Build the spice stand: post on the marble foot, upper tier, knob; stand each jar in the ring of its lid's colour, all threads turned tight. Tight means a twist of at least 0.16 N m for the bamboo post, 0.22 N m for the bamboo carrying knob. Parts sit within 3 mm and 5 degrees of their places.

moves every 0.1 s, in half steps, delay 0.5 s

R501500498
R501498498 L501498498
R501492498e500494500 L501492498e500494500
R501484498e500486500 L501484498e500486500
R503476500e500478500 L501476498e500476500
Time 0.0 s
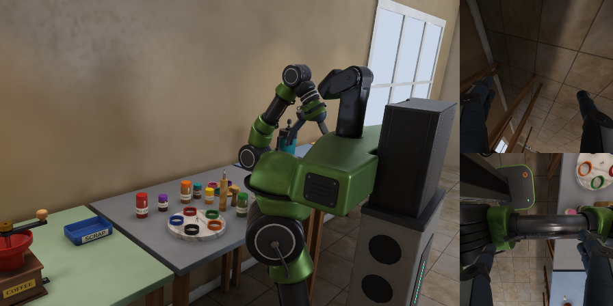C516 R570573533500600500422500563126t500425646i512574647m488574647e531595569 L458721410452588494569533436126t500575645i512426647m488426647e557679415

R504468498e500470500 L500468500e500468500
R503460500e500462500 L500460500e500460500
R501452498e500454500 L502452501e500452500
R501444498e500446500 L503444500e500448500
R501436498e500438500 L501436498e498446499
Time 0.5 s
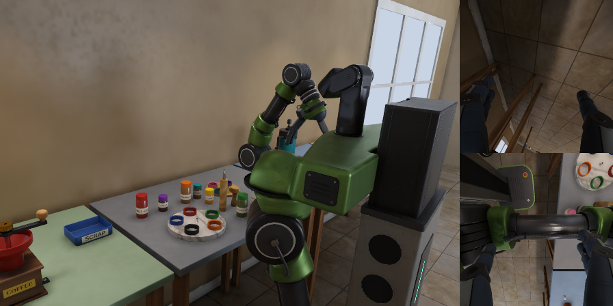C516 R570571533500600500422500563126t500425646i512574647m488574647e531593569 L458719410452588494569533436126t500575645i512426647m488426647e557677415

R502434497e500436500 L501434498e497446500
R502436497e500438500 L500436500e497446500
R502442497e500442500 L500440500e498446499
R503444500e500446500 L500444500e498444499
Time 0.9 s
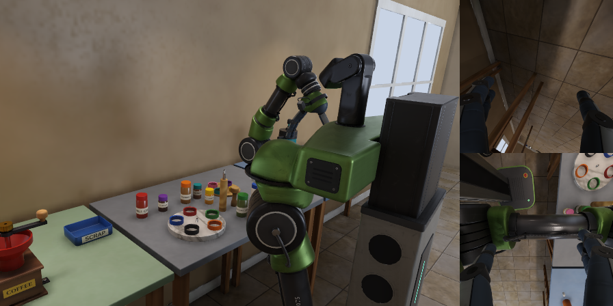C516 R570564533500600500422500563126t500425646i512574647m488574647e531586569 L458712410452588494569533436126t500575645i512426647m488426647e557670415

R503442500e500444500 L501442498e500444500
R503444500e500446500 L501444498e500444500
R501442498e500444500 L501444498e500444500
R501442498e500444500 L501442498e500444500
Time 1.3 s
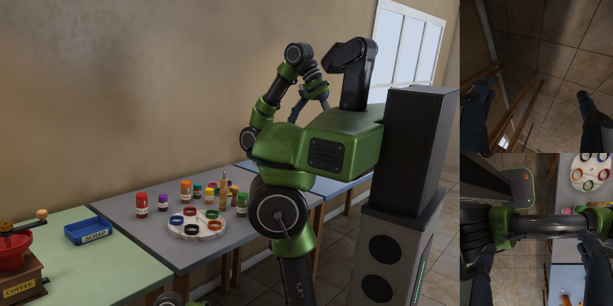C516 R570553533500600500422500563126t500425646i512574647m488574647e531575569 L458702410452588494569533436126t500575645i512426647m488426647e557662415

R501444498e500446500 L501444498e500444500
R501446498e500448500 L501446498e500444500
R501444498e500446500 L500444500e500444500
R501444498e500446500 L500444500e500444500
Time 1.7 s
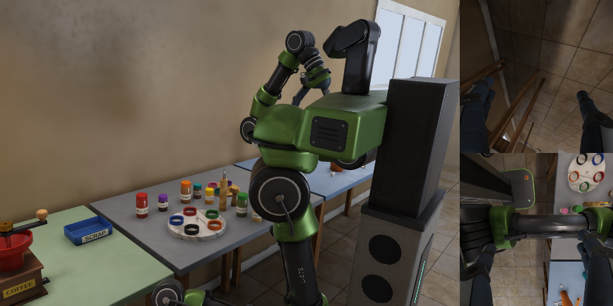C516 R570544533500600500422500563126t500425646i512574647m488574647e531566569 L458693410452588494569533436126t500575645i512426647m488426647e557653415

R502444497e500446500 L500444500e500444500
R504442498e500444500 L501442498e500444500
R504442498e500444500 L501442498e500444500
R503442500e500444500 L503442500e500444500
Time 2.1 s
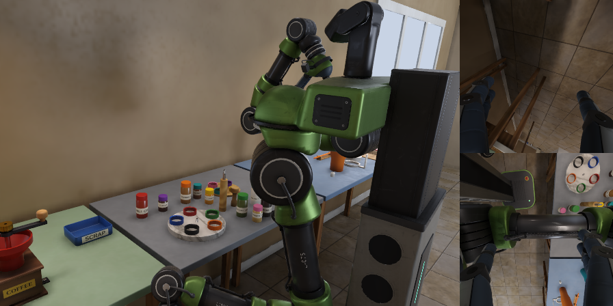C516 R570536533500600500422500563126t500425646i512574647m488574647e531557569 L458684410452588494569533436126t500575645i512426647m488426647e557644415

R501444498e500448500 L503444500e500444500
R501442498e500444500 L503442500e498444499
R501442498e500444500 L501442498e498444499
R502444497e500446500 L501444498e498444499
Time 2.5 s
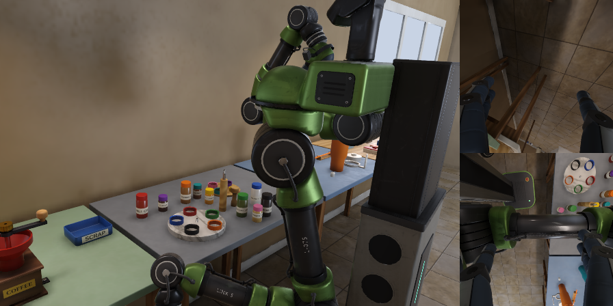C516 R570526533500600500422500563126t500425646i512574647m488574647e531548569 L458675410452588494569533436126t500575645i512426647m488426647e557634415

R502446497e500448500 L501446498e498444499
R502444497e500446500 L500444500e498444499
R503444500e500446500 L500444500e498444499
R503442500e500444500 L501442498e498444499
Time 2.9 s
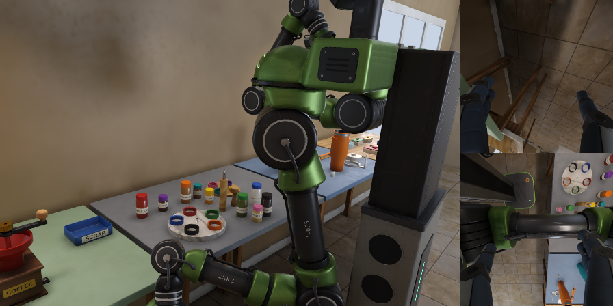C516 R570517533500600500422500563126t500425646i512574647m488574647e531539569 L458665410452588494569533436126t500575645i512426647m488426647e557625415

R503442500e500444500 L501442498e500444500
R501442498e500444500 L501442498e500444500
R502442497e500444500 L501442498e498444499
R502444497e500446500 L501444498e498444499
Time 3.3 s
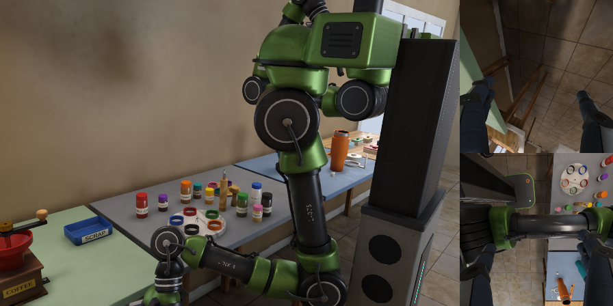C516 R570508533500600500422500563126t500425646i512574647m488574647e531530569 L458657410452588494569533436126t500575645i512426647m488426647e557616415

R502444497e500446500 L501444498e500444500
R501444498e500446500 L501444498e500444500
R503444500e500446500 L501444498e500444500
R503442500e500444500 L503442500e498444499
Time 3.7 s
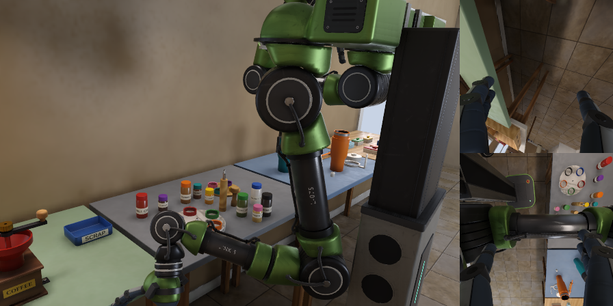C516 R570499533500600500422500563126t500425646i512574647m488574647e531521569 L458648410452588494569533436126t500575645i512426647m488426647e557607415

R504444498e500446500 L503444500e498444499
R502444497e500446500 L503444500e498444499
R502444497e500446500 L501444498e498444499
R501446498e500450500 L501446498e498444499
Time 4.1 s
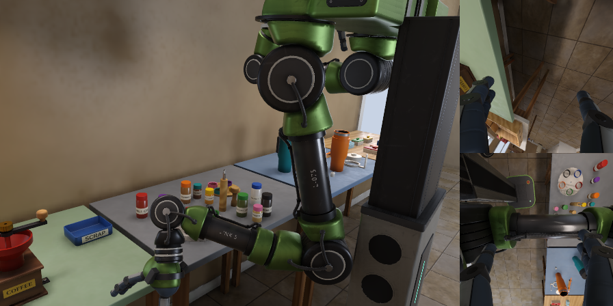C516 R570490533500600500422500563126t500425646i512574647m488574647e531512569 L458639410452588494569533436126t500575645i512426647m488426647e557598415

R501452498e500454500 L501452498e500444500
R501460498e500462500 L501460498e500448500
R504468498e500470500 L501468498e500460500
R504476498 L501476498e500472500
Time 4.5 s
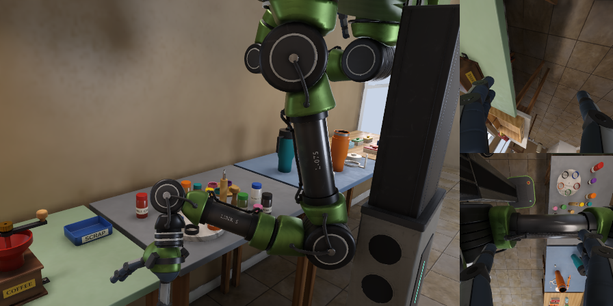C516 R570481533500600500422500563126t500425646i512574647m488574647e531503569 L458630410452588494569533436126t500575645i512426647m488426647e557589415

hold
hold
R501496498
hold
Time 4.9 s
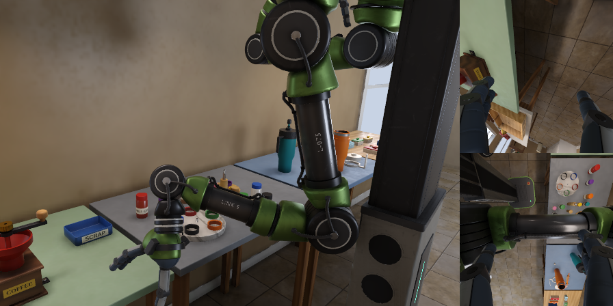C516 R570475533500600500422500563126t500425646i512574647m488574647e531496569 L458623410452588494569533436126t500575645i512426647m488426647e557581415

hold
hold
B500499500
B503493499
B507482497
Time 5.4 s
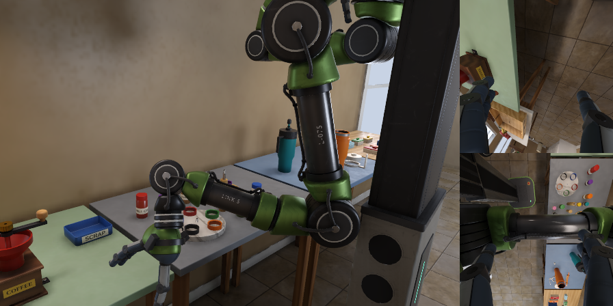C516 R570473533500600500422500563126t500425646i512574647m488574647e531495569 L458621410452588494569533436126t500575645i512426647m488426647e557579415

B512470494
L505494511 B515460492
B519451491
B521444490
B523439489
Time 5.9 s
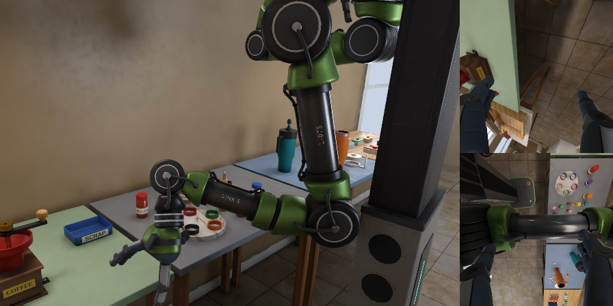C516 R571472534500600500422500563126t500425646i512574647m488574647e532495572 L458622412453588495569533436126t500575645i512426647m488426647e558579419

B524437488
B524436488
B523438488
B522442489
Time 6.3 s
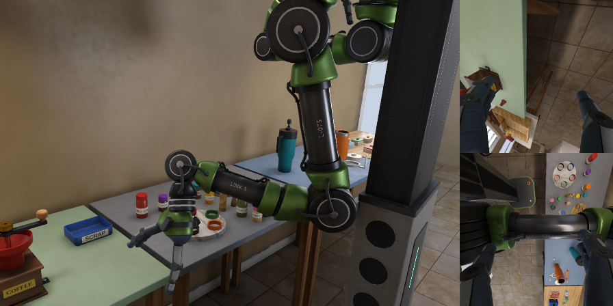C516 R580473556500600500424500565126t500425646i512574647m488574647e543495594 L464621436452588495567533434126t500575645i512426647m488426647e564579438

B520448490
B517456492
B513466494
B510477496
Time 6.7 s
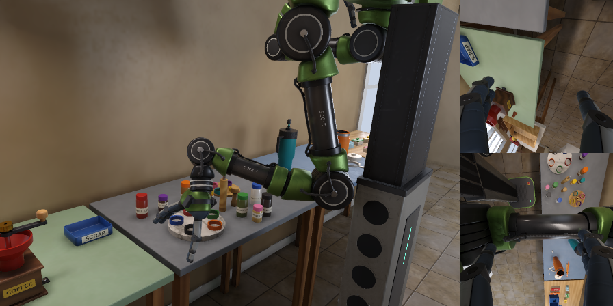C516 R593473583500600500426500568126t500425646i512574647m488574647e556495621 L473621467452588497565533432126t500575645i512426647m488426647e573579466

B505488497
hold
hold
hold
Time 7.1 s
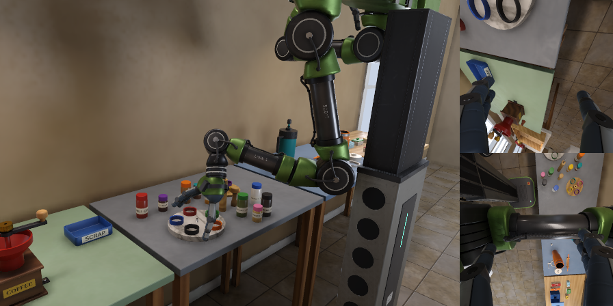C516 R604473603500600499428500569126t500425646i512574647m488574647e566494641 L481621490452588498563533430126t500575645i512426647m488426647e579579486

hold
hold
hold
hold
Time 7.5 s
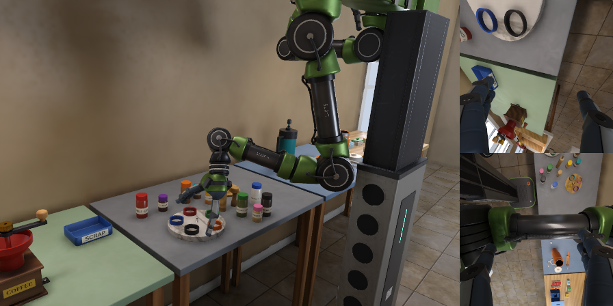C516 R604473604500600500428500570126t500425646i512574647m488574647e568494644 L481621492452588498563533430126t500575645i512426647m488426647e580579489

hold
hold
R492496498489496491500t500505500i500495500m500495500 L492490498500502504500
R483494506475494483500t500512500i500488500m500488500 L483480502500504509500
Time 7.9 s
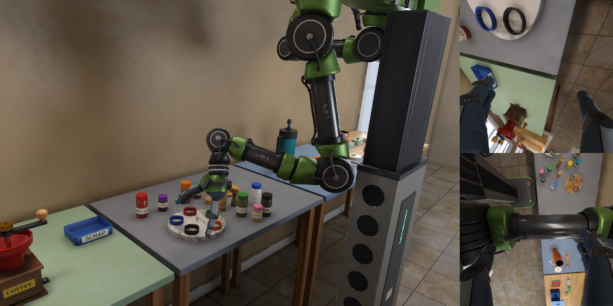C516 R604473605500600500428500570126t500425646i512574647m488574647e569495644 L481621493452588498563533430126t500575645i512426647m488426647e580579489

R467494513453488469500 L475470504500506512500
R452494519434484458500t500511499i500490499m500490499 L471464506501508514500
R439496518414482444500t500511499i500489499m500489499 L469460506501508514500
R430498513402482437500t500511500i500489500m500489500 L470458504500508516500
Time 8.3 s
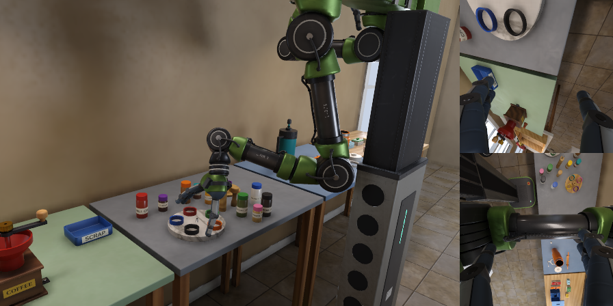C516 R604473605502600497428503569126t500428646i512571647m488571647e568495644 L481620492451587499562534429126t500575645i512426647m488426647e580579489

R424500508394486431500t500512500i500488500m500488500 L474456501500508516500
R419500505395490426500t500513500i500487500m500487500 L475456500501506514500
R412500505395494422500t500512500i500488500m500488500 L474458497503504511500
R402502506397498418500t500512500i500488500m500488500 L470464492507500508500
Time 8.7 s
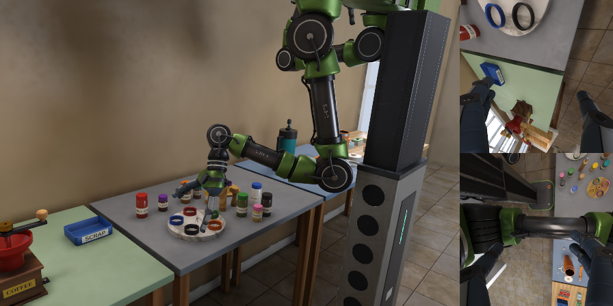C516 R598472607522592469427537558099t500441645i512558647m488558647e568512640 L476616494446584501558538427126t500575645i512426647m488426647e579579489

R388508510399504415500t500504500i500497500m500497500 L461476484514494508500
R376516512404510411500t500512498i500491499m500491499 L448486475522490506500
R364530512407516408500t500501500i500499500m500499500 L428502464529484505500
R356546510412522404500t500511498i500491499m500491499 L409514453534482505500
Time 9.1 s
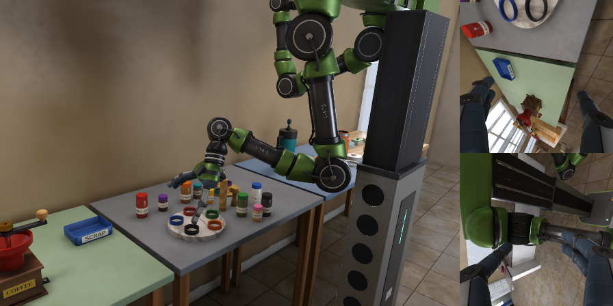C516 R586470607555545429450585516070t500456645i512543646m488543646e571540627 L471609494439580503552542426126t500575645i512426647m488426647e578580489

R354568506419528403500t500499501i500499501m500499501 L390526442534480508500
R354586502427534398500 L376534434535480511500
R364606496437542397500 L369538428534478513500
R375618489446548393500i500501500m500501500 L370538426533476512500
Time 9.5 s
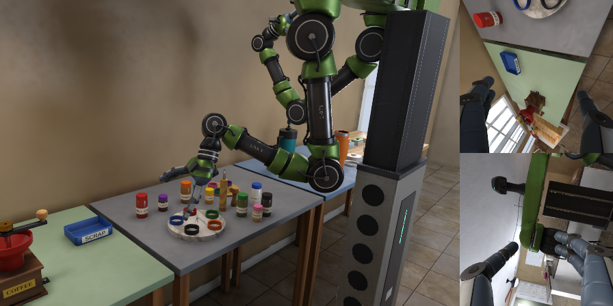C516 R567470609557473422495593465052t500466645i512535646m488535646e583562609 L463606491437577508553551433126t500575645i512426647m488426647e571582493

R396626480459554389500 L379534429529476510500
R415624475471556389500 L395530438524478507500
R436608475487548401500 L427520458519484504500
R453588478496536417500 L457512475511488501500
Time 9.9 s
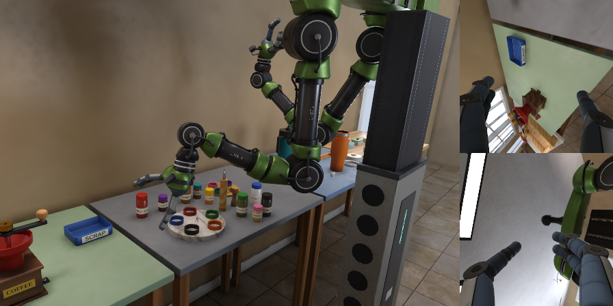C516 R542481610514422439530562427051t500466645i512534647m488534647e603578590 L444611482432571516557565450126t500575645i512426647m488426647e555583494

R461572484502528432500 L479504488
R463566488502526439500 L488502493502496501500
R461568487507524435500 L493498496502498501500
R458576481513520429500 L497496498
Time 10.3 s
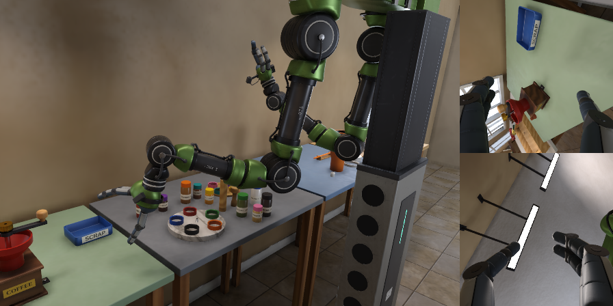C516 R524501607450423461532526409052t500465646i512534647m488534647e627583575 L426616472427566517559574468126t500575645i512426647m488426647e538582490

R453584473517516422500 L501494498
R450596467524512410500
R447606460532510396500
R453624453540502385500
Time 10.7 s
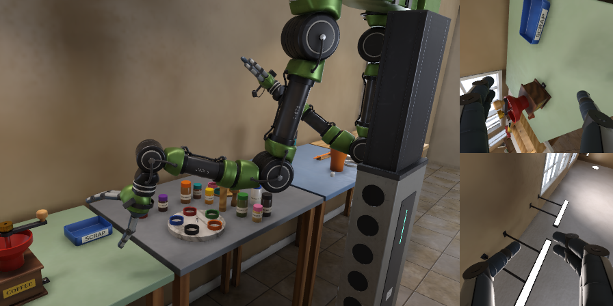C516 R517513606420447471525516404052t500465646i512534647m488534647e635583571 L423617470426565517560575471126t500575645i512426647m488426647e535581489

R463640447545494381500
R474654444548484383500
R482660443551474386500
R484664443552466392500
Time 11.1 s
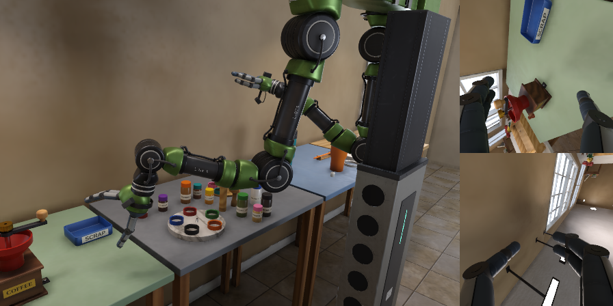C516 R508529601404493475524516404052t500465646i512534647m488534647e633583572 L422617470426565517560575472126t500575645i512426647m488426647e535581489

R484666443554458397500
R488664445555452400500
R494658446555446403500
R501644454547450418500
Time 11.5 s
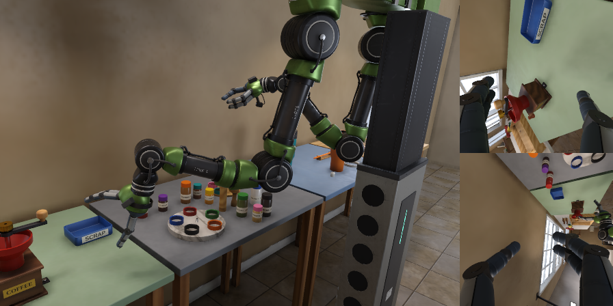C516 R502554593422558477541520411052t500465646i512534647m488534647e616582576 L422617470426565517560575472126t500575645i512426647m488426647e535581489

R506628465535460439500
R509606480521476463500
R510584490510488483500
R508556498
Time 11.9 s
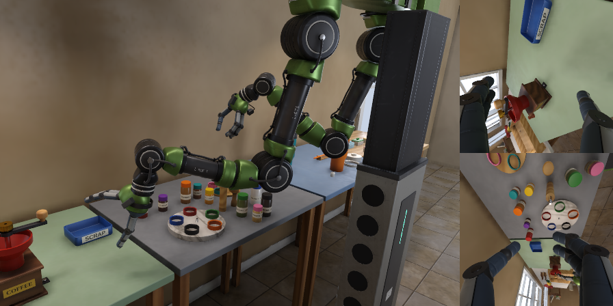C516 R500582584471595487571512430052t500465646i512534647m488534647e601579575 L422617470426565517560575472126t500575645i512426647m488426647e535581489

hold
hold
hold
hold
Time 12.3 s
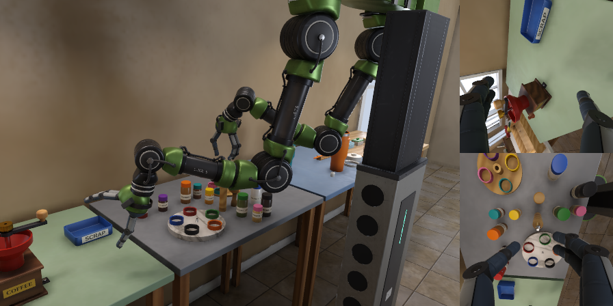C516 R501601580500600500584500445052t500465646i512534647m488534647e597577572 L422617470426565517560575472126t500575645i512426647m488426647e535581489

hold
R503498499
hold
R504498500 L504496500
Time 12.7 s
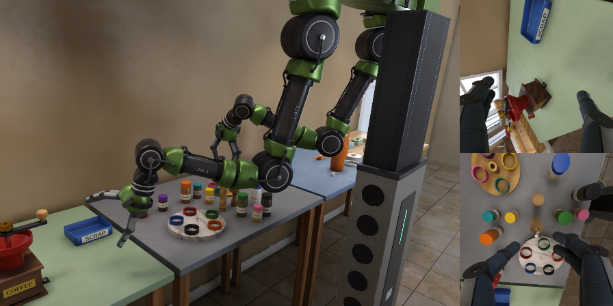C516 R502605580500600500584500446052t500465646i512534647m488534647e598578572 L422617470426565517560575472126t500575645i512426647m488426647e535581489

R504496500 L506494501
hold
hold
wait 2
R503512499
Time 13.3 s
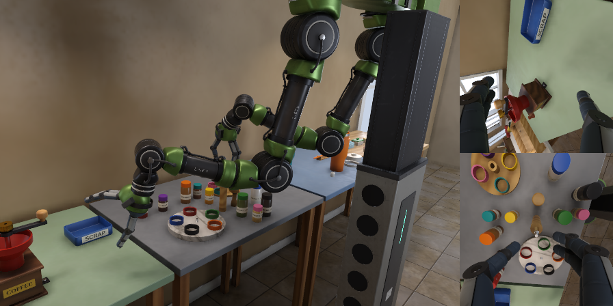C516 R502605580500600500584500446052t500465646i512534647m488534647e598578572 L422616470426565517560575472126t500575645i512426647m488426647e535581489

R503528499
R503554502
R502570504t500504500i500496500m500496500
R503584506t500504499i500497499m500497499
R503586506t500511497i500491498m500491498
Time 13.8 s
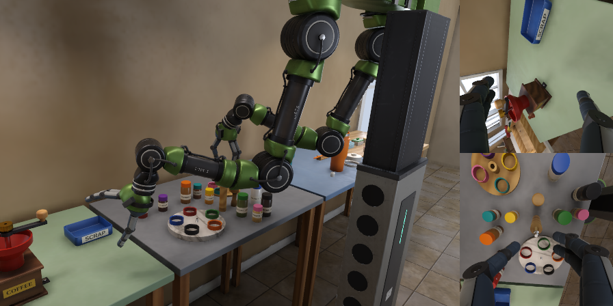C516 R502605580500600500584500446052t500465646i512534647m488534647e598578572 L423616470426565517560575472126t500575645i512426647m488426647e535581489

R504576505t500505500i500495500m500495500
R503560502t500500501i500500501m500500501
R503536499t500507499i500494499m500494499
R503518499t500500501i500499500m500499500
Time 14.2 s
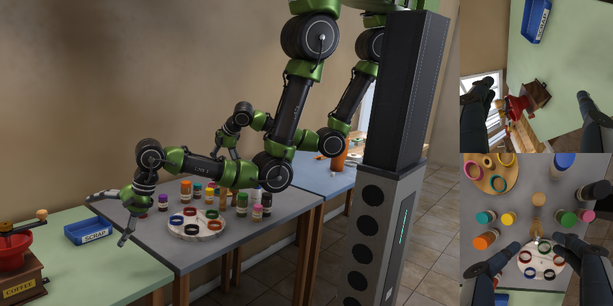C516 R502615580500600500584500446047t500468645i512532647m488532647e600578572 L423616470426565517560575472126t500575645i512426647m488426647e535581489

Rt500506499i500495499m500495499
Rt500501501i500498501m500498501
Rt500504501i500497501m500497501
Rt500503501i500497501m500497501
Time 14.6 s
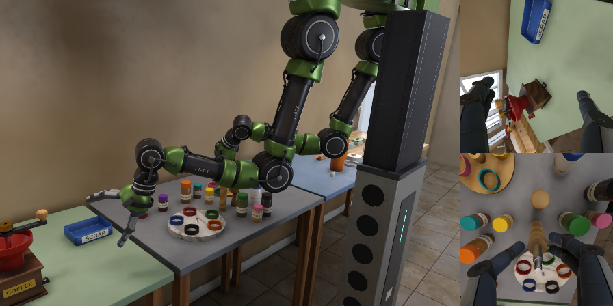C516 R502626580500600500584500446037t500473645i512528646m488528646e602579573 L423616470426565517560575472126t500575645i512426647m488426647e535581489

Rt500504500i500495500m500495500
Rt500503500i500495500m500495500
Rt500506498i500496499m500496499
Rt500514495i500491497m500491497
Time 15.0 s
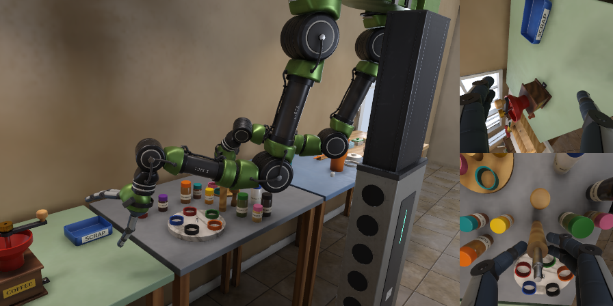C516 R502627580500600500584500446029t500477645i512524646m488524646e603579572 L423616470426565517560575472126t500575645i512426647m488426647e535581489

Rt500518492i500488495m500488495
R502494501t500515494i500489496m500489496
R503478499i500488496
R503458499m500488496
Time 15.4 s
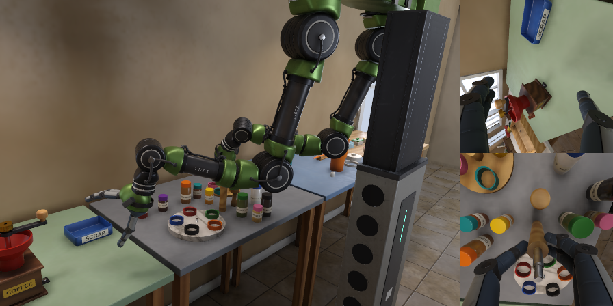C516 R502627580500600500584500446024t500480646i512520647m488520647e603579573 L423616470426565517560575472126t500575645i512426647m488426647e535581489

R503442499t500514495i500487496m500487496
R503438499
R503452499
hold
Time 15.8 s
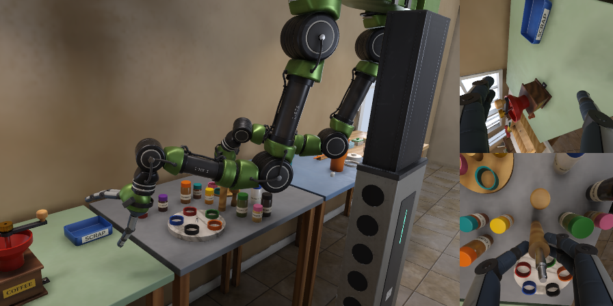C516 R502626580500600500584500446021t500482644i512520646m488520646e603579573 L423616470426565517560575472126t500575645i512426647m488426647e535581489

R502488501
hold
hold
hold
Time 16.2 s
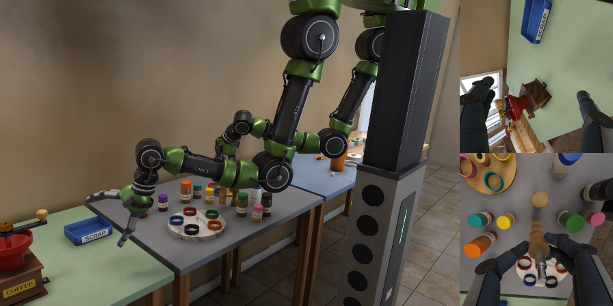C516 R502617580500600500584500446021t500482645i512520646m488520646e601579572 L423616470426565517560575472126t500575645i512426647m488426647e535581489

R497490489500494500500
R487482474498486499500
R468476443499478497500
R450476414499474497500
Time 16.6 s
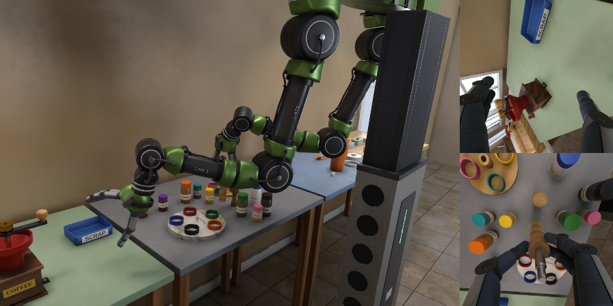C516 R502616580500600500584500446021t500482645i512520646m488520646e601579572 L423616470426565517560575472126t500575645i512426647m488426647e535581489

R432476385501472498500
R421478368499472497500
R420482362499470497500
R424486367498468499500
R441498390498466499500t500513495i500488496m500488496
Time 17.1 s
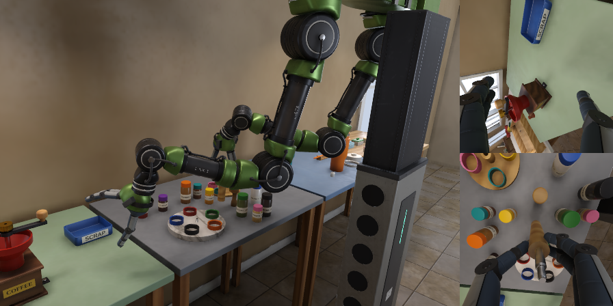C516 R499614575501600500588499452021t500482645i512520646m488520646e596577571 L423616470426565517560575472126t500575645i512426647m488426647e535581489

R459510419498466499500
R477526455498476499500
R491536479
R499530495
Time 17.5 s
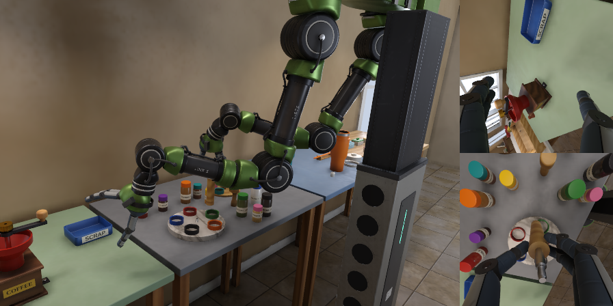C516 R486611555503600501594497467021t500482645i512520646m488520646e583570563 L423616470426565517560575472126t500575645i512426647m488426647e535581489

hold
hold
hold
R504498500
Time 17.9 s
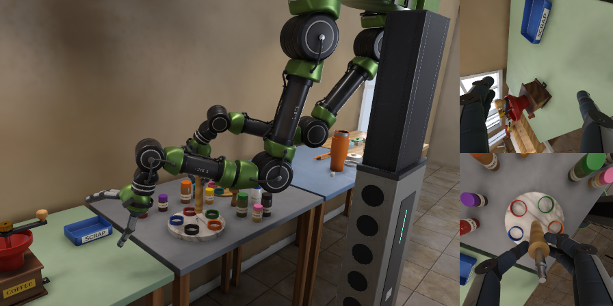C516 R479613542504600501598496483021t500482645i512520646m488520646e577566560 L423616470426565517560575472126t500575645i512426647m488426647e536581489

hold
R503498502
R502500504
R501504505
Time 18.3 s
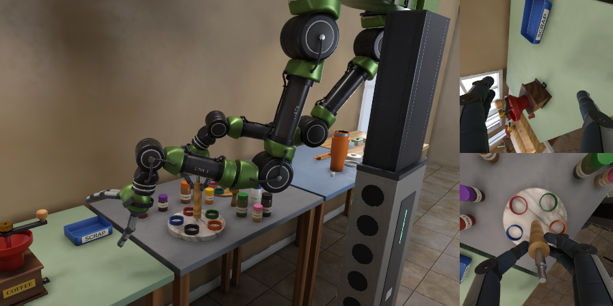C516 R478616542504600500599496484021t500482645i512520646m488520646e577566560 L423616470426565517560575472126t500575645i512426647m488426647e536581489

R502508504
R502510501
R503512499
R503512499499498502500
R503512499
R503510502
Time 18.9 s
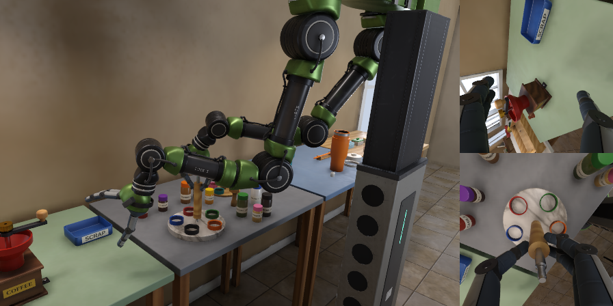C516 R478617542504600500599496484021t500482645i512520646m488520646e578566560 L423616470426565517560575472126t500575645i512426647m488426647e536581489

hold
hold
hold
R503500502500542500500
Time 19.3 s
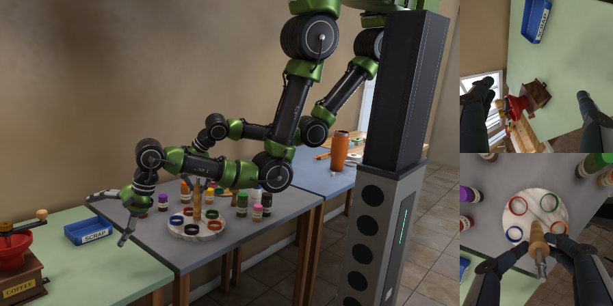C516 R478619542504600500599496484021t500482645i512520646m488520646e578566560 L423616470426565517560575472126t500575645i512426647m488426647e536581489

R503500502500582500500
R502500504500610500500
R502500504500618500500
R503500502500622500500
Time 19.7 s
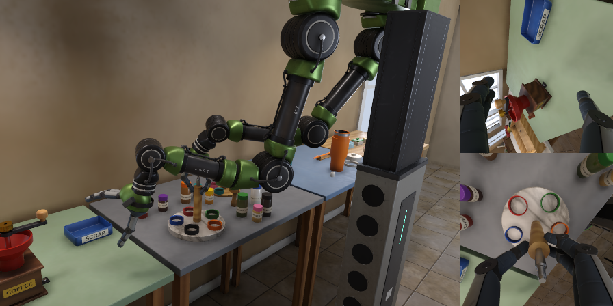C516 R478620542503600500599497485021t500482645i512520646m488520646e578566560 L423616470426565517560575472126t500575645i512426647m488426647e535581489

R503500502503626499500t500513496i500487496m500487496
R503500502503624499500
R503500502503620499500
R503500502503622499500
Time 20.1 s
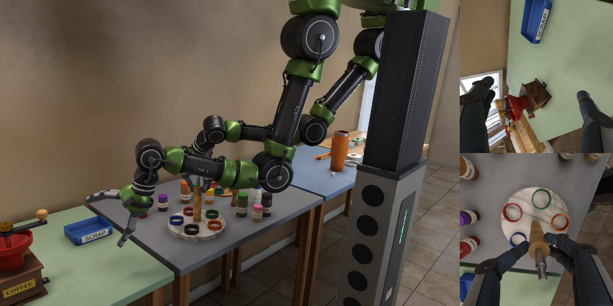C516 R478620543503600497580496440021t500482644i512520646m488520646e574563557 L423616470426565517560575472126t500575645i512426647m488426647e535581489

R503500502501622498500t500510497i500490497m500491497
R503500502501602498500t500503499i500497499m500497499
R503500502500570500500t500499500i500501500m500501500
R503500502495526501500t500498500i500502500m500503500
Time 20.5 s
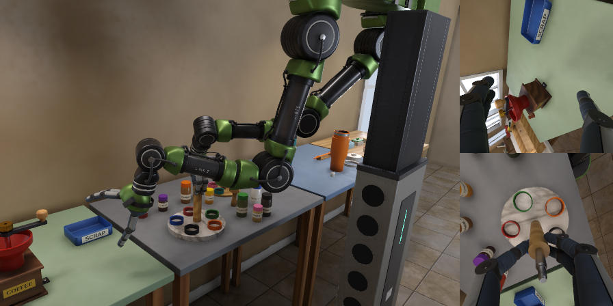C516 R479620543501600496524496403021t500482645i512520646m488520646e564553553 L423616470426565517560575472126t500575645i512426647m488426647e535581489

R503500502489490503500t500497500i500503500m500504500
R508498502486466504500t500497500i500504500m500505500
R508496502484456504500t500492500i500507500m500506500
R508498502481448505500i500504500m500505500
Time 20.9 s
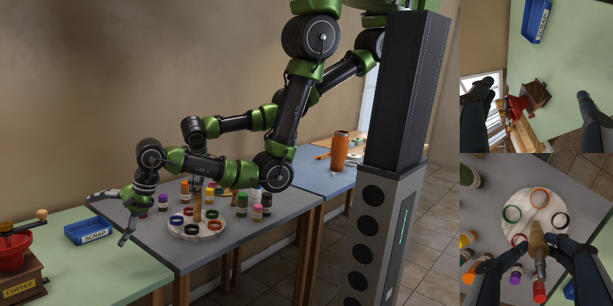C516 R479620543499600496468496405023t500481645i512522647m488520646e553538551 L423616470426565517560575472126t500575645i512426647m488426647e535581489

R502500504471430502500
R498502503459408500500
R494500506454390492500
R493500505454380488500
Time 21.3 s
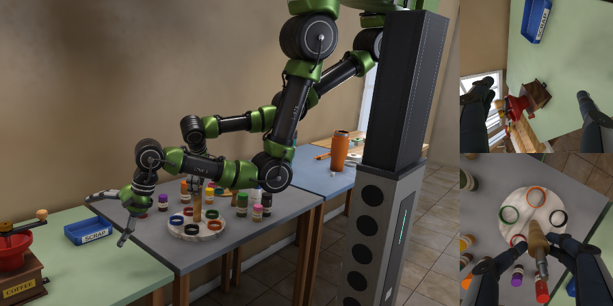C516 R479621543499599490477490403032t500476645i512526647m488525646e558546554 L423616470426565517560575472126t500575645i512426647m488426647e536582489

R495498501470374488500
R497498498483374493500t500504500i500496500m500496500
R498498496494396499500i500495500
R499498497497424501500t500504500i500495500m500496500
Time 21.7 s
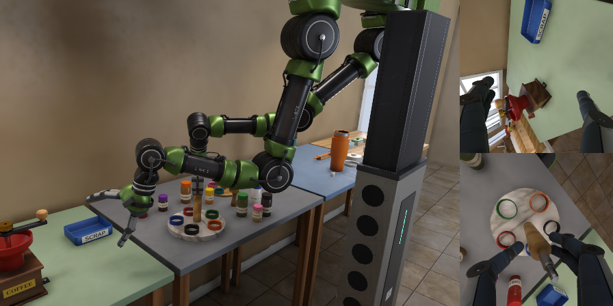C516 R479621543508596472521471407040t500471645i512528647m488528646e562553559 L423616470426565517560575472126t500575645i512426647m488426647e535581489

R501498498499456502500t500504500i500495500m500496500
Rt500504500i500499500m500496500
Rt500505499i500495499m500496499
Rt500512496i500489496m500490497
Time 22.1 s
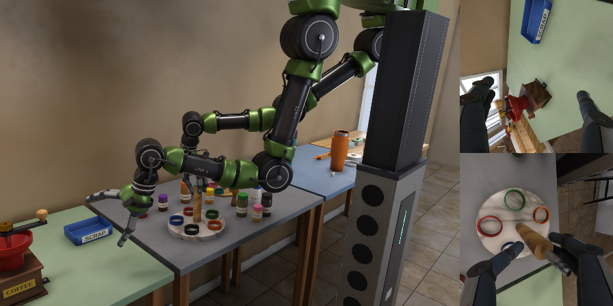C516 R478621543534590474571457444035t500474645i512526647m488525646e556545561 L423616470426565517560575472126t500575645i512426647m488426647e536581489

Rt500516494i500485495m500487496
Rt500513495m500487496
R505496503500526500500t500513495i500485496m500486496
R508496507500574500500
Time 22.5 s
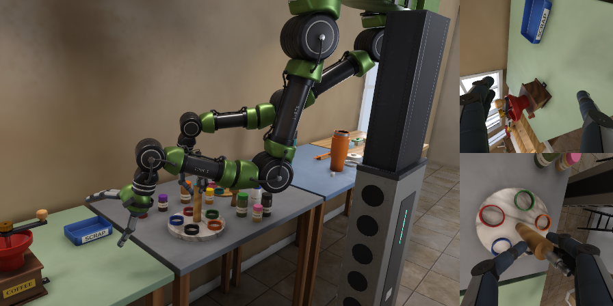C516 R478621543538590480580457459028t500478645i512524647m488523647e554543560 L423616470426565517560575472126t500575645i512426647m488426647e536581489

R511496509500620500500i500486496m500487496
R513496510501648498500t500512496i500487496m500488496
R514498508501658498500t500507499i500492498m500493498
R514498503501660498500t500506499
R513498501501662498500i500493498m500494498
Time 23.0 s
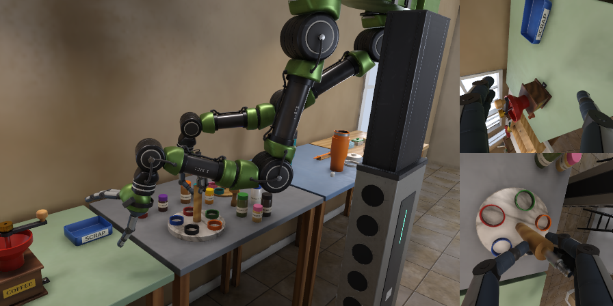C516 R478621543537590478578457454024t500481644i512522646m488521646e556545561 L423616470426565517560575472126t500575645i512426647m488426647e536581489

R513498498501662498500t500507498
R512498495500662500500m500493498
R510498494500662500500t500508498i500492498
R509498492500662500500t500508497i500492497
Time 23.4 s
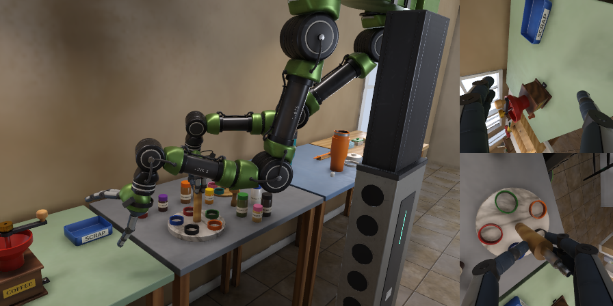C516 R479621543510590459522457412025t500480644i512521647m488521646e563555563 L423616470426565517560575472126t500575645i512426647m488426647e536581489

R508498491498660499500
R503498490498660499500i500493498m500494498
R501498489498662499500
R499498490500662500500t500510497i500492498m500493498
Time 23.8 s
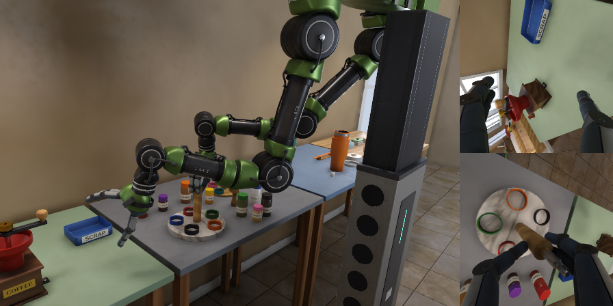C516 R480621543474591466445458428025t500479645i512521647m488521646e571561563 L423616470426565517560575472126t500575645i512426647m488426647e535581489

R496498491500664500500t500512496i500491497m500492497
R493498492499662502500
R492498493499664502500
R491498495499662502500t500511497m500493498
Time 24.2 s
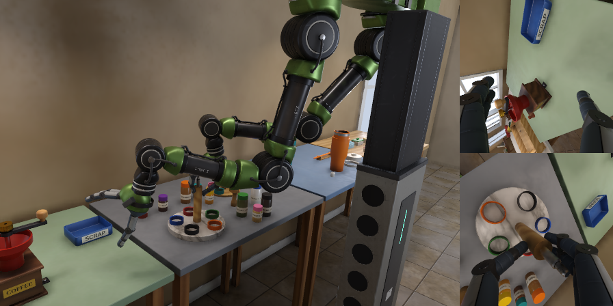C516 R480621542458591499409458496025t500479644i512521647m488520646e572562560 L423616470426565517560575472126t500575645i512426647m488426647e535581489

R489498499499664502500
R488498500501662503500t500512496
R489498503501662503500m500492497
R491498504501642503500t500506499i500496499m500496499
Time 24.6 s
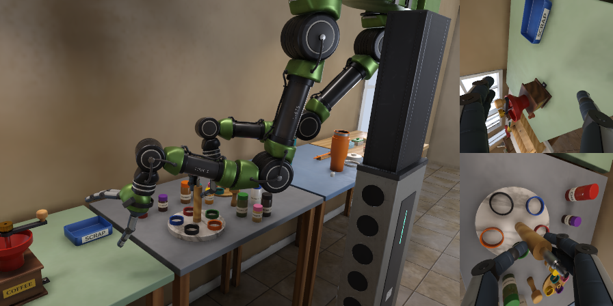C516 R480621542473591533440458568024t500479644i512520646m488520646e567557557 L423616470426565517560575472126t500575645i512426647m488426647e535581489

R493498505501608503500t500499500i500499500m500499500
R498498503501542503500t500498500i500501500m500502500
R504498500501462503500t500497500i500503500m500503500
R511498497501396503500t500497500i500504500m500503500
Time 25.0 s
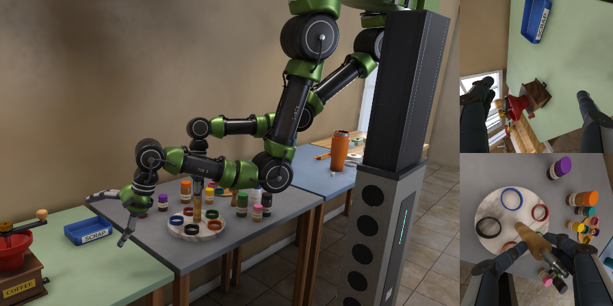C516 R479621541509590542516457589024t500478644i512520646m488520646e559548555 L423616470426565517560575472126t500575645i512426647m488426647e536581489

R514498496499356502500t500496500i500506500m500505500 L503498499
R515500497499342502500t500495501i500505500
R514498499497340501500t500495501i500504500m500504500
R512500502498338499500t500498501
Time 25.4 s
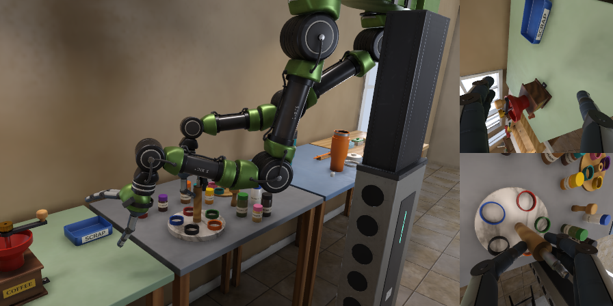C516 R478621542529590532558457569028t500476645i512521647m488522647e555544555 L423616470426565517560575472126t500575645i512426647m488426647e536581489

R511498504500338500500t500501500
R510500506500338500500t500501500
R509500508500338500500t500501500
R507498508498340499500
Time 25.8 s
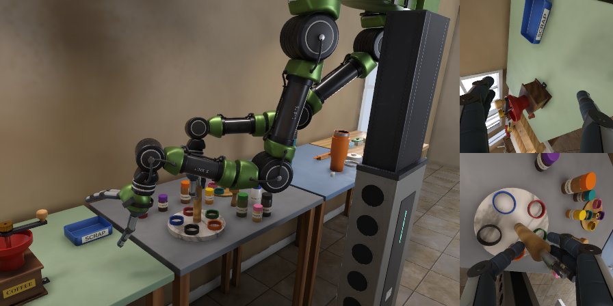C516 R479621542498590543496457590038t500471645i512526647m488526647e564554556 L423616470426565517560575472126t500575645i512426647m488426647e536581489

R504498509498340499500
R504498509500338500500
R502500508500338500500
R501498507500338500500
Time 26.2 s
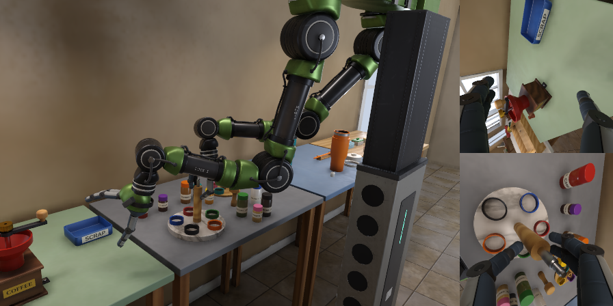C516 R480621542465590525427457554040t500471645i512528647m488528647e571561559 L423616470426565517560575472126t500575645i512426647m488426647e535581489

R499498506501338498500
R496498507503338499500
R495500504502338501500
R494498503500338500500
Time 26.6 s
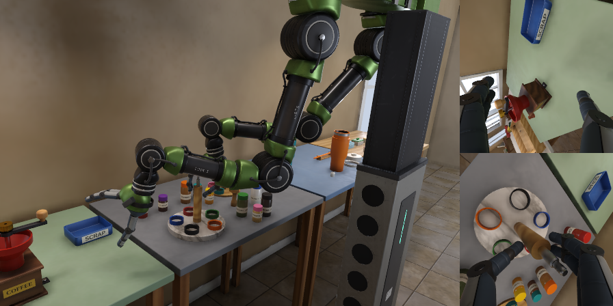C516 R479621543459590489413457477040t500471646i512528647m488528647e572562562 L423616470426565517560575472126t500575645i512426647m488426647e535581489

R495498501500338500500
R494498499502338501500
R496498495501338503500
R496498495501358503500t500505500i500495500m500495500
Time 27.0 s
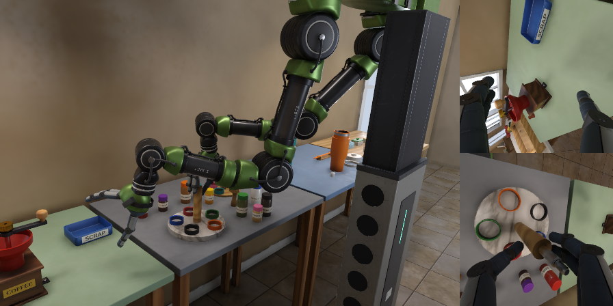C516 R479621543483590461463457418040t500471646i512528647m488528647e567558564 L423616470426565517560575472126t500575645i512426647m488426647e535581489

R499496497501392503500
R500496500499434502500t500505500i500495500m500495500
R503496499499466502500t500502500i500498500m500498500
Rt500506498i500495498m500495498
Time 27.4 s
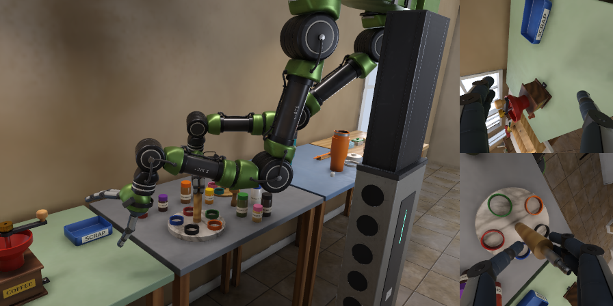C516 R478621543520590462541457420040t500471646i512528647m488528647e558549562 L423616470426565517560575472126t500575645i512426647m488426647e536581489

Rt500513495i500489496m500489496
Rt500520492i500484495m500484495
Rt500516493
R503498502500508500500t500517494i500484495m500484495
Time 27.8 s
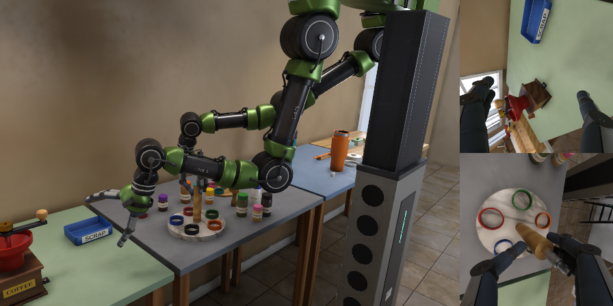C516 R478621543537590479579457456031t500476646i512524647m488524647e554543561 L423616470426565517560575472126t500575645i512426647m488426647e536581489

R505498503500550500500t500516494
R508498507500598500500t500515495
R511498509500636500500t500514495i500485495m500485495
R512498507501654498500
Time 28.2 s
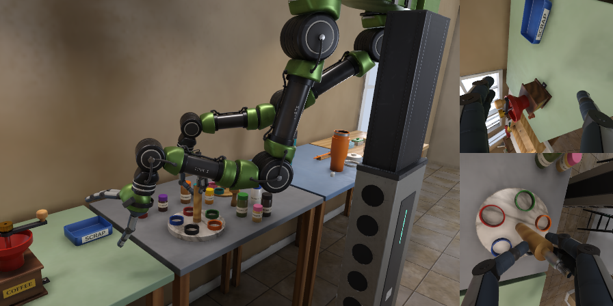C516 R478621543538591481581458459024t500481643i512522646m488522646e554544560 L423616470426565517560575472126t500575645i512426647m488426647e536581489

R513498505501660498500i500486496m500486496
R514498503501662498500t500513496m500487496
R514498499501664498500i500487496
R514498496500664500500t500512496
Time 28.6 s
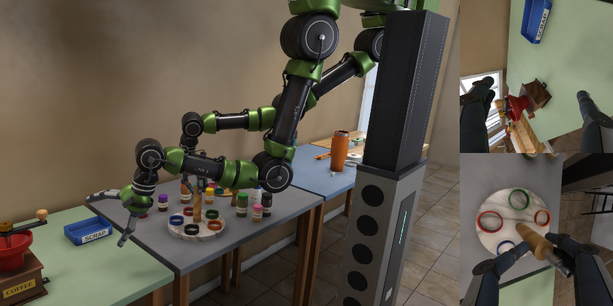C516 R478621543527591467558458430023t500481644i512522646m488521646e558549562 L423616470426565517560575472126t500575645i512426647m488426647e536581489

R512498495498662499500i500488496m500489496
R508498493498662499500t500512496i500489496
R507498492498662499500t500511497m500490497
R505498491498662499500i500490497
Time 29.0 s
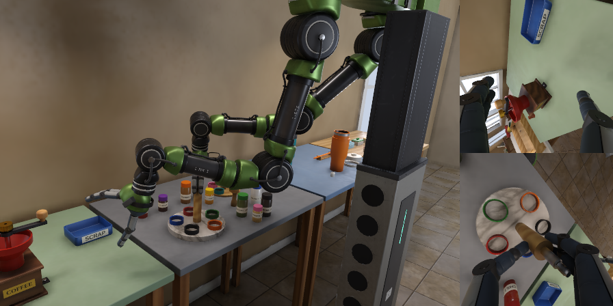C516 R479621543492591459483458411024t500480644i512521646m488521646e566558564 L423616470426565517560575472126t500575645i512426647m488426647e535581489

R501498489500662500500
R499500490500662500500m500491497
R496500491500664500500
R495500493499664502500
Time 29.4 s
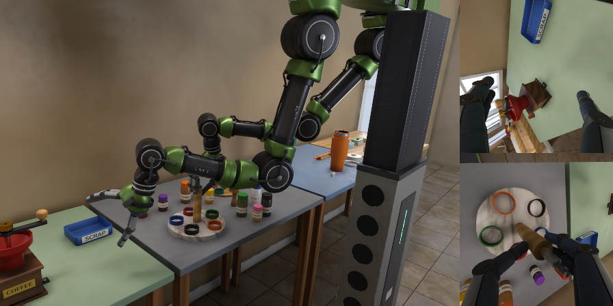C516 R480621543462591481420458458024t500480644i512521646m488520646e572562562 L423616470426565517560575472126t500575645i512426647m488426647e535581489

R492500493499664502500
R491500495499664502500t500511496i500492497m500492497
R490500497499662502500t500511497
R490500501499662502500
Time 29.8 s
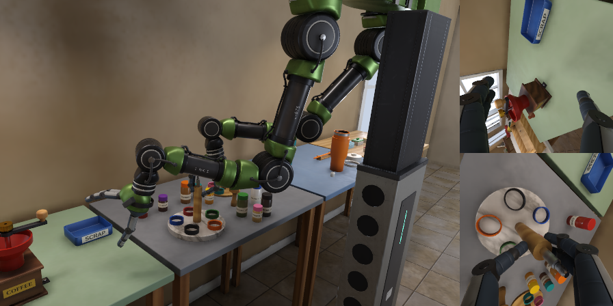C516 R480621542462591518417458536024t500479644i512520646m488520646e571561559 L423616470426565517560575472126t500575645i512426647m488426647e535581489

R489498503501662503500t500512496i500491497m500491497
R490498506501658503500t500509497i500493498m500493498
R493498505501626503500t500503499i500498499m500498499
R495498504501582503500t500499500i500501500m500501500
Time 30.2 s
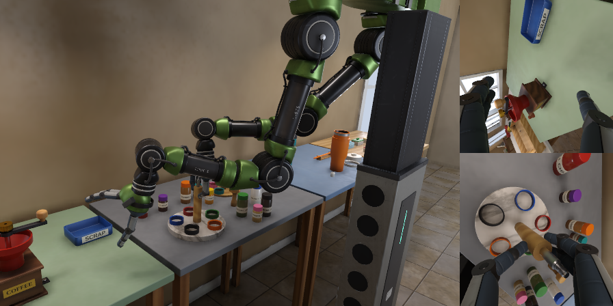C516 R479621541490591541476458587024t500479644i512520646m488520646e564554556 L423616470426565517560575472126t500575645i512426647m488426647e535581489

R502498501501500503500t500498500i500502500m500502500
R507498499502426501500t500497500i500503500m500503500
R514500496500372500500t500496500i500504500m500503500
R516500496500348500500
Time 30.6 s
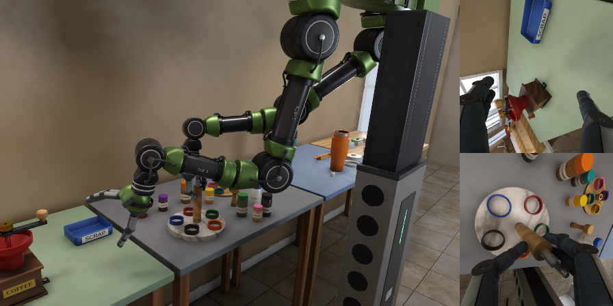C516 R478621541524590535550457575025t500479644i512521646m488521646e556544555 L423616470426565517560575472126t500575645i512426647m488426647e535581489

R517500498497340501500t500497500
R515498502497338501500t500499500
R514498503498338499500i500501500m500501500
R510498506500338500500t500500501i500502500m500502500
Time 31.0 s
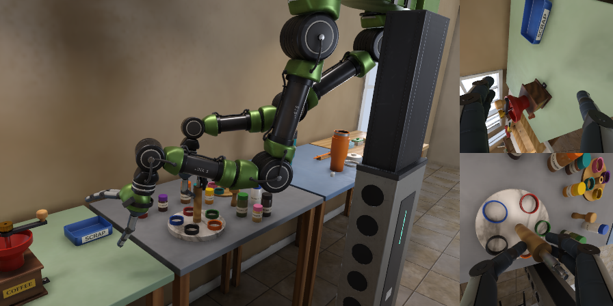C516 R478621542517590539535457583032t500475644i512524646m488524646e558547555 L423616470426565517560575472126t500575645i512426647m488426647e536581489

R509500508500338500500t500499501
R508500507500338500500
R507500508500340500500m500501500
R505498507500340500500t500499500
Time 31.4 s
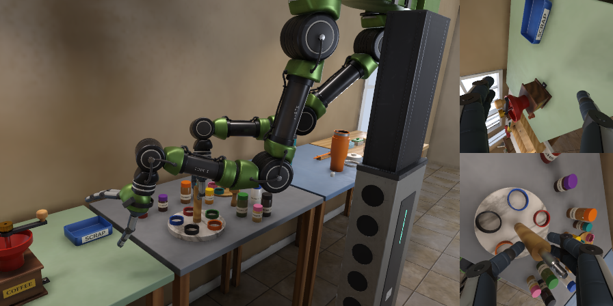C516 R479621542480591537458458580036t500473644i512526646m488526647e567557557 L423616470426565517560575472126t500575645i512426647m488426647e536581489

R502498508501338498500
R500498509501338498500
R498498508501338498500
R498498508500338500500
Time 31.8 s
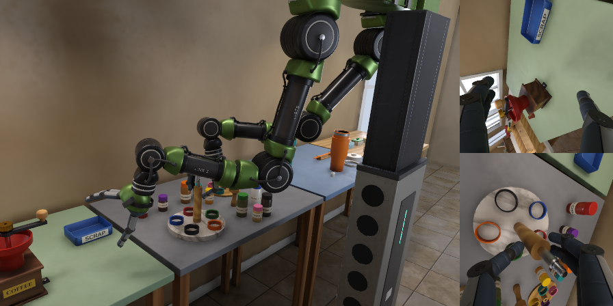C516 R480622543458590508411457517038t500472645i512527646m488527647e572562560 L423616470426565517560575472126t500575645i512426647m488426647e535581489

R497498505500338500500
R495498504500338500500
R495498501502338501500
R495498501502338501500
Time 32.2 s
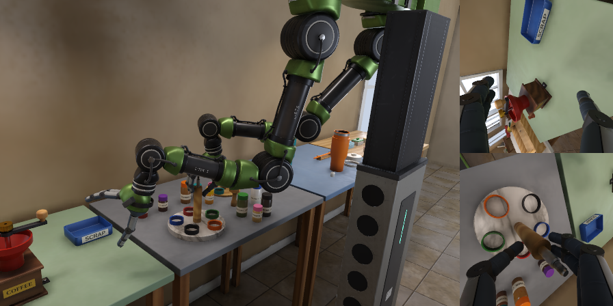C516 R479622543468590472431457442039t500471645i512527646m488528647e570561563 L423616470426565517560575472126t500575645i512426647m488426647e535581489

R495498497501338503500
R496498495499344502500t500504500i500496500m500496500
R498498496501374503500m500495500
R499498497501412503500t500504500i500496500m500495500
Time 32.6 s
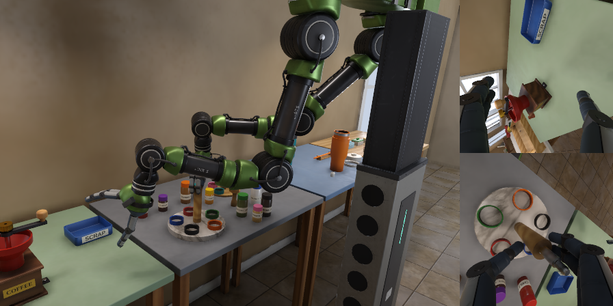C516 R478622543506590457512457411039t500471645i512527646m488528647e563555564 L423616470426565517560575472126t500575645i512426647m488426647e535581489

R502498501501452503500t500504500i500496500m500495500
Rt500504500i500501500
R503498502500492500500t500505499i500496499m500496499
Rt500512495i500489496m500489496
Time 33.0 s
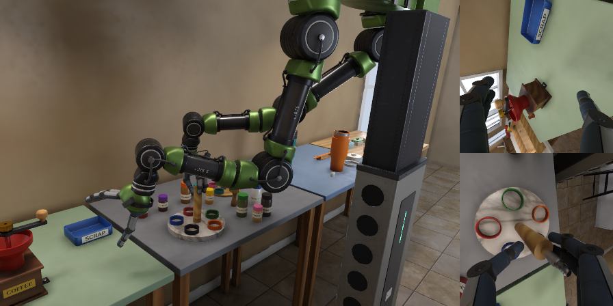C516 R478622543533590472570457443034t500474645i512525646m488525647e556545561 L423616470426565517560575472126t500575645i512426647m488426647e536581489

Rt500514494i500486496m500486495
hold
Rt500514495i500486496m500484495
R505496503500528500500t500514495i500485496
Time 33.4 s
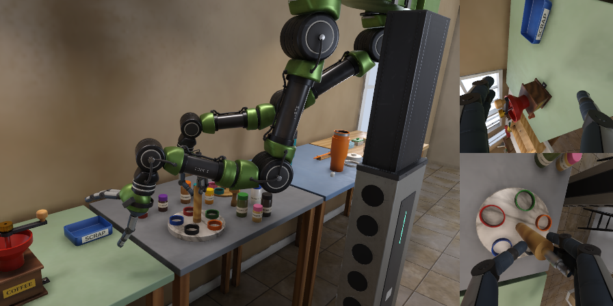C516 R478622543538591480580458458028t500478645i512524647m488523647e554543560 L423616470426565517560575472126t500575645i512426647m488426647e536581489

R506496506500576500500
R509496508500620500500
R512498507500648500500i500487496m500485495
R513498505500658500500t500513496m500486496
R514498503501662498500t500512496i500488496m500487496
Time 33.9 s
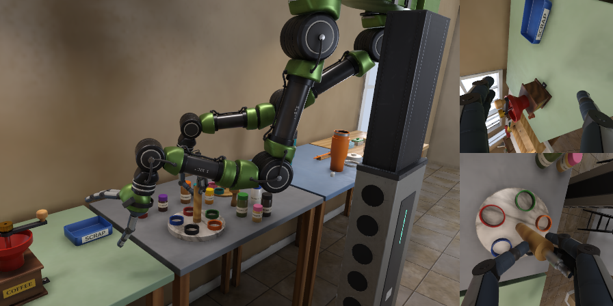C516 R478622543538590480580457457023t500481643i512522646m488521646e554543560 L423616470426565517560575472126t500575645i512426647m488426647e536581489

R513498501501662498500i500489497
R513498498501662498500t500511497m500488496
R512498495501662498500t500510497i500490497m500489496
R510498494500662500500i500491497
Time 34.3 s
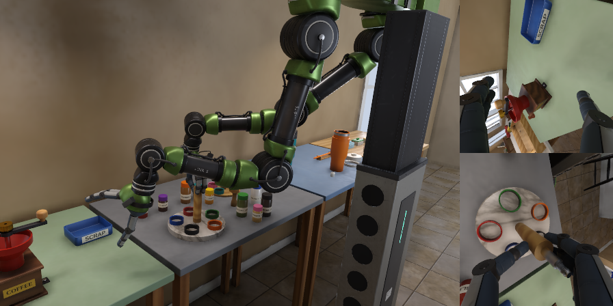C516 R479622543515590460532457415023t500481644i512521646m488521646e561552563 L423616470426565517560575472126t500575645i512426647m488426647e536581489

R508498493498662499500t500510497i500492497m500491497
R507498492498662499500t500509497
R503498490498662499500
R501498489500664500500
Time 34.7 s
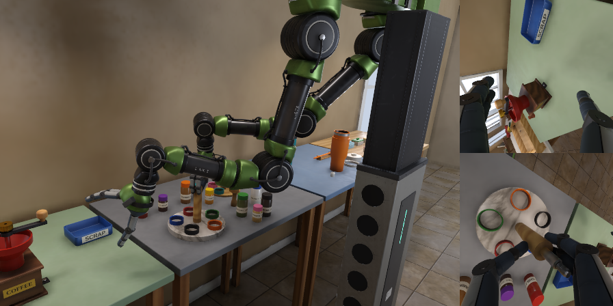C516 R480622543478591464454458422024t500480644i512521646m488520646e569560563 L423616470426565517560575472126t500575645i512426647m488426647e535581489

R499498490500664500500t500511497
R496498491500664500500t500513496i500492498m500491497
R495500493499662502500t500514496m500490497
R492498493499662502500t500513496
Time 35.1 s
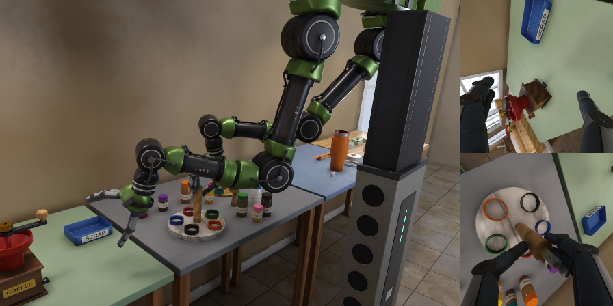C516 R480622542458591494410458486024t500479644i512520646m488520646e572562561 L423616470426565517560575472126t500575645i512426647m488426647e535581489

R491498495499662502500i500492497
R489498499499664502500m500491496
R490500501499664502500
R489498503501664503500t500512497i500493498m500492497
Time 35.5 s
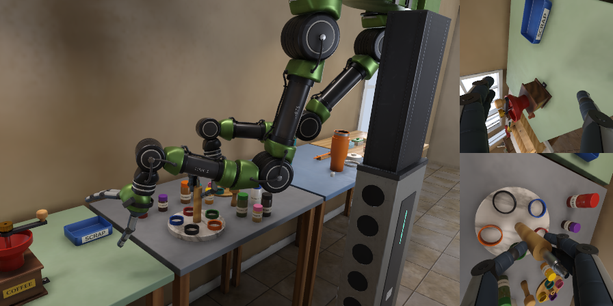C516 R480622542470591530433458561024t500479644i512520646m488519646e569558557 L423616470426565517560575472126t500575645i512426647m488426647e535581489

R491498504501644503500t500506499i500496499m500496499
R493498505501608503500t500499500i500499500m500499500
R498498503501540503500t500498500i500501500m500501500
R504498500501460503500t500497500i500503500m500502500
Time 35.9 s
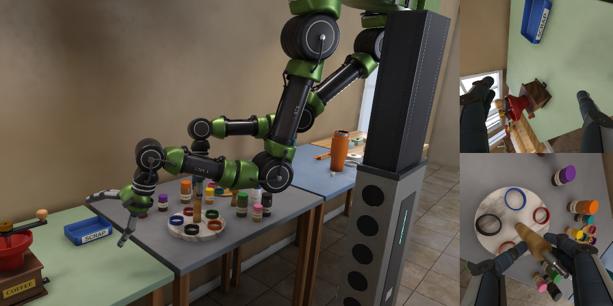C516 R479622541504591542506458590024t500479644i512520646m488519646e561550555 L423616470426565517560575472126t500575645i512426647m488426647e535581489

R511498497501394503500t500497500i500504500m500503500
R515498495500358500500t500495500i500506500m500506499
R516500496500344500500t500494500
R514498499498340499500t500495501m500504500
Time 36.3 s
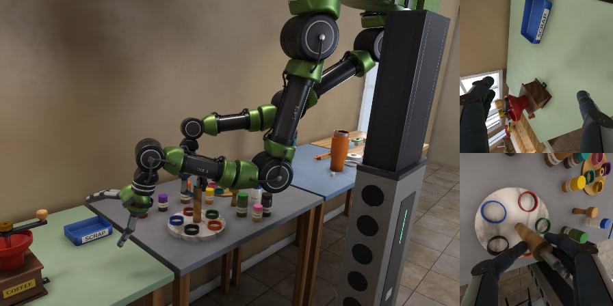C516 R478622542529591531560458568027t500477644i512520646m488521647e555542555 L423616470426565517560575472126t500575645i512426647m488426647e536581489

R514500503498338499500t500499501i500502500
R513498505498338499500
R510500506500338500500
R509498508500338500500
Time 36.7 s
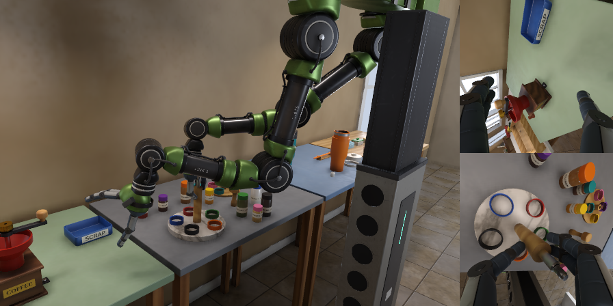C516 R479622542503590543507457590037t500472644i512526646m488526646e561551555 L423616470426565517560575472126t500575645i512426647m488426647e536581489

R507498508500338500500
R507498508498338499500
R505500507499338497500
R502500508501340498500
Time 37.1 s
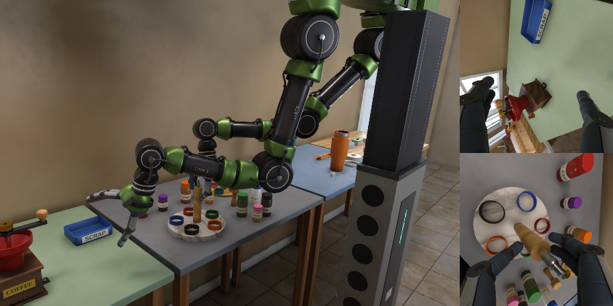C516 R480622542469591529434458562040t500471645i512527646m488528647e569559558 L423616470426565517560575472126t500575645i512426647m488426647e536581489

R500500509500340500500
R498498508500338500500
R496498507500338500500
R495498504500338500500
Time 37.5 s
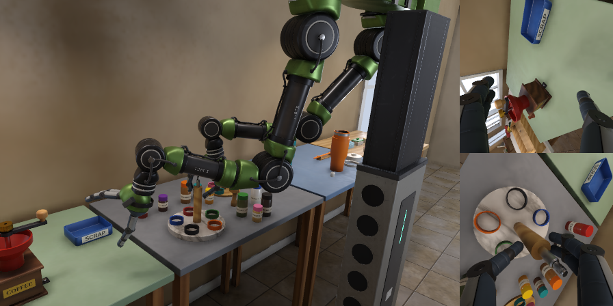C516 R480622543458590493411457487040t500471645i512528646m488528647e572562561 L423616470426565517560575472126t500575645i512426647m488426647e535581489

R495498501502338501500
R495498501502338501500
R494498499501338503500
R495498497499338502500
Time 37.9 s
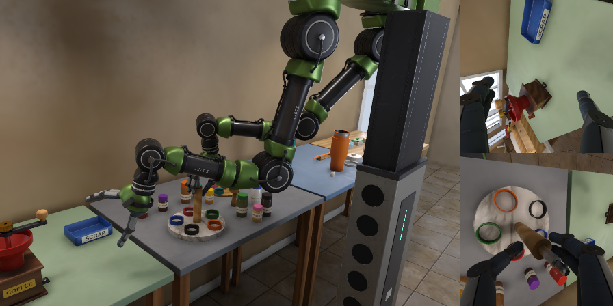C516 R479622543479590463454457422040t500471645i512528646m488528647e568559564 L423616470426565517560575472126t500575645i512426647m488426647e535581489

R496496495499358502500t500505500i500496500m500495500
R499496497501392503500
R501498498501432503500t500505500i500496500m500495500
R503498499t500505500i500496500m500495500
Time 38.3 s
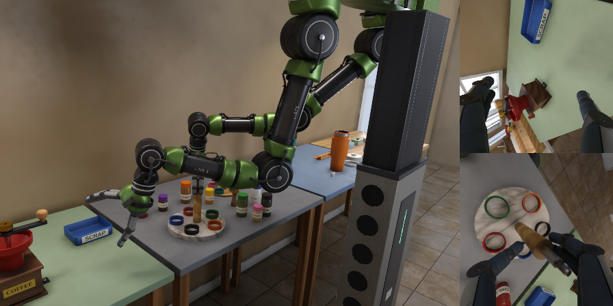C516 R478622543516590460532457416040t500471645i512528646m488528647e560551563 L423616470426565517560575472126t500575645i512426647m488426647e536581489

Rt500505498i500496499m500496498
Rt500513495i500490497m500489496
Rt500514494i500489496m500488496
Rt500514495i500487496m500487496
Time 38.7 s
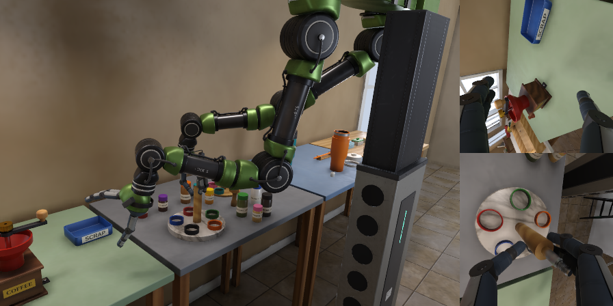C516 R478622543537590478578457454032t500475645i512525646m488524647e554543561 L423616470426565517560575472126t500575645i512426647m488426647e536581489

R503496502500508500500t500515494i500485495m500485495
R507496504500550500500t500515494m500484495
R508496507500598500500t500516494i500484495m500483495
R511496509501636498500
R512496507501654498500m500484495
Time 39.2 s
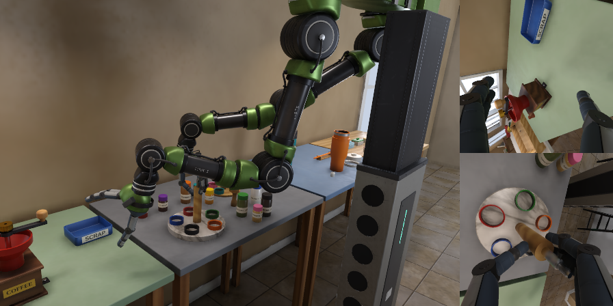C516 R478622543538590480580457459025t500481643i512523646m488522646e554543560 L423616470426565517560575472126t500575645i512426647m488426647e536581489

R513498505501660498500
R514498503501662498500t500515495i500486496m500486495
R514498499500662500500t500514495i500487496m500487495
R514498496500662500500t500513496i500488496m500488496
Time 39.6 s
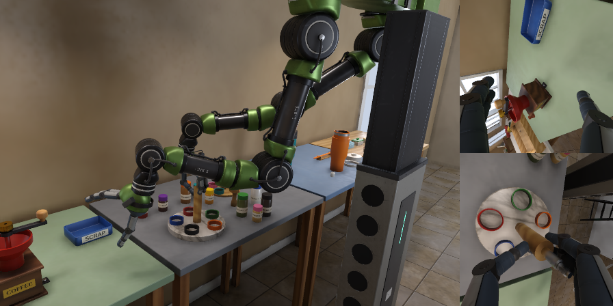C516 R478622543530591470564458436023t500481643i512522646m488521646e558549562 L423616470426565517560575472126t500575645i512426647m488426647e536581489

R512498495500662500500t500513496
R508498493499662497500t500512496i500489496m500489496
R508498491498660499500
R506498490498660499500i500490497m500490497
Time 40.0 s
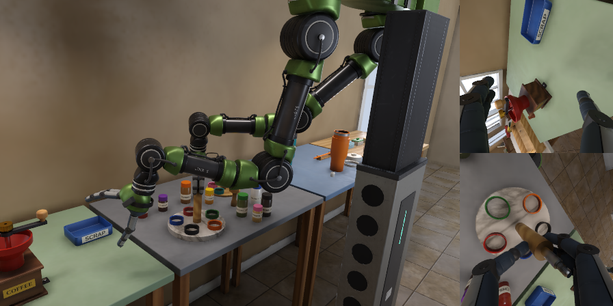C516 R479622543496591458492458410023t500480644i512522646m488521646e566558564 L423616470426565517560575472126t500575645i512426647m488426647e536581489

R501498489500662500500
R499498490500662500500
R496498491499662502500
R494498490499662502500
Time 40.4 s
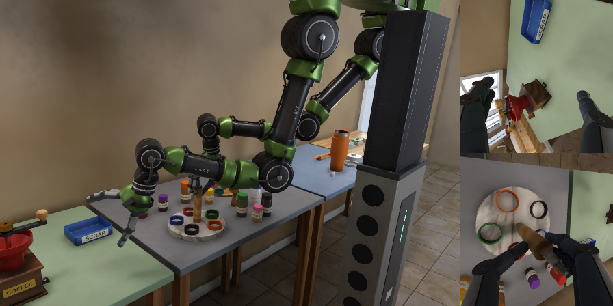C516 R480622543465591477425458450024t500480644i512521646m488520646e572562562 L423616470426565517560575472126t500575645i512426647m488426647e535581489

R492498493499664502500
R491498495499664502500
R490498497499664502500
R489498499501662503500
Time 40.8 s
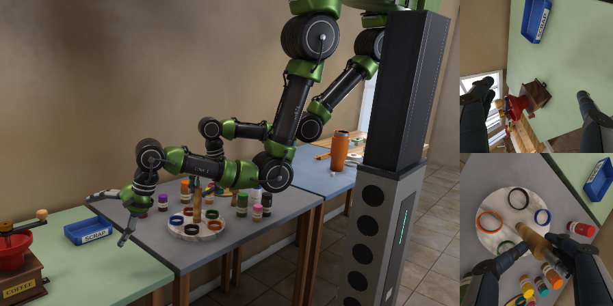C516 R480622542460591513413458526024t500479644i512521646m488520646e571561559 L423616470426565517560575472126t500575645i512426647m488426647e535581489

R489498503501662503500
R490498506501656503500t500510498i500493498m500493498
R493498505501626503500t500503499i500498499m500498499
R495498504501582503500t500499500i500501500m500501500
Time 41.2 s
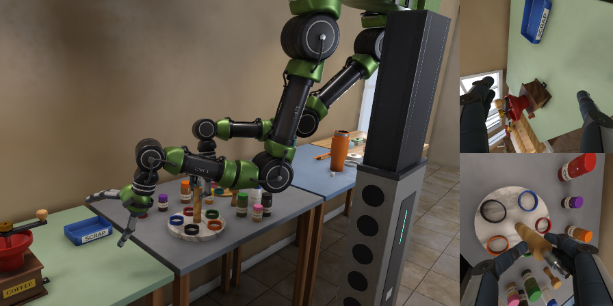C516 R479622541486591540466458584024t500479644i512520646m488519646e564554556 L423616470426565517560575472126t500575645i512426647m488426647e535581489

R501498503501502503500t500498500i500502500m500502500
R507498499501428503500t500497500i500503500m500503500
R512498495501376503500t500496500i500504500m500503500
R515500495499352502500
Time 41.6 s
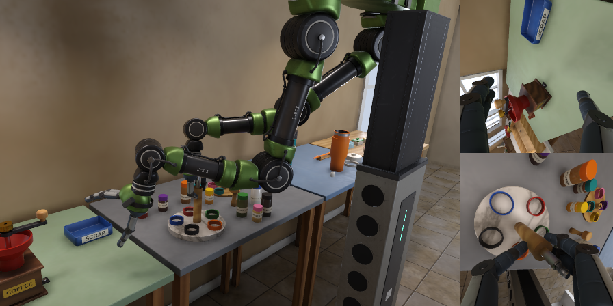C516 R479622541522590537543457579025t500479644i512520646m488520647e556544555 L423616470426565517560575472126t500575645i512426647m488426647e536581489

R515498497499346502500t500498500
R513498501498344499500i500502500m500502500
R512498502498344499500i500502500m500503499
R511500504500344500500t500499501m500503500
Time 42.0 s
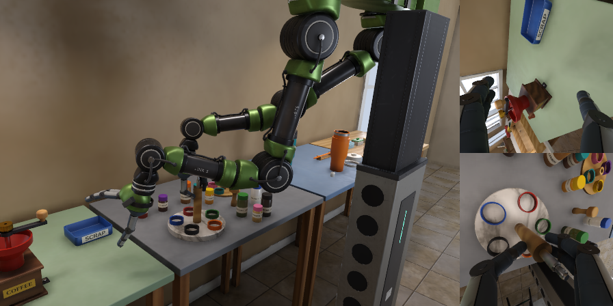C516 R478622542521591537544458579031t500475644i512523646m488523647e558547555 L423616470426565517560575472126t500575645i512426647m488426647e536581489

R510500506500344500500
R509500508500344500500i500501500
R508498509500344500500t500499500
R506498510498344499500
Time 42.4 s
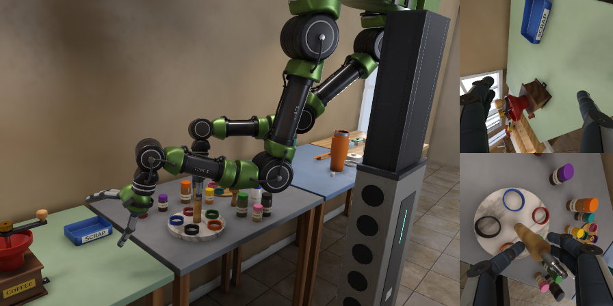C516 R479622542486591540470458586036t500473644i512526646m488526647e566556557 L423616470426565517560575472126t500575645i512426647m488426647e536581489

R504498509501344498500
R501498510501344498500
R499498506500342500500
R499498506500342500500
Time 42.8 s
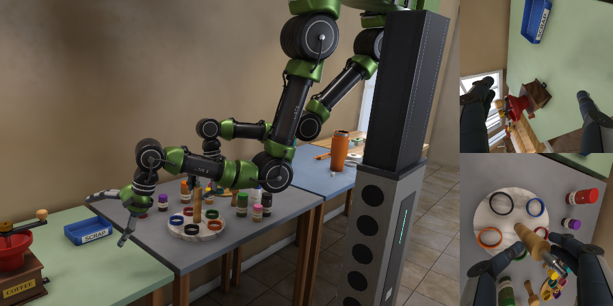C516 R480622542460590515416457533039t500472645i512527646m488528647e572562560 L423616470426565517560575472126t500575645i512426647m488426647e536581489

R497498505500342500500
R497498505502344501500
R494498503502344501500
R495498501502350501500t500504500i500497500m500495500
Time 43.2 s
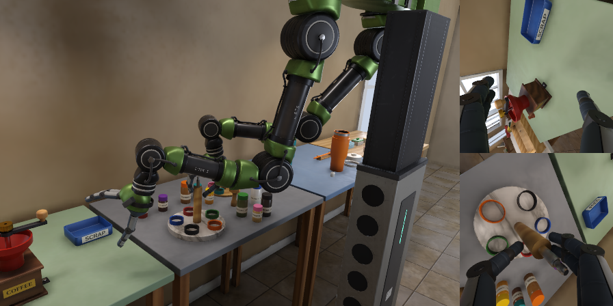C516 R479622543462590480420457457040t500471645i512528646m488528647e571562563 L423616470426565517560575472126t500575645i512426647m488426647e535581489

R495498501502378501500t500511500i500489500m500488500
R499498502502414501500t500511501m500488500
R502498501500452500500t500505500i500496500m500499499
Rt500503498i500496498m500497498
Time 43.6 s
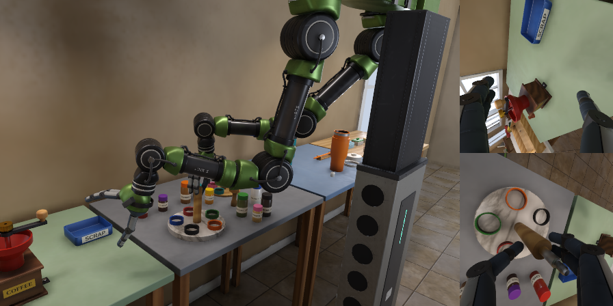C516 R479622543491590458481457412040t500471645i512528646m488528647e565556564 L423616470426565517560575472126t500575645i512426647m488426647e535581489

R503498502500492500500t500513493i500488495m500489495
Rt500522489i500480492m500480492
Rt500520490
Rt500521491i500478492m500478492
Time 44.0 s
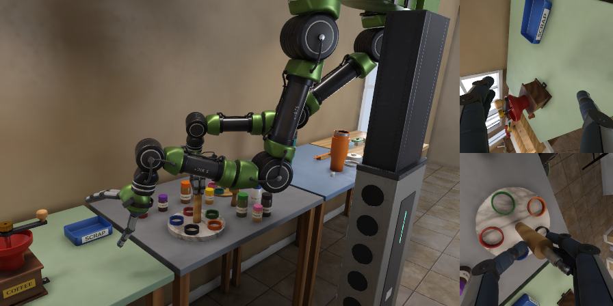C516 R478622543518591462539458418026t500479646i512523647m488520648e559550563 L423616470426565517560575472126t500575645i512426647m488426647e536581489

R506496501499528502500t500520492
R510496503499576502500
R514496503500620500500m500479492
R515496502498648499500
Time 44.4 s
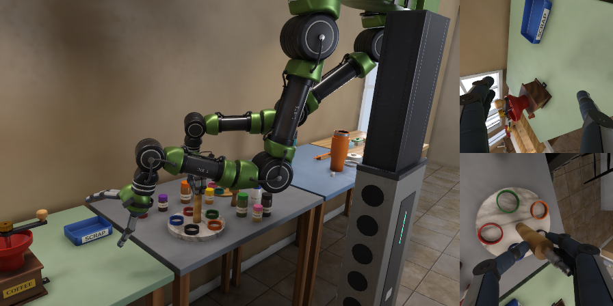C516 R478622543521591463544458421023t500482643i512523646m488521646e559550562 L423616470426565517560575472126t500575645i512426647m488426647e536582489

R514496499498658499500
R514498496498660499500
R513498494500660500500
R511498493500660500500
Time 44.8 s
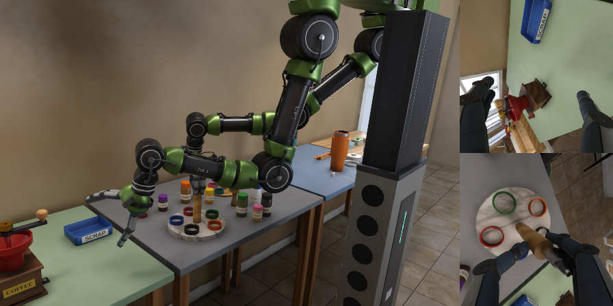C516 R479622543508591459518458411022t500481643i512522646m488520646e563554563 L423616470426565517560575472126t500575645i512426647m488426647e536581489

R508496491500662500500
R504498489498662499500
R501498489497662501500
R500498488499662502500
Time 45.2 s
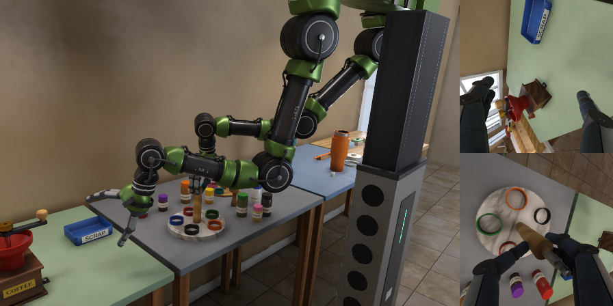C516 R480622543473591467443458429022t500481644i512522646m488519646e570561563 L423616470426565517560575472126t500575645i512426647m488426647e536581489

R497498489499662502500
R493498492499662502500
R491498492499662502500
R489498496499664502500
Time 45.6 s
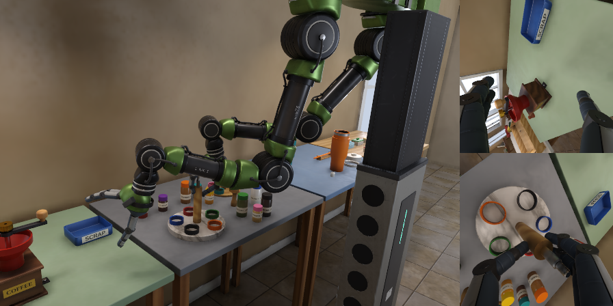C516 R480622542458591501409458500022t500481644i512521646m488519646e572562560 L423616470426565517560575472126t500575645i512426647m488426647e535581489

R489498496501648503500
R491498500501622503500
R493498501501596503500
R494498503501582503500
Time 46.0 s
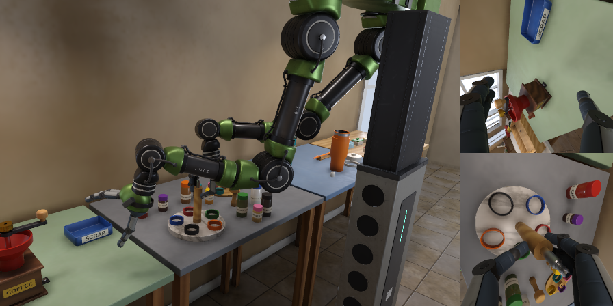C516 R480622541475591533442458570022t500480644i512521646m488519646e568558557 L423616470426565517560575472126t500575645i512426647m488426647e535581489

R494498503502576504500
R495498504502574504500
R494498506503572502500
R494496506503572502500
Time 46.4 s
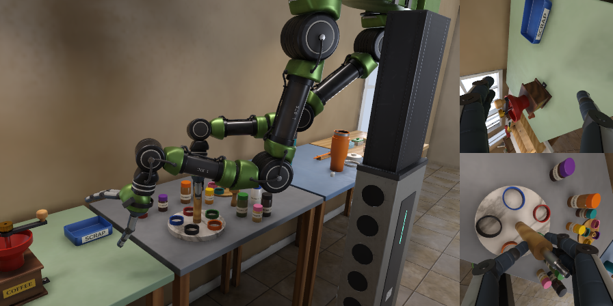C516 R479622541504591542504458591022t500480644i512521646m488519646e561550555 L423616470426565517560575472126t500575645i512426647m488426647e535581489

R494496506502564501500
R496496507503552502500
R496496507503534502500
R499496506503520502500
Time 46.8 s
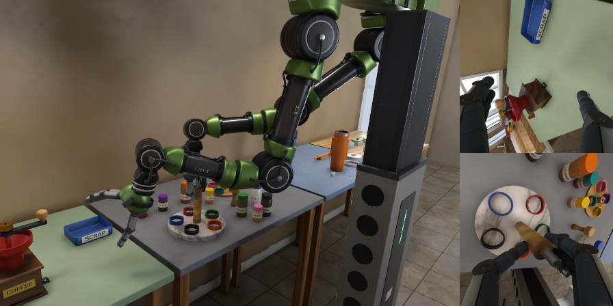C516 R479622541520591537540458582022t500481644i512521646m488518646e557546555 L423616470426565517560575472126t500575645i512426647m488426647e536581489

hold
hold
hold
hold
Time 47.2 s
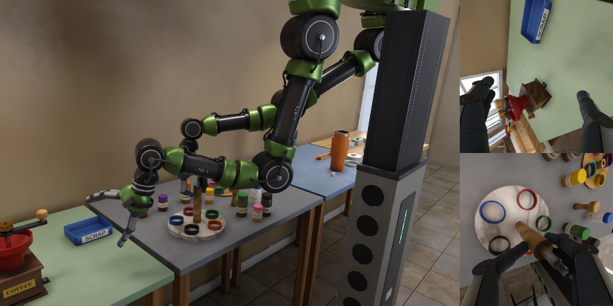C516 R478622541530591529562458566022t500481644i512521646m488519646e554542555 L423616470426565517560575472126t500575645i512426647m488426647e536581489

Rt500511496i500490496m500490496
Rt500499500i500499500m500499500
Rt500498500i500501500m500501500
Rt500497500i500503500m500502500
Rt500497500i500504500m500503500
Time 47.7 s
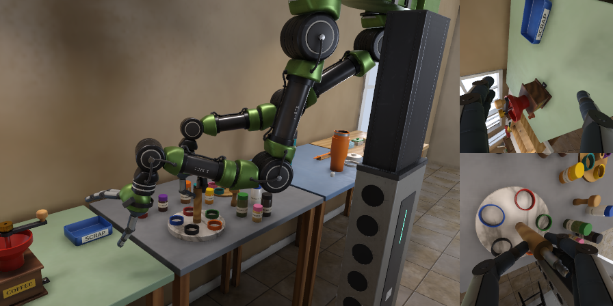C516 R478622541531591528565458563023t500480644i512521646m488520647e554542556 L423616470426565517560575472126t500575645i512426647m488426647e536581489

Rt500495501i500506500m500507500
Rt500493501m500507499
Rt500496501m500505499
Rt500498501m500501500
hold
Rm500499500
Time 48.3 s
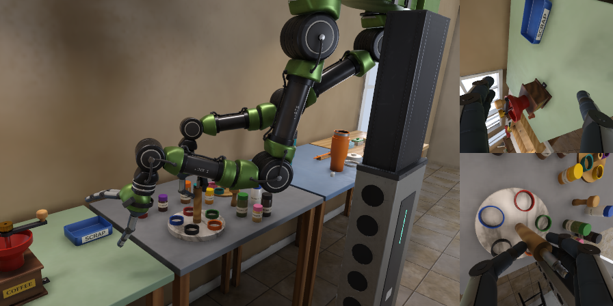C516 R478622542531590529565457563032t500476644i512525647m488524647e554542555 L423616470426565517560575472126t500575645i512426647m488426647e536581489

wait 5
R506498501
hold
hold
hold
hold
R504478500t500498500i500502500m500502500 L503478499
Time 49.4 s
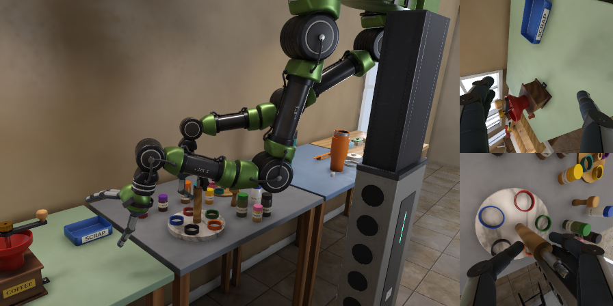C516 R478622542531590529565457563039t500471645i512528647m488528647e554542555 L423616470426565517560575472126t500575645i512426647m488426647e536581489

R502460501497502501500 L503460499t500496500i500504500m500504500
R501442503495506504500 L503440502497504501500t500496501i500503501m500503501
R501434510491512508500 L507436508496512500500t500487504i500510503m500510503
R502434524481524517500 L514444531489528499500t500498501i500502501m500502501
R504436541473536528500 L526456559481546496500t500489503i500509502m500509502
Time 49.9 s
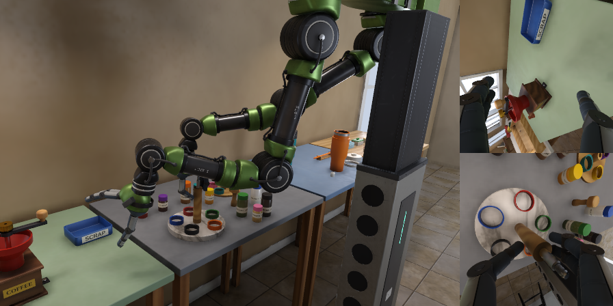C516 R478622542531590529565457563039t500471645i512528647m488528647e555542556 L423616470426565517560575472126t500575645i512426647m488426647e536581489

R519440559466544536500 L544472592469568494500t500504499i500497499m500497499
R541446569461546540500 L561482620460586493500t500493501i500505501m500505501
R577462583463544537500 L570494639458596492500t500505498i500497499m500497499
R607482591468542532500 L569502650459596491500t500494501i500505501m500505501
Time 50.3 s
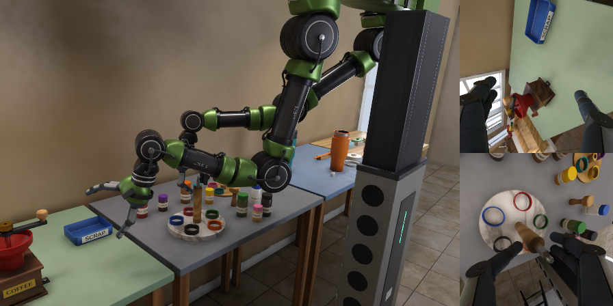C516 R478614542529592525569461561043t500469645i512530647m488529647e559549558 L423608471427565518559575469118t500567648i512432648m488432648e534581489

R634504592474536526500 L563508656464592491500t500507497i500496498m500496498
R648520589477532519500 L559512660466588492500t500499500i500500499m500500499
R655530579481528512500 L559514660469582494500t500506498i500495498m500495498
R659534572486524508500 L561516659471580495500
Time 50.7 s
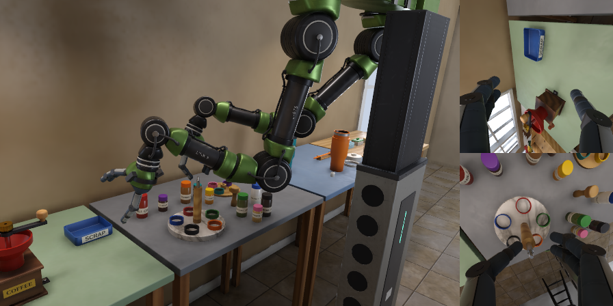C516 R480605551514599502587487548043t500469645i512530647m488529647e575565568 L430604485439572532543565437112t500564649i512435649m488435649e538582492

R661538564488520505500 L567518658472576496500t500504498
R662540560490518501500 L570518655473576499500
R661548557493516501500 L578518655475574500500
R657556555494514499500 L581518652477574501500
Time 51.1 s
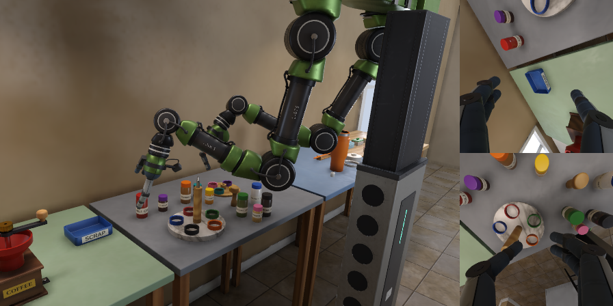C516 R500605565498599486595506531043t500469645i512530647m488529647e603579575 L440605511462583542507547412115t500566647i512434648m488434648e541582496

R651568549495510497500 L588520649476572502500
R646580546495508497500 L592522646477572503500
R639592538497506498500 L593524645476574505500
R633600530497506498500 L593526645478574506500
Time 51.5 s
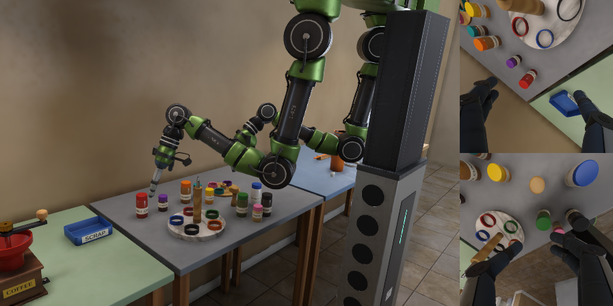C516 R525611575493598479598511519043t500469645i512530647m488529647e631583573 L451609536481590540469533411122t500570645i512431647m488431647e542582499

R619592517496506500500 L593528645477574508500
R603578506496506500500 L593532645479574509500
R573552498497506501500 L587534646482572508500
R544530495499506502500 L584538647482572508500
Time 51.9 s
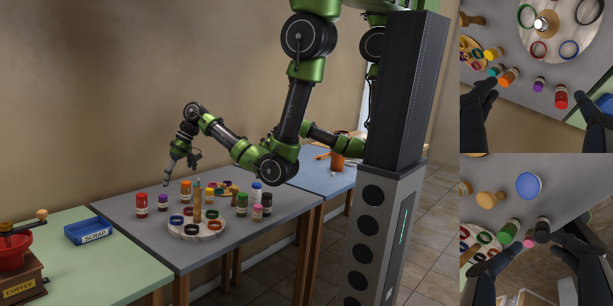C516 R549622584492597476599511512043t500469645i512530647m488529647e651580563 L465612560495595531435520427122t500570645i512431647m488431647e542582504

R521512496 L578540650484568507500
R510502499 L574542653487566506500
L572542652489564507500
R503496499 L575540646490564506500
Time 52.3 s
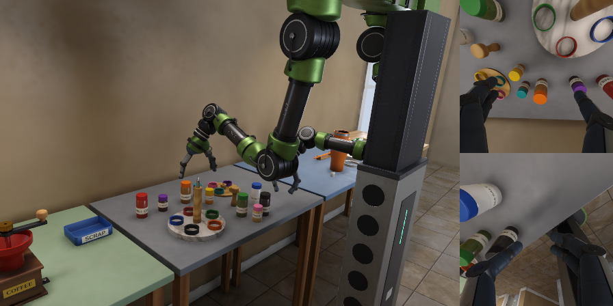C516 R568637587491596474599511509043t500469645i512530647m488529647e660576551 L480617583501598519410509457122t500570645i512431647m488431647e542581512

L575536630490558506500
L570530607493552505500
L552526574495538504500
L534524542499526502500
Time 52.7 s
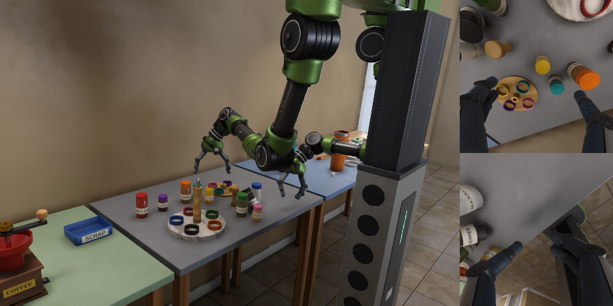C516 R572639587490596474599512507043t500469645i512530647m488529647e661575548 L492624607502600508400503493122t500570645i512431647m488431647e541577527

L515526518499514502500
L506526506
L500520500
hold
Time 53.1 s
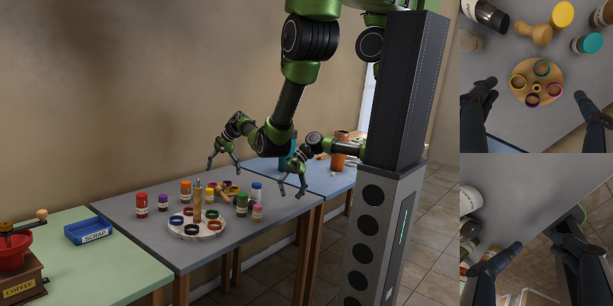C516 R572639587490596474599512507043t500469645i512530647m488529647e661575548 L504630628501600501403500525122t500570645i512431647m488431647e542571540

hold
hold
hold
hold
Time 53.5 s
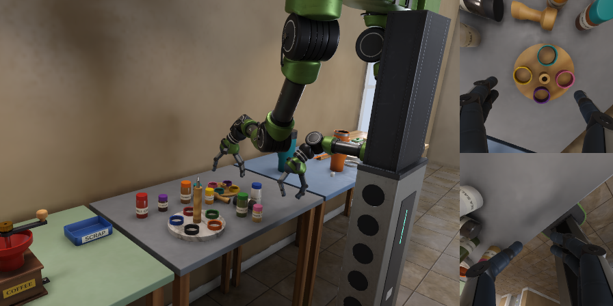C516 R572639587490596474599512507043t500469645i512530647m488529647e661575548 L507634632499600500406500534122t500570645i512431647m488431647e542569542

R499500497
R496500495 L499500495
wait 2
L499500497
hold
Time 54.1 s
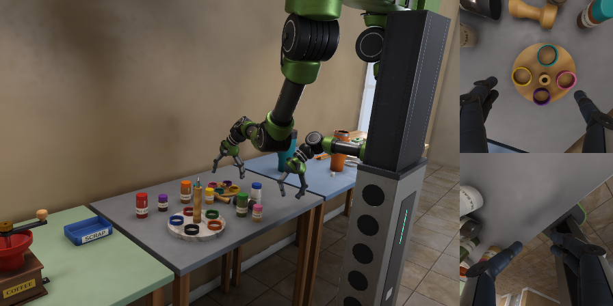C516 R572639587490596474599512507043t500469645i512530647m488529647e661575548 L507635632499600500406499534122t500570645i512431647m488431647e542569542

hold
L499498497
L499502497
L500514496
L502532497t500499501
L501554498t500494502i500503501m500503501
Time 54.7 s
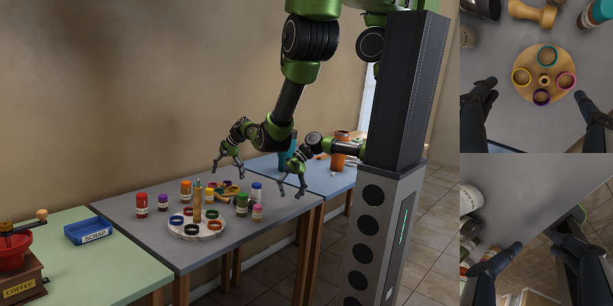C516 R571639586490596474599512507043t500469645i512530647m488529647e661575549 L506636632500600500406499534122t500570645i512431647m488431647e542569542

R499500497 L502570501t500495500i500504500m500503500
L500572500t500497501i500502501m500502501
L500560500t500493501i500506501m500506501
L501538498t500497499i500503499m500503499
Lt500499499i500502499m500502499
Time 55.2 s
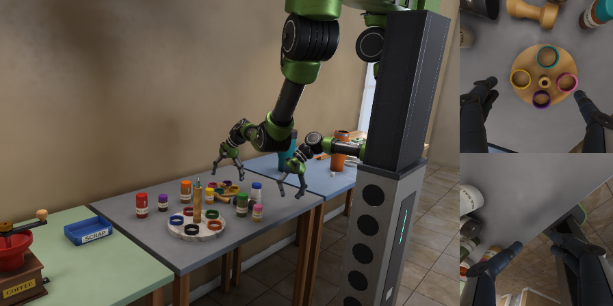C516 R571639586490596474599512507043t500469645i512530647m488529647e661575549 L506640632500600500406500534120t500569646i512431647m488431647e542569543

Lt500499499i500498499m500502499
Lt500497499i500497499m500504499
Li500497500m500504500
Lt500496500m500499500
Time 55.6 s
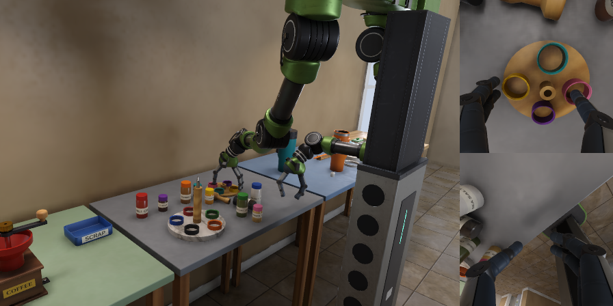C516 R571639586490596474599512507043t500469645i512530647m488529647e661575549 L506650632500600500406500534108t500562647i512437648m488437648e541567546

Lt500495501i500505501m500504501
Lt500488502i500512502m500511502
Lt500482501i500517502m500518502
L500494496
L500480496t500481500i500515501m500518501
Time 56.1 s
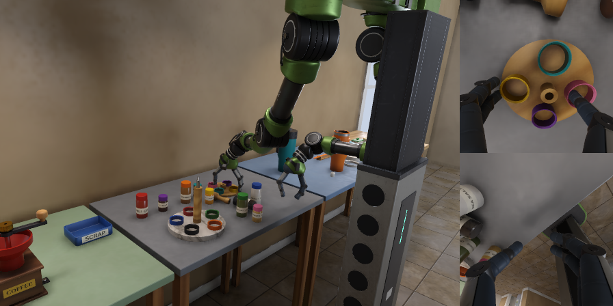C516 R571639586490596474599512507043t500469645i512530647m488529647e661575549 L506651632499600500406499534107t500560645i512434647m488438646e541567546

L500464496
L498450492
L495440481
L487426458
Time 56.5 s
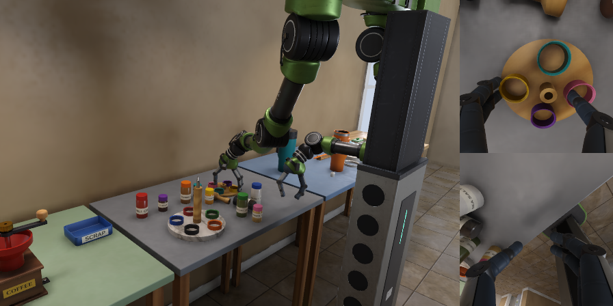C516 R571639586490596474599512507043t500469645i512530647m488529647e661575549 L506651632500600500406500534101t500557646i512439647m488440647e541567546

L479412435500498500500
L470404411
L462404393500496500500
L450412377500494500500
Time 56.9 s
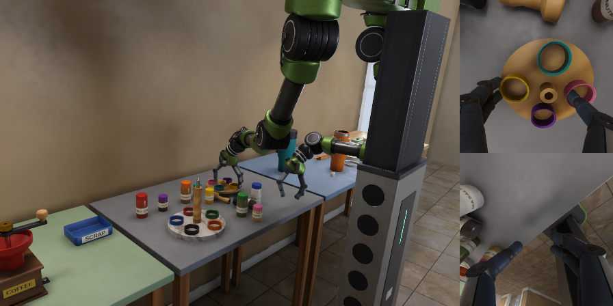C516 R571639586490596474599512507043t500469645i512530647m488529647e661575549 L506645631500600500406499534101t500557645i512439647m488440647e542569543

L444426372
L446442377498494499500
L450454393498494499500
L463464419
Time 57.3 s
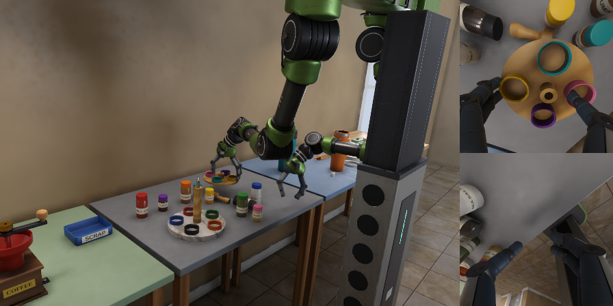C516 R571639586490596474599512507043t500469645i512530647m488529647e661575549 L502631619499600501405499533101t500557645i512439647m488440647e543576530

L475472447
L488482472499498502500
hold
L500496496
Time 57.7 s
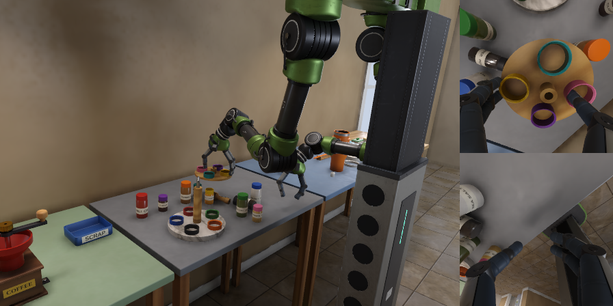C516 R571639586490596474599512507043t500469645i512530647m488529647e661575549 L492619598500600501404500529101t500557645i512439647m488440647e543580516

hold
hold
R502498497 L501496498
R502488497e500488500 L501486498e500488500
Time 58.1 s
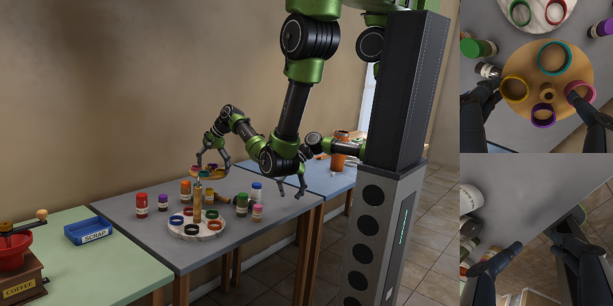C516 R571639586490596474599512507043t500469645i512530647m488529647e661575549 L490617593500600500404500528101t500557645i512439647m488440647e544581513

R501470498e500472500 L501470498e500472500
R501452498e498456499 L501450498e499456502
R501436498e500448500 L501436498e498446503
R501434498e500444500 L501432498e498444503
R501436498e500444500 L501436498e499444502
R501442498e498444499 L501442498e500444500
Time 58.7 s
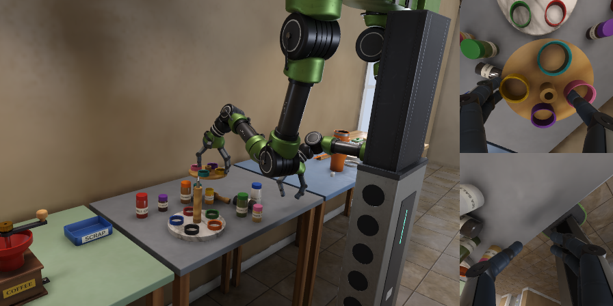C516 R571637586490596474599512507043t500469645i512530647m488529647e661573549 L490615593500600500404500528101t500557645i512439647m488440647e544580513

R501454498e497444501 L501452498e501444498
R501470498e497458501 Le501458498
hold
hold
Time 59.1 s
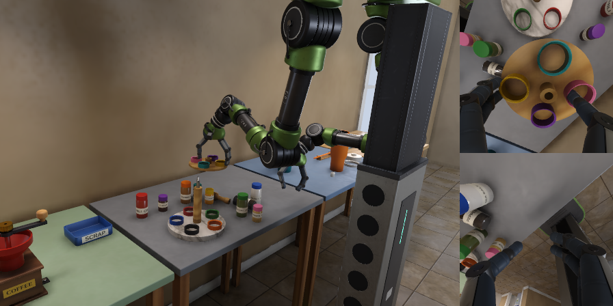C516 R571627586490596474599512507043t500469645i512530647m488529647e661565549 L490605593500600500404500528101t500557645i512439647m488440647e544571513

hold
L501496498
hold
hold
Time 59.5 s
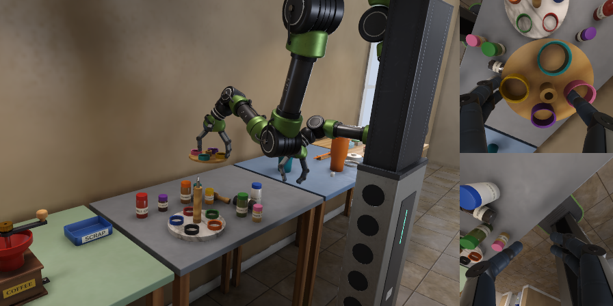C516 R571622586490596474599512507043t500469645i512530647m488529647e661557549 L490600593500600500404500528101t500557645i512439647m488440647e544564513

B500503500
B501514501
B502527501
B502534501
R492498491 B501529501
B501515501
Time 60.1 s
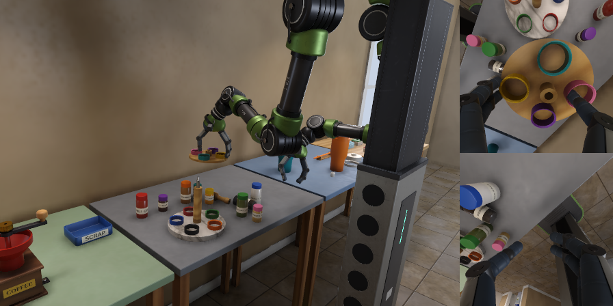C516 R571622586490596474599512507043t500469645i512530647m488529647e661557549 L490599593500600500404500528101t500557645i512439647m488440647e544563513

hold
hold
hold
hold
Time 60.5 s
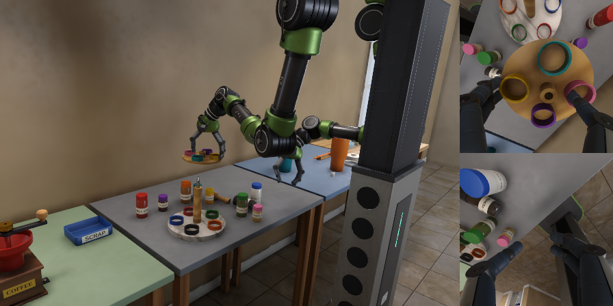C516 R561621577491596474599512507043t500469645i512530647m488529647e652557541 L480600584500600500404500528101t500557645i512439647m488440647e535564504

hold
hold
hold
hold
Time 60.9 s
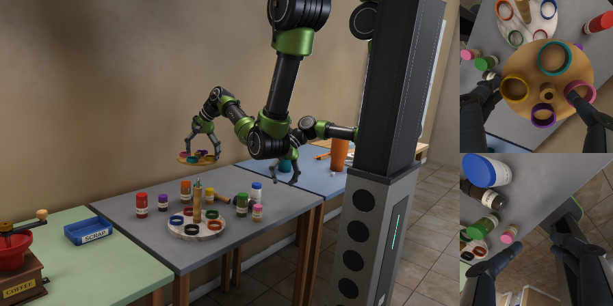C516 R562622578490596474599512507043t500469645i512530647m488529647e651557540 L481599585499600500404499528101t500557645i512439647m488440647e534563504

hold
hold
hold
hold
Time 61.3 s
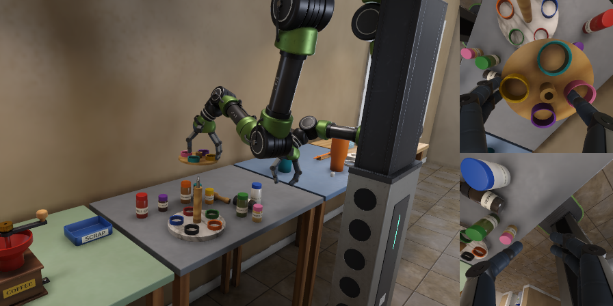C516 R561621577491596474599512507043t500469645i512530647m488529647e652557541 L479600584500600500404500527101t500557645i512439647m488440647e535563504

hold
L501494482
L504488465
L507484432500498500500
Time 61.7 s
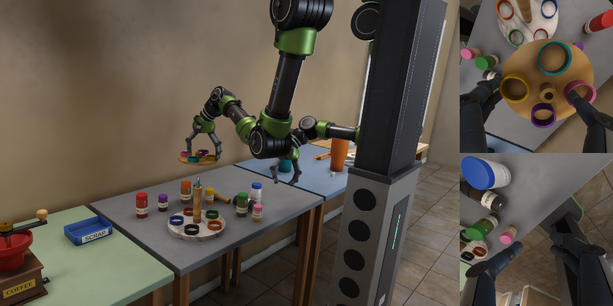C516 R562622578490596474599512507043t500469645i512530647m488529647e652557540 L480599585500600500404500528101t500557645i512439647m488440647e534563504

L509480399502496501500
L512480366
L513480344503496499500
L513480341t500481501i500514502m500516501
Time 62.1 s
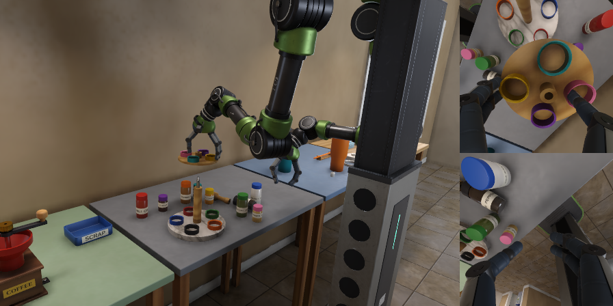C516 R561622578490596474599512507043t500469645i512530647m488529647e652557540 L480599583500600500404500528101t500557645i512439647m488440647e535564503

L514484351500496500500
L510492381500496500500
L509506415
L505522452
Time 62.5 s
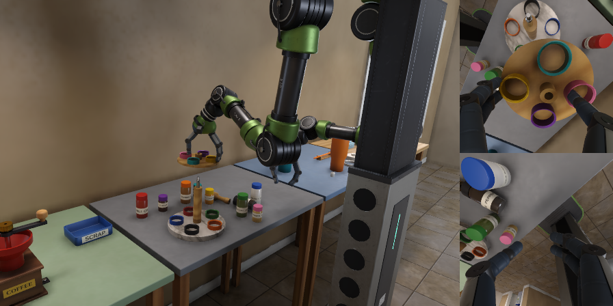C516 R562622578490596474599512507043t500469645i512530647m488529647e652557540 L482596565499600501403499526101t500557645i512439647m488440647e542566489

L504534477
L500528493
L501518498
hold
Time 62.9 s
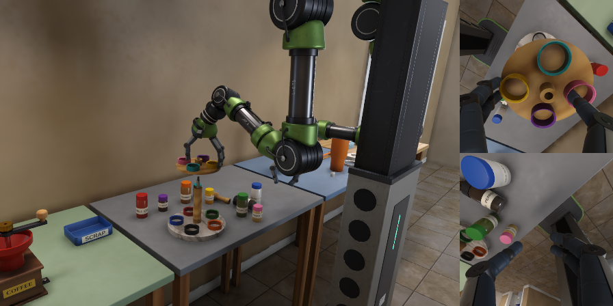C516 R562621577490596474599512507043t500469645i512530647m488529647e651557541 L483595544500600502403499524101t500557645i512439647m488440647e552565475

hold
hold
hold
hold
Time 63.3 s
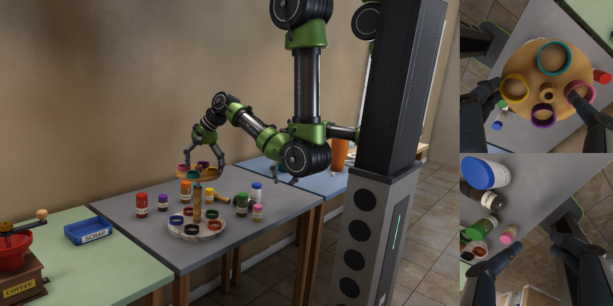C516 R561621578490596474599512507043t500469645i512530647m488529647e651557541 L483599541500600502403500524101t500557645i512439647m488440647e555564472

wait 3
L502498501500498500500
L502500504497496501500
L502504504
L502508501
L503512499
L501512498
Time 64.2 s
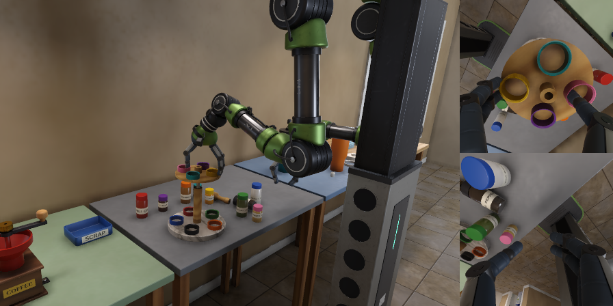C516 R561621577490596474599512507043t500469645i512530647m488529647e651557541 L483600541500600502403500524101t500557645i512439647m488440647e555564472

L503514499
L501512498
L501512498
L500512500
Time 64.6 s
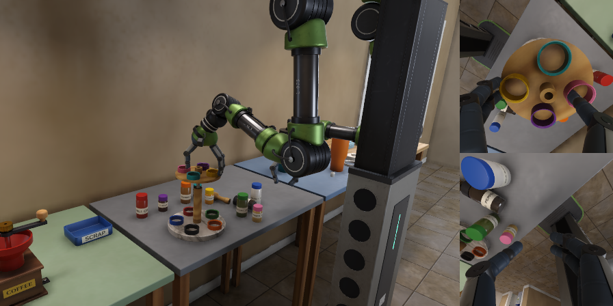C516 R561621578490596474599512507043t500469645i512530647m488529647e651557541 L483601542500600501402500522101t500557645i512439647m488440647e554564473

L500514500
L503514499
L503514499
L501512498
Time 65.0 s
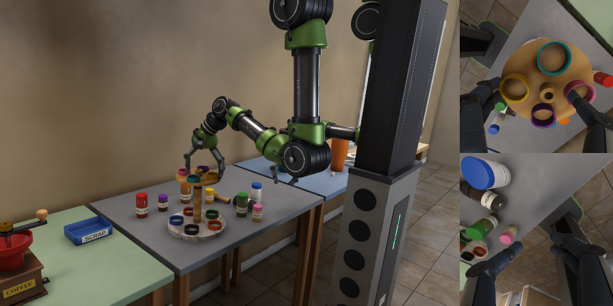C516 R561621577490596474599512507043t500469645i512530647m488529647e651557541 L484603542500600501402500522101t500557645i512439647m488440647e555564472

L500512500
L500512500
L500514500
L500514500
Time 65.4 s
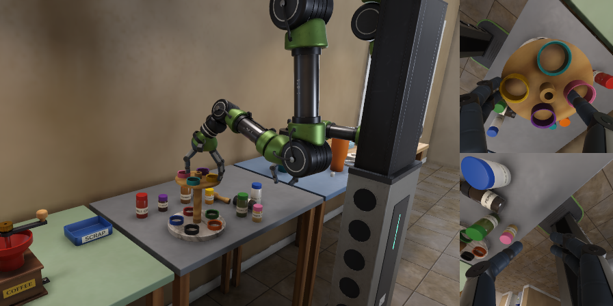C516 R561621577490596474599512507043t500469645i512530647m488529647e651557541 L484606542500600500402500522101t500557645i512439647m488440647e555564472

L500512500
L502512501
L502512501
L502514501
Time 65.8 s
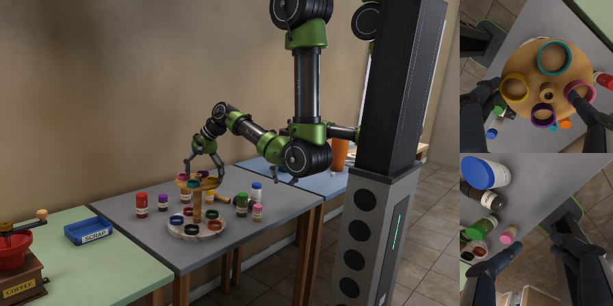C516 R562621577490596474599512507043t500469645i512530647m488529647e651557541 L484608542500600500402500522101t500557645i512439647m488440647e555564472

L500512500
hold
hold
hold
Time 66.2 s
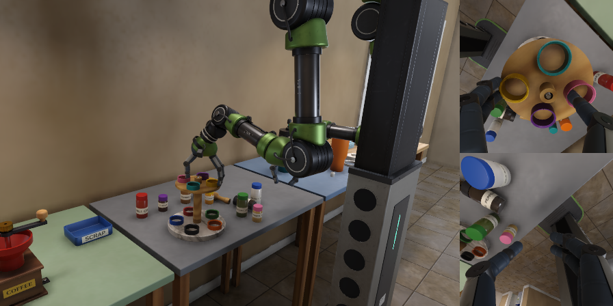C516 R562621577490596474599512507043t500469645i512530647m488529647e651557541 L484610542500600500402500522101t500557645i512439647m488440647e555564471

hold
R495492501503494499500 Lt500490501i500507501m500508501
R485486505507488500500 Lt500499500i500500501m500500501
R458486513513472501500 Lt500502500i500498500m500499500
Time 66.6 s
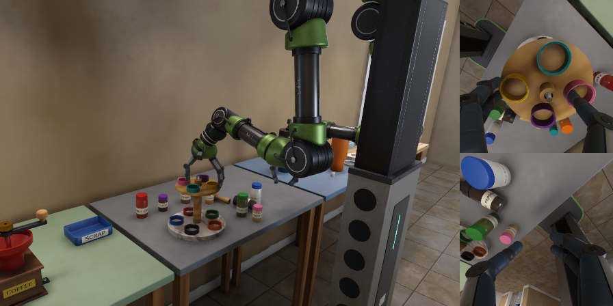C516 R562621577490596474599512507043t500469645i512530647m488529647e651557541 L484612542500600501402500522101t500557645i512439647m488440646e556564471

R430492522521456500500 Lt500503500i500498500m500498500
R396504533525442501500 Lt500504500i500497500m500497500
R371514544528434500500 L500498500t500510500i500493500m500493500
R354518550527432502500 L500488500t500508500i500495500m500495500
R345520554525432505500 L501474498i500499500m500498500
R343522553522436506500 L501454498i500503500m500501500
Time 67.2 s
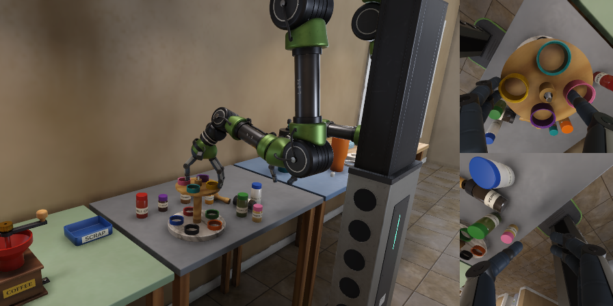C516 R558620579492597478598511516043t500469645i512530647m488529647e648560546 L484612542500600501402500522105t500559645i512436647m488438647e555564471

R346526552519438506500 L502438497500498500500
R356534551517442507500 L500432484500496507500
R370540550514448508500 L497436468501492514500
R398542541509458508500 L491444439503486527500
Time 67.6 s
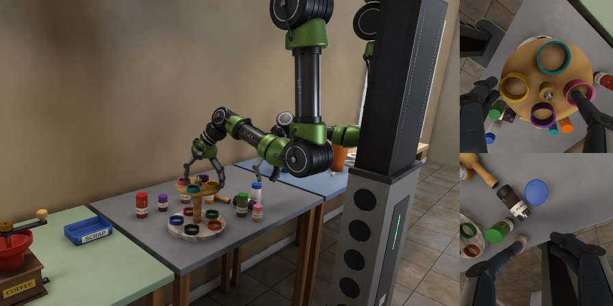C516 R538622586498600491586506551043t500469645i512530647m488529647e627566561 L484611542500600500402500522120t500568645i512430647m488432646e555564471

R428538530506468506500 L484448415501480538500
R461538517 L485454401501478542500
R482536508503490502500 L487458407499480541500
R495528504 L491464428500484532500
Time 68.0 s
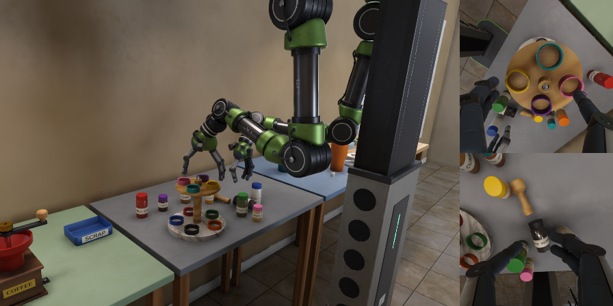C516 R513627595497600501564502577043t500469645i512530647m488529647e602563573 L483602541498600501402498521118t500569645i512433647m488433647e556564471

R499516502 L493472452499488525500
L495482476
L499490490
hold
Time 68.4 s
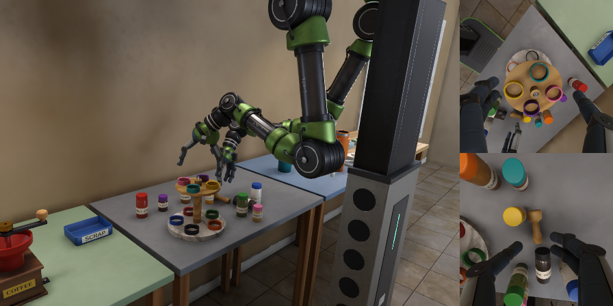C516 R501634600494600503549500587043t500469645i512530647m488529647e590560579 L480594528479598501403479511118t500569645i512433647m488433647e566560460

hold
hold
hold
hold
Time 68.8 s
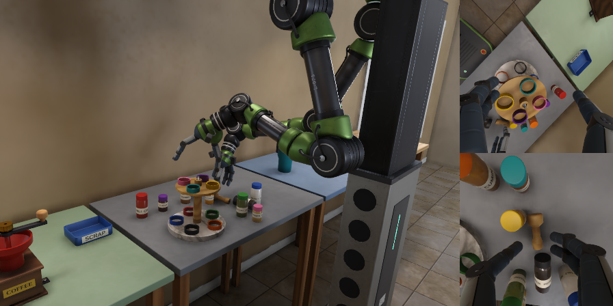C516 R501637600494600504548500588043t500469645i512530647m488529647e589559579 L478589520466594499406466505118t500569645i512433647m488433647e569557456

L503500499
hold
R502498501 L503500499
hold
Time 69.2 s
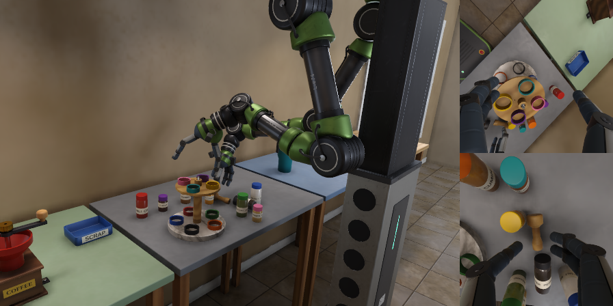C516 R501637600493600504548500588043t500469645i512530647m488529647e589559579 L478589520466594499406466504118t500568645i512433647m488433647e569557455

R504498500
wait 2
R500514500 L503500499
R500532500
R497554501
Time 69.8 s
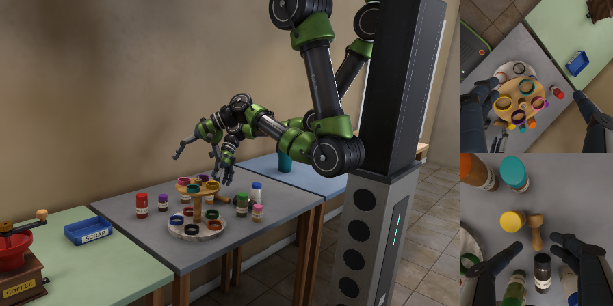C516 R501637600494600504548500588043t500469645i512530647m488529647e589559579 L478589520466594499406466504118t500569645i512433647m488433647e569557455

R497568501
R497568501
R500558500
R500536500
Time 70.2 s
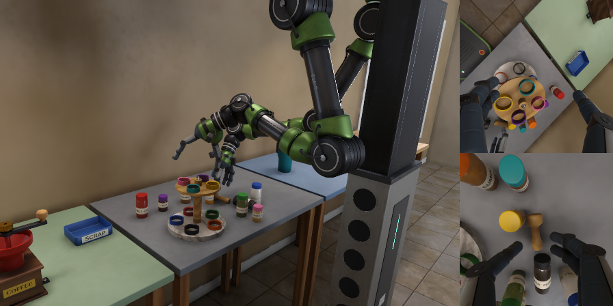C516 R501639600494600504548500588043t500469645i512530647m488529647e588559579 L479589520466594499406466504118t500568645i512433647m488433647e569557455

hold
hold
R503500499t500504500i500496500m500496500
Rt500512500i500488500m500488500
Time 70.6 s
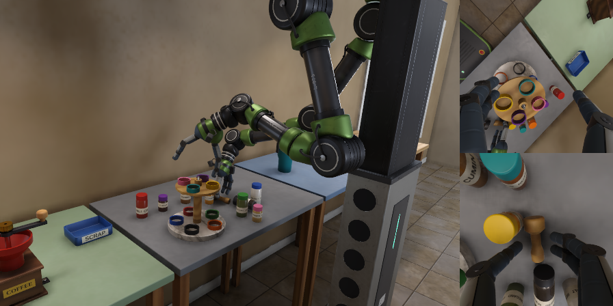C516 R500650601494600504548500588043t500469645i512530647m488529647e583556582 L478589520466594499406466504118t500569645i512433647m488433647e569557455

Rt500512500i500488500m500488500
Rt500512500i500488500m500488500
Rt500503499i500498499m500498499
Rt500511496i500492497m500492497
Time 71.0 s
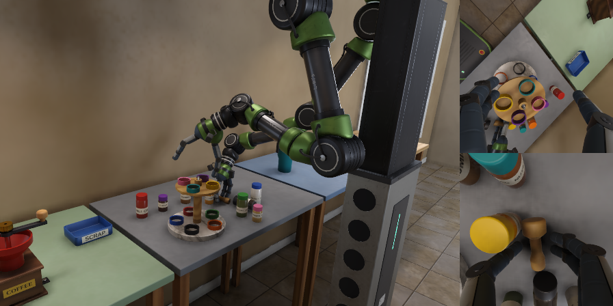C516 R500652601494600504548500588042t500470645i512529647m488529647e581555582 L479589520466594499406466504118t500569645i512433647m488433647e569557455

Rt500501500i500495500m500495500
Rt500499501i500501501m500501501
Rt500508497i500494498m500493498
Rt500519491i500487494m500486494
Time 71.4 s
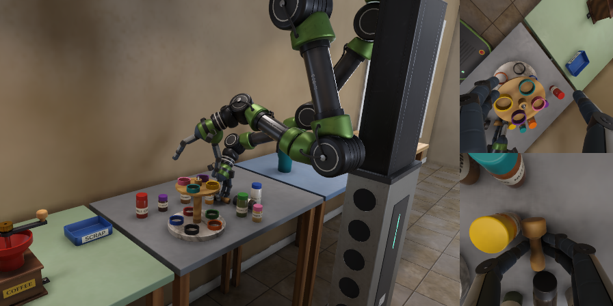C516 R500652601494600504548500588017t500483645i512517647m488517647e582555582 L478589520466594499406466504118t500569645i512433647m488433647e569557455

R503496499t500524487i500482492m500481491
R500482500
R502464501t500522489i500481492m500481491 L503498499
R503442499
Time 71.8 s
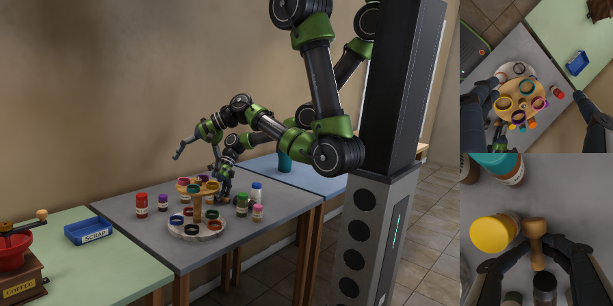C516 R500652601494600504548500588015t500483645i512516647m488516647e582555582 L479589520466594499406466504118t500569645i512433647m488433647e569557455

R505428499
R508426498
R506434497
R505456499
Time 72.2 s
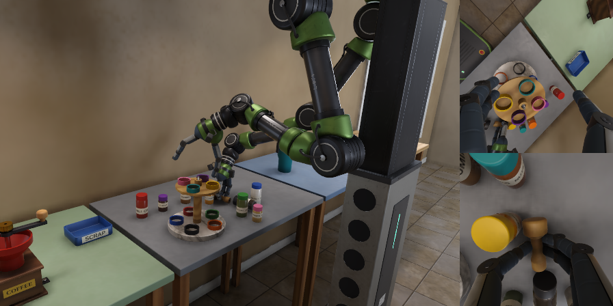C516 R500650601494600504548500588012t500486643i512515646m488515646e583556582 L478589520466594499406466504118t500568645i512433647m488433647e569557455

hold
R503492499
hold
hold
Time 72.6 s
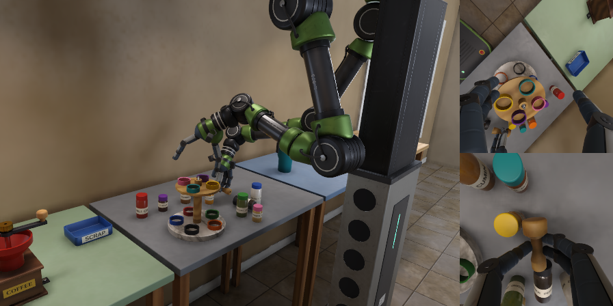C516 R501639601493600504548500588012t500486643i512515646m488515646e588559579 L479589520466594499406466504118t500569645i512433647m488433647e569557455

R504486498 L503496499
R504472498499500502500 L501490498500498500500
R503458495500498504500 L499484495501490498500
R501452487497492510500 L491476488502480497500
R494442466495478525500 L470466471505460491500
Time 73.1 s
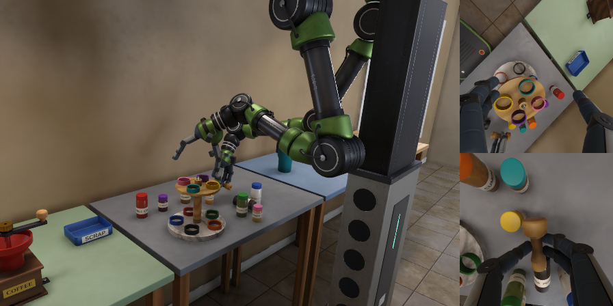C516 R501636601494600504548500588012t500486643i512515646m488515646e589559579 L478589520466594499406466504118t500569645i512433647m488433647e569557455

R488434445492462542500 L450456455508442486500
R481424425492450558500 L438452444510428483500
R478420414492444567500 L441454443511424481500
R474418404490444573500t500521490i500480491m500480491 L454462455509436484500
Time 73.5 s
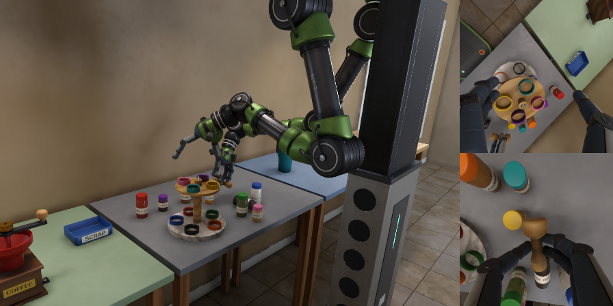C516 R501632600492600504548500588012t500486643i512515646m488515646e591560578 L478588520466594498406466502118t500568645i512433647m488433647e569558457

R472422401491444576500 L471472470504454489500
R471424398491448580500 L487480483501474494500
R469428397490450582500
R471430398489456584500 L502492497
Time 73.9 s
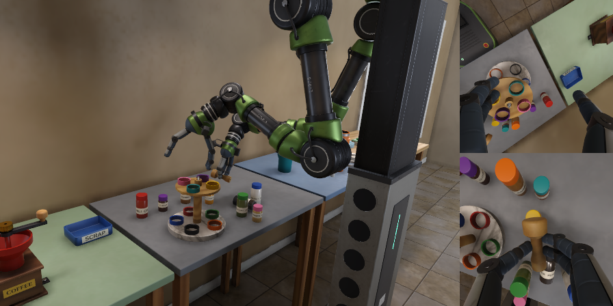C516 R498622591470595496528512595012t500486643i512515646m488515646e599563574 L471582513475597493408474472118t500568645i512433647m488433647e561563472

R470430400490460586500 L503496499500498500500
R468434399489464588500
R465438399488466585500
R464450401488472581500
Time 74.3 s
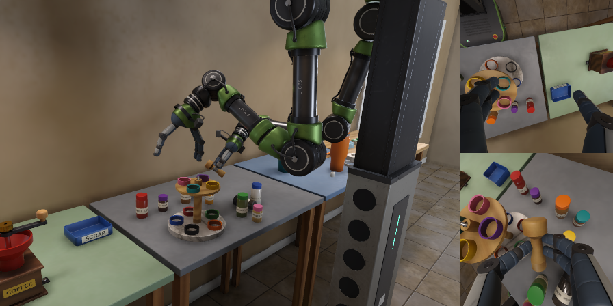C516 R492609575438575478491520597012t500486643i512515646m488515646e606564571 L466577508483598491416481448118t500568645i512433647m488433647e553565479

R468462410488478574500
R478486434490486554500
R489508459494492534500
R497526482497496517500
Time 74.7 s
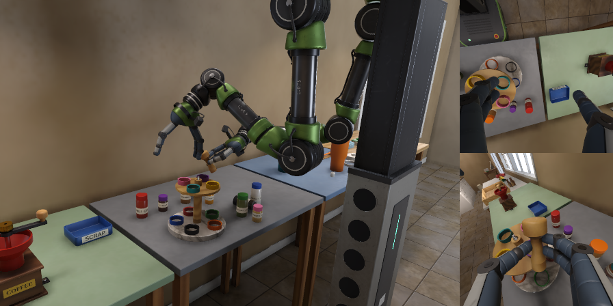C516 R486597558418538458461514591012t500486643i512515646m488515646e605564570 L466577508484598491417481447118t500568645i512433647m488433647e553565479

R502532492
R503524499
R503514499
hold
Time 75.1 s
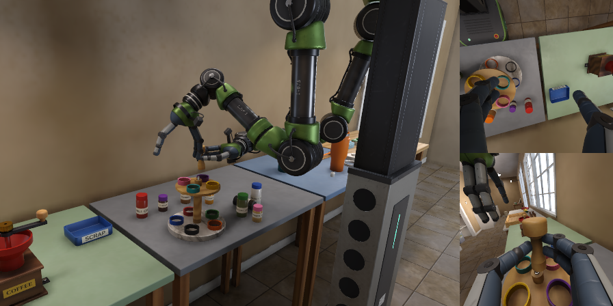C516 R481591545415504447447502585012t500486643i512515646m488515646e598563570 L466577508484598491417481447118t500568645i512433647m488433647e553565479

Rt500520491
hold
hold
hold
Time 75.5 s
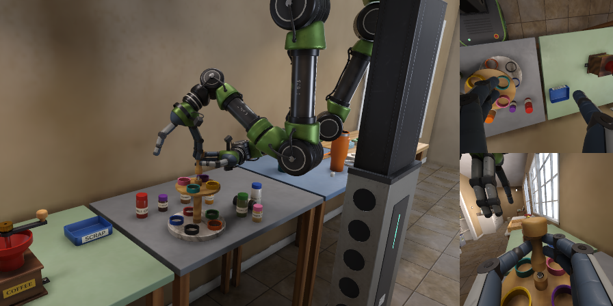C516 R481596543416499446446500584012t500486643i512515646m488515646e596562570 L466577508484598491417481447118t500568645i512433647m488433647e553565479

R503500499
R503504499503500499500
R503508499
R503510499
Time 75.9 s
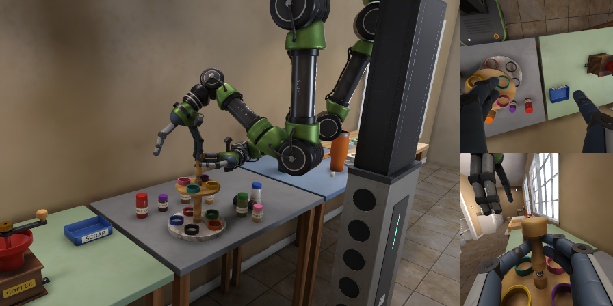C516 R481596543416499446446500584012t500486644i512515646m488515646e595562571 L466577508484598491417481447118t500568645i512433647m488433647e553565479

R503512499
R503512499
R503512499
hold
R503504499
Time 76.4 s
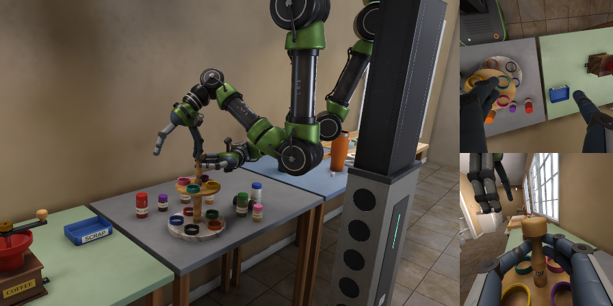C516 R481597543416500446446499584012t500486644i512515646m488515646e595562571 L466577508484598491417481447118t500568645i512433647m488433647e553565479

hold
R503500499
hold
hold
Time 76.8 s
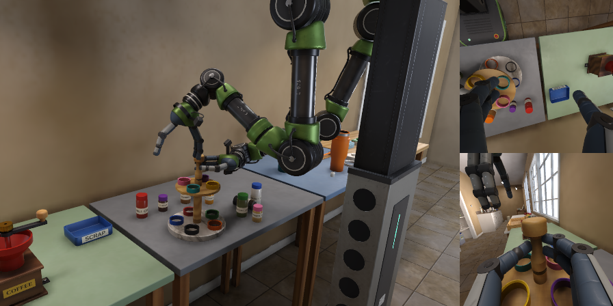C516 R481600543416500446446499584012t500486644i512515646m488515646e594562571 L466577508484598491417481447118t500568645i512433647m488433647e553565479

Rt500511496i500490496m500489496 L503494499
Rt500499500i500499500m500499500 L503492499
Rt500499500i500501500m500501500 L500488496503498499500
Rt500498500i500503500m500503500 L491488488508494498500
Rt500497500i500504500m500504500 L468492463521484496500
R504500500t500491500i500509500m500509500 L443500435536474493500
R517498510501498503500t500488501i500510500m500511500 L416508406547468490500
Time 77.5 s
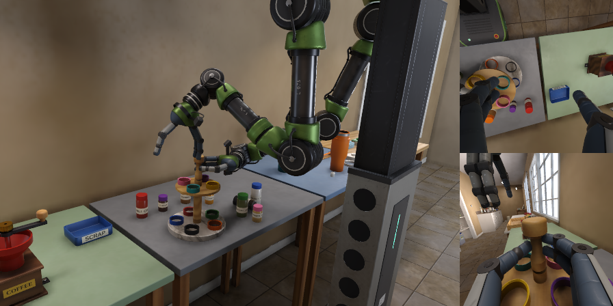C516 R481600543416500446446499584013t500485644i512515646m488515646e594562571 L466576508484598491417481447118t500568645i512433647m488433647e553565479

R532498521505498507500t500495501i500504500m500504500 L401514388552464490500
R546498529516494516500t500491501i500509500m500508500 L395514373552464493500
R551494532528488528500t500489500i500510500m500510500 L400512369551464495500
R542478527543478541500t500490500i500510500 L412510376550468497500
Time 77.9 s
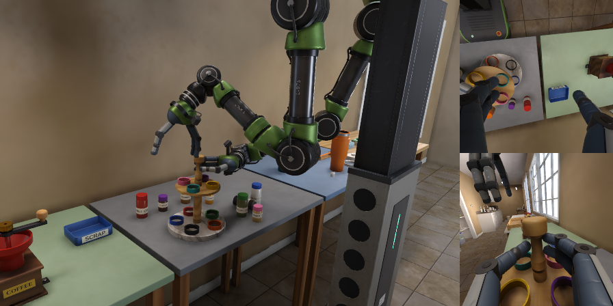C516 R481600543416500446446499584022t500481644i512520646m488520646e594562571 L462576504486599499421488440118t500568645i512433647m488433647e550566482

R532460521556468551500 L428506392548470497500
R517442519568458558500 L452502424538478499500
R510432519578452561500 L473496455525486501500
R501432522582448561500 L490494481
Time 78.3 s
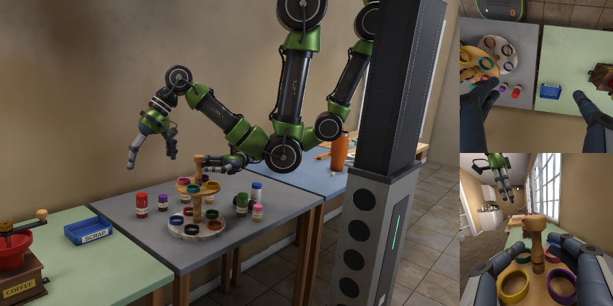C516 R486600547418498443444490582044t500469645i512530646m488530647e598563571 L445578486489596526434512426118t500568645i512433647m488433647e538566485

R500436521585446560500 L499492495504496500500
R495442518584442562500 L503494499
R491448508582438561500
R486456501578434561500
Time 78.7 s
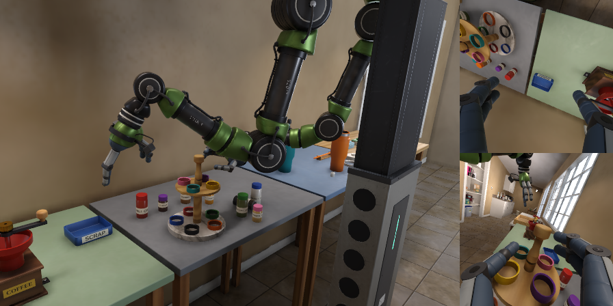C516 R490592549432498427439447559055t500463645i512536646m488536646e597562573 L435579472486588546444531423118t500568645i512433647m488433647e527564481

R482460495576428557500
R483466490572424555500
R482466487571420552500
R482470487571416550500
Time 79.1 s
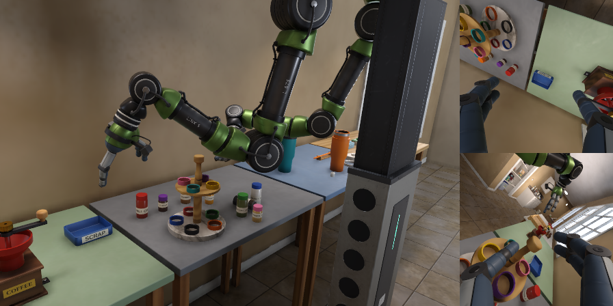C516 R490583552455516412454412507055t500463645i512536646m488536646e589560575 L435578472486587547446533423118t500568645i512433647m488433647e526564480

R481472485569414549500
R480476482567414548500
R480480475567414548500
R478484469567414548500
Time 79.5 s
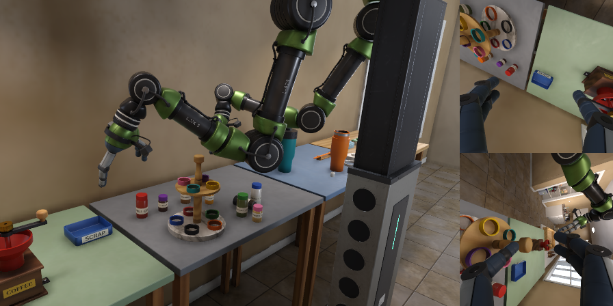C516 R487578551483544412491410457055t500463645i512536646m488536646e578555574 L434578471486587547446533423118t500568645i512433647m488433647e526564480

R479488465567414548500
R479492465569416544500
R479494467571420541500
R485500473568434534500
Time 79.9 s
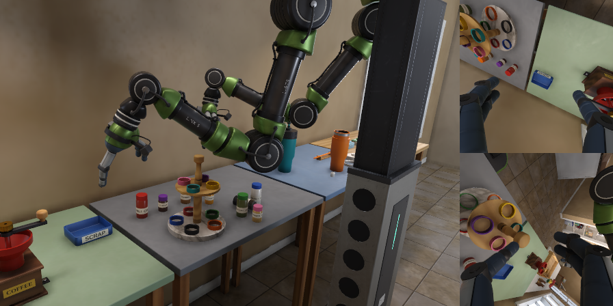C516 R484575548505573431539435435055t500463645i512536646m488536646e570551569 L434578472486587547446533423118t500568645i512433647m488433647e526564480

R492508482561448526500
R499516490546466517500
R502520497531480511500
R504516500
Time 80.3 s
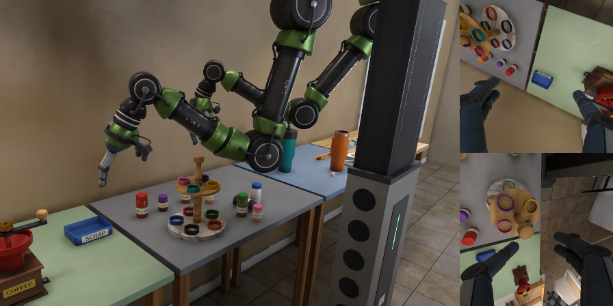C516 R480574544509594468580474446055t500463645i512536646m488536646e569550560 L434578471486587547446533423118t500568645i512433647m488433647e526564480

hold
hold
hold
R503498499
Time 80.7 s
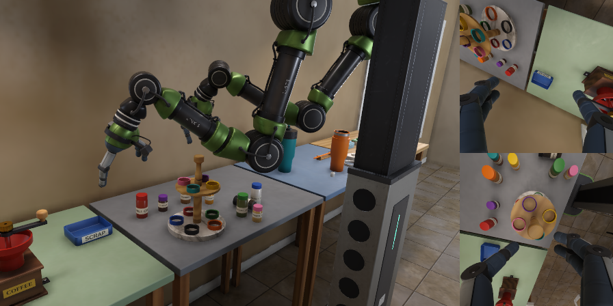C516 R479576542501600498593498463055t500463645i512536646m488536646e573552554 L435578471486587547446533423118t500568645i512433647m488433647e526564480

hold
hold
hold
L503496502
hold
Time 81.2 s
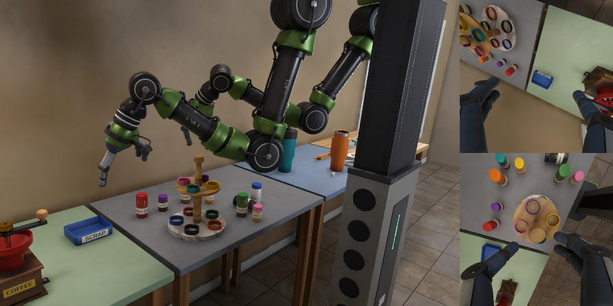C516 R479578542500600500593500464055t500463645i512536646m488536646e574553554 L434578471486587547446533423118t500568645i512433647m488433647e526564480

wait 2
R503510499
R503524499
R504546500
R504558500
R504558500 L504498500
R504550500
R503532499
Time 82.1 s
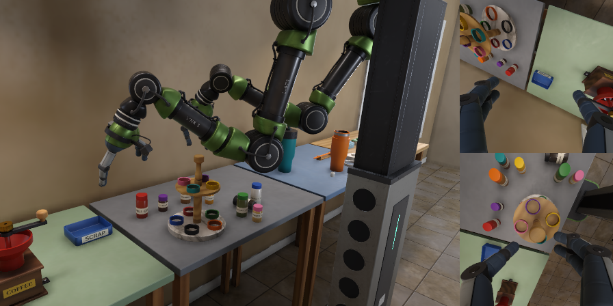C516 R479579542500600500593500464055t500463645i512536646m488536646e574553554 L434578472486587547446533423118t500568645i512433647m488433647e526564480

hold
hold
Rt500504500i500496500m500496500
Rt500512500i500488500m500488500
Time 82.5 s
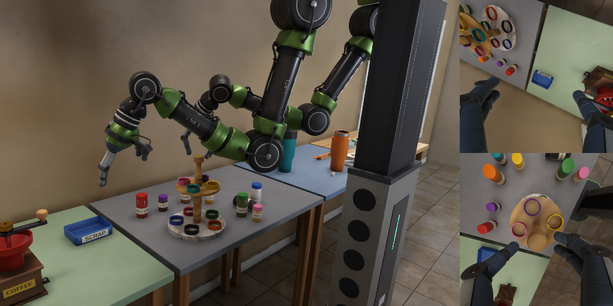C516 R479589542501600500593500464055t500463645i512536646m488536646e577554555 L435578472486587547446533423118t500568645i512433647m488433647e526564480

hold
Rt500511500i500488500m500488500
Rt500506498i500496499m500495499
Rt500502500i500498500m500498500
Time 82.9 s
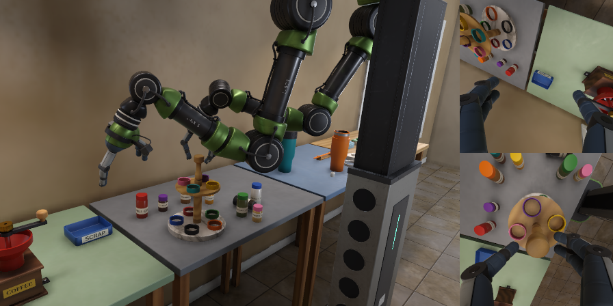C516 R479590542500600500593500464054t500464645i512535646m488535646e577555555 L435578472486587547446533423118t500568645i512433647m488433647e526564480

Rt500506499i500495499m500495499
Rt500515496i500488497m500488497
Rt500524490i500481494m500481493
Rt500522491i500483494m500482494
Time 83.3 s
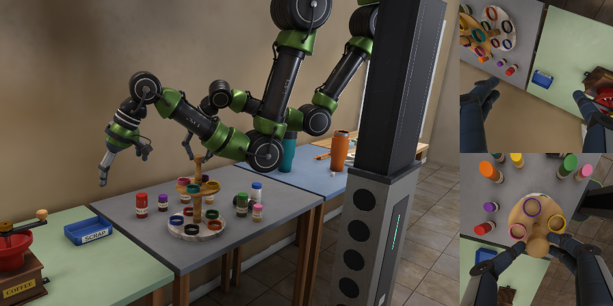C516 R479590542500600500593500464029t500477645i512523646m488523646e577555555 L435578472486587547446533423118t500568645i512433647m488433647e526564480

Rt500519492i500484495m500483494
Rt500517493i500485495m500485495
Rt500516494i500486496m500486496
Rt500515495i500487496
Rm500487496
Rt500514495i500488496
hold
R504498500500522500500t500513496i500489497m500488497
R504498500500560500500
R503498502500602500500
R503500502500630500500
R503498502502640501500t500513496i500490497m500489497
R503498502502640501500t500512496
R503498502502622501500t500506499i500495499m500495499
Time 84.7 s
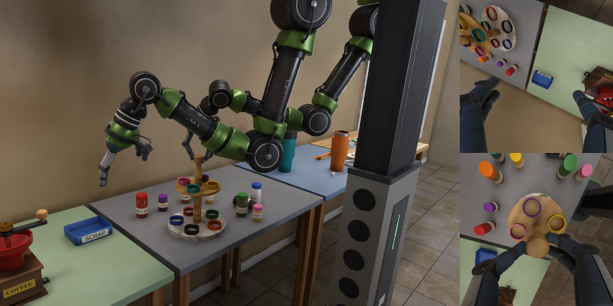C516 R479590542501600500591500460027t500478645i512522646m488522646e576554554 L435578472486587547446533423118t500568645i512433647m488433647e526564480

R503498502502592501500t500501500i500499500m500499500
R504498505488536497500t500499500i500502500m500501500
R502498508461472491500t500498500i500503500m500503500
R498500511437422485500t500497500i500504500m500504500
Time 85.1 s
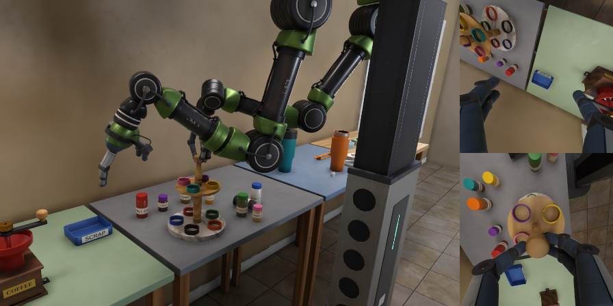C516 R479590543501600499546499411027t500478645i512522646m488522647e568548550 L435578472485587547446533423118t500568645i512433647m488433647e526564480

R496500511422394476500t500493500i500506500m500507500
R493500508425390471500t500492500
R491500504438398467500t500495500
R491500499452408468500
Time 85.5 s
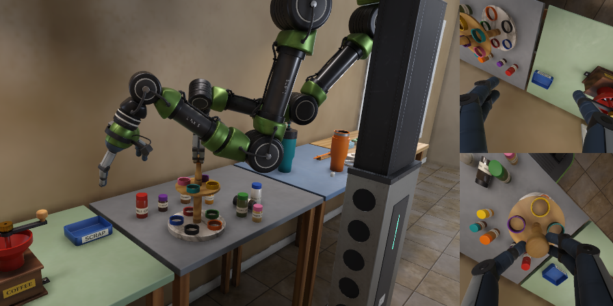C516 R479590543500600497503497400030t500476645i512524647m488523647e563545550 L435578472486587547446533423118t500568645i512433647m488433647e526564480

R492498498466420471500t500505500i500495500m500494500
R498498496480434482500i500495500
R501496498491454492500t500505500i500495500
R505498499498474499500t500502500i500499500m500499500
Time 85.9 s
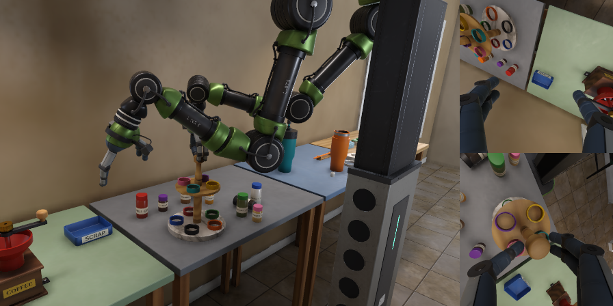C516 R479591543526590464548456424043t500469646i512529647m488530647e557541559 L435578472485587547446533423118t500568645i512433647m488433647e526564480

R506498501t500505499i500496499m500495499
Rt500512496i500491497m500490497
Rt500517494i500487496m500486495
Rt500515495i500489497m500488496
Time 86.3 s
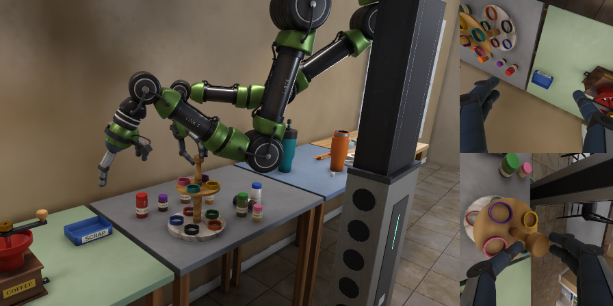C516 R477591543555577467565436460037t500472645i512526647m488526647e545527560 L434578472486587547446533423118t500568645i512433647m488433647e526564480

R503498502500508500500t500515495i500489497m500487496
R507498504500550500500
R511498509500598500500
R515498511499636502500
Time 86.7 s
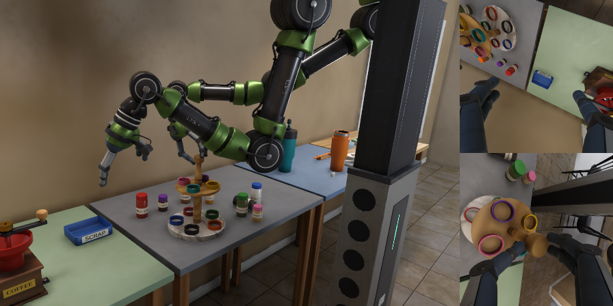C516 R478591543557577471568436465031t500476645i512523646m488524646e544526559 L435578472485587547446533423118t500568645i512433647m488433647e526564480

R517498510499654502500
R519498506500660500500
R520498502500662500500
R519498499501662498500
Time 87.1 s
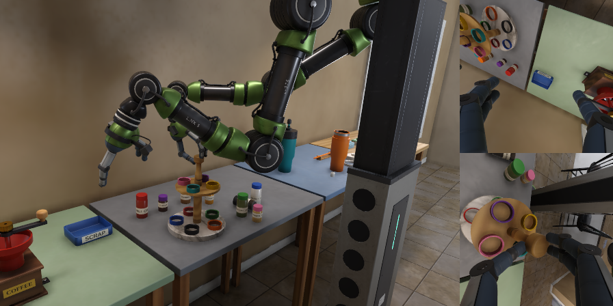C516 R478591543553576464563436457030t500476645i512523646m488523646e547531561 L434578472486587547446533423118t500568645i512433647m488433647e526564480

R518498497501662498500
R517498494498662499500
R515498490498662499500
R511500488498662499500
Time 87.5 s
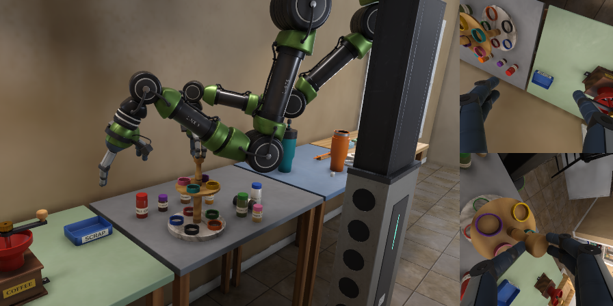C516 R479591544508576436511435424030t500476645i512523646m488523646e565548565 L435578472486587547446533423118t500568645i512433647m488433647e526564480

R508500486500662500500
R506498485500662500500
R502498485500662500500
R498498487498662499500
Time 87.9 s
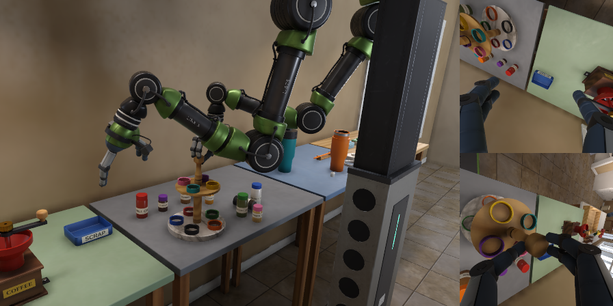C516 R480591543455576453448435444030t500476645i512523646m488523646e582557562 L435578472486587547446533423118t500568645i512433647m488433647e526564480

R495498488498662499500
R492498491498662499500t500514496i500490498m500489497
R491498492498662499500
R489498496497662501500
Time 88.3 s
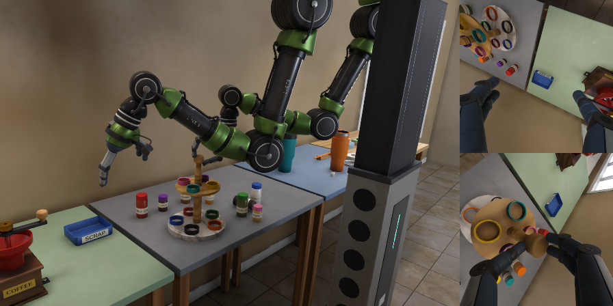C516 R480591542435576505424435506030t500476645i512523646m488523646e584558556 L435578472485587547446533423118t500568645i512433647m488433647e526564480

R487498499497662501500
R486498504499662502500
R489498507499658502500t500510497i500493498m500492498
R493498508499628502500t500503499i500498499m500497499
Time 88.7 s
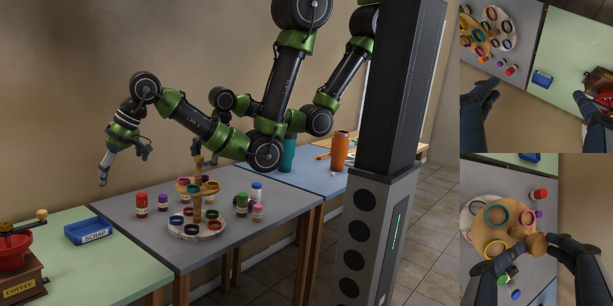C516 R480591541463576554457435563030t500476645i512523646m488523646e571550548 L435578471485587547446533423118t500568645i512433647m488433647e526564480

R497498505497582501500t500499500i500501500m500501500
R504498500497500501500t500498500i500502500m500502500
R513498498499424502500t500497500i500503500m500503500
R519500495499370502500t500496500i500505500m500504500
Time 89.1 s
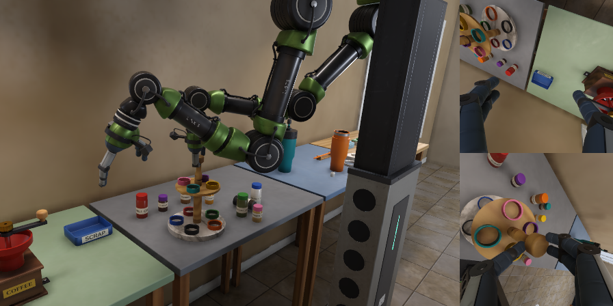C516 R479591541518576562522435573030t500476645i512523646m488523646e553534545 L435578472485587547446533423118t500568645i512433647m488433647e526564480

R522498494499348502500t500495500i500505500m500505500
R522498499500340500500t500497500
R520498502502338501500i500503500
R517500507502338501500i500502501
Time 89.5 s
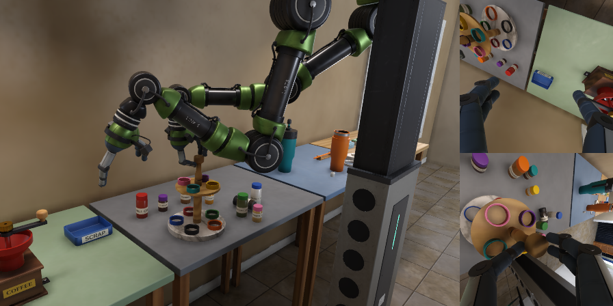C516 R478591541540576551547436560034t500473645i512524646m488525646e550530545 L434578472486587547446533423118t500568645i512433647m488433647e526564480

R513500510502338501500
R512498511503340499500
R511498513503340499500
R507498511503338499500
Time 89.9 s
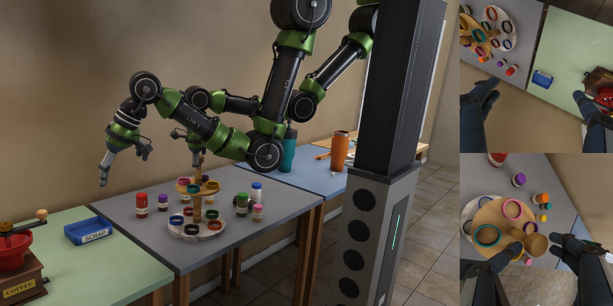C516 R480591541490577563489436576043t500469645i512529646m488529646e568547547 L435578471485587547446533423118t500568645i512433647m488433647e526564480

R505500512500338500500
R502500513500338500500
R499498513500338500500
R496498511500338500500
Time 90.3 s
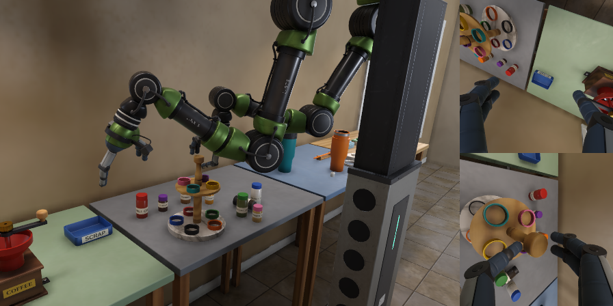C516 R480591542444576532434435538044t500469645i512531647m488530646e582557555 L435578472486587547446533423118t500568645i512433647m488433647e526564480

R492498509502338501500
R492498507502336501500
R493498505502336501500
R492496502502338501500
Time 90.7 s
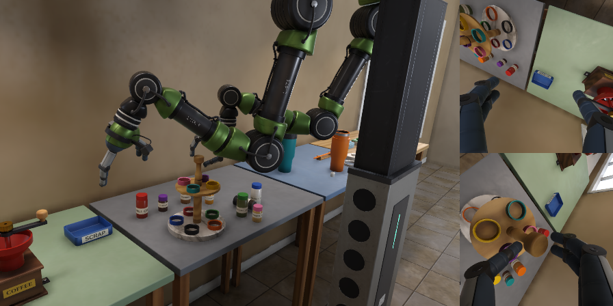C516 R480591543440576477429435473044t500469645i512531647m488530646e583558561 L435578472485587547446533423118t500568645i512433647m488433647e526564480

R491496499500338500500
R490496497502338501500
R492496493502344501500t500503501i500495500m500497501
R497498494502374501500t500504501m500496501
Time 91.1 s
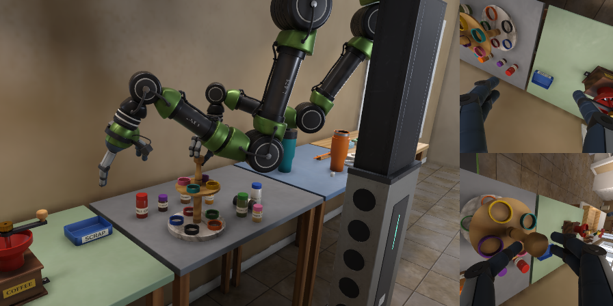C516 R479591543480576439477436427044t500469645i512531647m488530646e569550565 L435578472485587547446533423118t500568645i512433647m488433647e526564480

R500498496502412501500t500504500i500495500m500495500
R504498498499452502500t500505500i500495500m500494500
R504498500499478502500t500507499i500495499m500495499
Rt500515496i500489497m500489497
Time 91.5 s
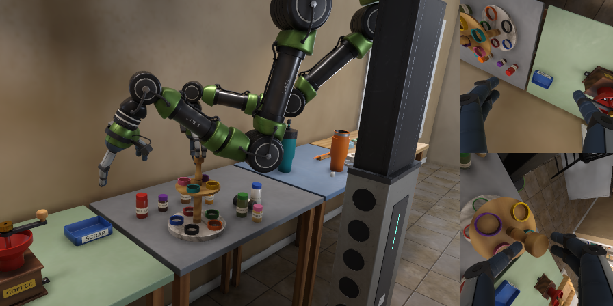C516 R478591543536576446543435437044t500469645i512531647m488530646e550534563 L435578472485587547446533423118t500568645i512433647m488433647e526564480

Rt500516494i500487496m500488496
Rt500513495i500489497m500490497
Rt500512496m500489497
R505498503502526501500t500511497i500490498m500490498
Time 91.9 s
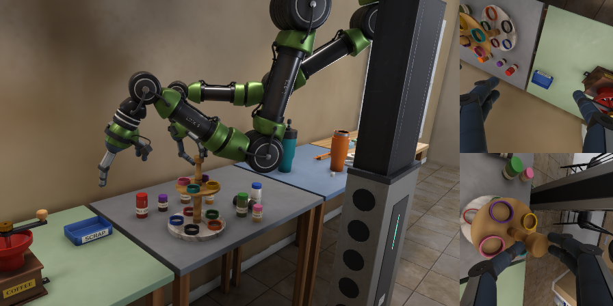C516 R478591543557577470568436464034t500474646i512525647m488525647e544526559 L435578471486587547446533423118t500568645i512433647m488433647e526564480

R509498508502574501500t500510497
R515498511502620501500i500491498m500491498
R516498512500648500500
R518498508500658500500t500510497i500492498m500492498
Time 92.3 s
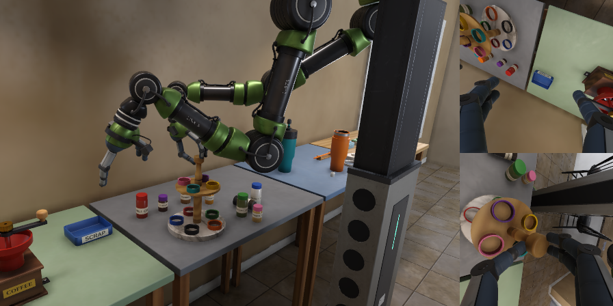C516 R478591543557576471568435466030t500477645i512524646m488523646e544526559 L435578472486587547446533423118t500568645i512433647m488433647e526564480

R520500505500662500500t500509497i500493498
R521500500500662500500m500493498
R520500498500662500500
R519500495500662500500
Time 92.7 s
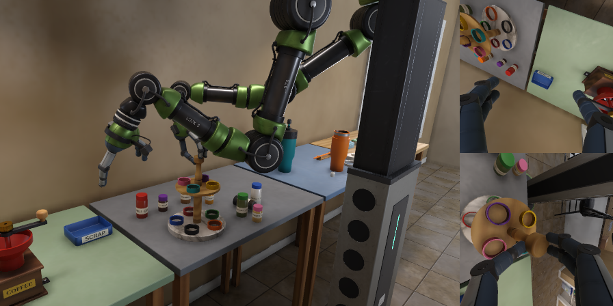C516 R478591543541577451549436441030t500476645i512523646m488523646e553537563 L434578472486587547446533423118t500568645i512433647m488433647e526564480

R517500491498662499500
R513500489498662499500t500511497i500492498m500492498
R510500487498662499500
R508498486500662500500
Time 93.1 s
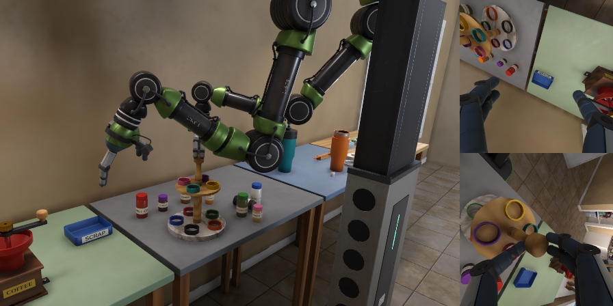C516 R479591544487577437486436425030t500476645i512523646m488523646e572552565 L435578472486587547446533423118t500568645i512433647m488433647e526564480

R504498484500662500500
R501500487498662499500
R496498486498662499500
R494498490498662499500
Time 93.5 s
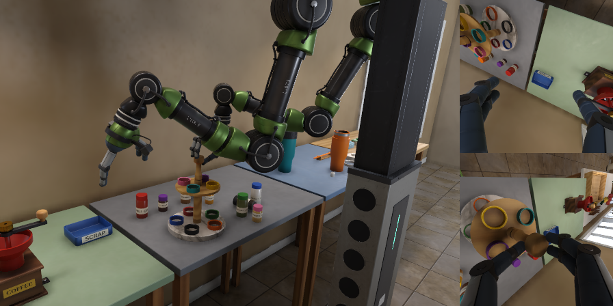C516 R480591543443576470433435464030t500476645i512523646m488523646e585558560 L435578472485587547446533423118t500568645i512433647m488433647e526564480

R492498491498662499500
R490498494499664502500
R488498497499664502500
R488498500499662502500
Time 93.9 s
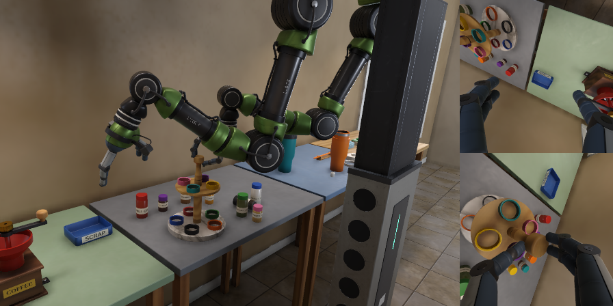C516 R480591542441576526430435530030t500476645i512523646m488523646e581556553 L435578472485587547446533423118t500568645i512433647m488433647e526564480

R488498505497662501500
R490498506497642501500t500505499i500496499m500496499
R494498506497608501500t500499500i500499500m500499500
R501498503499542502500t500499500i500502500m500502500
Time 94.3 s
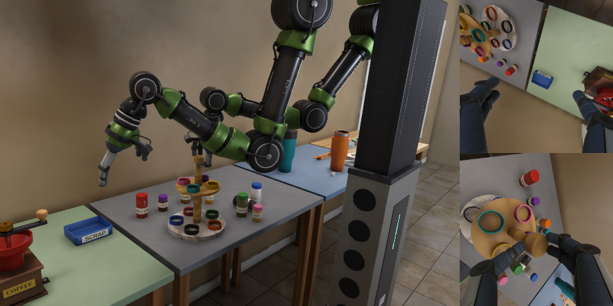C516 R479591541483576563480435573030t500476645i512523646m488523646e565545546 L435578472485587547446533423118t500568645i512433647m488433647e526564480

R510498499499460502500t500497500i500503500m500503500
R516500496499394502500t500497500i500504500m500504500
R519498495499356502500t500495500i500505500m500506500
R521498496500344500500i500505500
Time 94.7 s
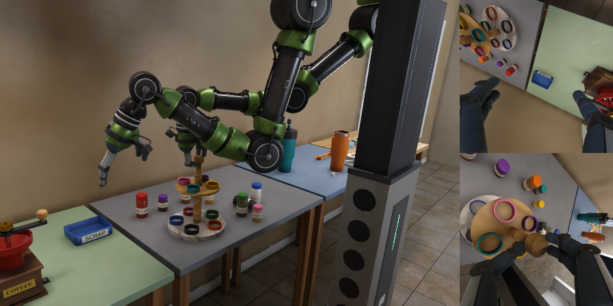C516 R478591541536576554542435564031t500475645i512523646m488523646e548528545 L434578472486587547446533423118t500568645i512433647m488433647e526564480

R521498500502340501500m500503500
R518500505502338501500
R516500509502338501500
R515498511501338498500
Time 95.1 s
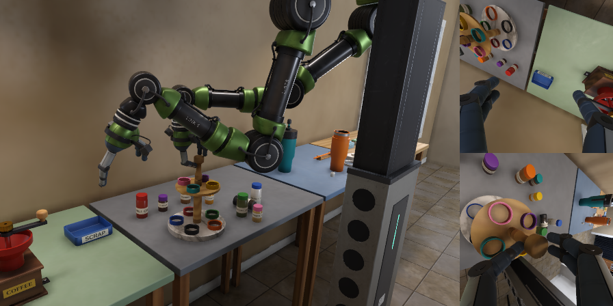C516 R479591541525577559529436571038t500472645i512526646m488527647e556537545 L434578472486587547446533423118t500568645i512433647m488433647e526564480

R512498511501338498500
R509498512503338499500
R506498513502338501500
R504498514502338501500
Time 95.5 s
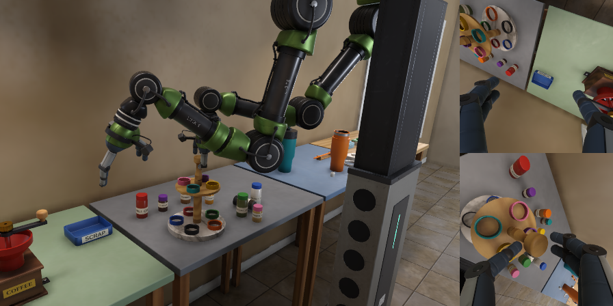C516 R480591541469577556464436568045t500468645i512530646m488530647e574552550 L435578472486587547446533423118t500568645i512433647m488433647e526564480

R500500512500338500500
R497500512500338500500
R494498510500338500500
R492498509500338500500
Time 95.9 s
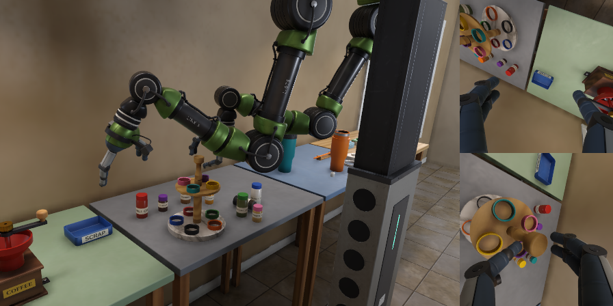C516 R480591543437576512425436514045t500468645i512530646m488530647e585558558 L435578472486587547446533423118t500568645i512433647m488433647e526564480

R492498507502338501500
R491498504502338501500
R490496501502338501500
R490496497502338501500
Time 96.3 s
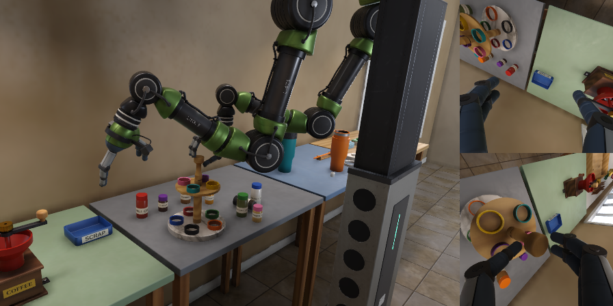C516 R480591543451576458442435450045t500468645i512530646m488530647e579556563 L435578472485587547446533423118t500568645i512433647m488433647e526564480

R492496493502338501500
R495498493502358501500t500505500i500496500m500495500
R499498495502392501500
R502498497499432502500t500505500i500496500m500495500
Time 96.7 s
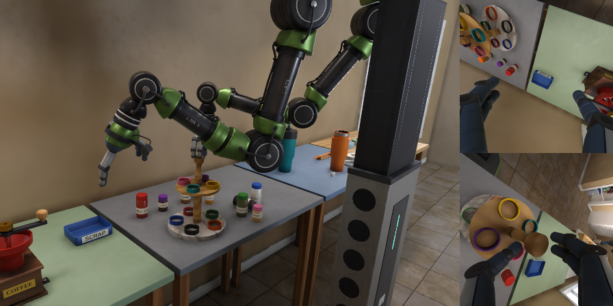C516 R479591543502576436502435424045t500468645i512530646m488530647e562545565 L435578472485587547446533423118t500568645i512433647m488433647e526564480

R504498500499466502500t500505500i500496500m500495500
Ri500496500
Rt500505499m500496499
Rt500513496i500491498m500490497
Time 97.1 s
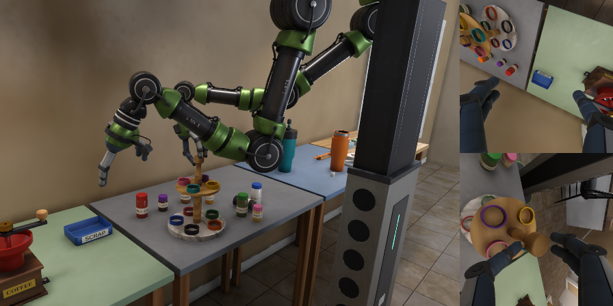C516 R478591543553577463562436455039t500472645i512528646m488527647e546529561 L434578472486587547446533423118t500568645i512433647m488433647e526564480

R504498500t500520493i500486496m500484495
R504498500500508500500t500515494i500489496m500487496
R507498504500550500500t500513496i500490498m500488497
R511498509500598500500t500509498i500493499m500491498
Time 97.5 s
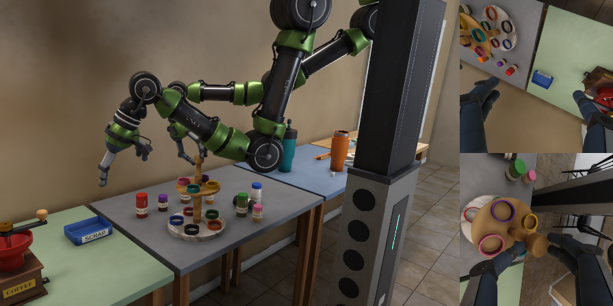C516 R478591543557577471568436465033t500475646i512525646m488524647e544526559 L435578472485587547446533423118t500568645i512433647m488433647e526564480

R515498511502636501500t500508498i500494499m500492498
R520498509502654501500
R519498506500660500500t500509497
R520500502500662500500t500510497
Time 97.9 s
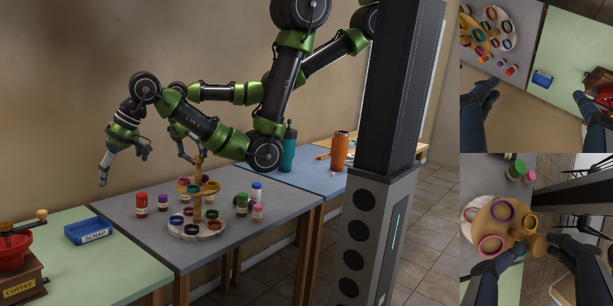C516 R478591543556576467566435461030t500476645i512523646m488523646e545527560 L434578472486587547446533423118t500568645i512433647m488433647e526564480

R520500498498662499500
R519500495500662500500t500509497m500493498
R518498492498662499500t500510497m500492498
R515498490498662499500
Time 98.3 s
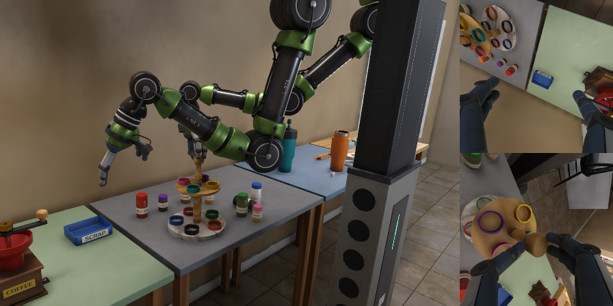C516 R479591544516577438520436426030t500476645i512523646m488523646e560544565 L435578472486587547446533423118t500568645i512433647m488433647e526564480

R511500488498662499500
R508500486500662500500
R504498484500662500500
R502498485500662500500
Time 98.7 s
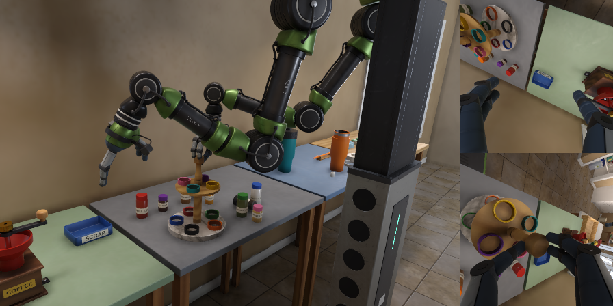C516 R480591543461576449455435439030t500476645i512523646m488523646e578556563 L435578472486587547446533423118t500568645i512433647m488433647e526564480

R497498485498662499500
R494498487498662499500
R492498491498662499500
R491498492498662499500
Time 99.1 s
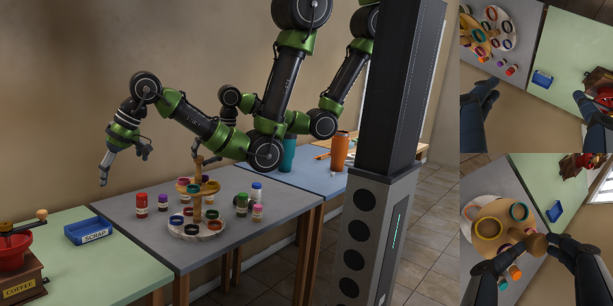C516 R481591542435576505424435505030t500476645i512523646m488523646e585559558 L435578472485587547446533423118t500568645i512433647m488433647e526564480

R489498496499664502500
R487498499499664502500
R486498504499662502500
R489498507497656501500t500508498i500496499m500494499
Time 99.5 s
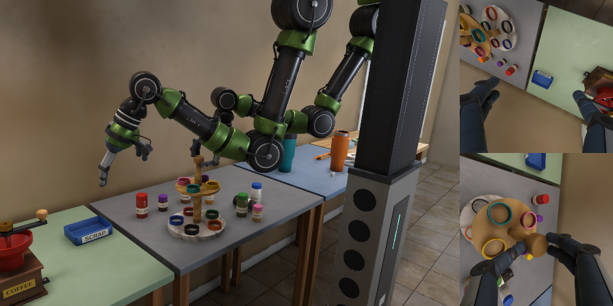C516 R480591541458576549450435557030t500476645i512523646m488523646e576553550 L435578471485587547446533423118t500568645i512433647m488433647e526564480

R492498507497626501500t500503500i500498500m500498500
R497498505499582502500t500499500i500501500m500501500
R505498503499500502500t500498500i500502500m500502500
R513498498499424502500t500497500i500504500m500503500
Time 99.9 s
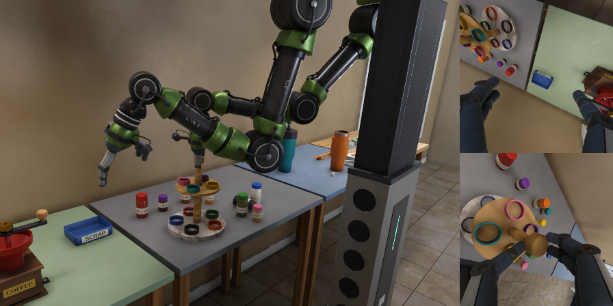C516 R479591541512576564514435575030t500476645i512523646m488523646e558539545 L434578472485587547446533423118t500568645i512433647m488433647e526564480

R518498497499370502500t500496500i500505500m500504500
R521498496500348500500t500495500i500505500m500505500
R519498499502342501500
R518500501502340501500t500498500
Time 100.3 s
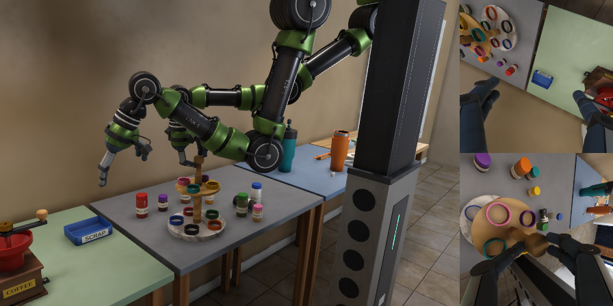C516 R478591541542576549550435558034t500474646i512524646m488524647e547528546 L434578472486587547446533423118t500568645i512433647m488433647e526564480

R515500506500338500500i500501500
R516498509501338498500
R512498511501338498500
R512498511502338501500
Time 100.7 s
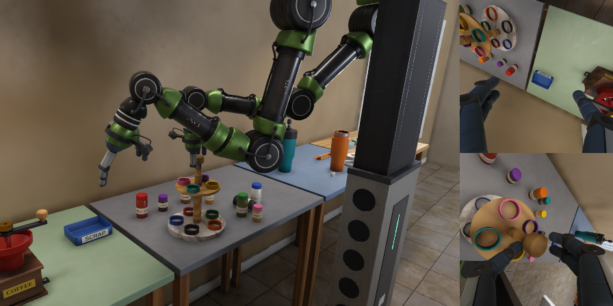C516 R480591541497577564497436577043t500469646i512529646m488529647e563544546 L435578472485587547446533423118t500568645i512433647m488433647e526564480

R507498511502338501500
R505498512502338501500
R502498513500338500500
R499498513500338500500
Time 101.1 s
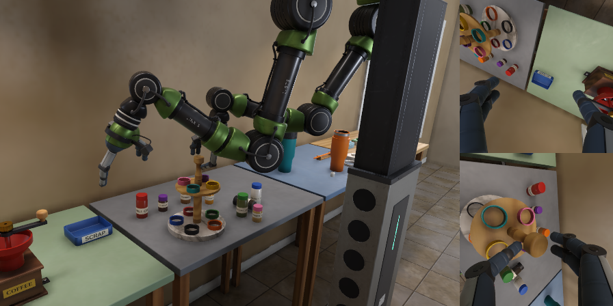C516 R480591542448577538438436546045t500468646i512530646m488530647e580555553 L435578472486587547446533423118t500568645i512433647m488433647e526564480

R496500511500338500500
R492498509502338501500
R491498508502338501500
R492498507502338501500
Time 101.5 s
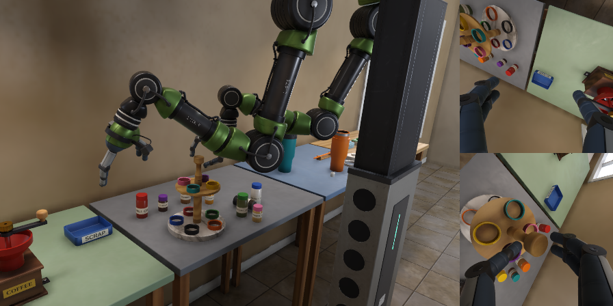C516 R480591543438576484426435480045t500468646i512530646m488530647e585559560 L435578472485587547446533423118t500568645i512433647m488433647e526564480

R492498502500338500500
R491496499500338500500
R491496495502338501500
R492496493501344503500t500504500i500496500m500496500
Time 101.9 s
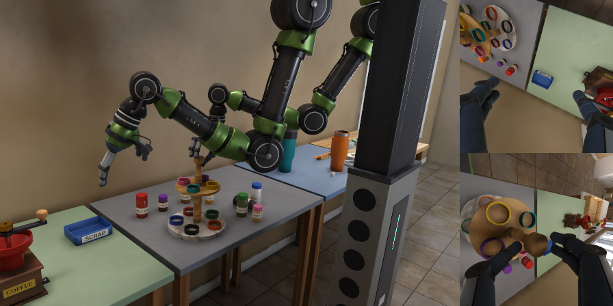C516 R479591543474576441469436430045t500468646i512530646m488530647e574553564 L435578472485587547446533423118t500568645i512433647m488433647e526564480

R497498494501374503500t500505500i500495500m500495500
R500498496502412501500t500505500m500495500
R504498498502450501500t500505500i500495500m500495500
Rt500504499i500498500m500498500
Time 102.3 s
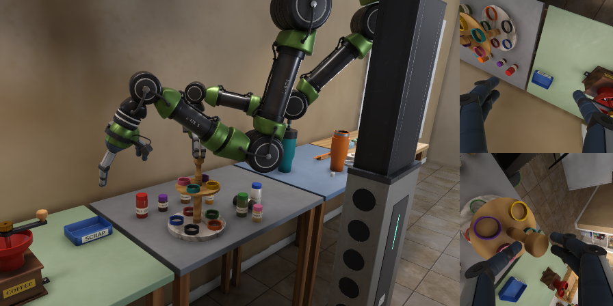C516 R478591543530576442535435432045t500468646i512530646m488530647e555539564 L435578472485587547446533423118t500568645i512433647m488433647e526564480

Rt500511497i500492498m500492498
Rt500518493i500487496m500487496
Rm500487496
Rt500516495
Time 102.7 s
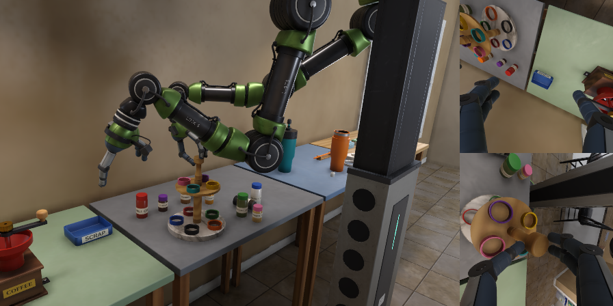C516 R478591543557577470568436464033t500474646i512525646m488524647e544527560 L435578472486587547446533423118t500568645i512433647m488433647e526564480

R505498503499528502500t500514496i500490498m500488497
R509498508499574502500t500513496m500489497
R513498510500620500500
R517498510500648500500t500512496i500491497m500490497
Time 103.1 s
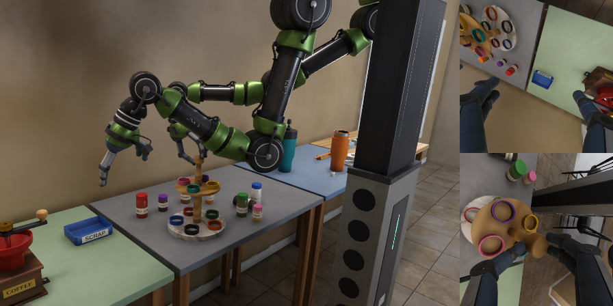C516 R478591543557577471568436465030t500476645i512523646m488523646e544526559 L435578472486587547446533423118t500568645i512433647m488433647e526564480

R518498508500658500500i500492498m500491498
R520498505500660500500t500511497
R521498500500662500500
R520498498501662498500
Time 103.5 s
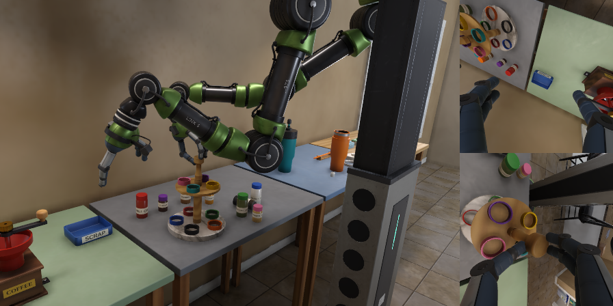C516 R478591543546577455555436447030t500476645i512523646m488523646e549533562 L434578472486587547446533423118t500568645i512433647m488433647e526564480

R517498494501662498500t500511497i500493498m500492498
R515498490498662499500
R513498489500662500500t500510497
R510500487498662499500m500493498
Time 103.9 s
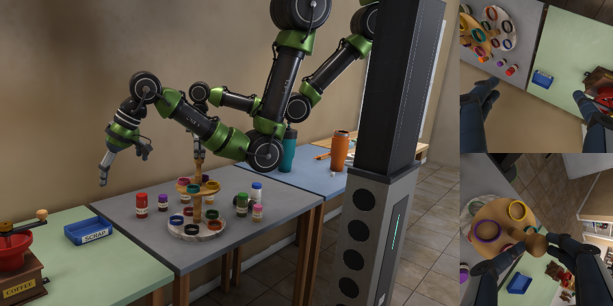C516 R479591544494576436494435424030t500476645i512523646m488523646e568549565 L435578472486587547446533423118t500568645i512433647m488433647e526564480

R506500485500662500500i500494499
R504498486498662499500
R501498487500662500500
R496498486498662499500
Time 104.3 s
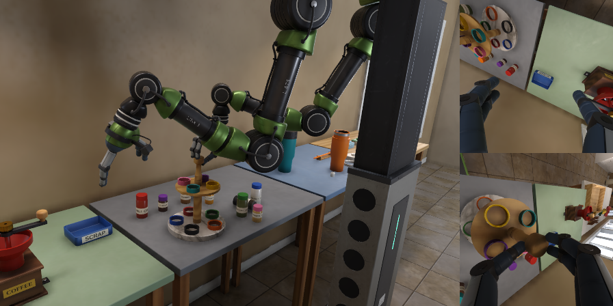C516 R480591543446576464437435457030t500476645i512523646m488523646e583558562 L435578472486587547446533423118t500568645i512433647m488433647e526564480

R494498490500662500500
R491498492497662501500
R490498494499662502500
R488498497499664502500
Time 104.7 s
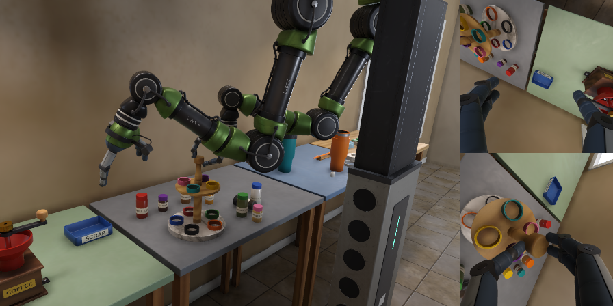C516 R480591542438576519427435522030t500476645i512523646m488523646e583558555 L435578472485587547446533423118t500568645i512433647m488433647e526564480

R487498502499664502500
R488498505497662501500
R492498507497642501500t500505499i500497499m500496499
R494498506497608501500t500499500i500499500m500499500
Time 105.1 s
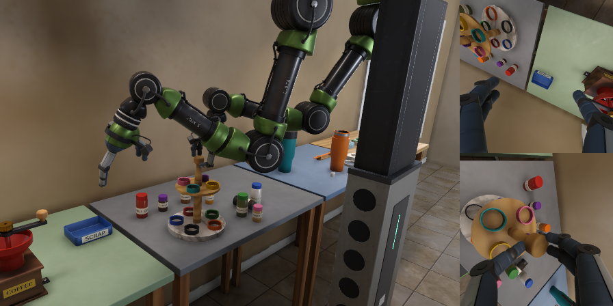C516 R480591541476576560472435571030t500475645i512523646m488523646e569549547 L435578471485587547446533423118t500568645i512433647m488433647e526564480

R501498505499542502500t500498500i500501500m500501500
R510498499499462502500t500497500i500503500m500503500
R516498496499396502500t500497500i500505500m500504500
R519498495499358502500t500496500i500506500m500506500
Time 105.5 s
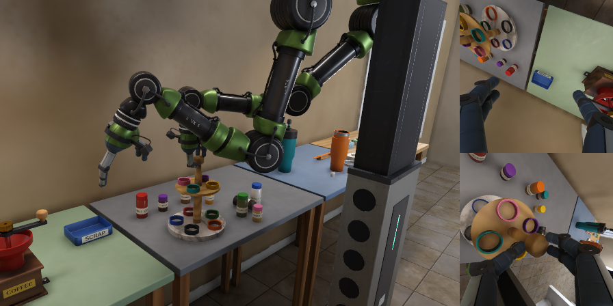C516 R478591541531576557537435567030t500475645i512523646m488523646e551532545 L434578472486587547446533423118t500568645i512433647m488433647e526564480

R521498496500346500500
R521500500500342500500
R518500505503342499500t500499500
R516500509502342501500i500501500
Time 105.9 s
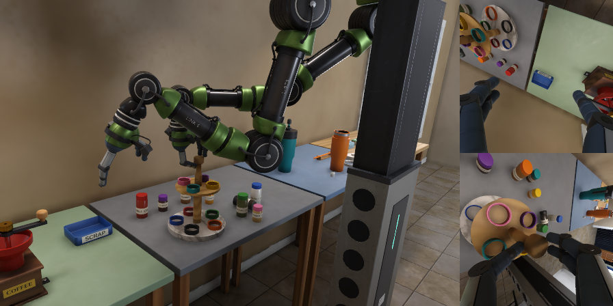C516 R478591541531577556537436567037t500472645i512525646m488526646e552533545 L434578472486587547446533423118t500568645i512433647m488433647e526564480

R513498510502342501500
R512498511500340500500
R510498510501340498500
R507498511502340501500
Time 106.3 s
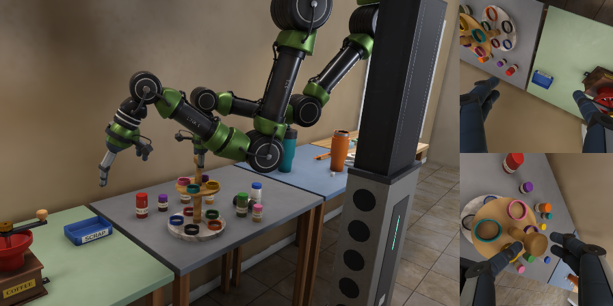C516 R480591541477577560473436572044t500469645i512530646m488530646e570549548 L435578472486587547446533423118t500568645i512433647m488433647e526564480

R505498512502340501500
R501500514502342501500
R497498512500340500500
R494498510500340500500
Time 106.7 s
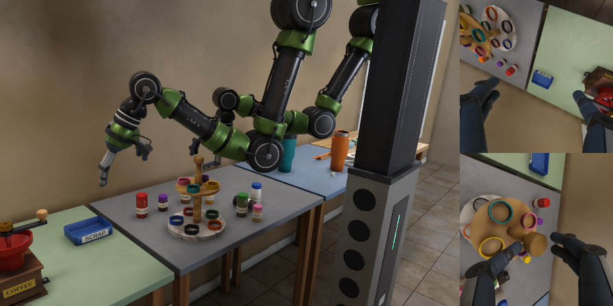C516 R480591542439577521428436525044t500469645i512530646m488530646e583558556 L435578472486587547446533423118t500568645i512433647m488433647e526564480

R492498509500340500500
R491498508502340501500
R493498508502360501500t500505500i500495500m500495500
R497496505502394501500
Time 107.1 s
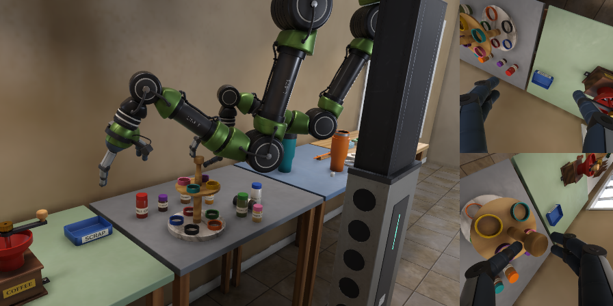C516 R480591543445576467435435460044t500469645i512530646m488530646e583558562 L435578472485587547446533423118t500568645i512433647m488433647e526564480

R501496503502434501500t500505500
R504496500502466501500t500504500i500496500m500495500
Rt500503500i500498500m500498500
Rt500511497i500492498m500492498
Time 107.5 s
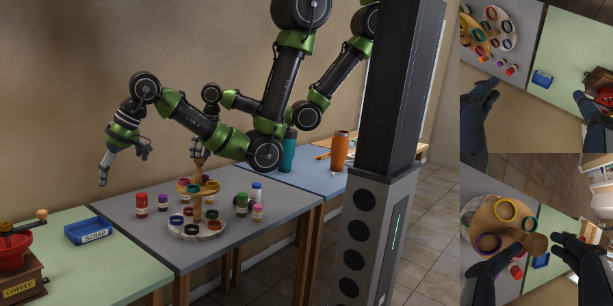C516 R479592544490576436488435425043t500470645i512530646m488530646e568550565 L434578472485587547446533423118t500568645i512433647m488433647e526564480

Rt500519493i500486496m500487496
Rm500486496
R503498499500508500500t500516495i500489497m500488497
R508498498500548500500t500514495m500489497
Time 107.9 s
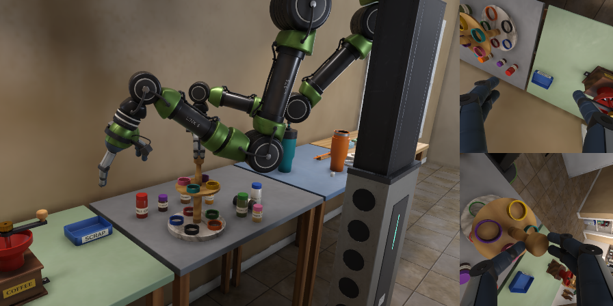C516 R479591544508577437510436424033t500474646i512525646m488524646e563546565 L435578472486587547446533423118t500568645i512433647m488433647e526564480

R513498498500596500500t500513496i500491498m500490498
R518498497500634500500t500512496m500491498
R518498492500652500500i500492498
R517500491500658500500
R514500487500660500500t500511497i500493499m500492498
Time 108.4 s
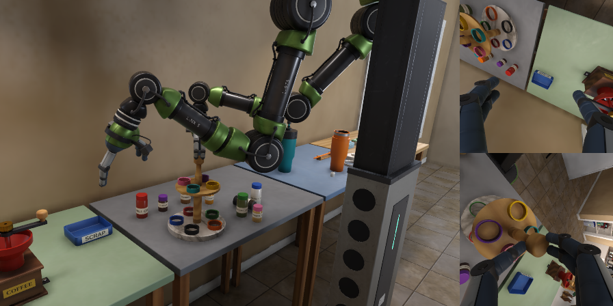C516 R479591544508577436509436424029t500477645i512523646m488523646e564547565 L435578472486587547446533423118t500568645i512433647m488433647e526564480

R510500487500660500500
R506500485500660500500
R504500486500660500500m500493498
R499500486500660500500t500511497i500494498
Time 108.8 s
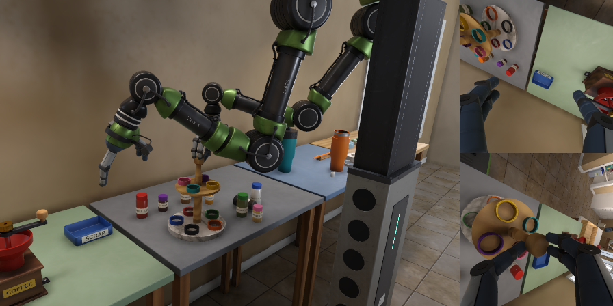C516 R480591543465576446458436436029t500476645i512523646m488523646e579556563 L435578472485587547446533423118t500568645i512433647m488433647e526564480

R496500486498660499500t500510497
R493500489498662499500
R492500491498662499500
R490500494500662500500t500512497i500494499
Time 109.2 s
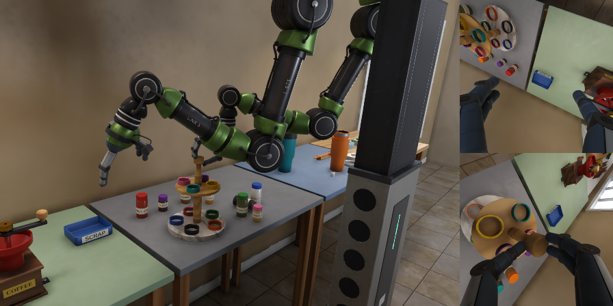C516 R481591542436576493424435491030t500476645i512522646m488523646e585559558 L435578472485587547446533423118t500568645i512433647m488433647e526564480

R488500497500660500500t500513496m500493498
R488498500499660502500i500493499
R488498505499660502500
R489498507499654502500t500509498i500495499m500494499
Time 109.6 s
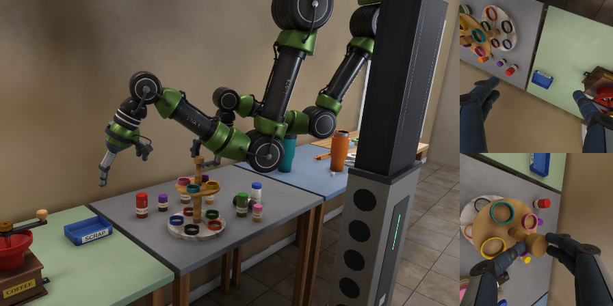C516 R480591541454576545445435553030t500475645i512522646m488522646e575553550 L435578471485587547446533423118t500568645i512433647m488433647e526564480

R493498508499626502500t500503500i500498500m500498500
R499498506499582502500t500499500i500501500m500501500
R505498503499506502500t500498500i500502500m500502500
R513498498499436502500t500497500i500504500m500503500
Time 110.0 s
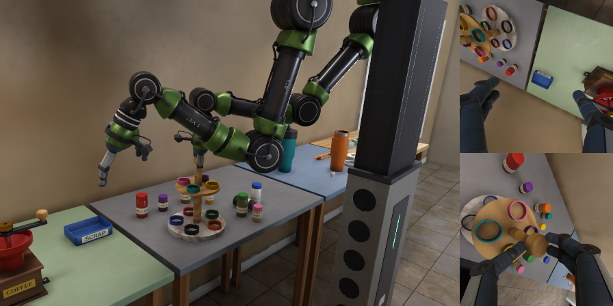C516 R479591541505576565506435576030t500476645i512522646m488523646e557538545 L435578471485587547446533423118t500568645i512433647m488433647e526564480

R516498496499388502500t500497500i500505500m500505500
R519498495500366500500t500496500i500505500m500505500
R518498497500360500500i500504500m500504500
R517500498500358500500
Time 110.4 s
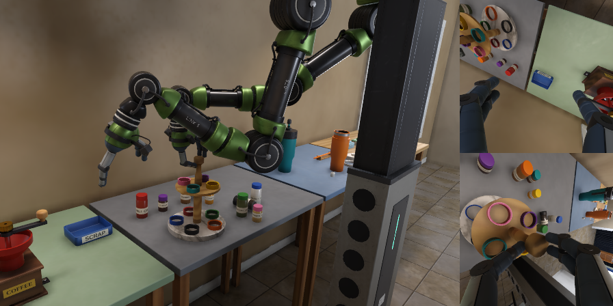C516 R478591541543576549550435557032t500474646i512523646m488524646e547527546 L434578472486587547446533423118t500568645i512433647m488433647e526564480

R516500504500358500500
R515500506500358500500i500501500m500501500
R514498508502358501500
R513498510502362501500t500504500i500497500m500496500
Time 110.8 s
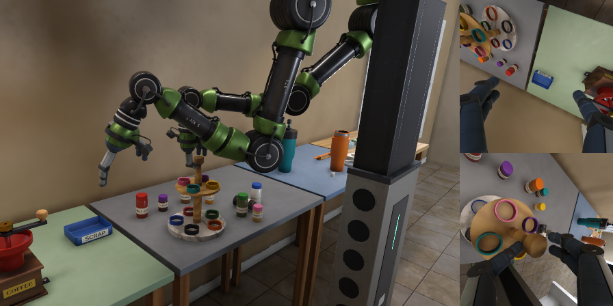C516 R479591541503577564505436577042t500469646i512529646m488529646e561542545 L435578472486587547446533423118t500568645i512433647m488433647e526564480

R509498508502388501500t500512500i500489500m500489500
R507498504503420499500t500512500m500489500
R504498500501454498500t500504500i500497501m500497501
R503498499t500506497i500497499m500498499
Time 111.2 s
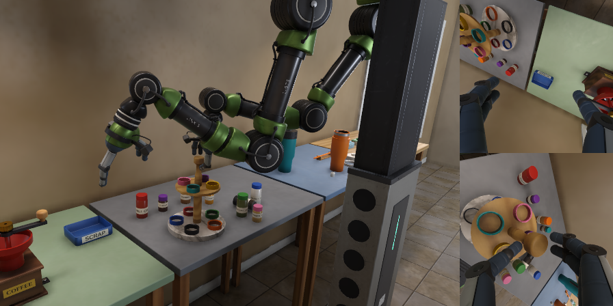C516 R480592542462577551455436562044t500469646i512530646m488530646e577554551 L435578472486587547446533423118t500568645i512433647m488433647e526564480

R503500499500492500500t500516493i500489496m500491496
Rt500522490i500484494m500486494
R503498499t500516494i500488496m500489497
Rt500518494i500485496m500487497
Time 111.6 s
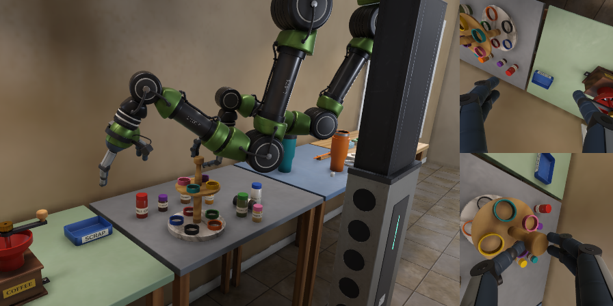C516 R481591542439576521428435526031t500475646i512524647m488522647e584558555 L435578472485587547446533423118t500568645i512433647m488433647e526564480

hold
R503496499500506500500t500519493i500484495m500486496
R500498496500538500500t500522491i500483494m500484495
R498498492500576500500t500525490i500481494m500482494
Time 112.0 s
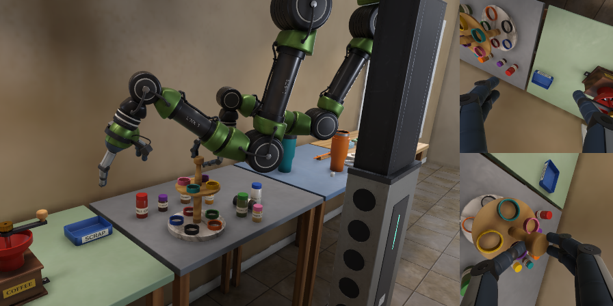C516 R481592542438576518427435521029t500477645i512524646m488522646e584558556 L434578472486587547446533423118t500568645i512433647m488433647e526564480

R497498489498606499500t500526489i500480493m500481493
R494496490498620499500
R492496491498626499500
R491496492498624499500
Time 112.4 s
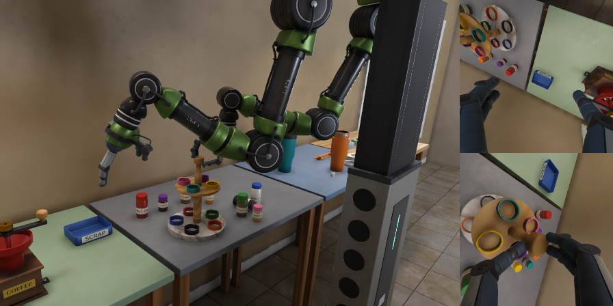C516 R481592542439576521428435524029t500477645i512523646m488522646e584558555 L435578472486587547446533423118t500568645i512433647m488433647e526564480

R491496495497610501500
R492496498499594502500
R493496500499580502500
R495496501499574502500
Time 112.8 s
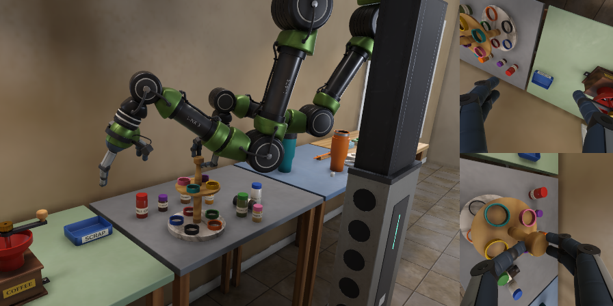C516 R480592541462576552455435561028t500477645i512523646m488521646e575552550 L435578472485587547446533423118t500568645i512433647m488433647e526564480

R494496503497572501500
R494496503497572501500
R494496506497572501500
R494496506499572502500
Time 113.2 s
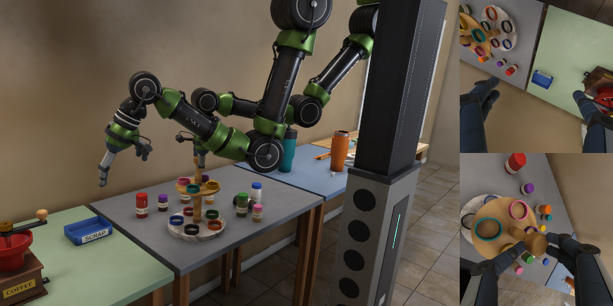C516 R480592541495576565494435576028t500477645i512523646m488521646e563544545 L435578472485587547446533423118t500568645i512433647m488433647e526564480

R494496506499572502500
R496498507499570502500
R498498508498558503500
R499498509498544503500i500482494m500484495
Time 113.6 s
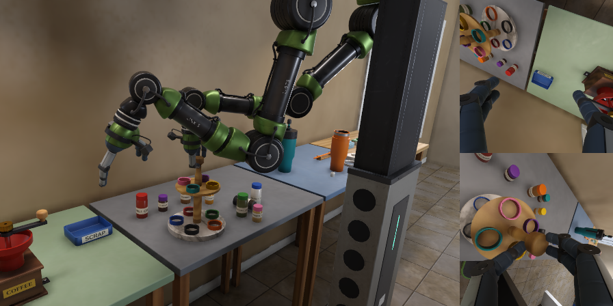C516 R479592541521576561524435572028t500476645i512522646m488521646e555536545 L435578472485587547446533423118t500568645i512433647m488433647e526564480

R500498507
hold
hold
hold
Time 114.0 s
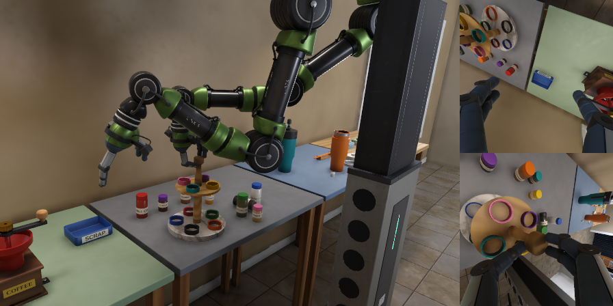C516 R478592541542576550548435559027t500476645i512521645m488520645e547527545 L435578472485587547446533423118t500568645i512433647m488433647e526564480

hold
R504498500500500500500
hold
hold
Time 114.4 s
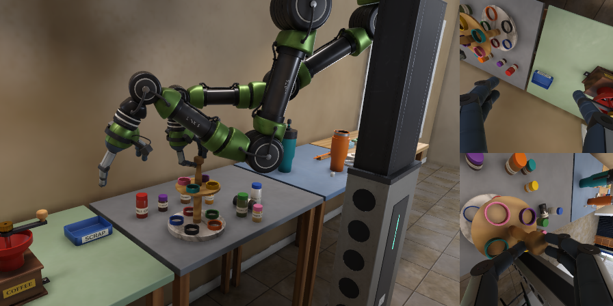C516 R478591541546576545554435554027t500476645i512521645m488520645e545525546 L435578472486587547446533423118t500568645i512433647m488433647e526564480

hold
R504498500500500500500
hold
hold
hold
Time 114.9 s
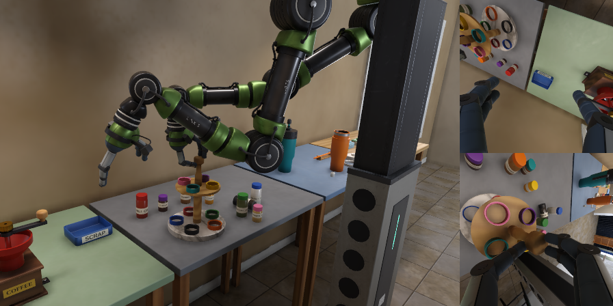C516 R478591540547576546553435554027t500477645i512521645m488520645e545524546 L434578472486587547446533423118t500568645i512433647m488433647e526564480

Rt500519493i500488497m500489497
Rt500506498i500496499m500497499
Rt500499500i500501500m500501500
Rt500498500i500502500m500502500
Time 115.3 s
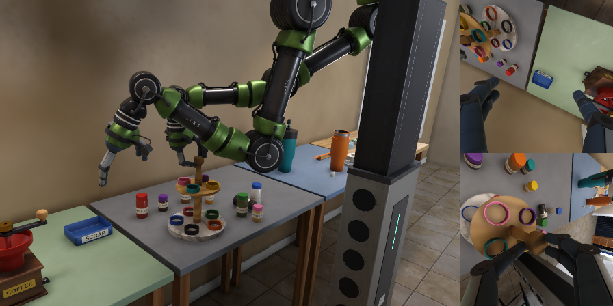C516 R478591540547575546553434554028t500476645i512521645m488520645e544523545 L435578472486587547446533423118t500568645i512433647m488433647e526564480

Rt500497500i500503500m500503500
Rt500496500i500505500m500505500
Rt500494500i500507501m500508501
R504498500t500496500
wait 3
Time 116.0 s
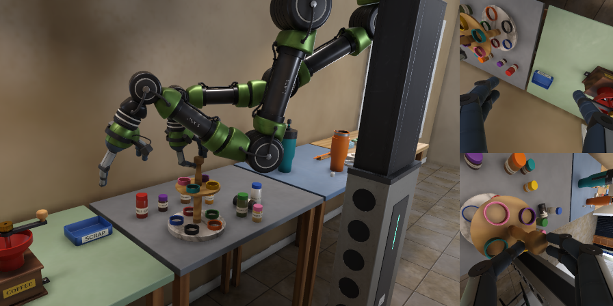C516 R478591540547575546553434554035t500472645i512525645m488523646e545524545 L435578472486587547446533423118t500568645i512433647m488433647e526564480

Rm500501500
hold
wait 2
R504498500499496502500
R507500504499472506500
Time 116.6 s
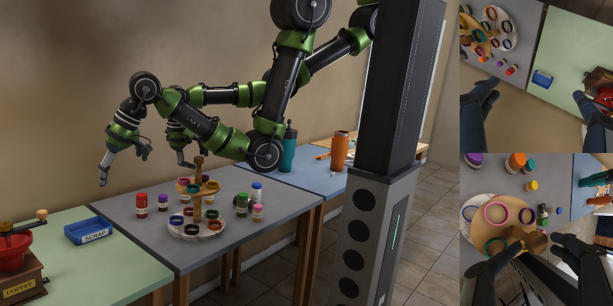C516 R478591540547576546553435554045t500468645i512530646m488530646e545524545 L435578472486587547446533423118t500568645i512433647m488433647e526564480

R508502507498442508500
R511502509499422506500t500505500i500495500m500494500
R510500506500426504500t500511500i500489500m500488500
R509500501501444503500t500511500i500489500m500488500
R506500501502466501500t500502500i500500501m500501500
Rt500508497i500498499m500496498
R503498502t500518493i500490496m500488495
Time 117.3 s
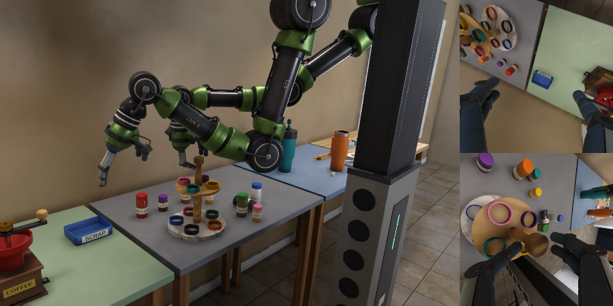C516 R478592541533577554541437566043t500469645i512530646m488529646e551532546 L434578472486587547446533423118t500568645i512433647m488433647e526564480

Rt500525489i500483493m500481493
R504496500
Rt500525489i500483494m500479493
R504494498501512498500t500525490
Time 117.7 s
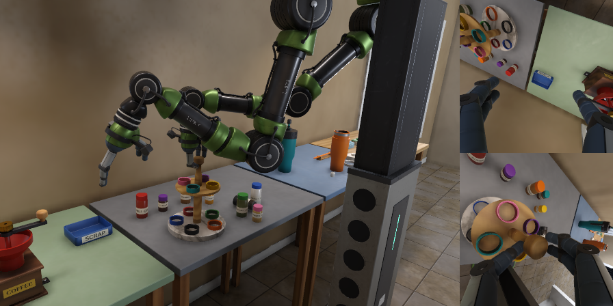C516 R479592542517577561524437574033t500474646i512523647m488524647e556538546 L435578472486587547446533423118t500568645i512433647m488433647e526564480

R503492495500526496500
R501492494500542496500m500480493
R500490496499550497500
R499490497500554500500
R499490497501556503500
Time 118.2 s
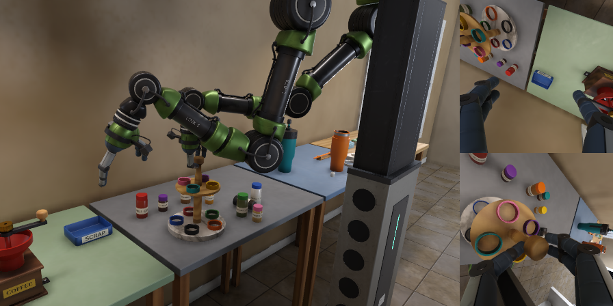C516 R479592542517577561524436574029t500476644i512521645m488522646e556538545 L434578472486587547446533423118t500568645i512433647m488433647e526564480

R500492496501550503500i500485496m500478492
R499490495501542503500
R499492495499528502500i500487496m500476491
hold
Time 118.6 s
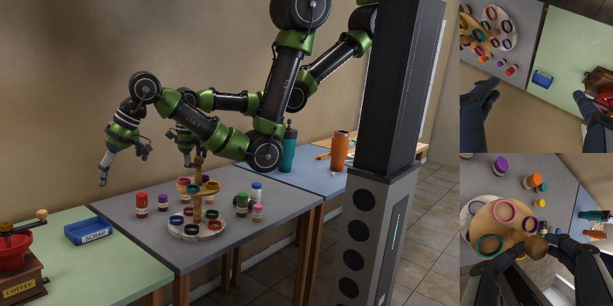C516 R478592542532576556536436567028t500476644i512520645m488523647e550531545 L434578472486587547446533423118t500568645i512433647m488433647e526564480

hold
Ri500489496m500474490
hold
hold
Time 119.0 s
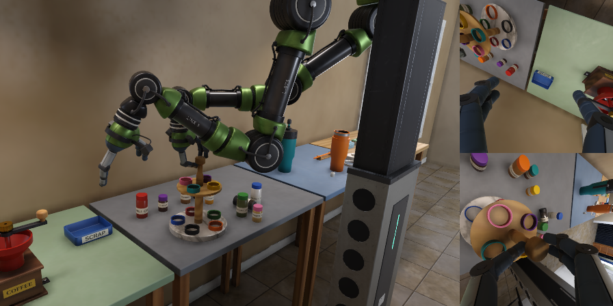C516 R479592542545576547552435555027t500477644i512518645m488525647e546526546 L435578472486587547446533423118t500568645i512433647m488433647e526564480

R503498499500500500500
hold
R503498499
hold
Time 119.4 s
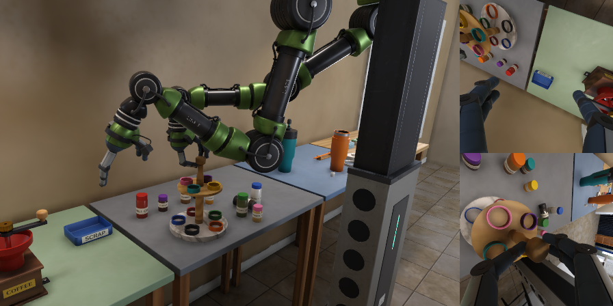C516 R479592542547576545555435553027t500478644i512518645m488525647e546526546 L435578472485587547446533423118t500568645i512433647m488433647e526564480

R504498500
Rt500522491m500473489
R503498499500500500500
hold
Rt500519493i500491497m500477492
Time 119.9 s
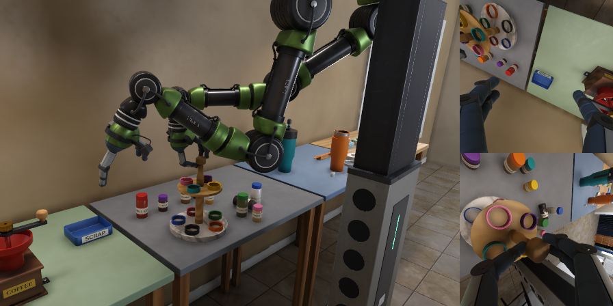C516 R479593542547576545554435553026t500478644i512518645m488525647e546526547 L435578472485587547446533423118t500568645i512433647m488433647e526564480

Rt500508498i500496499m500490497
Rt500499500i500501500m500501500
Rt500498500i500502500m500501500
Rt500497500i500503500m500502500
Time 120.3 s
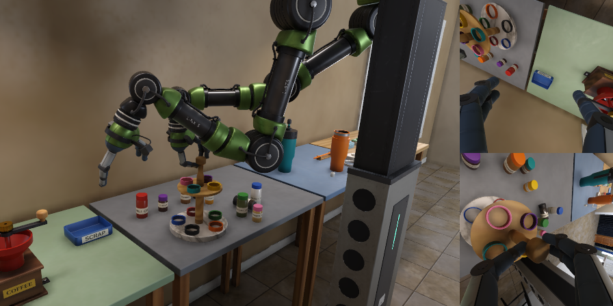C516 R479593542547576545554435554026t500478644i512518645m488525647e546526547 L435578472485587547446533423118t500568645i512433647m488433647e526564480

Rt500496500i500504500m500503500
Rt500493500i500510500m500504499
Rt500495501i500511501m500503499
Rt500496501i500507501m500501499
hold
Rm500499500
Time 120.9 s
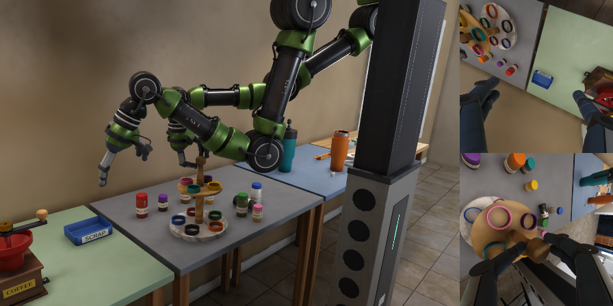C516 R479593542547576545554435553032t500475644i512521646m488529648e546526547 L435578472486587547446533423118t500568645i512433647m488433647e526564480

hold
hold
hold
hold
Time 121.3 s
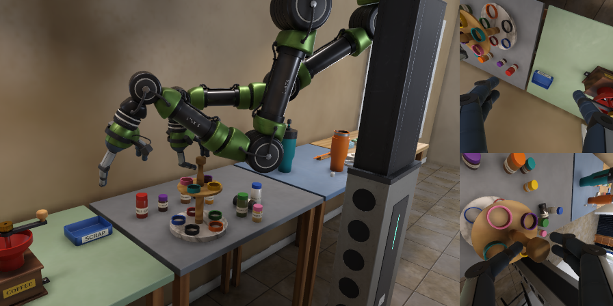C516 R479593542547576545554435553045t500469645i512531647m488531647e546526547 L435578472486587547446533423118t500568645i512433647m488433647e526564480

R506496501501502503500
R508496502
hold
R506498501
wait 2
R498492492499456502500
R495486485499416502500t500504500i500496500m500496500
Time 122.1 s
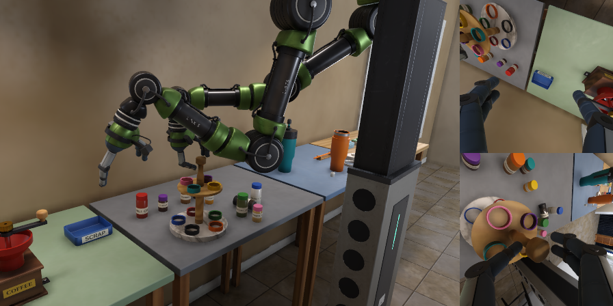C516 R479592542547576545555435553045t500469645i512531647m488531647e547527547 L435578472486587547446533423118t500568645i512433647m488433647e526564480

R497486485499404502500t500512500i500488500m500488500
R503490488500422500500i500488500m500488500
R505496496500454500500t500502500i500498500m500498500
Rt500503499i500499499m500498499
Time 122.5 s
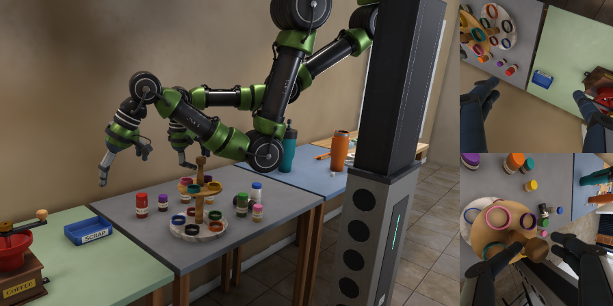C516 R479592542545576546553436555045t500469645i512531647m488531647e547528547 L435578472486587547446533423118t500568645i512433647m488433647e526564480

R503500502t500506498i500497499m500495498
Rt500508498i500495499m500494499
hold
Rt500505499
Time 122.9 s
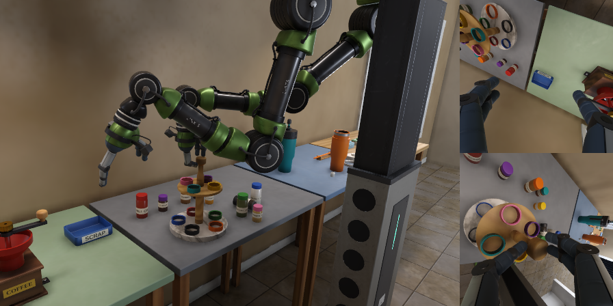C516 R478591540519577561524436573028t500477646i512521647m488523647e554535544 L435578472485587547446533423118t500568645i512433647m488433647e526564480

R507502504500510500500m500495499
R512506507501526498500
R511508509501542498500
R510508510501550498500
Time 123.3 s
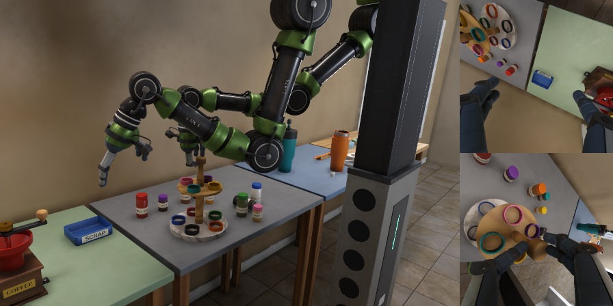C516 R477591540517577561521436574023t500480645i512518646m488522646e555536544 L434578472486587547446533423118t500568645i512433647m488433647e526564480

R507506511501554498500
R507506511500556500500
R506506510500552500500
R507506508500544500500
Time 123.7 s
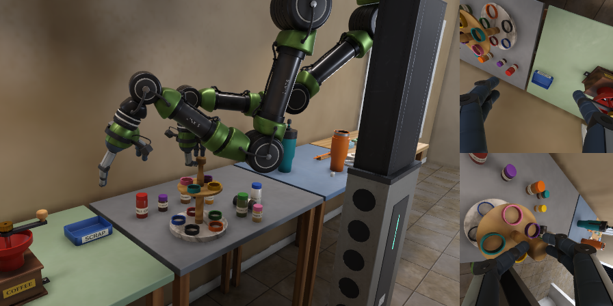C516 R478591540524577560529436571023t500480645i512518646m488522647e553534544 L435578472485587547446533423118t500568645i512433647m488433647e526564480

R508506507500530500500
Rm500492498
hold
R511504502
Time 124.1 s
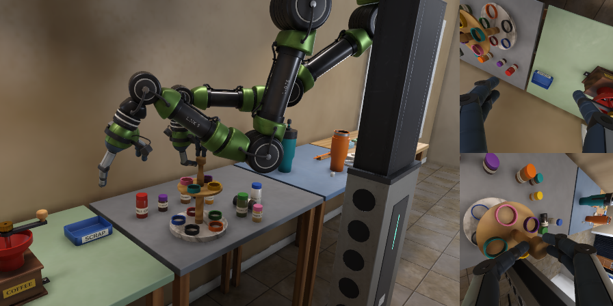C516 R477591541540577550548436560023t500480645i512517646m488523647e547528546 L434578472486587547446533423118t500568645i512433647m488433647e526564480

hold
R511504502500502500500
R504498500500500500500
hold
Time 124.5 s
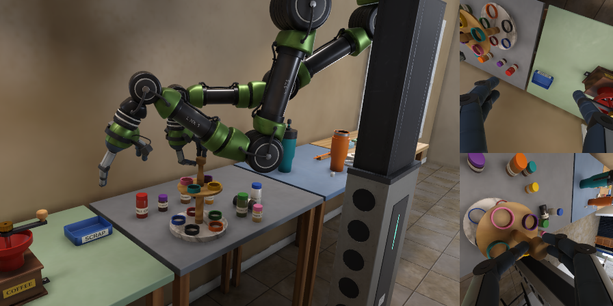C516 R477591541546577545554436554023t500480645i512517646m488523647e545525546 L435578472486587547446533423118t500568645i512433647m488433647e526564480

hold
hold
R504498500
hold
hold
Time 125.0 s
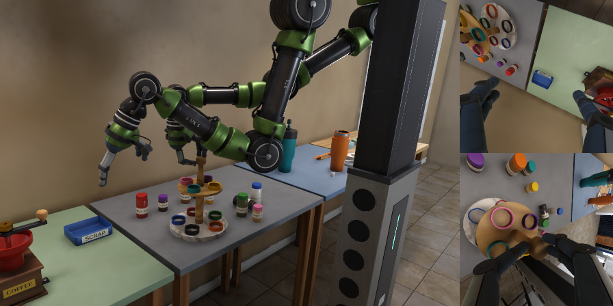C516 R477591541546576545554436554023t500480645i512517646m488523647e545524546 L435578472486587547446533423118t500568645i512433647m488433647e526564480

hold
Rm500494499
Rt500501500m500497500
Rt500499500m500501500
Rt500498500i500502500m500502500
Rt500497500i500504500m500503500
Rt500496500i500505500m500504500
Rt500491500i500510500m500509499
Ri500509501m500508500
Ri500507501m500504500
hold
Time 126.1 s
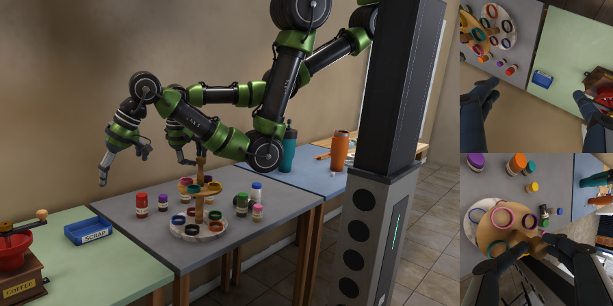C516 R477591541546576545555436554028t500477645i512520646m488524647e545524546 L435578472486587547446533423118t500568645i512433647m488433647e526564480

Ri500502500m500499500
hold
hold
R514506499500458500500t500499501
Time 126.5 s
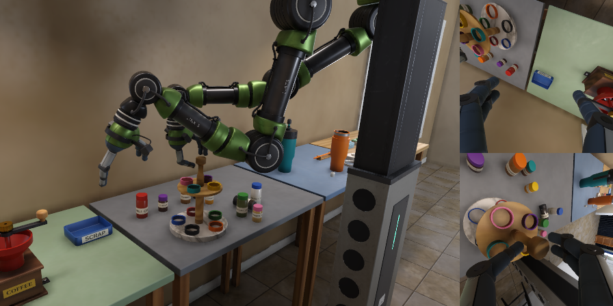C516 R477591541546577545555436554044t500469645i512529646m488532647e545524546 L435578472486587547446533423118t500568645i512433647m488433647e526564480

R523512497500420500500t500503501i500496500m500496500
R525514496502408501500t500511500i500488500m500488500
R520506498502426501500t500512500m500488500
R513502498500456500500t500502499i500500499m500499499
Rt500507497i500498498m500494497
R503500499t500516493i500491496m500487495
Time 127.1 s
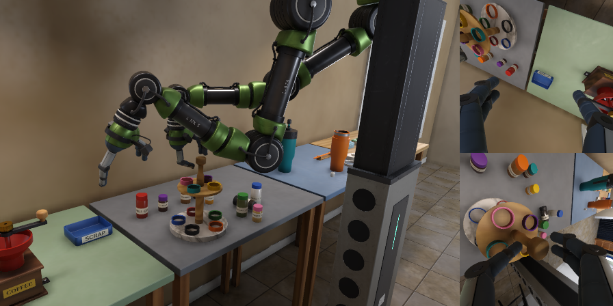C516 R478592541538577552545436562044t500469646i512530646m488530647e549529545 L434578472486587547446533423118t500568645i512433647m488433647e526564480

Rt500513495i500492498m500489497
Rt500512495i500493498m500489497
Rt500512495i500493498m500487496
R501492498502508501500t500515495i500490497m500484496
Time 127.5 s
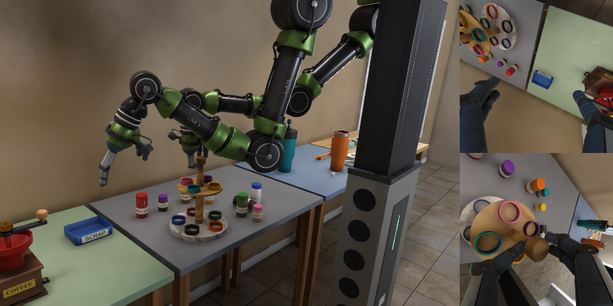C516 R480593541519577562522436573031t500476645i512523646m488526646e556537545 L435578472485587547446533423118t500568645i512433647m488433647e526564480

R494486499502524501500
R491484499501538503500t500517494i500490497m500484495
R489484498501550503500t500520492i500489496m500482494
R492486498501554503500t500523491i500488496m500480493
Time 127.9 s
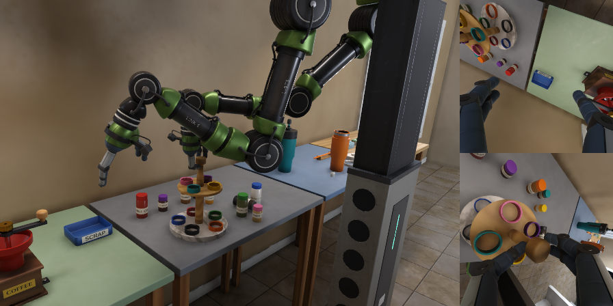C516 R480593541519577562522436573027t500478644i512520645m488525646e556538545 L434578472486587547446533423118t500568645i512433647m488433647e526564480

R494486499499556502500t500524490m500478492
R497488498499550502500t500524490m500476491
R498488499500542500500i500494498m500475491
R499488497500530500500
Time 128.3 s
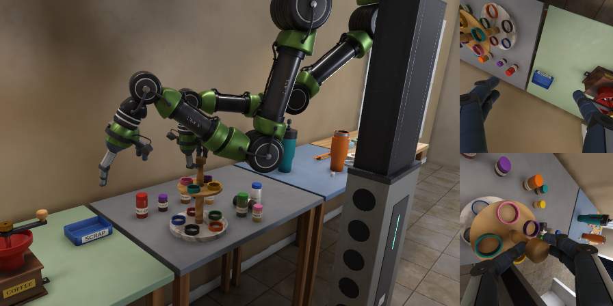C516 R479593542528576558533435569026t500478644i512517644m488524647e553534545 L435578472486587547446533423118t500568645i512433647m488433647e526564480

Ri500498500m500474490
R500488496
hold
Rm500473489
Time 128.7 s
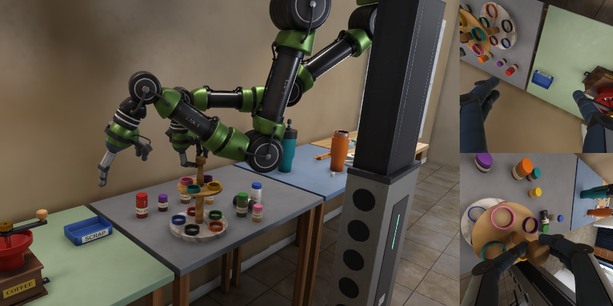C516 R478593542543577548551436557021t500480644i512511643m488525647e547528546 L434578472486587547446533423118t500568645i512433647m488433647e526564480

hold
R504498500
hold
hold
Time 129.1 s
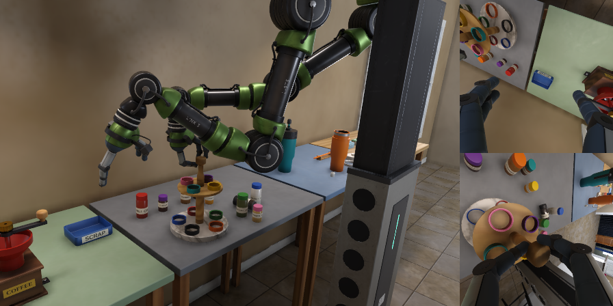C516 R478593542546576545555436553019t500481644i512509643m488525647e546526546 L435578472486587547446533423118t500568645i512433647m488433647e526564480

Rt500522491i500498500m500470488
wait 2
Rt500521491m500468487
Rt500512496i500499500m500482495
R503492495t500501500i500501500m500498500
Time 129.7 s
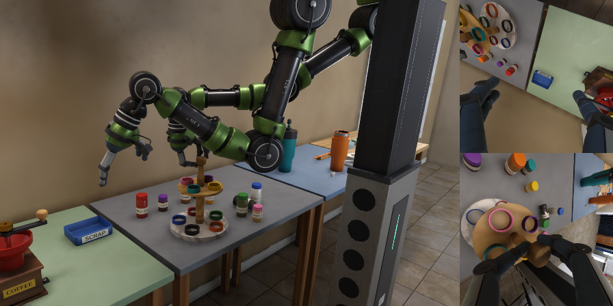C516 R479593542546577545555436553019t500482643i512509643m488526647e546526547 L435578472486587547446533423118t500568645i512433647m488433647e526564480

Rt500499500i500502500m500501500
Rt500498500i500503500m500502500
Rt500497499i500504500m500502499
Rt500493500i500512501m500504499
Rt500488500i500519502m500505498
Rt500491501i500522502
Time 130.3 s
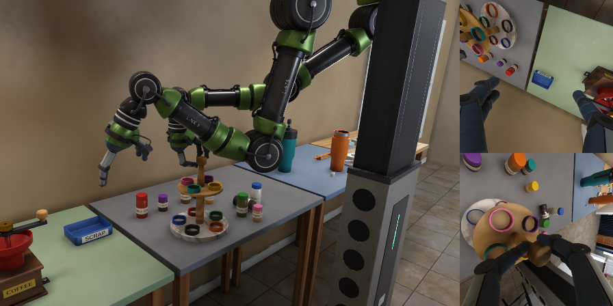C516 R478593542546577545555436553021t500481644i512510644m488529648e546526547 L435578472486587547446533423118t500568645i512433647m488433647e526564480

Ri500519501m500500499
Rt500498501i500505501m500496500
Ri500498501
hold
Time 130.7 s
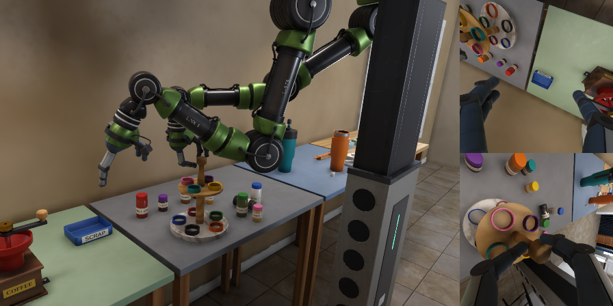C516 R478593542546577545555436553036t500474644i512520645m488534647e546526546 L434578472486587547446533423118t500568645i512433647m488433647e526564480

Rm500498500
hold
Ri500499500
hold
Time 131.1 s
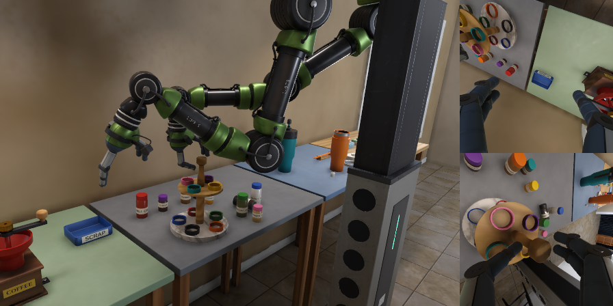C516 R478593542546577545555436553047t500468645i512534646m488532646e546526546 L435578472485587547446533423118t500568645i512433647m488433647e526564480

R504498500500494500500
R506494497500460500500
R509490492500420500500t500503500i500496500m500497500
R510490490502408501500t500511500i500488500m500488500
R509492492502422501500t500512500i500488500m500488500
R508496498500452500500t500505500i500496500m500496500
R504498500t500503498i500499498m500497498
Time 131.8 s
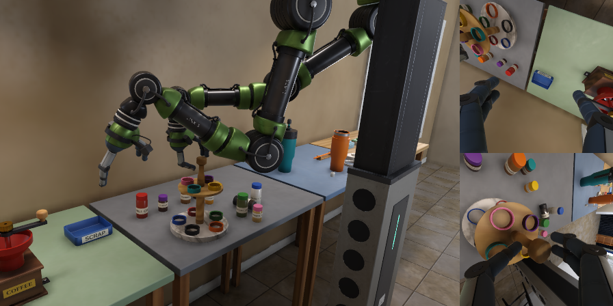C516 R478593542546577545554436554045t500468645i512531647m488531647e547527546 L435578472486587547446533423118t500568645i512433647m488433647e526564480

Rt500514494i500493496m500490496
Rt500520491i500487495m500485495
Rt500514495i500493498m500489497
Rt500511497i500498500
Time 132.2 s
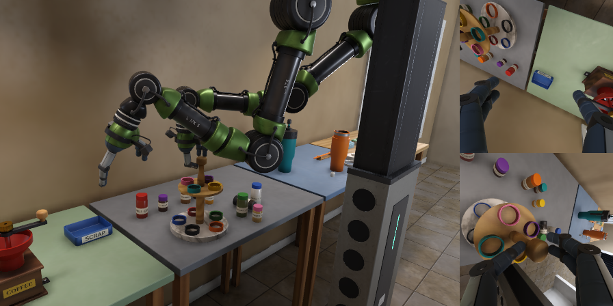C516 R479591541521576561526436572030t500476646i512521647m488524647e555536545 L435578472485587547446533423118t500568645i512433647m488433647e526564480

R504496500499508502500t500515495i500499500m500485496
R502496501499524502500t500517494i500497499
R499496502499540502500t500518493i500496499m500484495
R499496502500550500500t500520492i500495498m500481494
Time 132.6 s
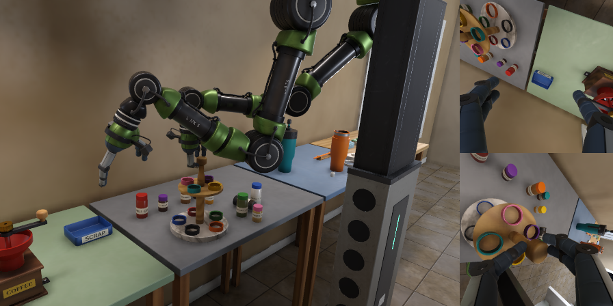C516 R478592541518576562521436573024t500478644i512513643m488524646e556537545 L434578472486587547446533423118t500568645i512433647m488433647e526564480

R501496503500554500500t500522491i500494498m500478493
R502498504500556500500t500519493i500494498
R506502506500552500500t500513495i500497499m500483494
R507502504499544502500t500513494i500498499m500481493
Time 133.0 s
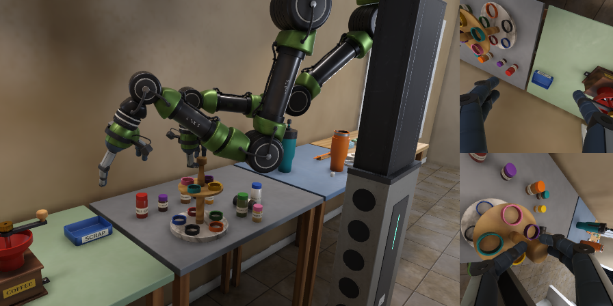C516 R478592541521576561526436572023t500478644i512512643m488524646e554535545 L435578472485587547446533423118t500568645i512433647m488433647e526564480

R508502502499532502500t500513494
Rm500481494
R509502501
hold
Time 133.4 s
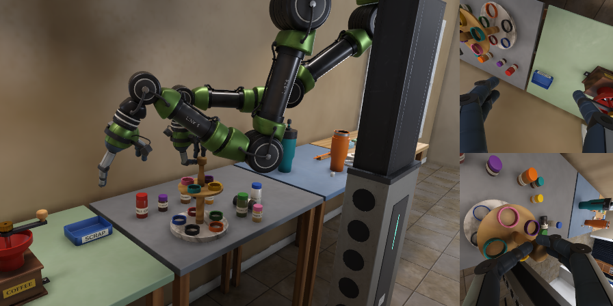C516 R477591541538576552545435562011t500486642i512506641m488523646e547527545 L434578472486587547446533423118t500568645i512433647m488433647e526564480

Rt500512495i500501501m500482494
hold
R504498500500500500500
hold
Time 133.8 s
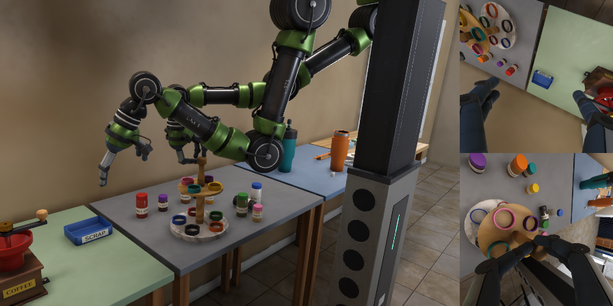C516 R477591541546577545555436554011t500486642i512505640m488523646e545525546 L435578472486587547446533423118t500568645i512433647m488433647e526564480

hold
hold
hold
R504498500500500500500
hold
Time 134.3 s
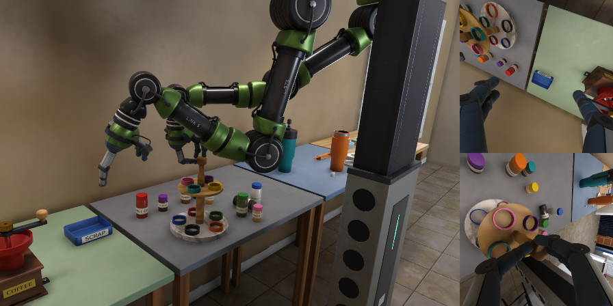C516 R477591541546576545555435553011t500486642i512506641m488523646e545524546 L435578472486587547446533423118t500568645i512433647m488433647e526564480

hold
hold
Rt500509496i500502501m500484495
Rt500498500i500511503m500493498
Rt500486503i500521505m500503500
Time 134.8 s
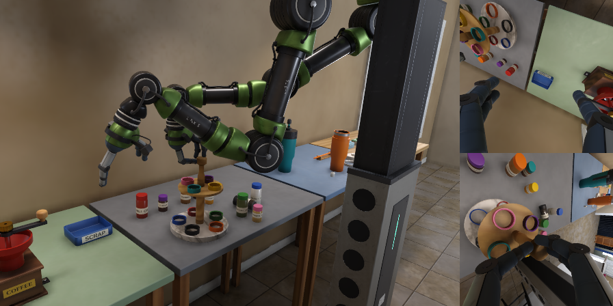C516 R477591541546576545554435553011t500487642i512506641m488523646e544524546 L435578472486587547446533423118t500568645i512433647m488433647e526564480

Rt500482504i500522504m500507500
Rt500482504i500516503m500509501
Rt500491501i500508501m500506500
Rt500497500
hold
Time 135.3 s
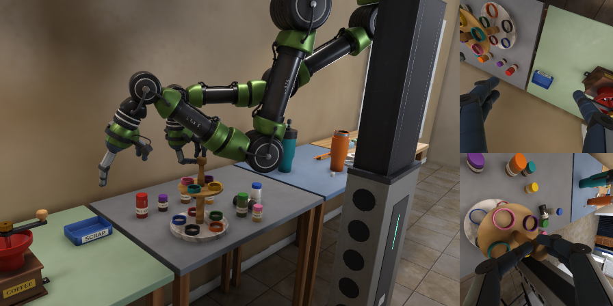C516 R477591541546576546554435553018t500484642i512515644m488523646e544524546 L435578472486587547446533423118t500568645i512433647m488433647e526564480

Rt500501500
hold
hold
R512502500t500496500i500505500m500504500
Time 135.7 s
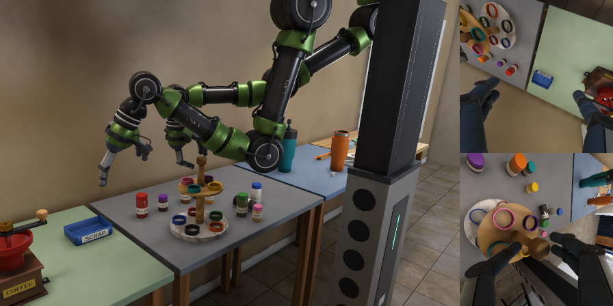C516 R477591541546576545555435553045t500468645i512530647m488531646e544524546 L435578472486587547446533423118t500568645i512433647m488433647e526564480

R520506498499502502500
R525508496494498506500
R525506496489490512500
R524502498479478520500
R523500500469468526500
R521496503458458533500
R518494505448452535500
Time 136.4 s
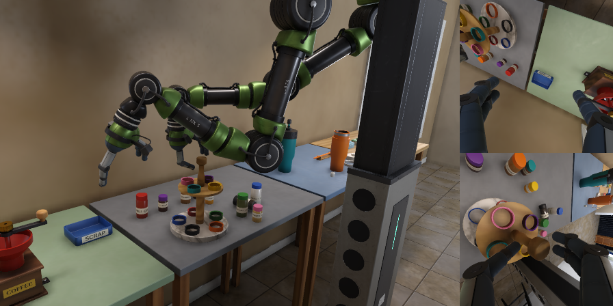C516 R479592541545578544555437554053t500465645i512535647m488534646e547527546 L434578472486587547446533423118t500568645i512433647m488433647e526564480

R513494505443448534500
R509494508441448531500
R508494507447454525500
R506494506455464518500
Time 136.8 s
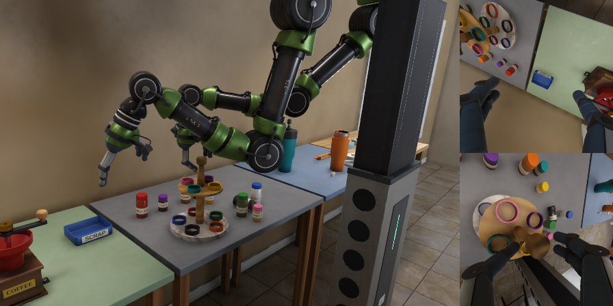C516 R481593540529588538553453570053t500464645i512535647m488534646e559542551 L435578472486587547446533423118t500568645i512433647m488433647e526564480

R505496503471476511500
hold
hold
hold
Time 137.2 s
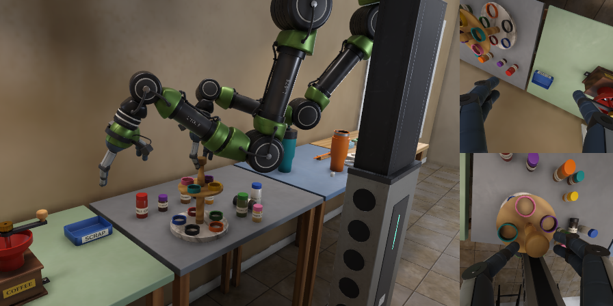C516 R482592541504599513535487593053t500464645i512535647m488534646e571551559 L435578472486587547446533423118t500568645i512433647m488433647e526564480

hold
hold
hold
R502500501
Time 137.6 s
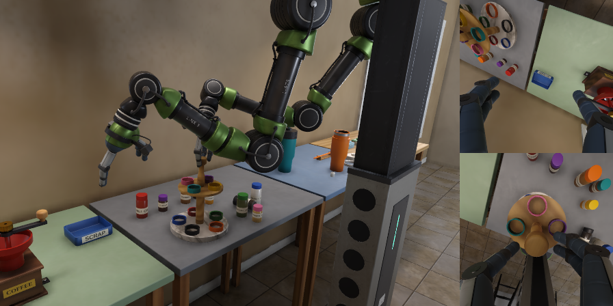C516 R482592541499600500525500597053t500464645i512535647m488534646e573553562 L435578472486587547446533423118t500568645i512433647m488433647e526564480

hold
R502500501
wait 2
R499496502498498499500t500501500i500499500
R496494502499498497500t500507499i500495499m500495500
Rt500503500i500497500m500497500
Rt500504500i500495500m500495500
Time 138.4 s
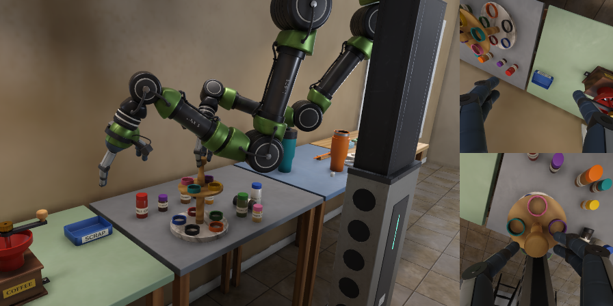C516 R482592541499600500525500597053t500464645i512535647m488534646e572552562 L435578472486587547446533423118t500568645i512433647m488433647e526564480

Rt500508498i500493499m500494499
Rt500502500i500498500m500498500
Rt500507499i500495499m500495499
Rt500497502i500501501m500501501
Rt500497501
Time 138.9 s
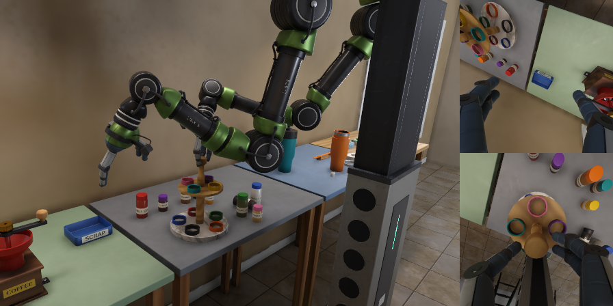C516 R481592541500600500525500597046t500468645i512532646m488532646e571551562 L435578472486587547446533423118t500568645i512433647m488433647e526564480

hold
Ri500501500
hold
hold
Rt500509500i500491500m500491500
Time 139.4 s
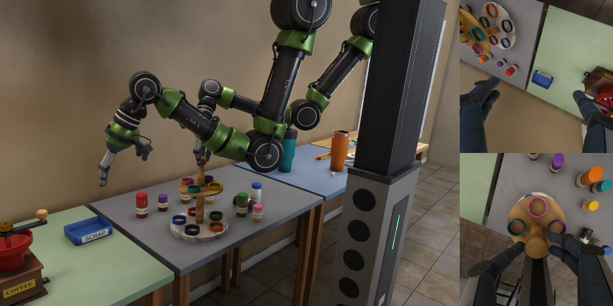C516 R481592541500600500524500597038t500473645i512527646m488527646e571551562 L435578472485587547446533423118t500568645i512433647m488433647e526564480

R503498499501500503500t500503499i500498499m500498499
Rt500511497i500491498m500491498
Rt500501500i500495500m500495500
Rt500499501i500497501m500496501
Rt500505499i500498500m500497499
Rt500517494i500491496m500490496
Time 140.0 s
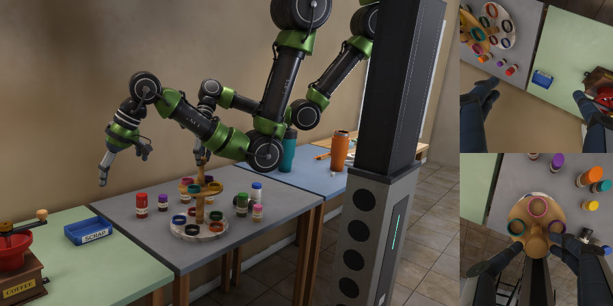C516 R481592541500600500524500597035t500474646i512525647m488525647e571551562 L435578472486587547446533423118t500568645i512433647m488433647e526564480

R503498499t500526489i500483493m500483493
Rm500482493
Rt500525489i500482493m500481493
R503494499t500524490i500482494
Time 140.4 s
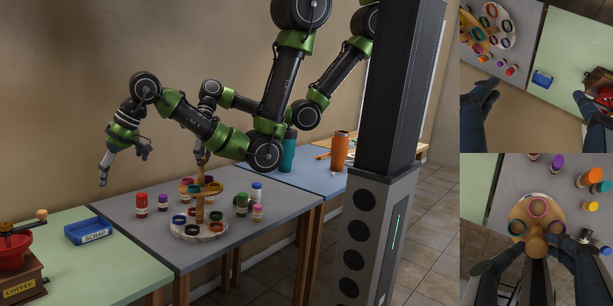C516 R481591541499600500524500597030t500475645i512522647m488522647e571552562 L435578472485587547446533423118t500568645i512433647m488433647e526564480

hold
hold
R502494501500510500500
R502494501500522500500
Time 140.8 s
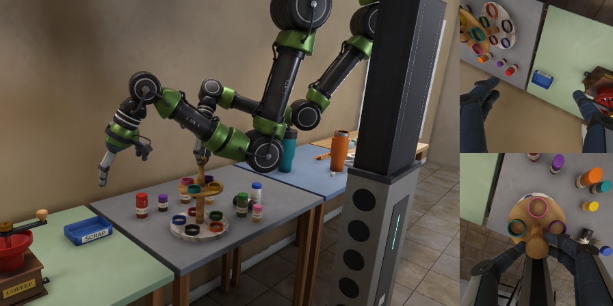C516 R481592541500600500524500597026t500478644i512521646m488521646e571552562 L435578472486587547446533423118t500568645i512433647m488433647e526564480

R503494499500532500500
R503494499499538502500
R504494500499540502500
R504496500499538502500
R504496500500532500500m500479492
R505496499500524500500
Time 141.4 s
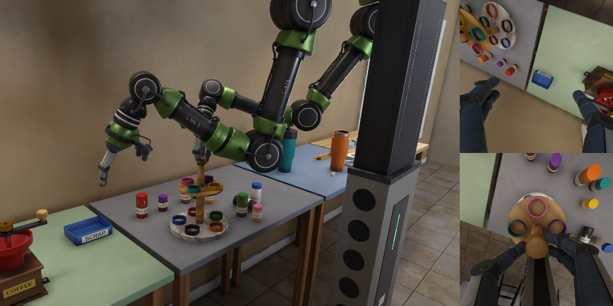C516 R481592541500600501533500595026t500478644i512521646m488521646e572552562 L435578472486587547446533423118t500568645i512433647m488433647e526564480

R507496500500518500500
R507496500500516500500
R504498500500498500500
hold
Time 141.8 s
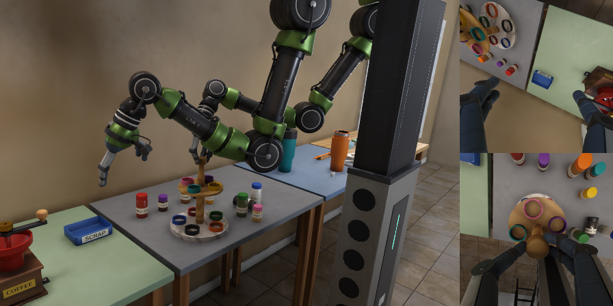C516 R481591541499600500551500586025t500479644i512519646m488523646e575554562 L434578472486587547446533423118t500568645i512433647m488433647e526564480

hold
hold
hold
R505500499
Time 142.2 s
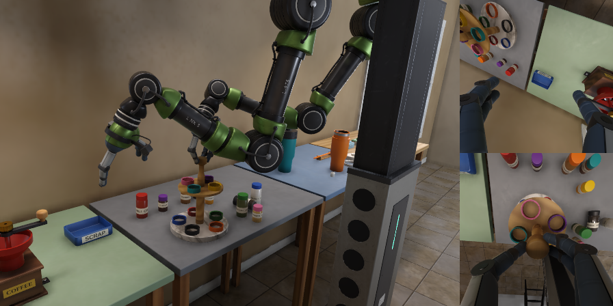C516 R481591541499600500557500582025t500479644i512519646m488523646e576554562 L434578472486587547446533423118t500568645i512433647m488433647e526564480

R508500498500502500500
R508500498500508500500
R508500498498514499500
R508500498498520499500
R508500498498522499500
R508500498500524500500
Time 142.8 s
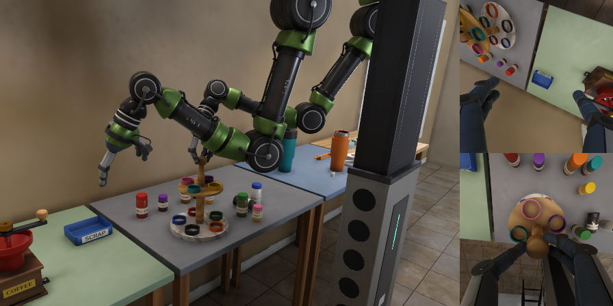C516 R481591541499600500554500584025t500479644i512519646m488522646e575554562 L435578472486587547446533423118t500568645i512433647m488433647e526564480

R508500498500524500500
R509500496500524500500
R507500495500524500500i500486494m500477491
hold
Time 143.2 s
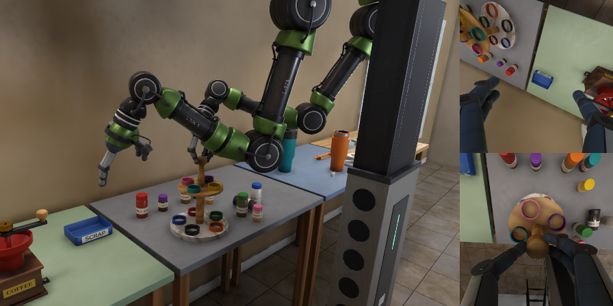C516 R481591541499600500560501580025t500478644i512519646m488523646e576555562 L434578472486587547446533423118t500568645i512433647m488433647e526564480

hold
R506500494498506499500t500521491m500475491
hold
hold
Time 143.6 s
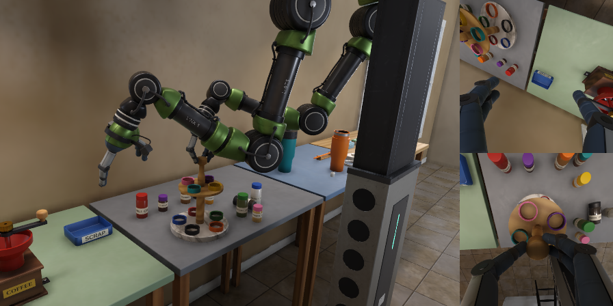C516 R481591542499600500570500572024t500479644i512518645m488524646e578555561 L434578472486587547446533423118t500568645i512433647m488433647e526564480

hold
R503498499500500500500
hold
hold
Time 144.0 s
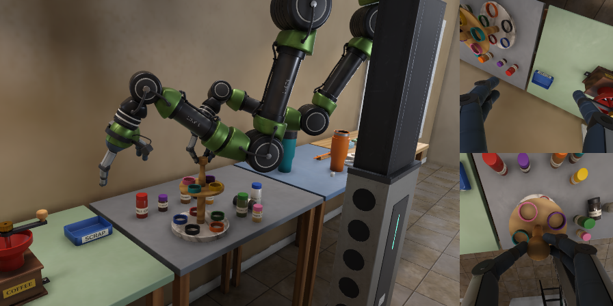C516 R481591542500600500572500569024t500480644i512518645m488524646e578555561 L435578472486587547446533423118t500568645i512433647m488433647e526564480

hold
R503498499500500500500
hold
hold
hold
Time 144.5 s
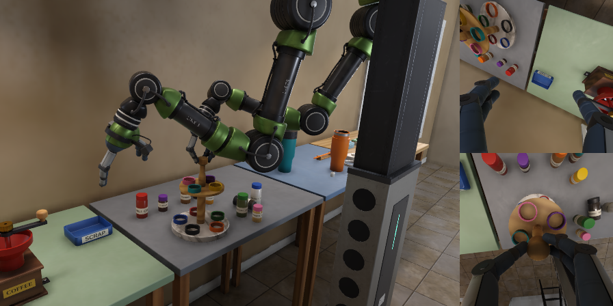C516 R481591542500600500572500569024t500480644i512518645m488524646e578555561 L435578472486587547446533423118t500568645i512433647m488433647e526564480

R503498499500500500500
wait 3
Rt500517494i500488496m500479493
Rt500506498i500496499m500492498
Rt500499500i500501500m500501500
Rt500498500i500502500m500502500
Rt500497500i500503500m500503500
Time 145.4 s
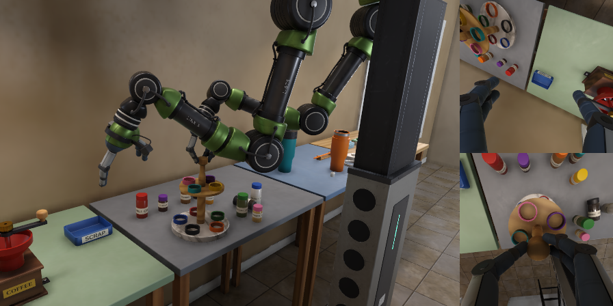C516 R481591542501600500571499570025t500479644i512518646m488525647e577555561 L435578472486587547446533423118t500568645i512433647m488433647e526564480

Rt500496500i500504500m500503500
Rt500491501i500511500m500507500
Ri500512500m500505500
Rt500494501i500508500m500502500
Rt500497501
hold
Rt500499500
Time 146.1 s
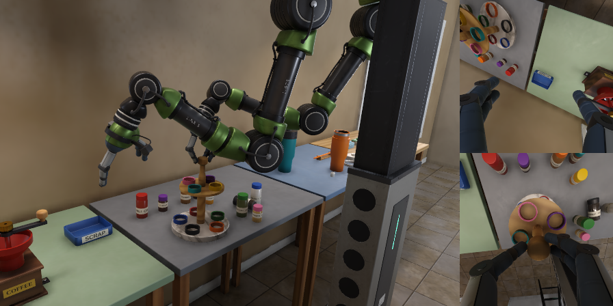C516 R481591542501600500572499570033t500475644i512522646m488529647e577555561 L435578472486587547446533423118t500568645i512433647m488433647e526564480

Rt500499500i500500501
hold
hold
hold
hold
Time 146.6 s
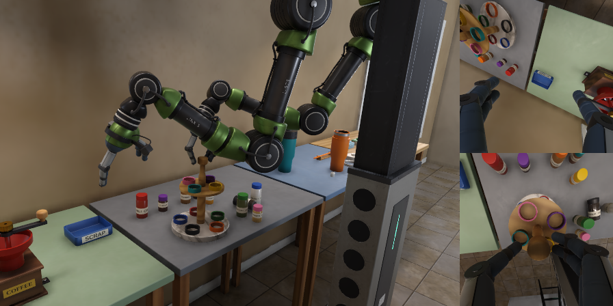C516 R481591542501600500572499570048t500467645i512532647m488532647e577555561 L435578472486587547446533423118t500568645i512433647m488433647e526564480

R504500500499504502500
hold
R504500500499504502500
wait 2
R503482495
R504464493
R506446494500502500500
R510442503498504499500
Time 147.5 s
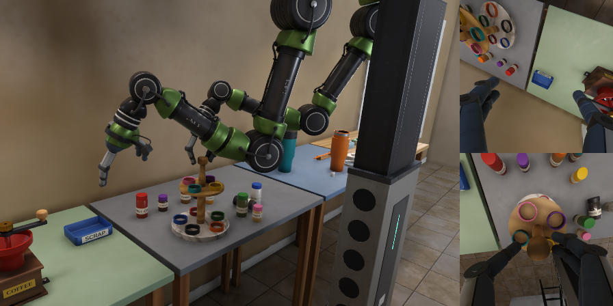C516 R481592542500600500573500568048t500467645i512532647m488532647e578556561 L435578472486587547446533423118t500568645i512433647m488433647e526564480

R522454526494508499500
R538474554489514498500
R554500586488518497500
R567522612486520496500
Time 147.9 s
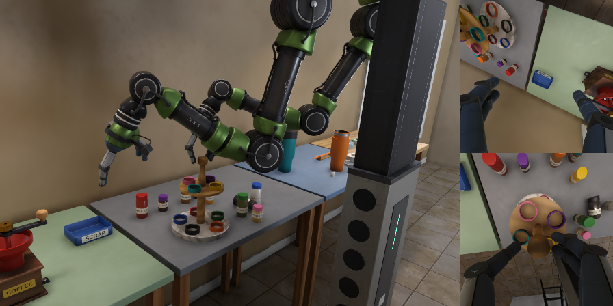C516 R481589541500600500573500568048t500467645i512532647m488532647e577555561 L435578472486587547446533423118t500568645i512433647m488433647e526564480

R576536629489518496500
R582544635490516494500
R589548634491514495500
R594550630491512495500
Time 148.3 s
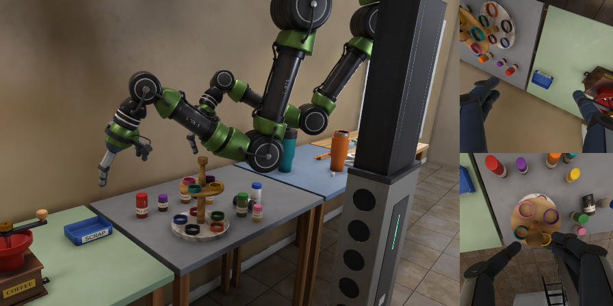C516 R484582546500600496576502564048t500467645i512532647m488532647e580557564 L434578472486587547446533423118t500568645i512433647m488433647e526564480

R600550627491512495500
R605548623489512496500
R609548620487514495500
R608546617487514495500
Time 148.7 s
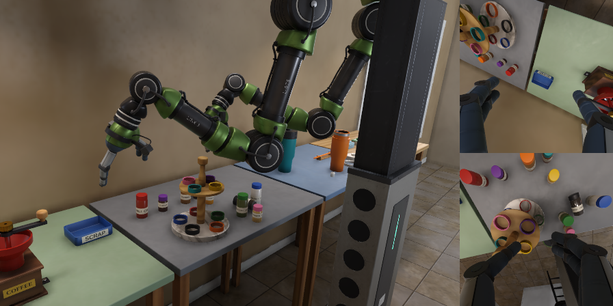C516 R496588566502599489583504556048t500467645i512532647m488532647e592561570 L435578472486587547446533423118t500568645i512433647m488433647e526564480

R595540608486512492500
R576534592487510490500
R550520566491508492500
R528510539
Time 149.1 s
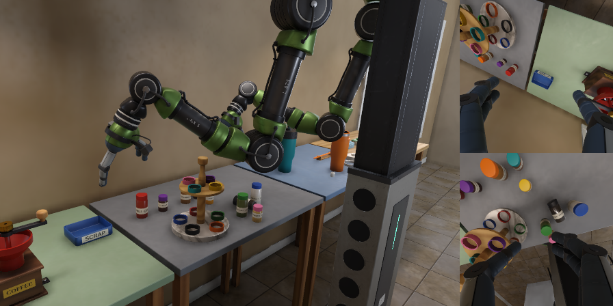C516 R511596586503599483586506550048t500467645i512532647m488532647e604564573 L435578472486587547446533423118t500568645i512433647m488433647e526564480

R513500517
R506496506
R504494500500500500500
hold
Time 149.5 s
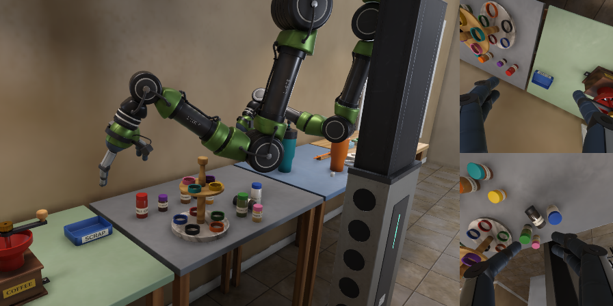C516 R527603604506596474590506543048t500467645i512532647m488532647e607564575 L435578472485587547446533423118t500568645i512433647m488433647e526564480

hold
hold
R503496499 L502494501
R503492499 L502492501t500495500i500503500m500504500
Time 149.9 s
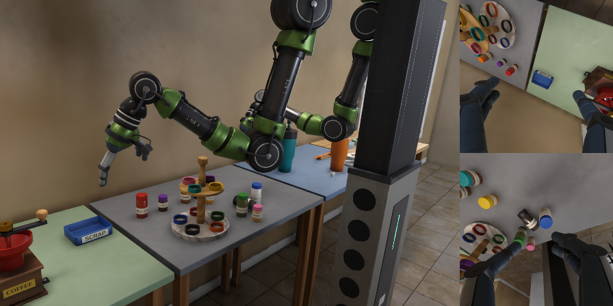C516 R528603606507596473591505542048t500467645i512532647m488532647e607564575 L435578472486587547446533423118t500568645i512433647m488433647e526564480

R503490502500502500500 L503490502t500487500i500511500m500512500
R508488509500504500500 L505490507499502497500i500511500m500512500
R520492530498512499500 L507498532494508494500t500488500i500511500m500512500
R534498554498518499500 L511506562490514490500t500488500i500511500m500512500
R550506582498526499500 L519516599481524485500t500488500i500511500m500512500
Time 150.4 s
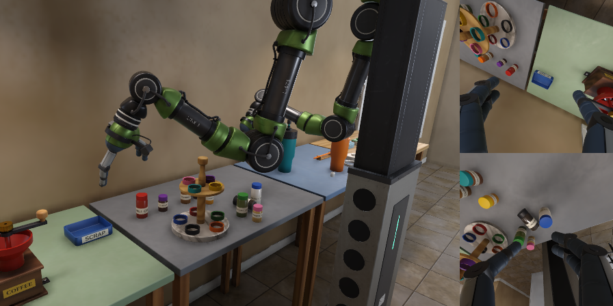C516 R528602606507596473591505542048t500467645i512532647m488532647e607564575 L435578472486587547446533423118t500568645i512434647m488433647e525564480

R563512603500530500500 L530524628474530481500t500488500i500511500m500512500
R565512604500530500500 L540526647470534480500t500495500i500511500m500505500
R558510591502526501500 L548528657470534480500t500495500i500504500m500505500
R541504561502518501500 L552528659474530485500t500497500i500504500m500504500
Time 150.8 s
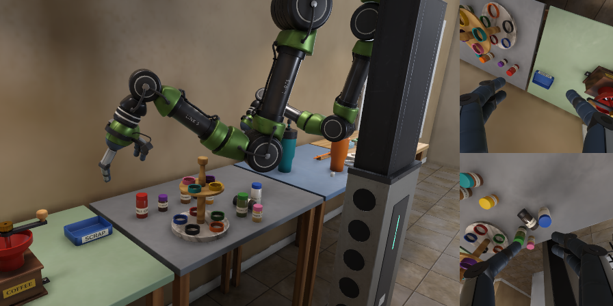C516 R530601608506596473592505539048t500467645i512532647m488532647e608564576 L435577474488588546445533423090t500554645i512446647m488447647e525564481

R526500536 L553528657477526487500t500495500m500504500
R513496514501504498500 L551530656483524490500t500498500m500502500
R505494503501502498500 L552530654488520493500t500494499i500505499m500504499
L555532654491518495500t500501500i500501500m500501500
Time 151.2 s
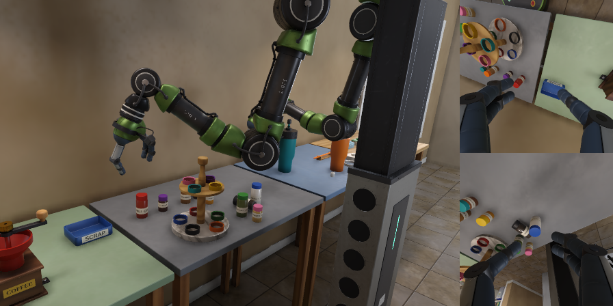C516 R538602624502596471597506524048t500467645i512532647m488532647e609564579 L439581494504594534436528429067t500542645i512459647m488458647e525564487

L560532652495514497500m500499500
L566534651497512498500
R503498499 L573538646498510499500t500501500m500499500
L579544640499508497500
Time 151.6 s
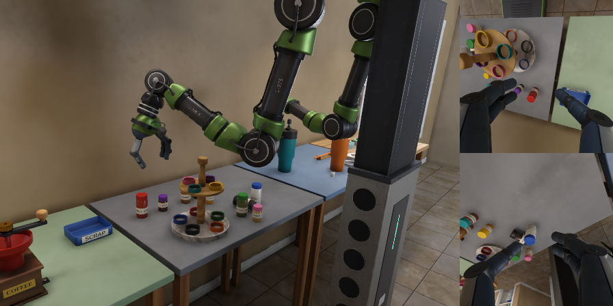C516 R542603630500596472598506518048t500467645i512532647m488532647e610564580 L448586519515597520428524435060t500538645i512461647m488462647e526564493

L585550634500504496500
L591556626502500492500
L596562618502496489500
L602570607503492488500
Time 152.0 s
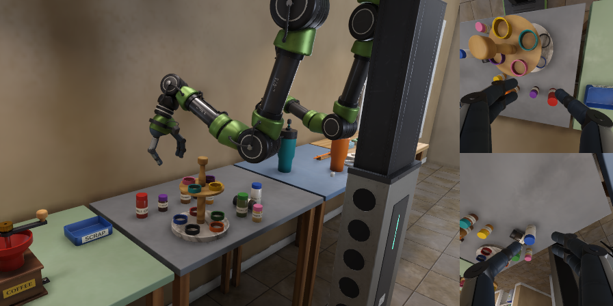C516 R542602630500596472598505517048t500467645i512532647m488532647e610564580 L457592544518597514423523440060t500539645i512462647m488462646e526563499

L605576597501486487500
L611584584500480484500
L615592573497474482500
L617596561495470481500
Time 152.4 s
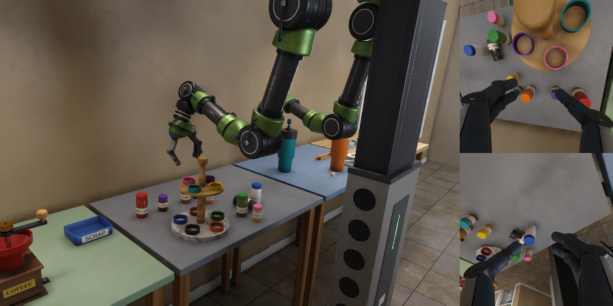C516 R542602630500596472598505517048t500467645i512532647m488532647e610564580 L471600565520597513422524442060t500539645i512462647m488462646e528562505

L616596548492468482500
L606588533490470485500
L589574521491474488500
L562554513492482493500
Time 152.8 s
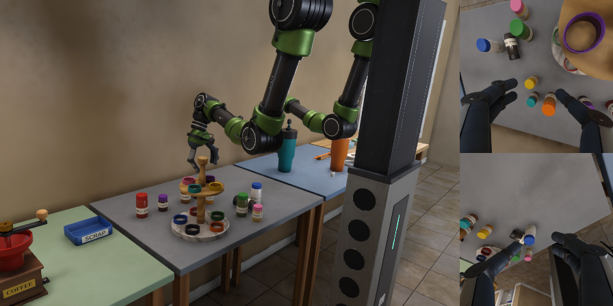C516 R542602630500596472598505517048t500467645i512532647m488532647e610564580 L488612581527595515429530436060t500539645i512462647m488462646e529561511

L539540504
L520530502
L513524501
L506516501
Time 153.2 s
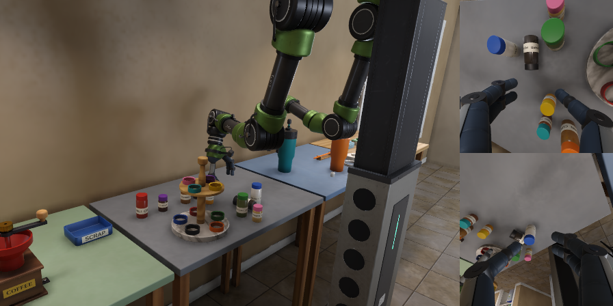C516 R542602630500596472598505517048t500467645i512532647m488532647e610564580 L506628589533593515444532424060t500539645i512462647m488462646e531560516

hold
L501502498500500500500
hold
hold
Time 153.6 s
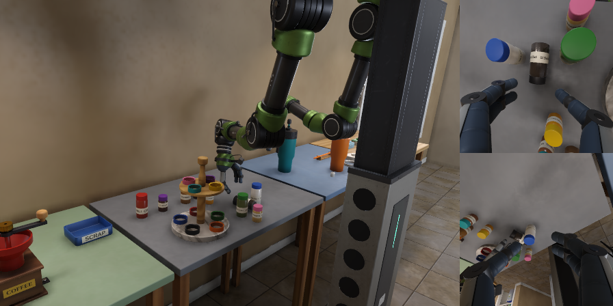C516 R543602630500596472598505517048t500467645i512532647m488532647e610564580 L512635591534593514449531420060t500539645i512462647m488462646e532559517

L501498498
hold
R499498497 L499498497
R499498495
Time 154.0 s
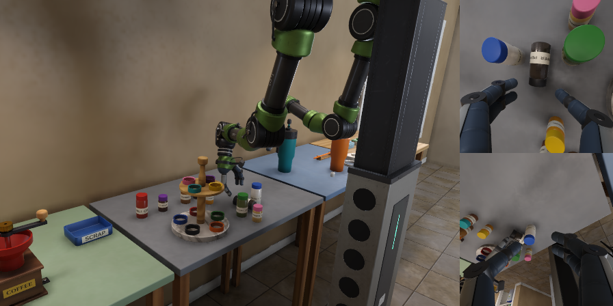C516 R542602630500596472598505517048t500467645i512532647m488532647e610564580 L513636591534593514449531420060t500539645i512462647m488462646e532559518

hold
hold
R499500497
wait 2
L504512500
L511528502
L519550504
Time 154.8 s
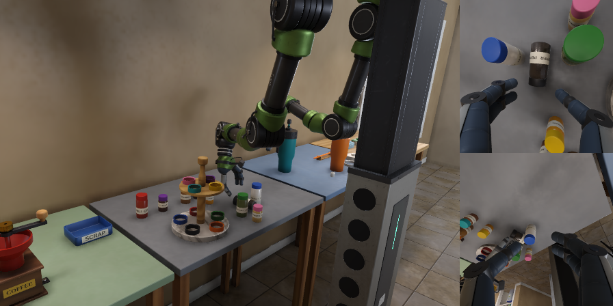C516 R542602630500596472598505517048t500467645i512532647m488532647e610564580 L513636591534593514449531420060t500539645i512462647m488462646e532559518

L524566502
L526568503
L523558504
L514536504
L507518500
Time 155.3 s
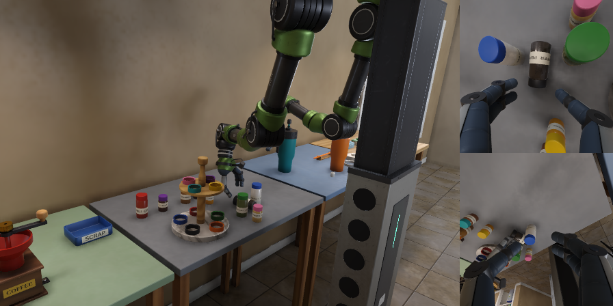C516 R542602630500596472598505517048t500467645i512532647m488532647e610564580 L514640591534593514449531420060t500539645i512462647m488462646e532559519

hold
Lt500496500i500504500m500504500
Lt500488500i500512500m500512500
Lt500488500
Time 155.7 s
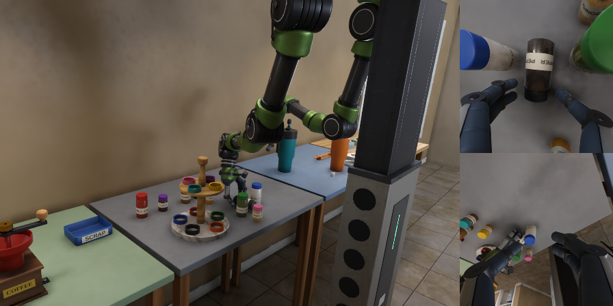C516 R542602630500596472598505517048t500467645i512532647m488532647e610564580 L518650592534593514449531420060t500539645i512462647m488462646e532557523

Lt500489500i500511499m500511500
Lt500493498m500505499
Lt500485495i500512496m500510497
Lt500476490i500520493m500517494
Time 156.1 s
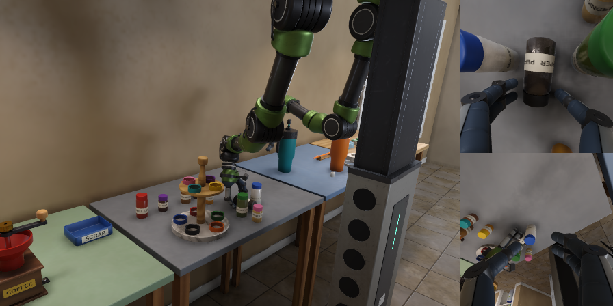C516 R542602630500596472598505517048t500467645i512532647m488532647e610564580 L518651592534593514449531420052t500535645i512466647m488466646e532557524

Lt500475490i500521493m500519494
L501496498t500475490i500523493m500520494
L501484498
L500470500
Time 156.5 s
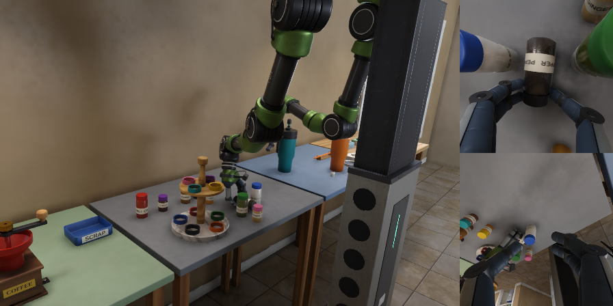C516 R542602630500596472598505517048t500467645i512532647m488532647e610564580 L518651592534593514449531420037t500527645i512472647m488473646e532557524

L502452501t500476491
L500438500
L501438498
L501446498
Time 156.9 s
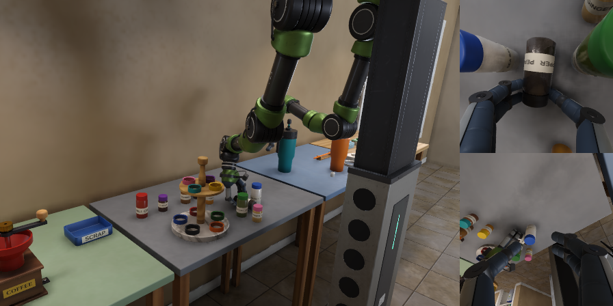C516 R542602630500596472598505517048t500467645i512532647m488532647e610564580 L518650592534593514449531420035t500526644i512473647m488474646e532557523

L501464498
hold
hold
L499496497
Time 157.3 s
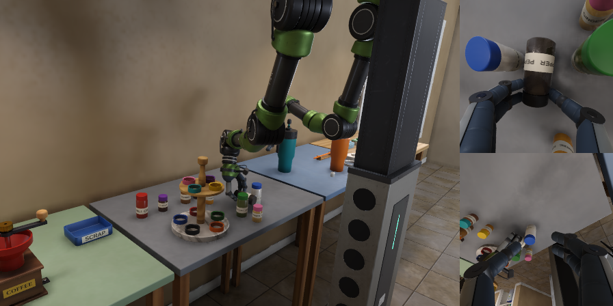C516 R542602630500596472598505517048t500467645i512532647m488532647e610564580 L518642593534593515449531420035t500526644i512473647m488474646e533559520

hold
hold
hold
hold
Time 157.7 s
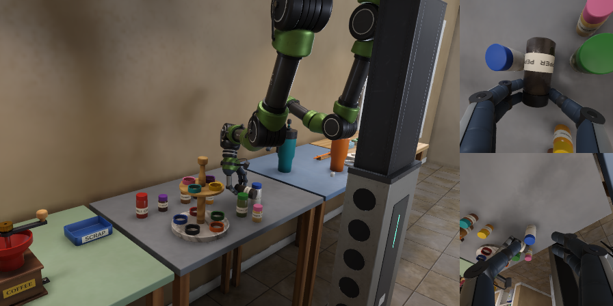C516 R542602630500596472598505517048t500467645i512532647m488532647e610564580 L518638593534593514449531420035t500526644i512473647m488474646e533559519

L502498497
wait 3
L495486497500498500500
L489474496503494499500
L480466498504484500500
L474464501507472500500
L457468507512452500500
L436472512514432499500
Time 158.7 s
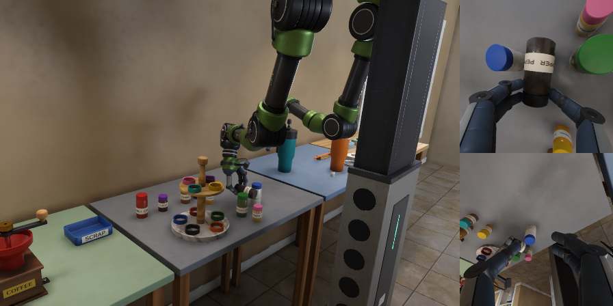C516 R542602630500596472598505517048t500467645i512532647m488532647e610564580 L518638593534593514449531420035t500526644i512473647m488474646e533559519

L418476511514414499500
L406476506511404497500
L400474498510400494500
L396474489508400493500
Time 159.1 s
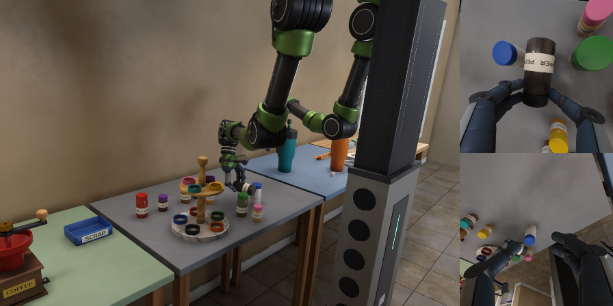C516 R542602630500596472598505517048t500467645i512532647m488532647e610564580 L515633593532593520457533416035t500526644i512473647m488474646e533560516

L395474479506400490500
L395476470504400489500
L397478459501398487500
L402478450500398484500
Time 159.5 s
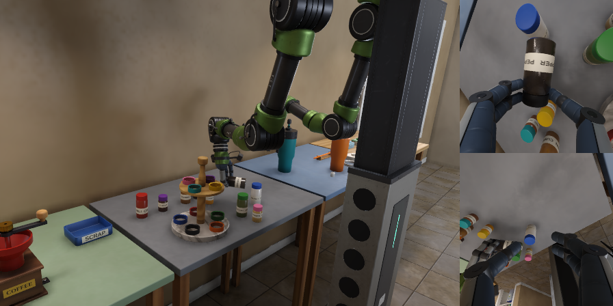C516 R542602630500596472598505517048t500467645i512532647m488532647e610564580 L502629596519590539499540408035t500526644i512473647m488474646e529561513

L408478440498400480500
L412480433495400476500
L418482425494402474500
L426484420492402470500
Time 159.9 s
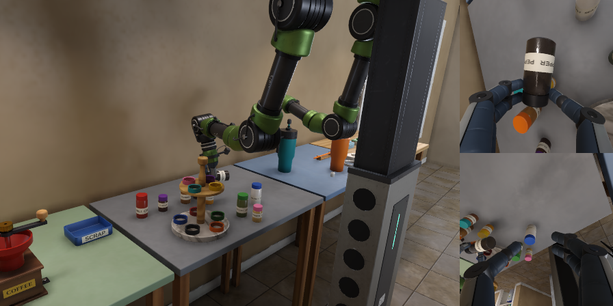C516 R542602630500596472598505517048t500467645i512532647m488532647e610564580 L484625593499588547550541424035t500526644i512473647m488474646e526561510

L434486414491404467500
L443486410489406464500
L450488407488408461500
L458488404488410456500
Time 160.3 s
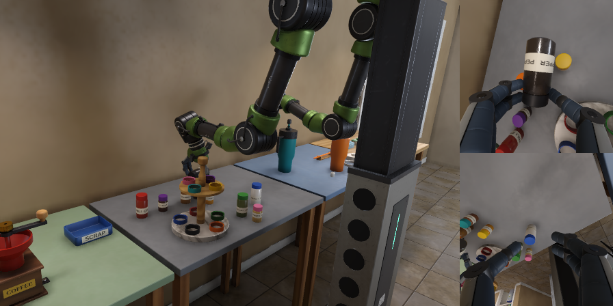C516 R542602630500596472598505517048t500467645i512532647m488532647e610564580 L467622582483591539590531468035t500526644i512473647m488474646e523561506

L465490404487410454500
L472492403486412448500
L479494405485416445500
L486494404485420441500
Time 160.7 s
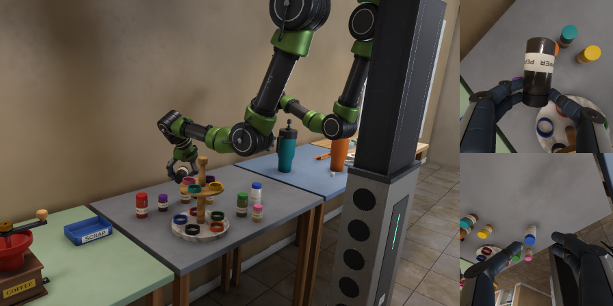C516 R542602630500596472598505517048t500467645i512532647m488532647e610564580 L458621570483595526598514512035t500526644i512473647m488474646e519561502

L490494404486422439500
L497496404487422437500
L505500404488424436500
L514502404491424435500
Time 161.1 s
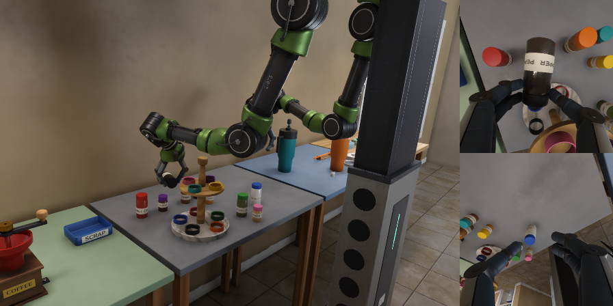C516 R542602630500596472598505517048t500467645i512532647m488532647e610564580 L452619554500599514581492558035t500526644i512473647m488474646e515560498

L524506406494424434500
L532510408496424435500
L541514413498424435500
L547516418503424435500
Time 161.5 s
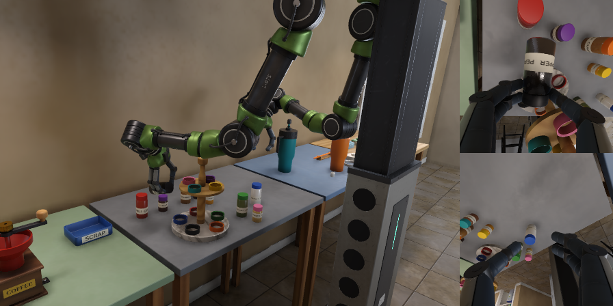C516 R542602630500596472598505517048t500467645i512532647m488532647e610564580 L451619539528595512543476587035t500526644i512473647m488474646e510559494

L553520427505424436500
L558522434509424436500
L560522447513426438500
L558520459517428438500
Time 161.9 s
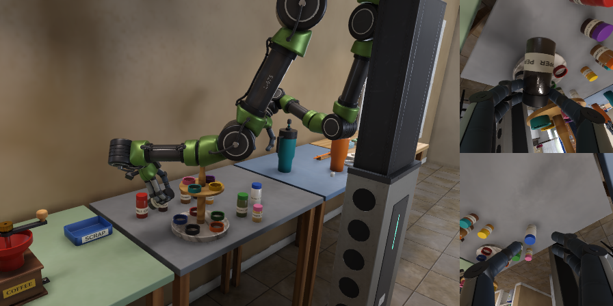C516 R542602630500596472598505517048t500467645i512532647m488532647e610564580 L455620525553581527493472596035t500526644i512473647m488474646e511560486

L551516479518434444500
L546514501518442448500
L542514531516456461500
L537514556514470471500
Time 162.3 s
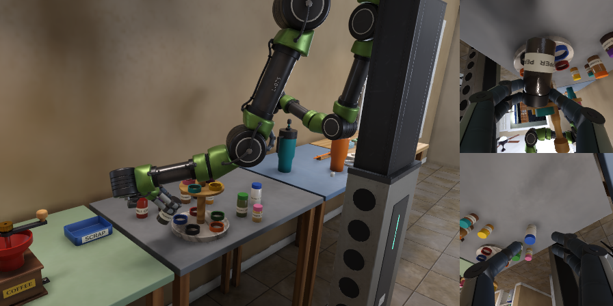C516 R542602630500596472598505517048t500467645i512532647m488532647e610564580 L463623513561558554446481582035t500526644i512473647m488474646e520563481

L532512565509482484500
L528510560
L519506539502496497500
hold
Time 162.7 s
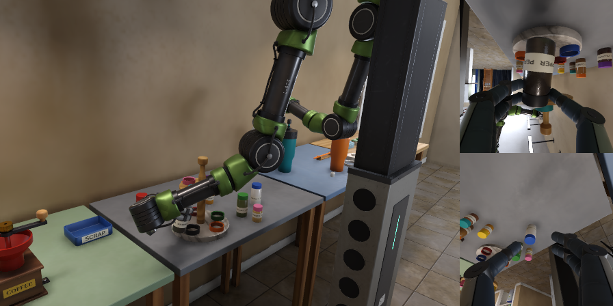C516 R542602630500596472598505517048t500467645i512532647m488532647e610564580 L471625511551533580417496555035t500526644i512473647m488474646e529565481

L504498505
hold
hold
hold
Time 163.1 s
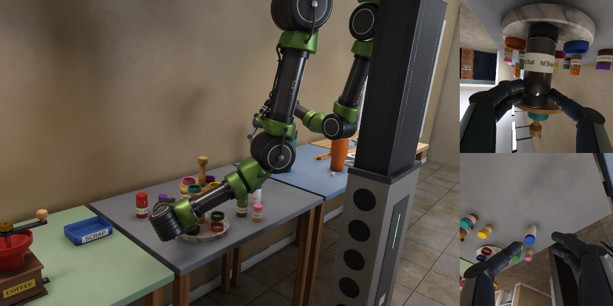C516 R542602630500596472598505517048t500467645i512532647m488532647e610564580 L476627522545524586411502546035t500526644i512473647m488474646e536565483

hold
hold
L503498502t500477492i500524492m500521493
hold
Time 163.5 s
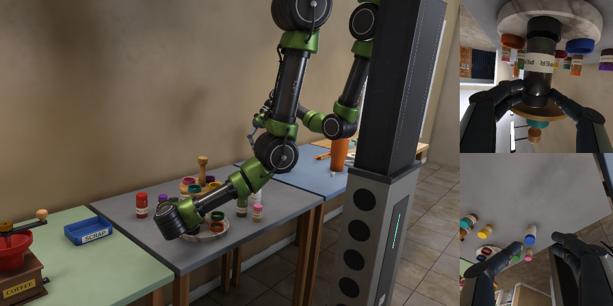C516 R542602630500596472598505517048t500467645i512532647m488532647e610564580 L476627522545524586411502545035t500526644i512473647m488474646e537565484

hold
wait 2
L500502500503500499500
L500504500505500499500
L500506500505500499500
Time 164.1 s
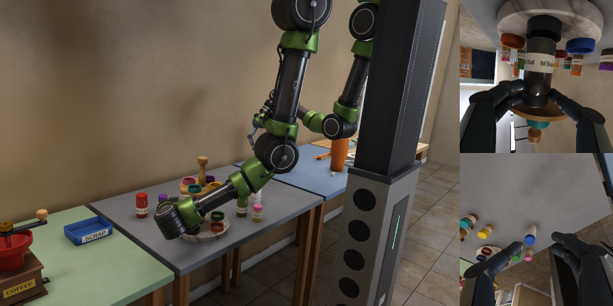C516 R542602630500596472598505517048t500467645i512532647m488532647e610564580 L476627523545524586411502545035t500526644i512473647m488474646e537566484

L500510500
L501510498
L501512498
L503512499
L503512499
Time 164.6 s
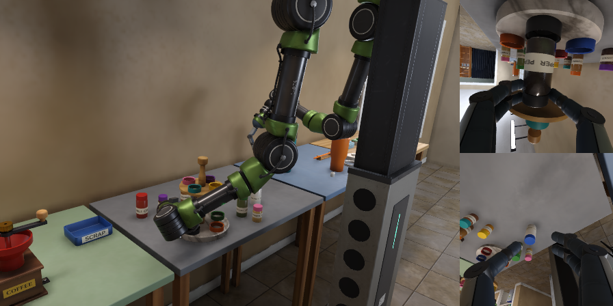C516 R542602630500596472598505517048t500467645i512532647m488532647e610564580 L476628523545522587411502545035t500526644i512473647m488474646e535565483

L501512498
L501512498
L501512498
L503512499
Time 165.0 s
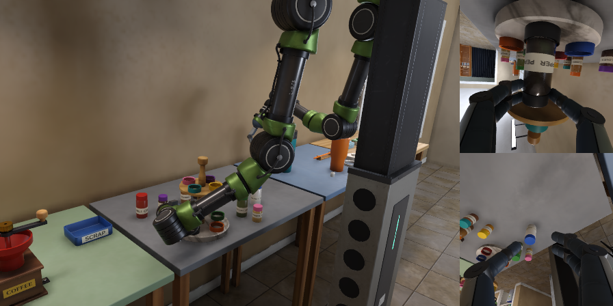C516 R542602630500596472598505517048t500467645i512532647m488532647e610564580 L476630523545521587411502545035t500526644i512473647m488474646e533565483

hold
hold
hold
hold
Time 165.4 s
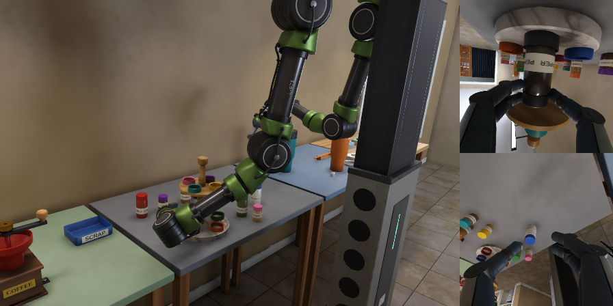C516 R542602630500596472598505517048t500467645i512532647m488532647e610564580 L476632523545521587411502545035t500526644i512473647m488474646e531565482

L501498498
hold
hold
hold
hold
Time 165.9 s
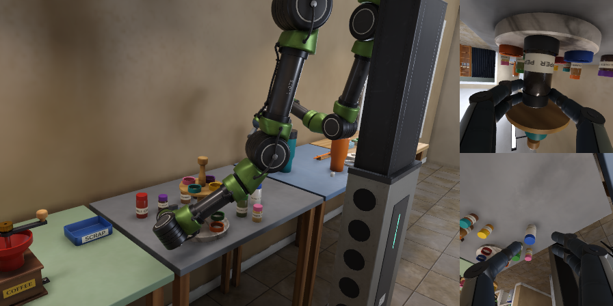C516 R542602630500596472598505517048t500467645i512532647m488532647e610564580 L476633523545521587411502545035t500526644i512473647m488474646e530565482

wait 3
R503496499 Lt500483495i500517495m500515496
R501492498t500496500i500504500m500504500 Lt500495499i500505499m500504499
R499490497 Lt500501500i500499500m500499500
R492490493502498501500 Lt500502500i500498500m500498500
R474498481503492502500 Lt500503500i500497500m500497500
R450508467505486503500 L499498497t500504500i500496500m500496500
R419524449509480505500 L493498484t500508500i500493500m500492500
R393536437510476506500 L484494468499502502500
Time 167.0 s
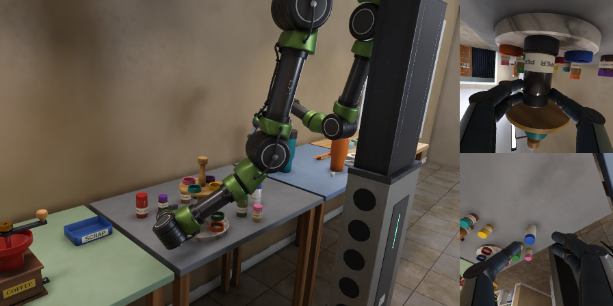C516 R542602630500596472598505517053t500465645i512534647m488534647e610564580 L476633523545521587411502545038t500527645i512472647m488473646e530565482

R378546428513474505500 L472488449494506506500
R371550424513474505500 L461478439488512514500t500502501
R371554419514474504500 L450460446474522529500t500501501
R373556416516472504500 L440442461461534544500
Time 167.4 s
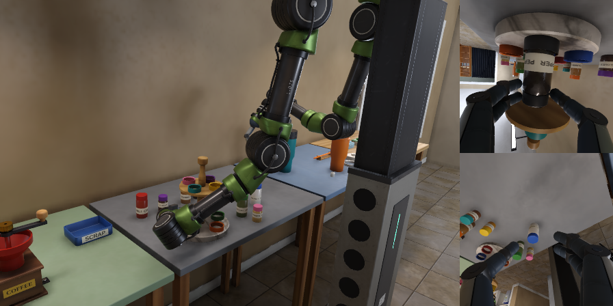C516 R535602626501597474597506523055t500463645i512536647m488535647e608564580 L476633522545521587411502545047t500532645i512467647m488469646e530565482

R377560413518470505500 L430420481450542559500
R382562416521468507500 L423406497444548565500
R393562425521466507500 L419396509442550568500
R410558437521468507500 L418394518443550571500
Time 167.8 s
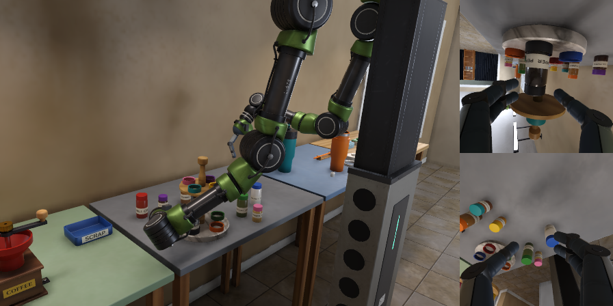C516 R515610614502598481592505538055t500463645i512536647m488535647e600562580 L470630514548529583413499550056t500537645i512464647m488464646e526564480

R438548455515476506500 L430402522444548569500
R467540474510484503500 L446416522449544565500
R488532489505492503500 L466438515462534550500
R499526497 L482458511476522534500
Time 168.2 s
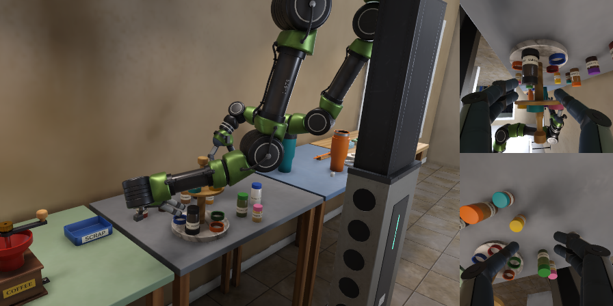C516 R495620601502600492584502554055t500463645i512536647m488535647e588559580 L458618511549567556431490572056t500537646i512464647m488464646e526564482

R503516499 L494476503
L499486502
L500494500499502502500
hold
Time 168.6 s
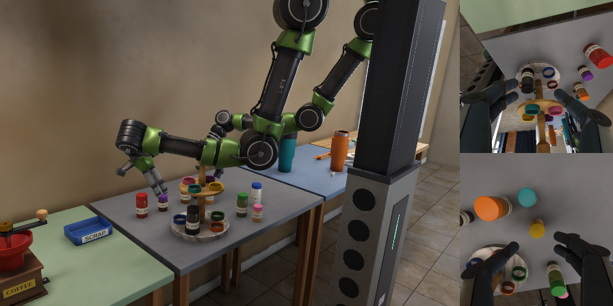C516 R487628596501600499578500563055t500463645i512536647m488535647e581556579 L447605513529593522455493589056t500537646i512464647m488464646e525564485

hold
hold
hold
hold
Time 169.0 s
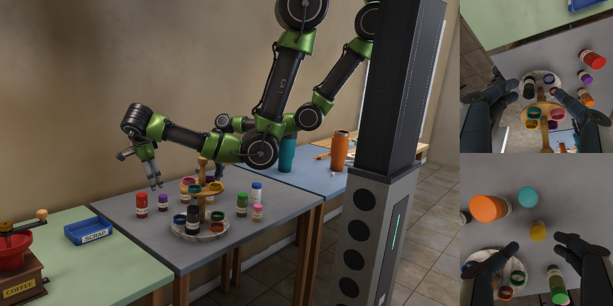C516 R487630596500600500577500563055t500463645i512536647m488535647e580555579 L446602514523596516459495591056t500537646i512464647m488464646e525564486

hold
R505498503 L504498500
hold
hold
hold
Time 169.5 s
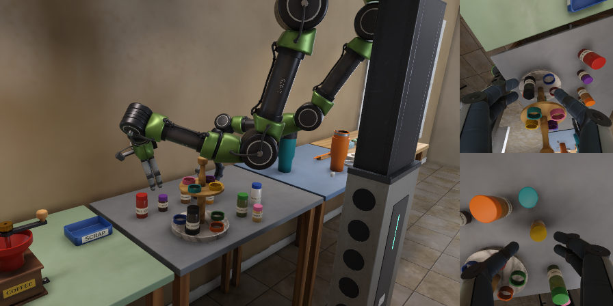C516 R487630596500600500578500563055t500463645i512536647m488535647e580556579 L446602514523596516460495591056t500537646i512464647m488464646e525564486

hold
R503510499
R503526499t500504500i500496500m500497500
R503546499t500506499i500495499m500495499
R504558500t500503500i500497500m500497500
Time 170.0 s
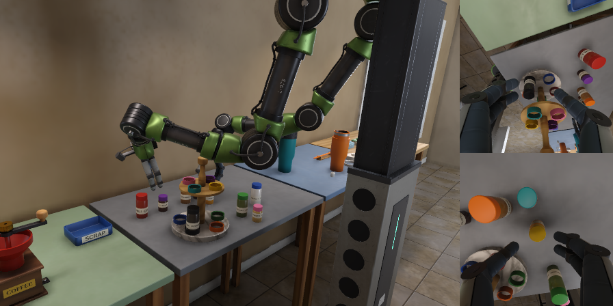C516 R487630596500600500578500563055t500463645i512536647m488535647e581556579 L446602514523596516460495591056t500537646i512464647m488464646e525564486

R504558500t500504500i500497500m500497500
R503548502t500511498i500491499m500492499
R503530502t500507500i500493500m500493500
Ri500496500m500495500
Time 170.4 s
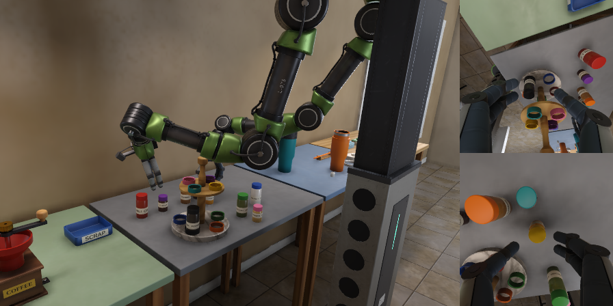C516 R487633596500600500578500563050t500466645i512533647m488533646e580555579 L446602514523596516460495591056t500537646i512464647m488464646e525564486

Rt500508499i500493499m500493499
Rt500519494i500485496m500485496
R503498499t500525489i500480493m500481493
R503496499t500522490i500481493m500483494
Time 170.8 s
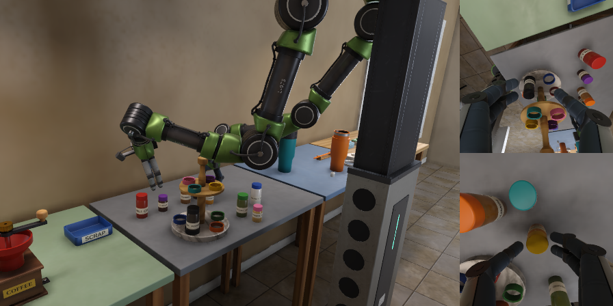C516 R487642596500600500578500563035t500475644i512526646m488527646e576553581 L446602514523596516460495591056t500537646i512464647m488464646e525564486

R503480499t500522491i500479493m500481494
R504462498
R507448492
R514440480
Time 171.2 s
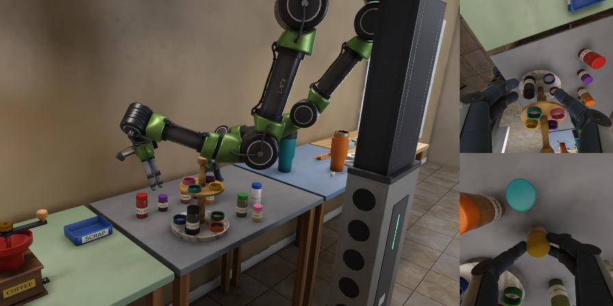C516 R487643596500600500578500563026t500480644i512523646m488522645e576553581 L446602514523596516460495591056t500537646i512464647m488464646e525564486

R526424459
R538408439
R550390418
R557380406
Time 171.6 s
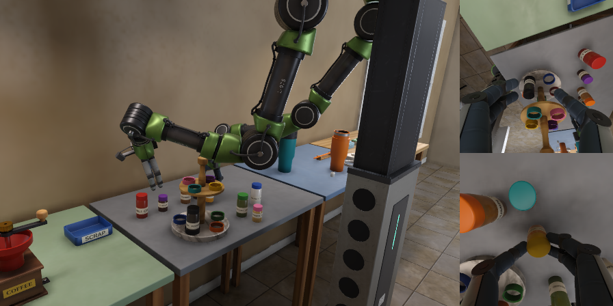C516 R487638596500600500578500563026t500480644i512523646m488522646e578554580 L446602514523596516460495591056t500537646i512464647m488464646e525564486

R558374395
R558376388
R552382378
R543392368
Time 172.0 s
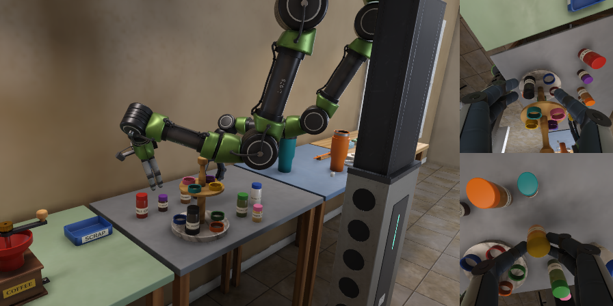C516 R492625588500600500578500563026t500480644i512523646m488522646e588560574 L446602514523596516460495591056t500537646i512464647m488464646e525564486

R527408356
R509426351
R484448364
R462466386
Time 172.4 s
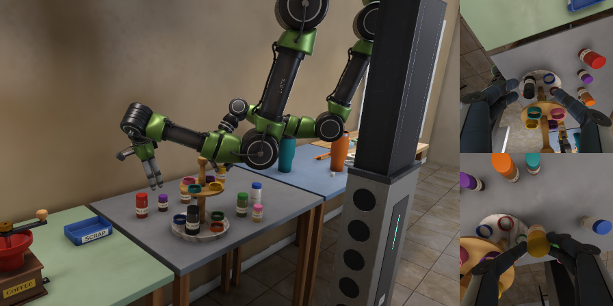C516 R501606570500600500578500563026t500480644i512523646m488522646e599563568 L446602514523596516460495591056t500537646i512464647m488464646e525564486

R452484419
R455500446
R470518471
R485530487
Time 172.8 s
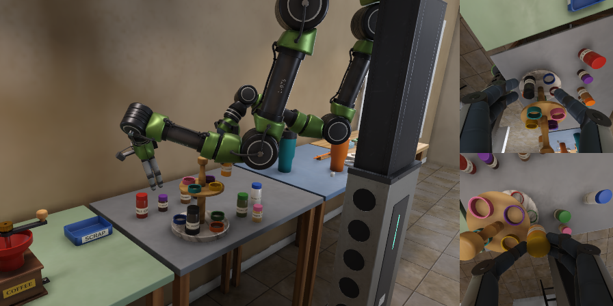C516 R503593548500600500578500563026t500480644i512523646m488522646e599563563 L446602514523596516460495591056t500537646i512464647m488464646e525564486

R498528496
hold
hold
L503498499
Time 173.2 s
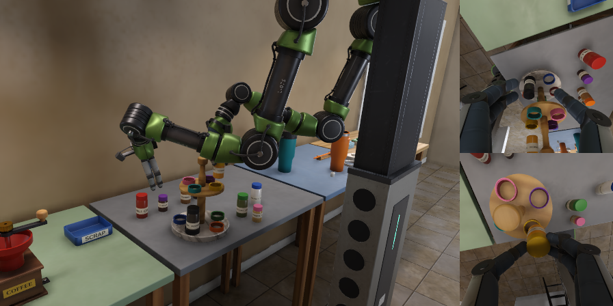C516 R495592536500600500578500563026t500480644i512523646m488522646e591561560 L446602514523596516460495591056t500537646i512464647m488464646e525564486

hold
hold
R503500499501500498500
R501500498506500494500
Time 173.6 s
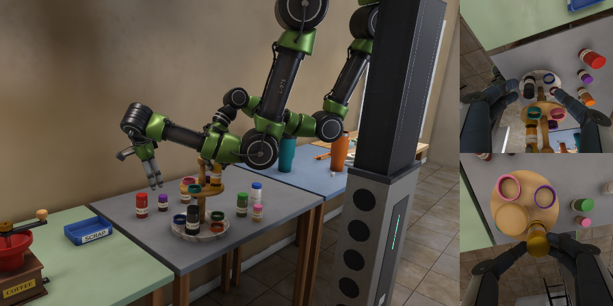C516 R494596536500600500578500563026t500480644i512523646m488522646e591561560 L446602514523596516460495591056t500537646i512464647m488464646e525564486

R499504497507500492500
R499506497
R501510498
R503512499
R504512500
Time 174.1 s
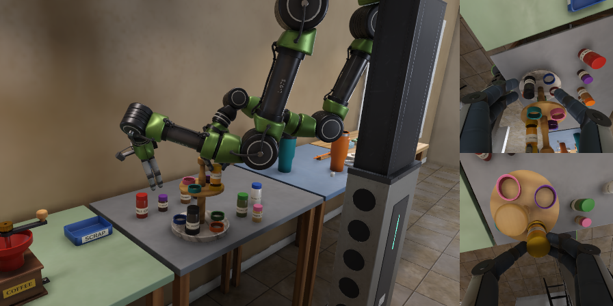C516 R494596536501600500578499563026t500480644i512523646m488522646e590561560 L446602514523596516460495591056t500537646i512464647m488464646e525564486

R504514500
R504514500
R503514499
R503512499
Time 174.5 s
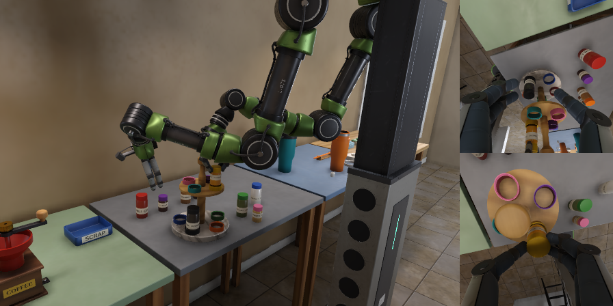C516 R494597536504600503577495563026t500480644i512523646m488522646e589560559 L446602514523596516460495591056t500537646i512464647m488464646e525564486

R503512499t500521492i500478492m500481493
R504510500
hold
hold
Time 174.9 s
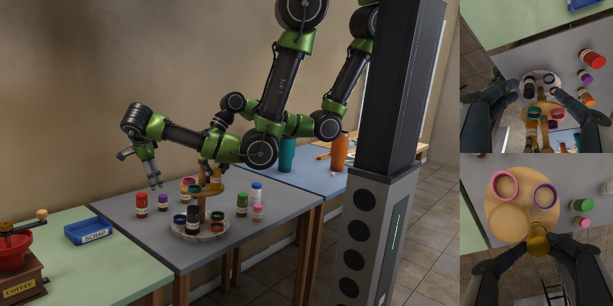C516 R494600536504600503577495563026t500480644i512523646m488522646e589560559 L446602514523596516460495591056t500537646i512464647m488464646e525564486

hold
Rt500516494i500484495m500486495
Rt500506499i500494499m500495499
Rt500499500i500501500m500501500
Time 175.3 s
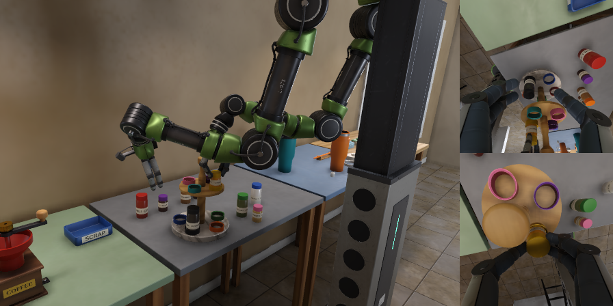C516 R494602536504600503577495563026t500479644i512523646m488522646e590560559 L446602514523596516460495591056t500537646i512464647m488464646e525564486

Rt500498500i500502500m500502500
Rt500497500i500503500m500503500
Rt500496500i500504500m500504500
Rt500490501i500508500m500508501
hold
Rt500493501
Rm500503500
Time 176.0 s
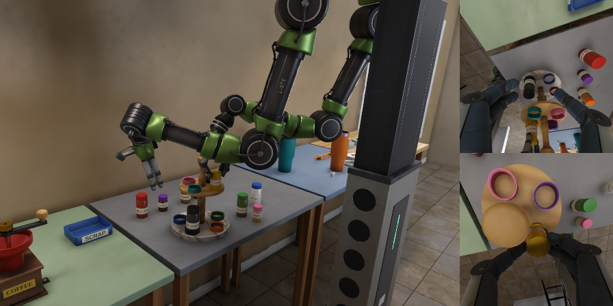C516 R494602536504600503577495563031t500477644i512525646m488524646e590560559 L446602514523596516460495591056t500537646i512464647m488464646e525564486

R502496501
R500480500
R501462498t500496500i500503500m500503500
R505448499500498500500m500503500
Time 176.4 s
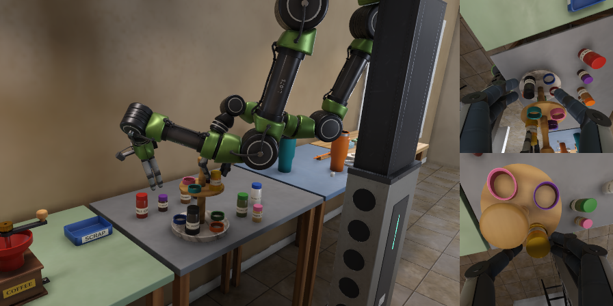C516 R494602536504600503577495563047t500468645i512533647m488531647e590560559 L446602514523596516460495591056t500537646i512464647m488464646e525564486

R517446503498494499500t500497500
R548458509495482501500
R583474520492468502500
R614504538488460505500
R630534554490456506500
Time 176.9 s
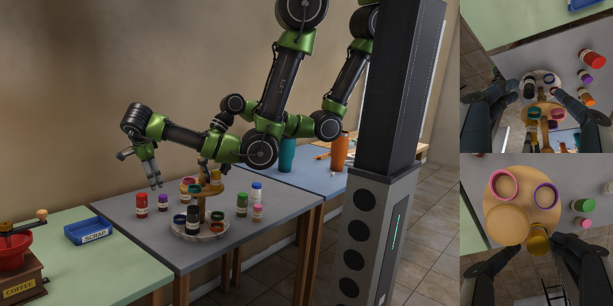C516 R494599536504600503577495563052t500465645i512534646m488534647e589560559 L446602514523596516460495591056t500537646i512464647m488464646e525564486

R631566566492460507500
R622590572494466506500
R606610577500476504500
R592622576503482502500
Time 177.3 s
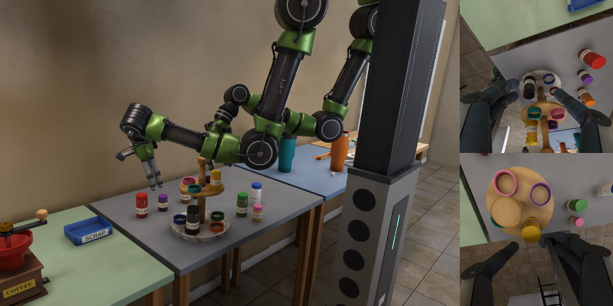C516 R501593537503600500570498571055t500463645i512536646m488535647e597563562 L446602514523596516460495591056t500537646i512464647m488464646e525564486

R579620568507488500500
R567608557508490498500
R547584539
R530562524
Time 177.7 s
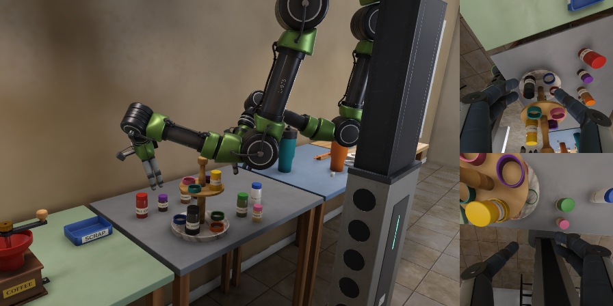C516 R521603548499600496553504585055t500463645i512536646m488535647e618566565 L446602514523596516460495591056t500537646i512464647m488464646e525564486

R515544511502498501500
R509534505
R504522500
hold
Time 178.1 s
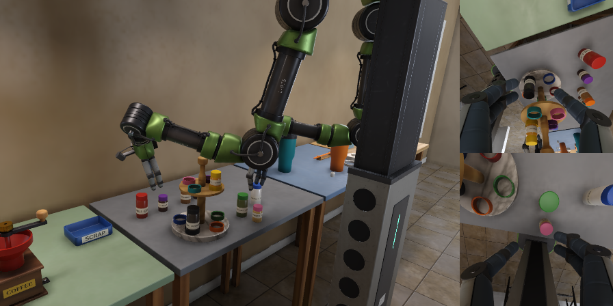C516 R533622558500600499547501588055t500463645i512536646m488535647e628565564 L446602514523596516460495591056t500537646i512464647m488464646e525564486

hold
hold
hold
R503512499
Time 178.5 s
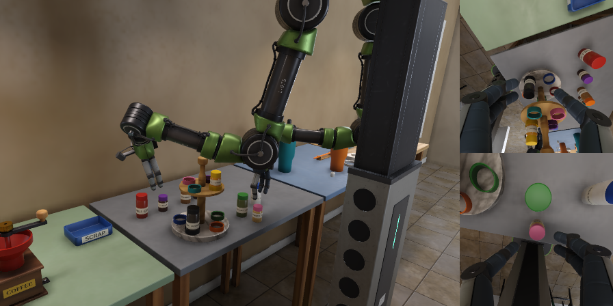C516 R536629561500600500546500589055t500463645i512536646m488535647e629565563 L446602514523596516460495591056t500537646i512464647m488464646e525564486

R502526501t500504500i500496500m500497500
R502546501t500506499m500495499
R502558501t500503500i500497500m500497500
R503558499t500503500i500498500m500497500
R503548499500500500500t500510498i500491499m500492499
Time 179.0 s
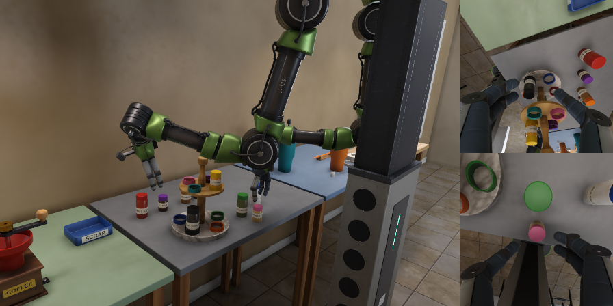C516 R536630561500600500546500589055t500463645i512536646m488535647e629565563 L446602514523596516460495591056t500537646i512464647m488464646e525564486

R503530499t500507500i500493500m500493500
Rt500510500i500489500m500489500
Rt500507499i500494499m500494499
Rt500501500i500498500m500498500
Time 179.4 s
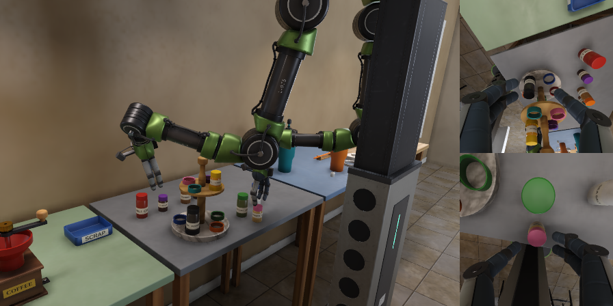C516 R536638561500600500546500589048t500467645i512533647m488532646e628566564 L446602514523596516460495591056t500537646i512464647m488464646e525564486

Rt500503500i500497500m500498500
Rt500513496i500489497m500490497
Rt500522491i500482494m500482494
R502496501t500524489i500480493m500481493
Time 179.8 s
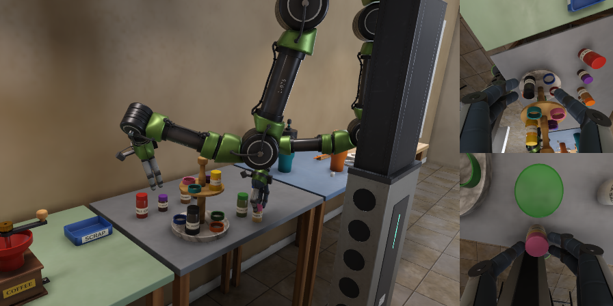C516 R536643561500600500546500589030t500476645i512524646m488523646e627566564 L446602514523596516460495591056t500537646i512464647m488464646e525564486

R500482500t500523490i500479493
R500462500t500522491
R497438498m500481493
R491418495
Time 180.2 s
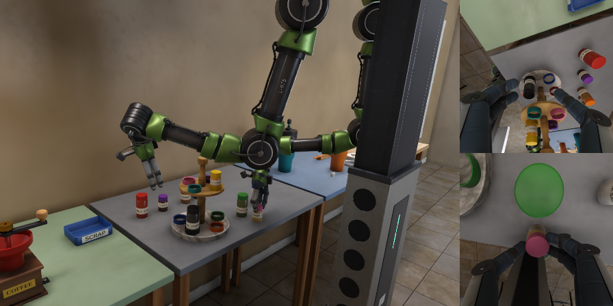C516 R536643561500600500546500589026t500479644i512523646m488521646e627566564 L446602514523596516460495591056t500537646i512464647m488464646e525564486

R479392493
R468370491
R454354492
R441350494
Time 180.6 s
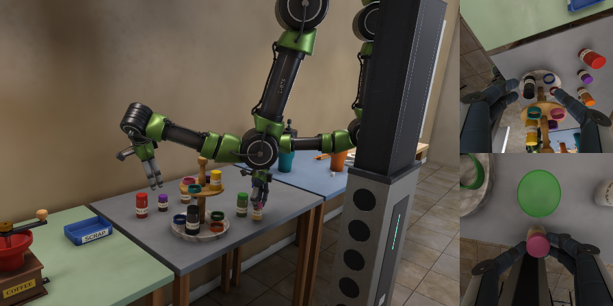C516 R536638561500600500546500589026t500479644i512523646m488521646e628566564 L446602514523596516460495591056t500537646i512464647m488464646e525564486

R420358498
R400372505
R377394513t500521492m500481494
R362414520
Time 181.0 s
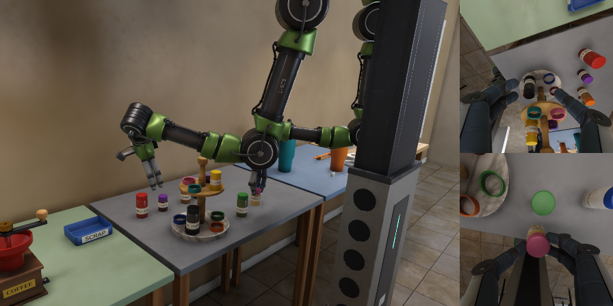C516 R531619559500600500546500589026t500479644i512523646m488521646e625566564 L446602514523596516460495591056t500537646i512464647m488464646e525564486

R348434519
R345448513
R350462492t500520492i500481493m500483494
R361476469
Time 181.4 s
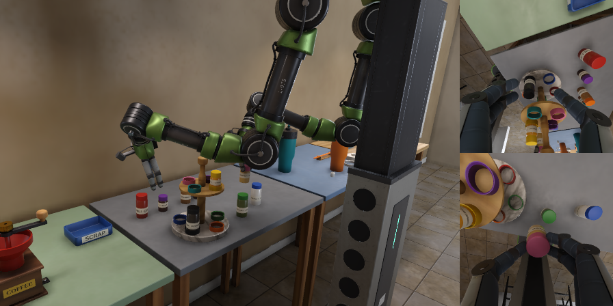C516 R516598560500600500546500589026t500479644i512523646m488521646e607565566 L446602514523596516460495591056t500537646i512464647m488464646e525564486

R383494439t500519492i500482493m500484494
R407508421t500519493i500482494
R434520423
R457526438
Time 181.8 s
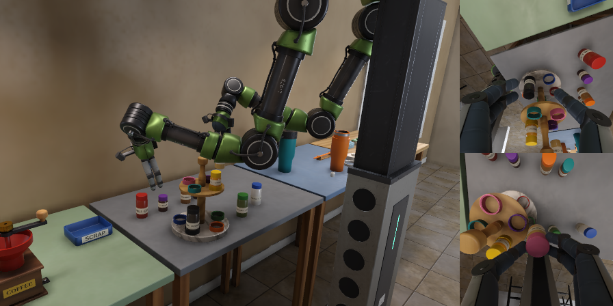C516 R491589562501600500546500589026t500479644i512522646m488521646e582557569 L446602514523596516460495591056t500537646i512464647m488464646e525564486

R479534465
R493536484
R501530494
R504516498
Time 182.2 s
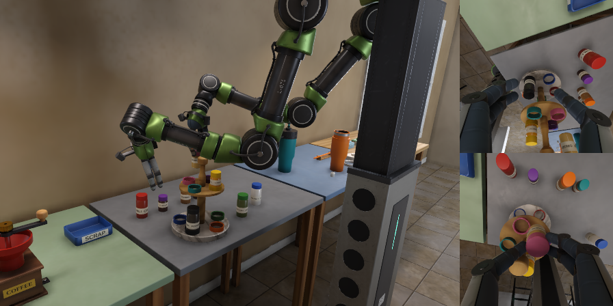C516 R473590552501600500546500589026t500479644i512522646m488521646e567549566 L446602514523596516460495591056t500537646i512464647m488464646e525564486

hold
hold
hold
hold
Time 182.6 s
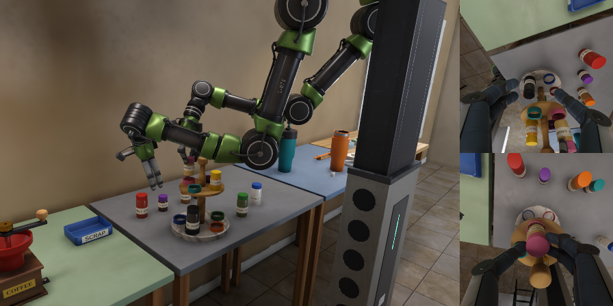C516 R470595547500600500546500589026t500479644i512522646m488521646e565547564 L446602514523596516460495591056t500537646i512464647m488464646e525564486

R504500498503500499500
R505502496505500499500
R503506495t500518493
R504508498
R503510499
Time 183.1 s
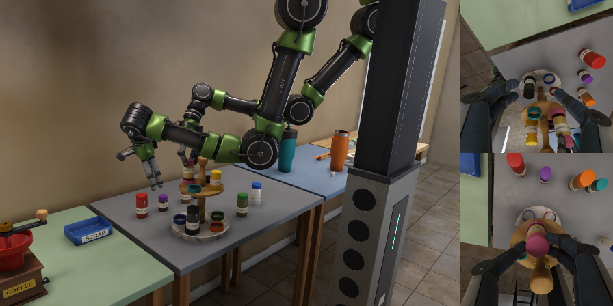C516 R470596547500600500546500589026t500479644i512522646m488521646e565548564 L446602514523596516460495591056t500537646i512464647m488464646e525564486

R502510501t500519493
R503512502
R504510500
R504510500
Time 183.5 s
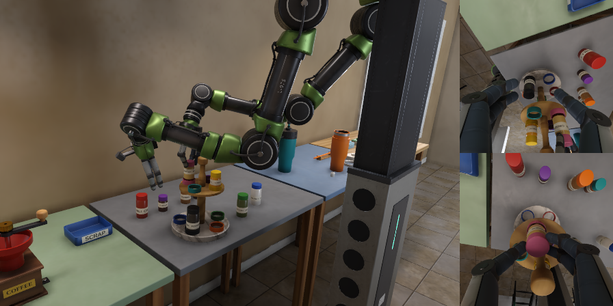C516 R470597546501600502546498589026t500479644i512522646m488521646e565547563 L446602514523596516460495591056t500537646i512464647m488464646e525564486

R503510499
R503512499
R503510499
R503508499
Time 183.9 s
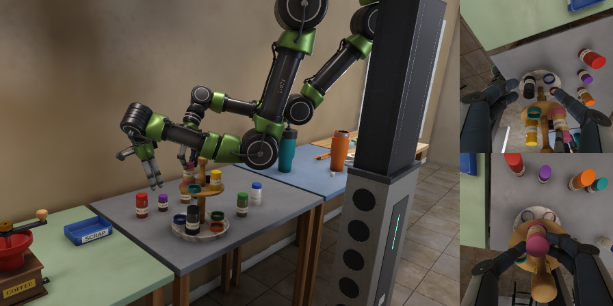C516 R470599547501600502546498589026t500479644i512522646m488521646e565547563 L446602514523596516460495591056t500537646i512464647m488464646e525564486

hold
R504500500
hold
hold
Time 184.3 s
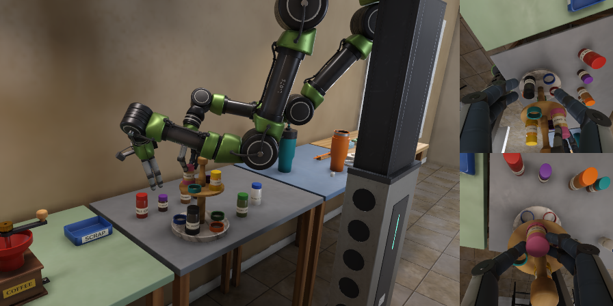C516 R470601546501600502546498589026t500479644i512522646m488521646e565547563 L446602514523596516460495591056t500537646i512464647m488464646e525564486

Rt500514495i500486495m500488496
Rt500505499i500495499m500496499
Rt500499500i500501500m500501500
Rt500498500i500502500m500502500
Rt500497500i500503500m500503500
Rt500496500i500504500m500504500
Rt500490500i500509500m500510500
Rt500492501i500507500
Rt500494501
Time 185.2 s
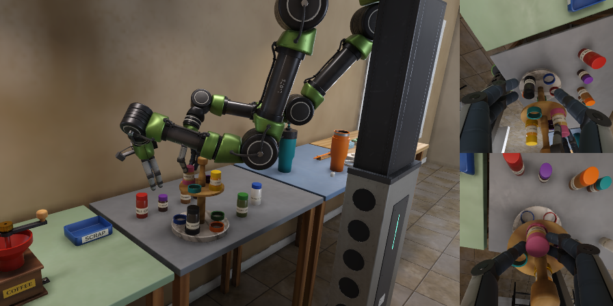C516 R470602546501600502546498589029t500477645i512524647m488522646e565547563 L446602514523596516460495591056t500537646i512464647m488464646e525564486

hold
R503496499
R503482499
R503464499500502500500
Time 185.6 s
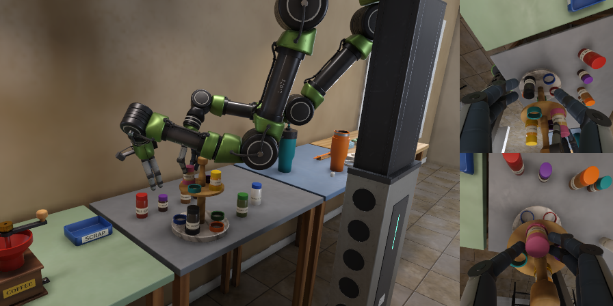C516 R470602546501600502546498589042t500470645i512530647m488529646e565547563 L446602514523596516460495591056t500537646i512464647m488464646e525564486

R502450501499504502500
R500442504499506502500
R497428517502508501500 L503494499
R494412531507512500500 L504490500t500504500i500496500m500496501
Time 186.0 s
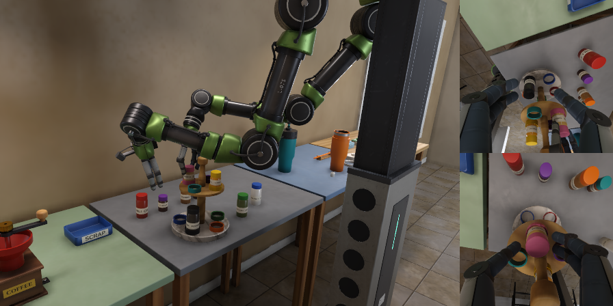C516 R470601546501600502546498589049t500466646i512533647m488533646e565547563 L446602514523596516460495591056t500537646i512464647m488464646e525564486

R492388551511514497500 L503488502500502500500
R493372565515518497500 L504484509499506497500i500497500m500497500
R496364583515522497500 L510476531496510495500
R504368597515526497500 L517464558492516493500
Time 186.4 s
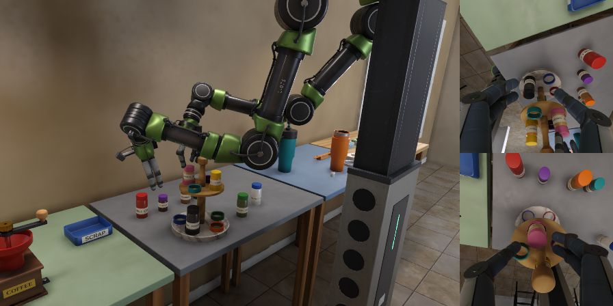C516 R470593547500600502548498588049t500466646i512533647m488533646e565547563 L446602514523596516460495591056t500537646i512464647m488464646e525564486

R518386617514530499500 L529450590487520495500
R533406632511532502500 L542438616482524495500
R547438647506532506500 L556434631480526495500
R557464655502530508500 L568436638480526495500
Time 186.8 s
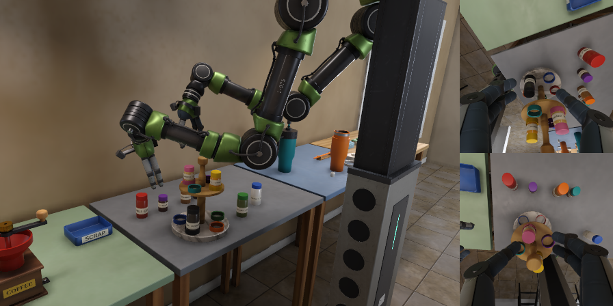C516 R468574556502600509556492583049t500466646i512533647m488533646e560544565 L446600515525596515462496592063t500541646i512460647m488460647e524564486

R564490657500528512500 L581450641482524495500
R570504655497524512500 L591468640486520496500
R574516653496518516500 L601490634491518495500
R576524649493510517500 L609508627496518495500
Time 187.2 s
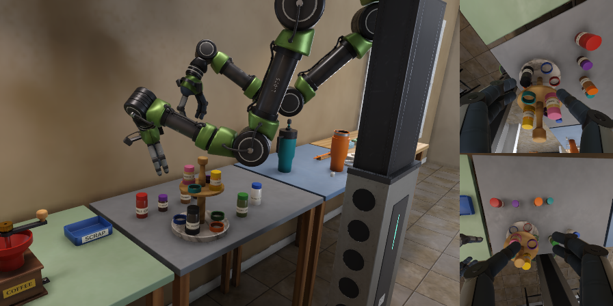C516 R472558576503599514569488571049t500466646i512533647m488533646e558542572 L451592531529596503474505596064t500541646i512460647m488460646e520563492

R577532648490504522500 L615528617499518495500
R574536644488498525500 L617546609500516493500
R569534629489496528500 L619560603503516490500
R559528606491498527500 L616568599507514488500
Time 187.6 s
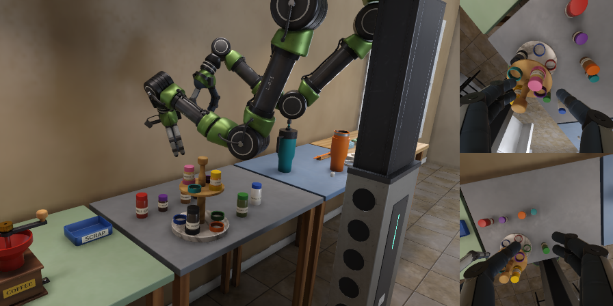C516 R482558602498599513579494561049t500466646i512533647m488533646e567547582 L464586553531595490486515598064t500541646i512460647m488460646e519561500

R543518571495500520500 L615576594509514484500
R526508538497502512500 L613582588512512484500
R511498513500504507500 L611588584514510480500
L609594579516508477500
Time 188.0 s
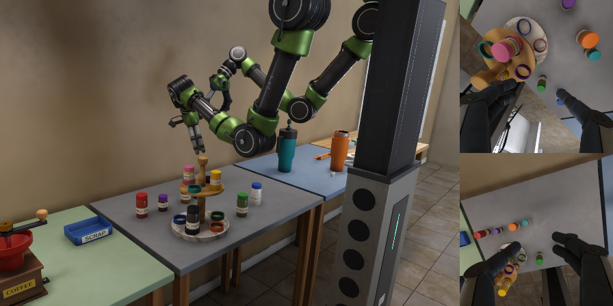C516 R493563625485599507579508560049t500466646i512533647m488533646e579552591 L483592572533593486496516599064t500541646i512460647m488460646e524562504

R501494498 L608598573517502475500
L607598566515498474500
L598590554514496476500
L583578541509494480500
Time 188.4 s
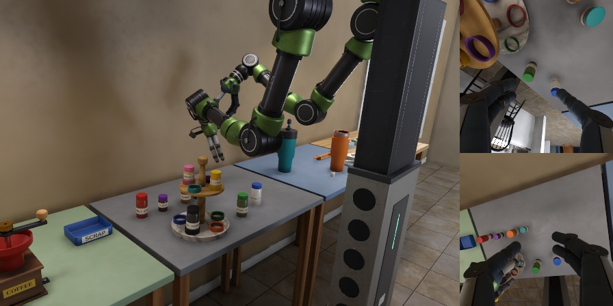C516 R498565634476597504579517559049t500466646i512533647m488533646e585554594 L503606588541590488506511599064t500541646i512460647m488460646e529562506

L560560523
L540544511504496493500
L524530502
L517522498
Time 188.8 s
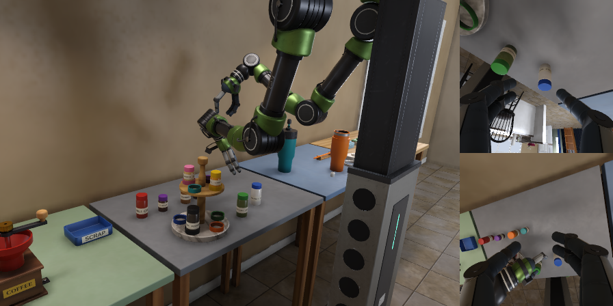C516 R498565634475597505579517559049t500466646i512533647m488533646e585554594 L518620598552585493507503600064t500541646i512460647m488460646e530562509

L513516498
L508508498
L504502498
hold
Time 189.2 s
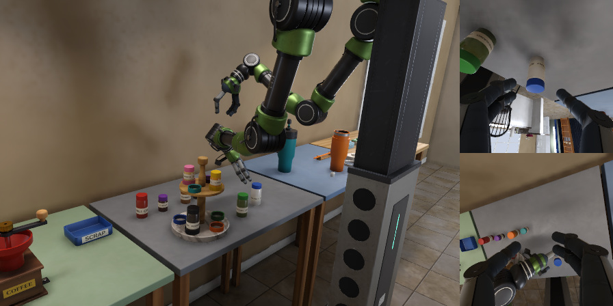C516 R498565634475597505579517559049t500466646i512533647m488533646e585554594 L527628602557582496505501600064t500541646i512460647m488460646e531562510

hold
hold
hold
R500500496 L499498497
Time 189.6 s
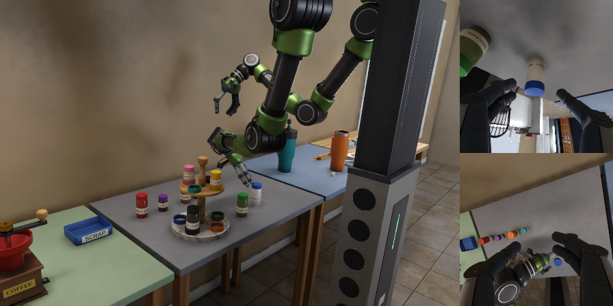C516 R498565634476597505579517559049t500466646i512533647m488533646e585554594 L528630602557582497505500600064t500541646i512460647m488460646e532562510

hold
L499500497
L499500497
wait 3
L511510497
L520526498t500496500i500504500m500504500
L535546495t500493499i500505500m500505500
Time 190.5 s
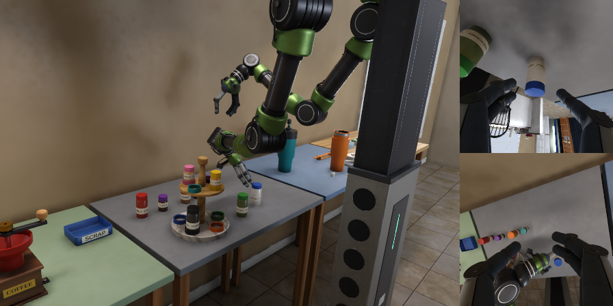C516 R498565634476597505579517559049t500466646i512533647m488533646e585554593 L528630601557582497505500600064t500541646i512460647m488460646e532562510

L544558495t500497500i500503500m500503500
L544558495t500496500i500503500m500503500
L537550496t500489498i500509499m500509499
L524532498t500493500i500508500m500507500
Lt500498500i500502500m500502500
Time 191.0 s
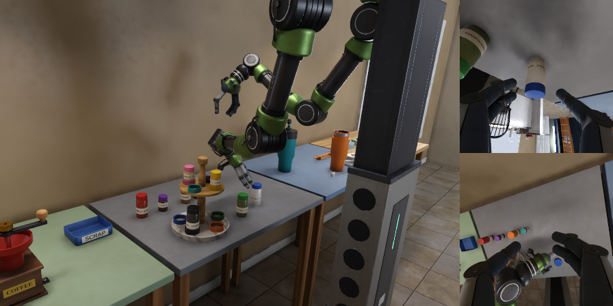C516 R498565634476597505579517559049t500466646i512533647m488533646e585554593 L530634601557582497505500600058t500538646i512463647m488463646e532562510

Lt500491498i500508499m500507499
Lt500479493i500516496m500516496
Lt500474490i500521494m500521494
L501494498m500519495
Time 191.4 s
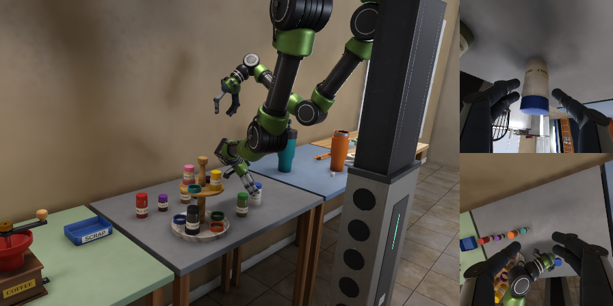C516 R498565634476597505579517559049t500466646i512533647m488533646e585554593 L536642601557582497505501600043t500529645i512470646m488470646e533562511

L501480498i500522493m500520494
L499464497t500477492
L491456495
L475456491
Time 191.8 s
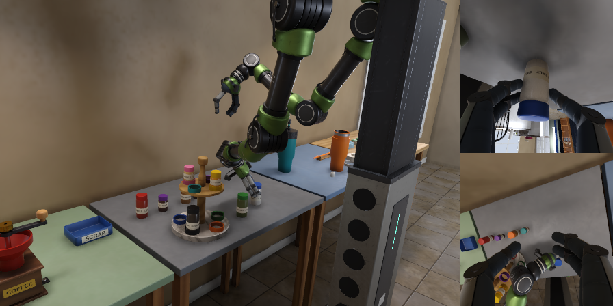C516 R498565634476597505579517559049t500466646i512533647m488533646e585554593 L537643601557582497505500600036t500525644i512472646m488472646e533562512

L445458483
L414456474
L382456465
R499498497 L360452459500498500500
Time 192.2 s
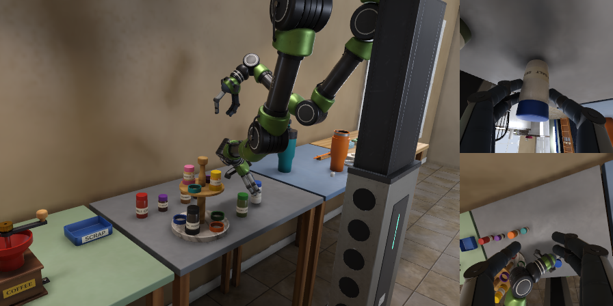C516 R498565634476597505579517559049t500466646i512533647m488533646e585554593 L536639601557582497505500600036t500525643i512472646m488473646e534562510

L347454454
L342454451
L341458448
L340462445500500500500
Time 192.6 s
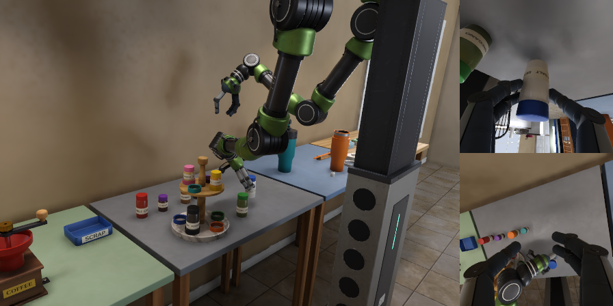C516 R498565634475597505579517559049t500466646i512533647m488533646e585554593 L525632598557582497505500600036t500525644i512472646m488473646e532562508

L340470441
L342478434500498500500
L347492426
L354504414
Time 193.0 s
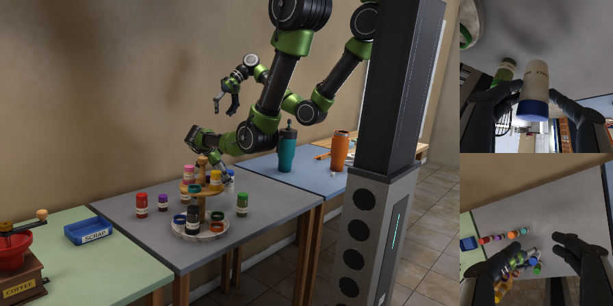C516 R498565634475597505579517559049t500466646i512533647m488533646e585554593 L500625590557582498504500600036t500525644i512472646m488473646e523560510

L373516392499498502500
L394524375499496502500
L425530358
L453532353
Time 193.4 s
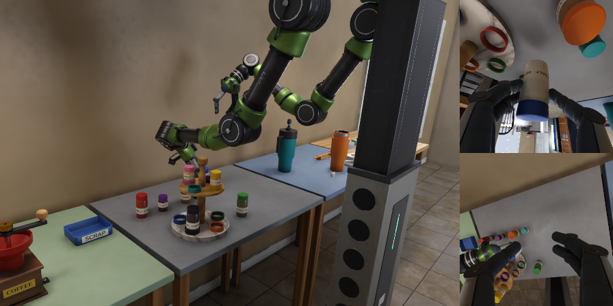C516 R498565634475597505579517559049t500466646i512533647m488533646e585554593 L471622579558582499503500600036t500525644i512472646m488473646e508555512

L480528366
L502524393
L526518430
L547514462
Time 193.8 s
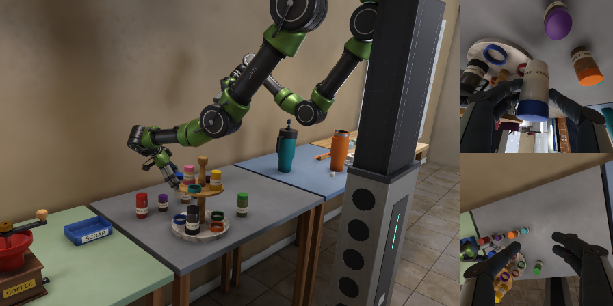C516 R497565634476597505579517559049t500466646i512533647m488533646e585554593 L455626562558582500501500600036t500525644i512472646m488473646e496550509

L561510486498500499500
L562508496
L547504499
hold
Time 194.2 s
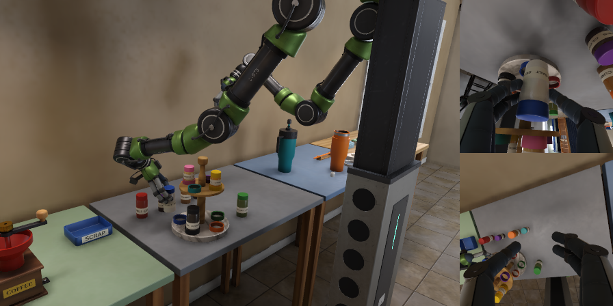C516 R497565634476597505579517559049t500466646i512533647m488533646e585554593 L453630543557582500501499600036t500525644i512472646m488473646e498553500

hold
hold
hold
Lt500478493i500523493
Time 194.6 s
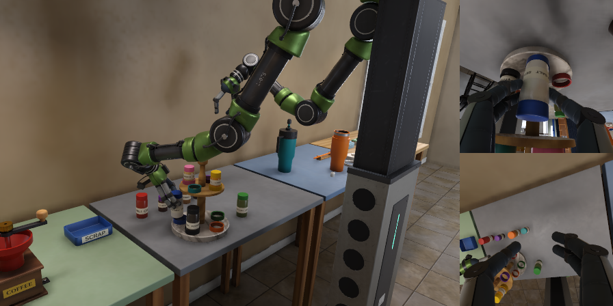C516 R498565634476597505579517559049t500466646i512533647m488533646e585554593 L462632542558582499501500600036t500525644i512472646m488473646e507558498

hold
hold
L504498500
hold
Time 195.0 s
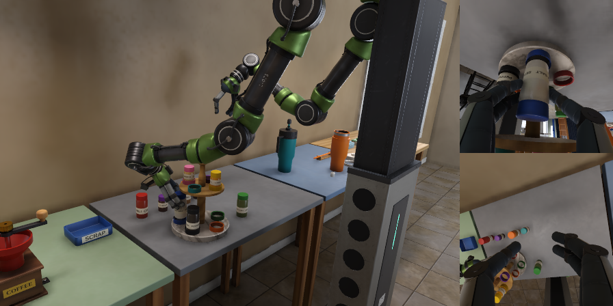C516 R497565634476597505579517559049t500466646i512533647m488533646e585554594 L463632542558582499501500600036t500525644i512472646m488473646e509558497

L503498502
hold
hold
hold
hold
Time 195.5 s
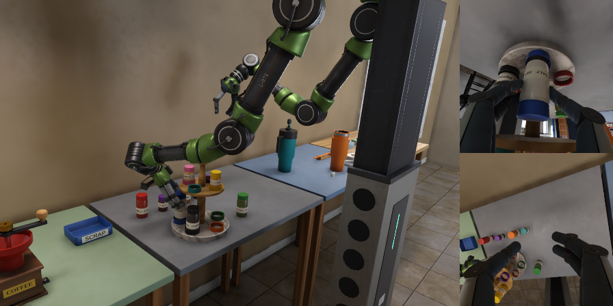C516 R498565634476597505579517559049t500466646i512533647m488533646e585554593 L463632542558582499501500600036t500526644i512472646m488473646e509558497

L500498500501500503500
L497500501500500504500
L497506501
L500508500498500503500
L502512501
L503512499
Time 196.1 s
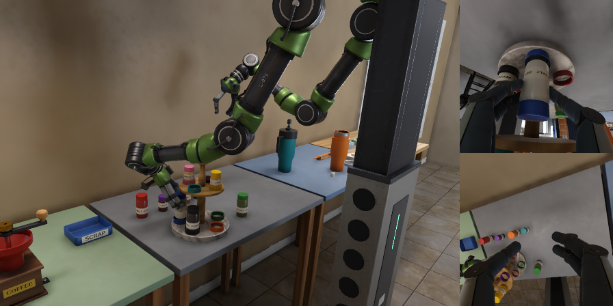C516 R497565634476597505579517559049t500466646i512533647m488533646e585554593 L463632542558582499501500600036t500526644i512472646m488473646e509558498

L503512499
L501512498
L501512498
L503512499
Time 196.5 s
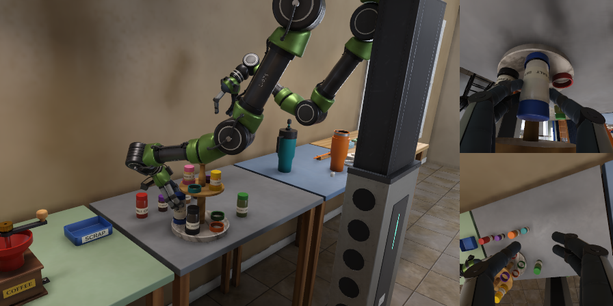C516 R497565634476597505579517559049t500466646i512533647m488533646e585554593 L463634542556583499501501600036t500526644i512472646m488473646e509558498

L503508499
hold
hold
hold
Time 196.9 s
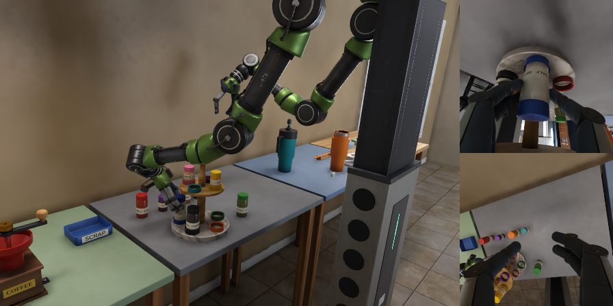C516 R498565634476597505579517559049t500466646i512533647m488533646e585554593 L463636542556583499501501600036t500526644i512472646m488473646e507558498

Lt500483495i500516495m500515496
Lt500494499i500506499m500505499
Lt500501500i500499500m500499500
Lt500502500i500498500m500498500
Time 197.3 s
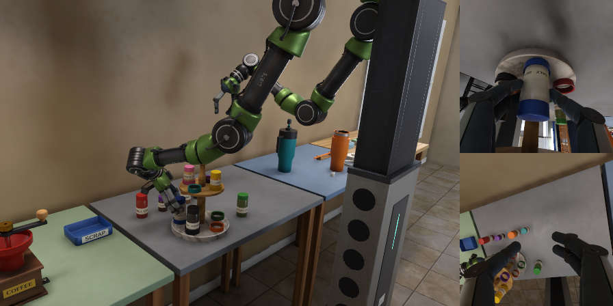C516 R498565634476597505579517559049t500466646i512533647m488533646e585554593 L463637542556583499501501600036t500526644i512472646m488473646e507557498

Lt500503500i500497500m500497500
Lt500503500i500496500m500496500
L503500499t500509500i500493500m500492500
hold
Lt500506501
hold
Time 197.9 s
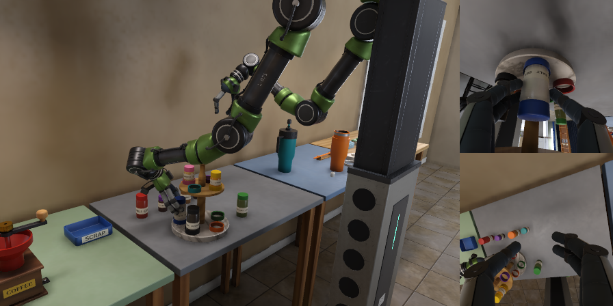C516 R498565634476597505579517559049t500466646i512533647m488533646e585554593 L463637542556583499501501600042t500529645i512470647m488471646e507557498

L500496500m500499501
L491484499501502503500
L482468499501504505500t500499500i500501500
L475454499503514515500m500502500
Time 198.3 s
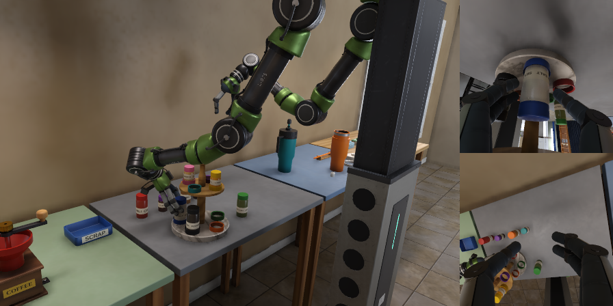C516 R497565634476597505579517559049t500466646i512533647m488533646e585554593 L463638542556583499501501600057t500537645i512464647m488463646e507557498

L472450500504524525500
L468452503505540540500m500501500
L466458503506554550500
L459458507507570560500
L452458512506580566500
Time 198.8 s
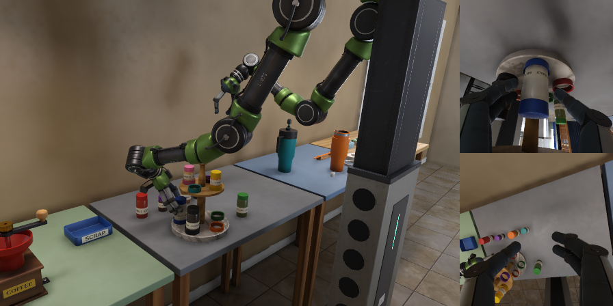C516 R497565634476597505579517559049t500466646i512533647m488533646e585554593 L460634542553585498503500600057t500537646i512464647m488463647e507557498

L448452519507590568500
L447444525504594569500
L447438532502598565500
L449434537500600564500
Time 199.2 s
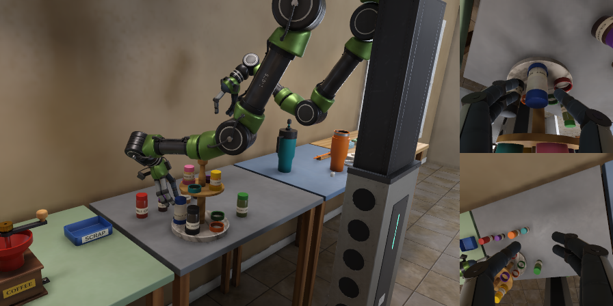C516 R497565634476597505579517559049t500466646i512533647m488533646e585554593 L455628542534594491524500597056t500537646i512464647m488464647e512559499

L452434539498604559500
L458438541498606556500
L463444541494608550500
L468452539492610546500
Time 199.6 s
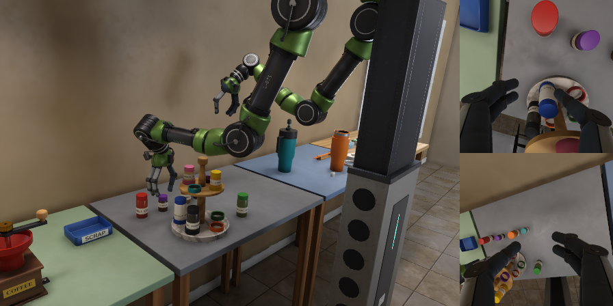C516 R498565634476597505579517559049t500466646i512533647m488533646e585554593 L445621545491599488565515575056t500537646i512464647m488464647e517561499

L476462537488612541500
L484472532484614537500
L492484530480616530500
L500494528478616526500
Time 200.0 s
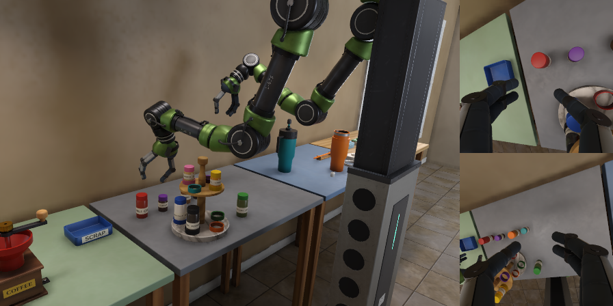C516 R498565634476597505579517559049t500466646i512533647m488533646e585554593 L436611552456590504586541530056t500537646i512464647m488464647e520562500

L508506530476616521500
L515514534473616519500
L520522537471616518500
L526528538469616517500
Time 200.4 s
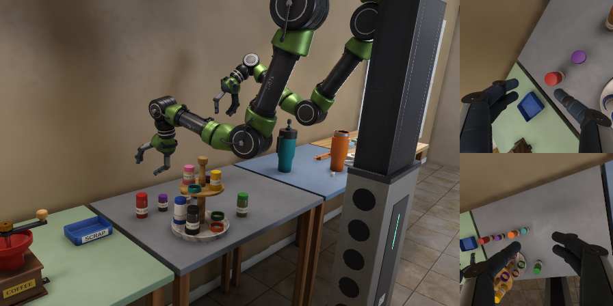C516 R498565634476597505579517559049t500466646i512533647m488533646e585554593 L432604559448579533572561467056t500537646i512464647m488464647e520562500

L529534538468616516500
L532538537466616515500
L530542536463614516500
L531546534463614516500
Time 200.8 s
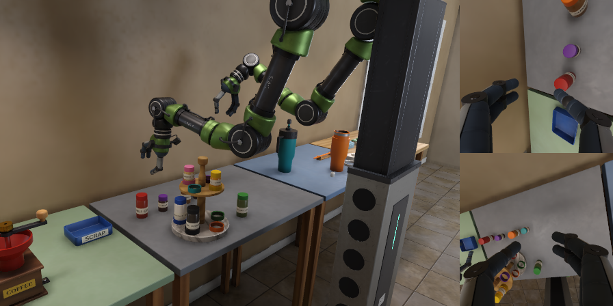C516 R498565634476597505579517559049t500466646i512533647m488533646e585554593 L433605564463579549535561429056t500537646i512464647m488464647e519561502

L528546532461612517500
L525544528459612516500
L519542523455610518500
L514538520453610517500
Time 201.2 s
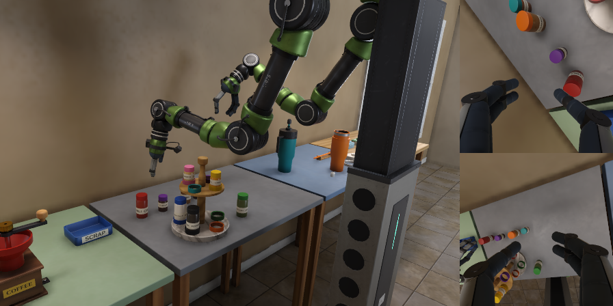C516 R498565634476597505579517559049t500466646i512533647m488533646e585554593 L437611570489586550478547414056t500537646i512464647m488464647e517559506

L510534515451608518500
L505528512448604518500
L500528507451590518500
L500526504456574516500
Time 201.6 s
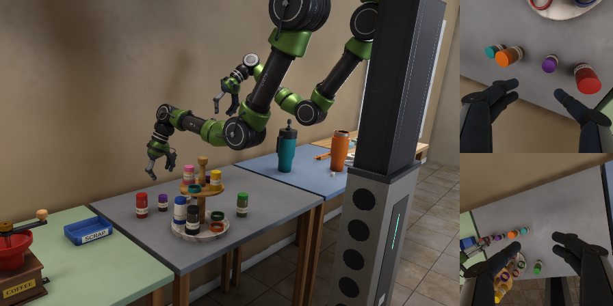C516 R498565634476597505579517559049t500466646i512533647m488533646e585554593 L442619575507595531426526437056t500537646i512464647m488464647e515558512

L500526500468550512500
L502524497480530507500
L501516494491514504500
hold
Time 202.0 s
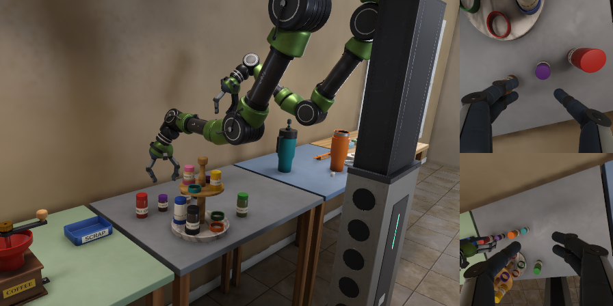C516 R498565634476597505579517559049t500466646i512533647m488533646e585554593 L443625577507600499401506486056t500537646i512464647m488464647e515555517

hold
L501500498
hold
hold
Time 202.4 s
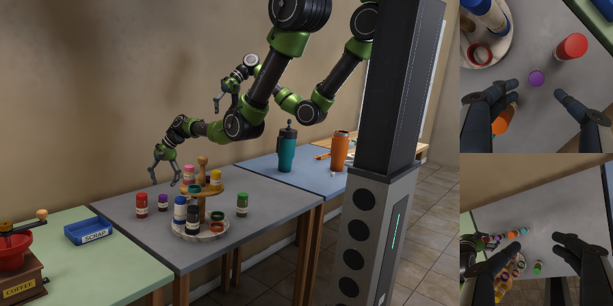C516 R498565634476597505579517559049t500466646i512533647m488533646e585554593 L443629577498598480401500514056t500537646i512464647m488464647e515554520

hold
hold
hold
hold
hold
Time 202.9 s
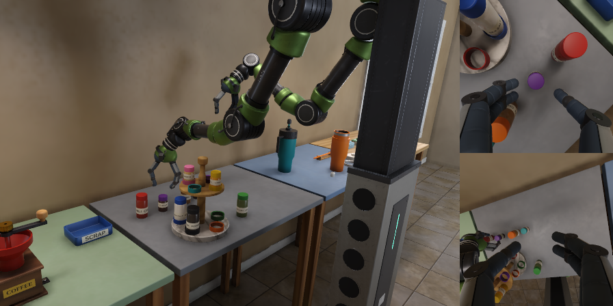C516 R498565634476597505579517559049t500466646i512533647m488533646e585554593 L443630577497598479401500515056t500537646i512464647m488464647e515554520

L500510496
L501524491t500496500i500504500m500504500
L500544488t500493499i500505499m500505499
L499556486t500497500i500503500m500503500
L499556486t500497500i500502500m500503500
L501548487t500490498i500508499m500508499
L501530491t500493500i500507500m500507500
Lt500491500i500511500m500511500
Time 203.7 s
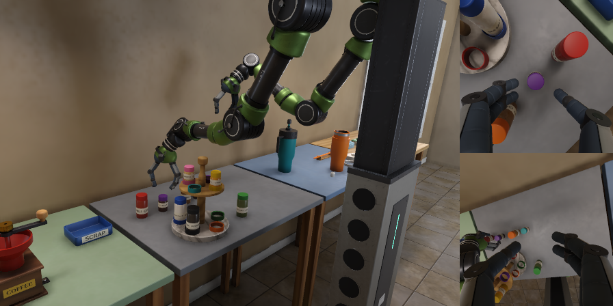C516 R498565634476597505579517559049t500466646i512533647m488533646e585554593 L442633576497598479401500515053t500535646i512466647m488465647e515554520

Lt500494499i500505499m500506499
Lt500499500i500501500m500502500
Lt500498500i500501500m500502500
Lt500488496i500509498m500510497
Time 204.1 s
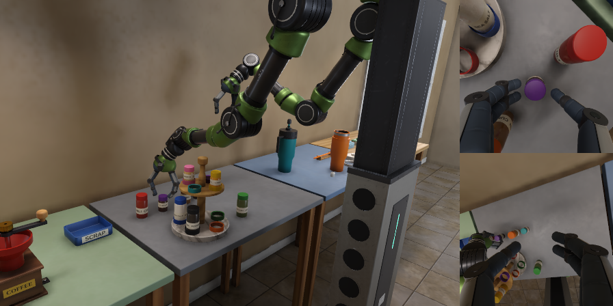C516 R498565634476597505579517559049t500466646i512533647m488533646e585554593 L442641574497598479401500515039t500527645i512471646m488471646e513553522

Lt500478491i500517495m500518494
L501496498t500475489i500519494m500521493
L503480499m500521493
L504462498i500519493
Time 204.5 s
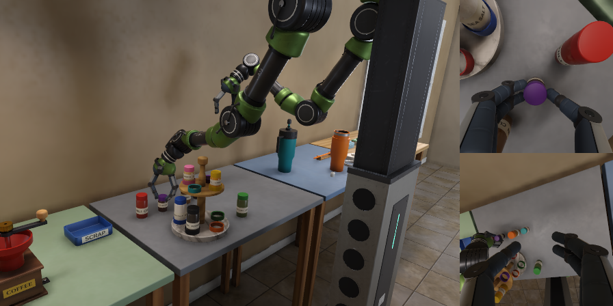C516 R498565634476597505579517559049t500466646i512533647m488533646e585554593 L442643574497598479401500515030t500524645i512476646m488476646e513553522

L509444496
L519430495
L540412491
L560390488
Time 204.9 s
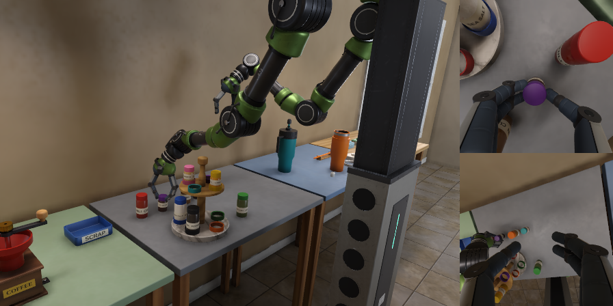C516 R498565634476597505579517559049t500466646i512533647m488533646e585554593 L442642574497598479401500515026t500521644i512478646m488477646e513553522

L577374482
L591364478
L598362471
L603366465
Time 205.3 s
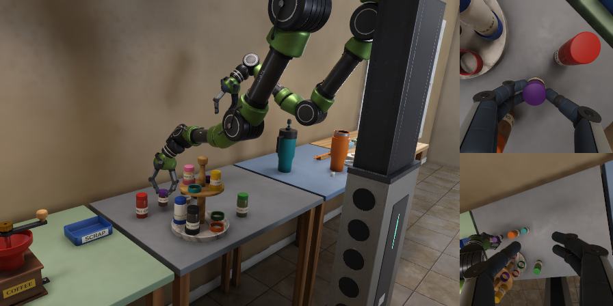C516 R498565634476597505579517559049t500466646i512533647m488533646e585554593 L443634574496598480401500515026t500521644i512478646m488477646e517556517

L611376455
L616390447
L617420436
L612450430
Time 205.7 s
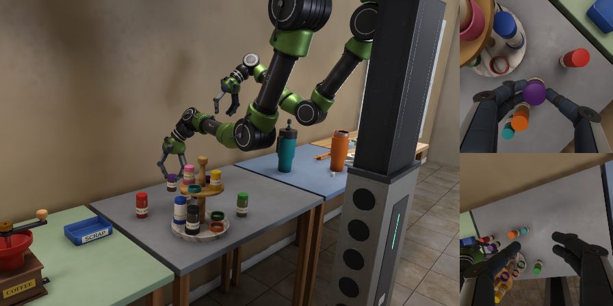C516 R498565634476597505579517559049t500466646i512533647m488533646e585554593 L457612571496598480401499515026t500521644i512478646m488477646e527561509

L591480437
L567502451
L540522470
L520534486
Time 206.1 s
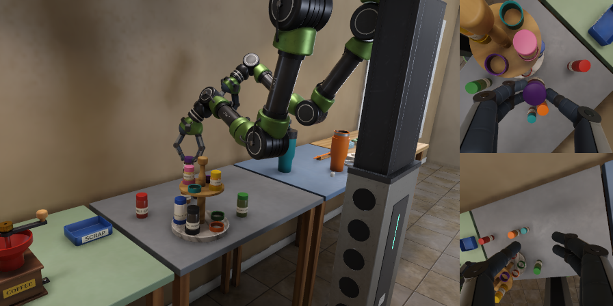C516 R498565634476597505579517559049t500466646i512533647m488533646e585554594 L472595564496598480401499515026t500521644i512478646m488477646e536564499

L507528495t500478491m500521492
hold
hold
hold
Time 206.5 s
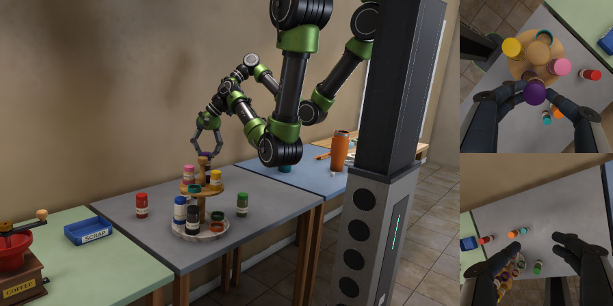C516 R498565634475597505579517559049t500466646i512533647m488533646e585554594 L486591555496598480401499515026t500521644i512478646m488477646e542566489

hold
L501500498501500498500
L498502499501500494500
L497504501502500492500
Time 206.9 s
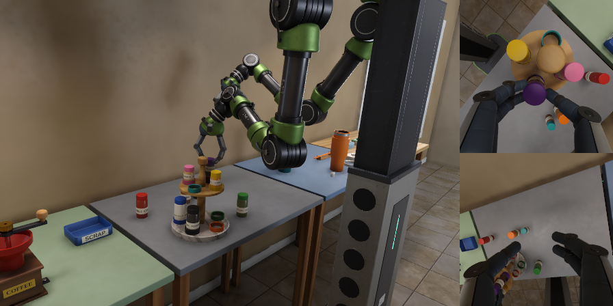C516 R497565634476597505579517559049t500466646i512533647m488533646e585554594 L488596554497598479401500515026t500521644i512478646m488477646e543566488

L498508499
L500510500
L501512498
L501512498
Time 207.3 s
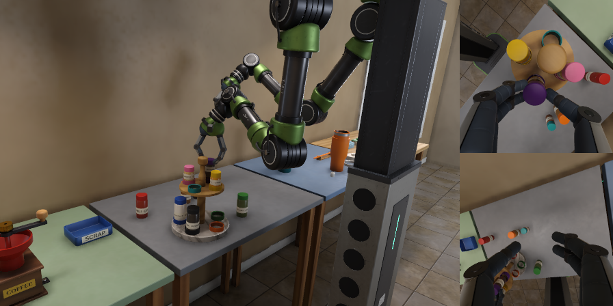C516 R498565634476597505579517559049t500466646i512533647m488533646e585554594 L488596554497598480401500515026t500521644i512478646m488477646e543566488

L502512497
L501512498
L503512499
L503512499
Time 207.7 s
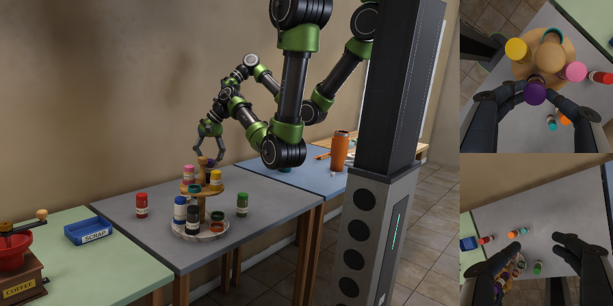C516 R498565634476597505579517559049t500466646i512533647m488533646e585554594 L487598554500598480401503515026t500521644i512478646m488477646e542566488

L503514499
hold
L501506498
hold
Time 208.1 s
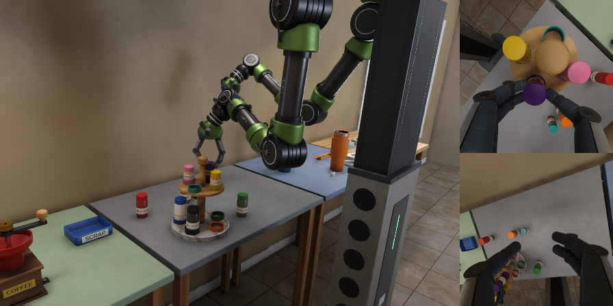C516 R498565634476597505579517559049t500466646i512533647m488533646e585554594 L487600554500598480401503515026t500521644i512478646m488477646e543566488

L501502498
hold
hold
L501498498
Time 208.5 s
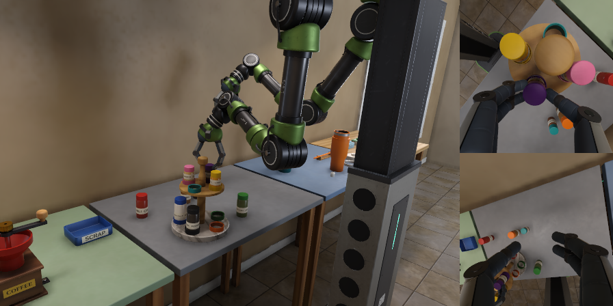C516 R498565634476597505579517559049t500466646i512533647m488533646e585554594 L487602554500598480401503515026t500521644i512479646m488477646e543566487

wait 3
Lt500487496i500512496m500513496
Lt500498500i500502500m500502500
Lt500501500i500499500m500499500
Lt500502500i500497500m500497500
Lt500503500i500497500m500497500
Lt500506500i500494500m500494500
Lt500509500i500492500m500492500
Lt500508501m500494500
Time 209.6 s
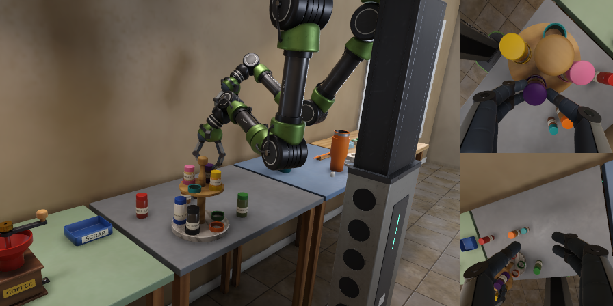C516 R498565634476597505579517559049t500466646i512533647m488533646e585554594 L487601554500598480401503515029t500522645i512477646m488476647e543566487

hold
Lt500503501
L502494501
L501480503
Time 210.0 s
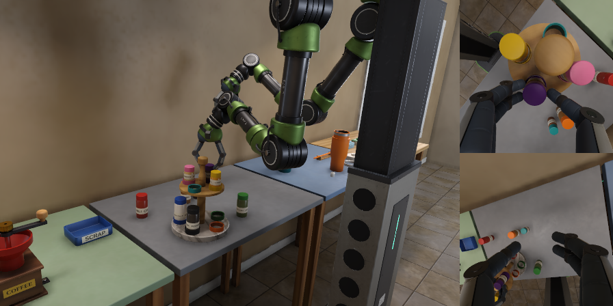C516 R498565634476597505579517559049t500466646i512533647m488533646e585554594 L487601554500598480401503515040t500528645i512472646m488470647e543566487

L501464505
L499450506503498499500
L487436502512492500500
L462418485531478499500
L436404470548466497500
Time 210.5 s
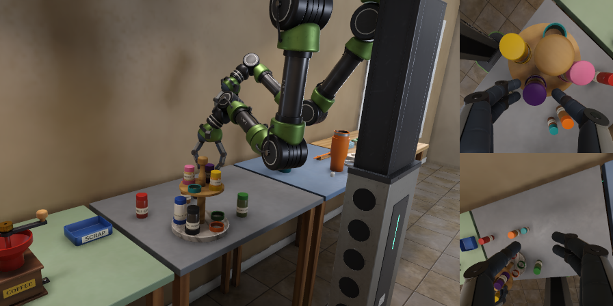C516 R498565634476597505579517559049t500466646i512533647m488533646e585554594 L487601554500598480401503515049t500534646i512468646m488467647e543566488

L415394456559458497500
L402390450561458498500
L395388446559460502500
L393390445555466504500
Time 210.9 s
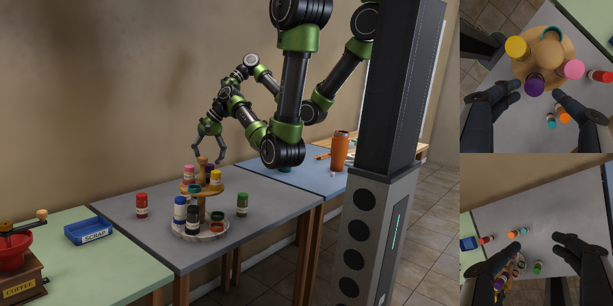C516 R498565634476597505579517559049t500466646i512533647m488533646e585554594 L485592555501599486401503512049t500534646i512468646m488467647e542566490

L393392441552470507500
L398396441547474506500
L406404444544476507500
L423420453538482506500
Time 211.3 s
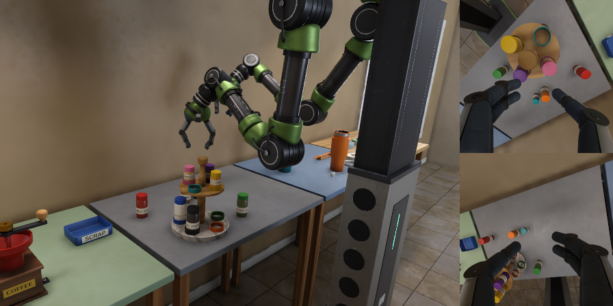C516 R498565634475597505579517559049t500466646i512533647m488533646e585554594 L473577550503599516400504492049t500534646i512468646m488467647e539566490

L449446468527488506500
L475468483
L492482493
L501490498502498501500
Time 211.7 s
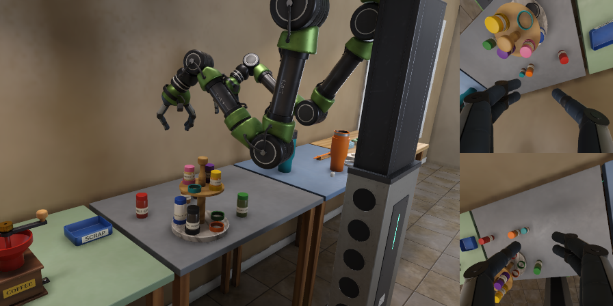C516 R498565634475597505579517559049t500466646i512533647m488533646e585554594 L455560542496590543403507477049t500534646i512468646m488467647e531565492

hold
hold
hold
hold
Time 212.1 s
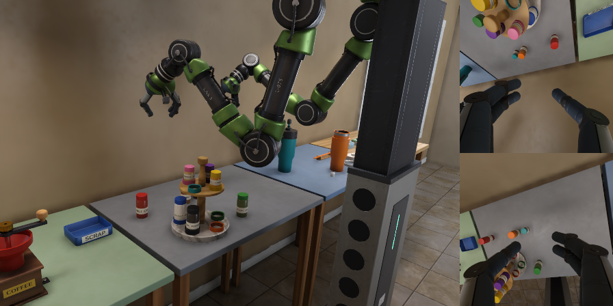C516 R497565634476597505579517559049t500466646i512533647m488533646e585554594 L446551537490583555404508472049t500534646i512468646m488467647e527564491

hold
hold
hold
hold
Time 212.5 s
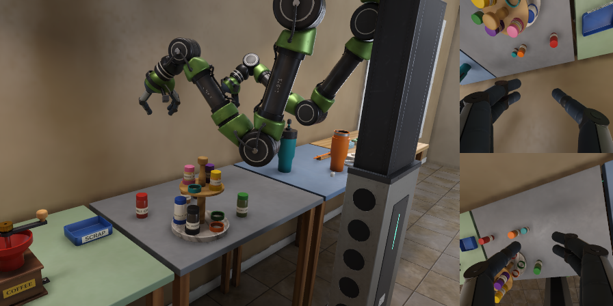C516 R498565634476597505579517559049t500466646i512533647m488533646e585554594 L446550537490583556405508471049t500534646i512468646m488467647e526564491

R503500499 L504500500
R503508499e499508502 L503508499e499508502
R503520499e499520502 L503520499e499522502
R503536499e499536502 L504536498e497538501
R503552499e499548502 L503550499e500550500
R503564499e501556498 L503564499e505556499
R503566499e501558498 L503566499e505558499
R503562499e500558500 L503562499e503558499
R503556499e499556502 L503556499e500558500
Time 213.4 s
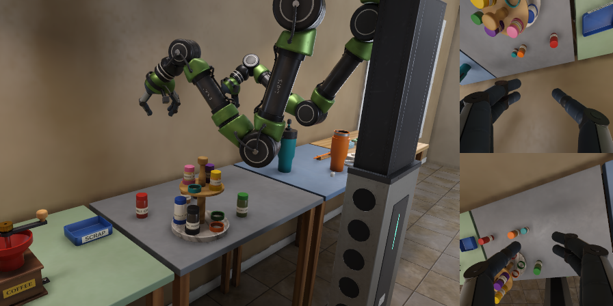C516 R498567634476597505579517559049t500466646i512533647m488533646e585556593 L447552537490583556405508471049t500534646i512468646m488467647e527567491

R503556499e499556502 L503554499e497556501
R503556499e499554502 L503556499e497556501
R503556499e499554502 L503556499e497556501
R503554499e497554501 L503556499e497556501
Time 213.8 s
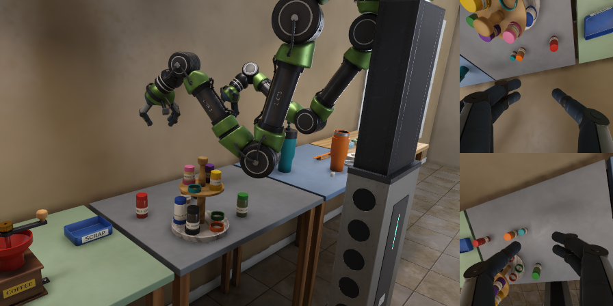C516 R498577634476597505579517559049t500466646i512533647m488533646e585566593 L447562537490583555405508471049t500534646i512468646m488467647e528576491

R501552498e496554502 L503554499e497556501
R501554498e496554502 L503554499e497556501
R501554498e497554501 L501554498e497556501
R503554499e499554502 L501554498e497556501
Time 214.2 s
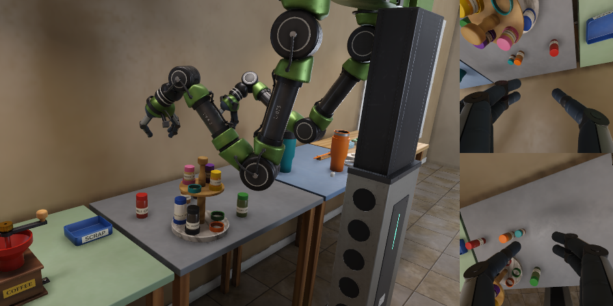C516 R498586634476597505579517559049t500466646i512533647m488533646e586575593 L447571537490583556405508471049t500534646i512468646m488467647e528585491

R503552499e499554502 L501552498e495554501
R503548499e496554502 L503548499e494554503
R503540499e494550506 L503538499e485552505
R503526499e494536506 L503526499e488538505
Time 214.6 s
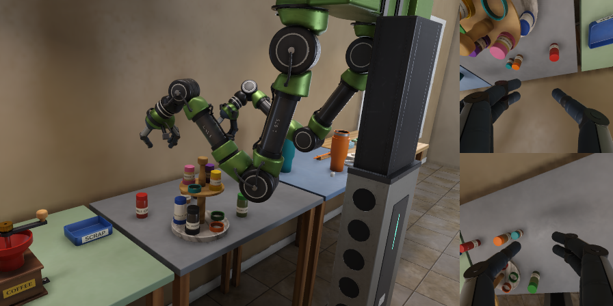C516 R498595634476597505579517559049t500466646i512533647m488533646e585584593 L447580537490583556405508471049t500534646i512468646m488467647e528594491

hold
hold
hold
hold
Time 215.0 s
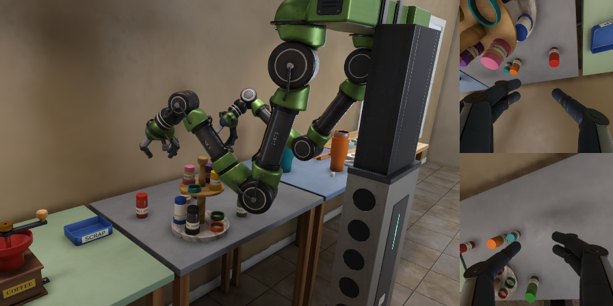C516 R498604634476597505579517559049t500466646i512533647m488533646e585593593 L447589537490583556405508471049t500534646i512468646m488467647e527603491

R503498499504496500500 L503496499
R503496499512492503500 L503494499
R502494497532478505500 L502490497503500499500
R502494497551464508500t500496500i500503500m500503500 L498492487506500497500
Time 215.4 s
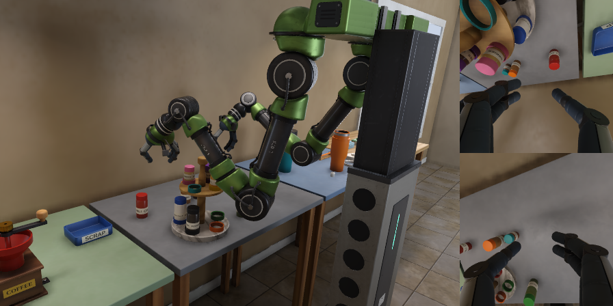C516 R498606634476597505579517559049t500466646i512533647m488533646e585595594 L447591537490583556405508471049t500534646i512468646m488467647e526605491

R499494495568446509500 L492502458520498489500
R495492493578434508500t500497500 L485514427536494477500
R487492486584424507500 L478530390554492466500
R481490480583416504500 L472540371566492462500
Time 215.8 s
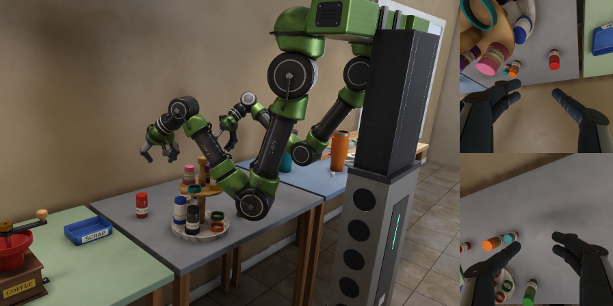C516 R498606634475596508577515562049t500466646i512533647m488533646e585596593 L447591537490583556405508471049t500534646i512468646m488467647e526605492

R474490473582412501500 L474540368568492463500
R469488470579408499500 L478534381562494469500
R463488467577406498500 L487520414544496479500
R460488470575404497500 L494508450527498490500
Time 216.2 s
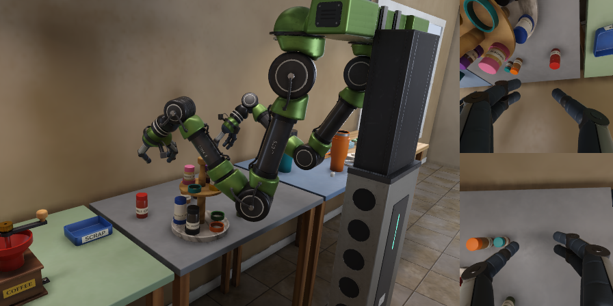C516 R497605634464587533556491583055t500463646i512535647m488536646e588599587 L445591531495576565406519471049t500534646i512468646m488467647e526606488

R458492469574402496500 L500498479
R457494471572400495500
R459498472571400492500
R460502470570398490500 L503496499
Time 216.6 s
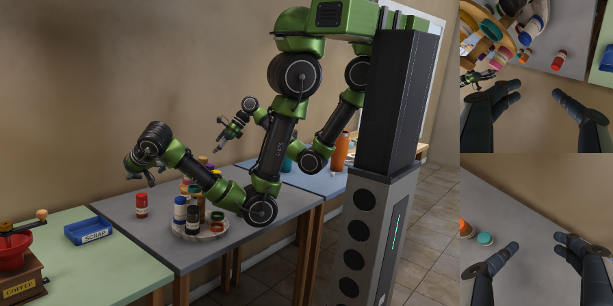C516 R492602630443568547513452587055t500463646i512535647m488536646e590600582 L441597511505548588414546479049t500534646i512468646m488467647e526605481

R464510470568398486500
R469518470566398482500
R476528470563398479500
R479538467563398474500
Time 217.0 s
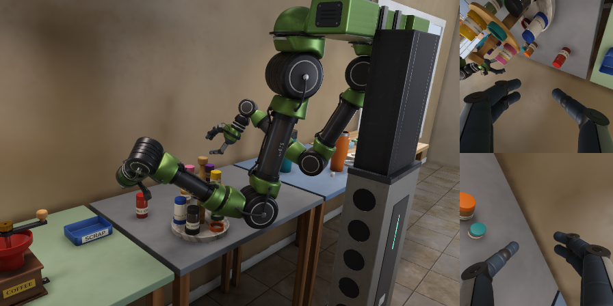C516 R484601625422552534472422555055t500463646i512535647m488536646e589600581 L440597507506541591415550483049t500534646i512468646m488467647e526605480

R482544467561396470500
R483550465560396468500
R485554466559398465500
R486556464559398462500
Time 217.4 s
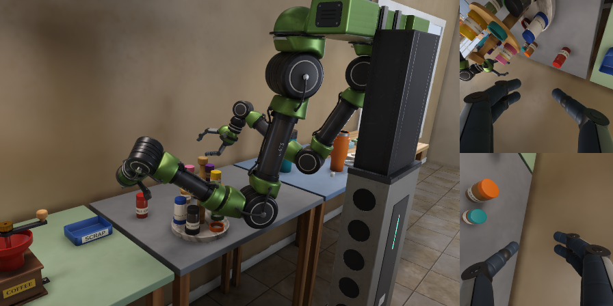C516 R478603620414551506449414500055t500463646i512535647m488536646e585598583 L440597507505541591415550483049t500534646i512468646m488467647e526605480

R485556466558400459500
R484552468557400457500
R484546472558402455500
R488542477557404452500
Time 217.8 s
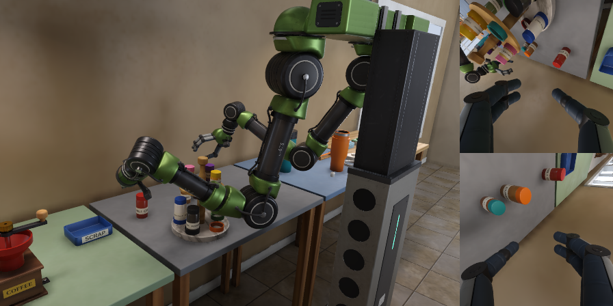C516 R474610614428566480453432444055t500463646i512535647m488536646e578595583 L440597507505541591415550483049t500534646i512468646m488467647e526605480

R491534483557406450500
R493526489556408447500
R497522494550416448500
R499520497543430453500
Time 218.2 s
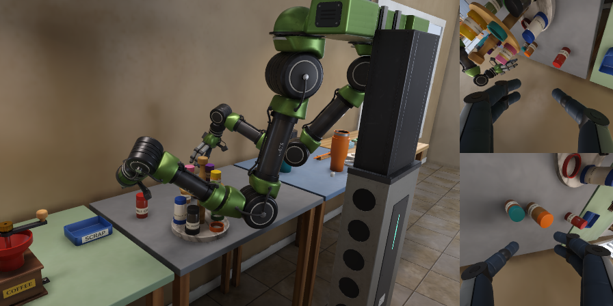C516 R472620609460587473484464408055t500463646i512535647m488536646e569590581 L440597507505541591415550483049t500534646i512468646m488467647e526605480

R503522499530450464500
R506522501519470479500
R505514503510484490500
R506508501
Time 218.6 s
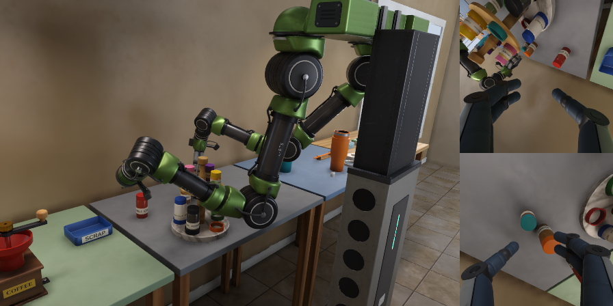C516 R471626606497600491529492405055t500463646i512535647m488536646e560584577 L440597507505541591415550483049t500534646i512468646m488467647e526605480

hold
hold
hold
hold
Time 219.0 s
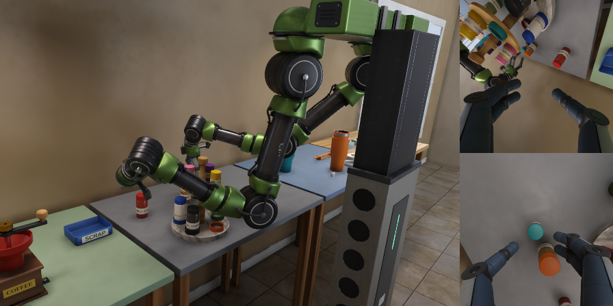C516 R471630607517598510553500415055t500463646i512535647m488536646e557582574 L440597507505541591415550483049t500534646i512468646m488467647e526605480

hold
hold
R503498502
hold
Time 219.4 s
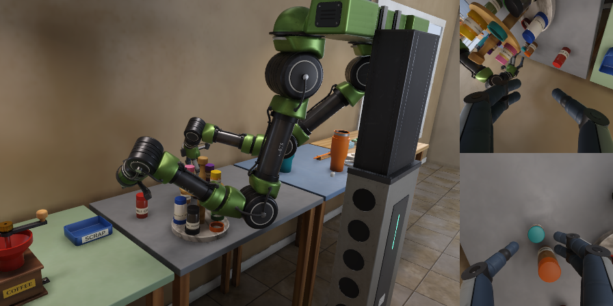C516 R471631607517598512555500416055t500463646i512535647m488536646e557582574 L440597507505541591415550483049t500534646i512468646m488467647e526605480

hold
R505510503
R507526504t500504500i500497500m500496500
R510544506t500507499i500495499
R512556507t500503500i500497500m500497500
R514556508t500503500i500497500m500498500
R512546507t500510498i500492499m500492499
R509530505t500507500i500493500m500493500
Rt500509500i500489500m500489500
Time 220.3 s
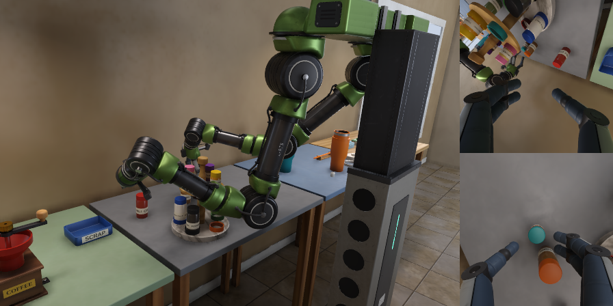C516 R472633608517598512555500416053t500465646i512534647m488534646e558582574 L440597507505541591415550483049t500534646i512468646m488467647e526605480

R504504500t500506499i500495499m500495499
Rt500501500i500499500m500498500
Rt500503500i500498500m500497500
Rt500513496i500490498m500489498
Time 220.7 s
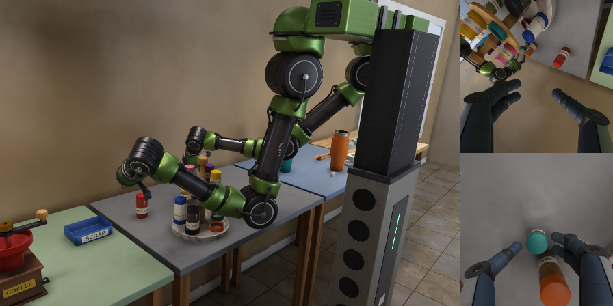C516 R473641609517598512555500416039t500473645i512528646m488529646e559584574 L440597507505541591415550483049t500534646i512468646m488467647e526605480

Rt500523491i500482494m500482494
R503496499t500525489i500481493m500480493
R503482499m500479493
R503460499500498500500t500522491m500480493
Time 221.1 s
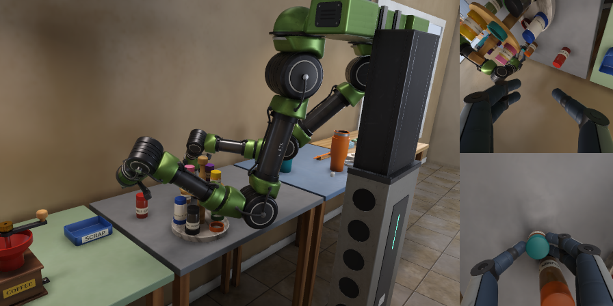C516 R474643609517598512555500416030t500476645i512523646m488524646e559584574 L440597507505541591415550483049t500534646i512468646m488467647e526605480

R502430497
R501404494500496500500i500482494
R501378487
R499358478
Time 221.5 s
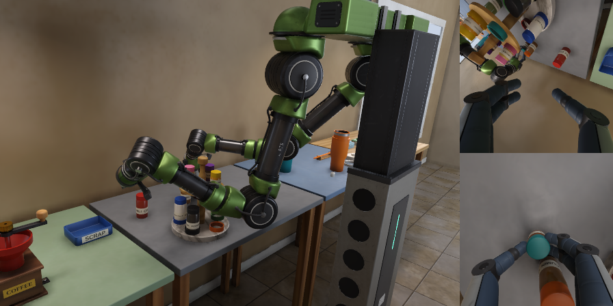C516 R474642609517598512555500416026t500479644i512521646m488523646e559584574 L440597507505541591415550483049t500534646i512468646m488467647e526605480

R495348465498496499500
R491350447498494499500t500521492
R484362424500488500500
R479378400500484500500i500483494
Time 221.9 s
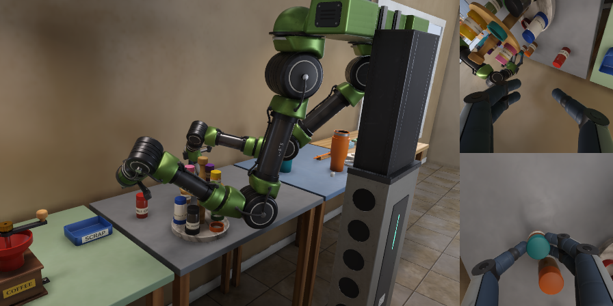C516 R473629608517598512556500417026t500479644i512521646m488523646e559584574 L440597507505541591415550483049t500534646i512468646m488467647e526605480

R472396380500478500500
R468412366500474500500
R464426357500470500500
R465436353500468500500
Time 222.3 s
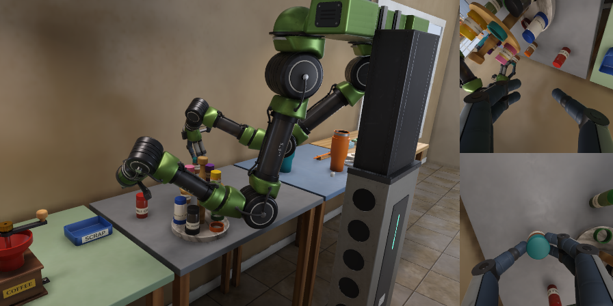C516 R472606601517598512559500419026t500479644i512521646m488523646e554580571 L440597507505541591415550483049t500534646i512468646m488467647e526605480

R464444350498468499500
R468450348498466499500
R471456345500466500500
R478462345500466500500
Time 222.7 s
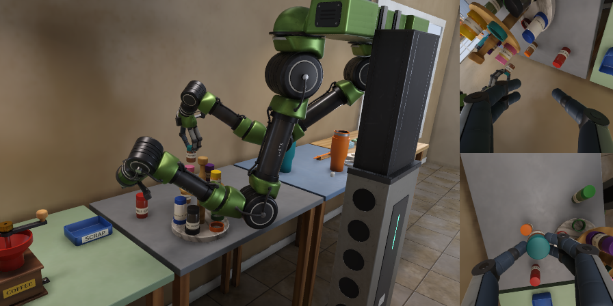C516 R466591581515598515569500428026t500479644i512521646m488523646e548573562 L440597507505541591415550483049t500534646i512468646m488467647e526605480

R494474354499466502500
R511486368499470502500
R537508399499476502500
R559526433499482502500
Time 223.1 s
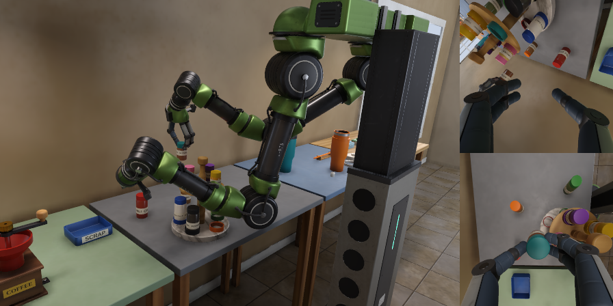C516 R460583556513598517581500442026t500479644i512521646m488523646e544566551 L440597507505541591415550483049t500534646i512468646m488467647e526605480

R581546463498488499500
R592556484498492499500t500520492m500481493
R582556494498494499500
R564550497500494500500
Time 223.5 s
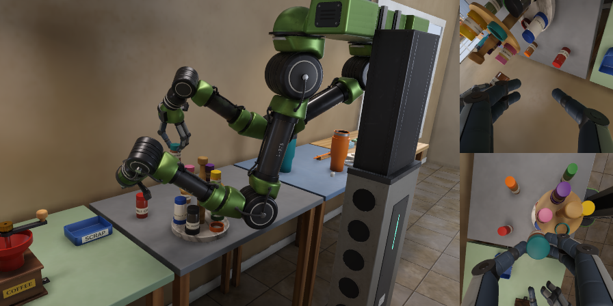C516 R460580534509598519590500456026t500479644i512521646m488523646e545563540 L440597507505541591415550483049t500534646i512468646m488467647e526605480

R538544499
R519542499501496498500
R509530501
R504516500
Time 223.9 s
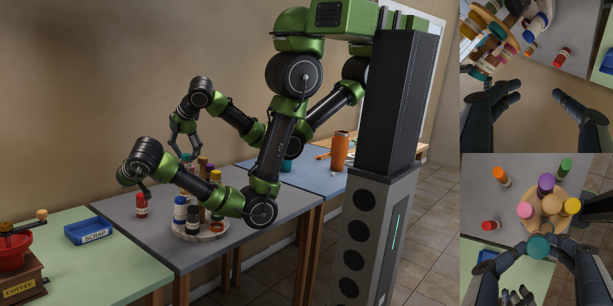C516 R473588530508598519592500462026t500479644i512521646m488523646e555576540 L440597507506541591415550483049t500534646i512468646m488467647e526605480

hold
hold
hold
hold
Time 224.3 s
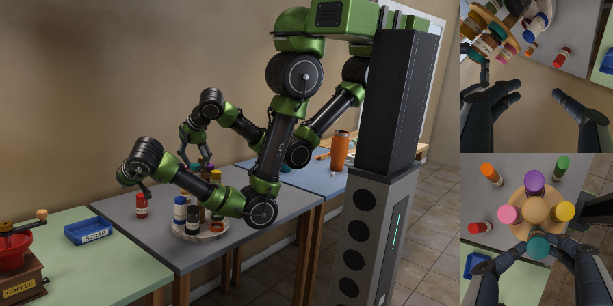C516 R477596530508598519593500464026t500479644i512521646m488523646e560581541 L440597507505541591415550483049t500534646i512468646m488467647e526605480

R501500503498500499500
R498502503497500498500
R500506504
R501508503
R502510501498500499500
R503512499
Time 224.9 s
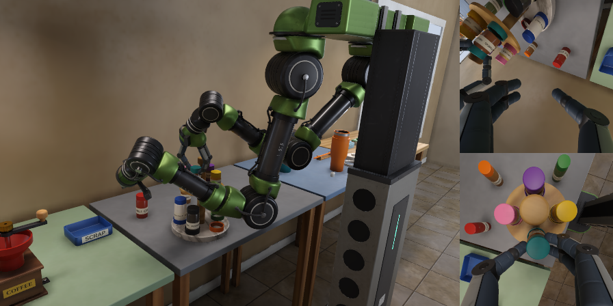C516 R477596530508598519593499464026t500479644i512521646m488523646e560581541 L440597507505541591415550483049t500534646i512468646m488467647e526605480

R503512499
R504512500
R504512500
R504512500
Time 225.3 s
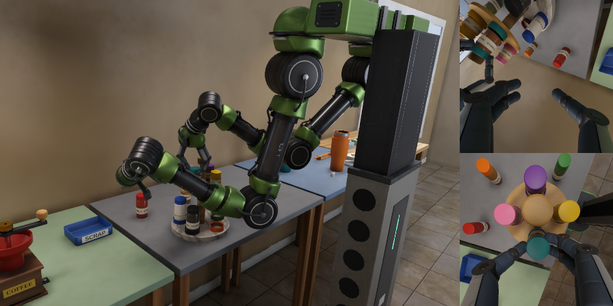C516 R476597530509598518593498464026t500479644i512521646m488523646e560581541 L440597507505541591415550483049t500534646i512468646m488467647e526605480

R503512499
R503510499
R503506499
hold
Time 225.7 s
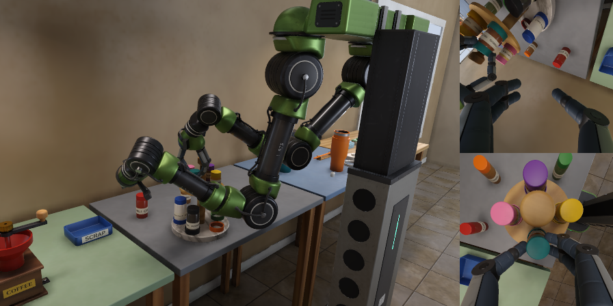C516 R477600530510598517593497464026t500479644i512521646m488523646e561582542 L440597507505541591415550483049t500534646i512468646m488467647e526605480

hold
Rt500510497i500491497m500490497
Rt500501500i500499500m500499500
Rt500499500i500501500m500501500
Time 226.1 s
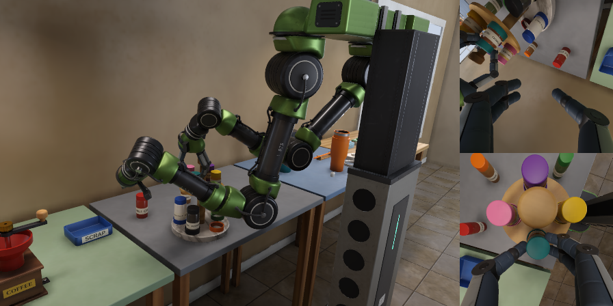C516 R477602530509598517593497464026t500479644i512521646m488523646e561583542 L440597507505541591415550483049t500534646i512468646m488467647e526605480

Rt500498500i500503500m500503500
Rt500497500i500504500m500504500
Rt500491500i500509500m500508500
Rt500490500i500509500
Rt500492501
Rm500502500
hold
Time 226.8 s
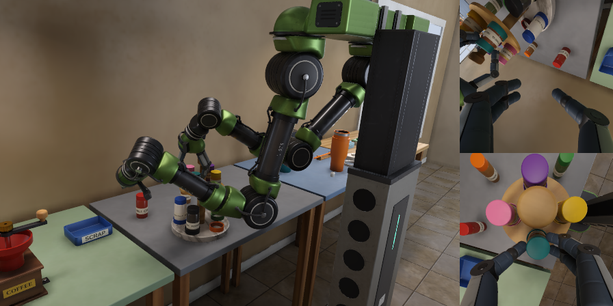C516 R477602530509598517593497464032t500476645i512524646m488526646e561583542 L440597507505541591415550483049t500534646i512468646m488467647e526605480

R503490499497502501500
R500474496495504501500
R498458496481514501500t500493500i500507500m500507500
R495448497463528500500
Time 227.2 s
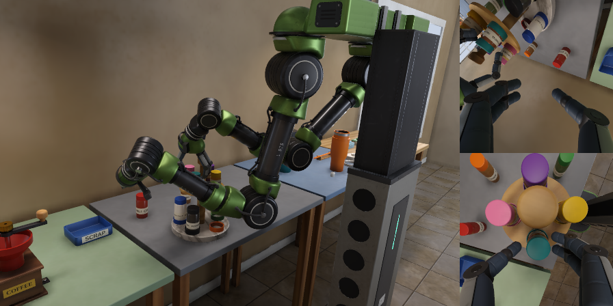C516 R477602530509598517593497464050t500466645i512533646m488533646e561583542 L440597507505541591415550483049t500534646i512468646m488467647e526605480

R490444513444546500500
R480442535431560504500
R471442559423574506500
R466446580420582507500
R471460591418586502500
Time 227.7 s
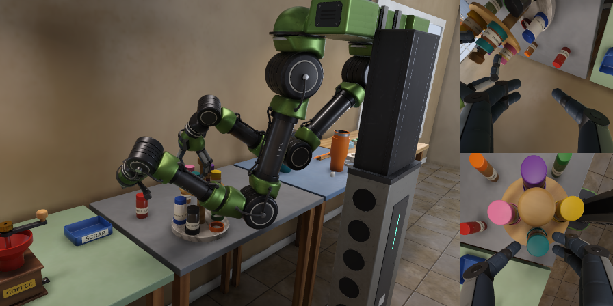C516 R476598529510599512592496461056t500463646i512536646m488536647e559581543 L440597507505541591415550483049t500534646i512468646m488467647e526605480

R479480596419588497500
R491502596416588489500
R502518593417588484500
R509532593415586479500
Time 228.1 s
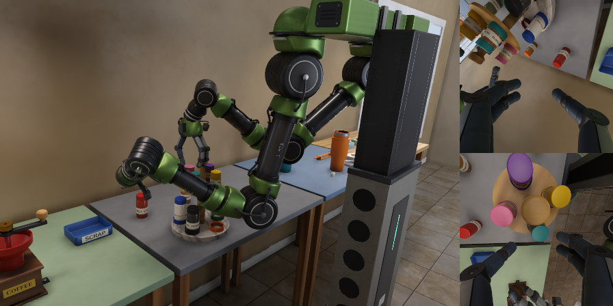C516 R472589534505596472575478437063t500459646i512539646m488539646e554579554 L440597507505541591415550483049t500534646i512468646m488467647e526605480

R516542592416586473500
R519552592415584467500
R523560589413582464500
R522570586412578461500
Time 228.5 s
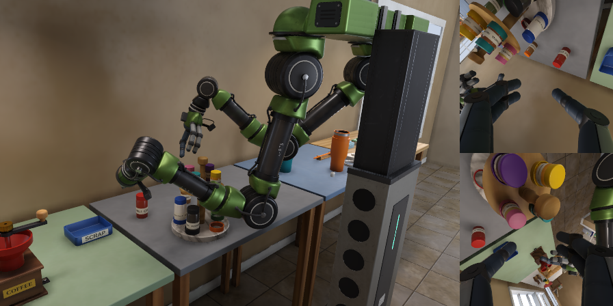C516 R468586548483574435539445427063t500459646i512540646m488539646e558583569 L440597507505541591415550483049t500534646i512468646m488467647e526605480

R523578585411576458500
R524588583409574457500
R525596581409572454500
R527604578407570453500
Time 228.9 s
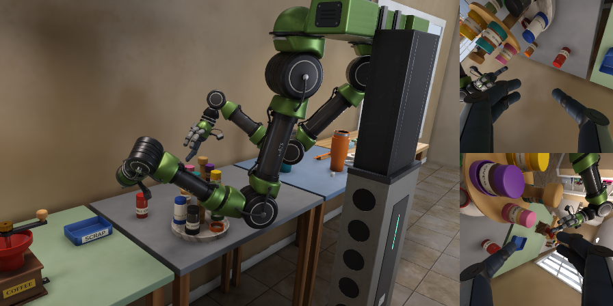C516 R470594564453540421493410458063t500459646i512540646m488539646e570591579 L440597507505541591415550483049t500534646i512468646m488467647e526605480

R530610577407568453500
R536616574407568453500
R542618572408568452500
R544612564411564454500
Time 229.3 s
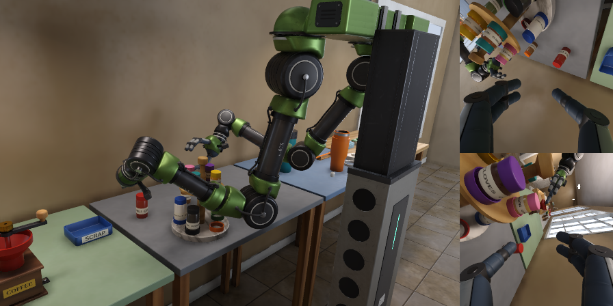C516 R472606577428517432465408514063t500459646i512540646m488539646e583598582 L440597507505541591415550483049t500534646i512468646m488467647e526605480

R543600554416558457500
R531576539427548463500
R513550521439538470500
R496526507455528479500
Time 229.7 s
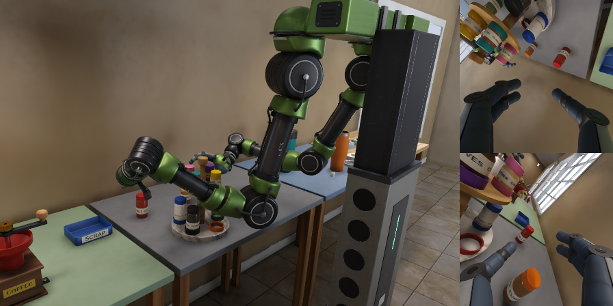C516 R476622589412509454460435564063t500459646i512540646m488539646e593602581 L440597507505541591415550483049t500534646i512468646m488467647e526605480

R485512498469518487500
R483506497
R488502497492504498500
hold
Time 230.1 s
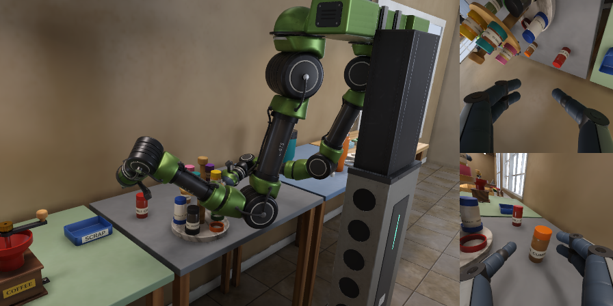C516 R481638598404516478475481595063t500459646i512540646m488539646e600604579 L440597507505541591415550483049t500534646i512468646m488467647e526605480

hold
hold
R488500497
R471504495t500504500i500496500m500497500
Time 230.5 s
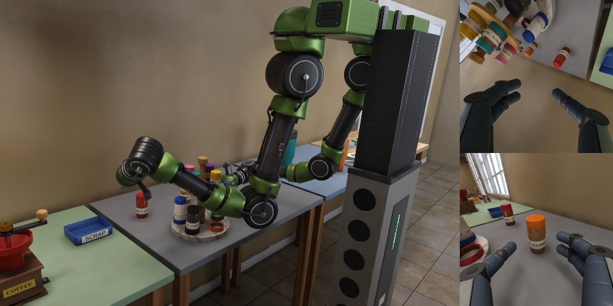C516 R479640598403520484484499599063t500459646i512540646m488539646e599604579 L440597507505541591415550483049t500534646i512468646m488467647e526605480

R445508491t500506499i500495500m500495500
R431512488t500503500i500497500m500497500
R431512488t500504500i500497500m500497500
R443510490t500511498i500491499m500491499
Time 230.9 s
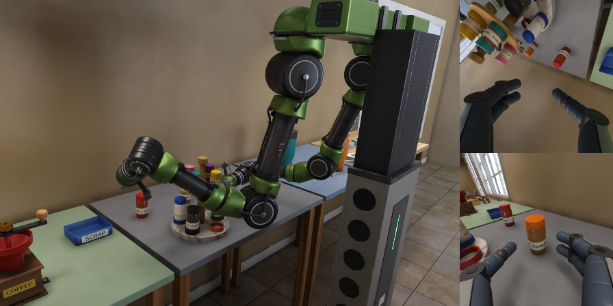C516 R478641598403520485484500599063t500459646i512540646m488539646e598603579 L440597507505541591415550483049t500534646i512468646m488467647e526605480

R465506493t500507500i500493500m500493500
Rt500502500i500499500m500498500
Rt500509498i500494499m500493499
Rt500521493i500484496m500484496
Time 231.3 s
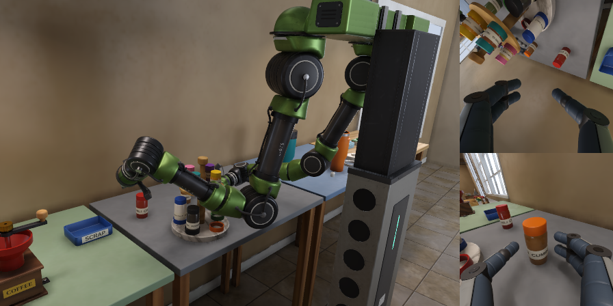C516 R468642596403520485484500599055t500464645i512536646m488536646e589600583 L440597507505541591415550482049t500534646i512468646m488467647e526605480

Rt500526490i500479494m500479494
R503496499t500523492i500481495
R503480499t500523492i500480495m500479494
R505464499
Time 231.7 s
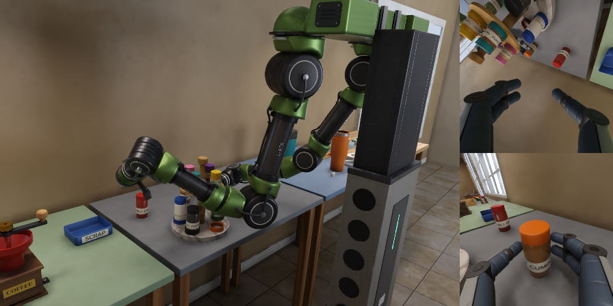C516 R463643596403520485484500599042t500471645i512530646m488530646e585598584 L440597507505541591415550483049t500534646i512468646m488467647e526605480

R512454495
R522452490500498500500
R546450476
R572448458
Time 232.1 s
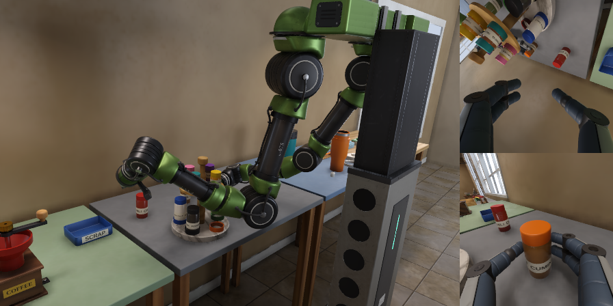C516 R463643596403520485484500599038t500474644i512528646m488529646e585598584 L440597507505541591415550483049t500534646i512468646m488467647e526605480

R601442440
R621436426
R631436416
R632436410499498502500
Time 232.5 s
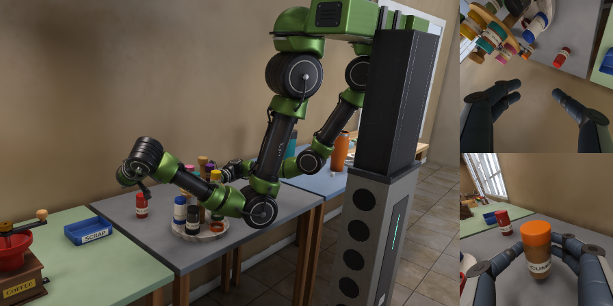C516 R466636594403521484484500599037t500474644i512528646m488528646e590601581 L440597507505541591415550483049t500534646i512468646m488467647e526605480

R632444403499496502500
R626452397499492502500
R620464387499490502500
R610476376499488502500
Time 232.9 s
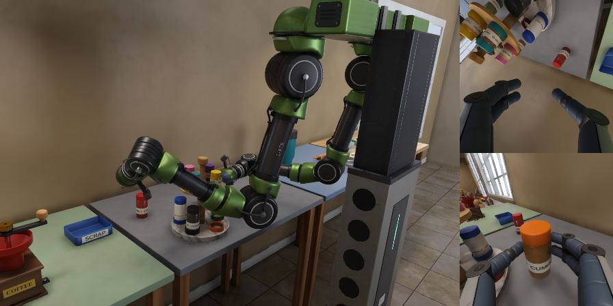C516 R483627584404521484484500599037t500474644i512528646m488528646e610607570 L440597507506541591415550483049t500534646i512468646m488467647e526605480

R588496366499488502500
R562516360501486503500
R525542360501488503500
R493560367499488502500
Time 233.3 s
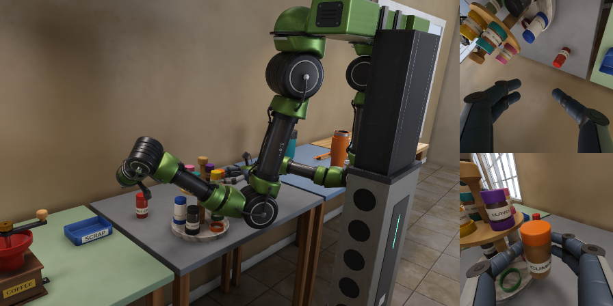C516 R503619567404521481481500598037t500474644i512528646m488528646e632606560 L440597507506541591415550483049t500534646i512468646m488467647e526605480

R469566385500490500500
R456560412500492500500
R446544450500494500500
R439528481
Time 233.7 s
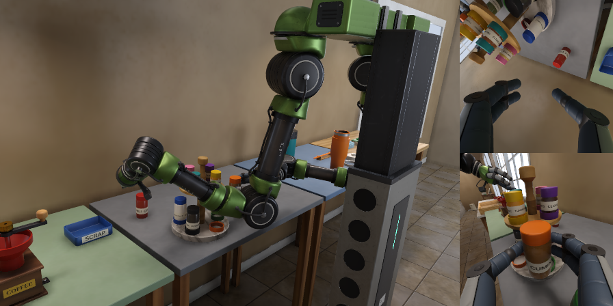C516 R515620545405520475475500597037t500474644i512528646m488528646e647603559 L440597507505541591415550483049t500534646i512468646m488467647e526605480

R438516504
R445510512
R461506512
hold
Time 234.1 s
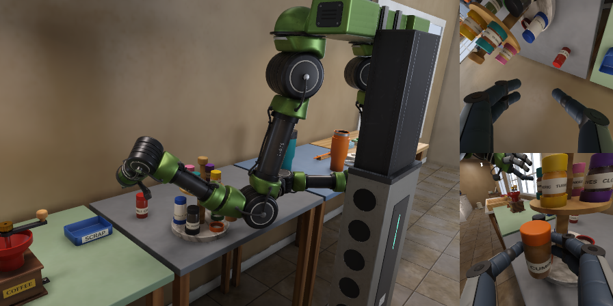C516 R509630530406520471471500596037t500474644i512528646m488528646e641605565 L440597507505541591415550483049t500534646i512468646m488467647e526605480

hold
hold
hold
hold
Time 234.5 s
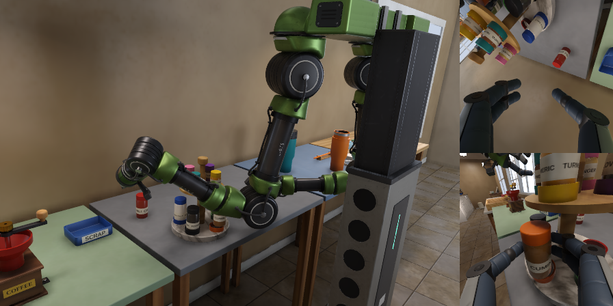C516 R499633530407520470470500595037t500474644i512528646m488528646e631607565 L440597507505541591415550483049t500534646i512468646m488467647e526605480

hold
R504500500502500501500t500523493i500479494
R504504500
R504508500
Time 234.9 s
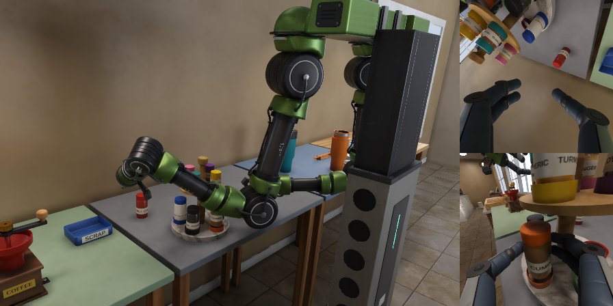C516 R498633531407520470470500595037t500474644i512528646m488528646e630607565 L440597507505541591415550483049t500534646i512468646m488467647e526605480

R504510500501500503500
R504512500
R503512499
R503514499
R502514501
R502512501
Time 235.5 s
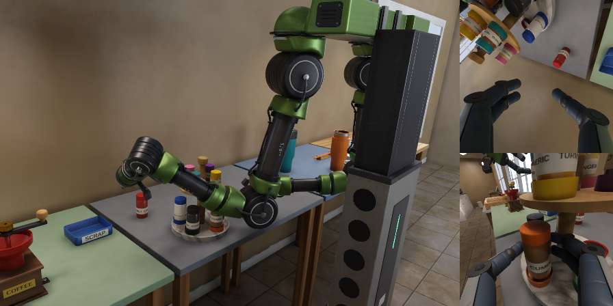C516 R498634531407520471470499595037t500473644i512528646m488528646e630607565 L440597507505541591415550483049t500534646i512468646m488467647e526605480

R502510501
hold
hold
hold
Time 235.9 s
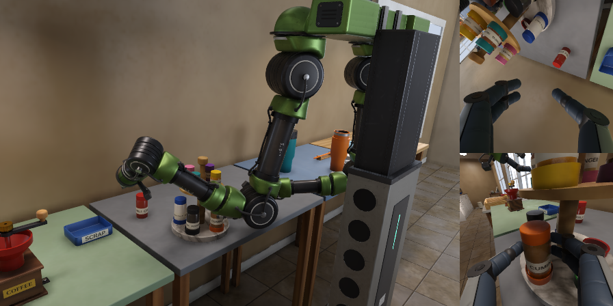C516 R498637531406519471470499595037t500473644i512528646m488528646e630607565 L440597507505541591415550483049t500534646i512468646m488467647e526605480

Rt500518494i500485496m500485496
R503500499t500506499i500495499m500495499
Rt500499500i500501500m500501500
Rt500498500i500502500m500502500
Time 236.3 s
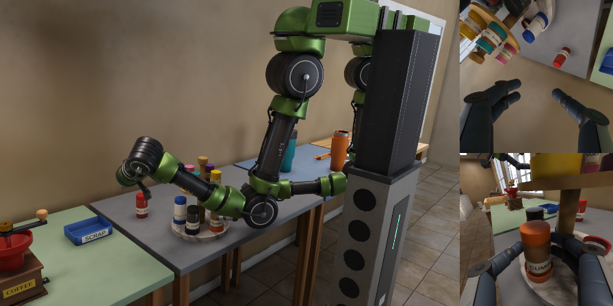C516 R498638531406519471470499595037t500473644i512528646m488528646e629607565 L440597507505541591415550483049t500534646i512468646m488467647e526605480

Rt500497500i500503500m500503500
Rt500496500i500504500m500504500
Rt500492500i500507500m500507500
hold
Rt500495501
hold
R506498501
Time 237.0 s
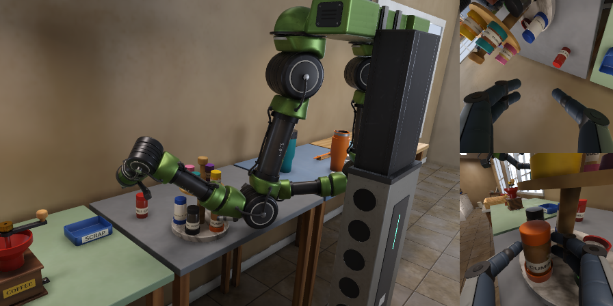C516 R498638531406519471470499595045t500469645i512531646m488531646e629607565 L440597507505541591415550483049t500534646i512468646m488467647e526605480

R519496506
R539492513
R561484521504502500500
R574476531508504502500
R572456551524512507500
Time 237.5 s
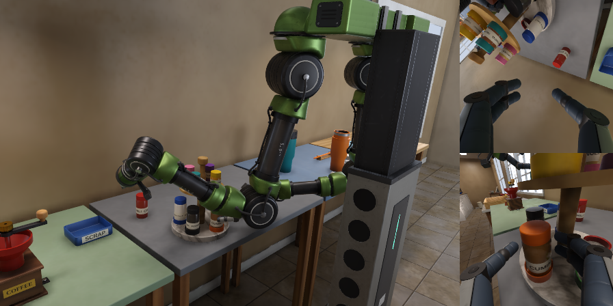C516 R498638531406519471470499595058t500462645i512537646m488537646e629607565 L440597507505541591415550483049t500534646i512468646m488467647e526605480

R561438574538520510500
R548424601548528513500
R542422623549532514500
R540426639549534512500
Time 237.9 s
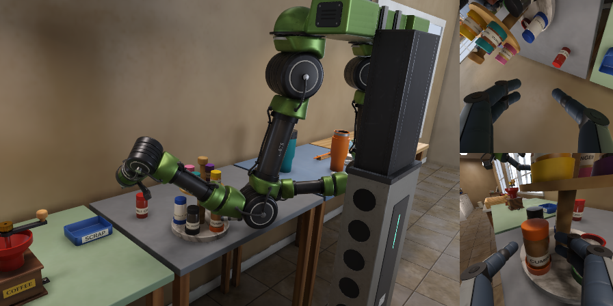C516 R504637533406520471470498595058t500462646i512537646m488537646e637606564 L440597507506541591415550483049t500534646i512468646m488467647e526605480

R544432645547536511500
R546434649544538507500
R549436648544538504500
R546436649540538502500
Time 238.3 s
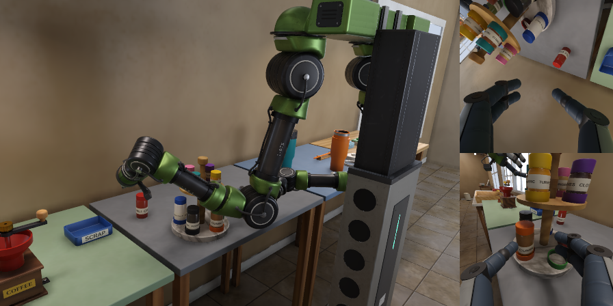C516 R514627545403519485481478596058t500462646i512537646m488537646e651602561 L440597507505541591415550483049t500534646i512468646m488467647e526605480

R542436648538538501500
R537438641534536501500
R531444626530532501500
R523454596522524501500
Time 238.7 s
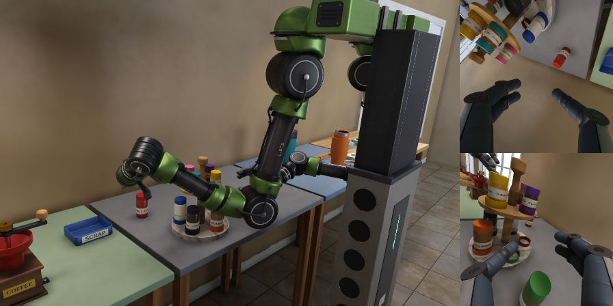C516 R521615572402514511502451587058t500462646i512537646m488537646e657599551 L440597507505541591415550483049t500534646i512468646m488467647e526605480

R518464566515518502500
R512478535
hold
R504496505
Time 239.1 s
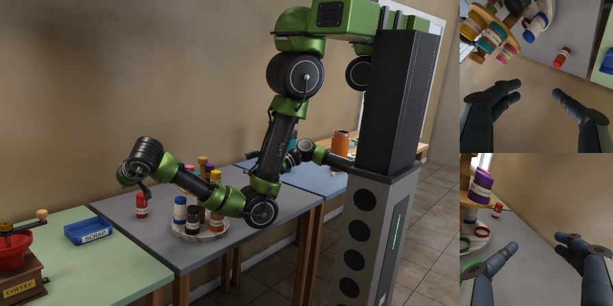C516 R527606592405510530517436575058t500462646i512537646m488537646e654598542 L440597507505541591415550483049t500534646i512468646m488467647e526605480

hold
hold
hold
hold
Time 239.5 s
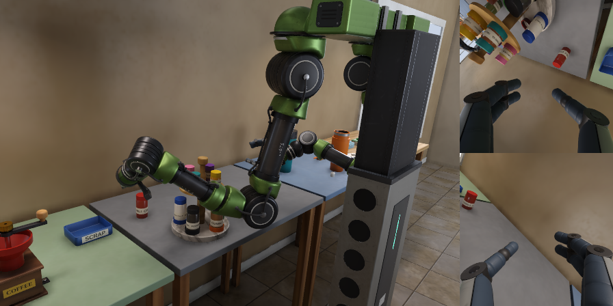C516 R529601603408507539524430568058t500462646i512537646m488537646e651599540 L440597507505541591415550483049t500534646i512468646m488467647e526605480

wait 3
B504499500
R500500500 B515497500
B530494500
B542492499
B549490499
R497504510 B548490499
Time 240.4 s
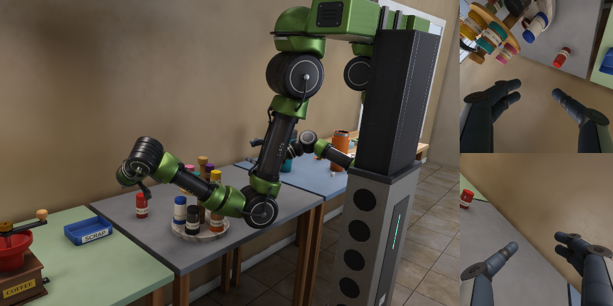C516 R530600604408507540524430568058t500462646i512537646m488537646e651599540 L440597507505541591415550483049t500534646i512468646m488467647e525605481

B541492500
B526495500
B511498500
hold
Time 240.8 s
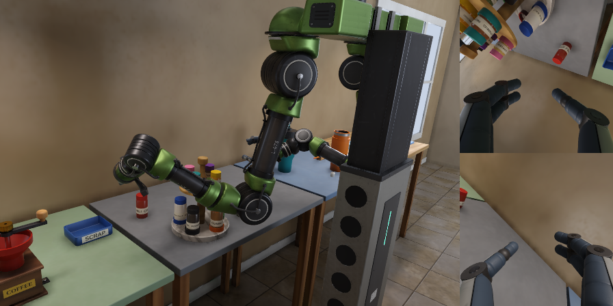C516 R522600614409506540525430567058t500462646i512537646m488537646e642599553 L433597517505541591415550483049t500534646i512468646m488467647e516605494

hold
hold
hold
hold
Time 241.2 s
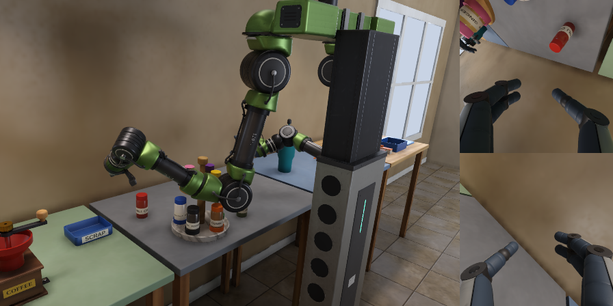C516 R513601629409507540524431568058t500462646i512537646m488537646e635598563 L423598532506541591415550483049t500534646i512468646m488467647e509605504

hold
hold
hold
hold
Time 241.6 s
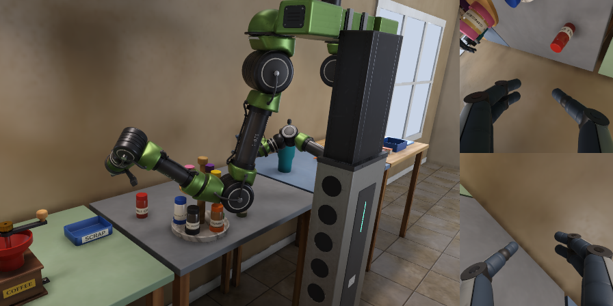C516 R514600626408506540525430567058t500462646i512537646m488537646e635599563 L425597530506541591415550483049t500534646i512468646m488467647e510605503

hold
hold
R502494501
R501490498t500497500i500503501m500503501
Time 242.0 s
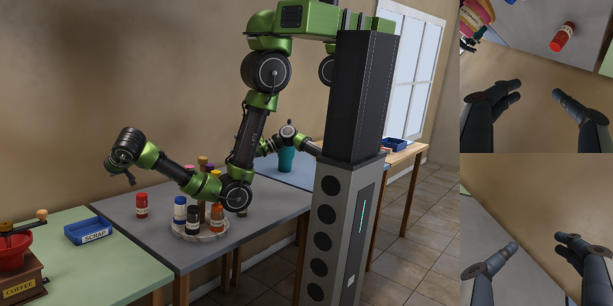C516 R513601627409507540524430568058t500462646i512537646m488537646e635599563 L424597531506541591415550483049t500534646i512468646m488467647e509605504

R494492494497496501500
R484500488496488500500i500503500
R462518474492476502500m500501500
R440534459486464504500
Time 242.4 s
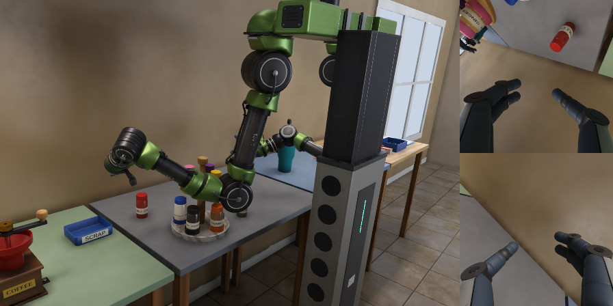C516 R514600627409507540524430568058t500462646i512537646m488537646e635599563 L424597531506541591415550483049t500534646i512468646m488467647e509605504

R416550441475452504500
R401558432465444501500
R390564426453442494500
R386566421445444487500
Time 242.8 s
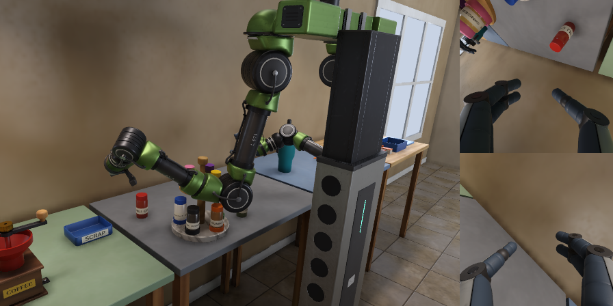C516 R512600626407507537522431569063t500459646i512539647m488539647e633600565 L424597531506541591415550483049t500534646i512468646m488467647e509605504

R383564419445450480500
R379560417448458475500
R378554414457468471500
R379550410464478470500
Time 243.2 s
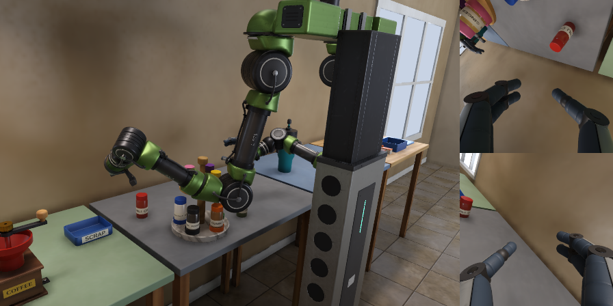C516 R496609615401510507500445583064t500459646i512540646m488540647e621605576 L424597531506541591415550483049t500534646i512468646m488467647e509605504

R383550403473486471500
R386550398479492472500
R392548390485496473500
R401546386487498474500
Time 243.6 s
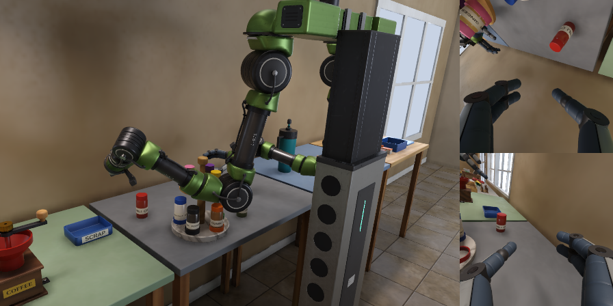C516 R477620601404519479474473593064t500459646i512540646m488540647e602607589 L424597531506541591415550483049t500534646i512468646m488467647e509605504

R414540389491500476500
R429534399493500480500
R447526419496500484500
R463520444
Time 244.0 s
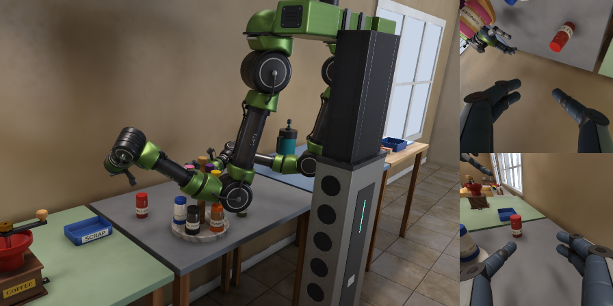C516 R460627587409528470465489593064t500459646i512540646m488540647e585605594 L424597531506541591415550483049t500534646i512468646m488467647e510605504

R471516465
R473512478
R481508489
R490504494
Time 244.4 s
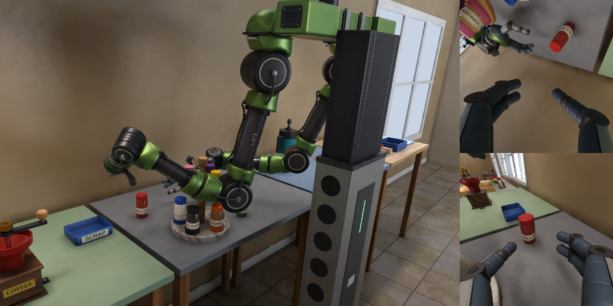C516 R446634570413538467464498593064t500459646i512540646m488540647e572601592 L424597531506541591415550483049t500534646i512468646m488467647e510605504

hold
hold
hold
hold
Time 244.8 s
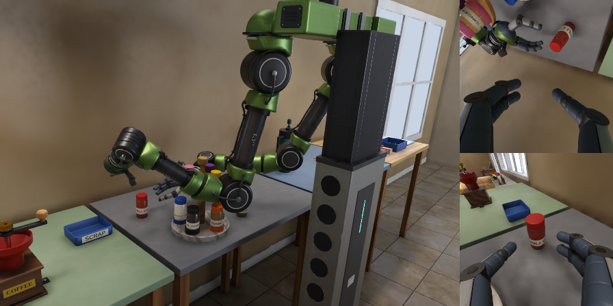C516 R440637564415540467464500593064t500459646i512540646m488540647e566599591 L424597531506541591415550483049t500534646i512468646m488467647e510605504

hold
hold
R503496502
hold
hold
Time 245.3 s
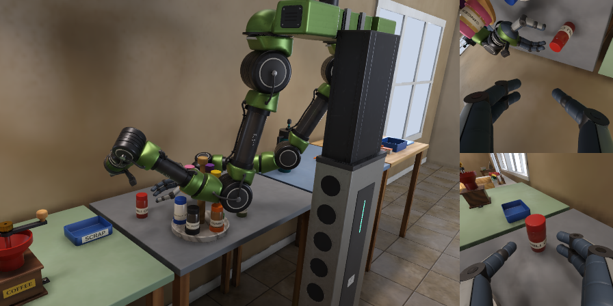C516 R439637564415540467464500593064t500459646i512540646m488540647e565598591 L424597531506541591415550483049t500534646i512468646m488467647e510605504

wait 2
R490504494
R472512489t500504500i500496500m500496500
R452522479t500507499i500495500m500495499
R439530474t500503500i500497500m500497500
R439528477t500502500m500498500
R451522481t500508499i500493499m500493499
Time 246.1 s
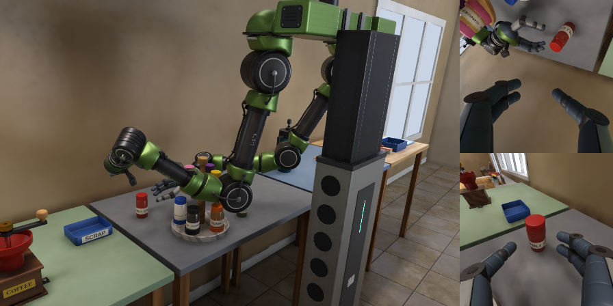C516 R439637564415540467464500593064t500459646i512540646m488540647e565598591 L424597531506541591415550483049t500534646i512468646m488467647e510605504

R472512489t500503500i500497500m500497500
Rt500506500i500489500m500490500
Rt500504501i500496501m500496501
Ri500496500m500496500
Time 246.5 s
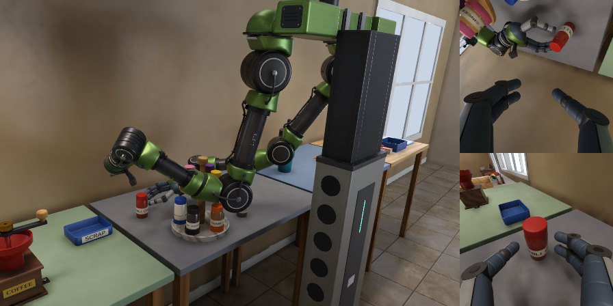C516 R430642560415540467464500593056t500464645i512537646m488536647e554592591 L424597531506541591415550483049t500534646i512468646m488467647e510605504

R503498499t500499500i500495500m500501500
Rt500510497i500492498m500491498
Rt500520493i500485496m500483496
R503496499t500528489i500480493m500479493
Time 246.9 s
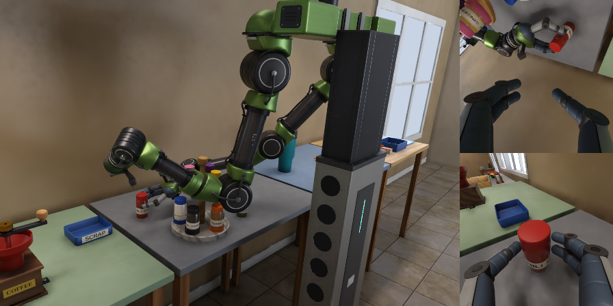C516 R426643559415540467464500593042t500470645i512529646m488529647e548588590 L424597531506541591415550483049t500534646i512468646m488467647e510605504

R502480501t500526490i500481494m500480494
R503464502i500480494m500479494
R510452506500496500500t500525491
R524450514500490500500
R550452529500482500500
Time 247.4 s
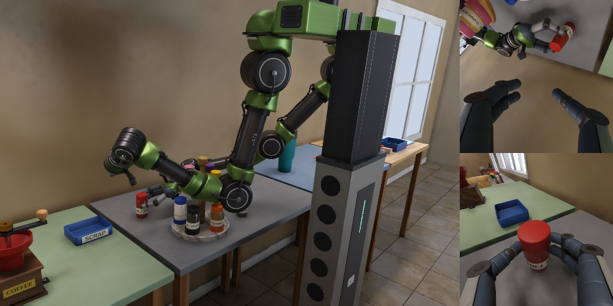C516 R426643559415540467464500593038t500472645i512527646m488527646e548588590 L424597531506541591415550483049t500534646i512468646m488467647e510605504

R578454545500474500500
R610458558500472500500
R632460564500474500500
R647464561499478502500
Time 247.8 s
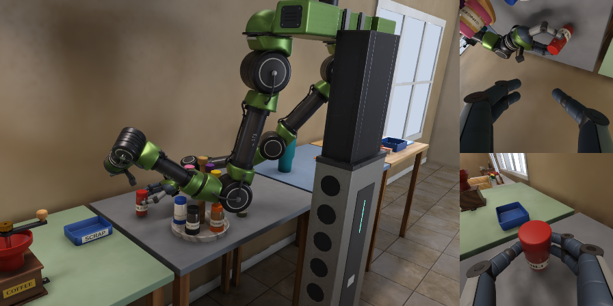C516 R427639559415541466463500593037t500473644i512527646m488527646e551590591 L424597531506541591415550483049t500534646i512468646m488467647e510605504

R654470553499480502500
R655486535
R650500516500490500500
R629514491
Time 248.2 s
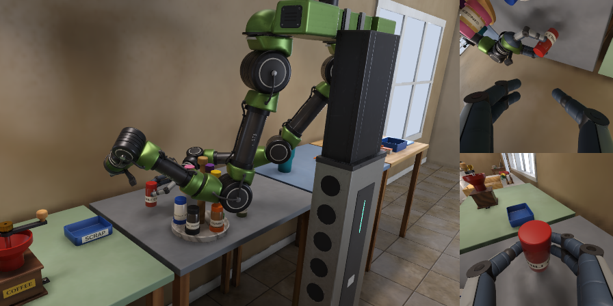C516 R439632566420541456451500587037t500473644i512527646m488527646e562597595 L424597531506541591415550483049t500534646i512468646m488467647e510605504

R604520472
R564520452
R530518439
R507514435499498502500
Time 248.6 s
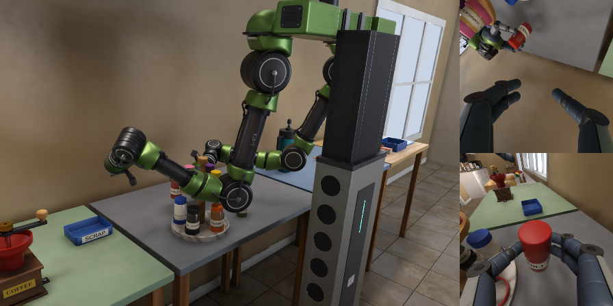C516 R463628574425541448443500582037t500473644i512527646m488527646e581604595 L424597531506541591415550483049t500534646i512468646m488467647e510605504

R500510440
R499506458
hold
hold
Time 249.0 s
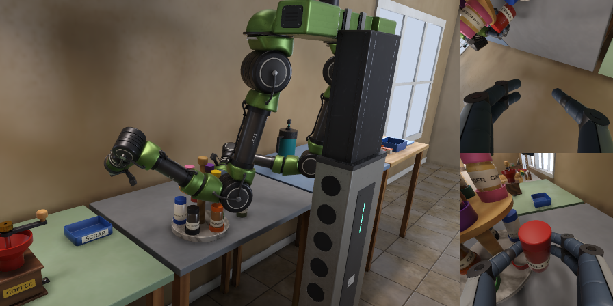C516 R478631569426541447442500582037t500473644i512527646m488527646e593606591 L424597531506541591415550483049t500534646i512468646m488467647e509605504

hold
Rm500478493
hold
R503498499501500498500
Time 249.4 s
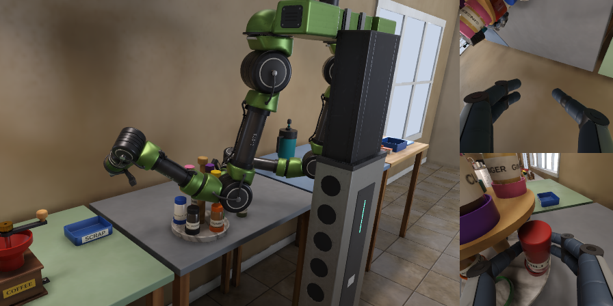C516 R478633560426541447442500581037t500473644i512527646m488527646e594607590 L424597531506541591415550483049t500534646i512468646m488467647e509605504

R501500498505500496500
R502502497507500495500
R502506497
R503510499
R503512499500500500500
R503514499
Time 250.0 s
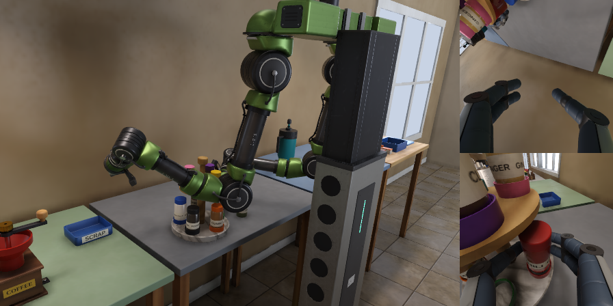C516 R478633560426541447441500581037t500473644i512527646m488527646e594607590 L424597531506541591415550483049t500534646i512468646m488467647e510605504

R504514500
R504514500
R504512500
R503510499
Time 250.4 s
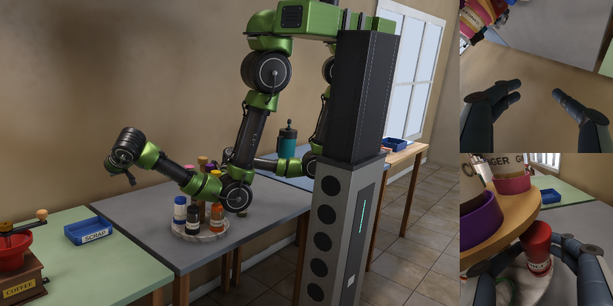C516 R478634559427544448441499581037t500473644i512527646m488527646e594607590 L424597531506541591415550483049t500534646i512468646m488467647e510605504

hold
hold
hold
R503500499t500519494i500484495m500483495
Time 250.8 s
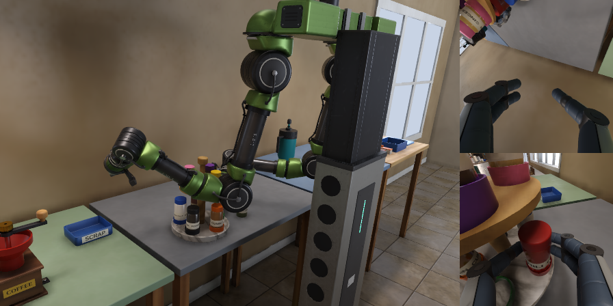C516 R478637559427544448441499581037t500473644i512527646m488527646e594607590 L424597531506541591415550483049t500534646i512468646m488467647e510605504

Rt500506499i500494499m500494499
Rt500499500i500501500m500501500
Rt500498500i500502500m500502500
Rt500497500i500503500m500503500
Rt500496500i500504500m500504500
Rt500492500i500508500m500507500
Rt500493501
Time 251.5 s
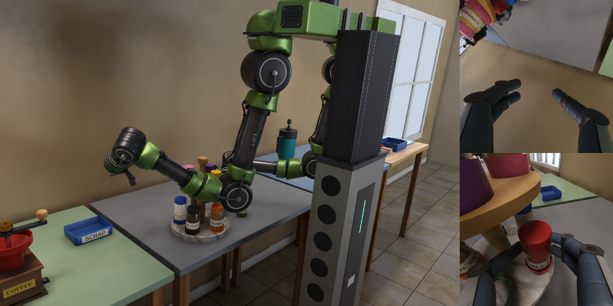C516 R478638559427544448441499581040t500471645i512528646m488529647e593607590 L424597531506541591415550483049t500534646i512468646m488467647e510605504

hold
Ri500502500
R505496503
R516490512
R531482522t500497500i500503500m500503500
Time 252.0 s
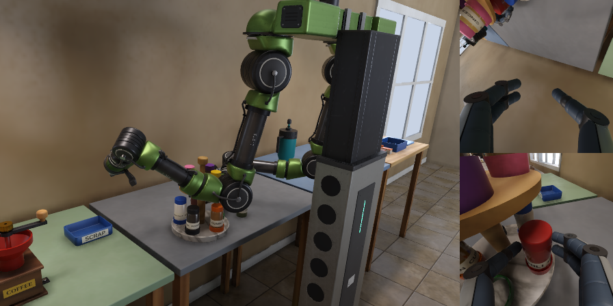C516 R478638559427544448441499581052t500465645i512534646m488534647e593607590 L424597531506541591415550483049t500534646i512468646m488467647e510605504

R552472534500502500500
R573464542501504498500
R600458546501510494500
R624456545501516489500
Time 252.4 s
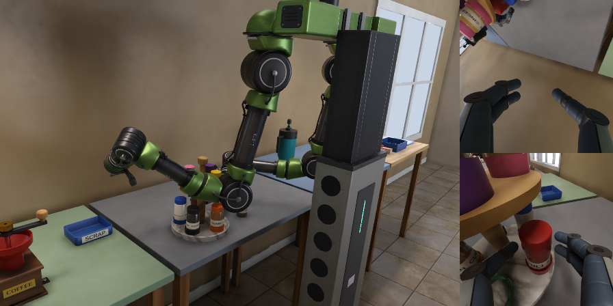C516 R478638560427544448441499581058t500462646i512537646m488537647e594607590 L424597531506541591415550483049t500534646i512468646m488467647e510605504

R645454541501520487500
R658456535501522487500
R662466530502526485500
R664482527503526486500
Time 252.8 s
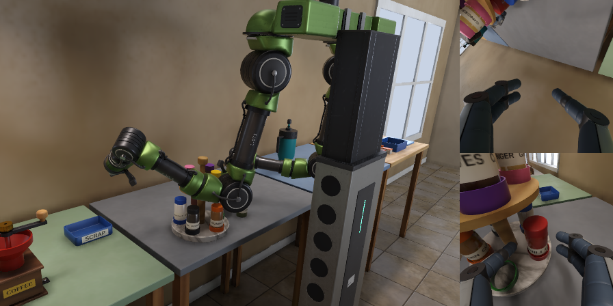C516 R488633566426545449443499582063t500460645i512539646m488539647e603607588 L424597531506541591415550483049t500534646i512468646m488467647e510605504

R652506525506524490500
R633526521508516493500
R596538513508510498500
R559542506
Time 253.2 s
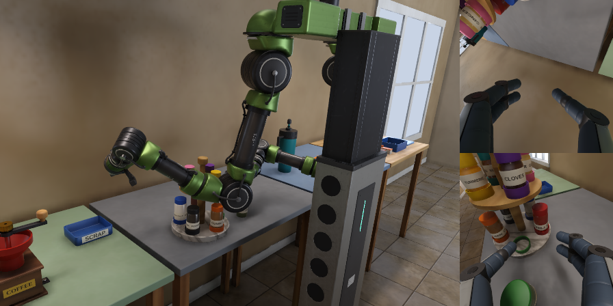C516 R512626572424551459453503588063t500459645i512540646m488539647e626604580 L424597531506541591415550483049t500534646i512468646m488467647e509605504

R520538498
R492532493
R486520492
hold
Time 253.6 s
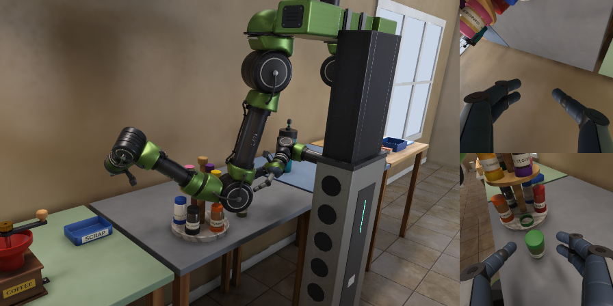C516 R534628576423556469463501593063t500459645i512540646m488539647e642596564 L424597531506541591415550483049t500534646i512468646m488467647e509605504

hold
hold
hold
R490508497
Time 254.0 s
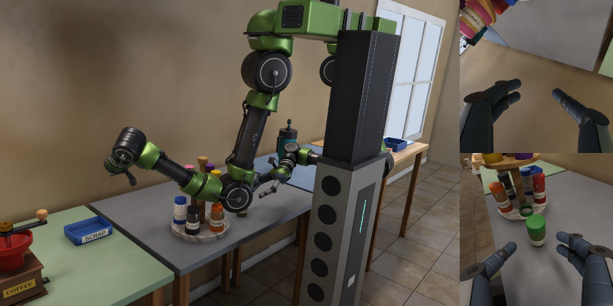C516 R535634576423556470464500593063t500459645i512540646m488539647e644595563 L424597531506541591415550483049t500534646i512468646m488467647e509605504

R475518491t500503500i500496500m500497500
R456532484t500506500m500495500
R445540480t500503500i500497500m500497500
R444540477t500504500i500497500m500497500
R454534480t500513498i500490499m500490499
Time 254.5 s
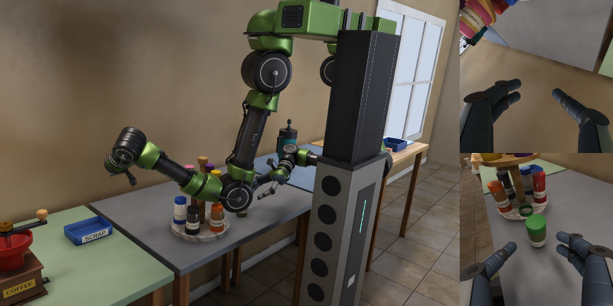C516 R534634575423556470464500593063t500459645i512540646m488539647e644595564 L424597531506541591415550483049t500534646i512468646m488467647e509605504

R470522488t500503500i500498500m500497500
Rt500499500
Rt500494501i500503501
Rt500504500i500496500m500496500
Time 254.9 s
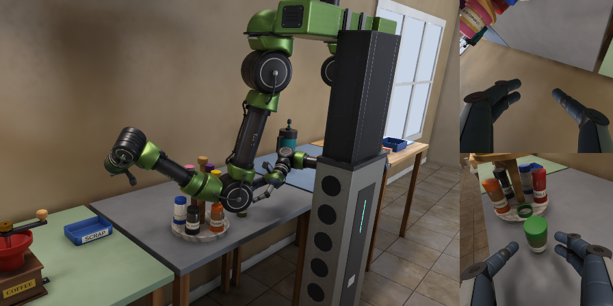C516 R527639573423556470464500593056t500463646i512536646m488536647e642598572 L424597531506541591415550483049t500534646i512468646m488467647e509605504

Rt500505500i500495500
Ri500495500m500495500
Rt500505500i500495500m500495500
Rt500499500i500495500m500501500
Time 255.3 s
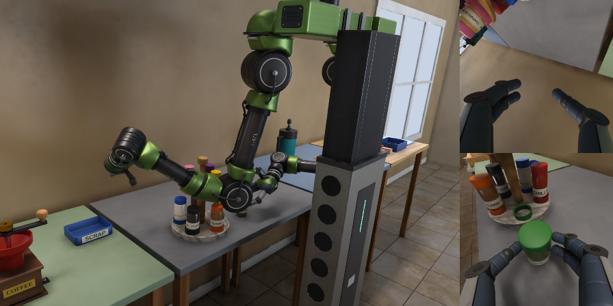C516 R522643571423556470464500593048t500467645i512533646m488532647e640600576 L424597531506541591415550483049t500534646i512468646m488467647e509605504

Rt500505499i500496499m500496499
Rt500516495i500489497m500488497
Rt500526490i500483494m500481494
R501496498t500526490i500481494m500479494
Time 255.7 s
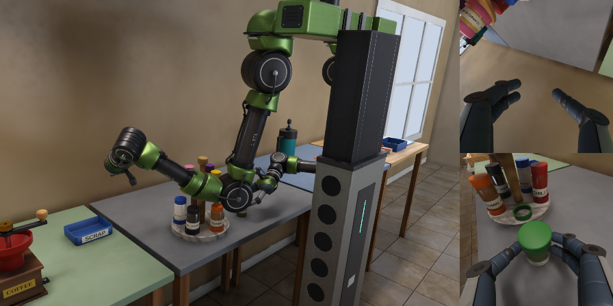C516 R522643571423556470464500593040t500471646i512528647m488529647e640600576 L424597531506541591415550483049t500534646i512468646m488467647e509605504

R503482499t500525490i500479493
R501464498m500478493
R493446492
R482438483500498500500
R462434467500494500500
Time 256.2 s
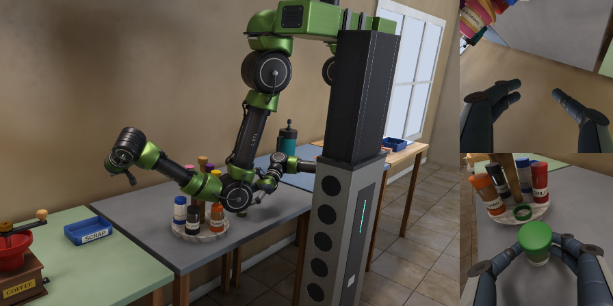C516 R522643571423556470464500593037t500474644i512527646m488528646e640600576 L424597531506541591415550483049t500534646i512468646m488467647e509605504

R444436452499488502500
R437456448499486502500
R439484449499486502500
R435508449500490500500
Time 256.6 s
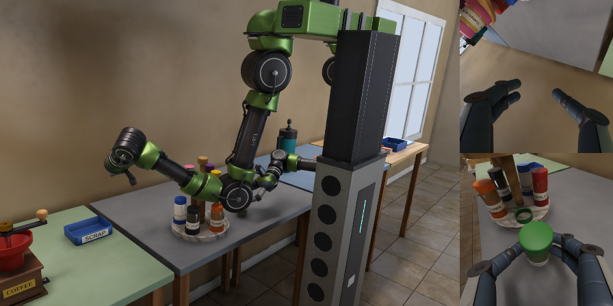C516 R522638570423556470464500593036t500474644i512527646m488528646e640600577 L424597531506541591415550483049t500534646i512468646m488467647e509605504

R429518448500492500500
R431518451
R442512460
R464506475
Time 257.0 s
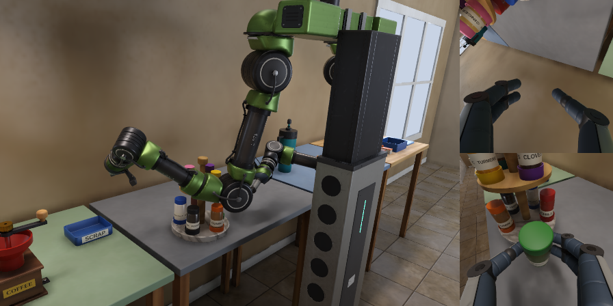C516 R513629563425556466459500591036t500474644i512527646m488528646e631603583 L424597531506541591415550483049t500534646i512468646m488467647e509605504

hold
hold
hold
R503498499
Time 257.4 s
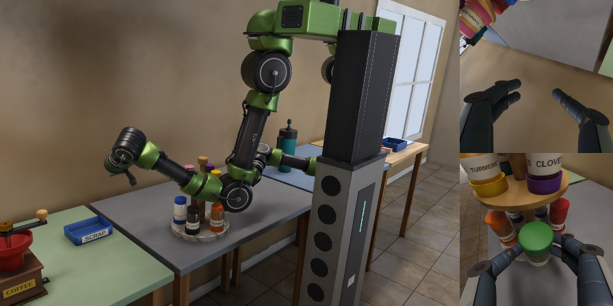C516 R502632555426556463455500589036t500474644i512527646m488528646e620606587 L424597531506541591415550483049t500534646i512468646m488467647e509605504

hold
R503500499502500501500
R502500497505500499500
R503504495
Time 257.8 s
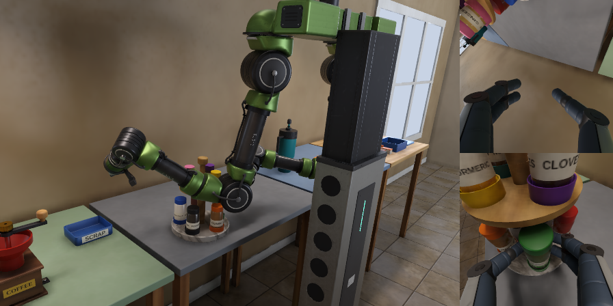C516 R498632553426556463455500589036t500474644i512527646m488528646e618606588 L424597531506541591415550483049t500534646i512468646m488467647e509605504

R503506495
R504510498
R503510499
R503512499
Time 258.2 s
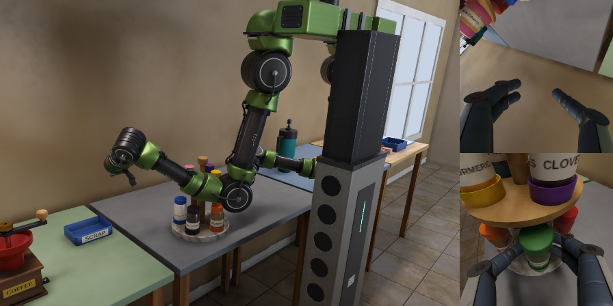C516 R498633553426557463455499589036t500474644i512527646m488528646e618606588 L424597531506541591415550483049t500534646i512468646m488467647e509605504

R503512499
R504512500
R504512500
R503510499
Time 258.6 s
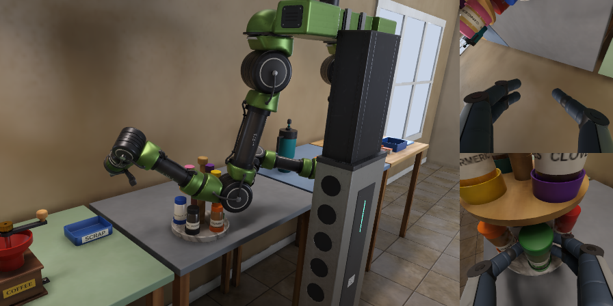C516 R498634552427558464455498589036t500474644i512527646m488528646e617606588 L424597531506541591415550483049t500534646i512468646m488467647e509605504

R503510499
R503508499
Rt500524492i500478493
hold
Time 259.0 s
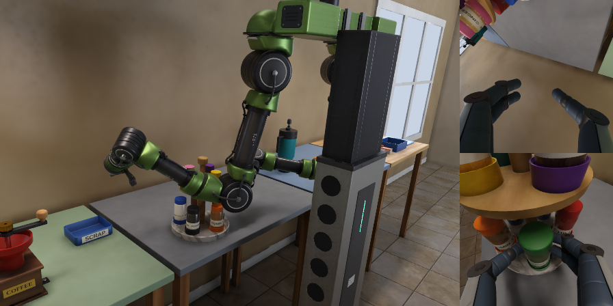C516 R498636552427558464455498589036t500474644i512527646m488528646e618606588 L424597531506541591415550483049t500534646i512468646m488467647e509605504

hold
R503502499t500512496i500489497m500488497
Rt500500499i500499500m500500501
Rt500499500i500501500m500501500
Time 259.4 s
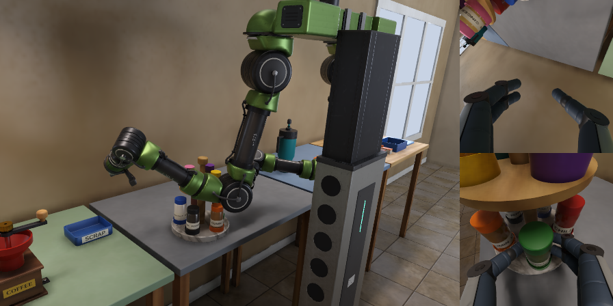C516 R498638552427558464455498589036t500474644i512527646m488528646e618606588 L424597531506541591415550483049t500534646i512468646m488467647e509605504

Rt500498500i500503500m500503500
Rt500497500i500504500m500503499
Rt500492501i500508500m500507500
Rt500492501
hold
Rt500497501i500502500
Rt500498500
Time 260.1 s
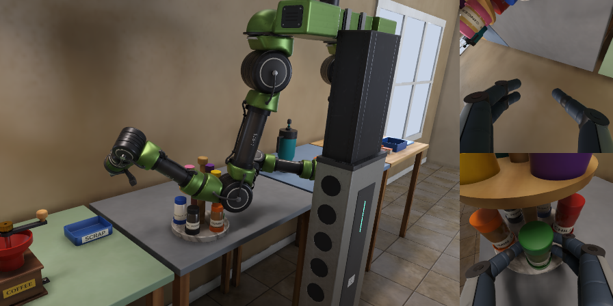C516 R498638552427558464455498589042t500471644i512530647m488531647e618606588 L424597531506541591415550483049t500534646i512468646m488467647e509605504

R510492503
R522482510t500499500
R536472518502502501500
R548464525
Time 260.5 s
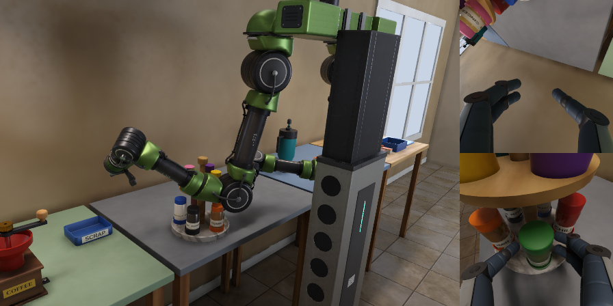C516 R498638552427558464455499589056t500463645i512537647m488537647e618606588 L424597531506541591415550483049t500534646i512468646m488467647e509605504

R553460540503508502500
R550458561504516505500
R544460592509528508500
R538458619515540511500
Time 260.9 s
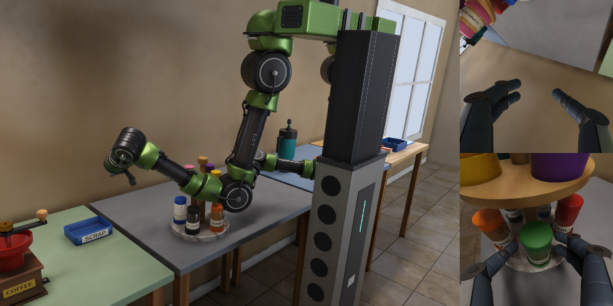C516 R501636553427558464455498589058t500462645i512537647m488537647e620606588 L424597531506541591415550483049t500534646i512468646m488467647e509605504

R534458639516548512500
R528458652517550514500
R525458657517552514500
R524460659518552513500
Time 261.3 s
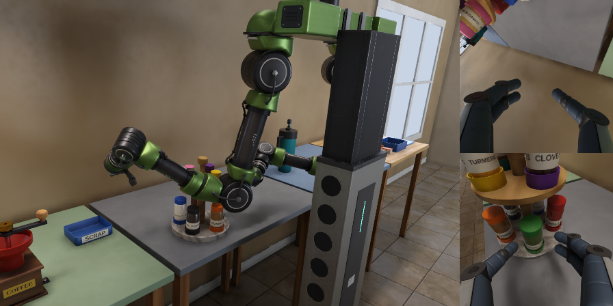C516 R508630562423557471461495592058t500462645i512537647m488537647e630604585 L424597531506541591415550483049t500534646i512468646m488467647e509605504

R526462660519552511500
R529466659520552509500
R531466656522556510500
R528468649522558510500
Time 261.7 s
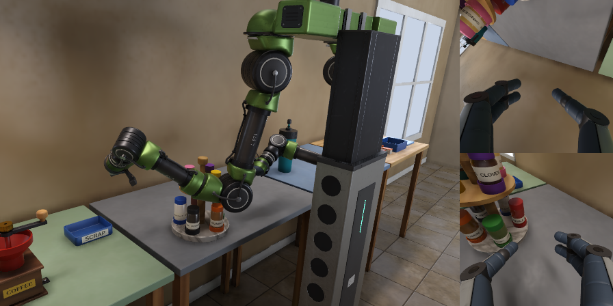C516 R513623586415553497487485598058t500462645i512537647m488537647e638600576 L424597531506541591415550483049t500534646i512468646m488467647e509605504

R523470628519554511500
R517474599516544509500
R512480564512530507500
R506484533507518504500
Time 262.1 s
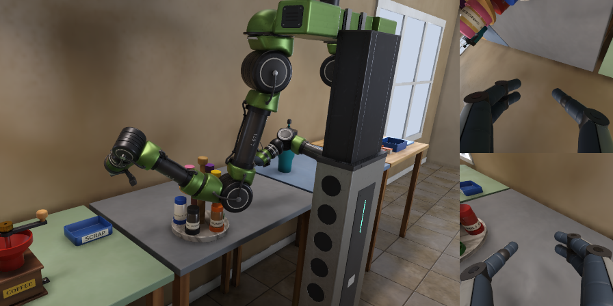C516 R517617612416547526516475596058t500462645i512537647m488537647e637599566 L424597531506541591415550483049t500534646i512468646m488467647e509605504

hold
R502494504
hold
hold
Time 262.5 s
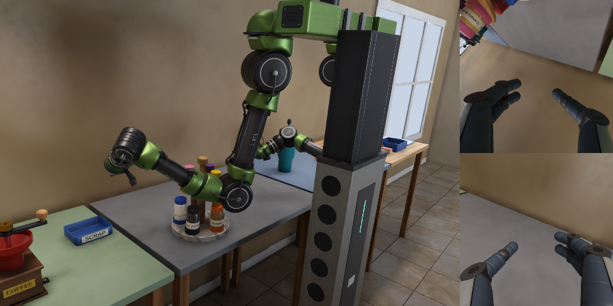C516 R520613630423539551540468586058t500462645i512537647m488537647e635598563 L424597531506541591415550483049t500534646i512468646m488467647e509605504

hold
hold
hold
hold
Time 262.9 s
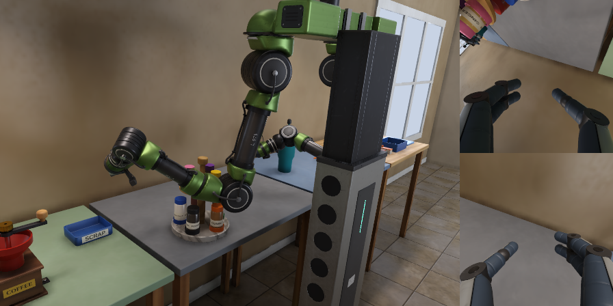C516 R520612632425538554544468584058t500462645i512537647m488537647e636598563 L424597531506541591415550483049t500534646i512468646m488467647e509605504

hold
hold
hold
hold
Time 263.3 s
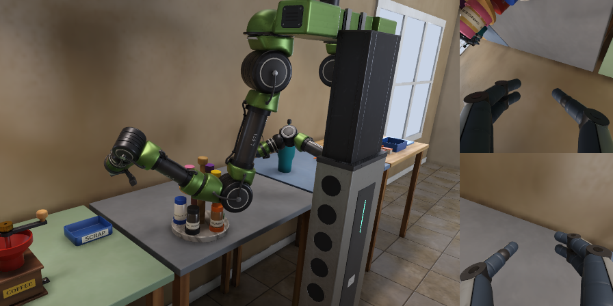C516 R520611632425538554544468584058t500462645i512537647m488537647e636598563 L424597531506541591415550483049t500534646i512468646m488467647e509605504

hold
hold
hold
hold
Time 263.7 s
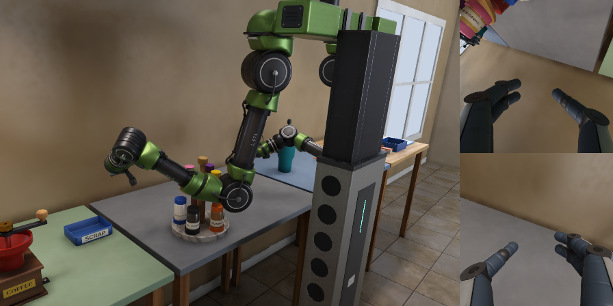C516 R520612632425538554544468584058t500462645i512537647m488537647e636598563 L424597531506541591415550483049t500534646i512468646m488467647e509605504

done
